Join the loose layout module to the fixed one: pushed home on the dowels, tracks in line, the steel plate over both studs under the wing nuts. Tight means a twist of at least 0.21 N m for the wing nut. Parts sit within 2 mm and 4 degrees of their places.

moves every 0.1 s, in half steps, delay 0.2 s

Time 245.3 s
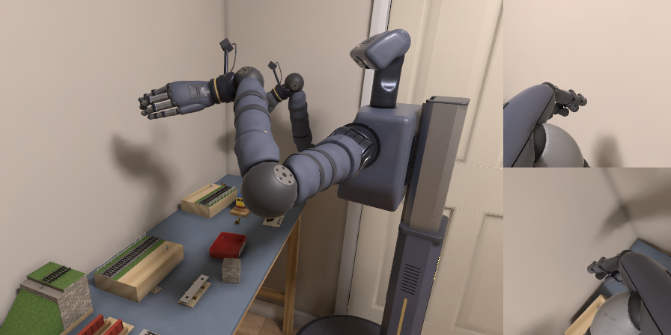C519 R493553559421543455474542587096t515488623i521606624m504606625r487607622l472604602e562598570 L445530454432542560570513570096t515512623i521394624m504394625r487393622l472396602e507555375

hold
Lt500501499i500498499
Lt500508497i500491496m500495498r500498499
Lt499515492i500484491m500490494r500492495l499495497
Lt501520487i500479485m500482487r500485490l499489492
Lt501516487i500484488m500482486r500483488l498483485
Lt500510491i500490490l499487488
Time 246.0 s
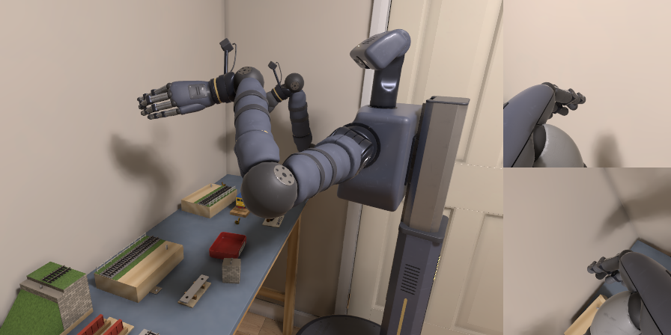C519 R493553559421543455474542587096t515488623i521606624m504606625r487607622l472604602e562598570 L445530454432542560570513570096t515523618i521384620m504386621r487388618l471393600e507555375

Lm500493495r500492494
Li500498497m500497498r500494495l499496495
Lt500500499l499497496
Rt500499499i500502499
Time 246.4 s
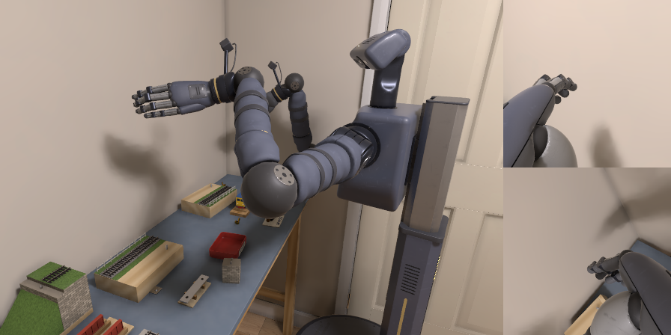C519 R493553559421543455474542587096t515488623i521606624m504606625r487607622l472604602e562598570 L445530454432542560570513570096t515536607i521371608m504371609r487373608l470378587e507555375

Rt500492497i500509496m500505498r500503499
Rt498485492i500516491m500513492r500510495l499505497
Rt499480487i500521485m500518487r500513491l499511492
Rt499484487i500514488m500517486r500519485l498517485
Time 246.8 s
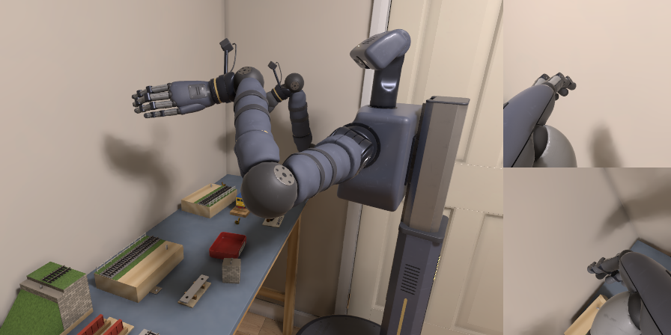C519 R493553559421543455474542587096t515486622i521607624m504608625r487607621l472604602e562598570 L445530454432542560570513570096t515536606i521370607m504369608r487369604l470377586e507555375

Rt501491491i500510490m500512491r500514489l499513488
Rr500509493
Rt501499498i500503497l499505494
Rr500502498
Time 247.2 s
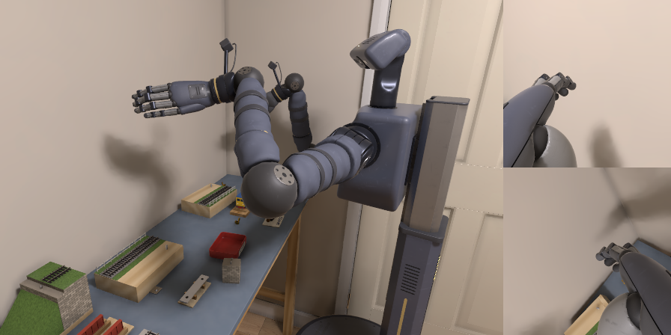C519 R493553559421543455474542587096t514464607i521628609m504629609r487629606l470621588e562598570 L445530454432542560570513570096t515536606i521370607m504369608r487369604l470377586e507555375

Rr500501499 B500500505
B500500519
L500500498 B500500537
L501500494 B500500553
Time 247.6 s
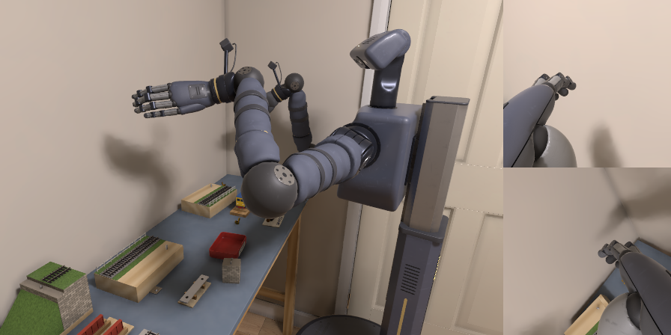C519 R492553558422543455473542586096t515464606i521629607m504630609r487631604l469625583e560598570 L445530453431542559569513571096t515536606i521370607m504369608r487369604l470377586e509555373

R497498492 B500500562
L502500496 B500500565
B500500561
B500500552
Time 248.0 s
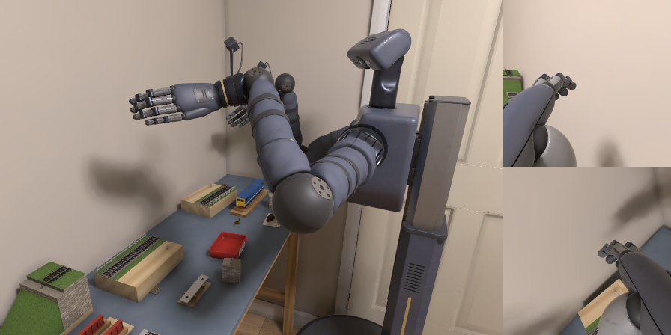C519 R481553542429543444461542582096t515464606i521629607m504630609r487631604l469625583e548598563 L450530431424542550559513580096t515536606i521370607m504369608r487369604l470377586e522556362

R502500504 B500500537
L498500504 B500500519
hold
R501502506 L499500506
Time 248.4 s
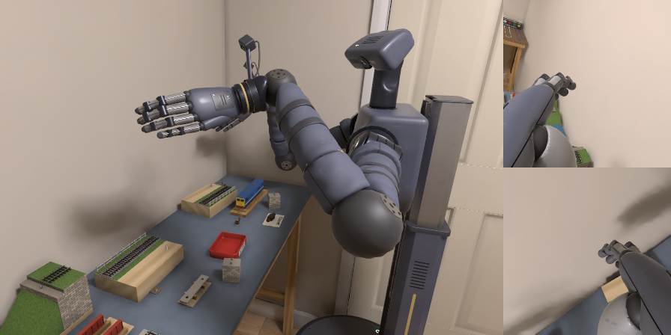C519 R473553521438543434449542575096t515464606i521629607m504630609r487631604l469625583e535597553 L459530407417542537546513588096t515536606i521370607m504369608r487369604l470377586e541557351

hold
hold
hold
R500498500 L500498500
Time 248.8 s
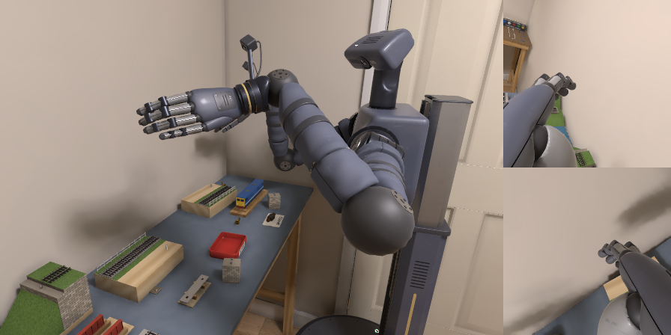C519 R472553521439543433448542574096t515464606i521629607m504630609r487631604l469625583e535598553 L460530406417542536545513588096t515536606i521370607m504369608r487369604l470377586e543555350

R500488502e500488500 L500488502e500488500
R500472502e500472500 L500472502e498476500
R502458500e500458500 L502456500e502458500
R502450498e496452498 L502448500e508440497
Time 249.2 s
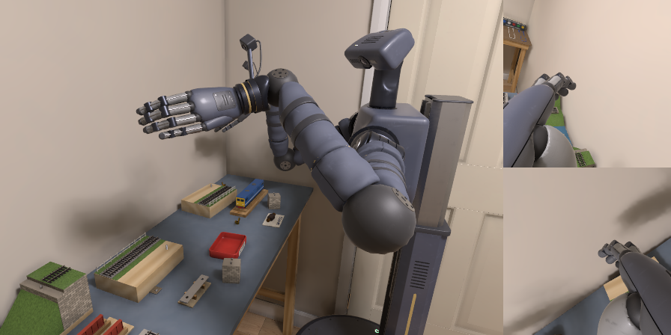C519 R472551521439543433448542574096t515464606i521629607m504630609r487631604l469625583e535595553 L460528406417542536545513588096t515536606i521370607m504369608r487369604l470377586e543552350

R500450500e496452498 L500450500e508440499
R500456502e498456500 L500458500e502454500
R500460500e500460500 L500460500e500462500
R500470500e504468502 L500470502e490480503
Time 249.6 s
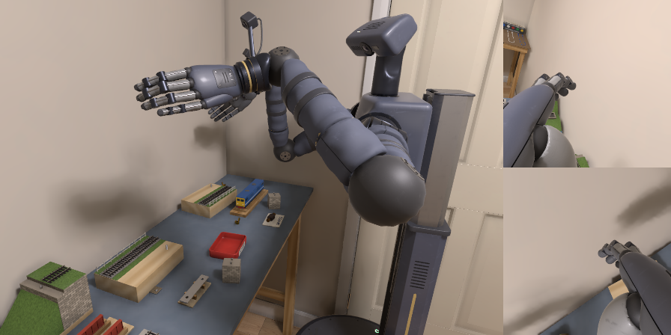C519 R473541520439543433448542574096t515464606i521629607m504630609r487631604l469625583e534584552 L460518406417542536545513588096t515536606i521370607m504369608r487369604l470377586e544540350

R500484500e506484501 L500486500e488498503
Le492504503
R500502500
hold
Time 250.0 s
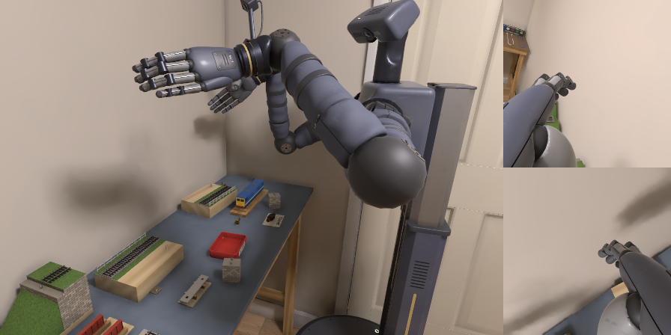C519 R473535520439543433448542574096t515464606i521629607m504630609r487631604l469625583e535580553 L460513406417542536545513588096t515536606i521370607m504369608r487369604l470377586e543538350

hold
hold
R496506502504498500500
R486528505516496500500
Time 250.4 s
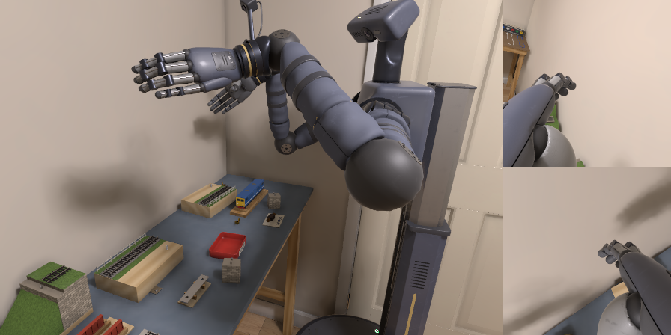C519 R473536520439543433448542574096t515464606i521629607m504630609r487631604l469625583e535580553 L460513406417542536545513588096t515536606i521370607m504369608r487369604l470377586e542538350

R477562512536492501500e523526528
R470596521554486501500e538538541
R469626529568480498500e551546551
R475652534578472493500e562548558
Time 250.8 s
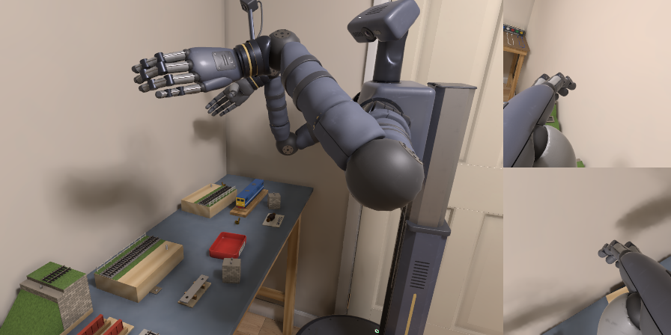C519 R470543522441552438446532578096t515464606i521629607m504630609r487631604l469625583e537583556 L460513406417542536545513588096t515536606i521370607m504369608r487369604l470377586e542538350

R486670540583466488500e570546560
R500672540583464486500e572540556
R514658539575464485500e569532550
R521630532561466484500e558522539
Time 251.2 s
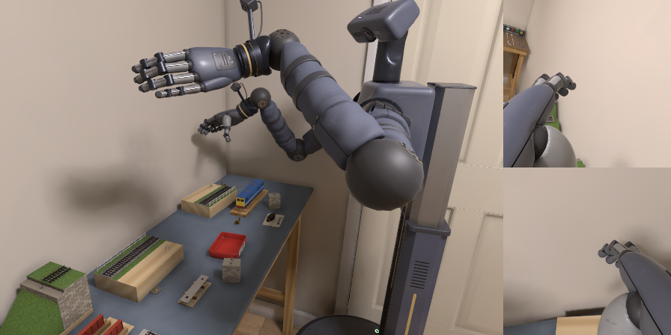C519 R465576530455583466431492572096t515464606i521629607m504630609r487631604l469625583e550593567 L460513406417542536545513588096t515536606i521370607m504369608r487369604l470377586e542538350

R520592524541476488500e541514526
R500498502500500500500
hold
hold
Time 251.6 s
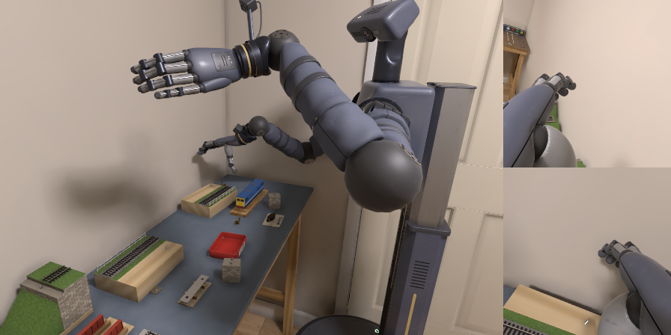C519 R467598536466594491418476553096t515464606i521629607m504630609r487631604l469625583e559597574 L459513406417542536545513588096t515536606i521370607m504369608r487369604l470377586e542538350

hold
hold
R502498500
Re504518478
Re510536453
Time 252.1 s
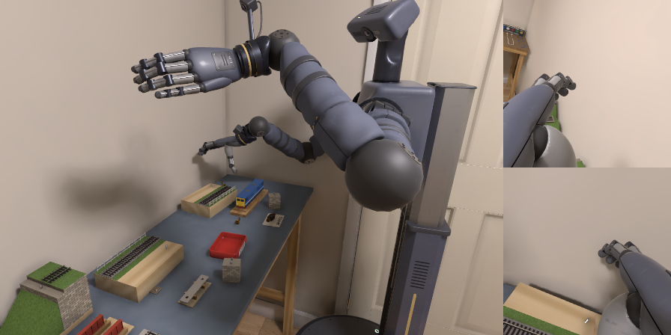C519 R467598536467594491418476552096t515464606i521629607m504630609r487631604l469625583e560597574 L459513406417542536545513588096t515536606i521370607m504369608r487369604l470377586e542538350

Re513542441
Re512538435
R500500500e511530441
Re507516467
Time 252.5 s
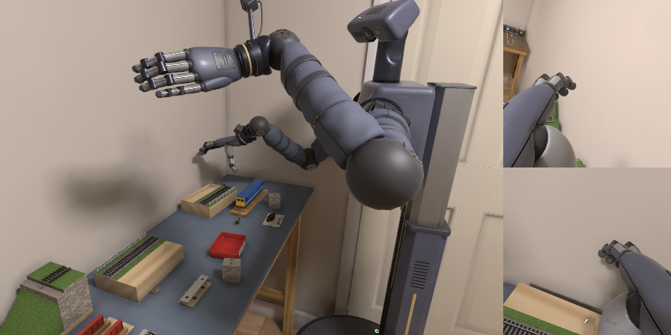C519 R468598536467594490418476552096t515464606i521629607m504630609r487631604l469625583e561603566 L460513406417542536545513588096t515536606i521370607m504369608r487369604l470377586e542538350

hold
hold
R498510498502500496500
R494522497503500492500e491490513
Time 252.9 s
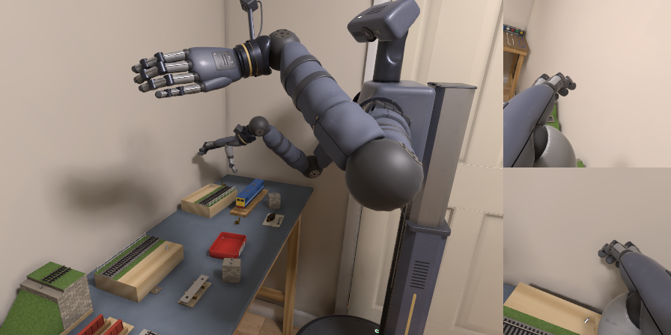C519 R468598536467594491418476552096t515464606i521629607m504630609r487631604l469625583e562607558 L460513406417542536545513588096t515536606i521370607m504369608r487369604l470377586e542538350

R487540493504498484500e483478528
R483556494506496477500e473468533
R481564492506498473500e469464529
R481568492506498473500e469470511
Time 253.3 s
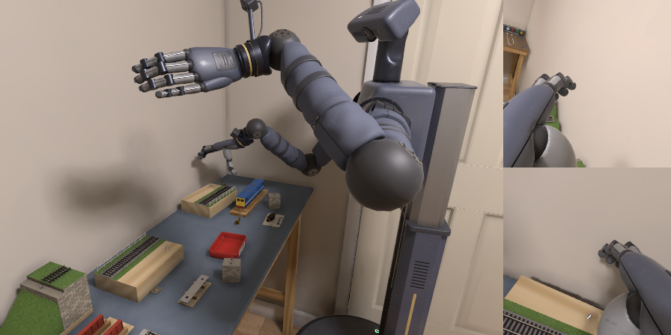C519 R466603535473596492416480551096t515464606i521629607m504630609r487631604l469625583e560604561 L460513406417542536545513588096t515536606i521370607m504369608r487369604l470377586e542538350

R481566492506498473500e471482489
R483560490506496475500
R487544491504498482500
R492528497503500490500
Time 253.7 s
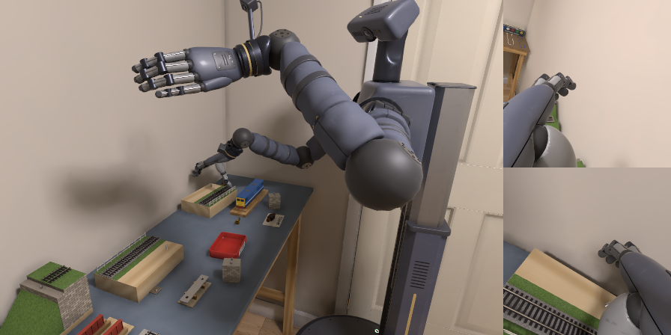C519 R463620534495600497413498549096t515464606i521629607m504630609r487631604l469625583e552598561 L460513406417542536545513588096t515536606i521370607m504369608r487369604l470377586e542538350

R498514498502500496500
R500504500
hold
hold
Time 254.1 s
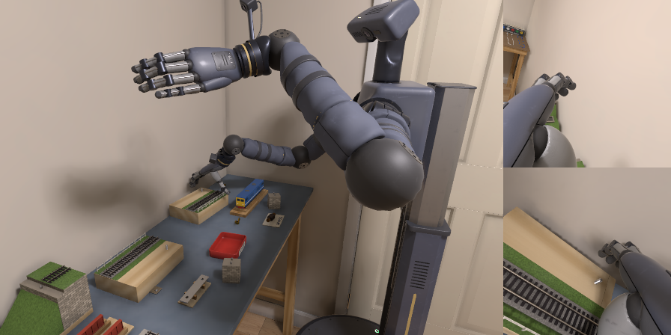C519 R461625533503600499412503548096t515464606i521629607m504630609r487631604l469625583e550597559 L460513406417542536545513588096t515536606i521370607m504369608r487369604l470377586e542538350

R493500491
R486500479
R477498464
R470496455
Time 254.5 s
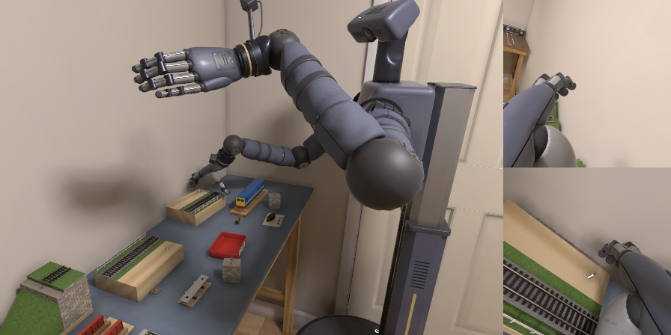C519 R461625532503600499412503548096t515464606i521629607m504630609r487631604l469625583e550597559 L460513406417542536545513588096t515536606i521370607m504369608r487369604l470377586e542538350

R469500453
R476506460
R486512477
R495518492
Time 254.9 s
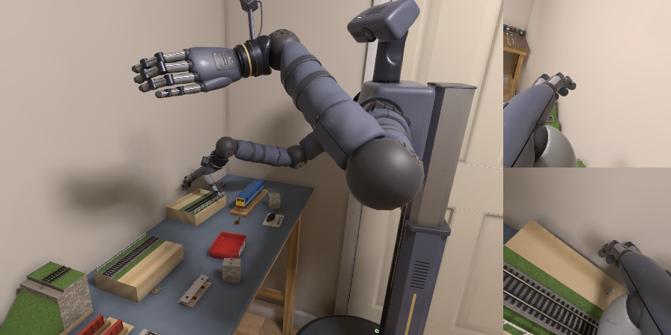C519 R454625522503600499412503548096t515464606i521629607m504630609r487631604l469625583e543593549 L460513406417542536545513588096t515536606i521370607m504369608r487369604l470377586e542538350

R500522500
R500522500
R500516500
R500510500
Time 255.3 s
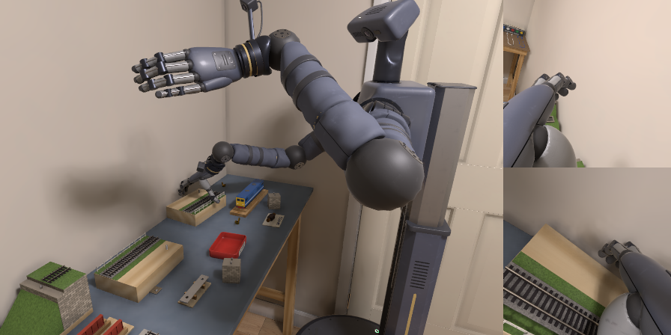C519 R453629520503600499412503548096t515464606i521629607m504630609r487631604l469625583e543594548 L460513406417542536545513588096t515536606i521370607m504369608r487369604l470377586e542538350

R500508500
hold
Rt500501501
Ri500496504m500495504r500496504l502496505
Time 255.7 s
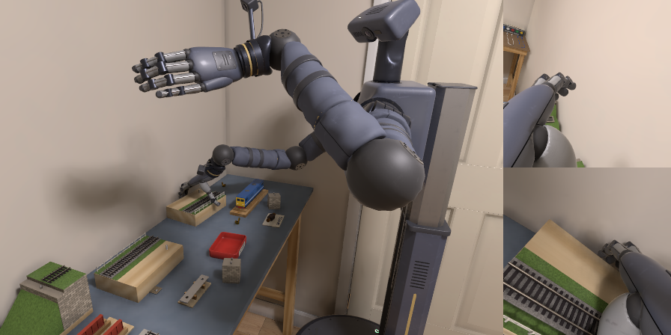C519 R453631520503600498412503548096t515463605i521629607m504630609r487631604l469625583e544594547 L460513406417542536545513588096t515536606i521370607m504369608r487369604l470377586e542538350

Ri500488510m500487510r500488510l503490511
Rm500487510r500488510l502489511
Rt500504503i500499500m500501498r500495503l501497503
R502506502t500507505i500500498r500499500
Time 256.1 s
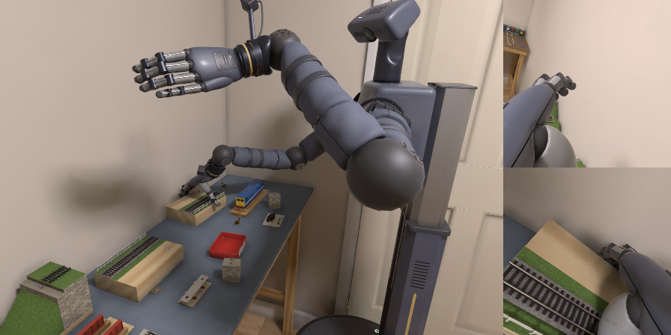C519 R453631520503600498412503548096t515463606i521625612m504624615r487624611l471618591e544595547 L460513406417542536545513588096t515536606i521370607m504369608r487369604l470377586e542538350

Rt500508506i500500499m500502496
Rt500507505m500499500
Rt499505503i500498501
Rt499504502
L498502502
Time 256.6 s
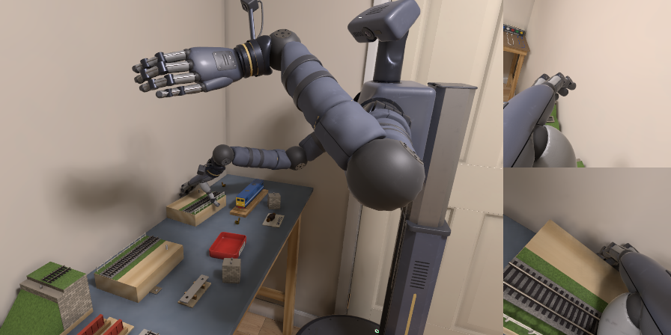C519 R453631520503600498412503548096t515466608i521625610m504625612r487624611l472618592e544594547 L460513406417542536545513588096t515536606i521370607m504369608r487369604l470377586e542538350

R500506498500500500500 L494514505494506499500
R501504492500498500500 L487532507486514495500
R500504482500494500500i500497502e498496504 L477560512473522494500
R503504472500488500500t500505503r501497501e495492507 L469584517463530491500
R505504465500486500500t501505504i500496503m501498501e495490507 L468598519457536490500
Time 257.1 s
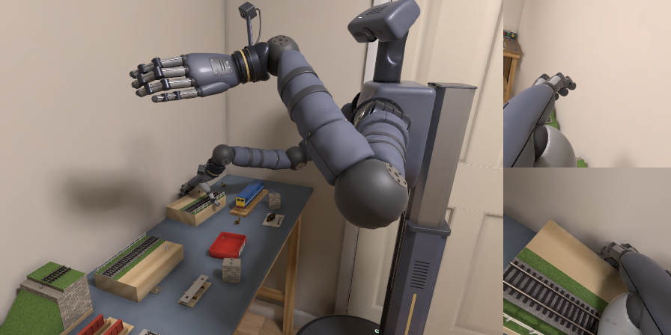C519 R453631519503600498411504546096t514466608i521626610m504625612r487625611l472618592e543594547 L458520408422548539554521582096t515536606i521370607m504369608r487369604l470377586e538552353

R506504461500484500500t501506504i500495503e496494502 L468600521455538490500
R505504463500478500500m500497501 L468602523455540490500
R503504464500474500500t500508505i500492504m500495502l500499501 L466602523455540490500e528516495
R503504464500470502500i501492505m500495503 L464602525453540490500
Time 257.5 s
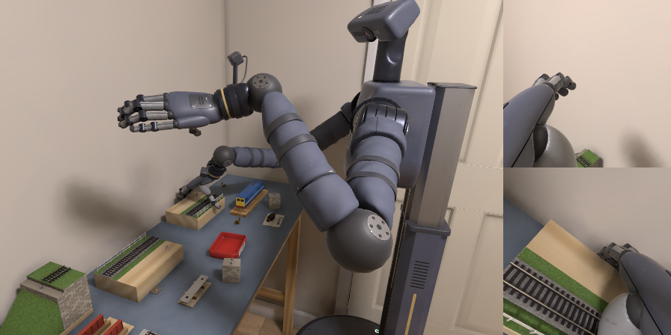C519 R454631512503600499406504535096t515466609i520626610m504625612r487625610l472618592e542592548 L451542413438567540576539553096t515536606i521370607m504369608r487369604l470377586e541569356

R503504466500466502500t499509506i501492505 L464602525453540490500
R503504470500464500500m500495502 L464602527453540488500
R501504472500464500500 L466604527453540488500
R500504476500464500500t499508504i501491504r501497502 L466604523453540488500e466470505
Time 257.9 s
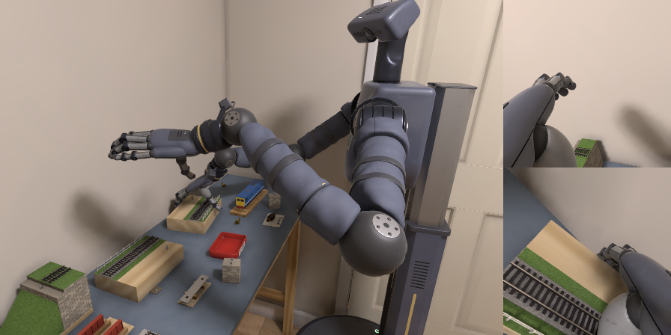C519 R454630505503600499401503516096t515468610i520625611m503624614r487624610l472617593e542592548 L445563417452582532588545518096t515536606i521370607m504369608r487369604l470377586e544567354

R500504480500462500500t499510506i502489506m501493503r500496502l500498501 L466604521455540488500e458520524
R500506484500462500500 L466602525457538490500
R499506484500462500500 L468598527461534492500
R499506486500462498500t497511505i502489505 L472588525471524495500
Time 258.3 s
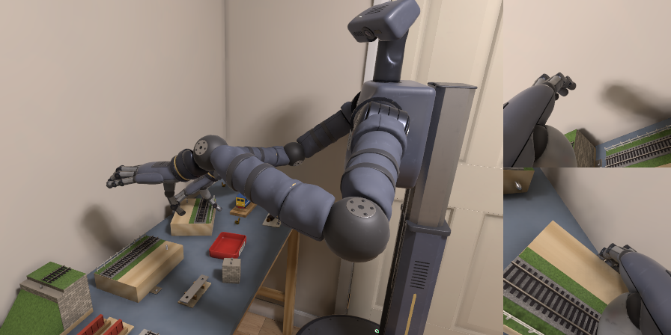C519 R454630500503600501401503487096t516469612i520623612m503622614r487622611l472615594e542591550 L438589423467594511589534472096t515536606i521370607m504369608r487369604l470377586e535565358

R501506488500462498500t496513506i502487506m501493503r500497502l500499502 L474578521484514498500
R503506490500464500500t496513506i502486507m502491504l500498503 L481556514492506499500
R501506492500462500500t496512506i502484508m502490505r500496502l500497503 L489534507
R500506496500462498500 L494516505
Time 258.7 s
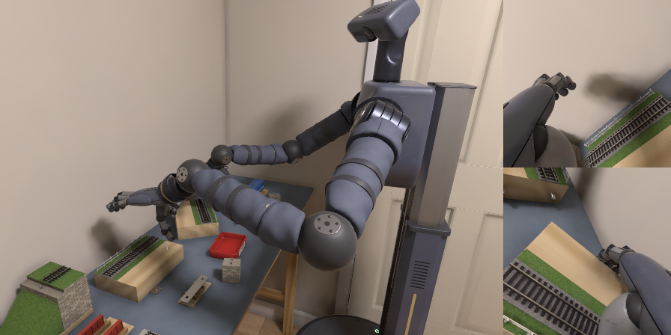C519 R453630498502600501406503465096t516475615i520621613m503621616r487621613l472615595e541589551 L433604427471596501586527456096t515536606i521370607m504369608r487369604l470377586e530572364

R500508496500462498500t496515506i502484507m501491503r500496502
R502510496502462498500
R502510498502462498500
R500510498500462498500t494513505r500496502
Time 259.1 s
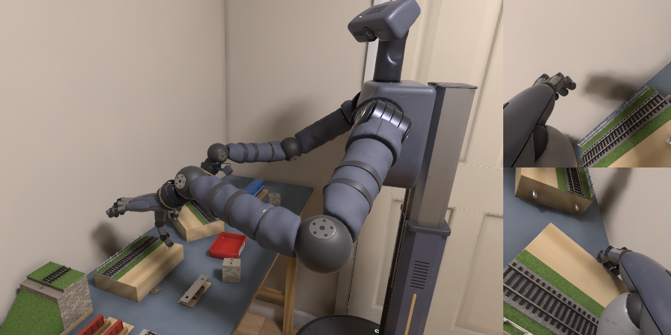C519 R453630497502600502418502442096t517475615i520620615m504619618r487618614l472612597e539587552 L432607428471596500586526456096t515536606i521370607m504369608r487369604l470377586e529575366

R500510498500462498500
R502510498500462498500e483476494
R502510500500460498500i502484506m501491502r501495502e480470496
R500512502502460498500e481468488
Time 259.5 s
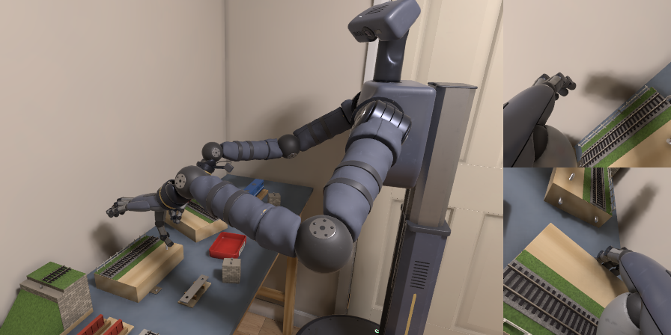C519 R453630496501600502438503422096t516477616i520619615m504619618r487618614l472612597e535582550 L432607428471596500586527456096t515536606i521370607m504369608r487369604l470377586e529575366

R500512502502462498500e480466484
R500512502500466498500e482468482
R500512502500470498500e484472477
R502512502502476498500t492511504r500495503e490478479
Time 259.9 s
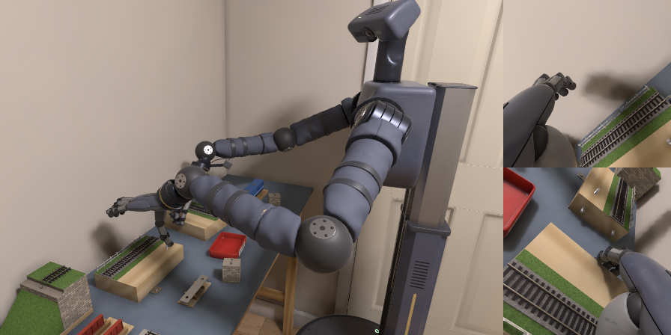C519 R452630496501600503459503409096t517477616i520619615m504618618r488617615l472612597e531575548 L433607428471596500586527456096t515536606i521370607m504369608r487369604l470377586e529575366

R502512502502482500500e493488485
hold
Ri503484506r501492503
hold
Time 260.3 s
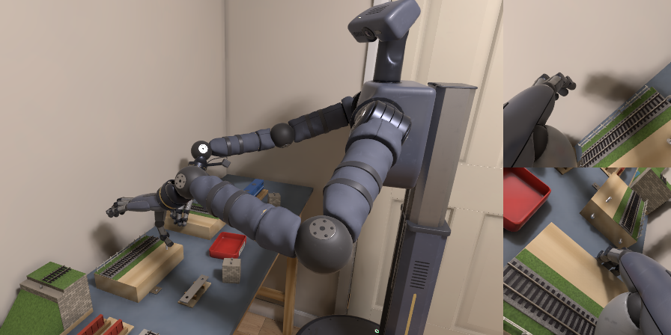C519 R452630496500600503468503405096t517477617i520619615m504618618r487617615l472612597e529572546 L433607427471596501586527456096t515536606i521370607m504369608r487369604l470377586e529575366

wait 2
R504512502500494498500i503483507m502491503
L496502500
hold
L498502500
hold
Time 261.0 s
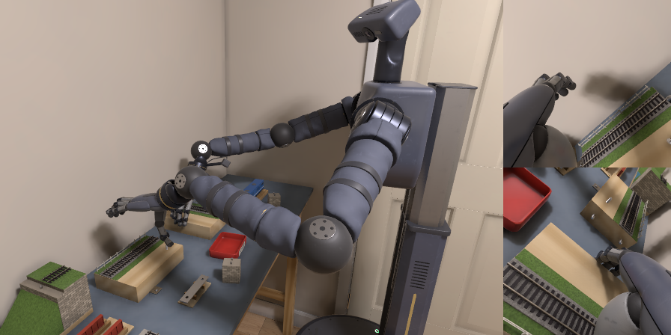C519 R452630496500600503468503405096t517477617i521619616m504618618r488617616l472612597e529572546 L432607427471596500586527456096t515536606i521370607m504369608r487369604l470377586e529575366

hold
R502510502t497507504i502487505m501493502r500494503
R502508502t498503501i501496502m500498501r500498501
R502506502502496498500t499500499i500501499m500501499r500501499l500501499e500490500
R502504502t501499498i500502498m500502498r500502498l500502498e498490500
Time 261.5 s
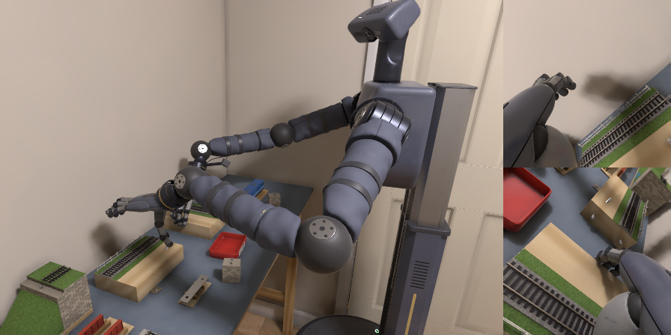C519 R452629496500600503469503405096t518476617i521619616m504618618r488617616l472612597e529571545 L432607427471596501586527456096t515536606i521370607m504369608r487369604l470377586e529575366

R502502500500498500500t500496498i500502498m500503498r500503498l500504497e498492504
R502500498t497495497i500503497m500503497r500504497l500504496e498492504
R500498498500500500500t496488489i500508493m500508492r500509492l499511489e498492502
Rt496490489m500508493r500508493l498509490e498494502
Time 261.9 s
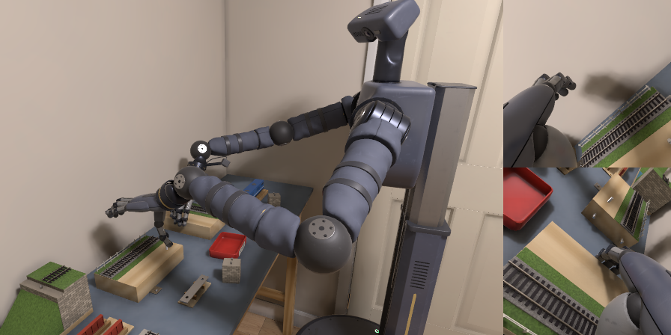C519 R452630496501600504469504405096t519473615i521623613m504622616r488620613l472615594e529570546 L432607427471596500586526456096t515536606i521370607m504369608r487369604l470377586e529575366

Rt497494492i500504497r500507494l498507492
Rt498498496
hold
hold
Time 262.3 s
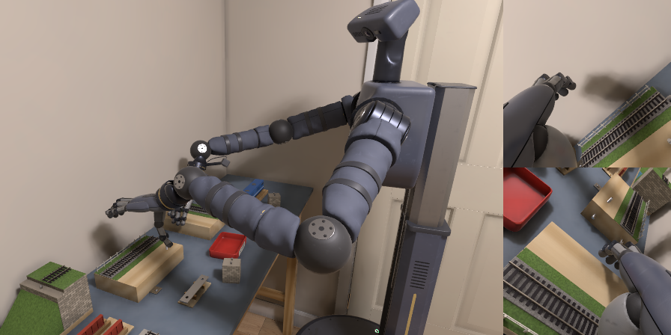C519 R452629496501600504469504405096t513463605i521630607m504630608r487630605l469625584e528568547 L432607427471596501586526456096t515536606i521370607m504369608r487369604l470377586e529575366

Rt502498498
Re505516491
Re509526485
Rt502500500e508526483
Re508522483
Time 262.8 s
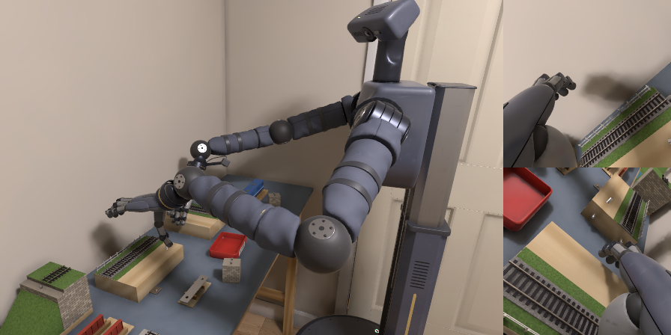C519 R452629496501600503469503405096t514463605i521630607m504630608r487630605l469625583e529571545 L432607427471596500586526456096t515536606i521370607m504369608r487369604l470377586e529575366

Rt502500501e508520483
Re508518481
Rt500501501e508518477
Re508518477
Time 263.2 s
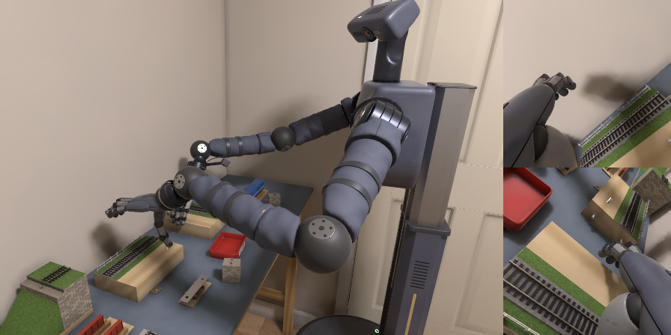C519 R452629496501600503469503405096t516463605i521630607m504630608r487631605l469625583e531576541 L432607427471596500586526456096t515536606i521370607m504369608r487369604l470377586e529575366

Re506514477
hold
Rt499501501
hold
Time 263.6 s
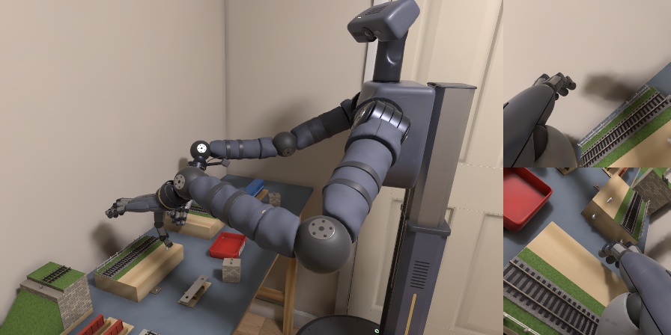C519 R452629496501600503469503405096t516463606i521630607m504630608r487631605l469625583e532578538 L432607427471596500586526456096t515536606i521370607m504369608r487369604l470377586e529575366

hold
R500492502
R500480502
R500466504498502500500e500498520
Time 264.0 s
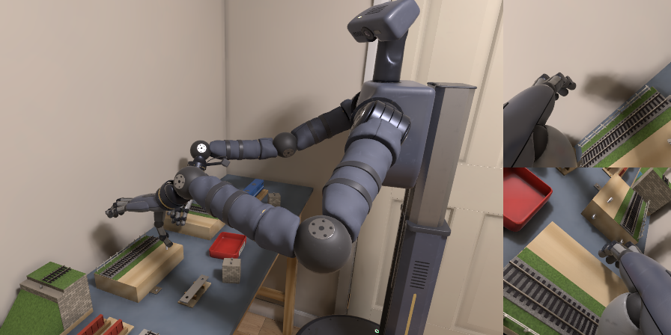C519 R452629496501600504469504405096t515464606i521630607m504630608r487631605l469625583e532579537 L432607427471596500586526456096t515536606i521370607m504369608r487369604l470377586e529575366

R501458508498508502500e501500536
R504458520496522504500e514514559
R507464531493534509500e527528578
R510472541489544511500e540540579
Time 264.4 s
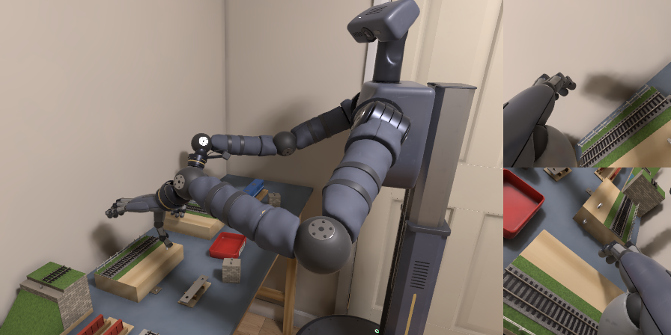C519 R452621498499600502461502408096t515464606i521630607m504630608r487631605l469625583e533579545 L432607427471596501586526456096t515536606i521370607m504369608r487369604l470377586e529575366

R510474543487548511500
R510474543487550513500
R510476541489546513500
R507482531493536509500
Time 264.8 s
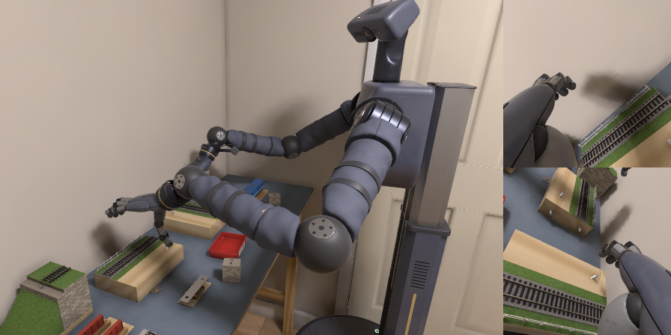C519 R453615506491600497436492424096t515464606i521630607m504630608r487631605l469625583e540586557 L432607428471596500586526456096t515536606i521370607m504369608r487369604l470377586e529575366

R504488520494524505500
R501494510498512502500
hold
R502500500500500500500
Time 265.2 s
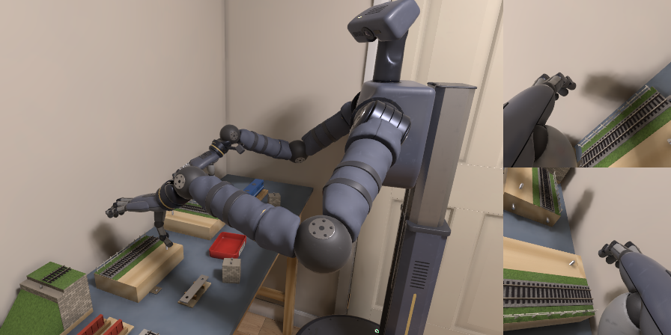C519 R455612511484598494421483442096t515464606i521630607m504630608r487631605l469625583e548593563 L432607427471596500586526456096t515536606i521370607m504369608r487369604l470377586e529575366

hold
R500500500
hold
Rt500502502i499497503m500493503r500499501
Rt501508508i497490510m500466507r499481508l501492509
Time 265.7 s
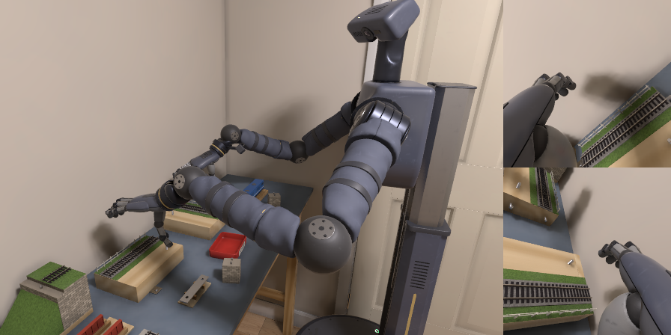C519 R455612512483598495420483442096t515464606i521630607m504630608r487631605l469625583e548593564 L432607427471596500586526456096t515536606i521370607m504369608r487369604l470377586e529575366

Rt502515513i496482514m501430491r500434503l504460523
Rt499520513i496479512m502428467r502419476l508425507
Rt500516508i497485507m502455461r503439453l508427470
Rl505459458
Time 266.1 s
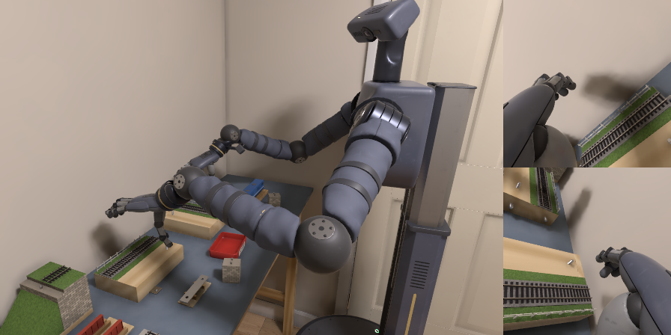C519 R455612512483598495420483442096t516475617i517617619m504572608r487581613l472597603e548593564 L432607427471596501586526456096t515536606i521370607m504369608r487369604l470377586e529575366

Rt500503501m501496491l502491470
hold
Rr500500498
Rt500502501i500498501l500500498
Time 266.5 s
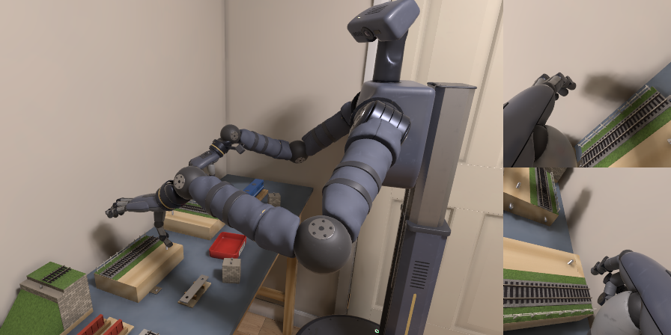C519 R455612512483598495420483442072t515488623i515606623m506544575r490540568l478539562e548593564 L432607427471596500586526456096t515536606i521370607m504369608r487369604l470377586e529575366

R502500504500504500500t500515502i500484502 L503500508500506500500
R503498508498512500500t500517500i500482499 L506502522498514498500
R505498516498524500500t500513498i500487496 L512506545496528496500
R508498525496538500500t500508493i500489485e518508516 L520510568493544493500
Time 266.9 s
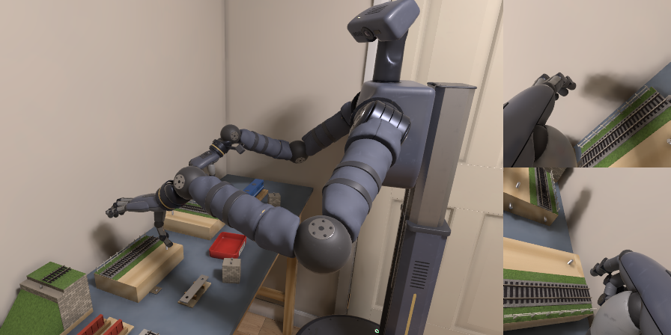C519 R455612512483598495420483443065t515492624i515600625m506544575r490540566l478539560e548593564 L432607428471596501585526454096t515536606i521370607m504369608r487369604l470377586e529575366

R511496531494548501500t501510486i501489485e518508520 L526510584491554491500
R511496533494550503500t501509485i502490489e519516506 L527510590491560491500
R511498531496552502500t501511489i502491496e517520492 L527512594491562491500
R511496531496552500500t501511495i501494499e510508497 L525512592491560491500
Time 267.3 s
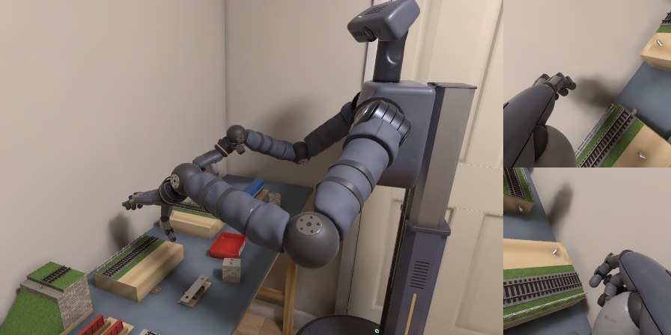C519 R457611518481598497406481471033t516513614i516577610m506544575r490540566l478539560e553596566 L437610444477597504565518426096t515536606i521370607m504369608r487369604l470377586e521576372

R511496531494552501500t501510499i500495500e504504500 L527512592491560489500
R511496533494552501500t500502500i500496500e503508490 L527512592491560489500
R511498531494550501500t500499500e502512478 L527514590491558491500
R511496529496550500500t500499500e498510476 L524518588493554493500
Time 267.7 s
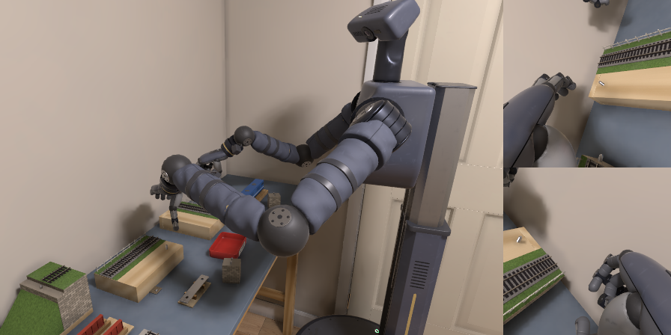C519 R459610525479598500403480509017t517525607i517569608m506544575r490540566l478539560e555598565 L444612464488599506526509404096t515536606i521370607m504369608r487369604l470377586e510578387

R508498523498542500500t500503500i500499500 L524524584493550493500
R505498516498528500500t500501499i500498499 L524528580493548493500
R503500510498514500500t500506498i501493497m500500498r500501498l501500498 L521530572493542493500
R502500504500506500500t500502499i500498499m500500499r501500500l501500500 L518532561493534495500
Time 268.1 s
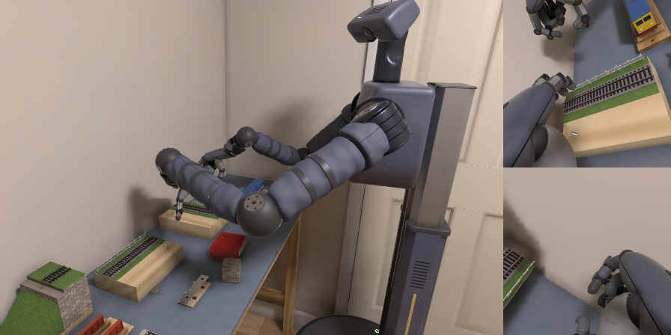C519 R461610530479598504411480541015t517525607i517567608m506543574r490540566l478539560e554600561 L450617483496600503486503401096t515536606i521370607m504369608r487369604l470377586e501579407

Rt501507498i501495498m500500498r500500498l500500499 L512526541496524496500
Rt500499501i499504502m500500501r500500501l500500501 L506520520500512498500
L503510506500504500500
hold
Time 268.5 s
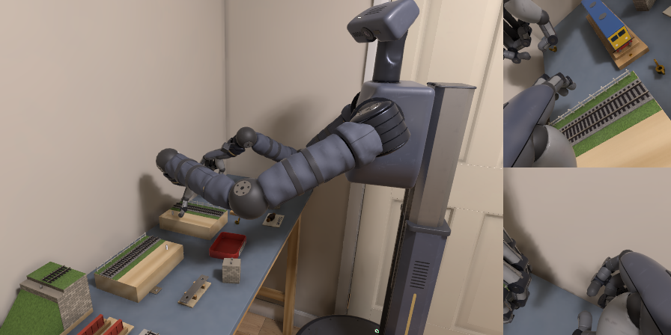C519 R462610532479598505413480546007t517530605i518562606m507543573r490540565l479539559e554600560 L453623494500600500464500407096t515536606i521370607m504369608r487369604l470377586e499579420

L500500500
hold
hold
hold
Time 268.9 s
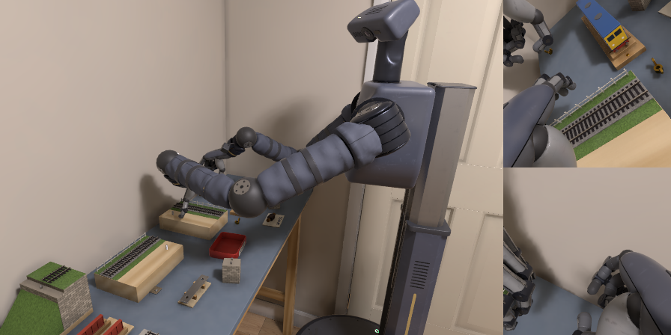C519 R462610531480598505413480545013t517527606i517567608m507543574r490540566l479539559e554600560 L454624494500600500463500407096t515536606i521370607m504369608r487369604l470377586e499579420

hold
L502498500
hold
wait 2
L500506498
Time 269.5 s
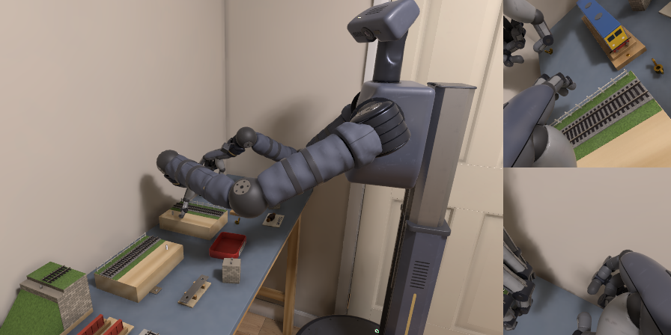C519 R462610531480598505413480545013t517527606i517567608m507543574r490540566l479539559e554600560 L454624494500600500463500407096t515536606i521370607m504369608r487369604l470377586e499579420

L500512498
L500522498
L500528498
L500530498
L500526498
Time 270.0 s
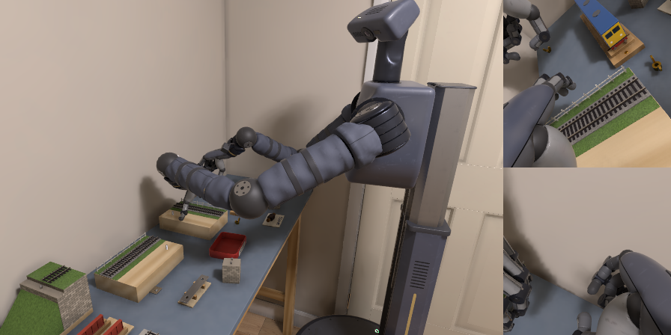C519 R462610531480598505413480545013t517527606i517567608m507543574r490540566l479539559e554600560 L454627494500600500463500407096t515536606i521370607m504369608r487369604l470377586e500580420

L500518498500502500500
L500510498
L500504500
hold
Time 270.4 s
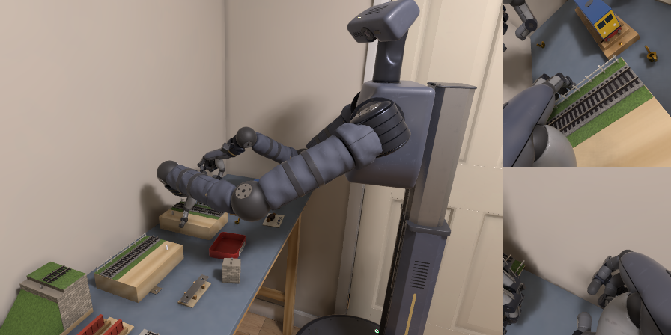C519 R462610531480598505413480545013t517527606i517567608m507543574r490540566l479539559e554600560 L454632493500600500463500407096t515536606i521370607m504369608r487369604l470377586e500582421

Lt500493507i500508507m500509507r500509507l502505506
Lt500488510i500512510m500512510r500512510
Lt500488509i500511509m500511509r500511509l502505505
Lt500497503i500498498m500505504r500505504l500499499
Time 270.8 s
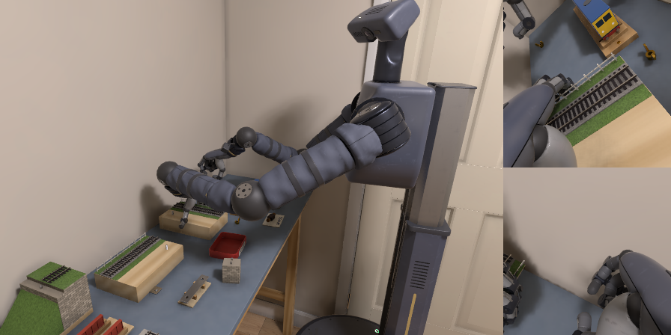C519 R462610531480598505413480545013t517527606i517567608m507543574r490540566l479539559e554600560 L454632493500600500463500407096t515534610i521376612m504377614r487376610l471381590e500581421

Lt500498500i500503501m500499498r500504502l500501501
Lt500496501i500505502m500499498
Lt500495503i500507504m500501500r500501500l500501501
Lt499494504i500505503
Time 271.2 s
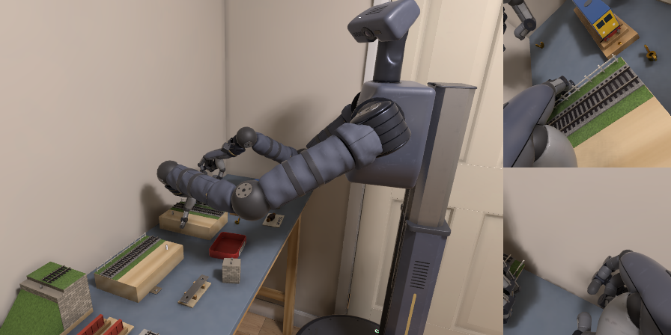C519 R462610531480598505413480545013t517527606i517567608m507543574r490540566l479539559e554600560 L454632494500600500462500407096t516533610i521377612m504380617r487381614l471382591e500581421

L500506496500496500500i500503502
L498506496502492500500
L498506496502484498500t500495503
L495506494500474498500
L495506492500468500500t504495503
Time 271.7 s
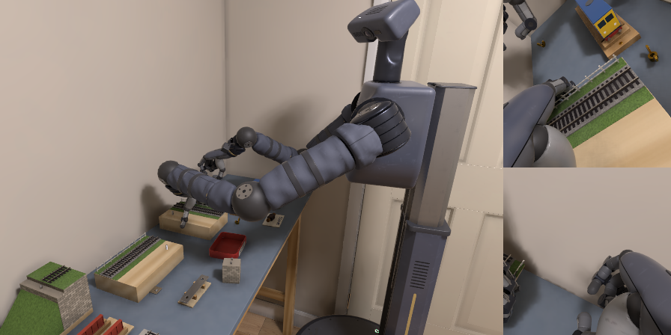C519 R462610531480598505413480545013t517527606i517567608m507543574r490540566l479539559e554600560 L454632494499600500466500406096t514532610i522378613m504381617r488381614l471382591e501582420

L497506492500464500500
L497506494502462498500
L498508496502462498500t504495504i499501501
L497508494502464500500t505495504
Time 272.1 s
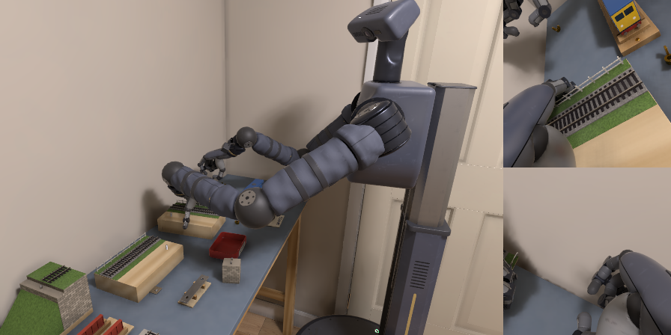C519 R462610531480598505413480545013t517527606i517567608m507543574r490540566l479539559e554600560 L453632493499600499484499401096t514532610i522379614m504381617r488380613l471381591e502584415

L499508494502464500500r499502501e513506469
L497506490502462498500t504496502
L497506490502462498500r499503502l499501501
L497508490502462500500t501500499
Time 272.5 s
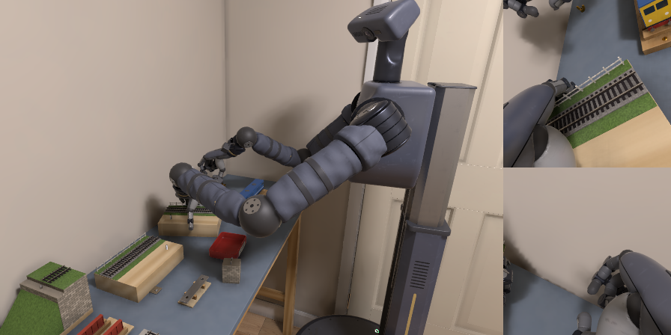C519 R462610531479598505413480545013t517527606i517567608m507543574r490540566l479539559e554600560 L452632492499600500512500401096t516529613i521378614m504381617r488380613l471381590e505585408

L497506492502462500500r500505502
L497506490502462500500
L497508490502462500500t505498501
L497508488502462498500t505495503i499500500r499502501l499500500
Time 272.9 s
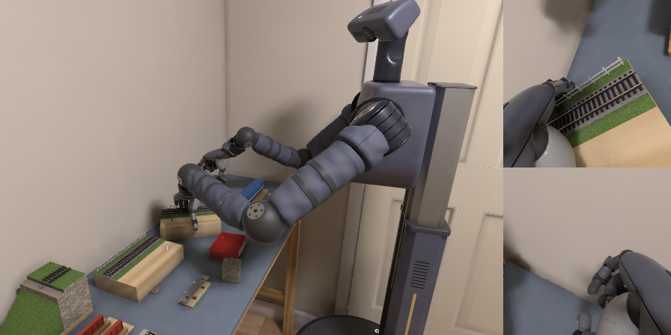C519 R462610531480598505413480545013t517527606i517567608m507543574r490540566l479539559e554600560 L452632490499600500537500407096t514533610i521379614m504381617r488380614l471381590e508587404

L499508488502464498500l500499500
L499508488500464500500
L499508486500462500500i500501500
L499508486502462500500l500502502
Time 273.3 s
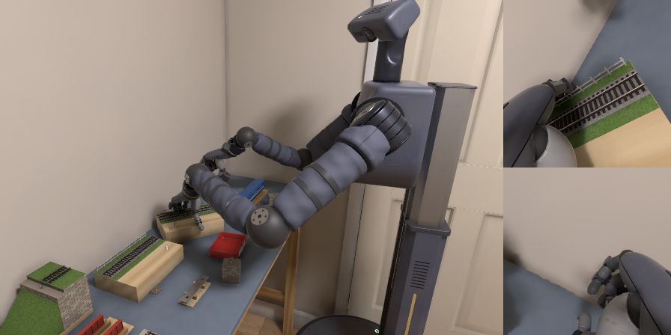C519 R462610531480598505413480545013t517527606i517567608m507543574r490540566l479539559e554600560 L451632488500600500557500418096t515533609i520378614m504381617r488380613l470380590e509589403

L499508484502462500500
L499508484500462500500
L499508484500462500500t502494504
L498508482502462500500t501494504i501500500
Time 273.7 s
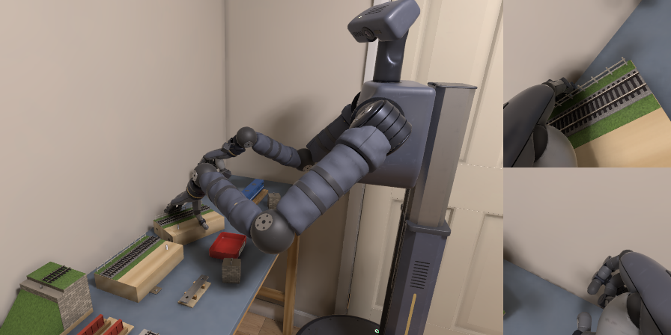C519 R462610531480598505413480545013t517527606i517567608m507543574r490540566l479539559e554600560 L451632486500600500576500435096t516533609i520379614m504381617r488380613l471381591e512591402

L498508480502464500500
L498508482500470500500
L499508488500476500500t500495503i500503502
L499508492500484500500
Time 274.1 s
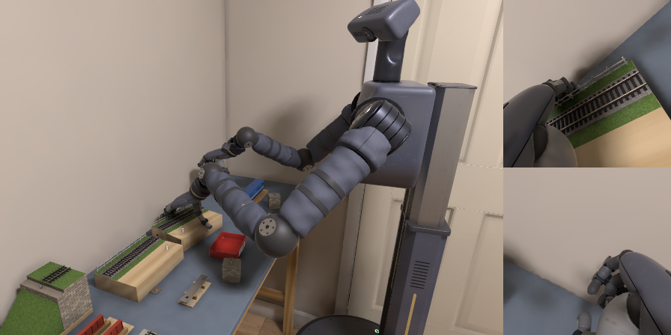C519 R462610531480598505413480545013t517527606i517567608m507543574r490540566l479539559e554600560 L450632482500600500591500458096t517533610i521379614m504381617r488380613l472381591e514594403

hold
Li500501501
hold
hold
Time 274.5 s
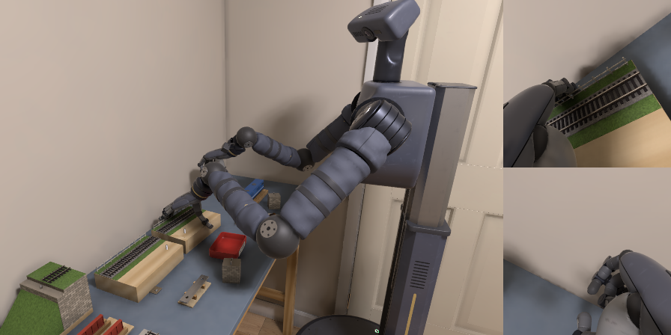C519 R462610531480598505413480545013t517527606i517567608m507543574r490540566l479539559e554600560 L450632481500600500594500465096t516533610i521380615m504381617r488380613l472381591e515595404

L498508496500496500500
L497508494500494500500
L495508492502490500500
L493508491502488500500t500494504
L493510489500488500500i500501500
L493510489500488500500
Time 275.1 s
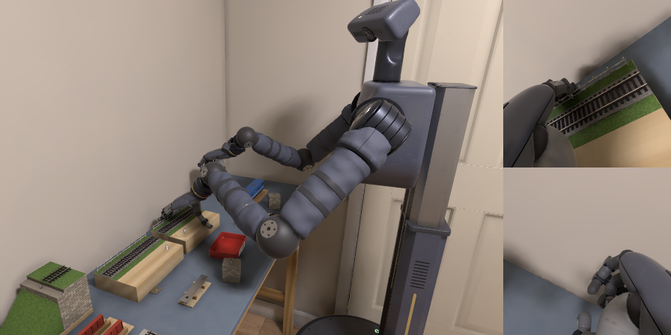C519 R462610531480598505413480545013t517527606i517567608m507543574r490540566l479539559e554600560 L449632481500600500595500468096t516533610i522380615m504381617r488380613l472381591e515595404

L495508490
L497508490500494500500
hold
Lt498495504
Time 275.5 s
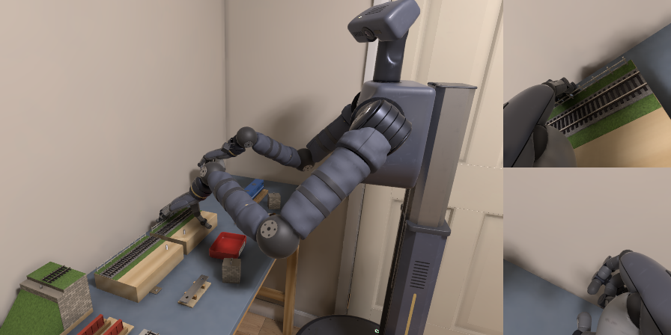C519 R462610531479598505413480545013t517527606i517567608m507543574r490540566l479539559e554600560 L448632479500600500596500473096t517533610i522380615m504381617r488380613l472381591e515595405

Ll499500500
Lt498495503
Lr500503502
L497508494t497499500i500502501
L495508494t496500499
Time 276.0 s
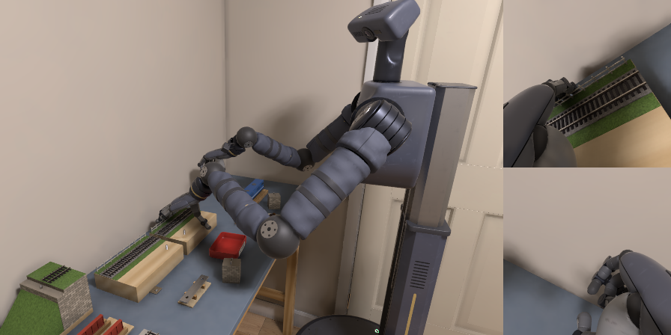C519 R462610531479598505413480545013t517527606i517567608m507543574r490540566l479539559e554600560 L448632479500600500597500474096t518529613i522379614m504381617r487379613l472381590e515596405

L495508490t496500499r501505502
L495508486500500500500
L494508482i500500501
L494508482t499496503r499502501
L494508482
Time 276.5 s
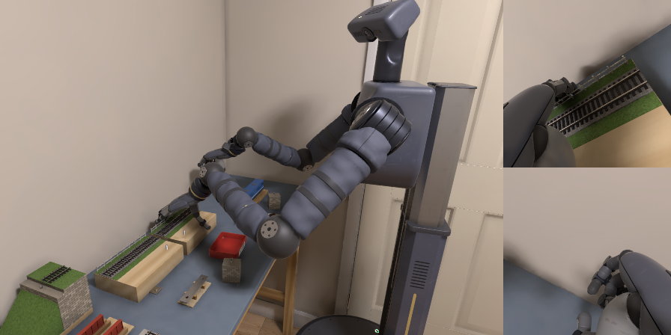C519 R462610532480598505413480545013t517527606i517567608m507543574r490540566l479539559e554600560 L447632478499600500596500473096t515533610i522380615m504381617r489381614l472381591e515595404

L495508484t500496503
L495508484i499503501
Lt498498501
L495508488t497499500l500501501
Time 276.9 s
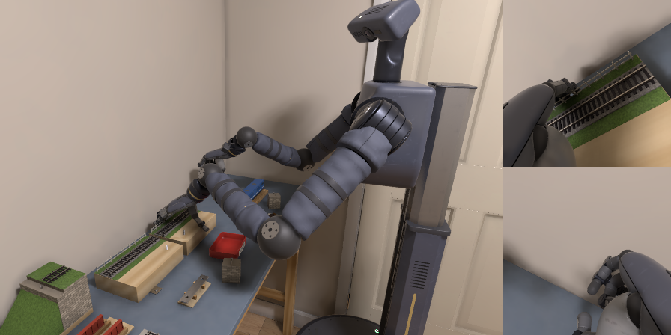C519 R462610532479598505413480545013t517527606i517567608m507543574r490540566l479539559e554600560 L447632476500600500596500473096t517531612i522378615m504381617r488381614l472381591e515595402

Lt496499500
hold
Li500501501
Lt499497502
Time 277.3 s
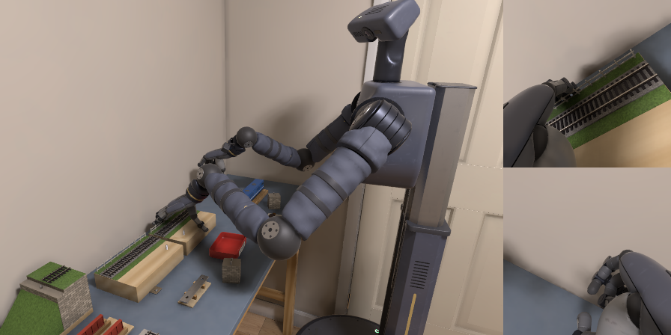C519 R462610531480598505413480545013t517527606i517567608m507543574r490540566l479539559e554600560 L446632475499600500596500473096t515532611i522380615m504381617r488381614l472382591e515595402

hold
L499508494502500500500
L499508494502502500500t499498501i499502501
L500508496500504500500
L499508494
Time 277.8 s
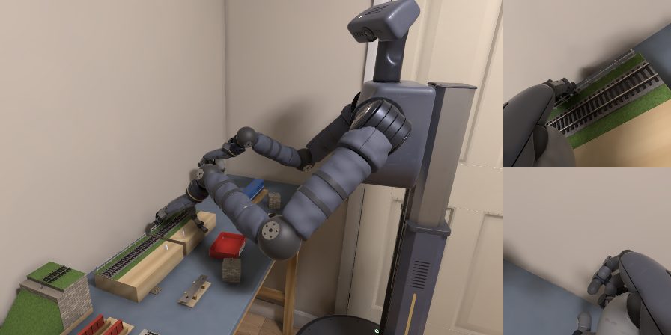C519 R462610531479598505413480545013t517527606i517567608m507543574r490540566l479539559e554600560 L446632475499600500596501472096t516532611i522379615m504381617r488381614l472382591e515595402

L499508492500502498500
L499508490500502498500
L497508488t499497502i500503502m500501501l499500500
L497508486
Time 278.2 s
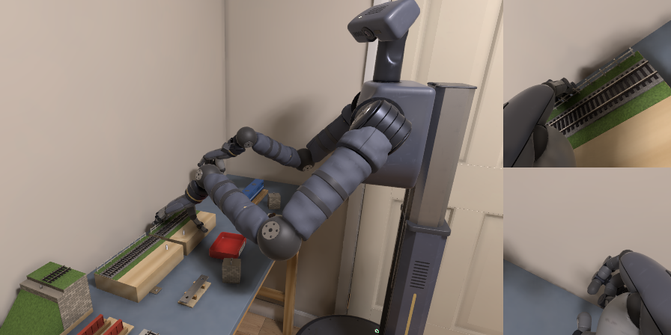C519 R462610531480598505413480545013t517527606i517567608m507543574r490540566l479539559e554600560 L446632475500600500595500470096t516532611i522379615m504382617r488381614l472382591e515594401

L497508484500500500500
L497508484e501494486
hold
L497508490
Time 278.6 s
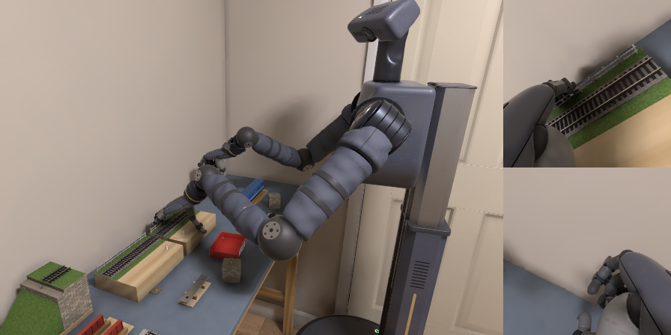C519 R462610532479598505413480545013t517527606i517567608m507543574r490540566l479539559e554600560 L446632473500600500595500469096t516531612i523378615m504382618r488382614l472382592e515594400

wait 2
Lt497498501i498504502
hold
L499508494
L498508496
L498508498
L498508498i499503501
L498506498t500499500i500501500r500501500l500499500
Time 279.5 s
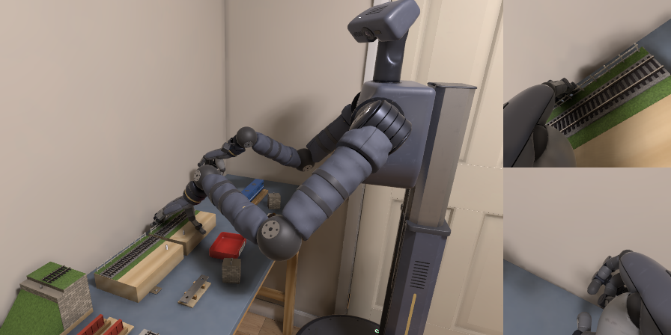C519 R462610532479598505413480545013t517527606i517567608m507543574r490540566l479539559e554600560 L445632473500600499595500469096t516531612i522379615m504382618r487382614l472382592e515593399

L498504498t501501499i500499499m500499499r500499499l500499499
Lt501502498i500497498m500497498r500497498l500498498
L498500498t500502498i500496497m500496497r500496497l499497497
L498494500t500503497i500495496m500495496r500495496l499497496
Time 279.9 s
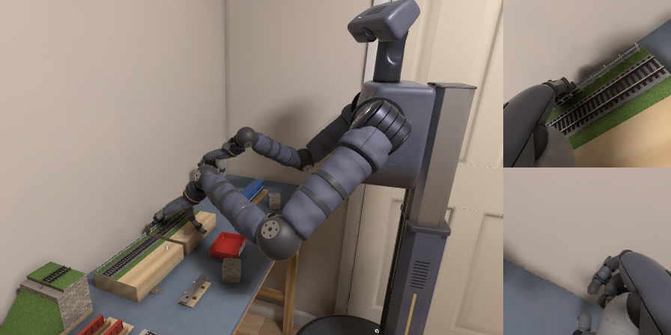C519 R462610531480598505413480545013t517527606i517567608m507543574r490540566l479539559e554600560 L445632473500600499595500469096t516533610i522379614m504382618r487381614l471381591e515593400

L498486500t499502497i500493494m500490492r500491493l498494493
L497468494r500492494
L497450488l499496496
L497448486r500498498
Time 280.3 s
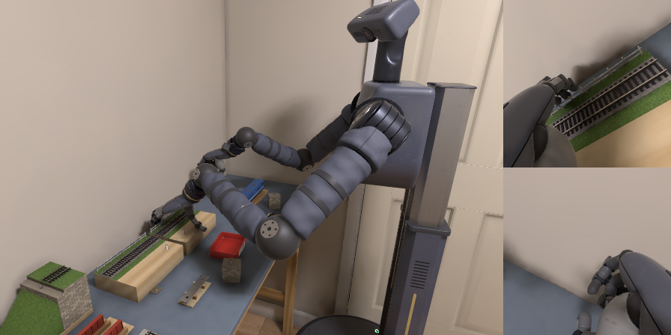C519 R462610531480598505413480545013t517527606i517567608m507543574r490540566l479539559e554600560 L445630473500600499595500469096t516537606i522372608m504373611r487373607l470377586e514593399

L497458488
L497478494
hold
L500500500
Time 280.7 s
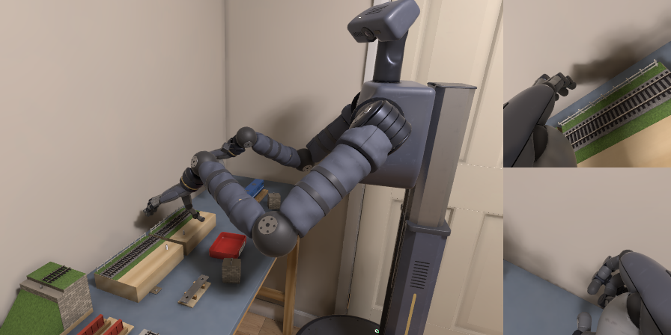C519 R462610531480598505413480545013t517527606i517567608m507543574r490540566l479539559e554600560 L444620470500600500595500470096t515537606i522370607m504369608r487370604l469375583e512589397

hold
L502498498
L505494486500500502500
L509490471500502504500
L519482446499502506500
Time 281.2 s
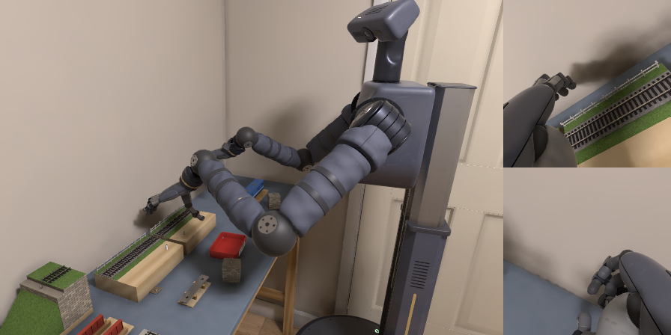C519 R462610531480598505413480545013t517527606i517567608m507543574r490540566l479539559e554600560 L444619470500600500595500469096t515537606i522370607m504369608r487370604l469375583e512589397

R500498496 L529476423497504508500
R500500482498496502500 L534476410497504510500
R498502460494490505500 L535480404497504510500
R495504430493482509500 L535486402497504510500e563440400
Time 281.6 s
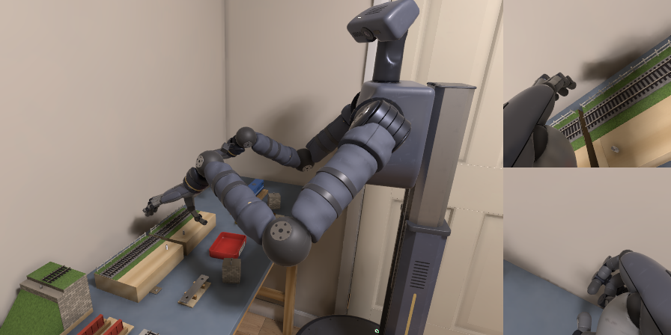C519 R461610530479598504413480544013t517527606i517567608m507543574r490540566l479539559e554600559 L449615454493600498594506467096t515537606i522370607m504369608r487369604l469375583e520585381

R495506406493478509500 L533492400497504510500
R494506396488476505500 L535494400497504510500
R493506400480474502500 L535494402497504512500
R492506416466476497500 L533494406497502510500
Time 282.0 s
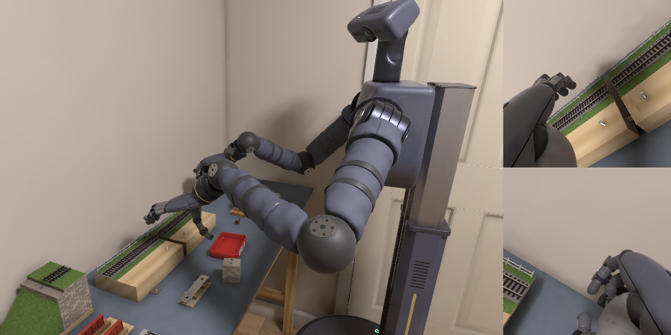C519 R460611514474597496409477534013t517527606i517567608m507543574r490540566l479539559e554602555 L455613435485599497593513465096t515537606i522370607m504369608r487369604l469375583e530574364

R492506436453478494500e500500500 L530494417497502508500
R494504458457482494500e496492522 L522494440499504506500
R496502478469488495500e498494518 L515498462498504504500
R497502488484494498500e501500506 L506500481
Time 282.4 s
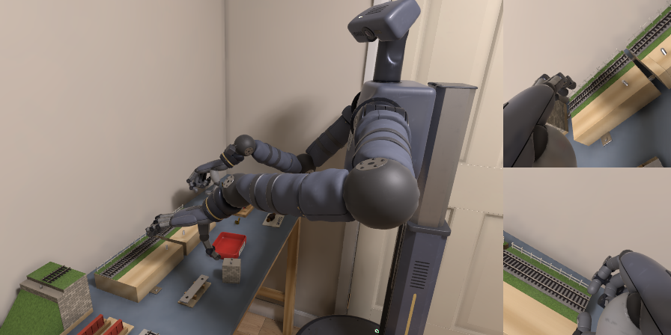C519 R458612495480591464403488521013t517527606i517567608m507543574r490540566l479539560e553602551 L462611414477597495590520462096t515537606i522370607m504369608r487369604l469375583e543537350

L503500492
hold
hold
Li499501500
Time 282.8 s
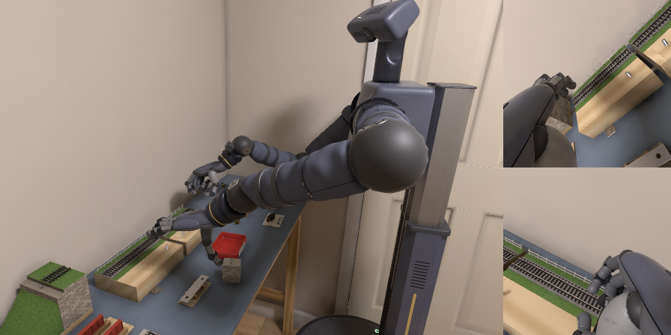C519 R458612493482588457402490520013t517527606i517567608m507543574r490540566l479539560e553602552 L463611412476597495590520461096t515537606i522370607m504369608r487369604l469375583e543532350

Lt500498503i499504504m500508503r500501501
Lt500491509i496510510m500539507r500518507l500506507
Lt501484513i495517514m501572490r500565504l504541522
Lt500480513i496520512m502571466r502581477l508576507
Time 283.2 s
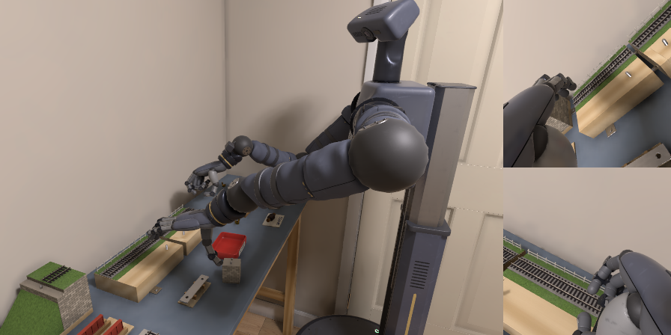C519 R458612493482588457402490520013t517527606i517567608m507543574r490540566l479539560e553602552 L463611412476597495590520461096t515534610i520374611m504384613r487375607l469376585e543532350

Lt501484508i498515507m502543461r503562453l509574470
Lt500491504l505540458
Lt499497501r501505482l501509471
Ll500500490
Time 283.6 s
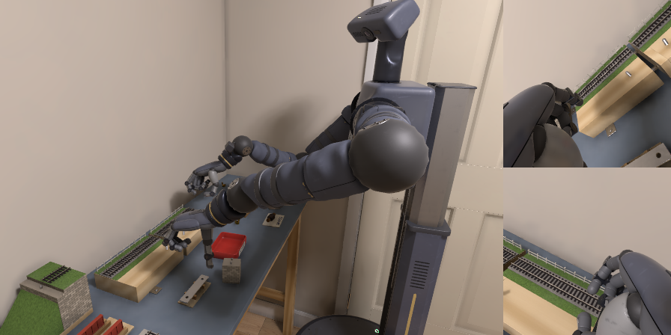C519 R458612493482588457402490520013t517527606i517567608m507543574r490540566l479539560e553602552 L463611412476597495590520461073t516513623i516394623m506456577r490459571l479461570e543532350

Lr500500499l501500496
Lr500500499
R501506506496504498500 L500504498t500487502i499516502
R499516514492508499500 L503514492t500484501i499519497
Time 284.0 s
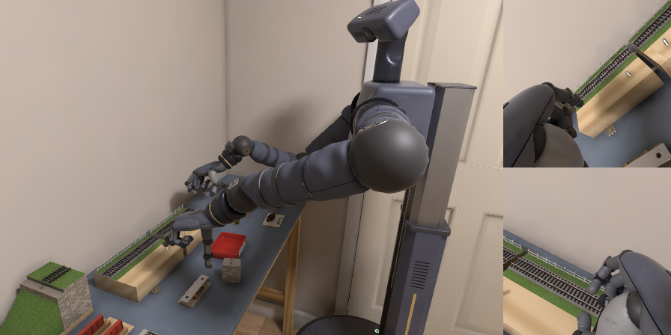C519 R458612493482588457402490520013t517527606i517567608m507543574r490540566l479539560e553602552 L463611412476597495590520461072t515512623i516394623m506457575r490460567l479461560e543532350

R498534526486512497500e524514516 L507526485t500486498i500516493
R500554538477520494500e531514529 L508540477t500491493i501513483
R498564538475522494500e536518523 L508542477t500489486i501511487
R499566528480516496500 L506534481t501490485i501510492
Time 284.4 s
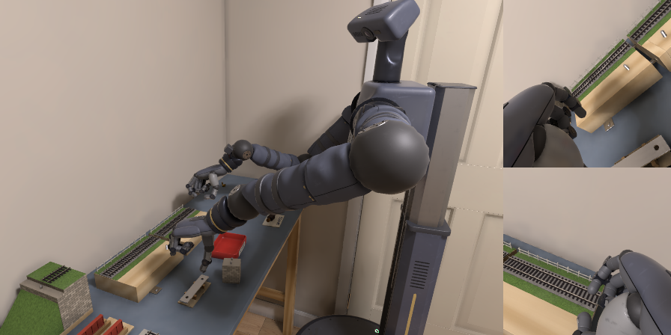C519 R458617497480585451404494527013t517527606i517567608m507543574r490540566l479539559e556604553 L463615409476597495590520461044t515495623i515415618m506457575r490460566l479461560e543532350

R497558512488510499500 L505520489t501489489i500503498
R498546498 Lt500496495i500503500
R497530488 Lt500497498i500502500
R495514486 L500500500i500501500
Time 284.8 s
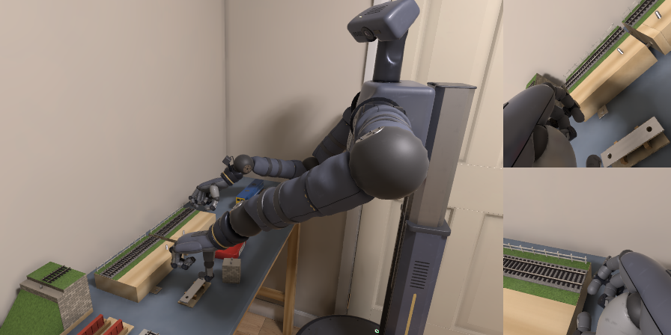C519 R457630501476579443408500538013t517527606i517567608m507543574r490540566l479539560e562608555 L464622406476597495590520461025t516482607i516426607m506457575r490460566l479461560e543534350

R493506485 Lt500496500i500503499m500500498r500500499l500500499
R492500483 Lt500499500i500501500m500500499r500499500l500499500
R494500482t501500501 Lt500499500i500503500r500500499l500500499
R497500488 Lt501499500i500499500m500500501r500500501l500500501
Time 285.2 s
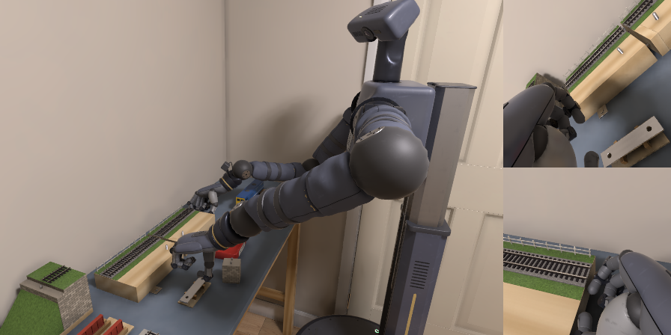C519 R456633499476579443408500538013t516527606i517567608m507543574r490540566l479539560e562608552 L464621406476597495590520461021t516479606i517429607m506457574r490460566l479461559e543534350

R497498490t502500501 Li500499500
hold
hold
Rt503500501 L500502496l500500499
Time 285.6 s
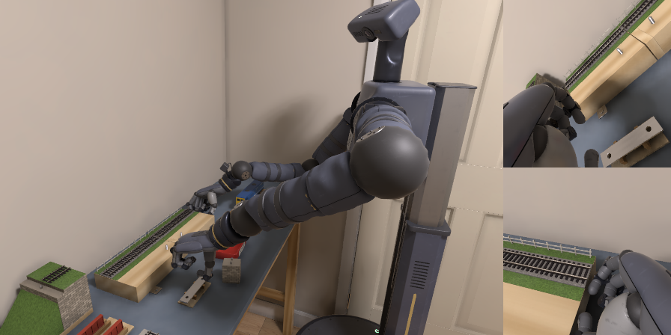C519 R455633497476579443408500538012t516527606i517566608m507543574r490540566l479539560e561608550 L465621406476597495590520461020t517478606i517429607m506457574r490460566l478461560e543534350

hold
hold
Rt504500501 L498508502501500494500l501500500
L499520506503500488500
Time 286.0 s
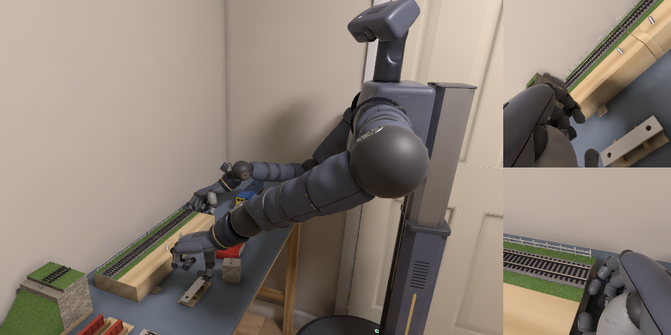C519 R455633497476579443408500538013t516527606i517566607m507543574r490540566l479539560e561608550 L465621406476597495590520461020t517478606i517429607m506457574r490460566l478461559e543534350

Ri500501500 L497536514506498477500
L498546516505498471500
Rt504500500 L499548514506500473500
L501542510504502482500
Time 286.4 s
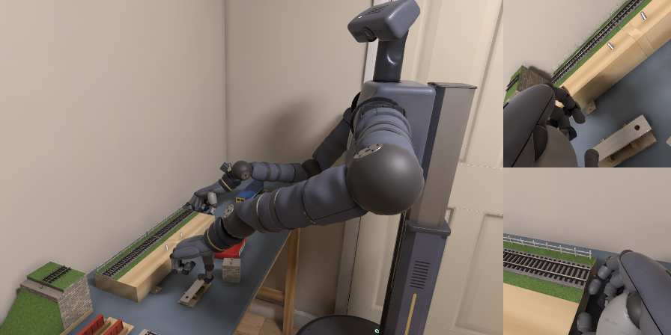C519 R455633497476579443408500538013t516527607i517567608m507543574r490540566l479539560e561608550 L465627408488599497592510462020t517478606i517429607m506457574r490460566l479461560e543540350

Ri500501501 L501536506
Rt505500501 L500528502502500498500
L500520500
R497498492 L500514498
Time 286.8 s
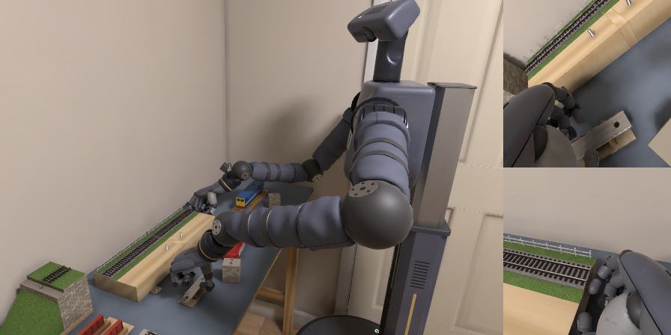C519 R455633497476579443408500538013t517527606i517567608m507543574r490540566l479539560e561608550 L466636410499600500592500462020t517478606i517429607m506457574r490460566l479461560e543555352

hold
Rt505501500
Ri500499500
Lt500495500i500505500
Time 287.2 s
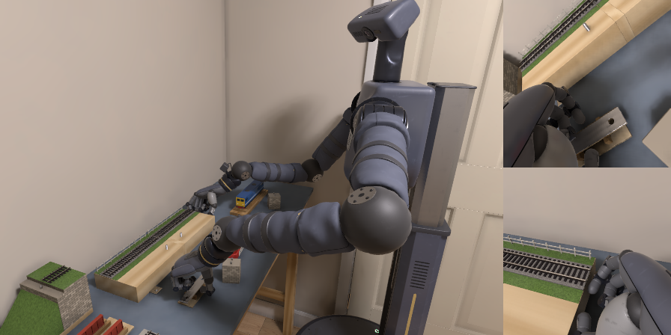C519 R455634497476579443408500538014t517527606i517567608m507543574r490540566l479539560e561608550 L466638410499600500593501462020t517478606i517429607m506457574r490460566l479461560e543556352

Rt504501501
Li500505500
Lt500498500i500505500
Rt504502501 Li500505500
Lt501498500i501505500
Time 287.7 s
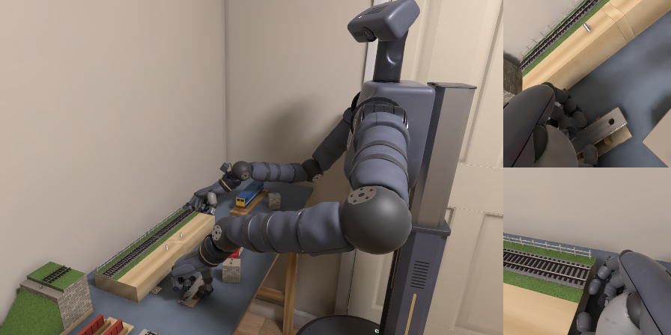C519 R455634497476579443408500538013t517527606i517567608m507543574r490540566l479539560e561608550 L466638410499600500593501462012t517473606i517435608m506457574r490460566l479461560e543556352

Lt501497500i501505500
Lt500499500i500501500
Lt500499499i500502499m500500499r500500499
Lt500496498i501504497m500500497r500500497l500500498
Li501505497
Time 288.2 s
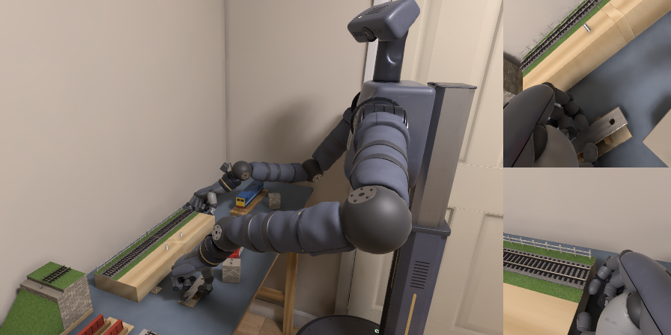C519 R455634497476579443408500538013t517527606i517567608m507543574r490540566l479539560e561608550 L466637410499600500593501462009t518472607i518438608m506457574r490460566l479461560e543556352

Lt500498499i501503498m500500497r500500497l501500497
Lm500500497r500500497
L498498498i500504498m500500497r500500497l500500498
L498490498m500500497r500499498l500499498
L500480500
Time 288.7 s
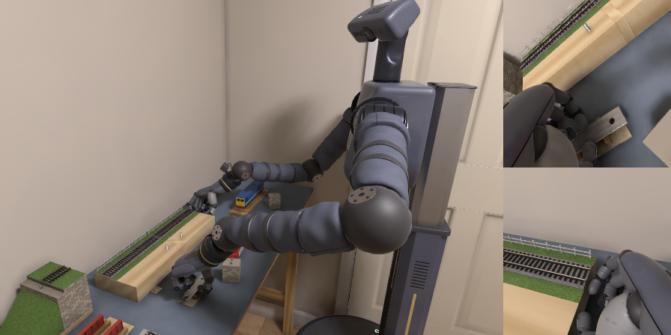C519 R455634497476579443408500538013t517527606i517567608m507543574r490540566l479539560e561608550 L466638410499600500593501462008t518470606i518438608m506457569r490460562l479461556e543556352

Rt504502501 L500470500
L500462498
L500464498
L500474498
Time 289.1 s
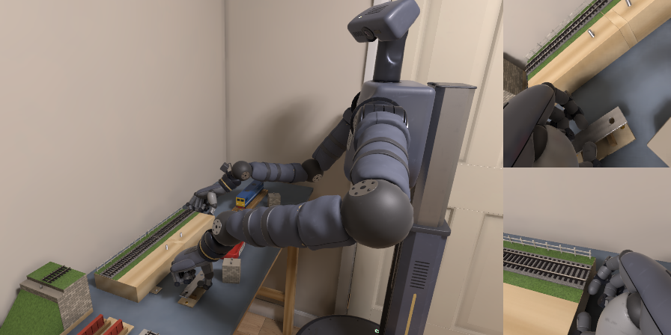C519 R455634497476579443408500538013t517527606i517566608m507543574r490540566l479539560e561608551 L466633410499600500593501462008t518470606i518438607m506457567r490459561l479460555e542552351

L498486500500500498500
L498494498
hold
hold
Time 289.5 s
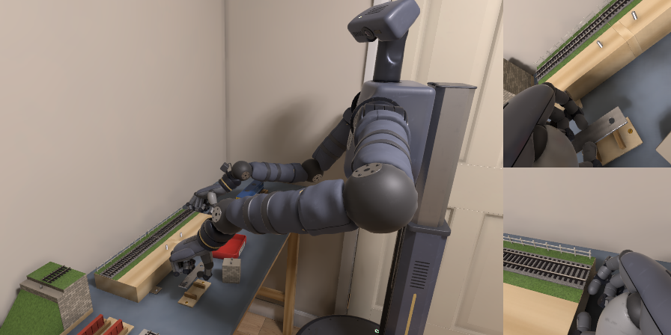C519 R455634497476579443408500538013t517527606i517566608m507543574r490540566l479539560e561608551 L466627410500600500593500462008t518470606i518438607m506457567r490459561l479460554e542547350

hold
hold
hold
L498502498
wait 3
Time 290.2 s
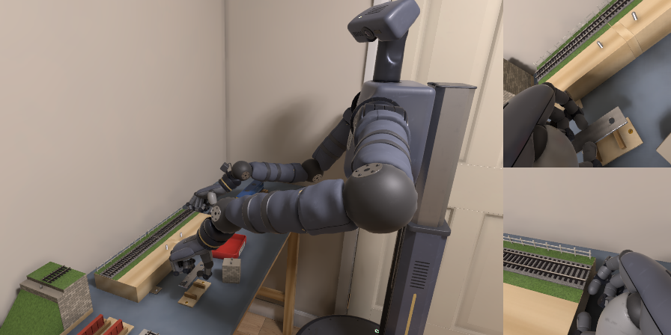C519 R455633497476579443408500538013t517527606i517566608m507543574r490540566l479539560e561608551 L466627410500600500593500462008t518470606i518438607m506457567r490459561l479460554e542547351

R500492498 L497488508501500506500
R500484502 L494472519499500512500
R503466510502498500500 L489452537498500518500
R503448516506496499500t503500500 L485440554498500524500
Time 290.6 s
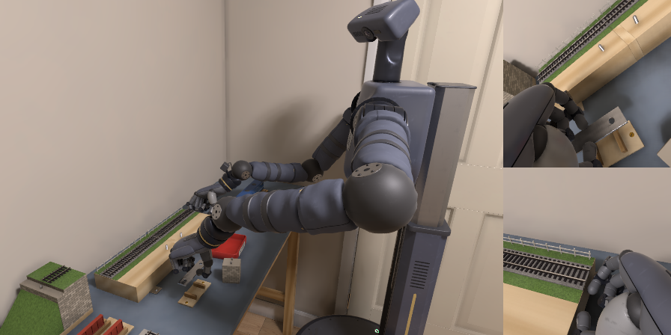C519 R455633498476579443407500538012t518528607i517566608m507543574r490540566l479539560e562608551 L465626412497600500592503462008t518470606i518438607m506457567r490459561l479460554e542547350

R500440526516488500500t500499500 L478446570500500522500
R495442531528478501500t497499499 L473464579501500516500
R489450537542468502500t497499499 L469492579502500504500
R488458541552462501500e449434551 L467518577501500490500
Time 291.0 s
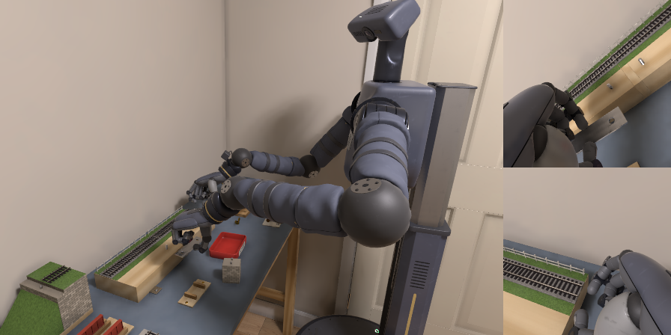C519 R456621503481585451404495529012t520528607i517566608m507543574r490540566l479539560e557603557 L460614426481598500591518462008t518470606i518438607m506457567r490459561l479460554e540559353

R488464547557458503500t499499500 L471536571500500480500
R488464547555458503500 L476544561498500474500
R490464545555458503500 L484536542498500478500t499498498m500499499r500499498l500500499
R492466543557458503500 L490524525499500486500
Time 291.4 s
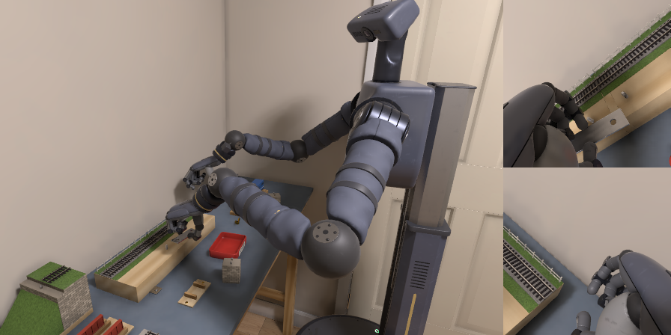C519 R454613514489598484401489496013t518527606i517566608m507543574r490540566l479539560e547589567 L454621441494600499592506462008t518470606i518438607m506457567r490459561l479460554e529579368

R494468541555460503500 L497512510499500494500t499496498i501506498m500499498r500499498l500499498
R494470539548464501500
R495478529536472501500 Lt500495497i501508497m500500497r499499498l500499498
R498486518524480502500
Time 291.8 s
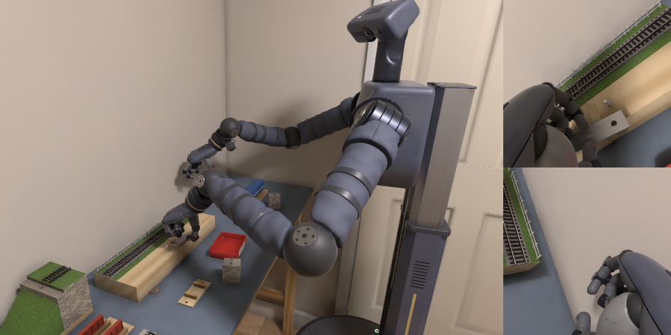C519 R452607523488598517406494467013t518527606i517566608m507543574r490540566l479539560e542580571 L453624445500600498593499462008t517470607i518438608m506455565r490458558l479459553e526582373

R499494510512490501500
L500500500
hold
hold
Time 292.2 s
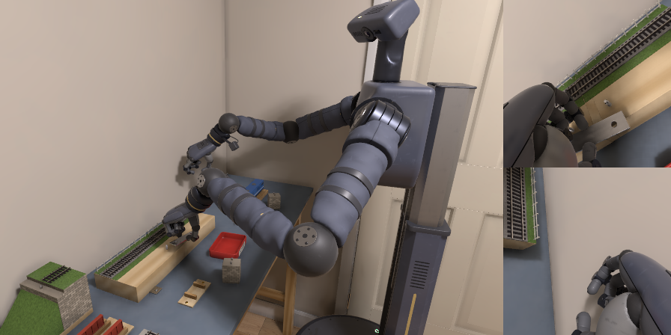C519 R451604527485594530411500455013t518527606i517566608m507543574r490540566l479539560e540575573 L453624445500600499593499462008t517470607i518438608m506456563r490457557l478458551e526582373

hold
hold
L502498502
hold
L500498500
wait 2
L496498502504500498500
L492498503510500495500
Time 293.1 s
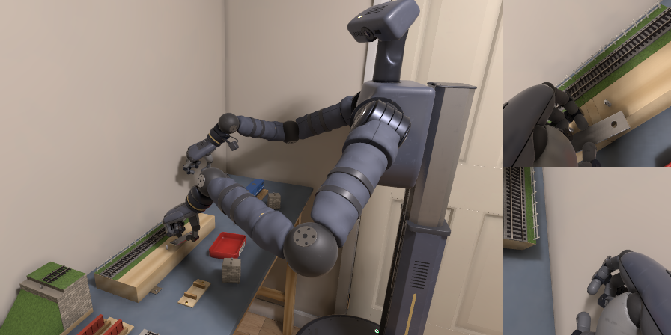C519 R451604527485594530411500455013t518527606i517566608m507543574r490540566l479539560e540575573 L454624445500600499593499462008t517470607i518438608m506456563r490457557l478458551e526582373

L484500505517498490500
L479502508523498488500
L475502510521498490500
L475502510516498495500
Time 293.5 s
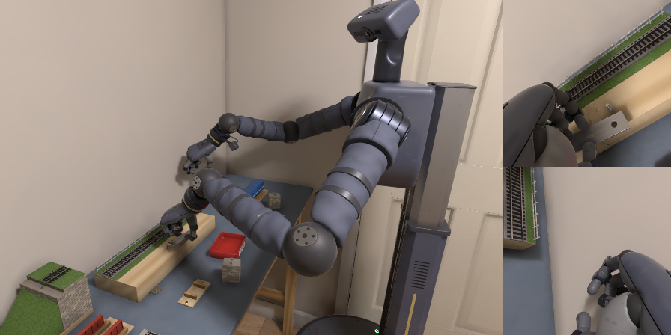C519 R451604527485594530411500455013t518527606i517566608m507543574r490540566l479539560e540575573 L452624446504600506593498463008t517470607i518438608m506456563r490457557l478458551e526582374

L481504508510498497500
L487508507
L492508503500500500500
L496508500
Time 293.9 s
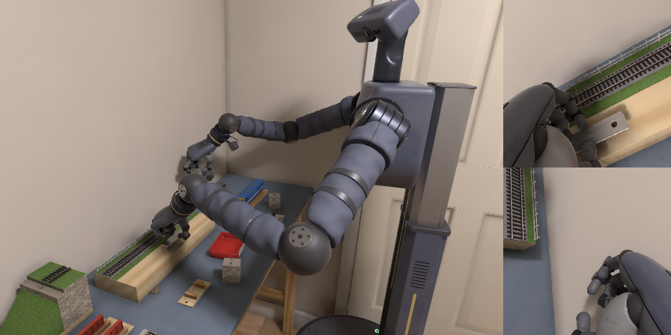C519 R451604527485594530411500455013t518527606i517566608m507543574r490540566l479539560e540575573 L447625449510598518593497464008t517470607i518438608m506456563r490457557l478458551e524584377

L496508498
L498508498
L500506500
L500504500t501494496i501507497m500499500r500499499
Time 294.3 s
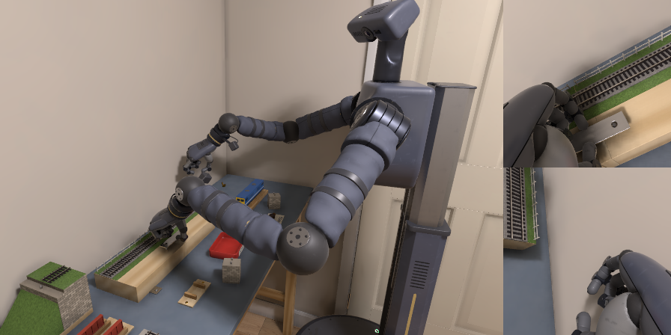C519 R451604527485594530411500455013t518527606i517566608m507543574r490540566l479539560e540575573 L446626449510598518593497464008t517470607i518439608m506456563r490457557l478458551e523585378

L500502500e498494496
hold
hold
L502500502
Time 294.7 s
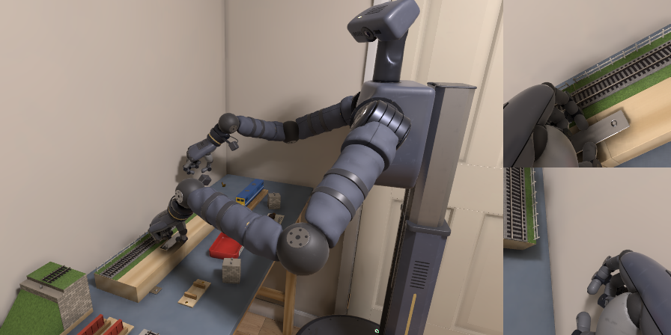C519 R451604527485594530411500455013t518527606i517566608m507543574r490540566l479539560e540575573 L446628449510598518593497464008t517470607i518439608m506455563r490457556l478458551e523585377

hold
hold
L500502500
hold
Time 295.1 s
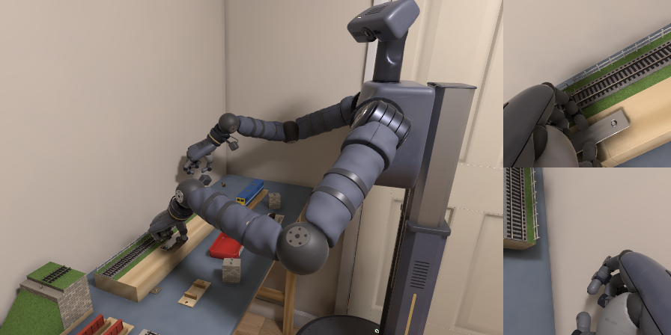C519 R451604527485594530411500455013t518527606i517566608m507543574r490540566l479539560e540575573 L446628449510598518593497464008t517470607i518439608m506455563r490457556l478458551e523584377

L500504500
L500506500
L502506500
L502504500
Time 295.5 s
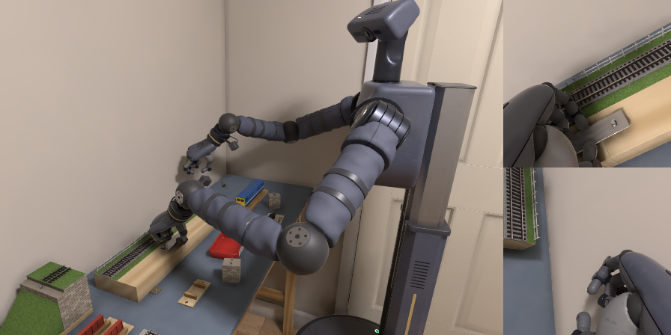C519 R451604527485594530411500455013t518527606i517566608m507543574r490540566l479539560e540575573 L446629449510598518593497464008t517470607i518439608m506455563r490457556l478458551e523585377

L500502500
hold
hold
hold
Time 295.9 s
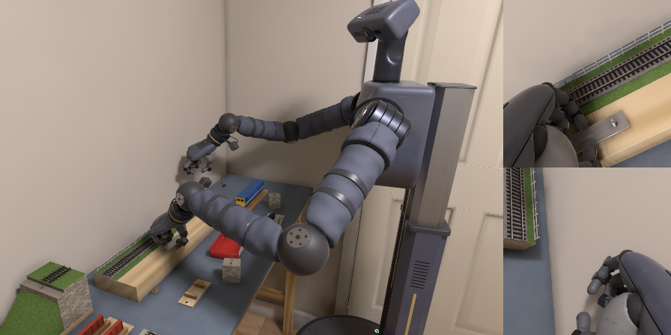C519 R451604527485594530411500455013t518527606i517566608m507543574r490540566l479539560e540575573 L446629449510598518593497464008t517470607i518438608m506455563r490457556l478458551e523585377

Re504524484
Re509548465
Re512558453
Re511554447
Re513550441
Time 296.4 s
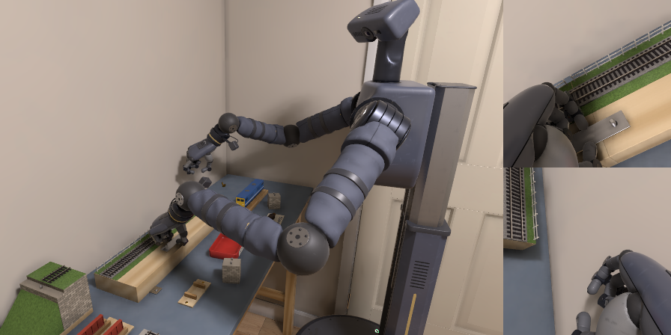C519 R451604527485594530411500455013t518527606i517566608m507543574r490540566l479539560e541580570 L446629449510598518593497464008t517470607i518438608m506455563r490457556l478458551e523585378

Re512546437
Re510540433 Li501506498
Re509534429
R500498500e509528425
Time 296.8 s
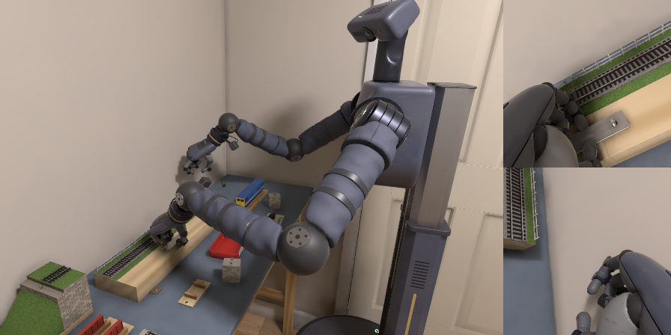C519 R451604527485594530411500455013t518527606i517566608m507543574r490540566l479539560e544593554 L446629449510598518593497464008t517470607i518438608m506455563r490457556l478458551e523585378

Re509522423
R500500500e506514439
Re503506470
hold
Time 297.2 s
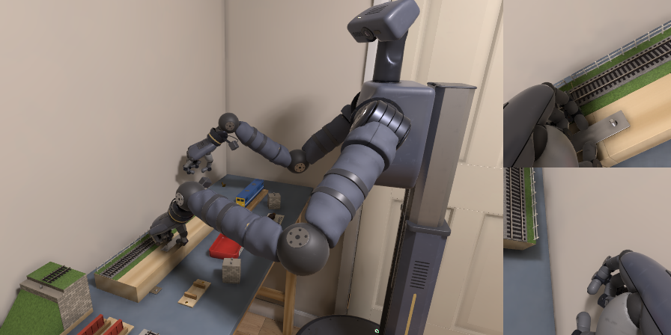C519 R451604527485594530411500455013t518527606i517566608m507543574r490540566l479539560e545597541 L446629449510598518593497464008t518470607i518438608m506455563r490457556l478458551e523585378

hold
hold
R505504514e504502522 Lt500496497i501504498
R511510529e510506545 Lt500499500i500501500
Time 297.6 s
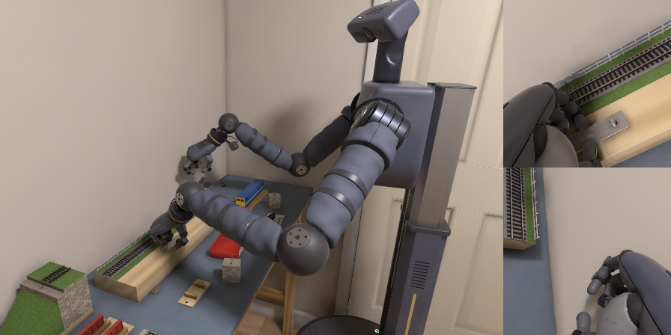C519 R451604527485594530411500455013t518527606i517566608m507543574r490540566l479539560e546598537 L446629449510598518593497464008t518470607i518438608m506455563r490457556l478458551e523585377

R517520553e518510569 Lt500501500i500499500
R523526570e528510588 Lt500503500i500498500
R526530580500500500500e536504601 Lt500504500i500496500
R526530580e540496603 Lt499506500i499494500m500500501r500501501l500500501
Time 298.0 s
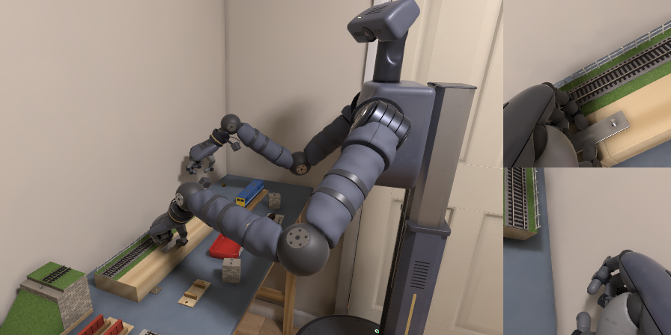C519 R454607535485594531411500455013t518527606i517566608m507543574r490540566l479539560e550600551 L446629449510598518593497464009t517470607i518437608m506455563r490457556l478458551e523585377

R525532578e542498582 L500494500t499505500i499493499m500501505r500502503
R525530574 L502486500m500500506r500503504l501502505
R519522556 L506470503498500504500m500500506r500501506l500501503
R512514537 L513456511497500512500t501496499i501504500m500501507r500501507l501502506
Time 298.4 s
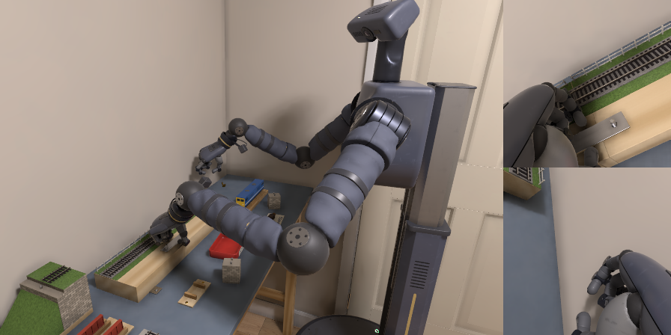C519 R459613550485594531411500455013t518527606i517566608m507543574r490540566l479539560e557599566 L446629449510598518593497464018t517476607i517431608m506455565r490458558l478458552e523585377

R506506520 L527450526493498529500t500497499i500503500m500501505
R503502506 L544450542488498543500t500497499
L558456557490500547500i500501500
L567466568494500541500t500497499i500503499m500500498r500500498l500499499
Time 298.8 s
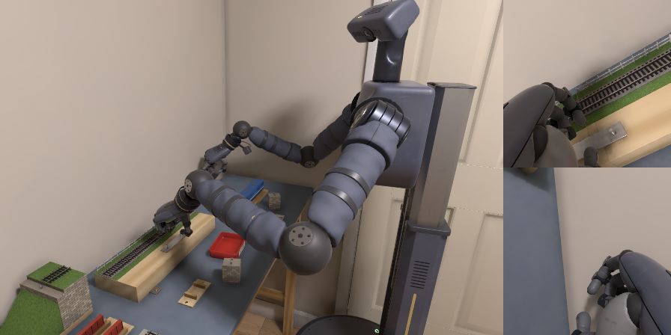C519 R462617559485594530411500455013t518527606i517566608m507543574r490540566l479539560e562600571 L448621452499599515593507464016t517475606i517432608m506456573r490460565l479461558e525584375

L572482578498502522500t500502500i500501500m500500501r501500500l500500501
L574492583503504508500t500499500i500503499m500501500r500500499l501500500
L574500585504504500500t501501501i500500501m500500501r500500501l500500501
L574504583504504496500t500498500i500502500
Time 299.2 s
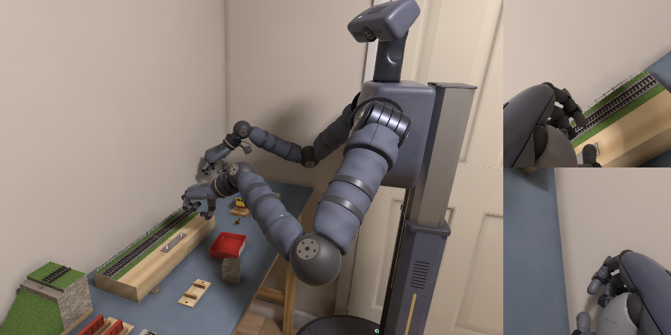C519 R462617559485594530411500455013t518527606i517566608m507543574r490540566l479539560e562600571 L463613468471595512587531463013t517474606i517434607m506456574r490460565l479461559e530594382

L569516576503504492500t500500501i500499500
L561530569503504492500i500499500e507536554
L552544557501504492500
L541550548499504492500
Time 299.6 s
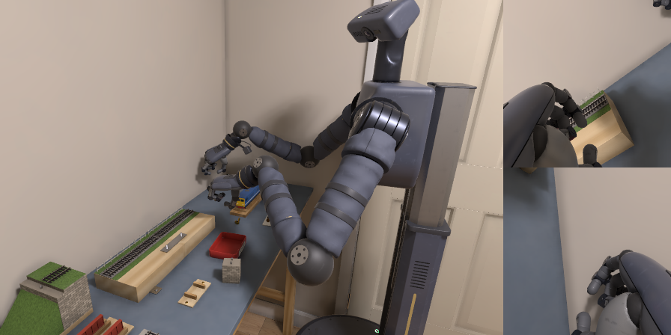C519 R462617559485594530411500455013t518527606i517566608m507543574r490540566l479539560e562600571 L478614483474595515587530462012t517472606i517435607m506457574r490460566l478461560e531602392

L529542535499502492500
L520528522
L509514509500500498500
hold
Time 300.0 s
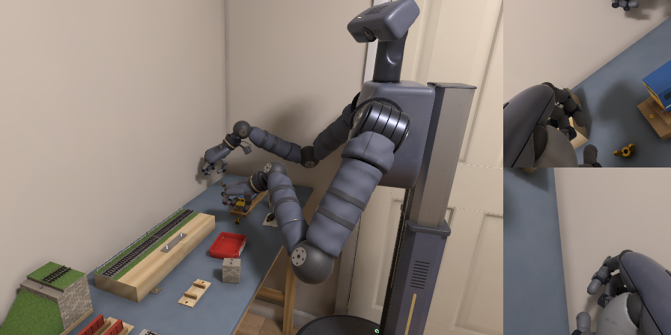C519 R462617559485594530411500455013t518527606i517566608m507543574r490540566l479539560e562600571 L487624494480597515588525460013t517473607i517434608m506456574r490460566l478461560e534608401

L500500500
hold
R500500500500502500500 L500500500500502498500
R502500502496510502500 L500508502495504494500
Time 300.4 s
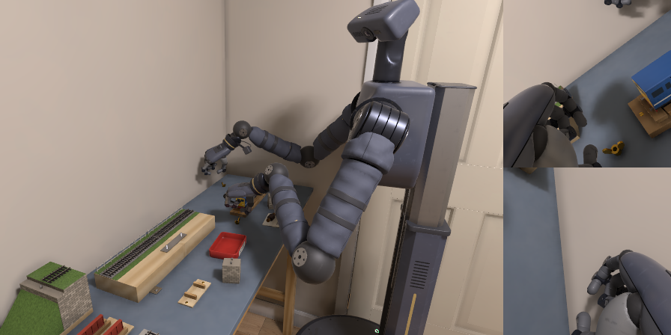C519 R462617559485594530411500455013t518527606i517566608m507543574r490540566l479539560e562600571 L488625495481597515588524460013t517473607i517434608m506456574r490460566l478461560e535609402

R504500502493520507500 L498516504491504491500
R504500502485536513500 L499530508484508483500
R506500501479550516500 L499540512480512478500
R508500503478558518500 L499540510484510479500
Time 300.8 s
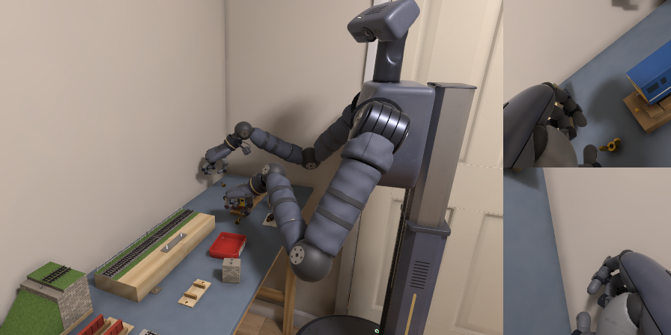C519 R463617560484595528406495465013t518527606i517566608m507543574r490540566l479539560e563602570 L488628495486598511588517456013t517473607i517433608m506456574r490460566l478461560e533609403

R510500503478562520500e524524474 L501538506489506487500
R510500503478562520500e519514492 L502532502493504493500
R510498503476562520500e513510493 L502524502
R510500503476562520500e507506493 L500518500
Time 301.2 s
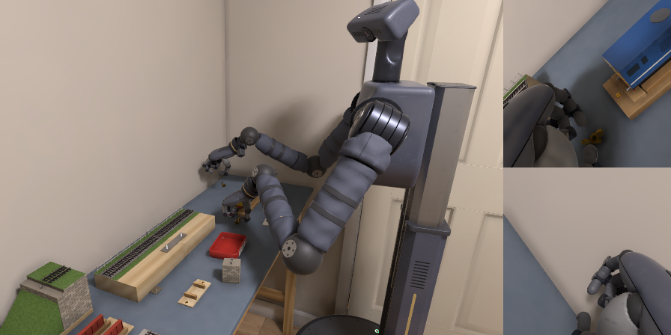C519 R464617560481596520403479510013t518527606i517566608m507543574r490540566l479539560e568608563 L489637497499600500586500449013t517473607i517433608m506456574r490460566l478461560e530608408

R510502503476564520500e500498502 L500512500
R513506509478564518500e496498498
R516508517477564516500e490496497 Lt500495499i500504500
R519512526479566512500e486492503 Li500505500
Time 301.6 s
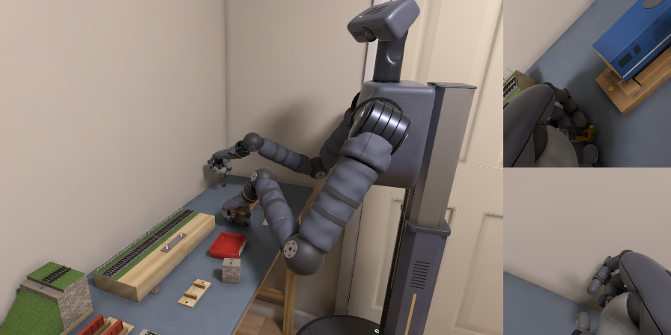C519 R466617560474596513423471557013t518527606i517566608m507543574r490540566l479539560e570609562 L489640497500600499586500449013t517473607i517433608m506456574r490460566l478461560e530609408

R521516536479566510500e482490506 Li501505500
R524518538479566510500e484492496 Li501505500
R524518538481566510500e484498477 Lt501499500i501505500
R524516538481566510500e481502466 Lt500498500i500505500
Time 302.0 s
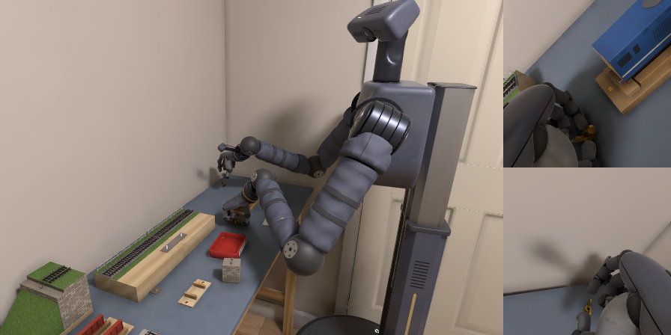C519 R471620568470595512468478592013t518527606i517566608m507543574r490540566l479539560e567608562 L489640497500600500586500449005t517468606i518439608m506456574r490460566l478461560e530609408

R524518538481566510500e481502464 Lt500497500i500505500
R523518536481564508500e479498468 Lt500500499i500501499
R521516534483560508500e477494472 Lt501498499i501503498m500500499r500500499l501500499
R517512527486546505500 Lt501495498i501505497m500500497r500500497l501500497
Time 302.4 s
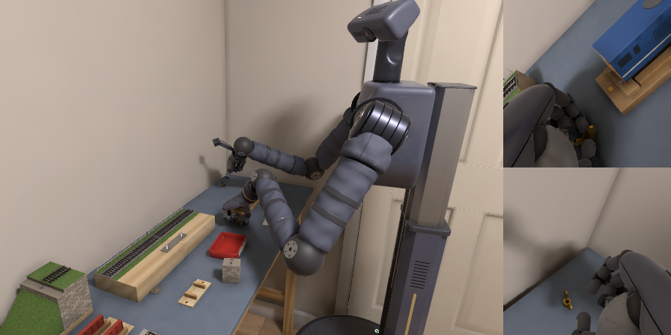C519 R476624575469594513512490599013t518527606i517566608m507543574r490540566l479539560e564608557 L489640497500600500586500449002t517467606i518443609m506456574r490460566l478461560e530609408

R512508517492530503500 Lt501495498i501505497
R507504507496514502500 L500498500t500494498i501506497m500500497r500500497l501500497
L500492500i501507497m500500497r500500497
R500500500 L500482500m500500497r500500497l500500498
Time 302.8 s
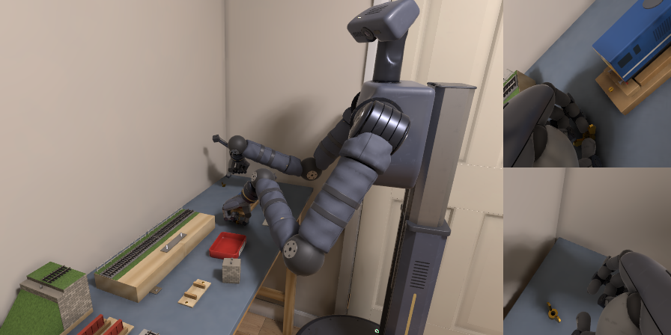C519 R479626580469594514541500591013t518527606i517566608m507543574r490540566l479539560e560607552 L489640497500600500586500449001t518466606i519443608m506456571r490460563l479461557e530609408

L500472500m500500497r500500497l500500498
L500464500e484490501
L500458500t500494497m500500497r500499497l500499498
L500464500
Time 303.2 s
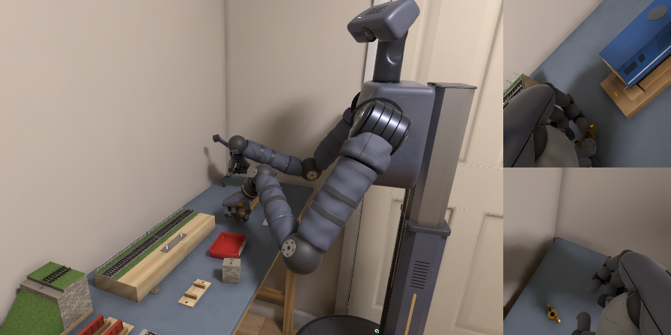C519 R479626580469594514541500591013t518527606i517566608m507543574r490540566l479539560e560607552 L489635497500600500586500449001t518466606i518443608m507456567r490460559l479461554e528608408

L500476500m500500497l500499498
L500488500
L500496500m500499498r499499499l500499499
hold
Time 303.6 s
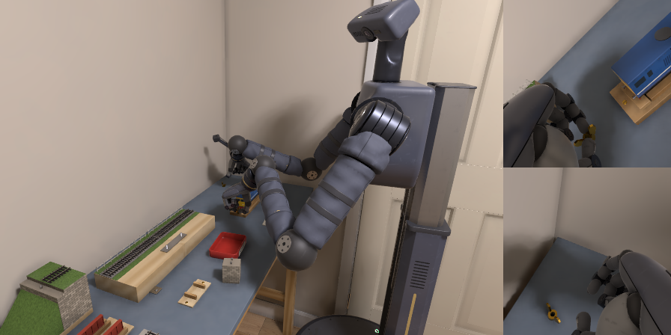C519 R479626580469594514541500591013t518527606i517566608m507543574r490540566l479539560e560607552 L489629497500600500586500449001t518466606i518443609m507456564r490459557l479460552e526607409

hold
R492506501 L493484491505496508500r500498499
R484514503 L486466477511492515500
R472526505 L474444456518486524500
R464534503 L462432439521482530500
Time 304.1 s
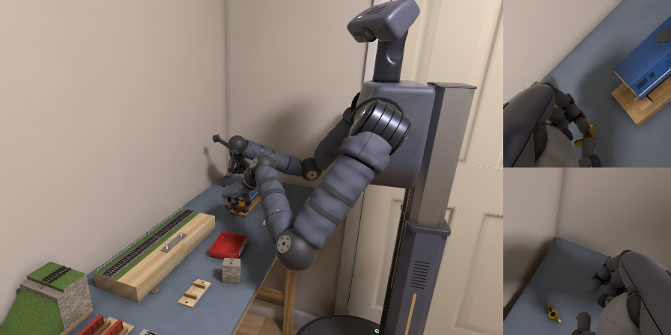C519 R478627580469594514541500591013t518527606i517566608m507543574r490540566l479539560e559607552 L488627496496600502587504451001t518466606i518443609m507455563r490458556l478459551e527606406

R468536503 L449440428519478526500
R476534502 L440460419514474519500e514478438
R488532503 L434480414507470511500e511476445
R496526502 L429494410503470506500e508478457
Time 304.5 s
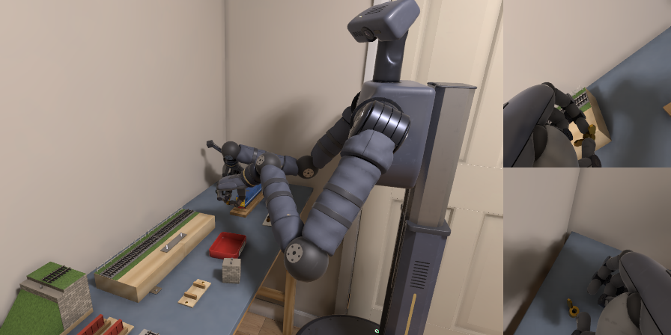C519 R472634581469594514541500591013t518527606i517566608m507543574r490540566l479539560e555604550 L477614483477596514590527466001t518466606i518443609m507455563r490457556l478459551e531603392

R500520500 L427500408500468502500e507480463
R500512500 L427502408500468500500e503480472
R500506500 L428506412500470496500e496480480
Rt500504500i501495500 L430512416497472488500e485482489
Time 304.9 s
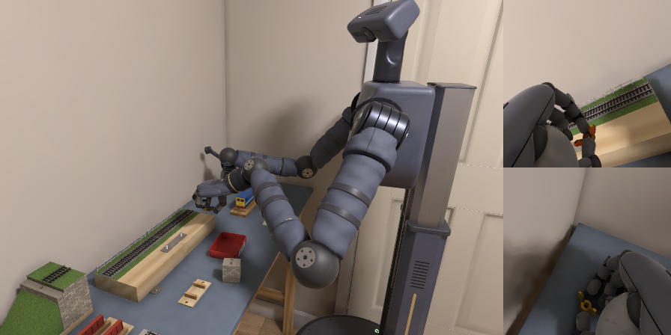C519 R471640581469594514541500591013t518527606i517566608m507543574r490540566l479539560e555604550 L462612463470595510594531488001t518466606i518443609m507455563r490457556l478459551e532598384

Rt500505500 L435522424494472474500e467482507
Ri501495500 L442530437492476463500
Ri500495500 L456528456495484464500
Rt500502500i500495500 L473518472496490474500
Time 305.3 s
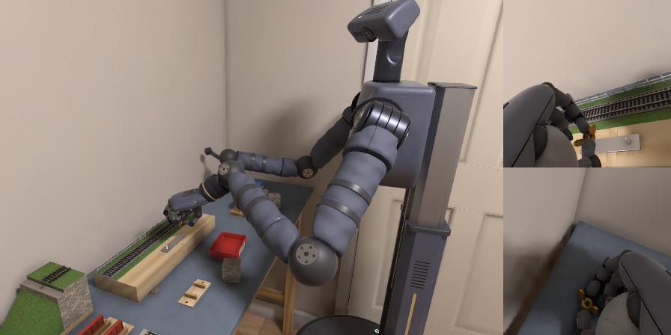C519 R471640581469594514541500591008t518530606i518563608m507543574r490540566l479539560e556604550 L448616447479598503598521506001t518466606i518443609m507455563r490457556l478459551e528595383

Rt500502500i500495500 L489508485497494488500
Rt500503500
R502500500t500500499i500498499 Lt499495498i501507495
Rt501503498i501496497m500500498r500500498l500500498
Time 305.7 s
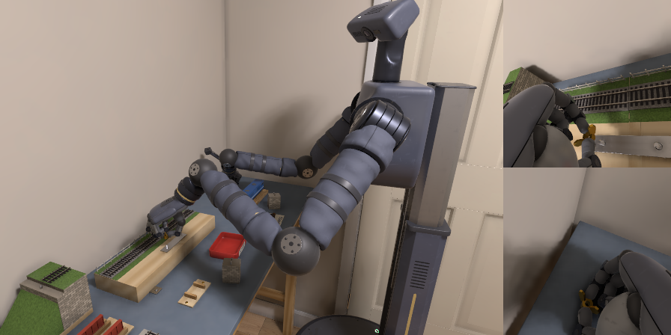C519 R470640582469594514541500591003t518533607i518558608m507543574r490540566l479539560e556604550 L442620440498600499599502514001t518466606i518443609m507455563r490457556l478459551e522593387

Rt501505497i502494496m500500497r500500497l501500497
Rt501504498i501496497m500500497r500500497
R500496500t500503499i500496498m500500497r500500497l501501497
R500492500t500502500i500497499m500500497r500500497
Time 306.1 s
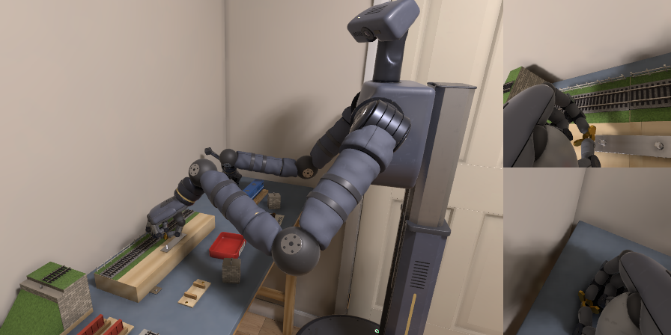C519 R471640581469594514541500591002t518534606i519557608m507543572r490540564l479539558e556605550 L442620440498600498599502514002t517466606i518443608m507455563r490457556l478459551e522593387

R500482500m500500497l500500498 L500500500
R500472500t500502499m500500497r500501498l500500498
R500462502
R500458502
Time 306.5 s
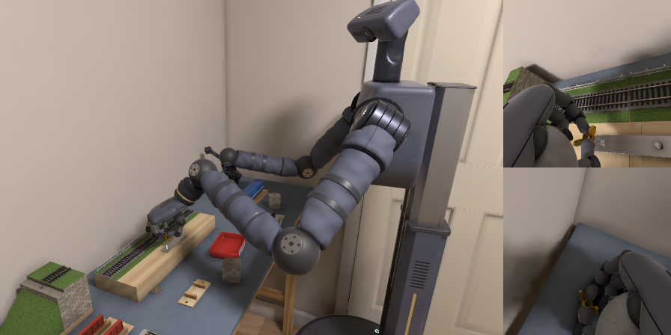C519 R471637581469594514541500591002t518534607i519557608m507544568r490540560l479540554e555604550 L442620440498600498599502514002t517466606i518443608m507455563r490457556l478459551e522593387

R500466500
R500476500
R500488500
hold
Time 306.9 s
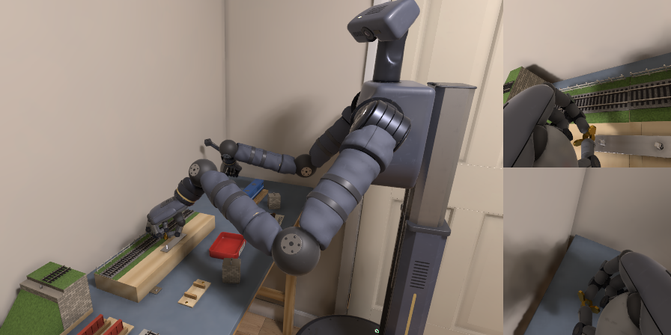C519 R471630582469594514541500591002t518534606i519557608m507544566r490541559l479540553e554603550 L442620440498600498599502514002t517466606i518443608m507455563r490457556l478459551e522593388

hold
R499490490500496500500 L500504500500500498500
R498478476500488500500 L502510502502498498500
R496462456500478500500e504502502 L502516502504494498500
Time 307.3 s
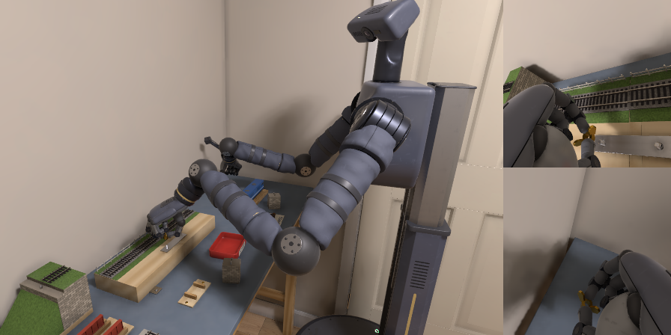C519 R471629581469594514541500591002t518534606i519557608m507544566r490541559l479540553e554603550 L442620440498600498599502514002t517466606i518443608m507455563r490457556l478459551e522593388

R494450440502470500500e504502502 L502518500504494496500
R491450429504460500500 L502516500
R486458419508452497500 L500512498
R484470411512444497500l500500501 L498510496
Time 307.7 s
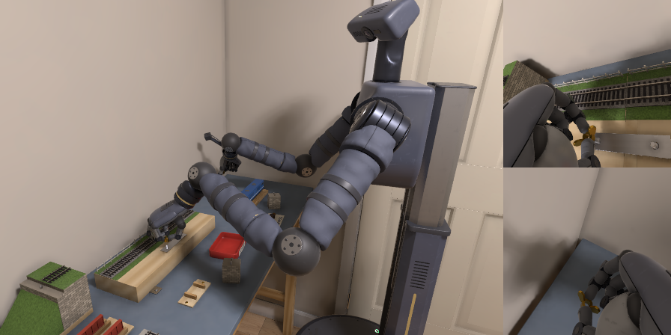C519 R470621573467594510527500596002t518534606i519557608m507544566r490541559l479540553e555603550 L443623441501600500598499517002t517466606i518443608m507455563r490457556l478459551e523594389

R481478405514438499500 L498508496
R481482405516436500500i501496498e509506507 L498506498
R481484405516434500500t500503498i501495497m500501500r500501499l500501499e503502512 L500504500500498500500
R479488410514434501500m500501499e503500512 L500504500
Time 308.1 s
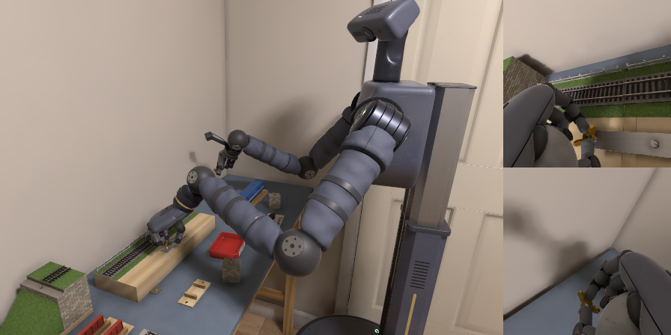C519 R466614554466594504486491599002t518534606i519557608m507544566r490541559l479540554e556605549 L442626440501600501598499517002t517466606i518443608m507455563r490457556l478459551e523594389

R480490412512432501500t500504498i500494497m500501498r500501498l500501498e501498514 L500504500
R480492415508432501500t500505498i501494497m500501497r499501498e502496518 L500504502
R480496419504432502500i501493496r499501498e500494520 L502504502
R479498424504432502500l500500499e494490523
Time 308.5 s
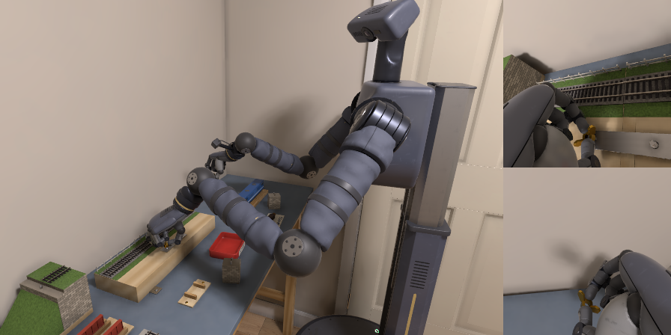C519 R461611531466594496436480574002t518534606i518557608m507545565r490542558l478541552e557605552 L442627440501600500598499518001t517466606i518443608m507455563r490457556l478459551e523595389

R479498430504438502500e490486521
R485498447500452502500
R491498465500468502500
R495500484
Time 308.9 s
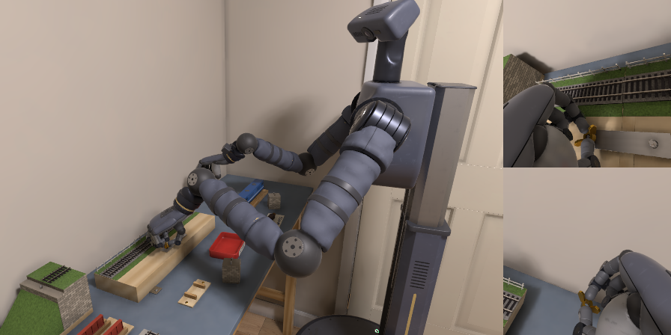C519 R456611514470594485410477536002t518534606i518557608m507545563r490543557l478541551e555602556 L442627440501600501598499518001t517466606i518443608m507455563r490457556l478459551e523595389

R498498498498496500500t500503498i501495497r500500499
Rt500502499i501496498m500499501r500500501
Rm500499502l501500501
Rm500499502r500499502l501499502 Lt500496499i501506497
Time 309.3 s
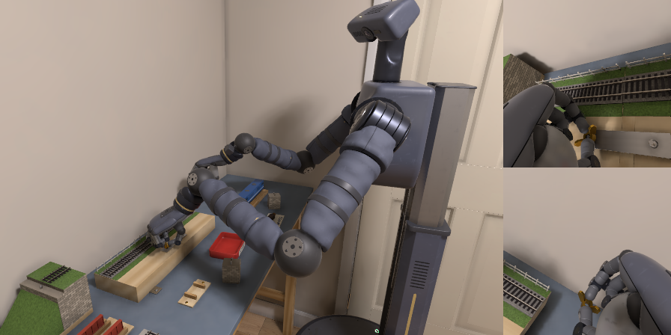C519 R456611511472594482406477527002t518534606i518557608m507545563r490543556l478541551e554601556 L442627440501600501598499518001t517466606i518443608m507455563r490457556l478459551e523595389

R500500500m500500502 Lt500499500i500502499
Lt500501500i500499500
L500502500t500503500i500498500
Lt500504502i500497500
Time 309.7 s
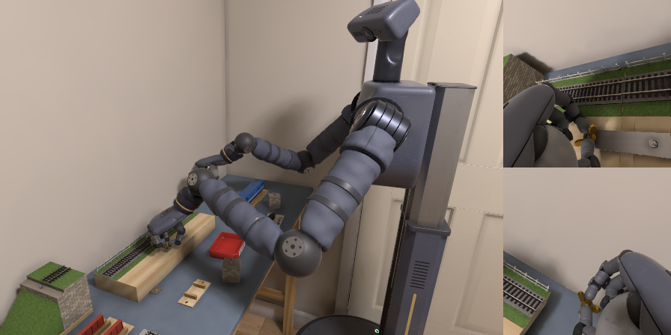C519 R456611511471594481406477527002t518534606i519557608m507544566r490542558l478540553e554601557 L442627440501600501598499518002t517466606i518443608m507455563r490457556l478459551e523595389

Lt500505501i499496500
Lt500504500i499493500m500501505r500502504l500501502
Lt500502499m500501506r500501503l500502505
Lm500500506r500502506l500501504
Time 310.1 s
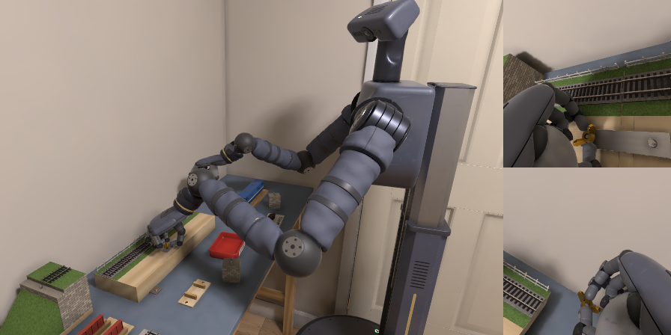C519 R456611511472594481406477527002t518534606i519557608m507544566r490542558l478540553e554601557 L442627440501600501598499518009t517471607i518439608m507455563r490457556l478459551e523595389

Lt501500500m500500506r500500504
Lm500500505r500500504l501500502
Lm500500504r500500502
R500500498 Lr500500502l500500502
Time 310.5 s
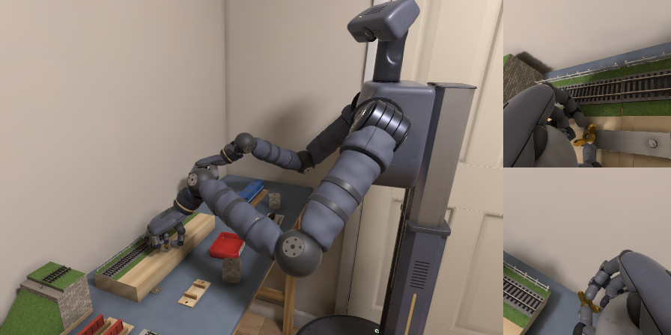C519 R456611511472594481406477527002t518534606i519557608m507544566r490542558l478540553e554601557 L442627440501600501598499518012t517472606i517434608m507456571r490459562l478460556e523595389

R497500484500492498500 L500496500r500500502l500500502
R495502464497482494500 L500492500
R490504435495468488500 L502478498500502502500r500501501
R486506411492456483500 L501464490501506506500r500501501
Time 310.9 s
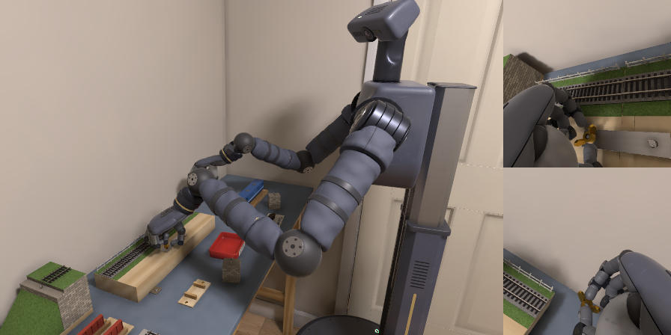C519 R455611508473594480405478523002t518534606i519557608m507544566r490542558l478540553e554601556 L442627440501600501598499518012t517472607i517434608m507456574r490459565l478460558e523595389

R484504397492450481500m500500501r500500501l500500501 L503452470498516516500l501501501
R484506391492448483500i501495497e440444461 L505446447496526524500
R484510391493454485500t501503499m500500499r500500499l500501499e439430466 L507454425494538525500
R483516401493464487500t501504498i501494496m500500497r500501498e442426461 L508466413490548523500
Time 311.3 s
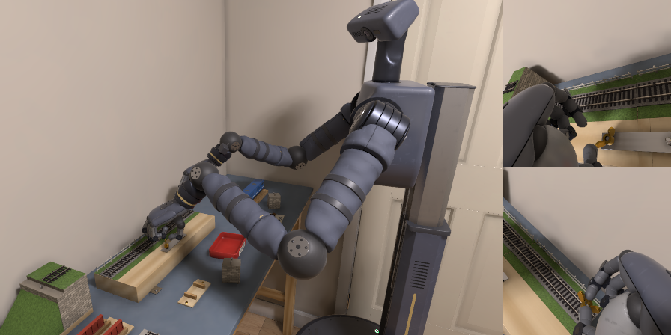C519 R452613486497595468401492487002t518534606i519557608m507544567r490542559l478540554e542591548 L442617434490600500599510507012t518472607i517434608m507456574r490460566l479461560e527590379

R482526413495480492500r500501498l500501498e456438454 L508478409486548521500
R481532427498492498500t500505497i501493496r500501498e471454448 L508484417484544520500
R485528447m500501499e482468456 L506488439486534517500
R491520467e487476471 L503490464491522515500
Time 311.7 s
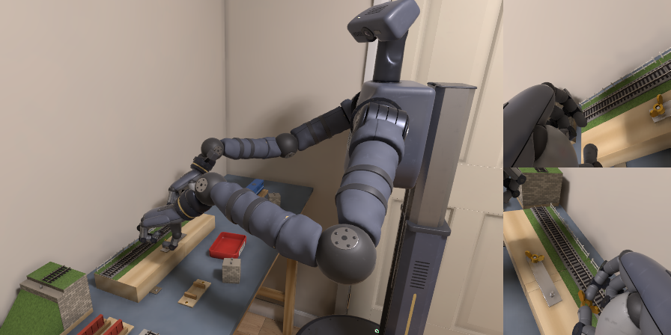C519 R449617468509594466405498470002t518534606i519557608m507544564r490543557l478541552e533580541 L443612417475597497594523476012t518472607i517434608m507456574r490460566l479461560e537576362

R495510486t500505498 L500494484497510508500
R498504498500500500500t500503499i501495497
Rt500501499i501496498m500499501
Rm500499502r500499501l501499501
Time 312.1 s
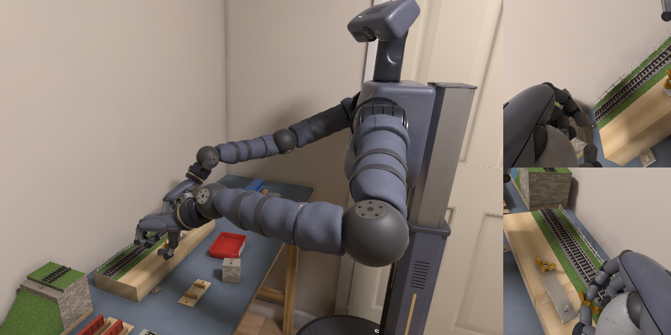C519 R447620462509594466405498470002t518534606i518557608m507545563r490543556l478542551e530575534 L443610410466594495587530461012t518472607i517434608m507456574r490460566l479461560e543561353

Rm500499502r500499502l501499502
R502502498m500500502
R503504494e498496500
R507508487e496494498
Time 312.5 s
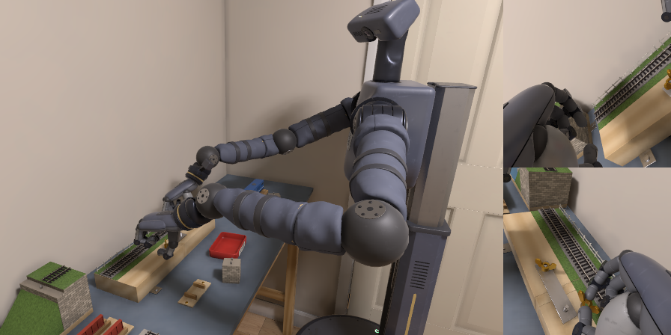C519 R447620462509594466405498470002t518534606i519557608m507544565r490542558l478541553e530575534 L443610410466594496587530462012t518472607i517434608m507456574r490460566l479461560e543561353

R510512483e498496496
R510514481e499498494
R507514485500498502500e499498494
R503512492e500498496
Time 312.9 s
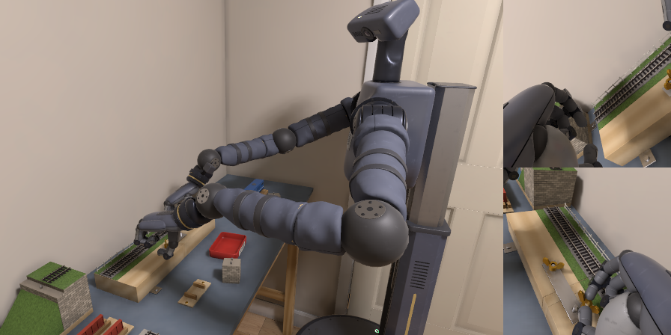C519 R449623458509594466405498470002t518534606i519557608m507544566r490542559l478541553e529574533 L443610410466594495588529462012t518472607i517434608m507456574r490460566l479461560e543562353

R500510496e497494494
R498508498e495492494
R498506500e496492496
R500506500e496494498
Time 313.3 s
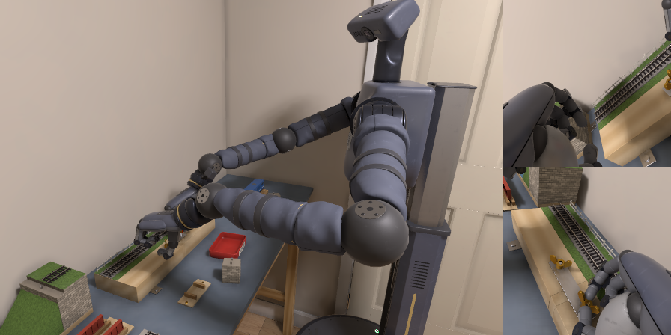C519 R449625457508594466405497469002t518534606i519557608m507544566r490542559l478541553e529573532 L443610410466594495588529462012t518472607i517434608m507456574r490460566l479461560e543562353

R502504500e494494501
R502504500e496494500
R500504502e498496502
R500504500e498494500
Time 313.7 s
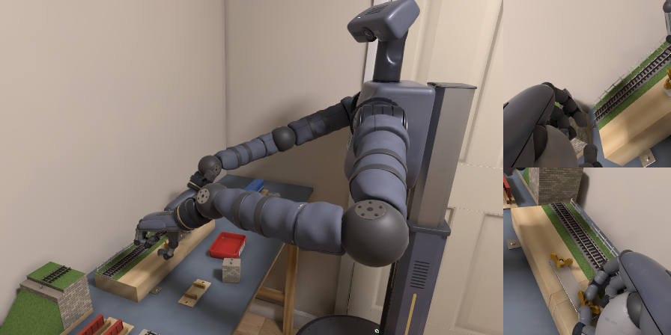C519 R449626457508594466405497469002t518534606i519557608m507544566r490542559l478541553e529572532 L443610410466594496588529462012t518472607i517434608m507456574r490460566l479461560e543562353

Re496492500
R500500500
hold
hold
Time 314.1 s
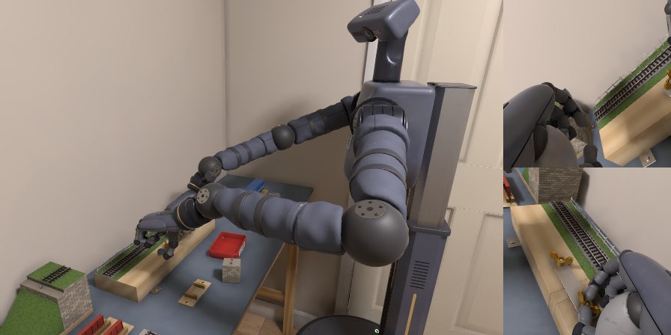C519 R449627457508594466405497469002t518534606i519557608m507544566r490542559l478541553e528570533 L443610410466594495588529462012t518472607i517434608m507456574r490460566l479461560e543562353

Rt500501500i500498499
Rt500501500i500499500
Rt500498500i500502500
Rt500497501i500503500
Rt500495501i500504500
Rt500494501i499507500m500500502r500500502l500500502
R502500500t499498499m500499505r500498503l500500503
Ri499504499m500500505r500498504l500500503
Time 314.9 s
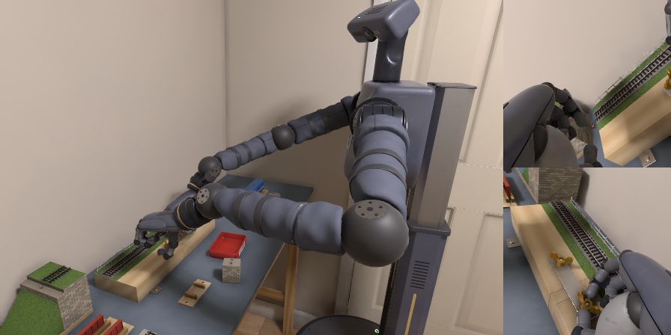C519 R448627457508594466405497469009t518529607i519561608m507544566r490542559l478541553e528570533 L443610410466594496588529462012t518472607i517434608m507456574r490460566l479461560e543562353

Rm500500505r500498503
Rr500500502l500500502
Rr500500502
Rm499500501r500500502
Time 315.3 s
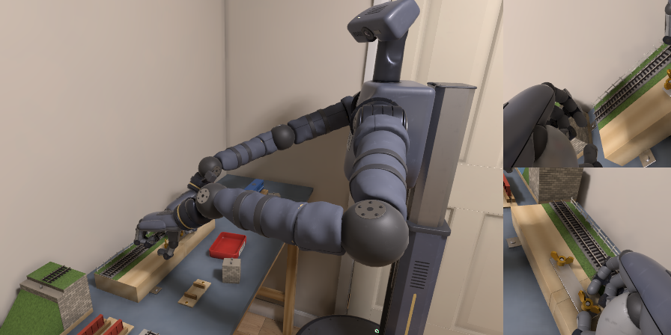C519 R449627457508594466405497469012t517528606i517566608m507544573r490540563l478540557e528570533 L443610410466594496588529462012t518472607i517434608m507456574r490460566l479461560e543562353

R500498502r500500502l500500501
R500494502
R500486504500502500500l501499501
R501472508500504500500l501499501
R505464528500512500500t500499500 L501502508500500498500t500499499i500502499
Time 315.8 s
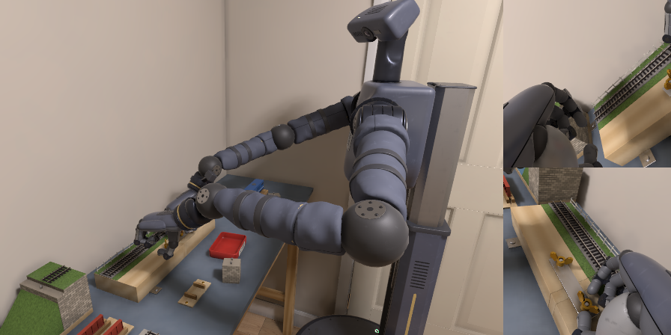C519 R449626457508594466405497469012t517528606i517566608m506544574r490540566l478540559e528570533 L443610410466594496588529462012t518472607i517434608m507456574r490460566l479461560e543562353

R509460555498526502500 L500504520501498492500t500496499i501504498m500500499r500500499l500499499
R514464583496536502500 L498508542505496486500t500499500i500501500m499500500r500500499l500499500
R515470599494544501500 L497510571508496479500t500498499i500502499m500500499l500500499
R517484601493546495500e524508586 L494512585506496477500t500499501i500501501m500500501r500500501l500500501
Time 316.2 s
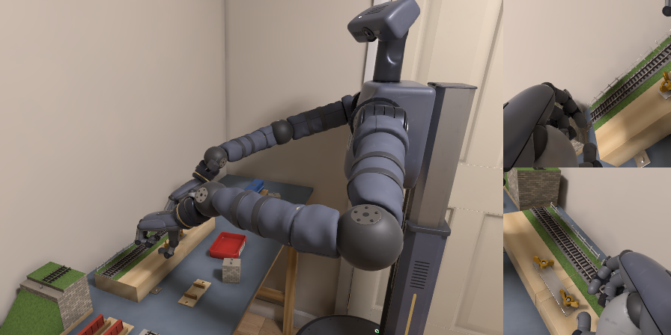C519 R450619465502594465402496482013t517527606i517566608m506544574r490540566l479539559e527568543 L443611412470595496589526463009t518470606i518436607m507456574r490460566l479461559e542564354

R519504595491544487500e527512570 L494516587504494476500t500499500i500501500r500499500l500501500
R518524589488542481500e528518558 L493524579499494470500t500497499i500504499m500500499r500499498l500500499
R518536583486540477500e528524546 L492532567496494460500t500500499i500501500m499500500r499500500l501500500
R514542567482534482500e532528539 L493530551494496458500t500498499i500503499m500500499r500500499l500500499
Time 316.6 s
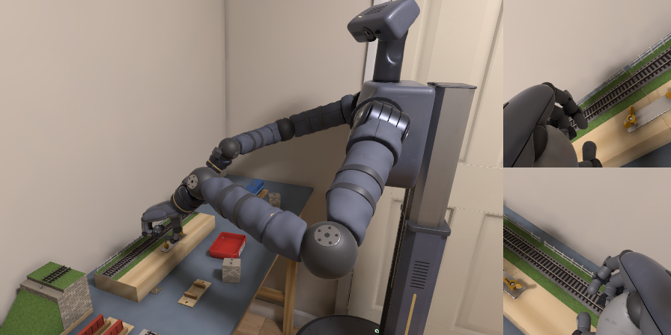C519 R454617486495592460401501516013t517527606i517566608m506544574r490540566l479539559e533570562 L443614430488599499594511467007t517469606i518437607m506456574r490460566l479461559e532578366

R510548547481524490500 L495522535495498468500t500501501i500499501m500500501r500500501l500500501
R506550524480516500500 L498514518496498480500r500500501
R502546504481508508500 Lt500501501
R499538492485504509500
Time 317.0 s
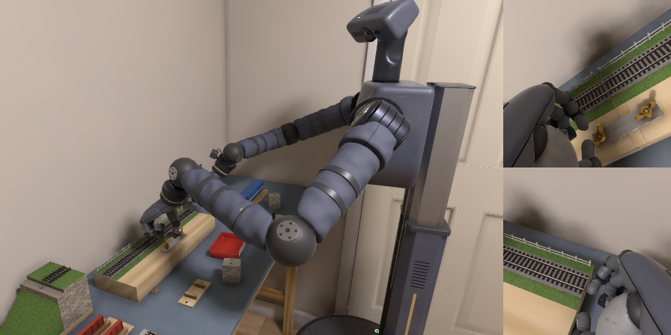C519 R457626499494586449408515536013t517527606i517566608m506544574r490540566l479539559e540576571 L443620440515599495594484469005t517468606i518439607m506457574r490459565l478461559e519583381

R497524488491502507500
R497512488494500505500
R497504492
R499502492i500501500
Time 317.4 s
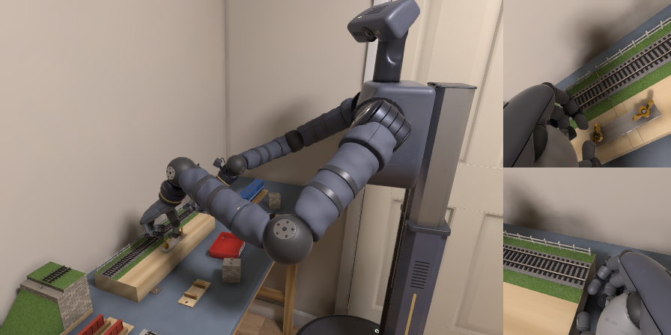C519 R456633497487580441408513537013t517527606i517566607m506544574r490540566l479539559e545584570 L443621440516598494594483470006t517468606i518438608m506456574r490460566l478461560e517584383

hold
R499500494i500501501
hold
Rt501500501
R499500492 L500500498
R499500494i499501501
Rt502499501 L498502498
hold
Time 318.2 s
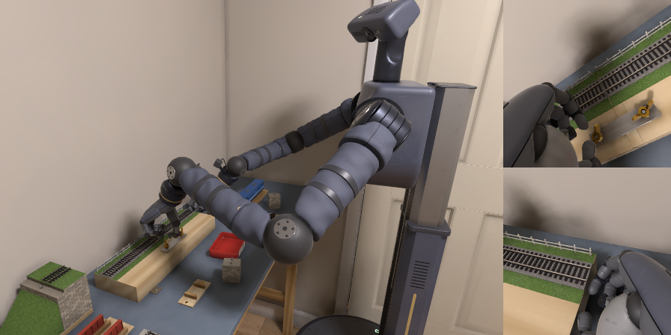C519 R456633497487579441408513538012t517528606i518566607m506544574r490540566l479539559e545584570 L443620440516599494594483470006t517468606i518438608m506456574r490460566l478461560e517584383

Ri499501501
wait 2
R499500492t502499501 L500514498
Ri499501501 L500528498
L500530498
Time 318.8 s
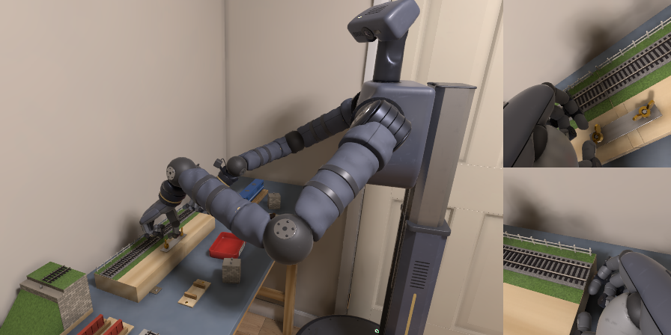C519 R456633497487579441408513538013t517528606i517566608m506544574r490540566l479539559e545584570 L443621440516599494594483470006t517468606i518438608m506456574r490460566l478461560e517584383

L500522498500508500500
Rt503499501 L500512498500546500500
L500504500500584500500
Ri500501500 L498500500500604500500
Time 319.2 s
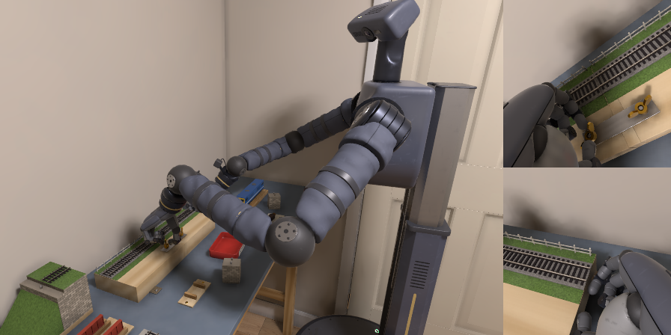C519 R456633497487579441408513538013t517527606i517567608m506544574r490540566l479539559e545584570 L443626440516598494593483468006t517468606i518438608m506456574r490460566l478461560e518585383

L498500500500608500500
L498500500500608500500
L500500500500608500500
L500500500500608500500
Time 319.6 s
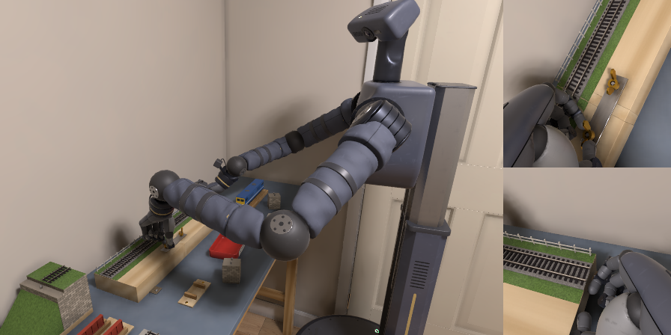C519 R456633497487579441408513538013t517527606i517567608m506544574r490540566l479539559e545584570 L442626440507598484542482411007t518468606i518437608m506456574r490460566l478461560e513580386

L500500500500608500500i500502499
L502500500500608500500
Rt503499502 L502500500500608500500
L502500500500610500500
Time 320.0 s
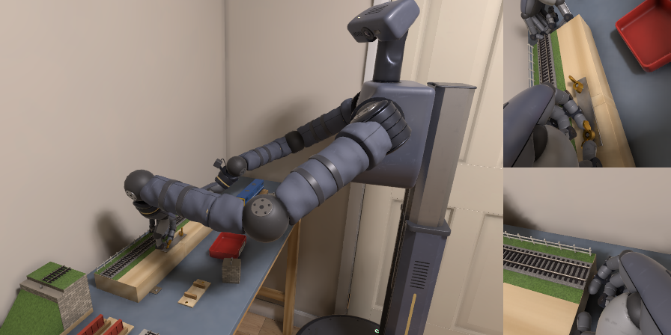C519 R456633497487579441408513538013t517527606i517567608m506544574r490540566l479539559e545584570 L442626440495598483474482405007t518468606i518437608m506456574r490460566l478461560e505577394

L502500498500594500500i500502499
Ri500499499 L500492498500516500500
L498486496500432500500
Ri500499500 L497484494500392500500
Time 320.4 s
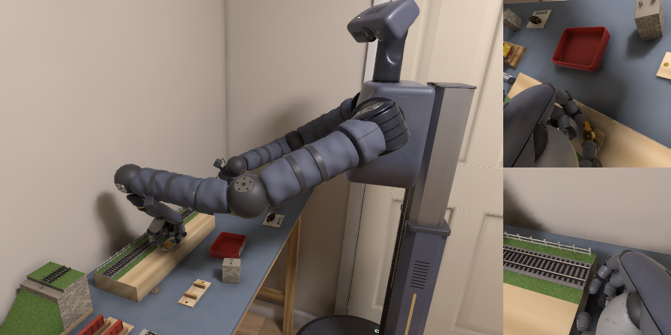C519 R456633497487579440408513537014t517527607i517568608m506544574r490540566l479539559e545584570 L442626441485598491414483451007t518469606i518438608m506456574r490460566l478461560e498572406

L498484496500386500500i500499500e542522430
Rt503499501 L498488498502386500500e545518427
L500492498502386500500e550520433
L500496496502386500500
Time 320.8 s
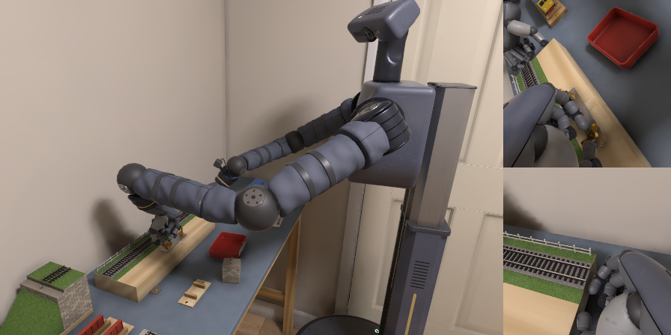C519 R456633497487579441408513537013t517527606i517567608m506544574r490540566l479539559e545584570 L442623440495598482472482406006t518468606i518438607m506456574r490460566l478461560e506576393

L500498496500386502500
L500500498500388500500
L502500500502388500500
L500502500502388500500
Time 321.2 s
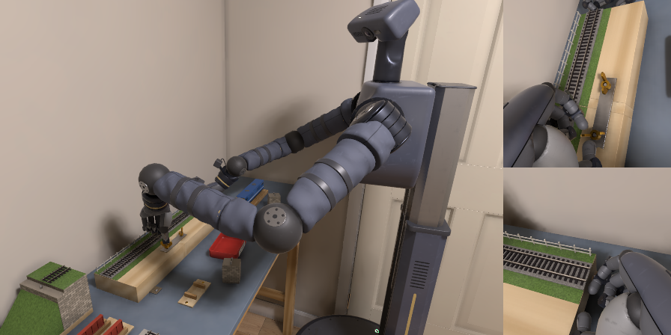C519 R456633497487579441408513537013t517527606i517567608m506544574r490540566l479539559e545584570 L442622440508598484544482412006t518468606i518438607m506456574r490460566l478461560e513579384

Ri500500499 L500502498502386500500
L500500498500386500500
L502502500500386500500
L502504500500384500500
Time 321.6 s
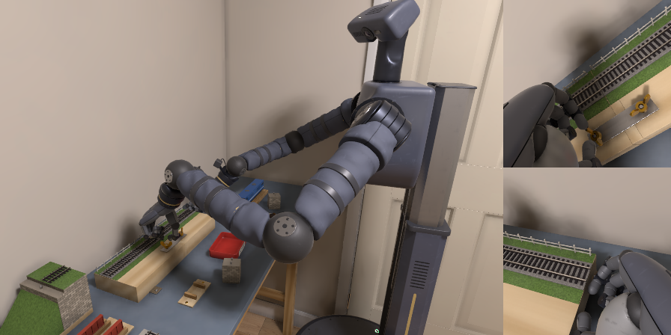C519 R456633497487579441408513537013t517527606i517567608m506544574r490540566l479539559e545584570 L443622440517598495595482473006t518468606i518438607m506456574r490460566l478461560e517583382

Ri500500501 L502510500500390500500
L500518500498428498500
L500528500498476498500
L500522498500536498500
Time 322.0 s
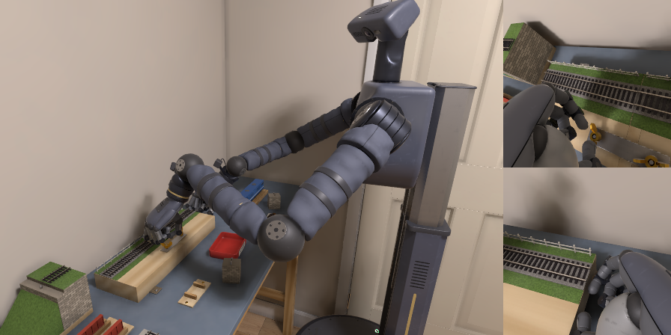C519 R456633497487579441408513537013t517527606i517567607m506544574r490540566l479539559e545584570 L443622441514599510583483553006t518468606i518438607m506456574r490460566l478461560e514589394

L500510498500588498500
L498500498500610500500
L498502498500614500500
Ri500499499 L500502500500614500500
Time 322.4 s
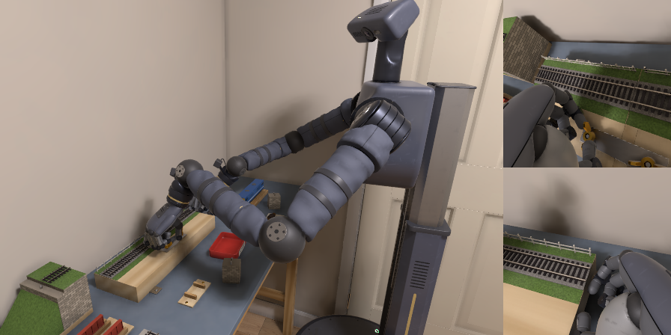C519 R456633497487579441408513537013t517527606i517567608m506544574r490540566l479539559e545584570 L443626441516598506592483536006t518468606i518437608m506456574r490460566l478461560e516589391

L500500500500612500500
L498500498502610500500i500501500
L498500500502608498500i500502500
Rt503499502 L500502500500608500500
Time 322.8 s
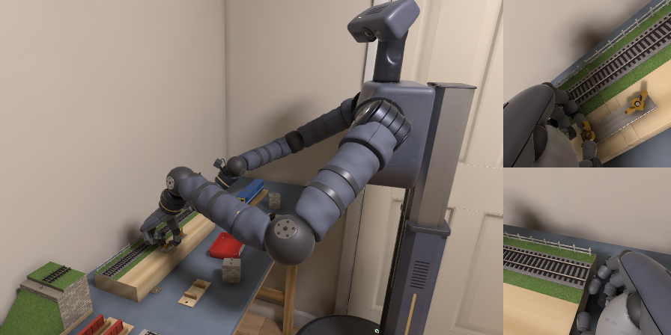C519 R456633497487579441408513537013t517527606i517567607m506544574r490540566l479539559e545584570 L443626440514598489583482447007t518468606i518437608m506456574r490460566l478461560e517582382

L500500500502610500500i500502500
L500502500502612498500t499499500
L500502502500614500500
L500502500500614500500
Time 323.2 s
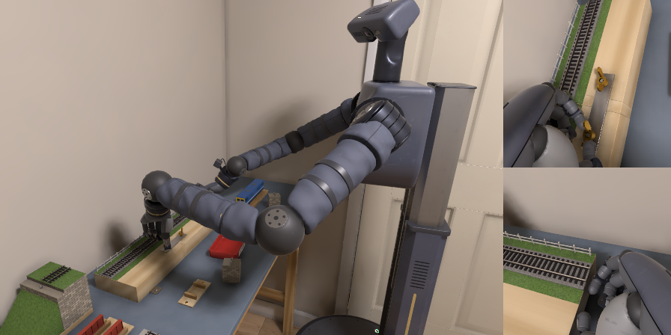C519 R456633497487579441408513537013t517527606i517567607m506544574r490540566l479539559e545584570 L442626440503598483518482403007t518468606i518437608m506456574r490460566l478461560e509578389

L500500500500614500500
L502500500500616500500i500502499
L502500498500614500500
L500496498500556500500
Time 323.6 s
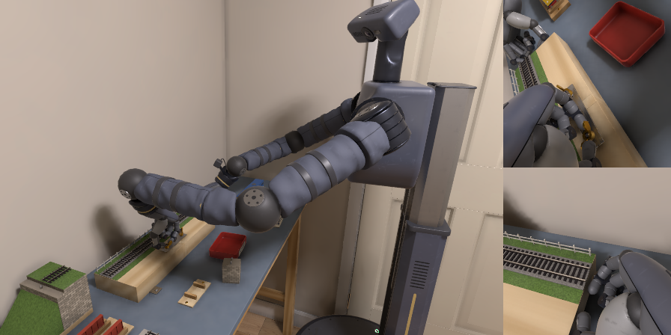C519 R456633497487579441408513537013t517527607i517567607m506544574r490540566l479539559e545584570 L442626441489598486439483422006t517468607i518438608m506456574r490460566l478461560e500573403

L498488498500464500500
Rt503500501 L498484496500404502500e528516439
L497482494500386502500i500499500e539518426
L498486496502384500500i500499500e545522427
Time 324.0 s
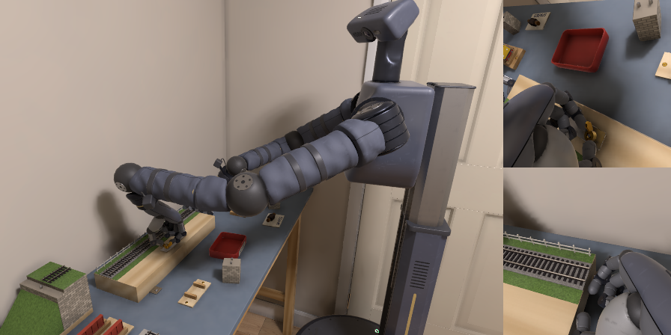C519 R456633497487579440408513537013t517527607i517567607m506544574r490540566l479539559e545584570 L442625441488598487430482431005t517468607i518439608m506456574r490460566l478461560e500573401

L498490498502386500500
L500494498502388500500
L500498498502388502500
L502500498502390500500t501501500
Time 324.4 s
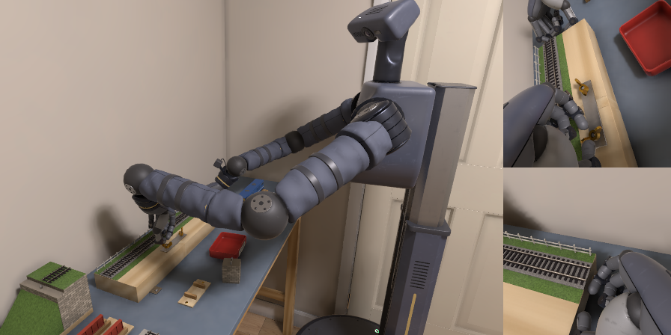C519 R456633497487579440408513537013t517528606i517567607m506544574r490540566l479539559e545584570 L442622440499598482495482402005t517467606i518438608m506456574r490460566l478461560e507576390

L502500498502392500500
L500502498500392500500
Rt503499501 L500502498500390500500
L500500500502388500500
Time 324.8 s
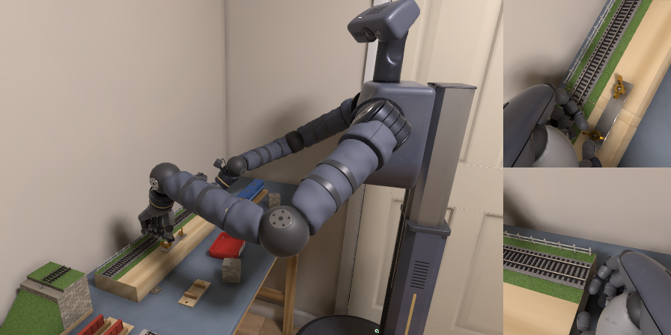C519 R456633497487579441408513537013t517528606i517567607m506544574r490540566l479539559e545584570 L443622440513598488575482437006t518468606i518438608m506456574r490460566l478461560e516579380

L500500500502388500500
L500502500500386500500
L502508498500384500500
L502512500500402500500
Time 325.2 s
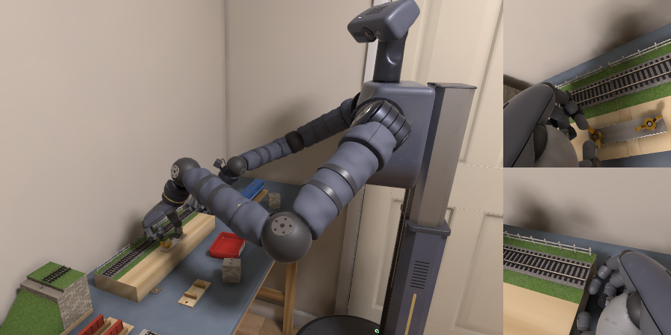C519 R456633497487579441408513537013t517527606i517567607m506544574r490540566l479539559e545584570 L443622440517599501598483502006t518468606i518438608m506456574r490460566l478461560e516583384

L500522500498446498500
L500526500
hold
Rt504499502 L500506498
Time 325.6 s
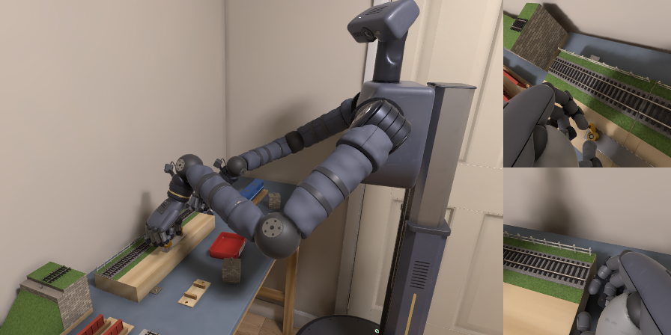C519 R456633497487579440408513537013t517527606i517567607m506544574r490540566l479539559e545584570 L443624441512599511576483562006t518468606i518438608m506456574r490460566l478461560e513589395

hold
hold
L500502498502548500500
L498502496500594500500e520472434
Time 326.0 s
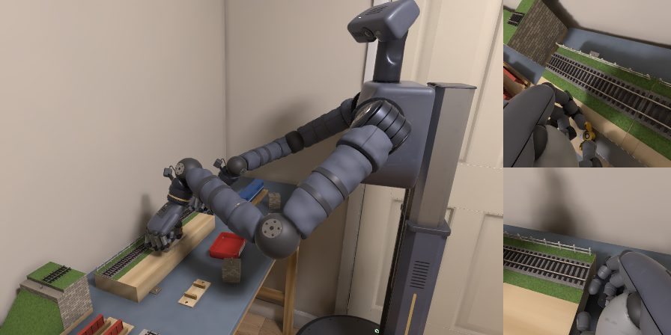C519 R456633497487579441408513537013t518527606i517567607m506544574r490540566l479539559e545584570 L443626441513599511576483563006t518468606i518438608m506456574r490460566l478461560e513590396

Rt503499501 L500502496500612500500
L500500498500614498500t499500500
L500502500500614498500
L498500500502610500500
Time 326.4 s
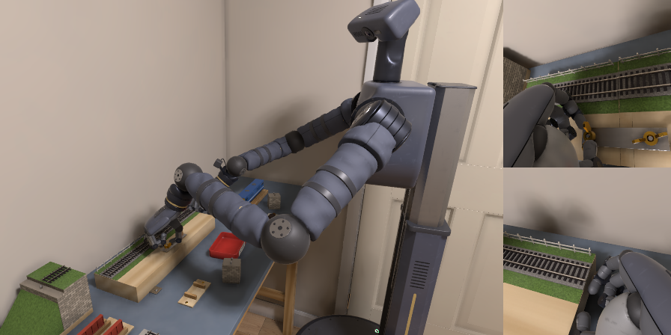C519 R456633497487579441408513537013t518527606i517567607m506544574r490540566l479539559e545584570 L443627440518598498598482493007t519468606i518437608m506456574r490460566l478461560e517583383

L498500500502608500500e488460481
L500500500502606500500i500501500e475450490
L500500500502604500500
L500502500502604500500t499499500
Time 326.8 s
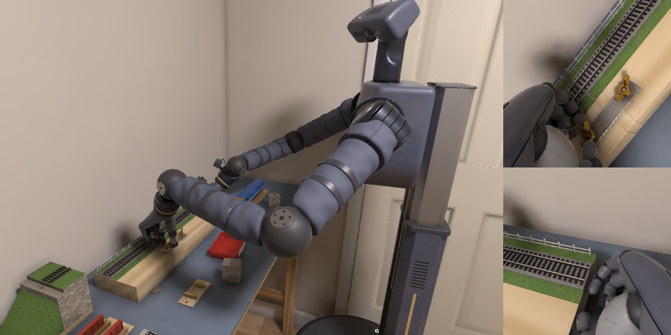C519 R456633497487579441408513537013t518527606i517567607m506544574r490540566l479539559e545584570 L443627440512598487569482430007t518469606i518437608m506456574r490460566l478461560e516578380

Rt503499501 L500502500500606500500
L500502500500610500500i500502500
L500502500500614500500
L502502500500616500500
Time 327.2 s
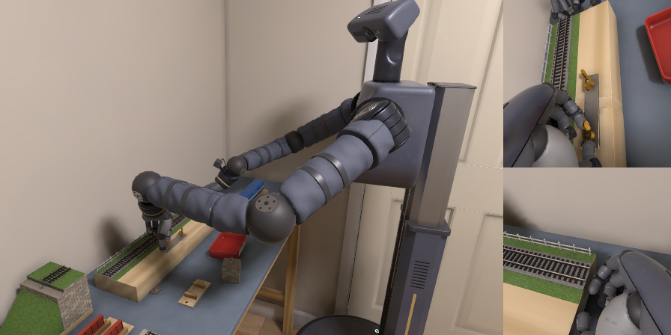C519 R456633497487579441408513538013t518527606i517567607m506544574r490540566l479539559e545584570 L442627440500598482500482402006t517468607i518437608m506456574r490460566l478461560e509574386

Rt502499502 L502500500500616500500i500502499
L502500498500616500500
L500496498500564500500
L498488498500472500500e504494480
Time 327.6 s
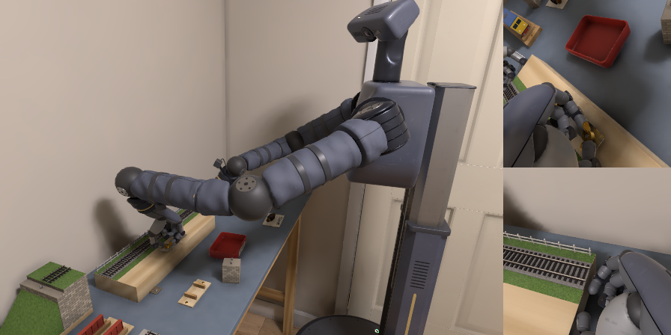C519 R456633497487579441408513537013t517527606i517567607m506544574r490540566l479539559e545584570 L442627441487598489425483436006t517468607i518438608m506456574r490460566l478461560e499571401

L498484496500408500500t500500499
L500484496500388500500i500499500
Rt503500501 L498486498500384500500i500499500
L498488498502384502500
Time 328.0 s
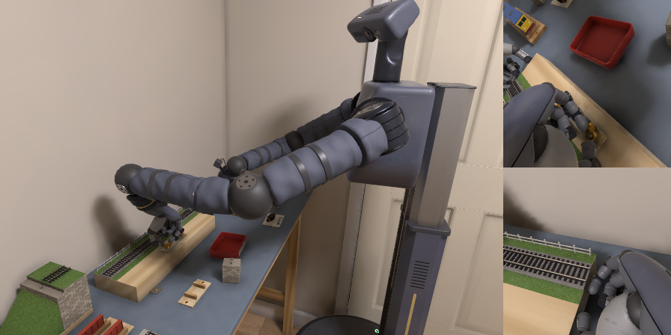C519 R456633497487579441408513537013t517527607i517567607m506544574r490540566l479539559e545584570 L442624440490598485444482419005t517468606i518439608m506456574r490460566l478461560e499569400

L498492496502386502500
L500498496502390500500
Rt503499501 L500500498502392500500e539516462
L500500498500394500500
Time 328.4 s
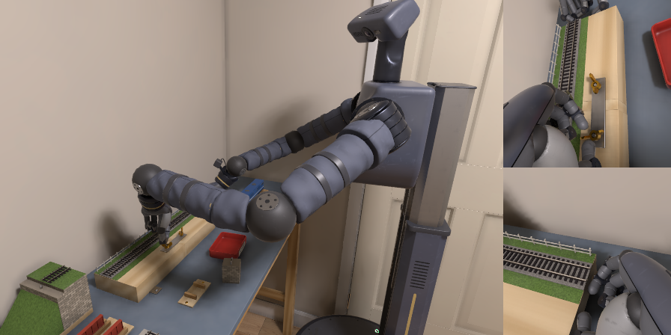C519 R456633497487579441408513537013t517528606i517567607m506544574r490540566l479539559e545584570 L442622440506598483533482407006t517468606i518438608m506456574r490460566l478461560e511573382

L500500498500394500500
L500500498502392500500
L502502500502390502500
L502502500500388500500
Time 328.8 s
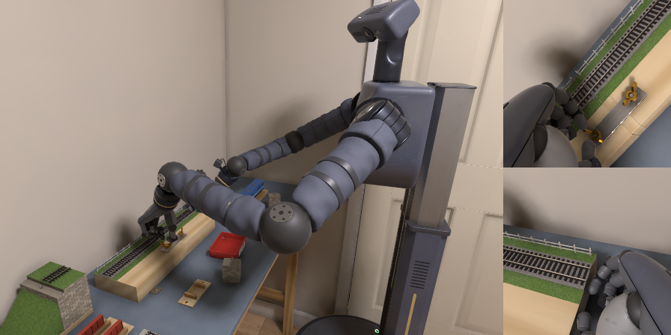C519 R456633497487579441408513537013t517527606i517567607m506544574r490540566l479539559e545584570 L443622440516598493589482459006t517468606i518438608m506456574r490460566l478461560e515576379

L500502500500386500500
Rt504499501 L500504498500386500500
L500510498500396500500
L500520500500436498500
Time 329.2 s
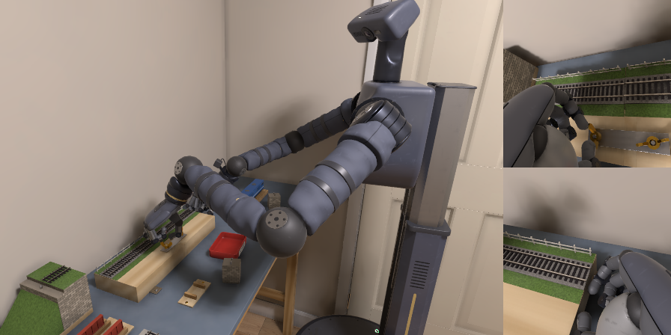C519 R456633497487579441408513537013t517527606i517567607m506544574r490540566l479539559e545584570 L443623440515599507590483539006t517468606i518438608m506456574r490460566l478461560e513582387

L500528500498488498500
L500520498498550498500
L500508496500594498500
L500502498500612500500
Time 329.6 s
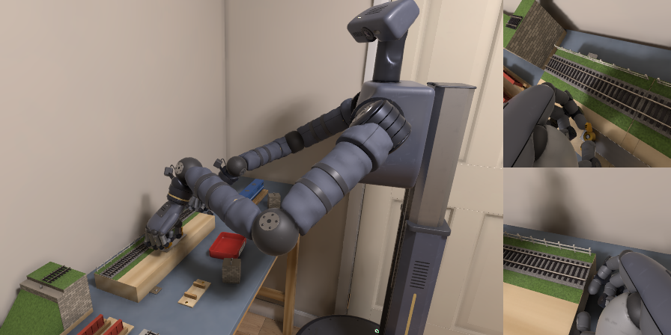C519 R456633497487579440408513537013t518527606i517567607m506544574r490540566l479539559e545584570 L443627441515599508585483550006t517468606i518438608m506456574r490460566l478461560e513585390

L498500500500614500500
L498500500500612500500t500500501
L498500500502610500500e498462474
L500500500502606500500
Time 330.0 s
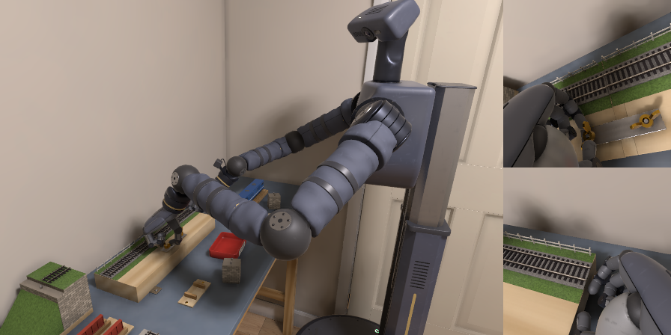C519 R456633497487579441408513537013t518527606i517567607m506544574r490540566l479539559e545584570 L443627440517598494594482471006t518468606i518437608m506456574r490460566l478461560e516579380

L500500500502602500500t499500500i500501500
L500502500502602498500
Rt503499501 L498502500502604498500
L498500500500608500500
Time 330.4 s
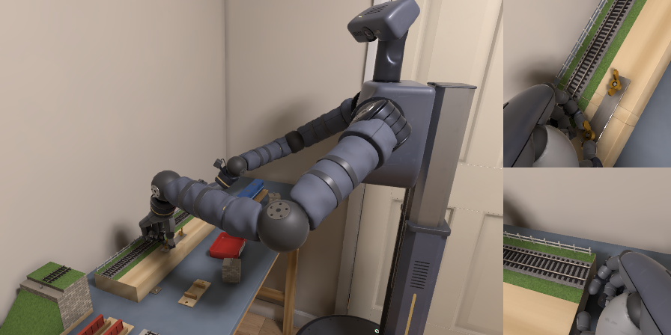C519 R456634497487579441408513537013t518527606i517567607m506544574r490540566l479539559e545584570 L443627440510598485555482419007t518468607i518437608m506456574r490460566l478461560e514574379

L500500500500612502500
L500502500500614500500
L502502500500614500500t499499500i500502500e452474567
Rt502499502 L502500500500614500500
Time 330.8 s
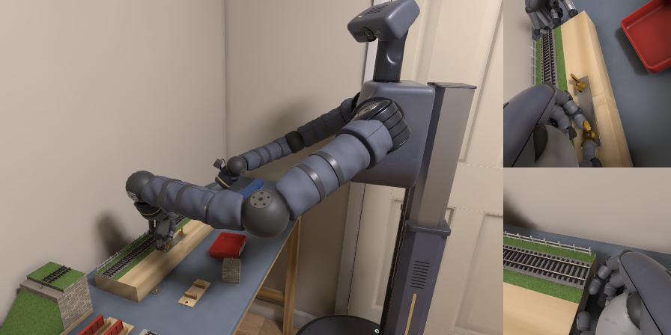C519 R456634497487579441408513537013t518527606i517567607m506544574r490540566l479539559e545584570 L442627440496598483479482404007t518468607i518437608m506456574r490460566l478461560e506573389

L500500498500616500500
L500496498500564500500
L500490498500472500500t500500499
L498484496500408500500i500501499e526510439
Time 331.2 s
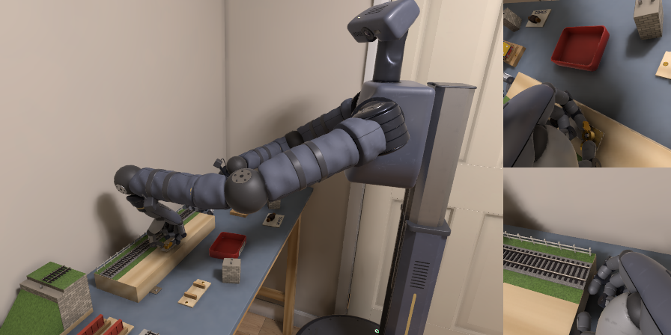C519 R456633497487579440408513537013t517527607i517567607m506544574r490540566l479539559e545584570 L442627441485598491415483450006t517468607i518438609m506456574r490460566l478461560e497568406

L497484494500388500500e537510424
L498486498502386502500i500499500
L498488500502384502500
L500492498502388500500
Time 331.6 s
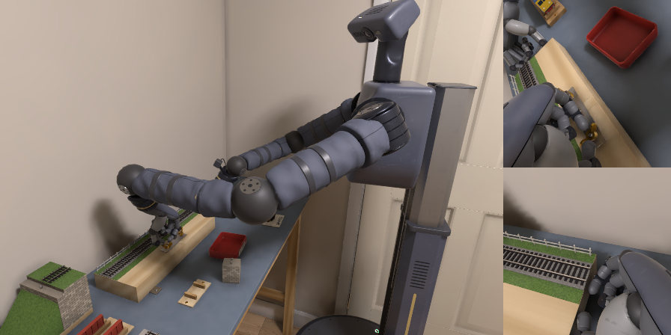C519 R456633497487579441408513537013t517527606i517567607m506544574r490540566l479539559e545584570 L442623440495598483472482406006t517468606i518438608m506456574r490460566l478461560e504570391

L500496496502392500500
L500500498502396500500
L500500498502398502500
L500500498500400500500
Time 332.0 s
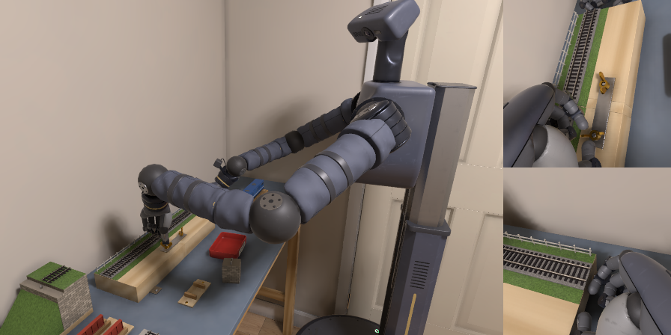C519 R456633497487579441408513537013t517528606i517567607m506544574r490540566l479539559e545584570 L442622440509598484549482415006t517468606i518438608m506456574r490460566l478461560e512571380

L500502498500398500500
Rt503498501 L500502500502396500500e499508506
L502502500502392500500
L500500498500388500500
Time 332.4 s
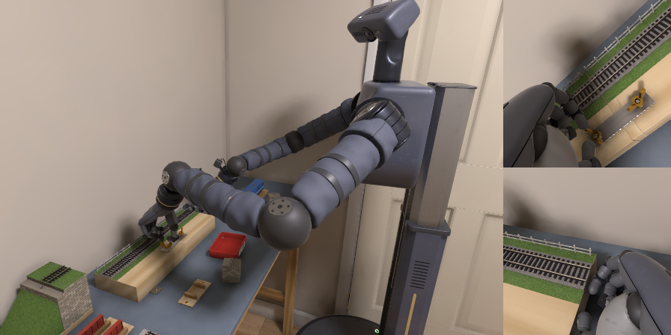C519 R456633497487579441408513537013t517528606i517567607m506544574r490540566l479539559e545584570 L443622440516598493591482463006t517468606i518438608m506456574r490460566l478461560e514572377

L500504498500384500500
L500508500500388500500
L502518500500424500500
L502526500500468498500
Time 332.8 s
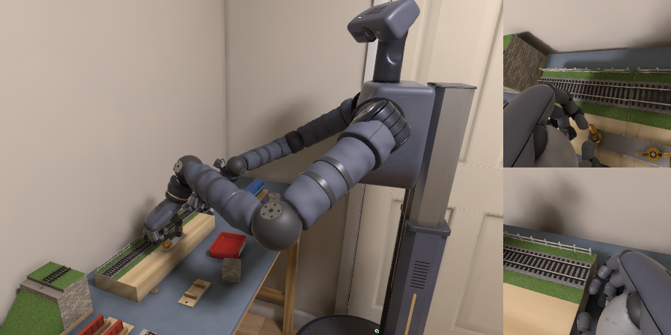C519 R456633497487579441408513537013t517527606i517566607m506544574r490540566l479539559e545584570 L443623440515599508589483543006t517468606i518438608m506456574r490460566l478461560e512577384

L502522498
Rt503499501 L500510498
hold
hold
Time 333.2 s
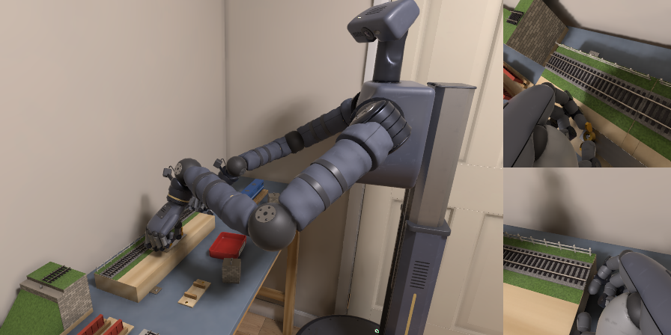C519 R456633497487579441408513538013t517527606i517566607m506544574r490540566l479539559e545584570 L443627441513598511576482563006t517468606i518438608m506456574r490460566l478461560e510581390

L500500500500548500500e509482469
L498500500500594500500
L498498496500612500500
L500500498500614500500
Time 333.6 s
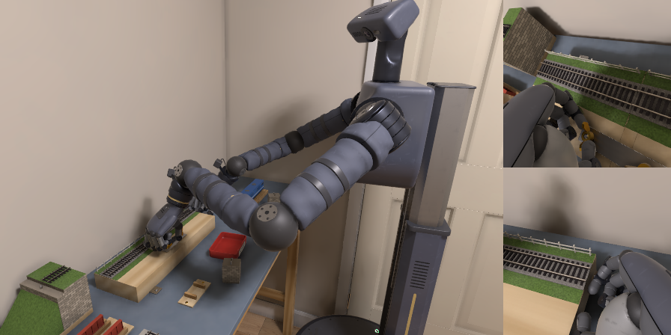C519 R456633497487579441408513537013t517527606i517566607m506544574r490540566l479539559e545584570 L443627441517598506592482534006t517468606i518437608m506456574r490460566l478461560e512578385

Rt503499501 L500500500500610502500
L498500500502604502500i500501499e502466476
L498500498502600500500t500500501
L498500498502598500500
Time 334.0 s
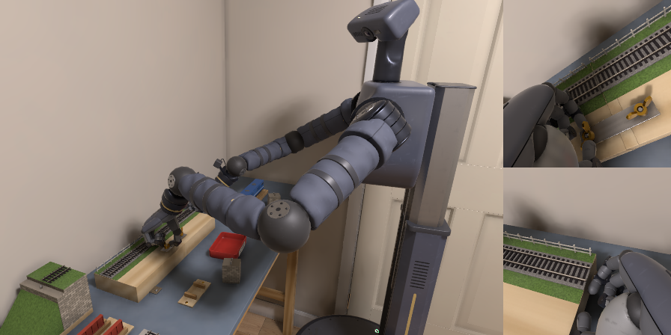C519 R456633497487579441408513537013t517527606i517566607m506544574r490540566l479539559e545584570 L443627440516598491588482456007t517468606i518437608m506456574r490460566l478461560e514572377

L498500500500600500500i500502499
L498500500500600500500
L500500500500602500500
Rt503500501 L500500500500608500500
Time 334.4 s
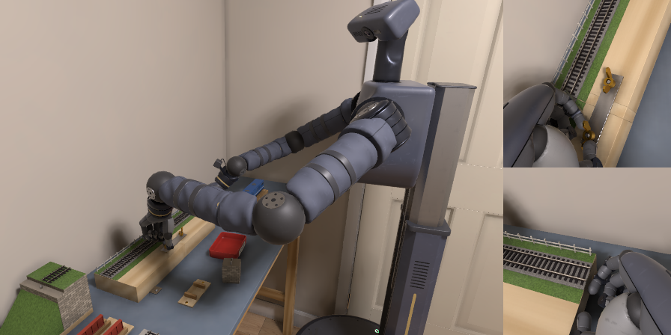C519 R456634497487579441408513538013t517527606i517566607m506544574r490540566l479539559e545584570 L442627440506598483536482408007t518469607i518437608m506456574r490460566l478461560e510570381

L500500500500612500500
L502500500500614500500t499499499
L502500500500616500500e455476573
L502500500500616500500t499499499
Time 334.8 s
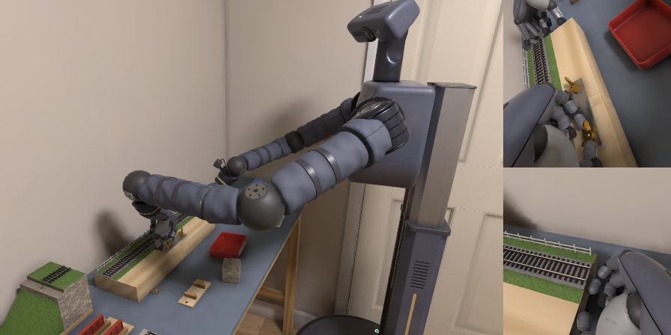C519 R456634497487579441408513537013t517527606i517566607m506544574r490540566l479539559e545584570 L442627441492598484457482411006t518468607i518437608m506456574r490460566l478461560e502570394

L500498498500594500500i500502500
L500492498500510500500
L498486498500428500500
L498482496500392500500i500501500
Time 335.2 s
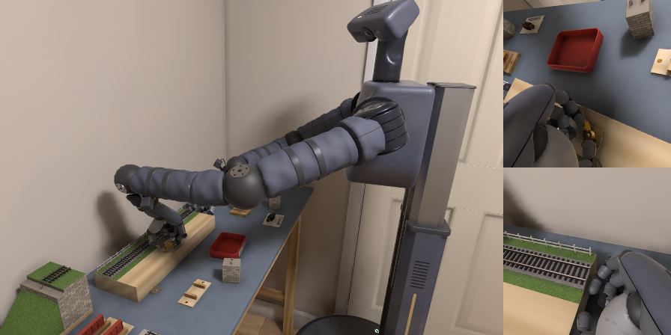C519 R456634497487579440408513537013t517527606i517566607m506544574r490540566l479539559e545584570 L442626441485598490418482445006t518468606i518438608m506456574r490460566l478461560e497566404

L498484496500386500500i500499500
L498488498502384500500t500501500
L500492498502386502500e545500425
Rt503499501 L500496496502390502500
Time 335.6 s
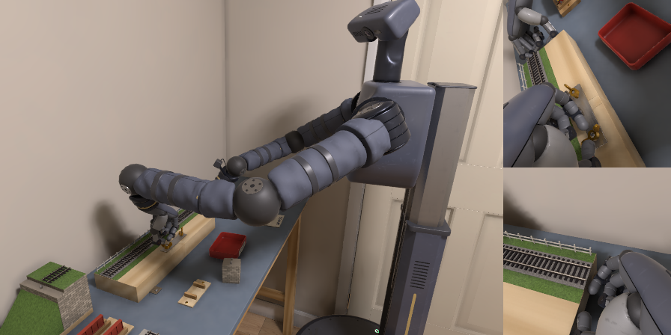C519 R456634497487579441408513537013t517528606i517566607m506544574r490540566l479539559e545584570 L442623440498598482485482403005t517468606i518438608m506456574r490460566l478461560e505569389

L502500496502394500500
L500500498502398500500e531514469
L500500500502400500500e529542491
Rt503499502 L502502500502398500500e527560510
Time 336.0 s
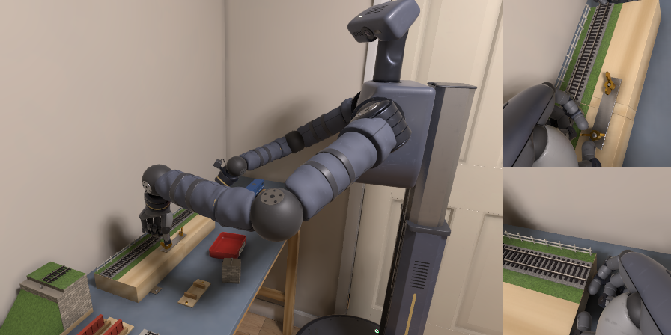C519 R456634497487579441408513537013t517528606i517566607m506544574r490540566l479539559e545584570 L442622440509598485551482416006t517468606i518438608m506456574r490460566l478461560e511569379

L502502498500394500500
L500500496500390500500
L500500498500386500500
L502504500500384498500
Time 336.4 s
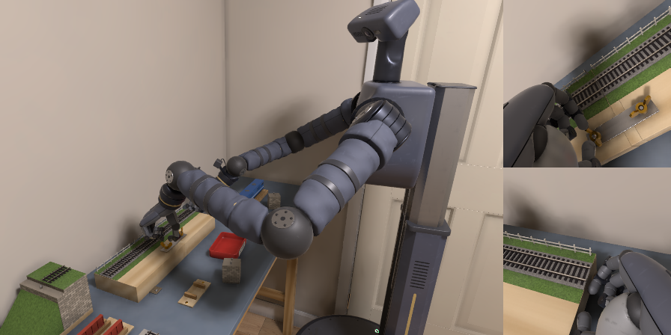C519 R456633497487579441408513537013t517528606i517566607m506544574r490540566l479539559e545584570 L443622440516599496595483475006t517468606i518438608m506456574r490460566l478461560e516578379

L502508500500384498500e474526563
L500514500498410498500e479518554
L500524500498456498500
L502526498498514498500
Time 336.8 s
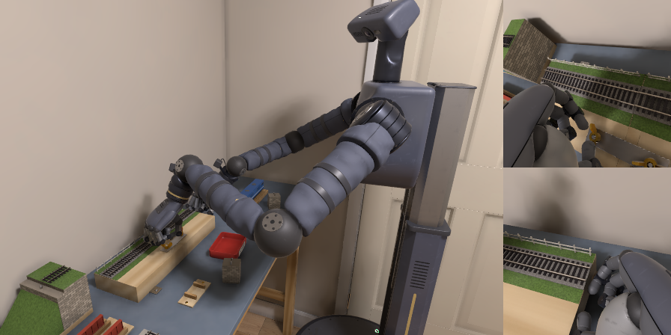C519 R456633497487579441408513537013t517527606i517566607m506544574r490540566l479539559e545584570 L443623441514599510582483554006t517468606i518438608m506456574r490460566l478461560e513584389

L500516498500570498500
L500504498500604498500
L498500498500614500500
L498500498500614500500
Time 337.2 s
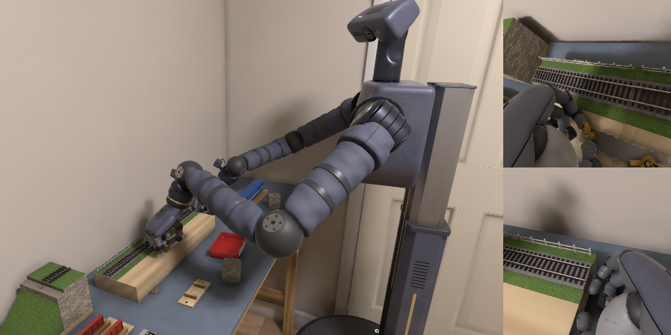C519 R456633497487579441408513537013t517527606i517566607m506544574r490540566l479539559e545584570 L443627441517598506592482534006t517469606i518438608m506456574r490460566l478461560e514584389

Rt502498501 L500500500502610500500
L498500500502606500500t500499501e496472480
L498500500502602500500e481454488
L500500500502600500500e474456498
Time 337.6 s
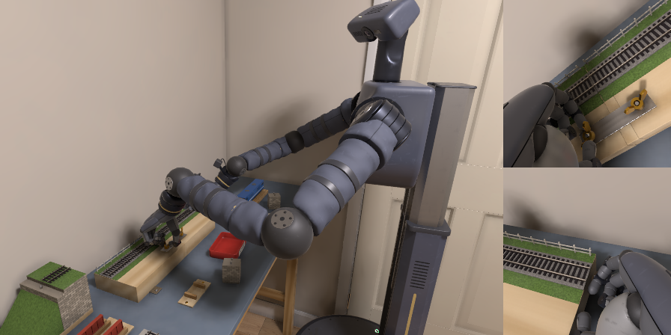C519 R456633497487579441408513537013t517527606i517566607m506544574r490540566l479539559e545584570 L443627440515598490583482447007t518469606i518437608m506456574r490460566l478461560e515577379

L500500500502602500500
L500500500500604500500
L498500500500608500500t499500499
L500500500500612500500i500502499
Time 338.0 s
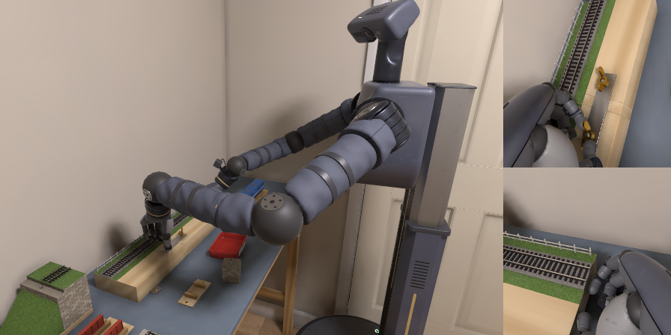C519 R456633497487579441408513538013t517527606i517566607m506544574r490540566l479539559e545584570 L442627440504598483524482405006t518468607i518437608m506456574r490460566l478461560e509572383

Rt503499501 L500500500500614500500
L500500500500616500500
L502500500500616500500t499500500
L502500500500608500500e466474565
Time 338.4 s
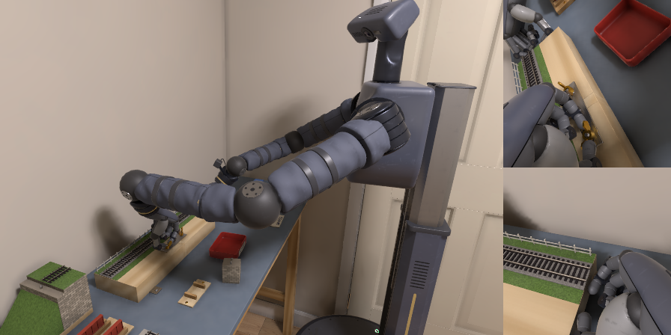C519 R456633497487579441408513538013t517527606i517566607m506544574r490540566l479539559e545584570 L442627441492598484454482413006t518468606i518437608m506456574r490460566l478461560e503571393

L500494498500538500500
L498486498500448500500i500502500
L500484496500398500500i500501500
L498484496500386500500i500499500
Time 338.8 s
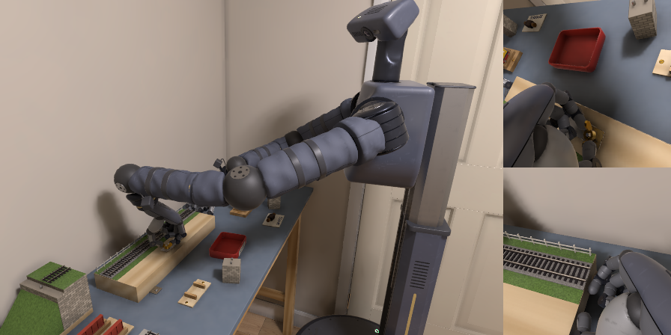C519 R456634497487579440408513537013t517527606i517566607m506544574r490540566l479539559e545584570 L442626441487598488426482436006t517468606i518439607m506456574r490460566l478461560e498568402

Rt503500501 L498486496502384500500t501500500i500499500e543508422
L498490498502386502500e545502423
L500494498502390502500e544500434
L502498498502394500500
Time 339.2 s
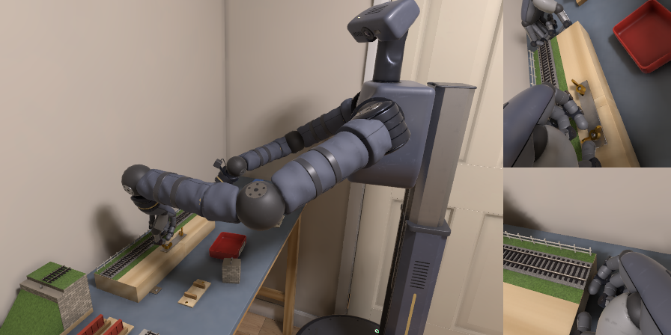C519 R456634497487579441408513537013t517527606i517566607m506544574r490540566l479539559e545584570 L442623440498598482489482402006t517468606i518438608m506456574r490460566l478461560e504570390

L502500496502396500500
L500500498502398500500
L500500498500400500500
L502502498500400500500
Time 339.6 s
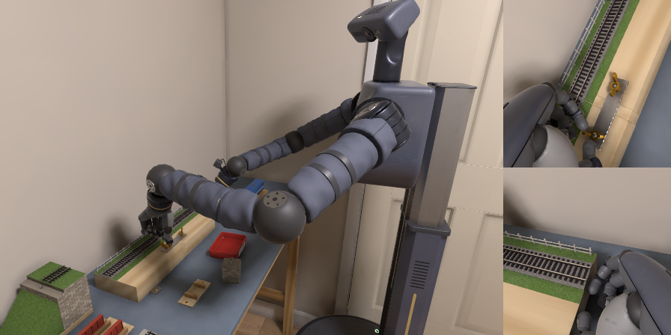C519 R456633497487579441408513537013t517528606i517566607m506544574r490540566l479539559e545584570 L442622440512598487569482429006t518468606i518438608m506456574r490460566l478461560e513569377

Rt503499501 L502500500502398500500
L500500500502394500500
L500502498500388500500
L500504500500386500500e473526553
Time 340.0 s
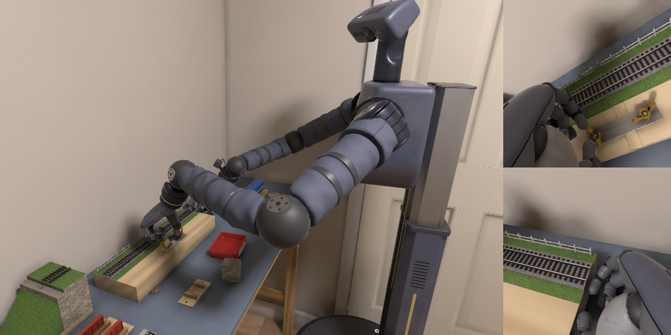C519 R456634497487579441408513537013t517528606i517566607m506544574r490540566l479539559e545584570 L443623440517598498597482486006t518468606i518438608m506456574r490460566l478461560e514571377

L500510500500392500500
L500520498498432500500
L502528498498474498500
L502520498
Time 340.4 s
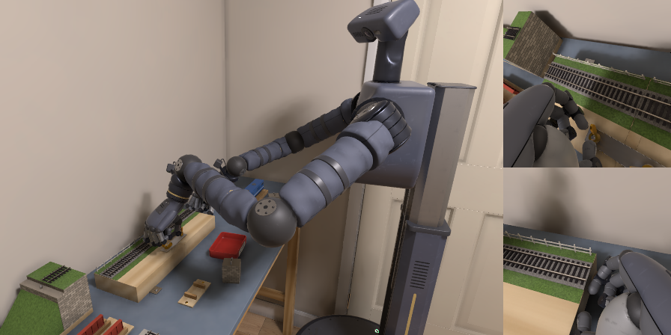C519 R456634497487579440408513537013t517527606i517566607m506544574r490540566l479539559e545584570 L443625441513599511577483561006t518468606i518438608m506456574r490460566l478461560e509578389

hold
hold
hold
L498500500500548500500
L498500500500596500500
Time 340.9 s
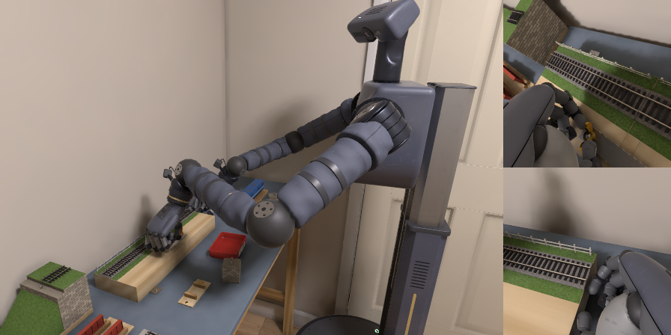C519 R456634497487579441408513537013t517527606i517566607m506544574r490540566l479539559e545584570 L443627441513599511576483563006t518468606i518438608m506456574r490460566l478461560e509579390

Rt502499502 L500500498500614500500e523466442
L498500498502614500500
L498500500502608500500t499500500
L498500500500602500500e504472480
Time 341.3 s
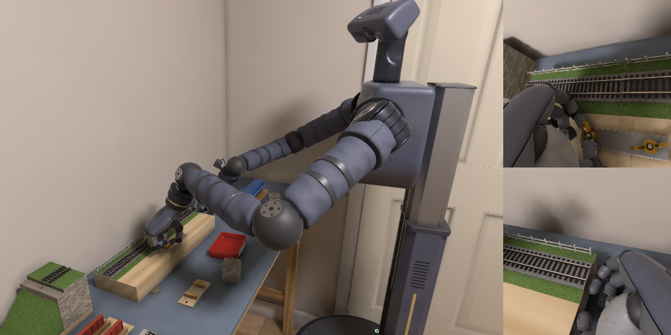C519 R456633497487579441408513537013t517528606i517566607m506544574r490540566l479539559e545584570 L443627440517598500598483503006t518468606i518437608m506456574r490460566l478461560e513573379

L498500500500598500500i500501500
L500500500502596500500t499500500
Rt503499501 L500502500502598500500
L498502500500598500500
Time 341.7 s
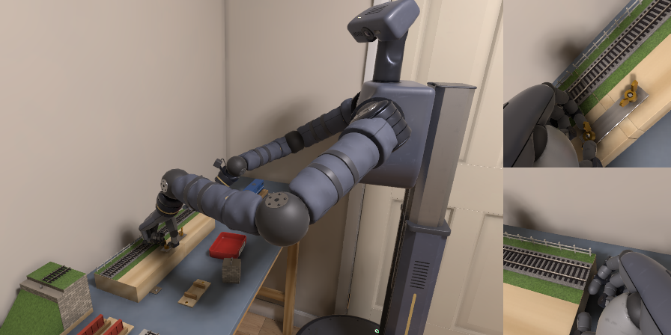C519 R456633497487579441408513537013t517527606i517566607m506544574r490540566l479539559e545584570 L443627440513598488573482435007t518469607i518437608m506456574r490460566l478461560e513569377

L500500500500600500500
L500500500500606500500i500501500
L500502500500612500500
L500502500500616500500t499499499i500502499
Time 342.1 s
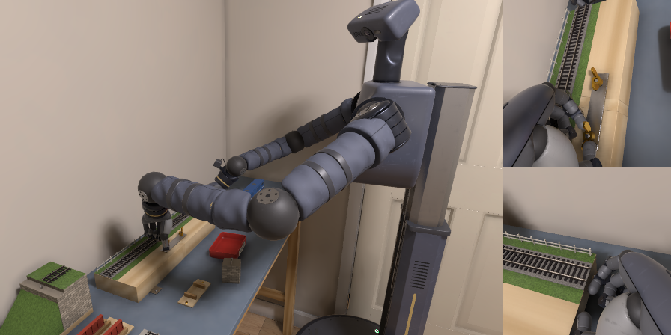C519 R456633497487579441408513537013t517527606i517566607m506544574r490540566l479539559e545584570 L442627440504598483520482404007t518469607i518437608m506456574r490460566l478461560e508570383

L502502500500616500500e455476573
L502502500500616500500
L500498498498600500500
L500492498498520500500
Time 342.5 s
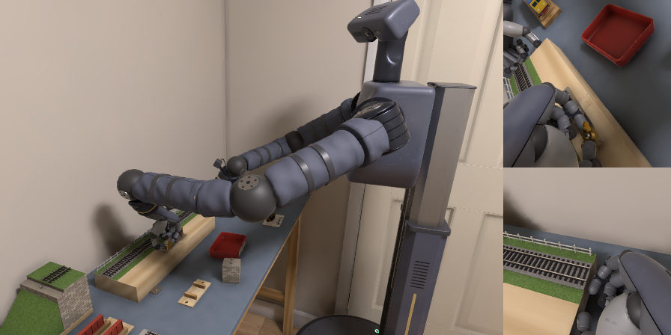C519 R456633497487579441408513537013t517527606i517566607m506544574r490540566l479539559e545584570 L442627441488599488433483428006t517468606i518438608m506456574r490460566l478461560e497566402

L498486498500434500500
L498484496500394502500i499500500
L497484494500386502500t501500500i500499500
L498486496502384500500
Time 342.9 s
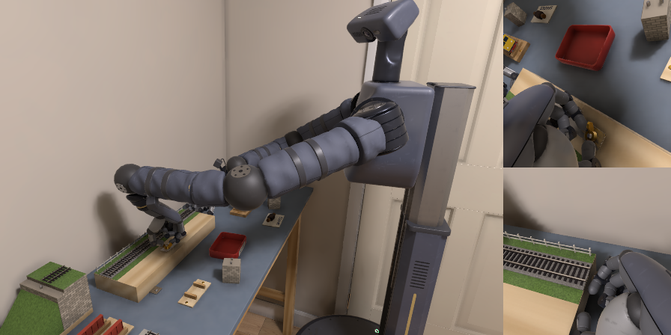C519 R456633497487579441408513537013t517527606i517566607m506544574r490540566l479539559e545584570 L442625441489598486435482426005t517468606i518439607m506456574r490460566l478461560e500567397

L500492498502384500500e545500427
L500496498502390502500e542494436
L500498496502394502500
L502500498502396500500
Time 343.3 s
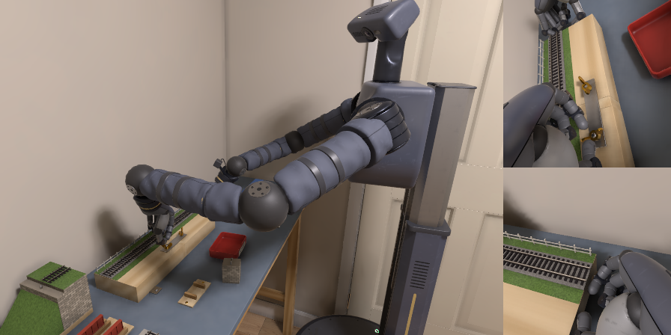C519 R456633497487579441408513537013t517527606i517566607m506544574r490540566l479539559e545584570 L442623440501598482504482402006t518468606i518438608m506456574r490460566l478461560e506568385

L502500500502400500500e527528483
L500502500500398500500e525560508
L500502498500394500500e518558518
L500500496500390500500
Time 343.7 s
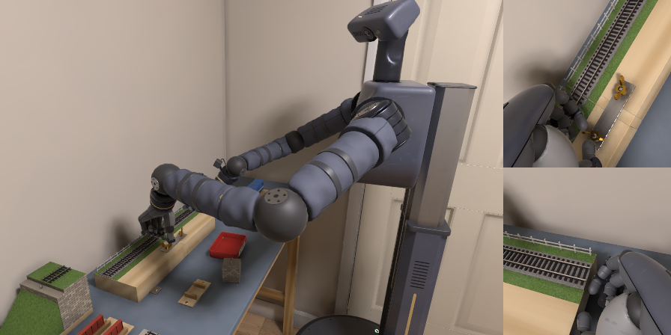C519 R456633497487579441408513537013t517527606i517566607m506544574r490540566l479539559e545584570 L443623440514598489577483439006t518468606i518438608m506456574r490460566l478461560e514573378

L502500496500386500500
L502502498500384500500
L502508500500386498500
L502514500500406498500
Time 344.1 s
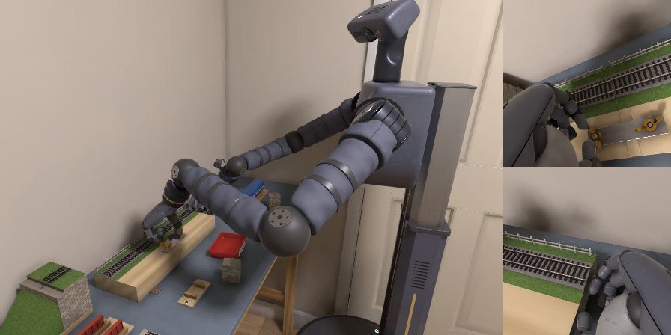C519 R456633497487579441408513537013t517527606i517566607m506544574r490540566l479539559e545584570 L443622440517599503597483515006t518468606i518438608m506456574r490460566l478461560e514581385

L502524500498450498500
L500526498498508498500
Rt503498502 L498516498500566498500
L498504498500600500500e518470440
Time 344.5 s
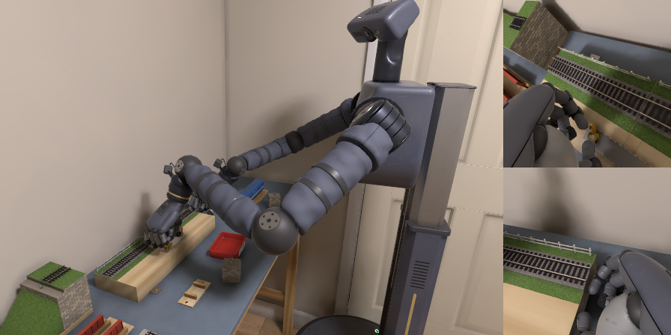C519 R456633497487579440408513537013t517527606i517566607m506544574r490540566l479539559e545584570 L443626441513599511577483561006t518468606i518438608m506456574r490460566l478461560e512585392

L500500500500614500500
L500500500500614500500
L500500500502610500500t499500501i500501500
L500500500502606500500
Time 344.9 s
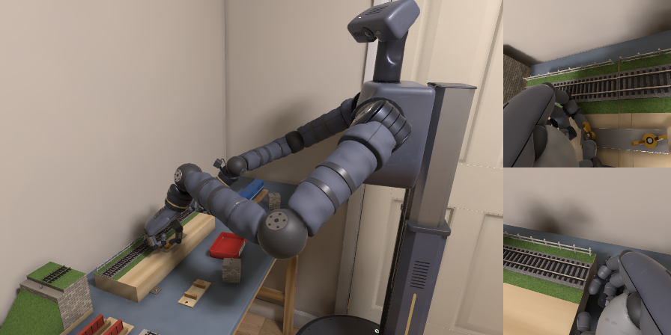C519 R456633497487579441408513538013t517527606i517566607m506544574r490540566l479539559e545584570 L443627440518598500598483505006t518468606i518437608m506456574r490460566l478461560e515580383

L498500500502602500500
Rt503499501 L498502500500602500500t499500500
L500502500500602500500i500502500
L500500500502604500500
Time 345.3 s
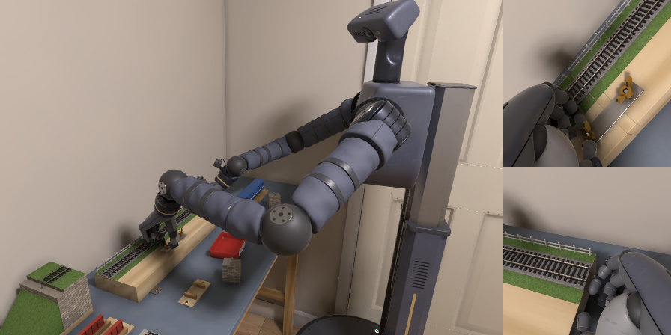C519 R456633497487579441408513538013t517527606i517566607m506544574r490540566l479539559e545584570 L442627440512598486567482428006t518468607i518437608m506456574r490460566l478461560e514576380

L500500500502608498500
L500500500500612500500t499500500
L500502502500614500500
L502502500500614500500t499500500e452472569
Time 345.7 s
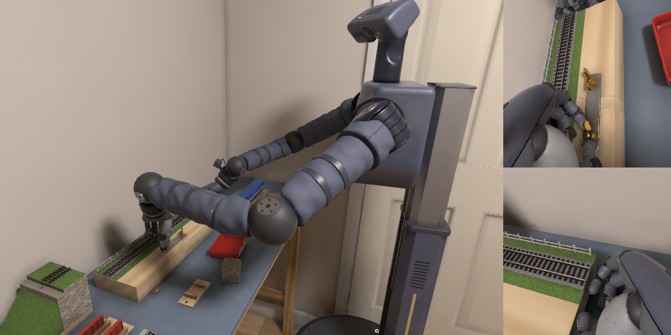C519 R456633497487579441408513538013t517527606i517566607m506544574r490540566l479539559e545584570 L442627440501598482506482402006t518468607i518437608m506456574r490460566l478461560e508575387

L502500500500616500500
L502500500500612500500i500501499
L500494498500546500500
L498486498500456500500
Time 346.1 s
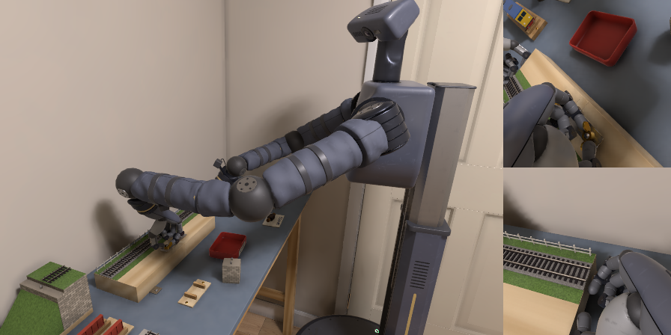C519 R456633497487579441408513537013t517527606i517566607m506544574r490540566l479539559e545584570 L442627441486598489423483439006t517469607i518438608m506456574r490460566l478461560e497569405

L498484496500402500500e528508435
L498484496500386500500t501500499i500499500
L498486496502384502500
L498490498502384502500t501500500
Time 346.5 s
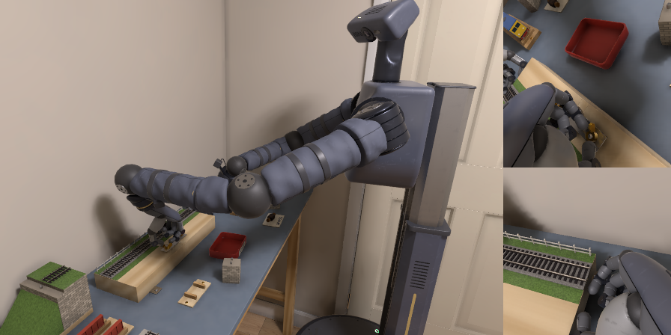C519 R456633497487579441408513537013t517527606i517566607m506544574r490540566l479539559e545584570 L442625440491598484447482417006t517469607i518438607m506456574r490460566l478461560e502570395

L500494498502388500500
L500498498502394500500
L500500496500396502500
L502500498500398500500
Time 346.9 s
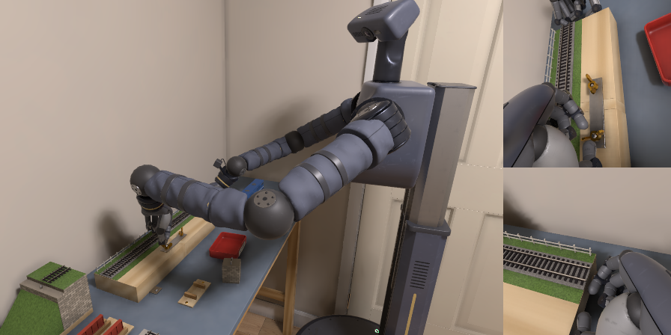C519 R456633497487579441408513537013t517527606i517566607m506544574r490540566l479539559e545584570 L442623440505598483527482405006t518468606i518438607m506456574r490460566l478461560e511572382

L502500500502400500500
L500500498502398500500
L502502498502396500500
L500500500500392500500
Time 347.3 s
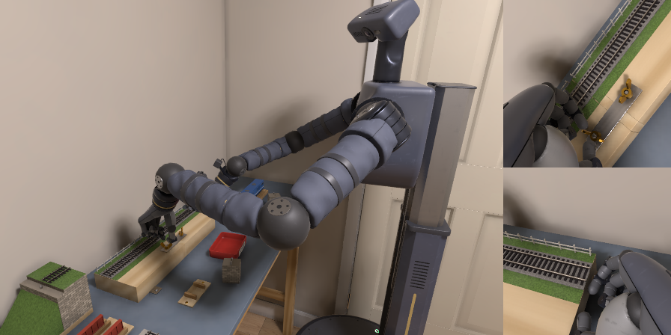C519 R456633497487579441408513537013t517527606i517566607m506544574r490540566l479539559e545584570 L443623440514598489579482442006t518468607i518438607m506456574r490460566l478461560e514572378

L500502498500386500500e482522540
L500504498500384500500
L502510500500392500500
L502520500498432500500
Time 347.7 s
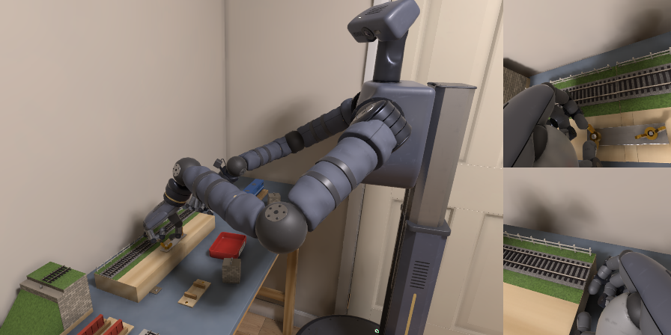C519 R456633497487579441408513537013t517527606i517566607m506544574r490540566l479539559e545584570 L443623440516598505595483527006t518468607i518437607m506456574r490460566l478461560e512578385

L500526498498476498500
L500520498500496498500
hold
hold
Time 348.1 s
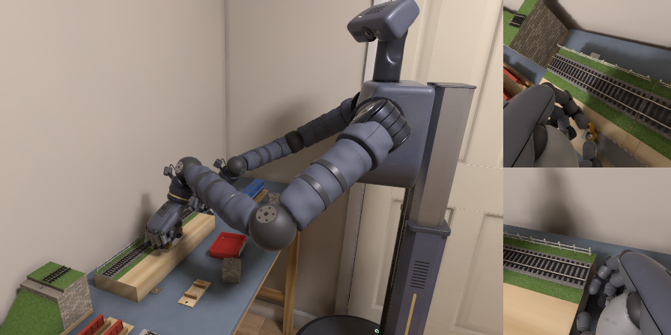C519 R456633497487579441408513537013t517527606i517566607m506544574r490540566l479539559e545584570 L443627441513599511576483563006t518468607i518437607m506456574r490460566l478461560e510582391

hold
L500500498500536500500
L500500498500572500500
L500500498500586500500e517472448
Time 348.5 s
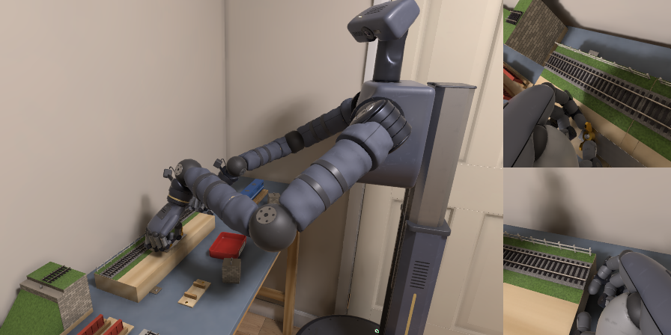C519 R456633497487579441408513537013t517527606i517566607m506544574r490540566l479539559e545584570 L443627441514599511578483560006t518468607i518437607m506456574r490460566l478461560e510582391

L500500500500588500500i500501500
L498500500500588500500
L498502500500588500500t499499500
L500502500502588500500
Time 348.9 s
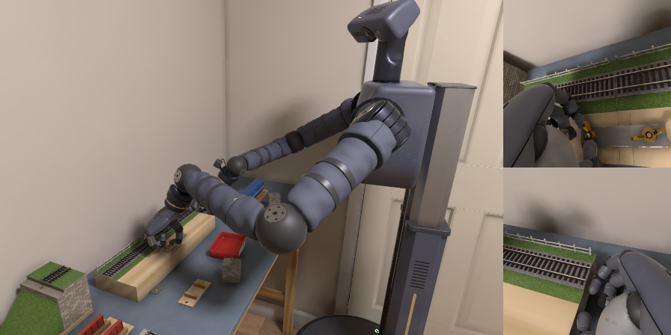C519 R456633497487579441408513537013t517527606i517566607m506544574r490540566l479539559e545584570 L443627440517598500598483502007t518469607i518437608m506456574r490460566l478461560e513577382

L500500500502588500500i500502500
L500500498505588506500
L500500500511586511500
L500502498517584514500t499500499
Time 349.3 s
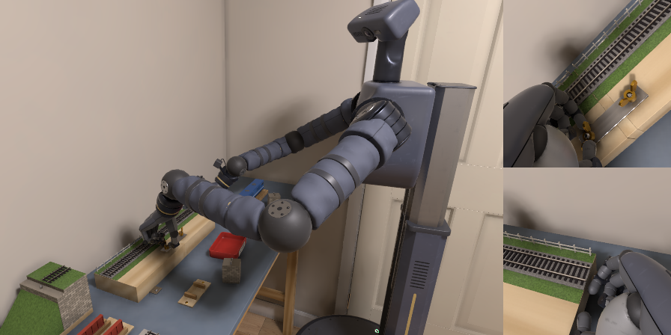C519 R456633497487579441408513537013t517527606i517566607m506544574r490540566l479539559e545584570 L443627440512599490574484435006t518468607i518437608m506456574r490460566l478461560e515573377

L500502498521584514500
L500500498515586507500
L500500500506588501500
L500500502502590500500
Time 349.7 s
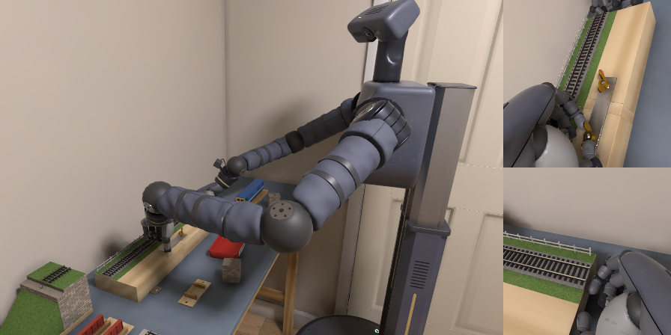C519 R456633497487579441408513538013t517527606i517566607m506544574r490540566l479539559e545584570 L442627441501600499530498405006t518468606i518437609m506456574r490460566l478461560e515574377

L500500502500590500500i501503498
L502500500500588500500
L502500500500584500500t497499500i501504497
Rt502500501 L502500500500556500500
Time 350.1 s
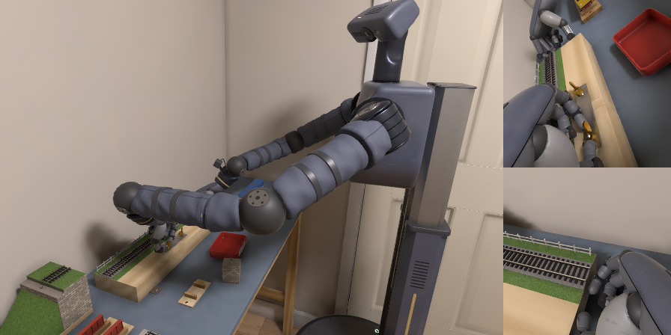C519 R456633497487579441408513537013t517527606i517566607m506544574r490540566l479539559e545584570 L442627441500600500459500409007t519469606i517436609m506456574r490460566l478461560e502573396

L502500498t495499500
L502500496500506500500t494498500
Li501505497
Lt493498500
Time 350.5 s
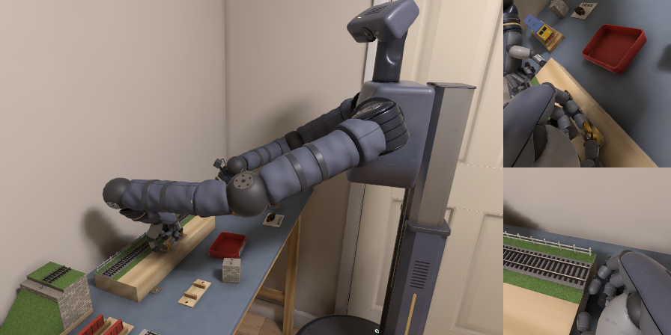C519 R456633497487579441408513537013t517527606i517566607m506544574r490540566l479539559e545584570 L442627441500600501438500422008t520469606i518436609m506456574r490460566l478461560e498570404

Ri500500501 L502500498498500500500t493501500i501502497
L502500498498494500500
L502500498500486500500t493502500
L502494498502472500500t493502499e515504462
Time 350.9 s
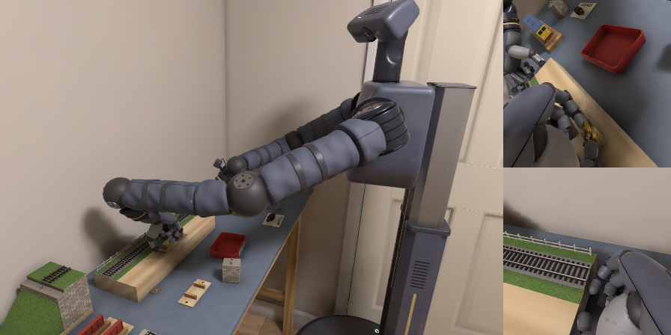C519 R456633497487579441408513537013t517527606i517566608m506544574r490540566l479539559e545584570 L442627441500600500439499421008t519469607i518436608m506456574r490460566l478461560e498570404

L500488498502462500500i501502497
L500480498500460500500t495501499
Rt503499501 L500474502500460500500t499500499i500501499
L503476512498454500500t504497499i500501501m500500499r500500499l501500499
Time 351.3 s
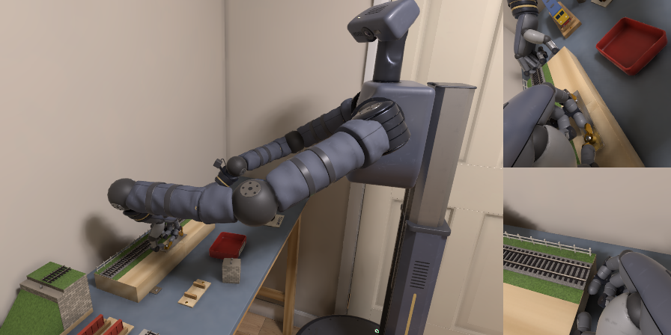C519 R456633497487579441408513538013t517527606i517566608m506544574r490540566l479539559e545584570 L443625441500600499462499408010t513472606i518437606m506456574r490460566l478461560e503571394

L508484519494448499500t505495499i500503501m500500497r500500497l501500497
L511492527492442497500t503499501i499500502m500500501r500500501l501500500
Ri499501500 L513496531490438497500t501500501i499500501m500500501r500500501l500500501
L515498535490436497500t501497499i501502499m500500499r500500499l500499500
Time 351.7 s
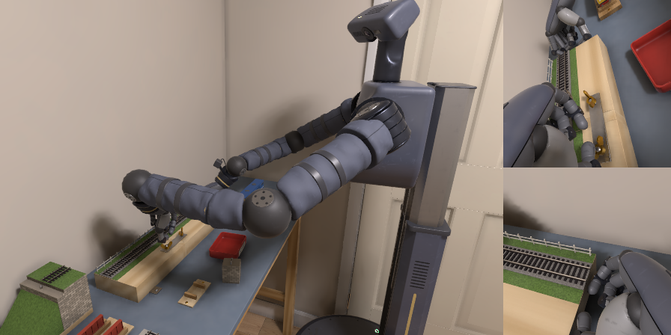C519 R456633497487579441408513538013t517527606i517566608m506544574r490540566l479539559e545584570 L444621445502600495499495400006t517468605i518438607m506457572r490460565l479461558e508572386

L515500537490434497500t501500500i500501500m500500501r500500501l500500501
L513500535490436497500t500500501i500500501m500500501r500500501e503494492
Ri500499500 L511500533492440497500
Rt503499502 L508498523494454499500
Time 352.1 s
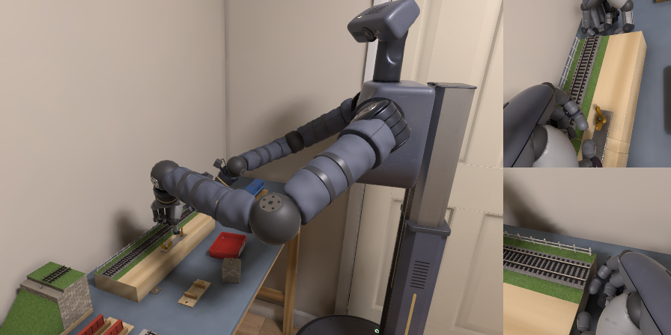C519 R456633497487579441408513538013t517527606i517567608m506544574r490540566l479539559e545584570 L447621452507599489539487409005t518468606i518439607m506457573r490460566l479461559e510572382

L505500516496468498500
L503500508498484498500
hold
Rt503499501 L500500498500500500500
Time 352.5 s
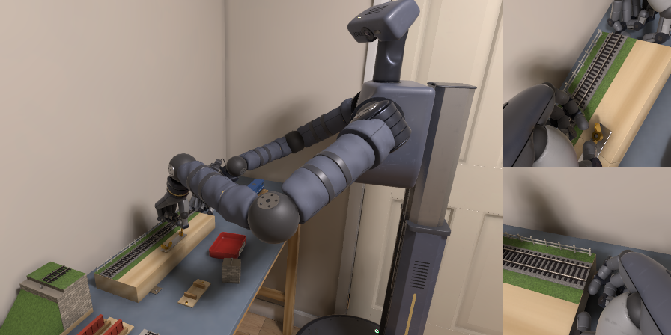C519 R456633497487579441408513537013t517527607i517567608m506544574r490540566l479539559e545584570 L449621457512599487565483426006t518468607i518438608m506457574r490460566l479461560e510572383

hold
L500502498
L500512498
L500524498
L500528498
L500522500500504500500
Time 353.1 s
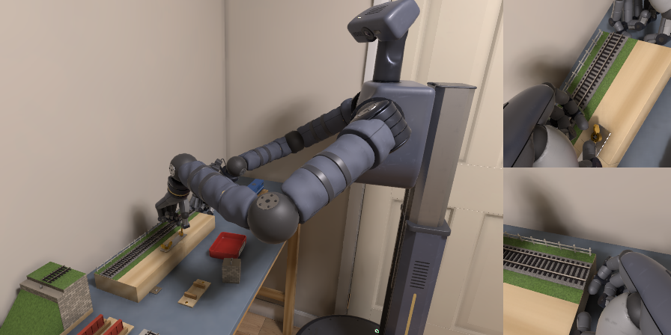C519 R456633497487579441408513537013t517527606i517567608m506544574r490540566l479539559e545584570 L449622456512598487565483426006t518468607i518438608m506457574r490460566l479461560e510573383

L498512500500538500500
L498504500500576500500
L498500500500596500500
L502502500500600500500
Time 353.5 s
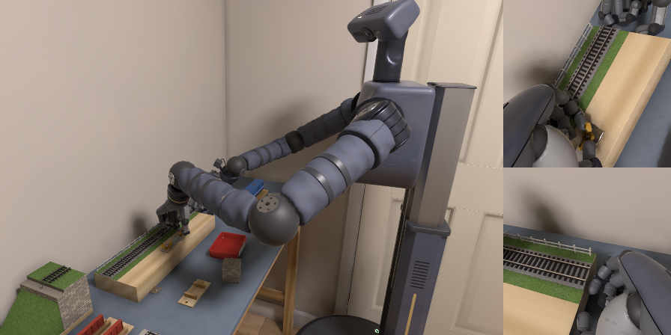C519 R456633497487579441408513537013t517527606i517567608m506544574r490540566l479539559e545584570 L449626457509598485550482415006t518468607i518438608m506457574r490460566l479461560e509574385

L502502500500602500500t500500499
L502500500500602500500i500500499
L502500500500602500500
L502500500500602502500
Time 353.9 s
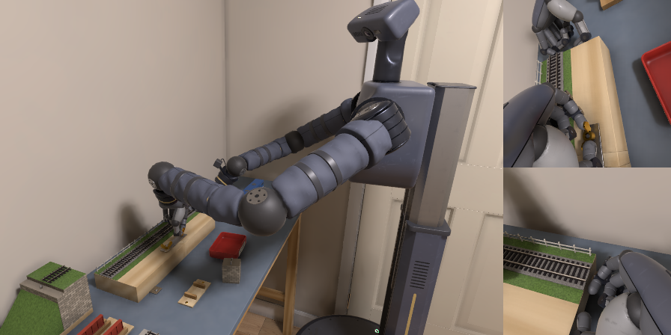C519 R456633497487579441408513537013t517527606i517567608m506544574r490540566l479539559e545584570 L449626457498598483488482402006t518468607i518438608m506457574r490460566l479461560e504573392

L502500500500600502500t499499500i500501500
L500500500500590500500
L500494498500520500500e489486511
L498486498500438500500
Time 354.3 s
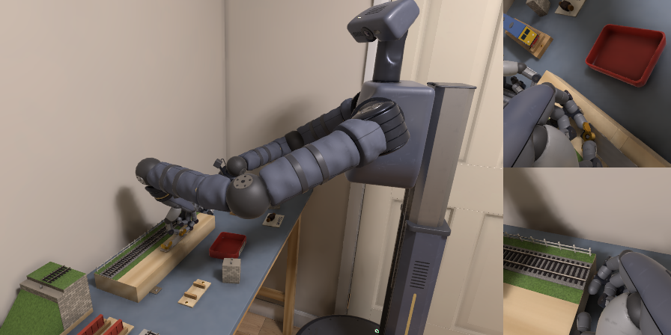C519 R456633497487579441408513537013t517527606i517567608m506544574r490540566l479539559e545584570 L449626457486598490419483443007t518469606i518438608m506457574r490460566l479461560e497570409

L498482496500396500500
Rt502500501 L498484496500386500500
L498486496500384500500
L498490498502386500500
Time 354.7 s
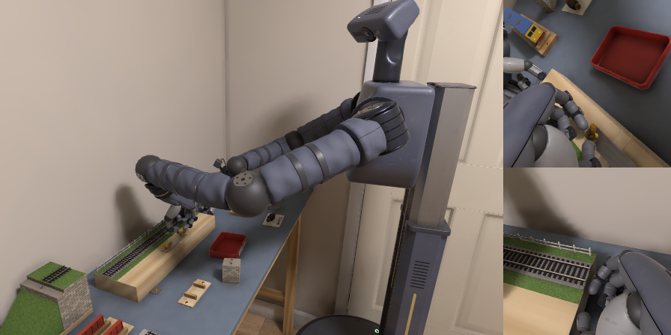C519 R456633497487579441408513537013t517527606i517567608m506544574r490540566l479539559e545584570 L449624457490598486442482421006t517468606i518438608m506457574r490460566l479461560e499570401

L500496498502390502500t501500500
L500500496502392502500
Ri500500499 L500500496502394500500
L500500498502396500500
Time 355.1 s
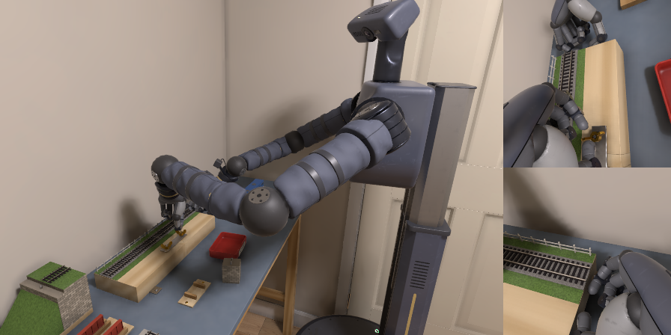C519 R456633497487579441408513537013t517527606i517567608m506544574r490540566l479539559e545584570 L449622457503598482521482404005t517468606i518438608m506457574r490460566l479461560e507572387

L502500498500396500500
L502500498500392500500
L500500498502390500500
Rt503499501 L500502498502388500500
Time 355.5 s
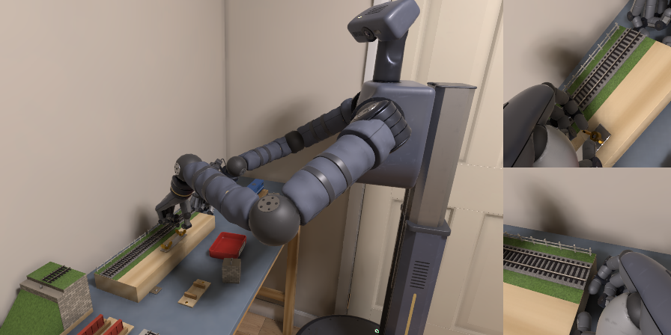C519 R456633497487579441408513537013t517528606i517567607m506544574r490540566l479539559e545584570 L449622456514598490583483446005t518468606i518438608m506457574r490460566l479461560e510574383

L502504498500384498500
L502506500500384498500
L502514500498406498500
L502524500498452498500e493514535
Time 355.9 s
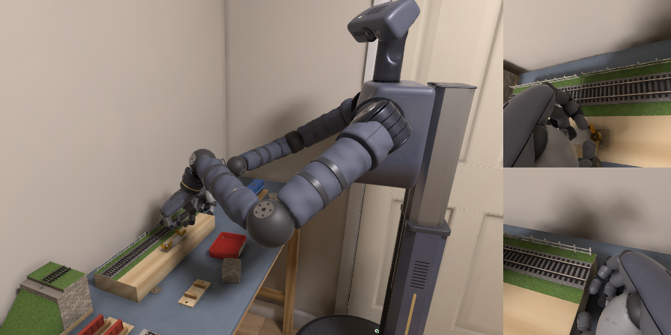C519 R456633497487579441408513537013t517528606i517567607m506544574r490540566l479539559e545584570 L450622457516599505595483525005t518468606i518438608m506457574r490460566l479461560e509580392

L500526498498508498500
L500514498500564500500
L500504498500600500500
L500500500500614500500
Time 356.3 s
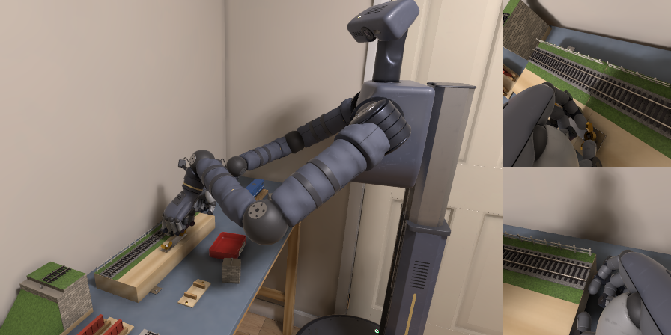C519 R456633497487579440408513537013t517527606i517567607m506544574r490540566l479539559e545584570 L450626457514599510580483558005t518468606i518438608m506457574r490460566l479461560e507584399

L498500500500614498500t499500500
L500500500500612500500
L500500500502610500500
L500502500502606500500
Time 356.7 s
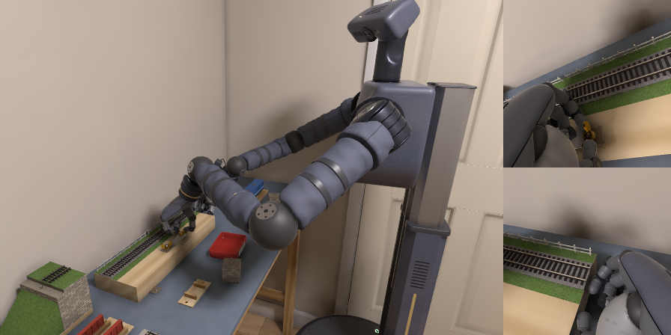C519 R456633497487579441408513537013t517527606i517567607m506544574r490540566l479539559e545584570 L449626456517598495595482475006t518468606i518437608m506457574r490460566l479461560e511577385

L498500502502604500500
L500500502500604500500t499501500
L500500502500606500500i500502499
L500502500500610500500t499500500
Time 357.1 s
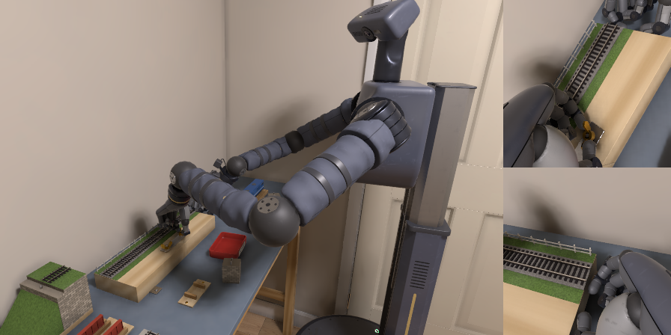C519 R456633497487579441408513537013t517527606i517567607m506544574r490540566l479539559e545584570 L449626456510598485557482420006t518468606i518437608m506457574r490460566l479461560e510574384

L500502500500612500500e463488554
L502500500500614500500
L502500500500616500500
L502500500500616500500
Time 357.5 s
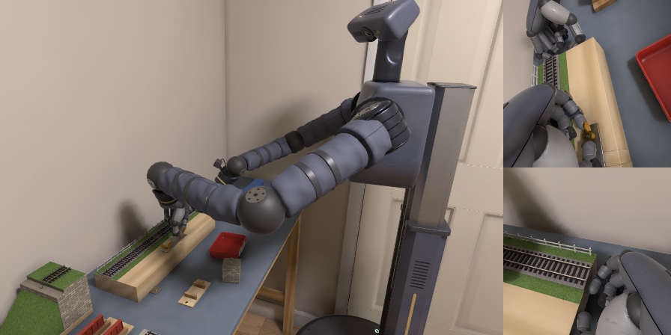C519 R456633497487579441408513537013t517527606i517567607m506544574r490540566l479539559e545584570 L449626457495598483471482406007t517469607i518438608m506457574r490460566l479461560e501572397

L502500500500604500500
L500492498500530500500
L498486498500442500500i500501500e513500463
L498482496500396500500t500499499e528506431
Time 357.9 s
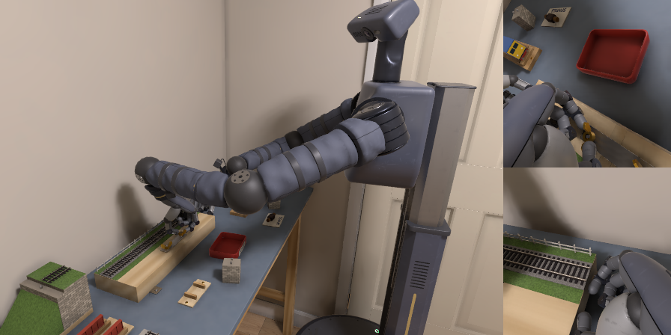C519 R456633497487579440408513537013t517527606i517567607m506544574r490540566l479539559e545584570 L449626458485598491415483451007t517469607i518438607m506457574r490460566l479461560e497569408

L497484494500384500500i500499501e533508425
L498488498502384500500i500499500e537508426
L498490498502386502500
L498494496502390502500
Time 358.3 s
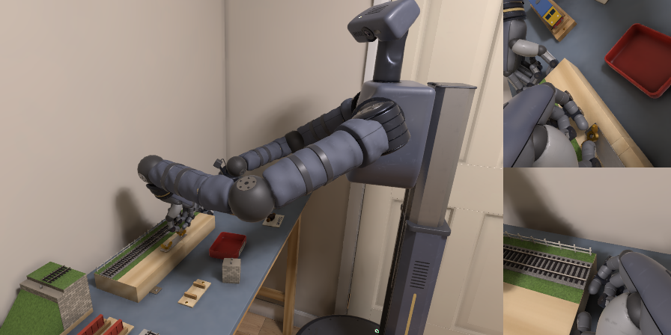C519 R456634497487579441408513537013t517528606i517567607m506544574r490540566l479539559e545584570 L449623457493598483461482410005t517468606i518438608m506457574r490460566l479461560e501570397

L500498496502392500500
L502500498502394500500
L502500500500396500500
L500500498500396500500
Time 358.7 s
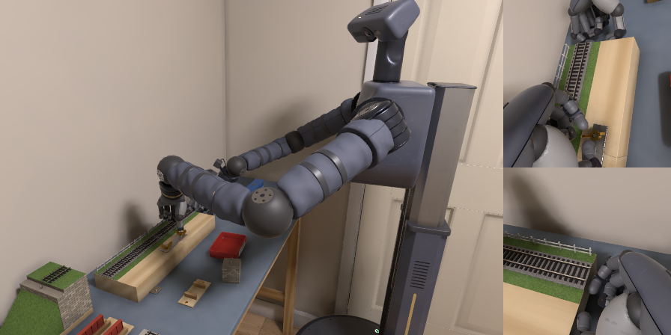C519 R456633497487579441408513537013t517527606i517567607m506544574r490540566l479539559e545584570 L449622456508598484548482414006t517468606i518438608m506457574r490460566l479461560e509571383

Rt503499501 L500502498502392500500
L500500498502390500500
L502500498500388500500
L502502498500386500500e479524556
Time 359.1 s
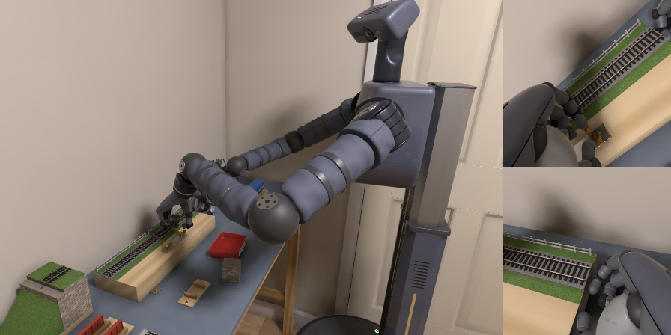C519 R456633497487579441408513537013t517527606i517567607m506544574r490540566l479539559e545584570 L450622456517598496595483474006t517468606i518438608m506457574r490460566l479461560e509575385

L502506500500384500500
L500514500500406498500
L502524500498450498500
L500524498
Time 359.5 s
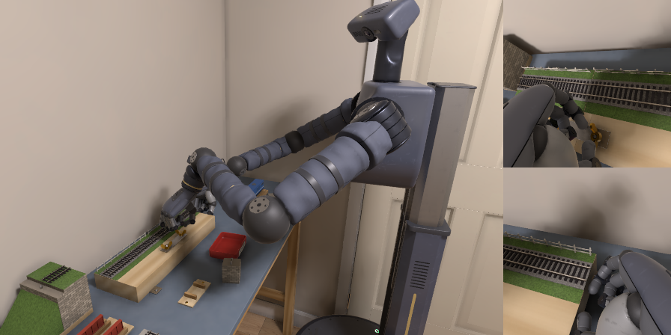C519 R456634497487579441408513537013t517527606i517567607m506544574r490540566l479539559e545584570 L450623457514599510583483552006t517468606i518438608m506457574r490460566l479461560e506581398

L500516498
hold
hold
hold
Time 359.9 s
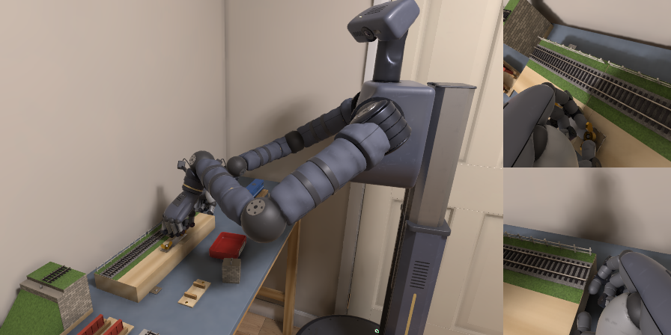C519 R456634497487579441408513537013t517527606i517567607m506544574r490540566l479539559e545584570 L450626457513599511576483563006t517468606i518438608m506457574r490460566l479461560e506582399

L500500498502548500500
L498500498500596500500e514472436
L500500496500614500500
L498500498500614500500
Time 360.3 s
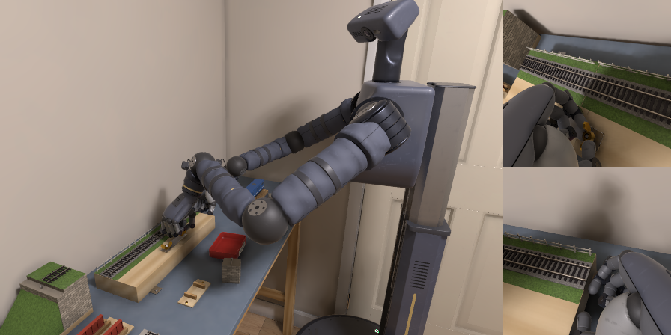C519 R456634497487579440408513537013t517527606i517567607m506544574r490540566l479539559e545584570 L450627457516598507589483543006t517468606i518437608m506457574r490460566l479461560e507582397

L498500500500612500500i500501500
L500500500502610500500t499500501e505466467
L500500500502606500500
L498500500502602500500
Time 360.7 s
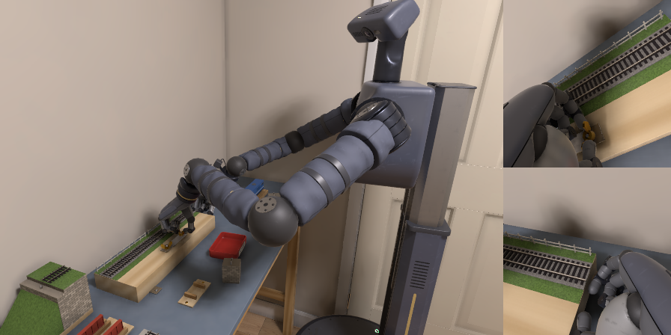C519 R456634497487579441408513537013t517527606i517567607m506544574r490540566l479539559e545584570 L450627456516598492591482463006t518468606i518437608m506457574r490460566l479461560e510575385

L500500500502602500500
L500500500502600500500i500502500
L500500500500602500500
L500502500500608500500
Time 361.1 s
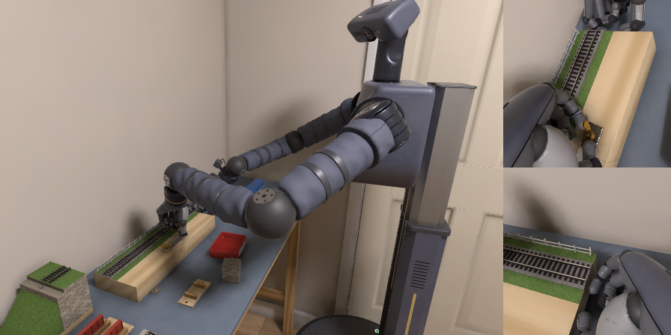C519 R456634497487579441408513537013t517527606i517567607m506544574r490540566l479539559e545584570 L449626456506598483532482407007t517468607i518437608m506457574r490460566l479461560e507571385

L502502500500614500500t500500499i500502499
L502500500500616500500e460486568
L502500500500616500500
L502500500500614500500
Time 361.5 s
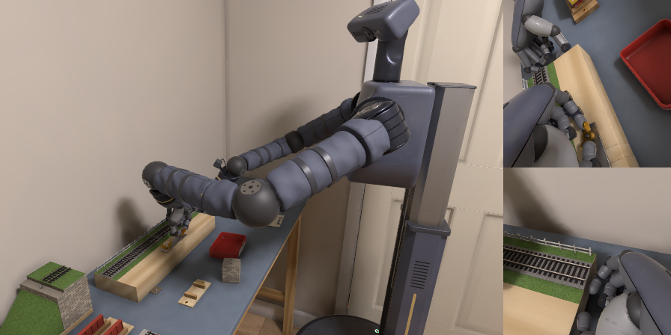C519 R456634497487579441408513537013t517527606i517567607m506544574r490540566l479539559e545584570 L449627457492598484453482413006t517468606i518438608m506457574r490460566l479461560e500570398

L502498498500578500500
L500490498500492500500
L498484496500418502500t500499500e519504444
L497482494500390502500e531504423
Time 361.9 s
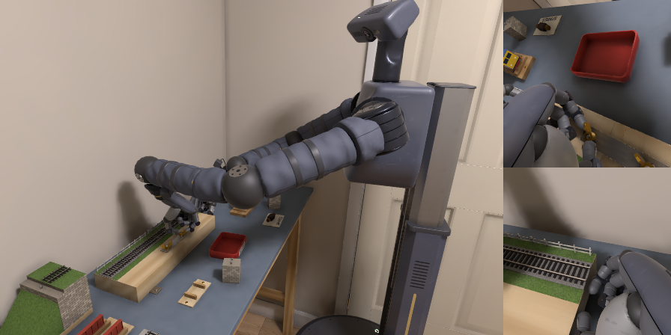C519 R456634497487579440408513537013t517527606i517567607m506544574r490540566l479539559e545584570 L449626457485599491416483449006t518469606i518438608m506457574r490460566l479461560e496568408

L498484496502386500500i500499500e533502425
L498488498502384500500
L498492498502386500500
L500496498502390500500
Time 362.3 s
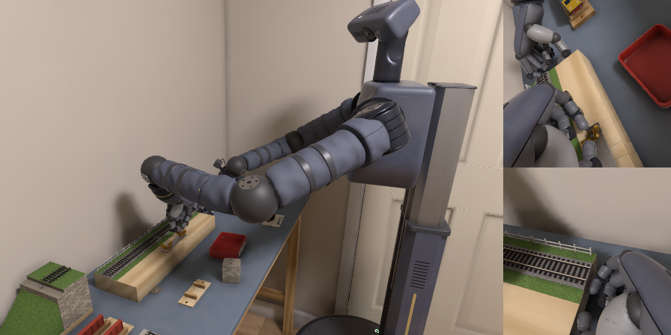C519 R456634497487579441408513537013t517527606i517567607m506544574r490540566l479539559e545584570 L449623456498598482489482402005t518468606i518438608m506457574r490460566l479461560e503568391

L502500498502396500500e529512465
L502502498500398500500
L500500498500398500500
L500500498500396500500
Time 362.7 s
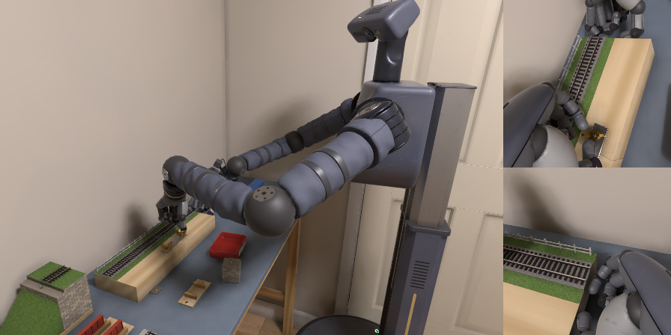C519 R456634497487579441408513537013t517527606i517567607m506544574r490540566l479539559e545584570 L449622456510598485554482418006t518468606i518438608m506457574r490460566l479461560e508569383

L500500498500394500500
Rt503499502 L500500498500390500500
L502502498500386500500
L502504498500384500500
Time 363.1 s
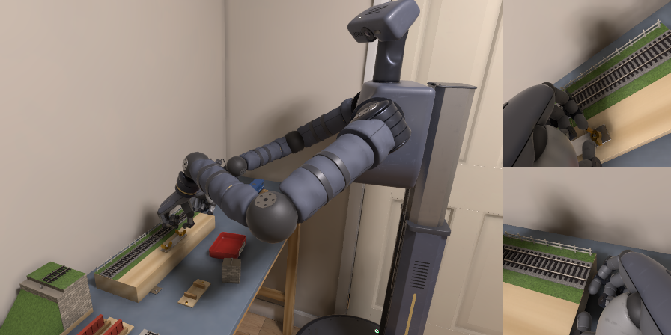C519 R456634497487579441408513537013t517527606i517567607m506544574r490540566l479539559e545584570 L450622456517598496596482480006t518468606i518438608m506457574r490460566l479461560e509572384

L502508500500386500500
L502516500498420500500
L502526500498466498500
L500524498500526498500
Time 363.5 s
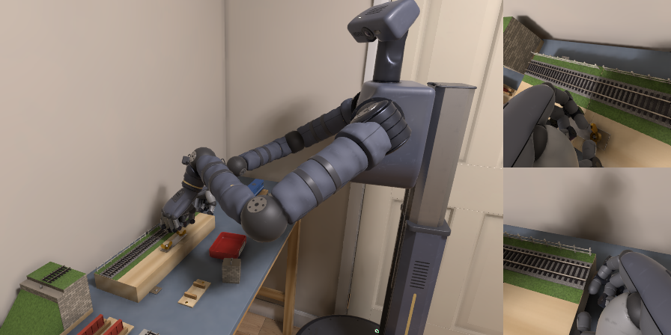C519 R456633497487579441408513537013t517527606i517567607m506544574r490540566l479539559e545584570 L450623457513599511581483556006t518468606i518438608m506457574r490460566l479461560e506579395

L498512498500580498500
L498502498500608500500
Rt502499501 L500500498500614500500
L500500500500614500500t499500500i500501500
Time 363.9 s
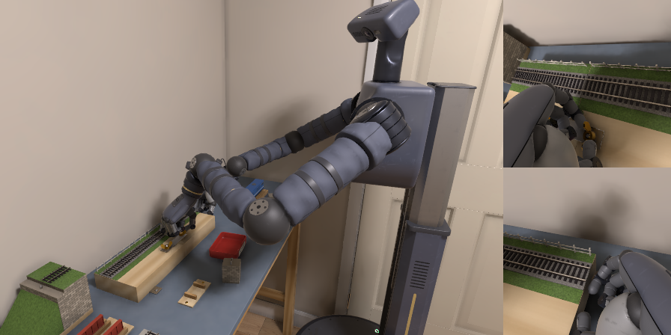C519 R456633497487579441408513537013t517527606i517567607m506544574r490540566l479539559e545584570 L450627457517598505594483530006t518468606i518437608m506457574r490460566l479461560e507580394

L498502500500612500500
L500502500502606500500e500468476
L500500502502600500500e487454485
L500500500502598500500e480458500
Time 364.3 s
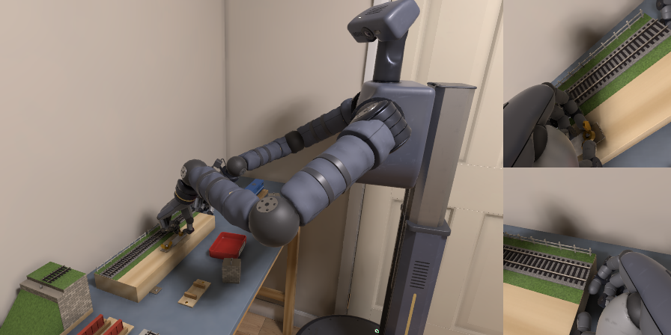C519 R456633497487579441408513537013t517527606i517567607m506544574r490540566l479539559e545584570 L449627456514598489580482443006t518468606i518437608m506457574r490460566l479461560e510573383

Rt503499501 L500500500500596500500
L500500500500596500500i500502499
L500500500500600500500
L500500500500606500500
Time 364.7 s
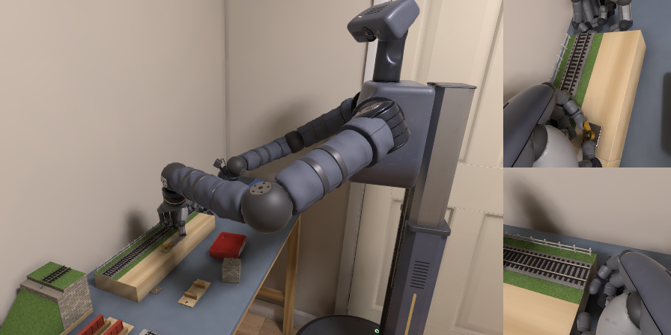C519 R456633497487579441408513537013t517527606i517567607m506544574r490540566l479539559e545584570 L449627456504598482523482404006t517468606i518437608m506457574r490460566l479461560e506568386

L502500500500610500500
L502500500500614500500
L502500500500616500500i500502499
L502500500500612500500e468480569
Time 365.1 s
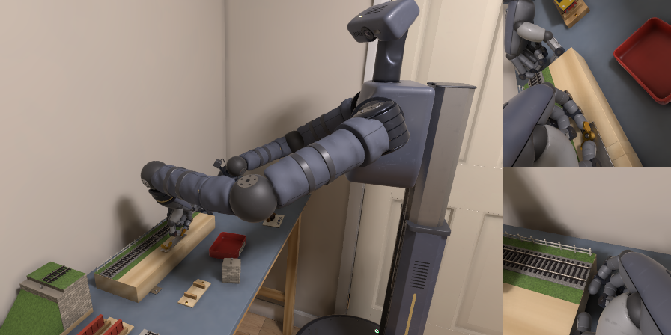C519 R456633497487579441408513537013t517527606i517567607m506544574r490540566l479539559e545584570 L449627457490598485446482418006t517468606i518438608m506457574r490460566l479461560e499568399

L502494498500546500500
L500486498500456500500
L498482496500402500500
Rt503500501 L497484494500386500500i500500501
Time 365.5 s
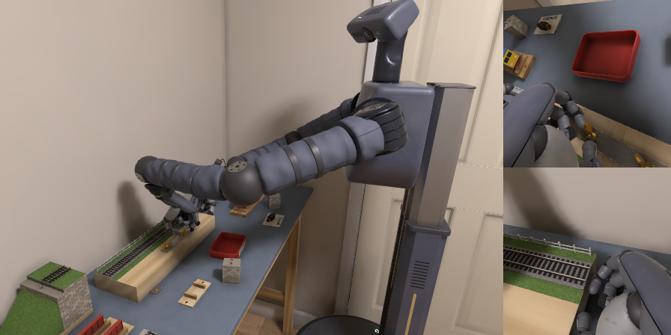C519 R456634497487579440408513537013t517527606i517567607m506544574r490540566l479539559e545584570 L449625457486598489424482437006t517468607i518439607m506457574r490460566l479461560e496566404

L498486496502386500500i500499501e535498424
L498490498502388502500
L500494498500392500500
L500498498502398500500
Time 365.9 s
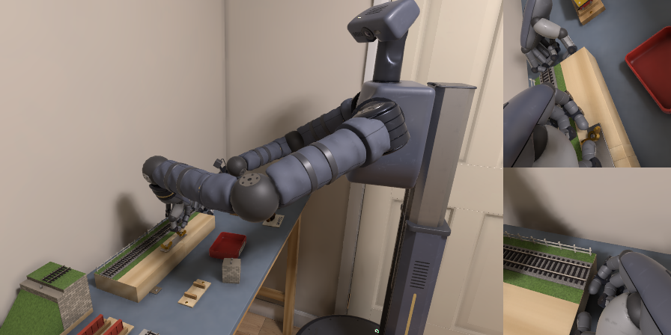C519 R456633497487579441408513537013t517527606i517567607m506544574r490540566l479539559e545584570 L449622456499598482496482402006t517468606i518438608m506457574r490460566l479461560e503566389

L500500498502402500500
L502500498502402500500
L502502496500402500500
L500502498500400500500
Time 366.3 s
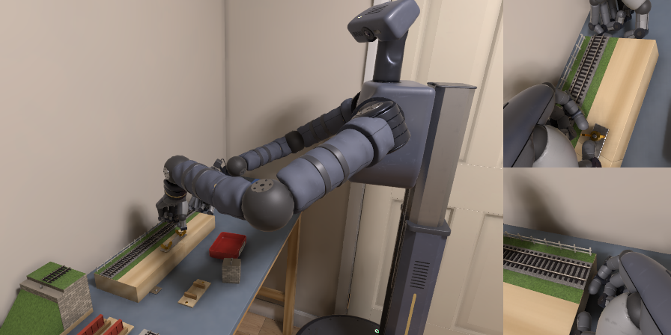C519 R456633497487579441408513537013t517528606i517567607m506544574r490540566l479539559e545584570 L449622456511598486564482425006t517468606i518438608m506457574r490460566l479461560e508566381

L500500498500398500500
Rt503499501 L500500498502394500500e486514527
L500500498500388500500
L500502500500384500500
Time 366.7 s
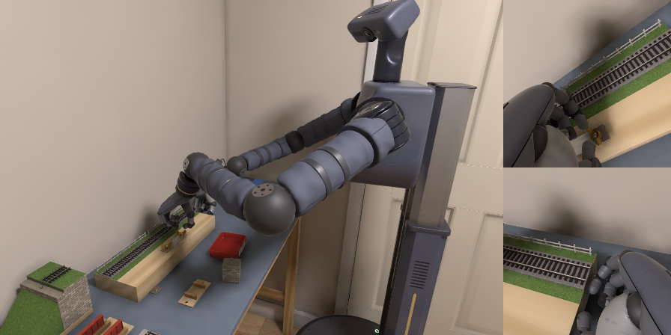C519 R456633497487579441408513537013t517528606i517567607m506544574r490540566l479539559e545584570 L450622456517598498598483490006t517468606i518438608m506457574r490460566l479461560e507568384

L502508500500386500500
L502518498500420500500
L502528498498464498500e494512525
L502522498
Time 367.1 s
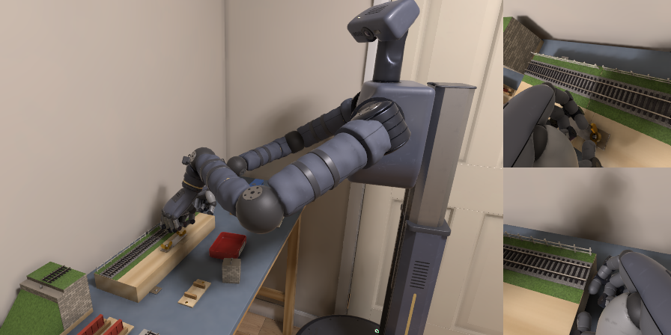C519 R456634497487579440408513537013t517527606i517567607m506544574r490540566l479539559e545584570 L450624457513599511578483560006t517468606i518438608m506457574r490460566l479461560e504575395

hold
hold
hold
L498502500500548500500
L496502500500596500500
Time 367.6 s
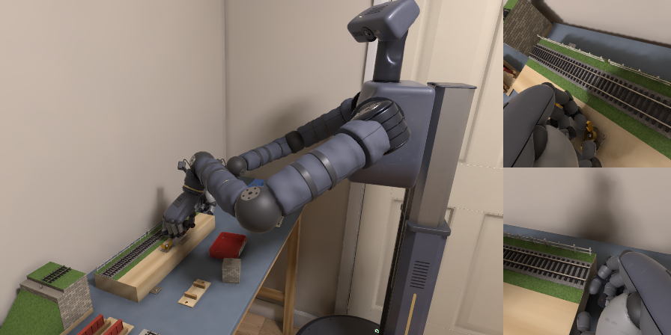C519 R456634497487579441408513537013t517527606i517567607m506544574r490540566l479539559e545584570 L450627457513599511576483563006t517468606i518438608m506457574r490460566l479461560e503575397

L498500498500614500500
L500500498502614500500
L498500500502610500500i500500499e514468457
L498500500500606500500i500501499
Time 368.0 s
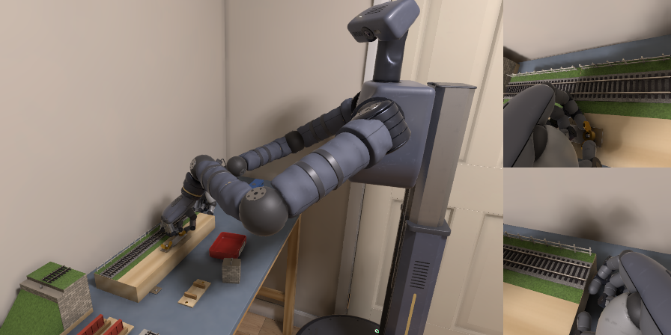C519 R456634497487579441408513537013t517528606i517567607m506544574r490540566l479539559e545584570 L450627457517598502598483513006t518468606i518438608m506457574r490460566l479461560e506572388

L500500500500602500500e500474484
L500500500502598500500
L500500500502596500500
L500500500500596500500
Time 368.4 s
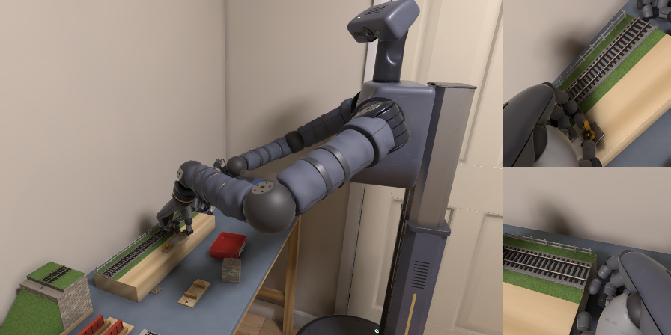C519 R456634497487579441408513537013t517527606i517567607m506544574r490540566l479539559e545584570 L449627456513598487572482433006t518468606i518437608m506457574r490460566l479461560e507565382

L500500502500598500500i500502499
L500500502500602500500
L502500500500606500500
L502500500500612500500e466496563
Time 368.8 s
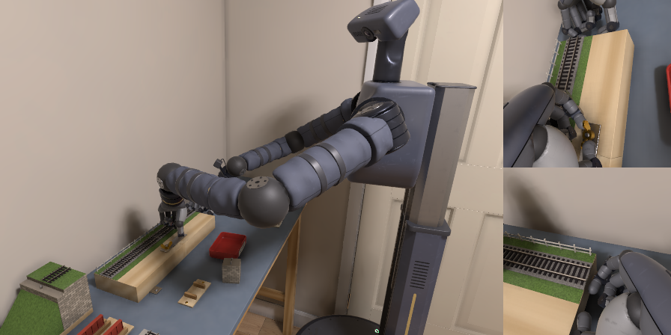C519 R456634497487579441408513537013t517527606i517567607m506544574r490540566l479539559e545584570 L449627456504598482519482404006t517468606i518437608m506457574r490460566l479461560e505565386

L502500500500614500500i500502500
L502500500500614500500
L502500498500604500500
L502494498500530500500i500502499
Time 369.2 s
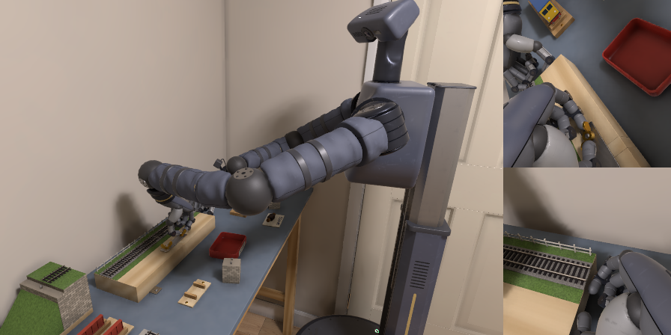C519 R456634497487579441408513537013t517527606i517567607m506544574r490540566l479539559e545584570 L449627457488598487435482426006t517468606i518438608m506457574r490460566l479461560e496565403

L500486498500442500500e512494459
L498482496500396500500i500500499
L497482494500386500500i500499500
L498488496502386502500
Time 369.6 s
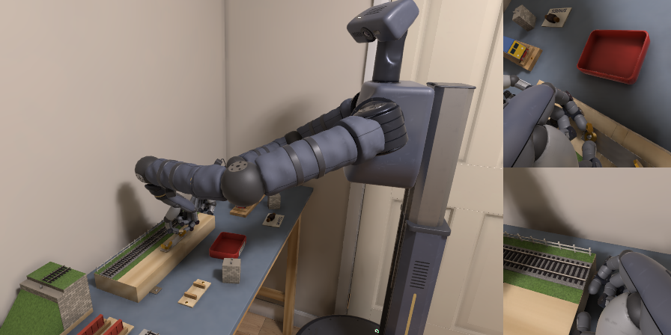C519 R456634497487579440408513537013t517527606i517567607m506544574r490540566l479539559e545584570 L449625457487598488427482434005t517468606i518439607m506457574r490460566l479461560e496564403

L498492498502390502500
L500496498502396500500e529488445
L500498498502400500500
L500498498502402500500e521506472
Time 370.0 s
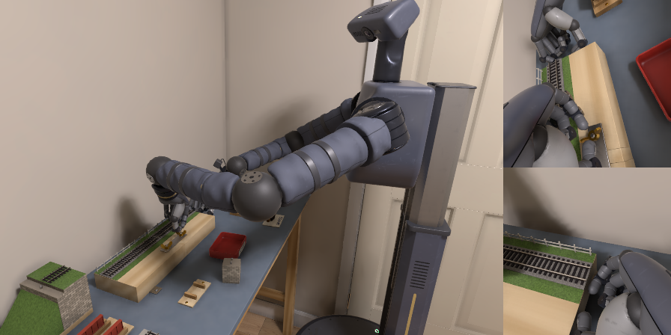C519 R456634497487579441408513537013t517528606i517567607m506544574r490540566l479539559e545584570 L449623456500598482500482402005t517468606i518438607m506457574r490460566l479461560e503564388

L502500498502402500500e525540488
L502500498500400500500e522558504
L500502496500396500500
Rt503498502 L500500498500392500500
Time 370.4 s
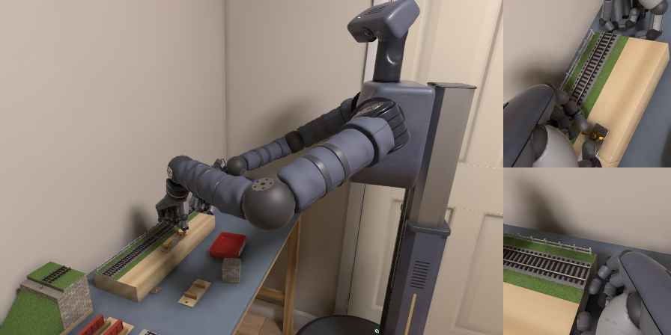C519 R456634497487579441408513537013t517528606i517567607m506544574r490540566l479539559e545584570 L450622456513598488572482433005t517468606i518438607m506457574r490460566l479461560e509570382

L500500498500388500500
L500502498500386500500
L502506500500384500500e476524563
L504510500498392498500
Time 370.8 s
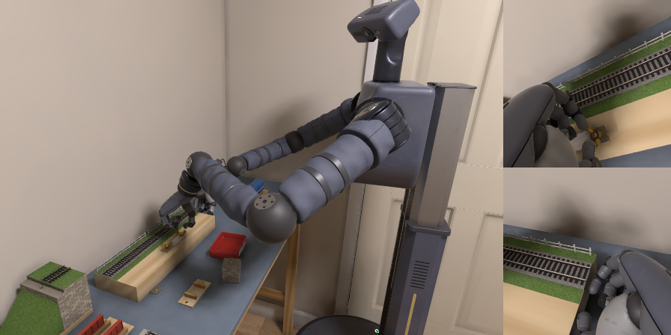C519 R456633497487579441408513537013t517527606i517567607m506544574r490540566l479539559e545584570 L450622456517598500598483496005t517468606i518438607m506457574r490460566l479461560e509574386

L502518498498432498500
L500526498498484498500
L500520498498544498500
L500508498500590500500
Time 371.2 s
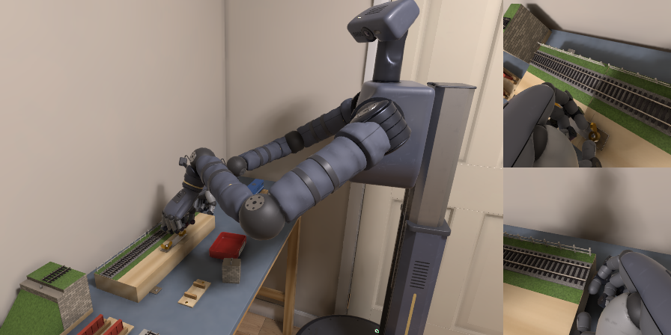C519 R456633497487579440408513537013t517527606i517567607m506544574r490540566l479539559e545584570 L450624457513599511577483561005t517468606i518438607m506457574r490460566l479461560e505580398

L500502498500610500500
L500502498500614500500
Rt503499501 L498500500500614500500
L498500500500612500500
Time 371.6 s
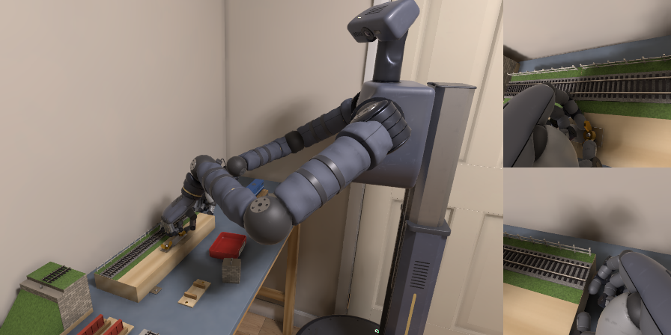C519 R456633497487579441408513538013t517527606i517567607m506544574r490540566l479539559e545584570 L450627456517599502597483514006t518468606i518438608m506457574r490460566l479461560e508577389

L500500502502608500500
L500500502502602500500
L500500502500600500500i500501500
L500500502500600500500
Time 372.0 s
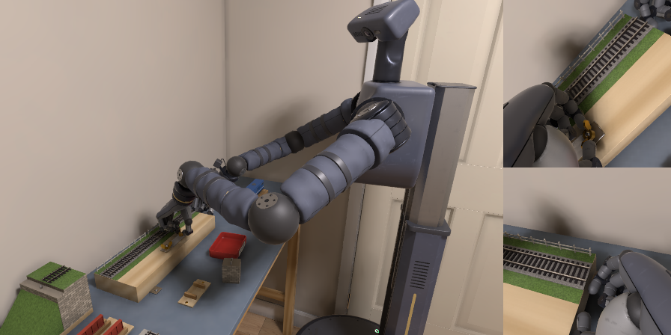C519 R456633497487579441408513537013t517527606i517567607m506544574r490540566l479539559e545584570 L449627456513598488576482438006t518468606i518437608m506457574r490460566l479461560e510572383

L502500502500602500500
Rt502499501 L502502500500608500500i500501500
L502502500500614500500
L502500500500616500500
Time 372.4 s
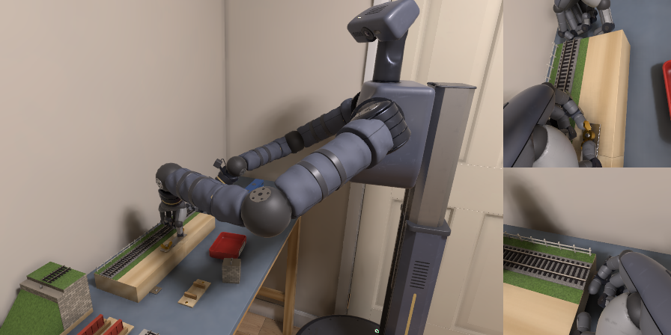C519 R456633497487579441408513537013t517527606i517567607m506544574r490540566l479539559e545584570 L449627456501598482504482402006t517468606i518437608m506457574r490460566l479461560e504571391

L502500500500616500500
Rt503500501 L502502498500614500500
L502498498500578500500
L500490498498492500500e499490492
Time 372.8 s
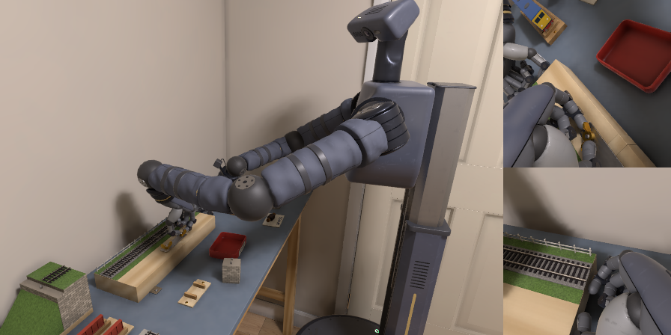C519 R456633497487579441408513537013t517527606i517567607m506544574r490540566l479539559e545584570 L449627457487599488428483433006t517468607i518438608m506457574r490460566l479461560e497569406

L498484496498418500500e517500446
L497482494500390500500e531506425
L498484496502386502500e535506424
L498488498502386502500
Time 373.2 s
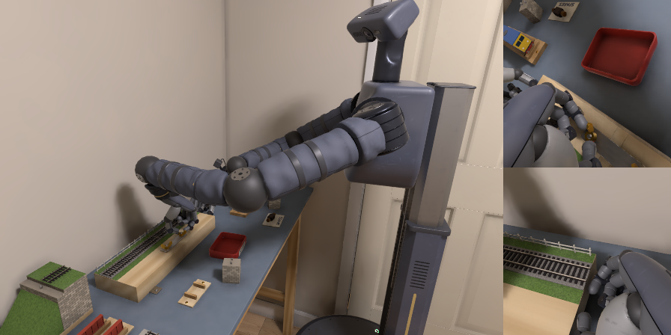C519 R456634497487579440408513537013t517527606i517567607m506544574r490540566l479539559e545584570 L449625457488598486433482428006t517468607i518438608m506457574r490460566l479461560e498568403

L500492498502388500500
L500498498502394500500
L500500498502402500500e520486460
L500500498502404500500
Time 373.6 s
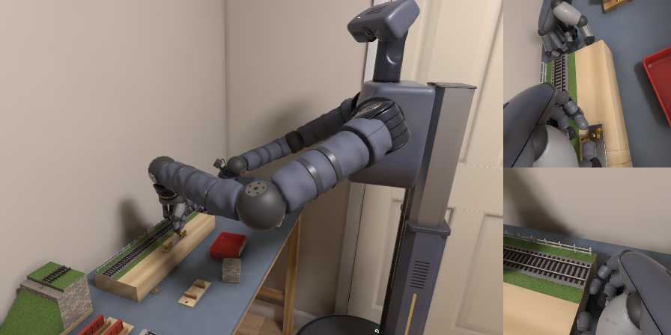C519 R456633497487579441408513537013t517528606i517567607m506544574r490540566l479539559e545584570 L449622456503598482519482403006t517468606i518438608m506457574r490460566l479461560e507569385

L500500498500402500500
L502500498500398500500
Rt503499501 L502500498502396500500
L500500498502394500500
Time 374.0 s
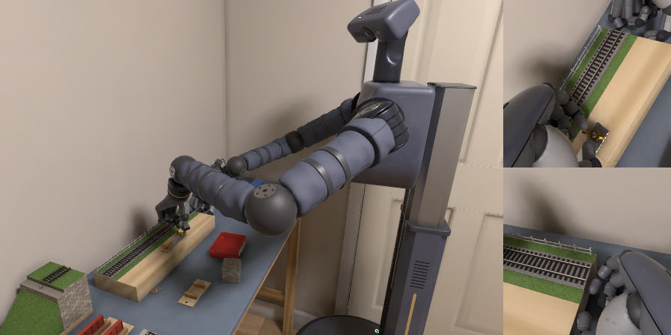C519 R456633497487579441408513537013t517528606i517567607m506544574r490540566l479539559e545584570 L449622456513598488572482433006t517468606i518438608m506457574r490460566l479461560e509568382

L500500498500390500500
L502502498500386500500
L502506500500384500500e476528567
L502514500498406498500
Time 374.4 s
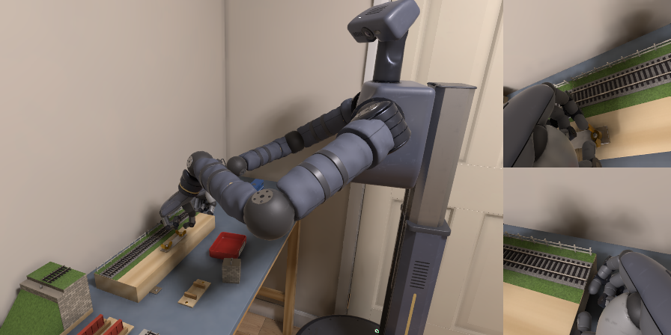C519 R456634497487579441408513537013t517528606i517567607m506544574r490540566l479539559e545584570 L450622456517599503597483515006t517468606i518438608m506457574r490460566l479461560e507574389

L500524500498450498500
L500526498
hold
L502504498
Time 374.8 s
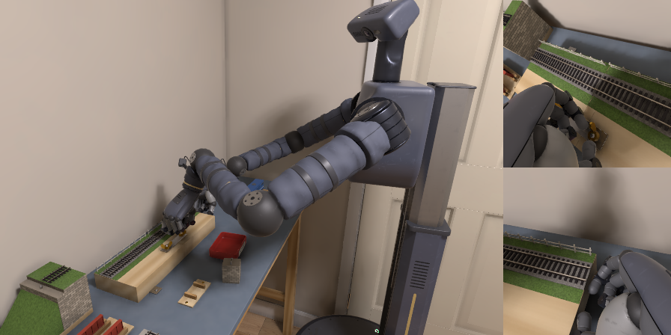C519 R456634497487579440408513537013t517527606i517567607m506544574r490540566l479539559e545584570 L450626457513599511576483563006t517468606i518438608m506457574r490460566l479461560e505578397

hold
hold
hold
hold
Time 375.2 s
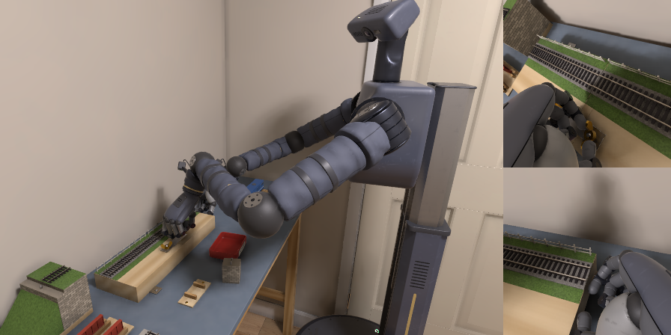C519 R456634497487579441408513537013t517528606i517567607m506544574r490540566l479539559e545584570 L450627457513599511576483563006t517468606i518438608m506457574r490460566l479461560e505578398

L498500498500548500500
L496500498500596500500
Rt503499501 L498500498500614500500e518466436
L498500498502614500500
L498500500502614500500
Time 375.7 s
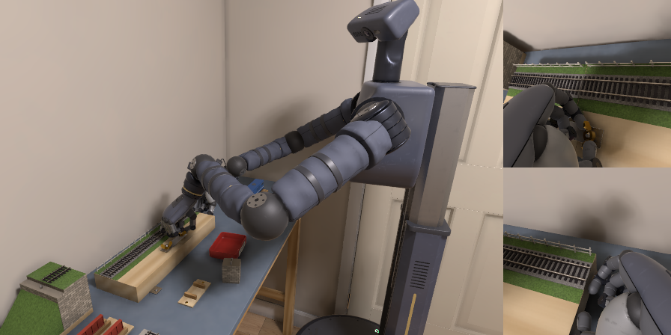C519 R456634497487579441408513537013t517528606i517567607m506544574r490540566l479539559e545584570 L450627456517598502597483514006t518469607i518438608m506457574r490460566l479461560e507574389

L498500500502612500500e507470469
L500500500502604500500
L500500502502598502500
L500500502502596502500i500501499
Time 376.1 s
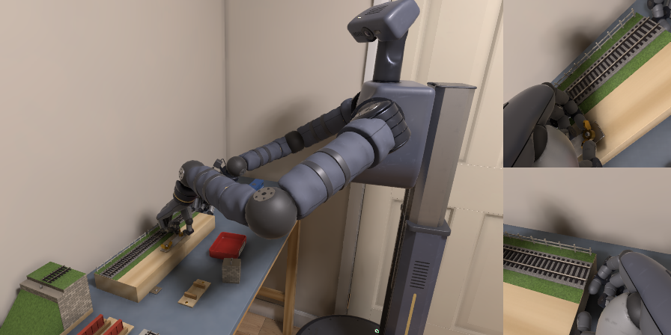C519 R456634497487579441408513537013t517528606i517567607m506544574r490540566l479539559e545584570 L449627456515598490582482446006t518468607i518437608m506457574r490460566l479461560e509569383

L500500502500596500500
L500500502500598500500
L502500502500602500500
L502500502500608500500e467496555
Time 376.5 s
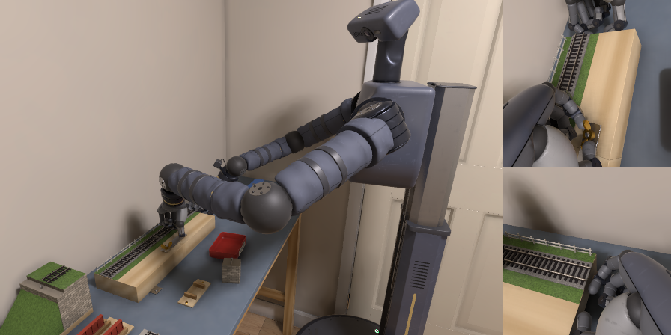C519 R456634497487579441408513537013t517527606i517567607m506544574r490540566l479539559e545584570 L449627456505598483526482405006t517468606i518437608m506457574r490460566l479461560e507568384

L502500500500612500500i500502499
Rt503499502 L502500500500614500500
L502500500500616500500
L502498498500600500500
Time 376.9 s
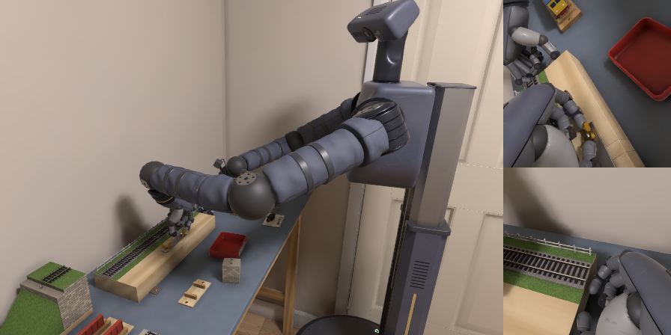C519 R456634497487579441408513537013t517527606i517567607m506544574r490540566l479539559e545584570 L449627457491598485450482415006t517468606i518438608m506457574r490460566l479461560e500568396

L500492498500520500500e495488509
L498486498500434500500
Rt502499501 L497484494500394500500
L499484494500386500500i500499501
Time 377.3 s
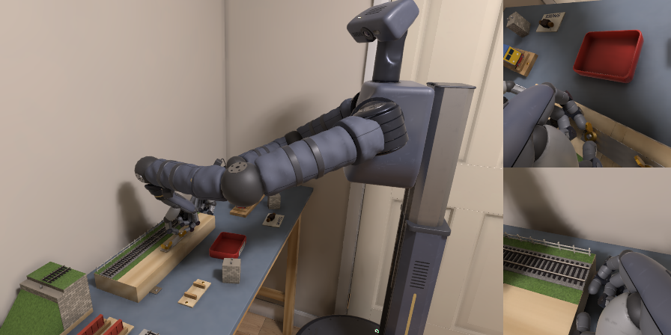C519 R456633497487579440408513537014t517527607i517567607m506544574r490540566l479539559e545584570 L449625457487598488428482433006t517468607i518439607m506457574r490460566l479461560e497566403

L498486496500386502500e535496424
Rt503499501 L498492498502390502500e534492433
L500496498502394500500
L502498498502398500500
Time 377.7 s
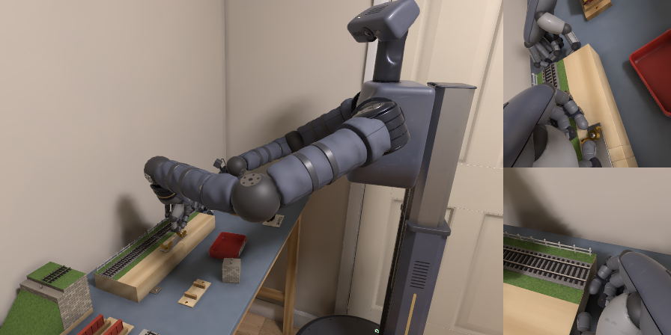C519 R456633497487579441408513537013t517527606i517567607m506544574r490540566l479539559e545584570 L449623456498598482492481402006t517468606i518438608m506457574r490460566l479461560e502566391

L502500498502400500500e528524475
L500500498502398500500e530558497
L500502498500394500500e523560510
L500500496500392500500
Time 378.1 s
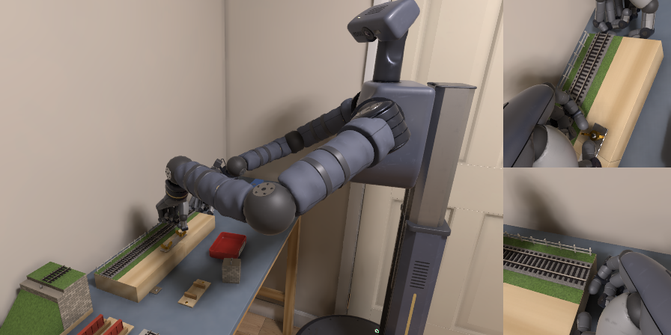C519 R456633497487579441408513537013t517527606i517567607m506544574r490540566l479539559e545584570 L449622456511598486562482423006t517468606i518438608m506457574r490460566l479461560e508567382

L500500498500390500500
L502502498500386500500
L502502498500386500500e479524554
L502506498500386498500
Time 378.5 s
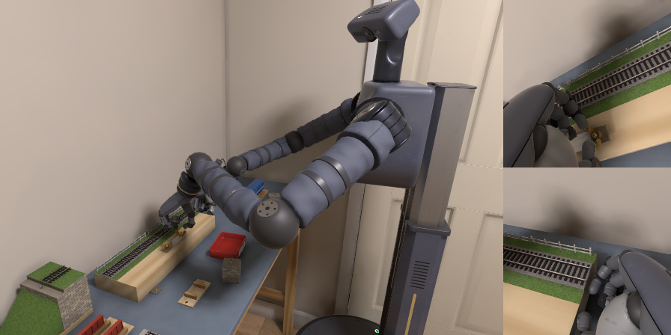C519 R456633497487579441408513537013t517527606i517567607m506544574r490540566l479539559e545584570 L450623456517599501598483503006t517468606i518438608m506457574r490460566l479461560e510579388

L502512500498402498500
L502522500498446498500
L500526500498500498500
L500516498498560498500
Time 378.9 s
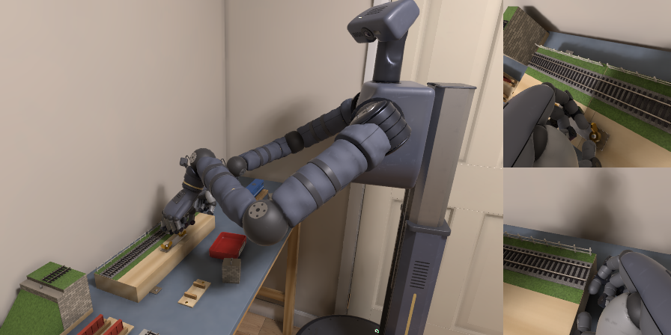C519 R456633497487579441408513537013t517527606i517567607m506544574r490540566l479539559e545584570 L450624457513599511578483561006t517468606i518438608m506457574r490460566l479461560e507583398

L500506498500600500500
L500500498500614500500
L500500498500614500500
L498500500500612500500i500501499
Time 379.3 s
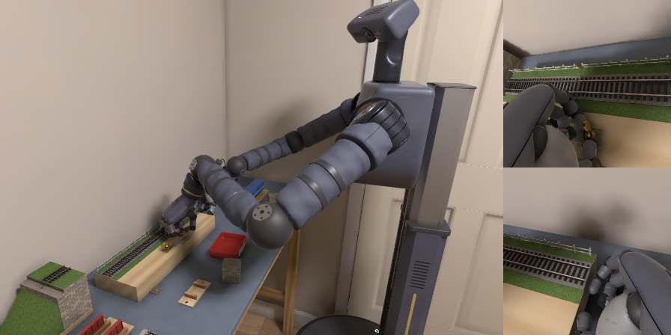C519 R456633497487579441408513537013t517527606i517567607m506544574r490540566l479539559e545584570 L450627457517598503597483518006t518468606i518437608m506457574r490460566l479461560e509582393

L498500500502610500500
L500500500502606500500
L500500502502602500500e484464496
L500500502502600500500i500502499e474460506
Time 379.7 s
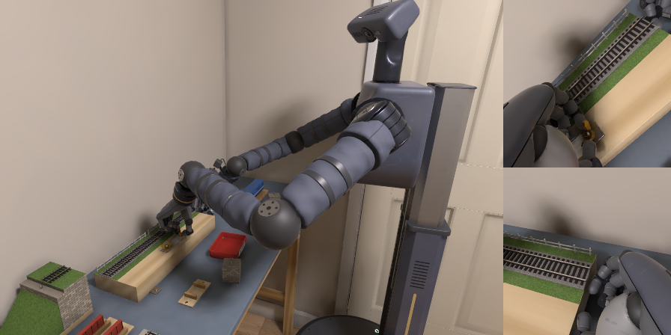C519 R456633497487579441408513537013t517527606i517567607m506544574r490540566l479539559e545584570 L449627456513598488573482434006t518468606i518437608m506457574r490460566l479461560e511575383

L500500500500600500500
L502500500500604500500
L502500500500610500500i500502499
L502500500500614500500
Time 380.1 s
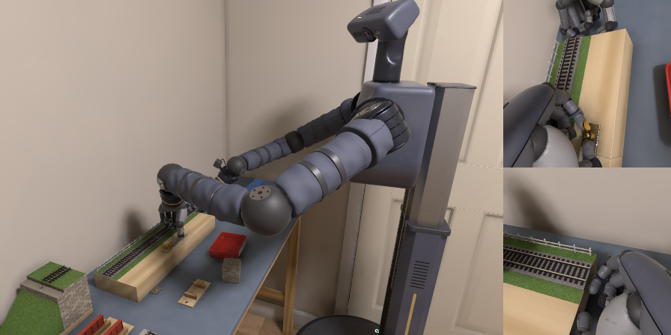C519 R456633497487579441408513537013t517527606i517567607m506544574r490540566l479539559e545584570 L449627456503598482518482403006t517468606i518437608m506457574r490460566l479461560e507570386

L502500500500616500500i500503499
Rt503500501 L502500500500616500500
L502500500500614500500e467478571
L502494498500556500500i500502500
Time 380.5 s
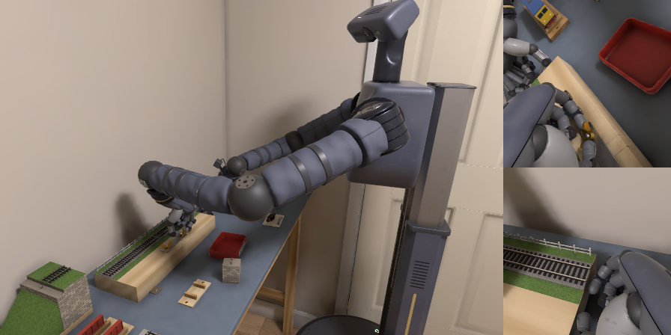C519 R456633497487579441408513537013t517527606i517567607m506544574r490540566l479539559e545584570 L449627457489598486439482423006t517468606i518438608m506457574r490460566l479461560e500570399

L500486496500464500500
L497484494500404500500
L498484496500386500500i500499500
L498486498502384500500
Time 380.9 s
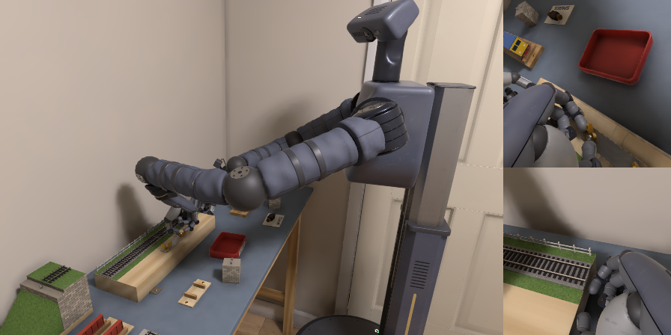C519 R456634497487579440408513537013t517527606i517567607m506544574r490540566l479539559e545584570 L449625457487598487430482431005t517468606i518439608m506457574r490460566l479461560e497567405

L498488498502386502500e535496428
L498494496500390502500
L500498498502394500500
L500500498502398500500
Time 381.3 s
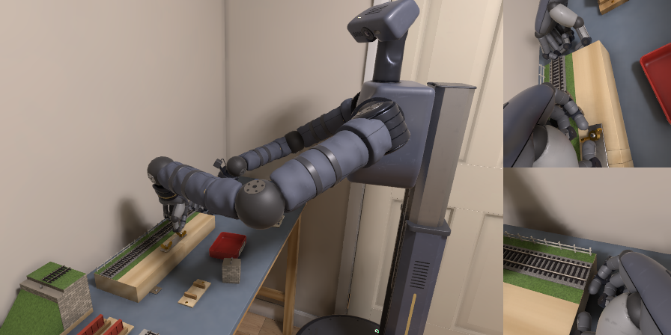C519 R456633497487579441408513537013t517527606i517567607m506544574r490540566l479539559e545584570 L449623456501598482505482402005t517468606i518438608m506457574r490460566l479461560e504569389

L502500498502400500500
L502500498502400500500
L502500498500398500500
L500500498500396500500
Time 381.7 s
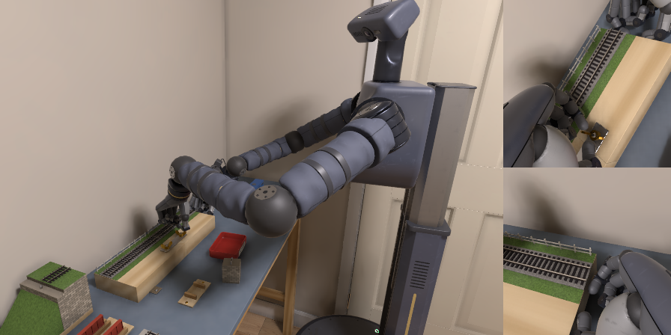C519 R456633497487579441408513537013t517528606i517567607m506544574r490540566l479539559e545584570 L450623456513598488571482432005t517468606i518438608m506457574r490460566l479461560e509568382

L500500498500392500500
L500502498500388500500e480522546
L500504500500386500500
L502508500500388500500
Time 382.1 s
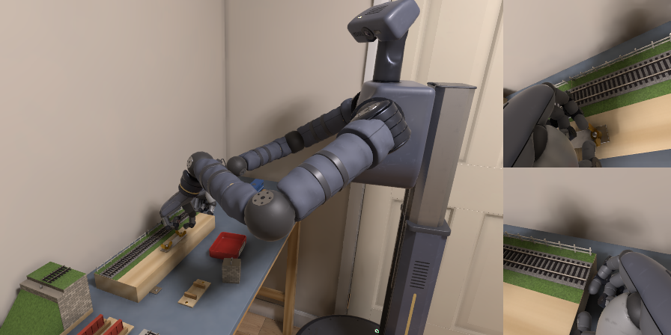C519 R456633497487579441408513537013t517528606i517567607m506544574r490540566l479539559e545584570 L450623456517598502598483513005t517468606i518438608m506457574r490460566l479461560e507573388

Rt503499501 L502518500500422498500
L500526498498468498500
L500522496
L502510498500500500500
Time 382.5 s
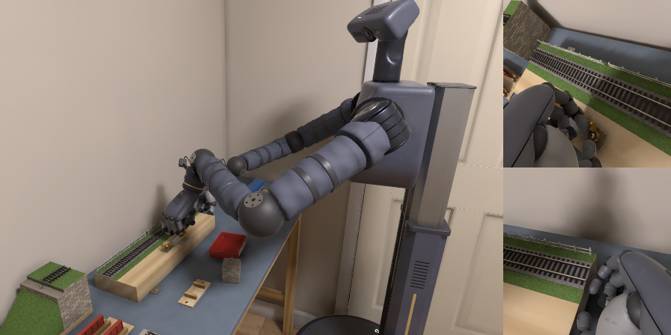C519 R456634497487579440408513537013t517527606i517567607m506544574r490540566l479539559e545584570 L450625457513598511576483562005t517468606i518438608m506457574r490460566l479461560e505578397

hold
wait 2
Rt503499501
L500500498500510500500
L498500498500542500500e504484474
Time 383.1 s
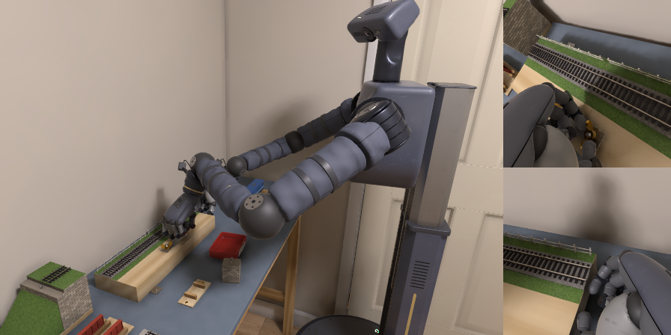C519 R456634497487579441408513537013t517528606i517567607m506544574r490540566l479539559e545584570 L450627457513599511576483563006t517468606i518438608m506457574r490460566l479461560e505579398

R499498492 L498500498500572500500
L498500498500582500500
L498500498500584500500
L498500500500586500500
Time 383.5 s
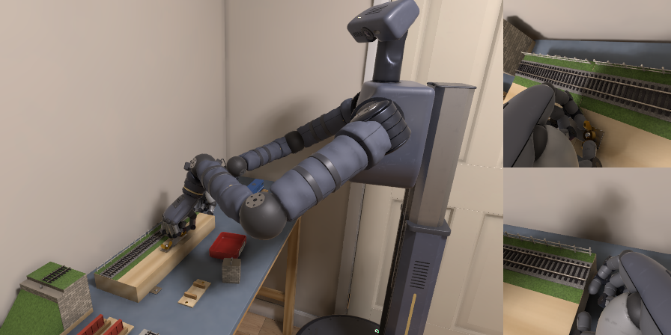C519 R456634497487579441408513537013t517527606i517567607m506544574r490540566l479539559e545584570 L450627457516599505593483532006t518468607i518438608m506457574r490460566l479461560e507576390

L500500500502586500500e511474465
L500500500502586500500
L500500500502584500500
L500500500500584500500
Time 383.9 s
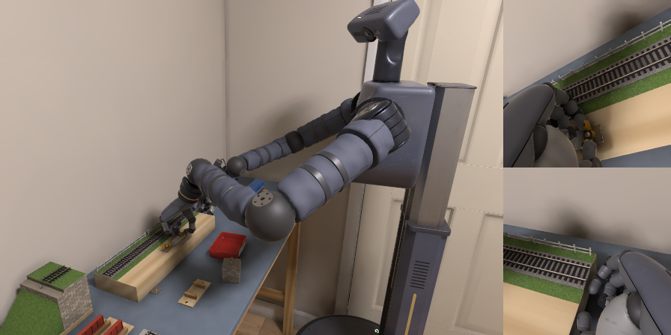C519 R456634497487579441408513537013t517527606i517567607m506544574r490540566l479539559e545584570 L450627456517598496596482478006t518468607i518438608m506457574r490460566l479461560e509572384

Rt503498501 L500500500500584500500
L500500502500586500500
L500500502502586502500
Rt503499501 L502500500510586503500
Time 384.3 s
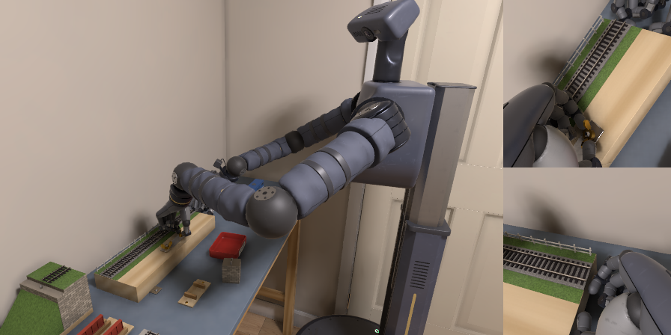C519 R456634497487579441408513537013t517527606i517567607m506544574r490540566l479539559e545584570 L449627456511598486559482421006t518468607i518437608m506457574r490460566l479461560e508569383

L502500500518584504500
L502500500524584502500i500502499
Rt503500501 L502500500522586498500
L502500500512586499500
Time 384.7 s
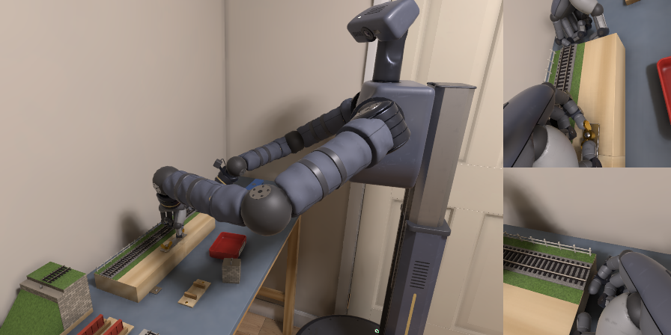C519 R456634497487579441408513537014t517527606i517567607m506544574r490540566l479539559e545584570 L449627456501599489509489401006t518468607i518437608m506457574r490460566l479461560e507570386

L502500500504586500500
L502500500500586500500i500502498
L504500500500586500500i500503498e462474586
L504500498498586500500
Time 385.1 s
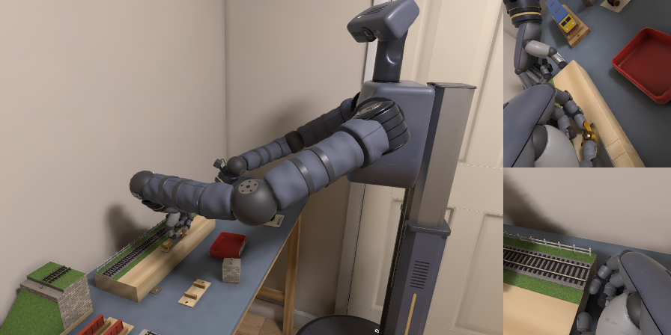C519 R456634497487579441408513537014t517527606i517567607m506544574r490540566l479539559e545584570 L449627457500600500441500419007t518469607i518437608m506457574r490460566l479461560e498570404

Rt503501500 L504500498498574500500
L502500496498544500500t497498499
Li501503498
L501500494t495497499
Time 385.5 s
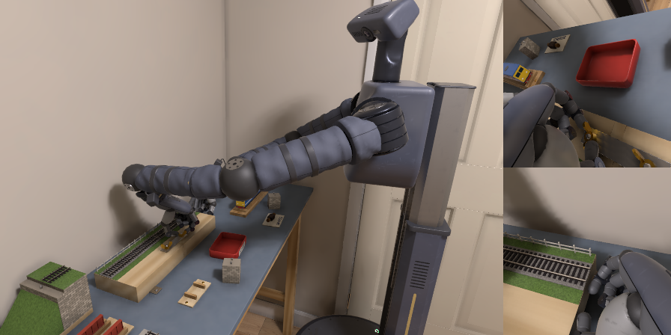C519 R456634497487579440408513537014t517527606i517567607m506544574r490540566l479539559e545584570 L449627458500600501409500459008t520470607i518437608m506457574r490460566l479461560e494566418

Lt494497499i501503497
L501500494498504500500
L502500496500516500500t494496498i501504497
L502500496500528502500t494496498
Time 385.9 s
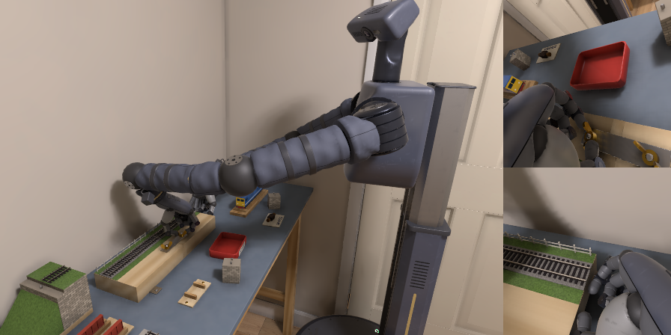C519 R456634497487579441408513537013t517527606i517567607m506544574r490540566l479539559e545584570 L449627458500600500407500464008t520469607i518437608m506457574r490460566l479461560e493566420

L502500496498532502500t493496498
L502500496498534500500
L502500496500534500500
L502500496498530502500t492496498i501505497
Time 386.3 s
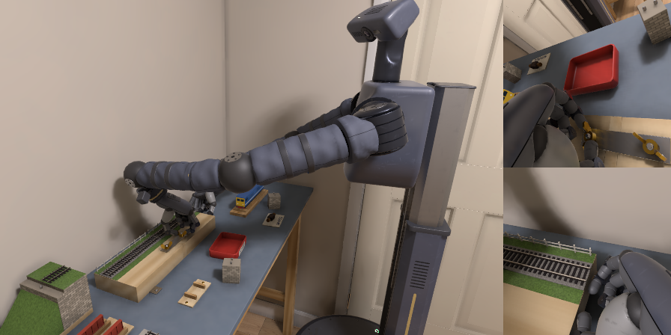C519 R456634497487579441408513537013t517527606i517567607m506544574r490540566l479539559e545584570 L449627458500600500402500479007t520469607i518437608m506457574r490460566l479461560e493565424

L502500496498518502500
Lt492495498
Lt491495498
Rt503501500
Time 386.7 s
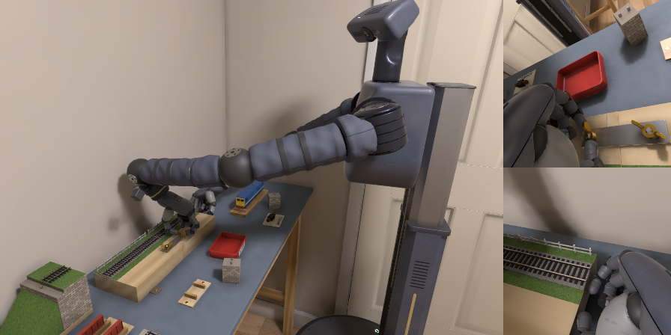C519 R456634497487579441408513537013t517527606i517567607m506544574r490540566l479539559e545584570 L450627458500600500400500498007t519469607i518437608m506457574r490460566l479461560e492564428

L502500496500498500500i501506497
L502498496500484500500t491495497
Ri500500501 L502494496498468502500t491494497
L500482496498454502500
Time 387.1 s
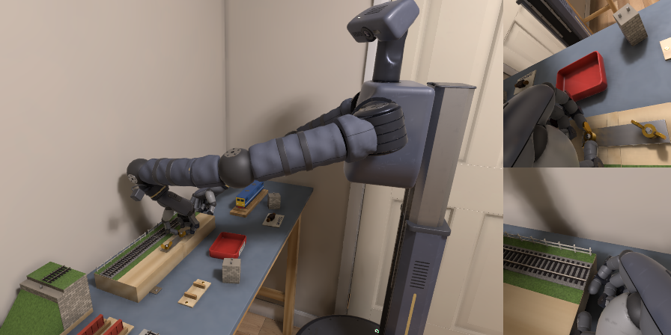C519 R456634497487579441408513537013t517528605i517567607m506544574r490540566l479539559e545584570 L450627458501600500400501495007t519469607i518437608m506457574r490460566l479461560e492564427

L497470492500442502500e508498431
L492468479498432504500i501506496e512496414
Rt502500501 L486478459496424504500t496495496
L479494448496420504500t505502501i500498501
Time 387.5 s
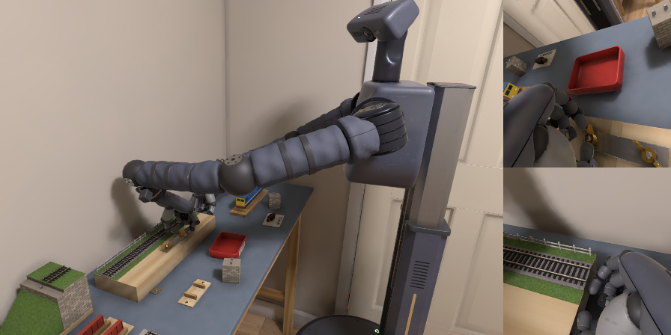C519 R456634497487579441408513538012t518528605i517567608m506544574r490540566l479539559e545584570 L449624457500600500407500464005t513468607i518438608m506457574r490460566l479461560e493565418

Rt502499501 L477500444496418504500t506504502i499496502
Ri500499500 L477504446496420504500t506504502i499496502
R499498492500500500500 L482508454498428504500t503503501
L489520471500450502500i500499501e526506453
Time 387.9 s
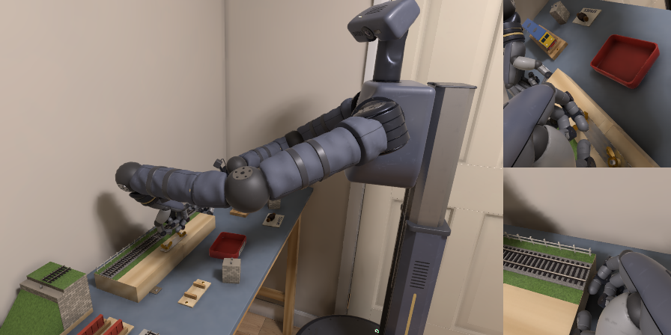C519 R456634497487579441408513538012t518528605i517567608m506544574r490540566l479539559e545584570 L445622446498600495449495414003t515466605i518439607m506457574r490460566l479461560e501567394

Rt502499502 L495528486502472500500e516506476
Rt502498502 L498524496502488500500
L500514500502506500500
L500506500502534500500
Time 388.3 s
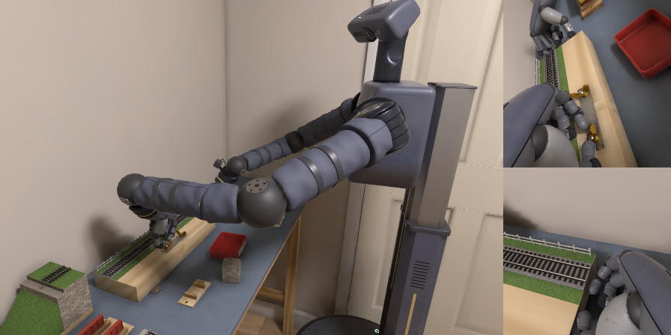C519 R456634497487579441408513538012t518528605i517567608m506544574r490540566l479539559e545584570 L442625441499600494478494403006t517468606i518438608m506457574r490460566l479461560e504568388

L500502500504556500500
Rt502498502 L500500500502560500500
L502500500500554500500
L502500498498546498500
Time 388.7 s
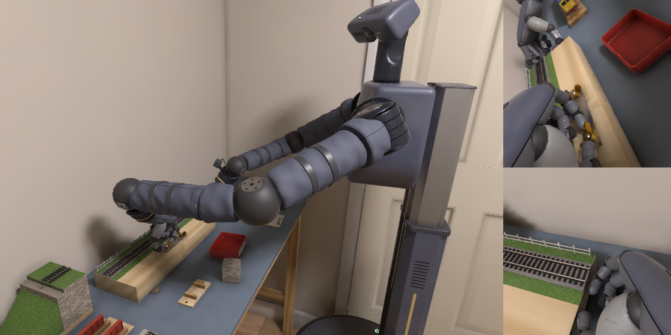C519 R456633497487579441408513538012t517528606i517566608m506544574r490540566l479539559e545584570 L442627441498600497453497412007t517469606i518437608m506457574r490460566l479461560e500568397

L502502498498540498500t498499500i500502499
Rt501498502 L504502498500536500500
L504502496500534500500t495498500
L504502496498534500500i501504498
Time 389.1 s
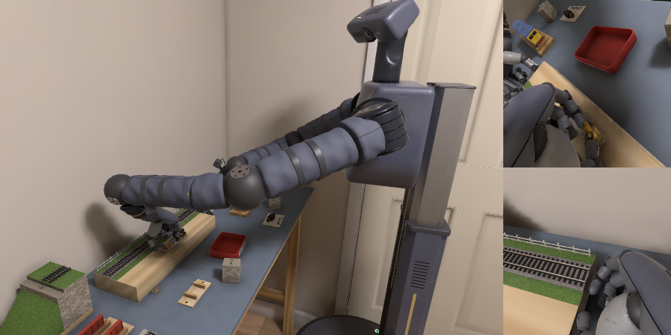C519 R456633497487579440408513538013t517528606i517566608m506544574r490540566l479539559e545584570 L442627442498600498430497429008t521469607i517436609m506457574r490460566l479461560e496566405

L502502496498530500500t494497499i501506497
Ri500500499 L498502500500518500500t495497499i501507497
Rt502497502 Lt495497498i501508497
Lt495496498
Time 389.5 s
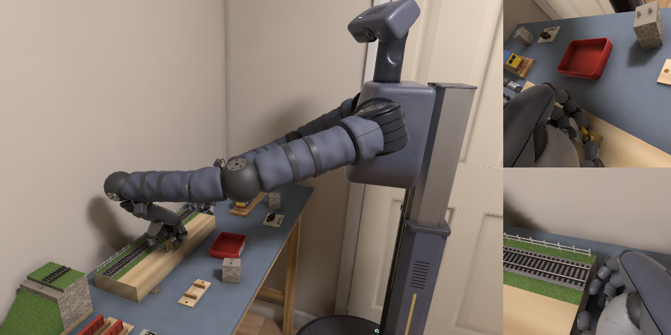C519 R456633497487579441408513538012t517528606i517567608m506544574r490540566l479539559e545584570 L443627440497600498414497449009t519470607i517434609m506457574r490460566l479461560e494565412

Li501507497
Rt502496502 L497500506
L499500506t497498499
L500498502t498498499i500501500
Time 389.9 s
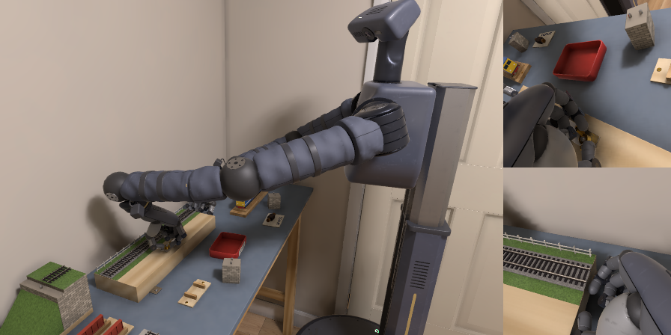C519 R456633497487579441408513538012t517528606i517567607m506544574r490540566l479539559e545584570 L443627440497600498414497450004t517467606i518441606m506457574r490460566l479461560e494564412

R501500494i500500501 L502498500t498499499
R504496496t503497502 L504492498i500499501
R506488501504500502500 L504478498t499500499i500497501
R507476505510500503500t502498501e493482509 L504466496500494502500t500505501i499492501e505486469
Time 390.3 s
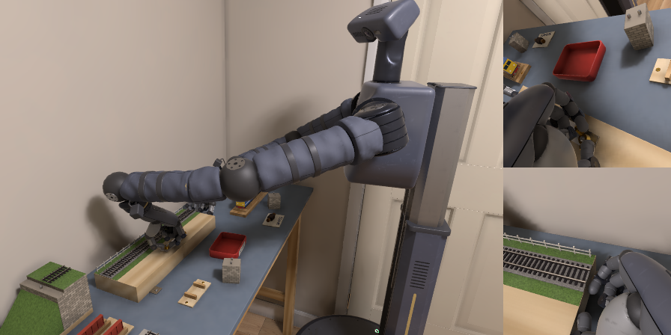C519 R456633497487579441408513538014t517527606i517567608m506544574r490540566l479539559e545584571 L443627439497600498414497450002t516467606i519442606m506457574r490460566l479461560e494565410

R505462506520500504500t501499500 L505462493504478504500t500515502i498485501e513488445
R504452502529500507500t499501499 L509464487507462505500t499518506i497479508
R508446497533500509500t499502499 L512468481511448507500t498516508i498485508
R516440495535502511500t498496499i499506499 L514468477513438509500t499510506i498490506
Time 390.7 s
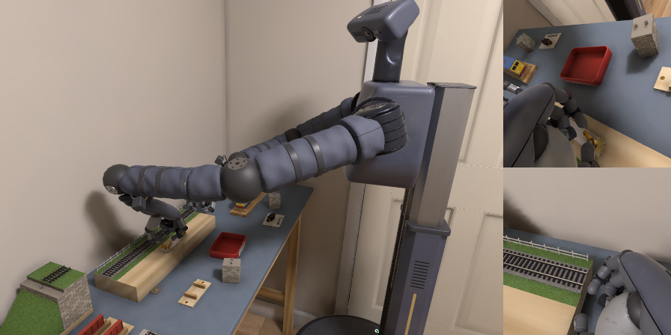C519 R457628499485585449408507539016t519525607i517567608m506544574r490540566l479539559e542580572 L444620439496600499420496441019t515477607i517429608m506457574r490460566l479461560e497563399

R528430495534504515500t497488503i498514503 L514468477513434509500i499497502
R538424496532504517500t497485508i498516508e482464500 L514468479513434509500t501503502
R544426500530504515500e480462498 L516470480513434509500
R542432498525506514500e481466494 L516470480513434509500
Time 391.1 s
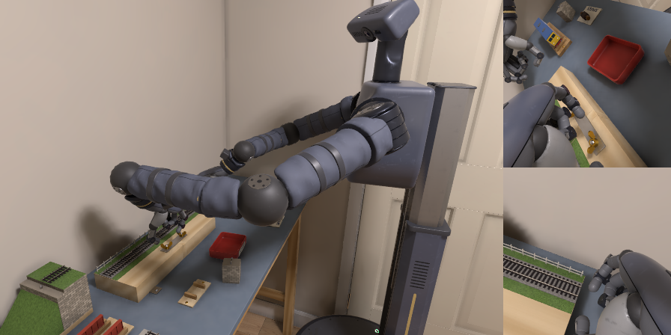C519 R461614498475593472409488540028t516518609i516577610m506544574r490540566l479539559e538573571 L446613434488599504454498411039t514490614i515416616m506457574r490460566l479461560e510563377

R530450497519504512500t499498502i500501501 L514470481513436509500
R518470498513502507500 L512470481513436511500
R508488501t500499501 L514472481513434511500
R502496502502500500500 L514472483513436509500
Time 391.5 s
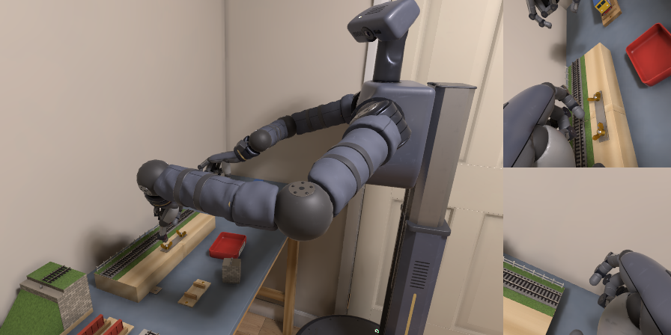C519 R467602499466593488412473540039t515510615i515584616m506544574r490540566l479539559e536568570 L449608430480598505496504400039t515491616i515416616m506457574r490460566l479461560e522559364

L513472485513440507500
L513474485511444507500
L511478487511452507500
L507482491509460505500
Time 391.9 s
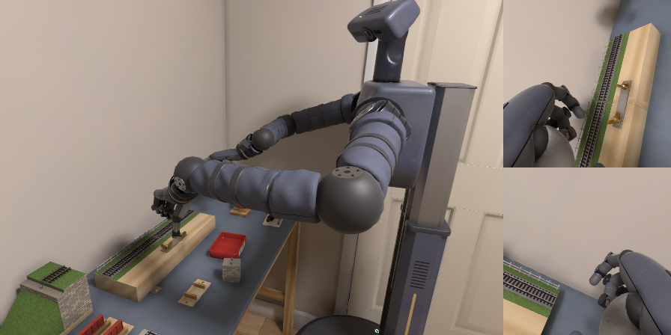C519 R468600499465593491413471539040t515509616i515585616m506544574r490540566l479539559e535567570 L451601426472596502541514410039t515491616i515416616m506457574r490460566l479461560e535548354

L504490496504476504500
R500500500
hold
hold
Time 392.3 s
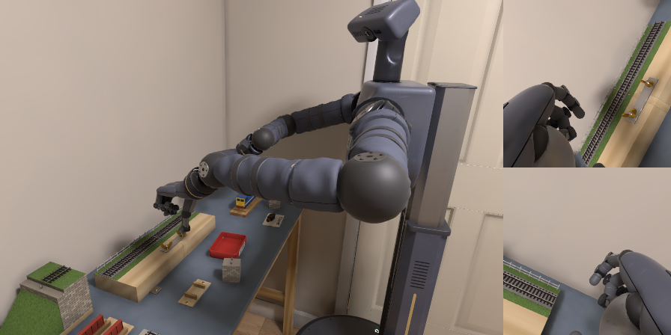C519 R468600499465593491413471539040t515509616i515585616m506544574r490540566l479539559e535567570 L453598423468595499564521426039t515491616i515416616m506457574r490460566l479461560e540543351

hold
hold
hold
hold
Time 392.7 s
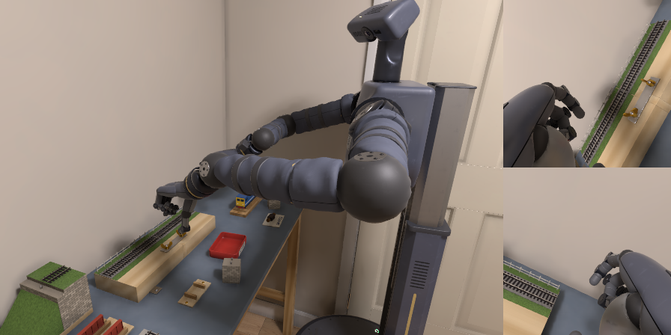C519 R468600499465593491413471539040t515509616i515585616m506544574r490540566l479539559e535567570 L453598423468595499564521426039t515491616i515416616m506457574r490460566l479461560e540543351

hold
hold
hold
hold
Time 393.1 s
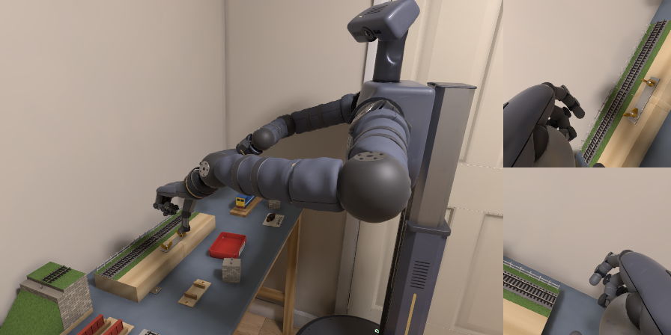C519 R468600499465593491413471539040t515509616i515585616m506544574r490540566l479539559e535567570 L453598423468595499564521426039t515491616i515416616m506457574r490460566l479461560e540543351

done
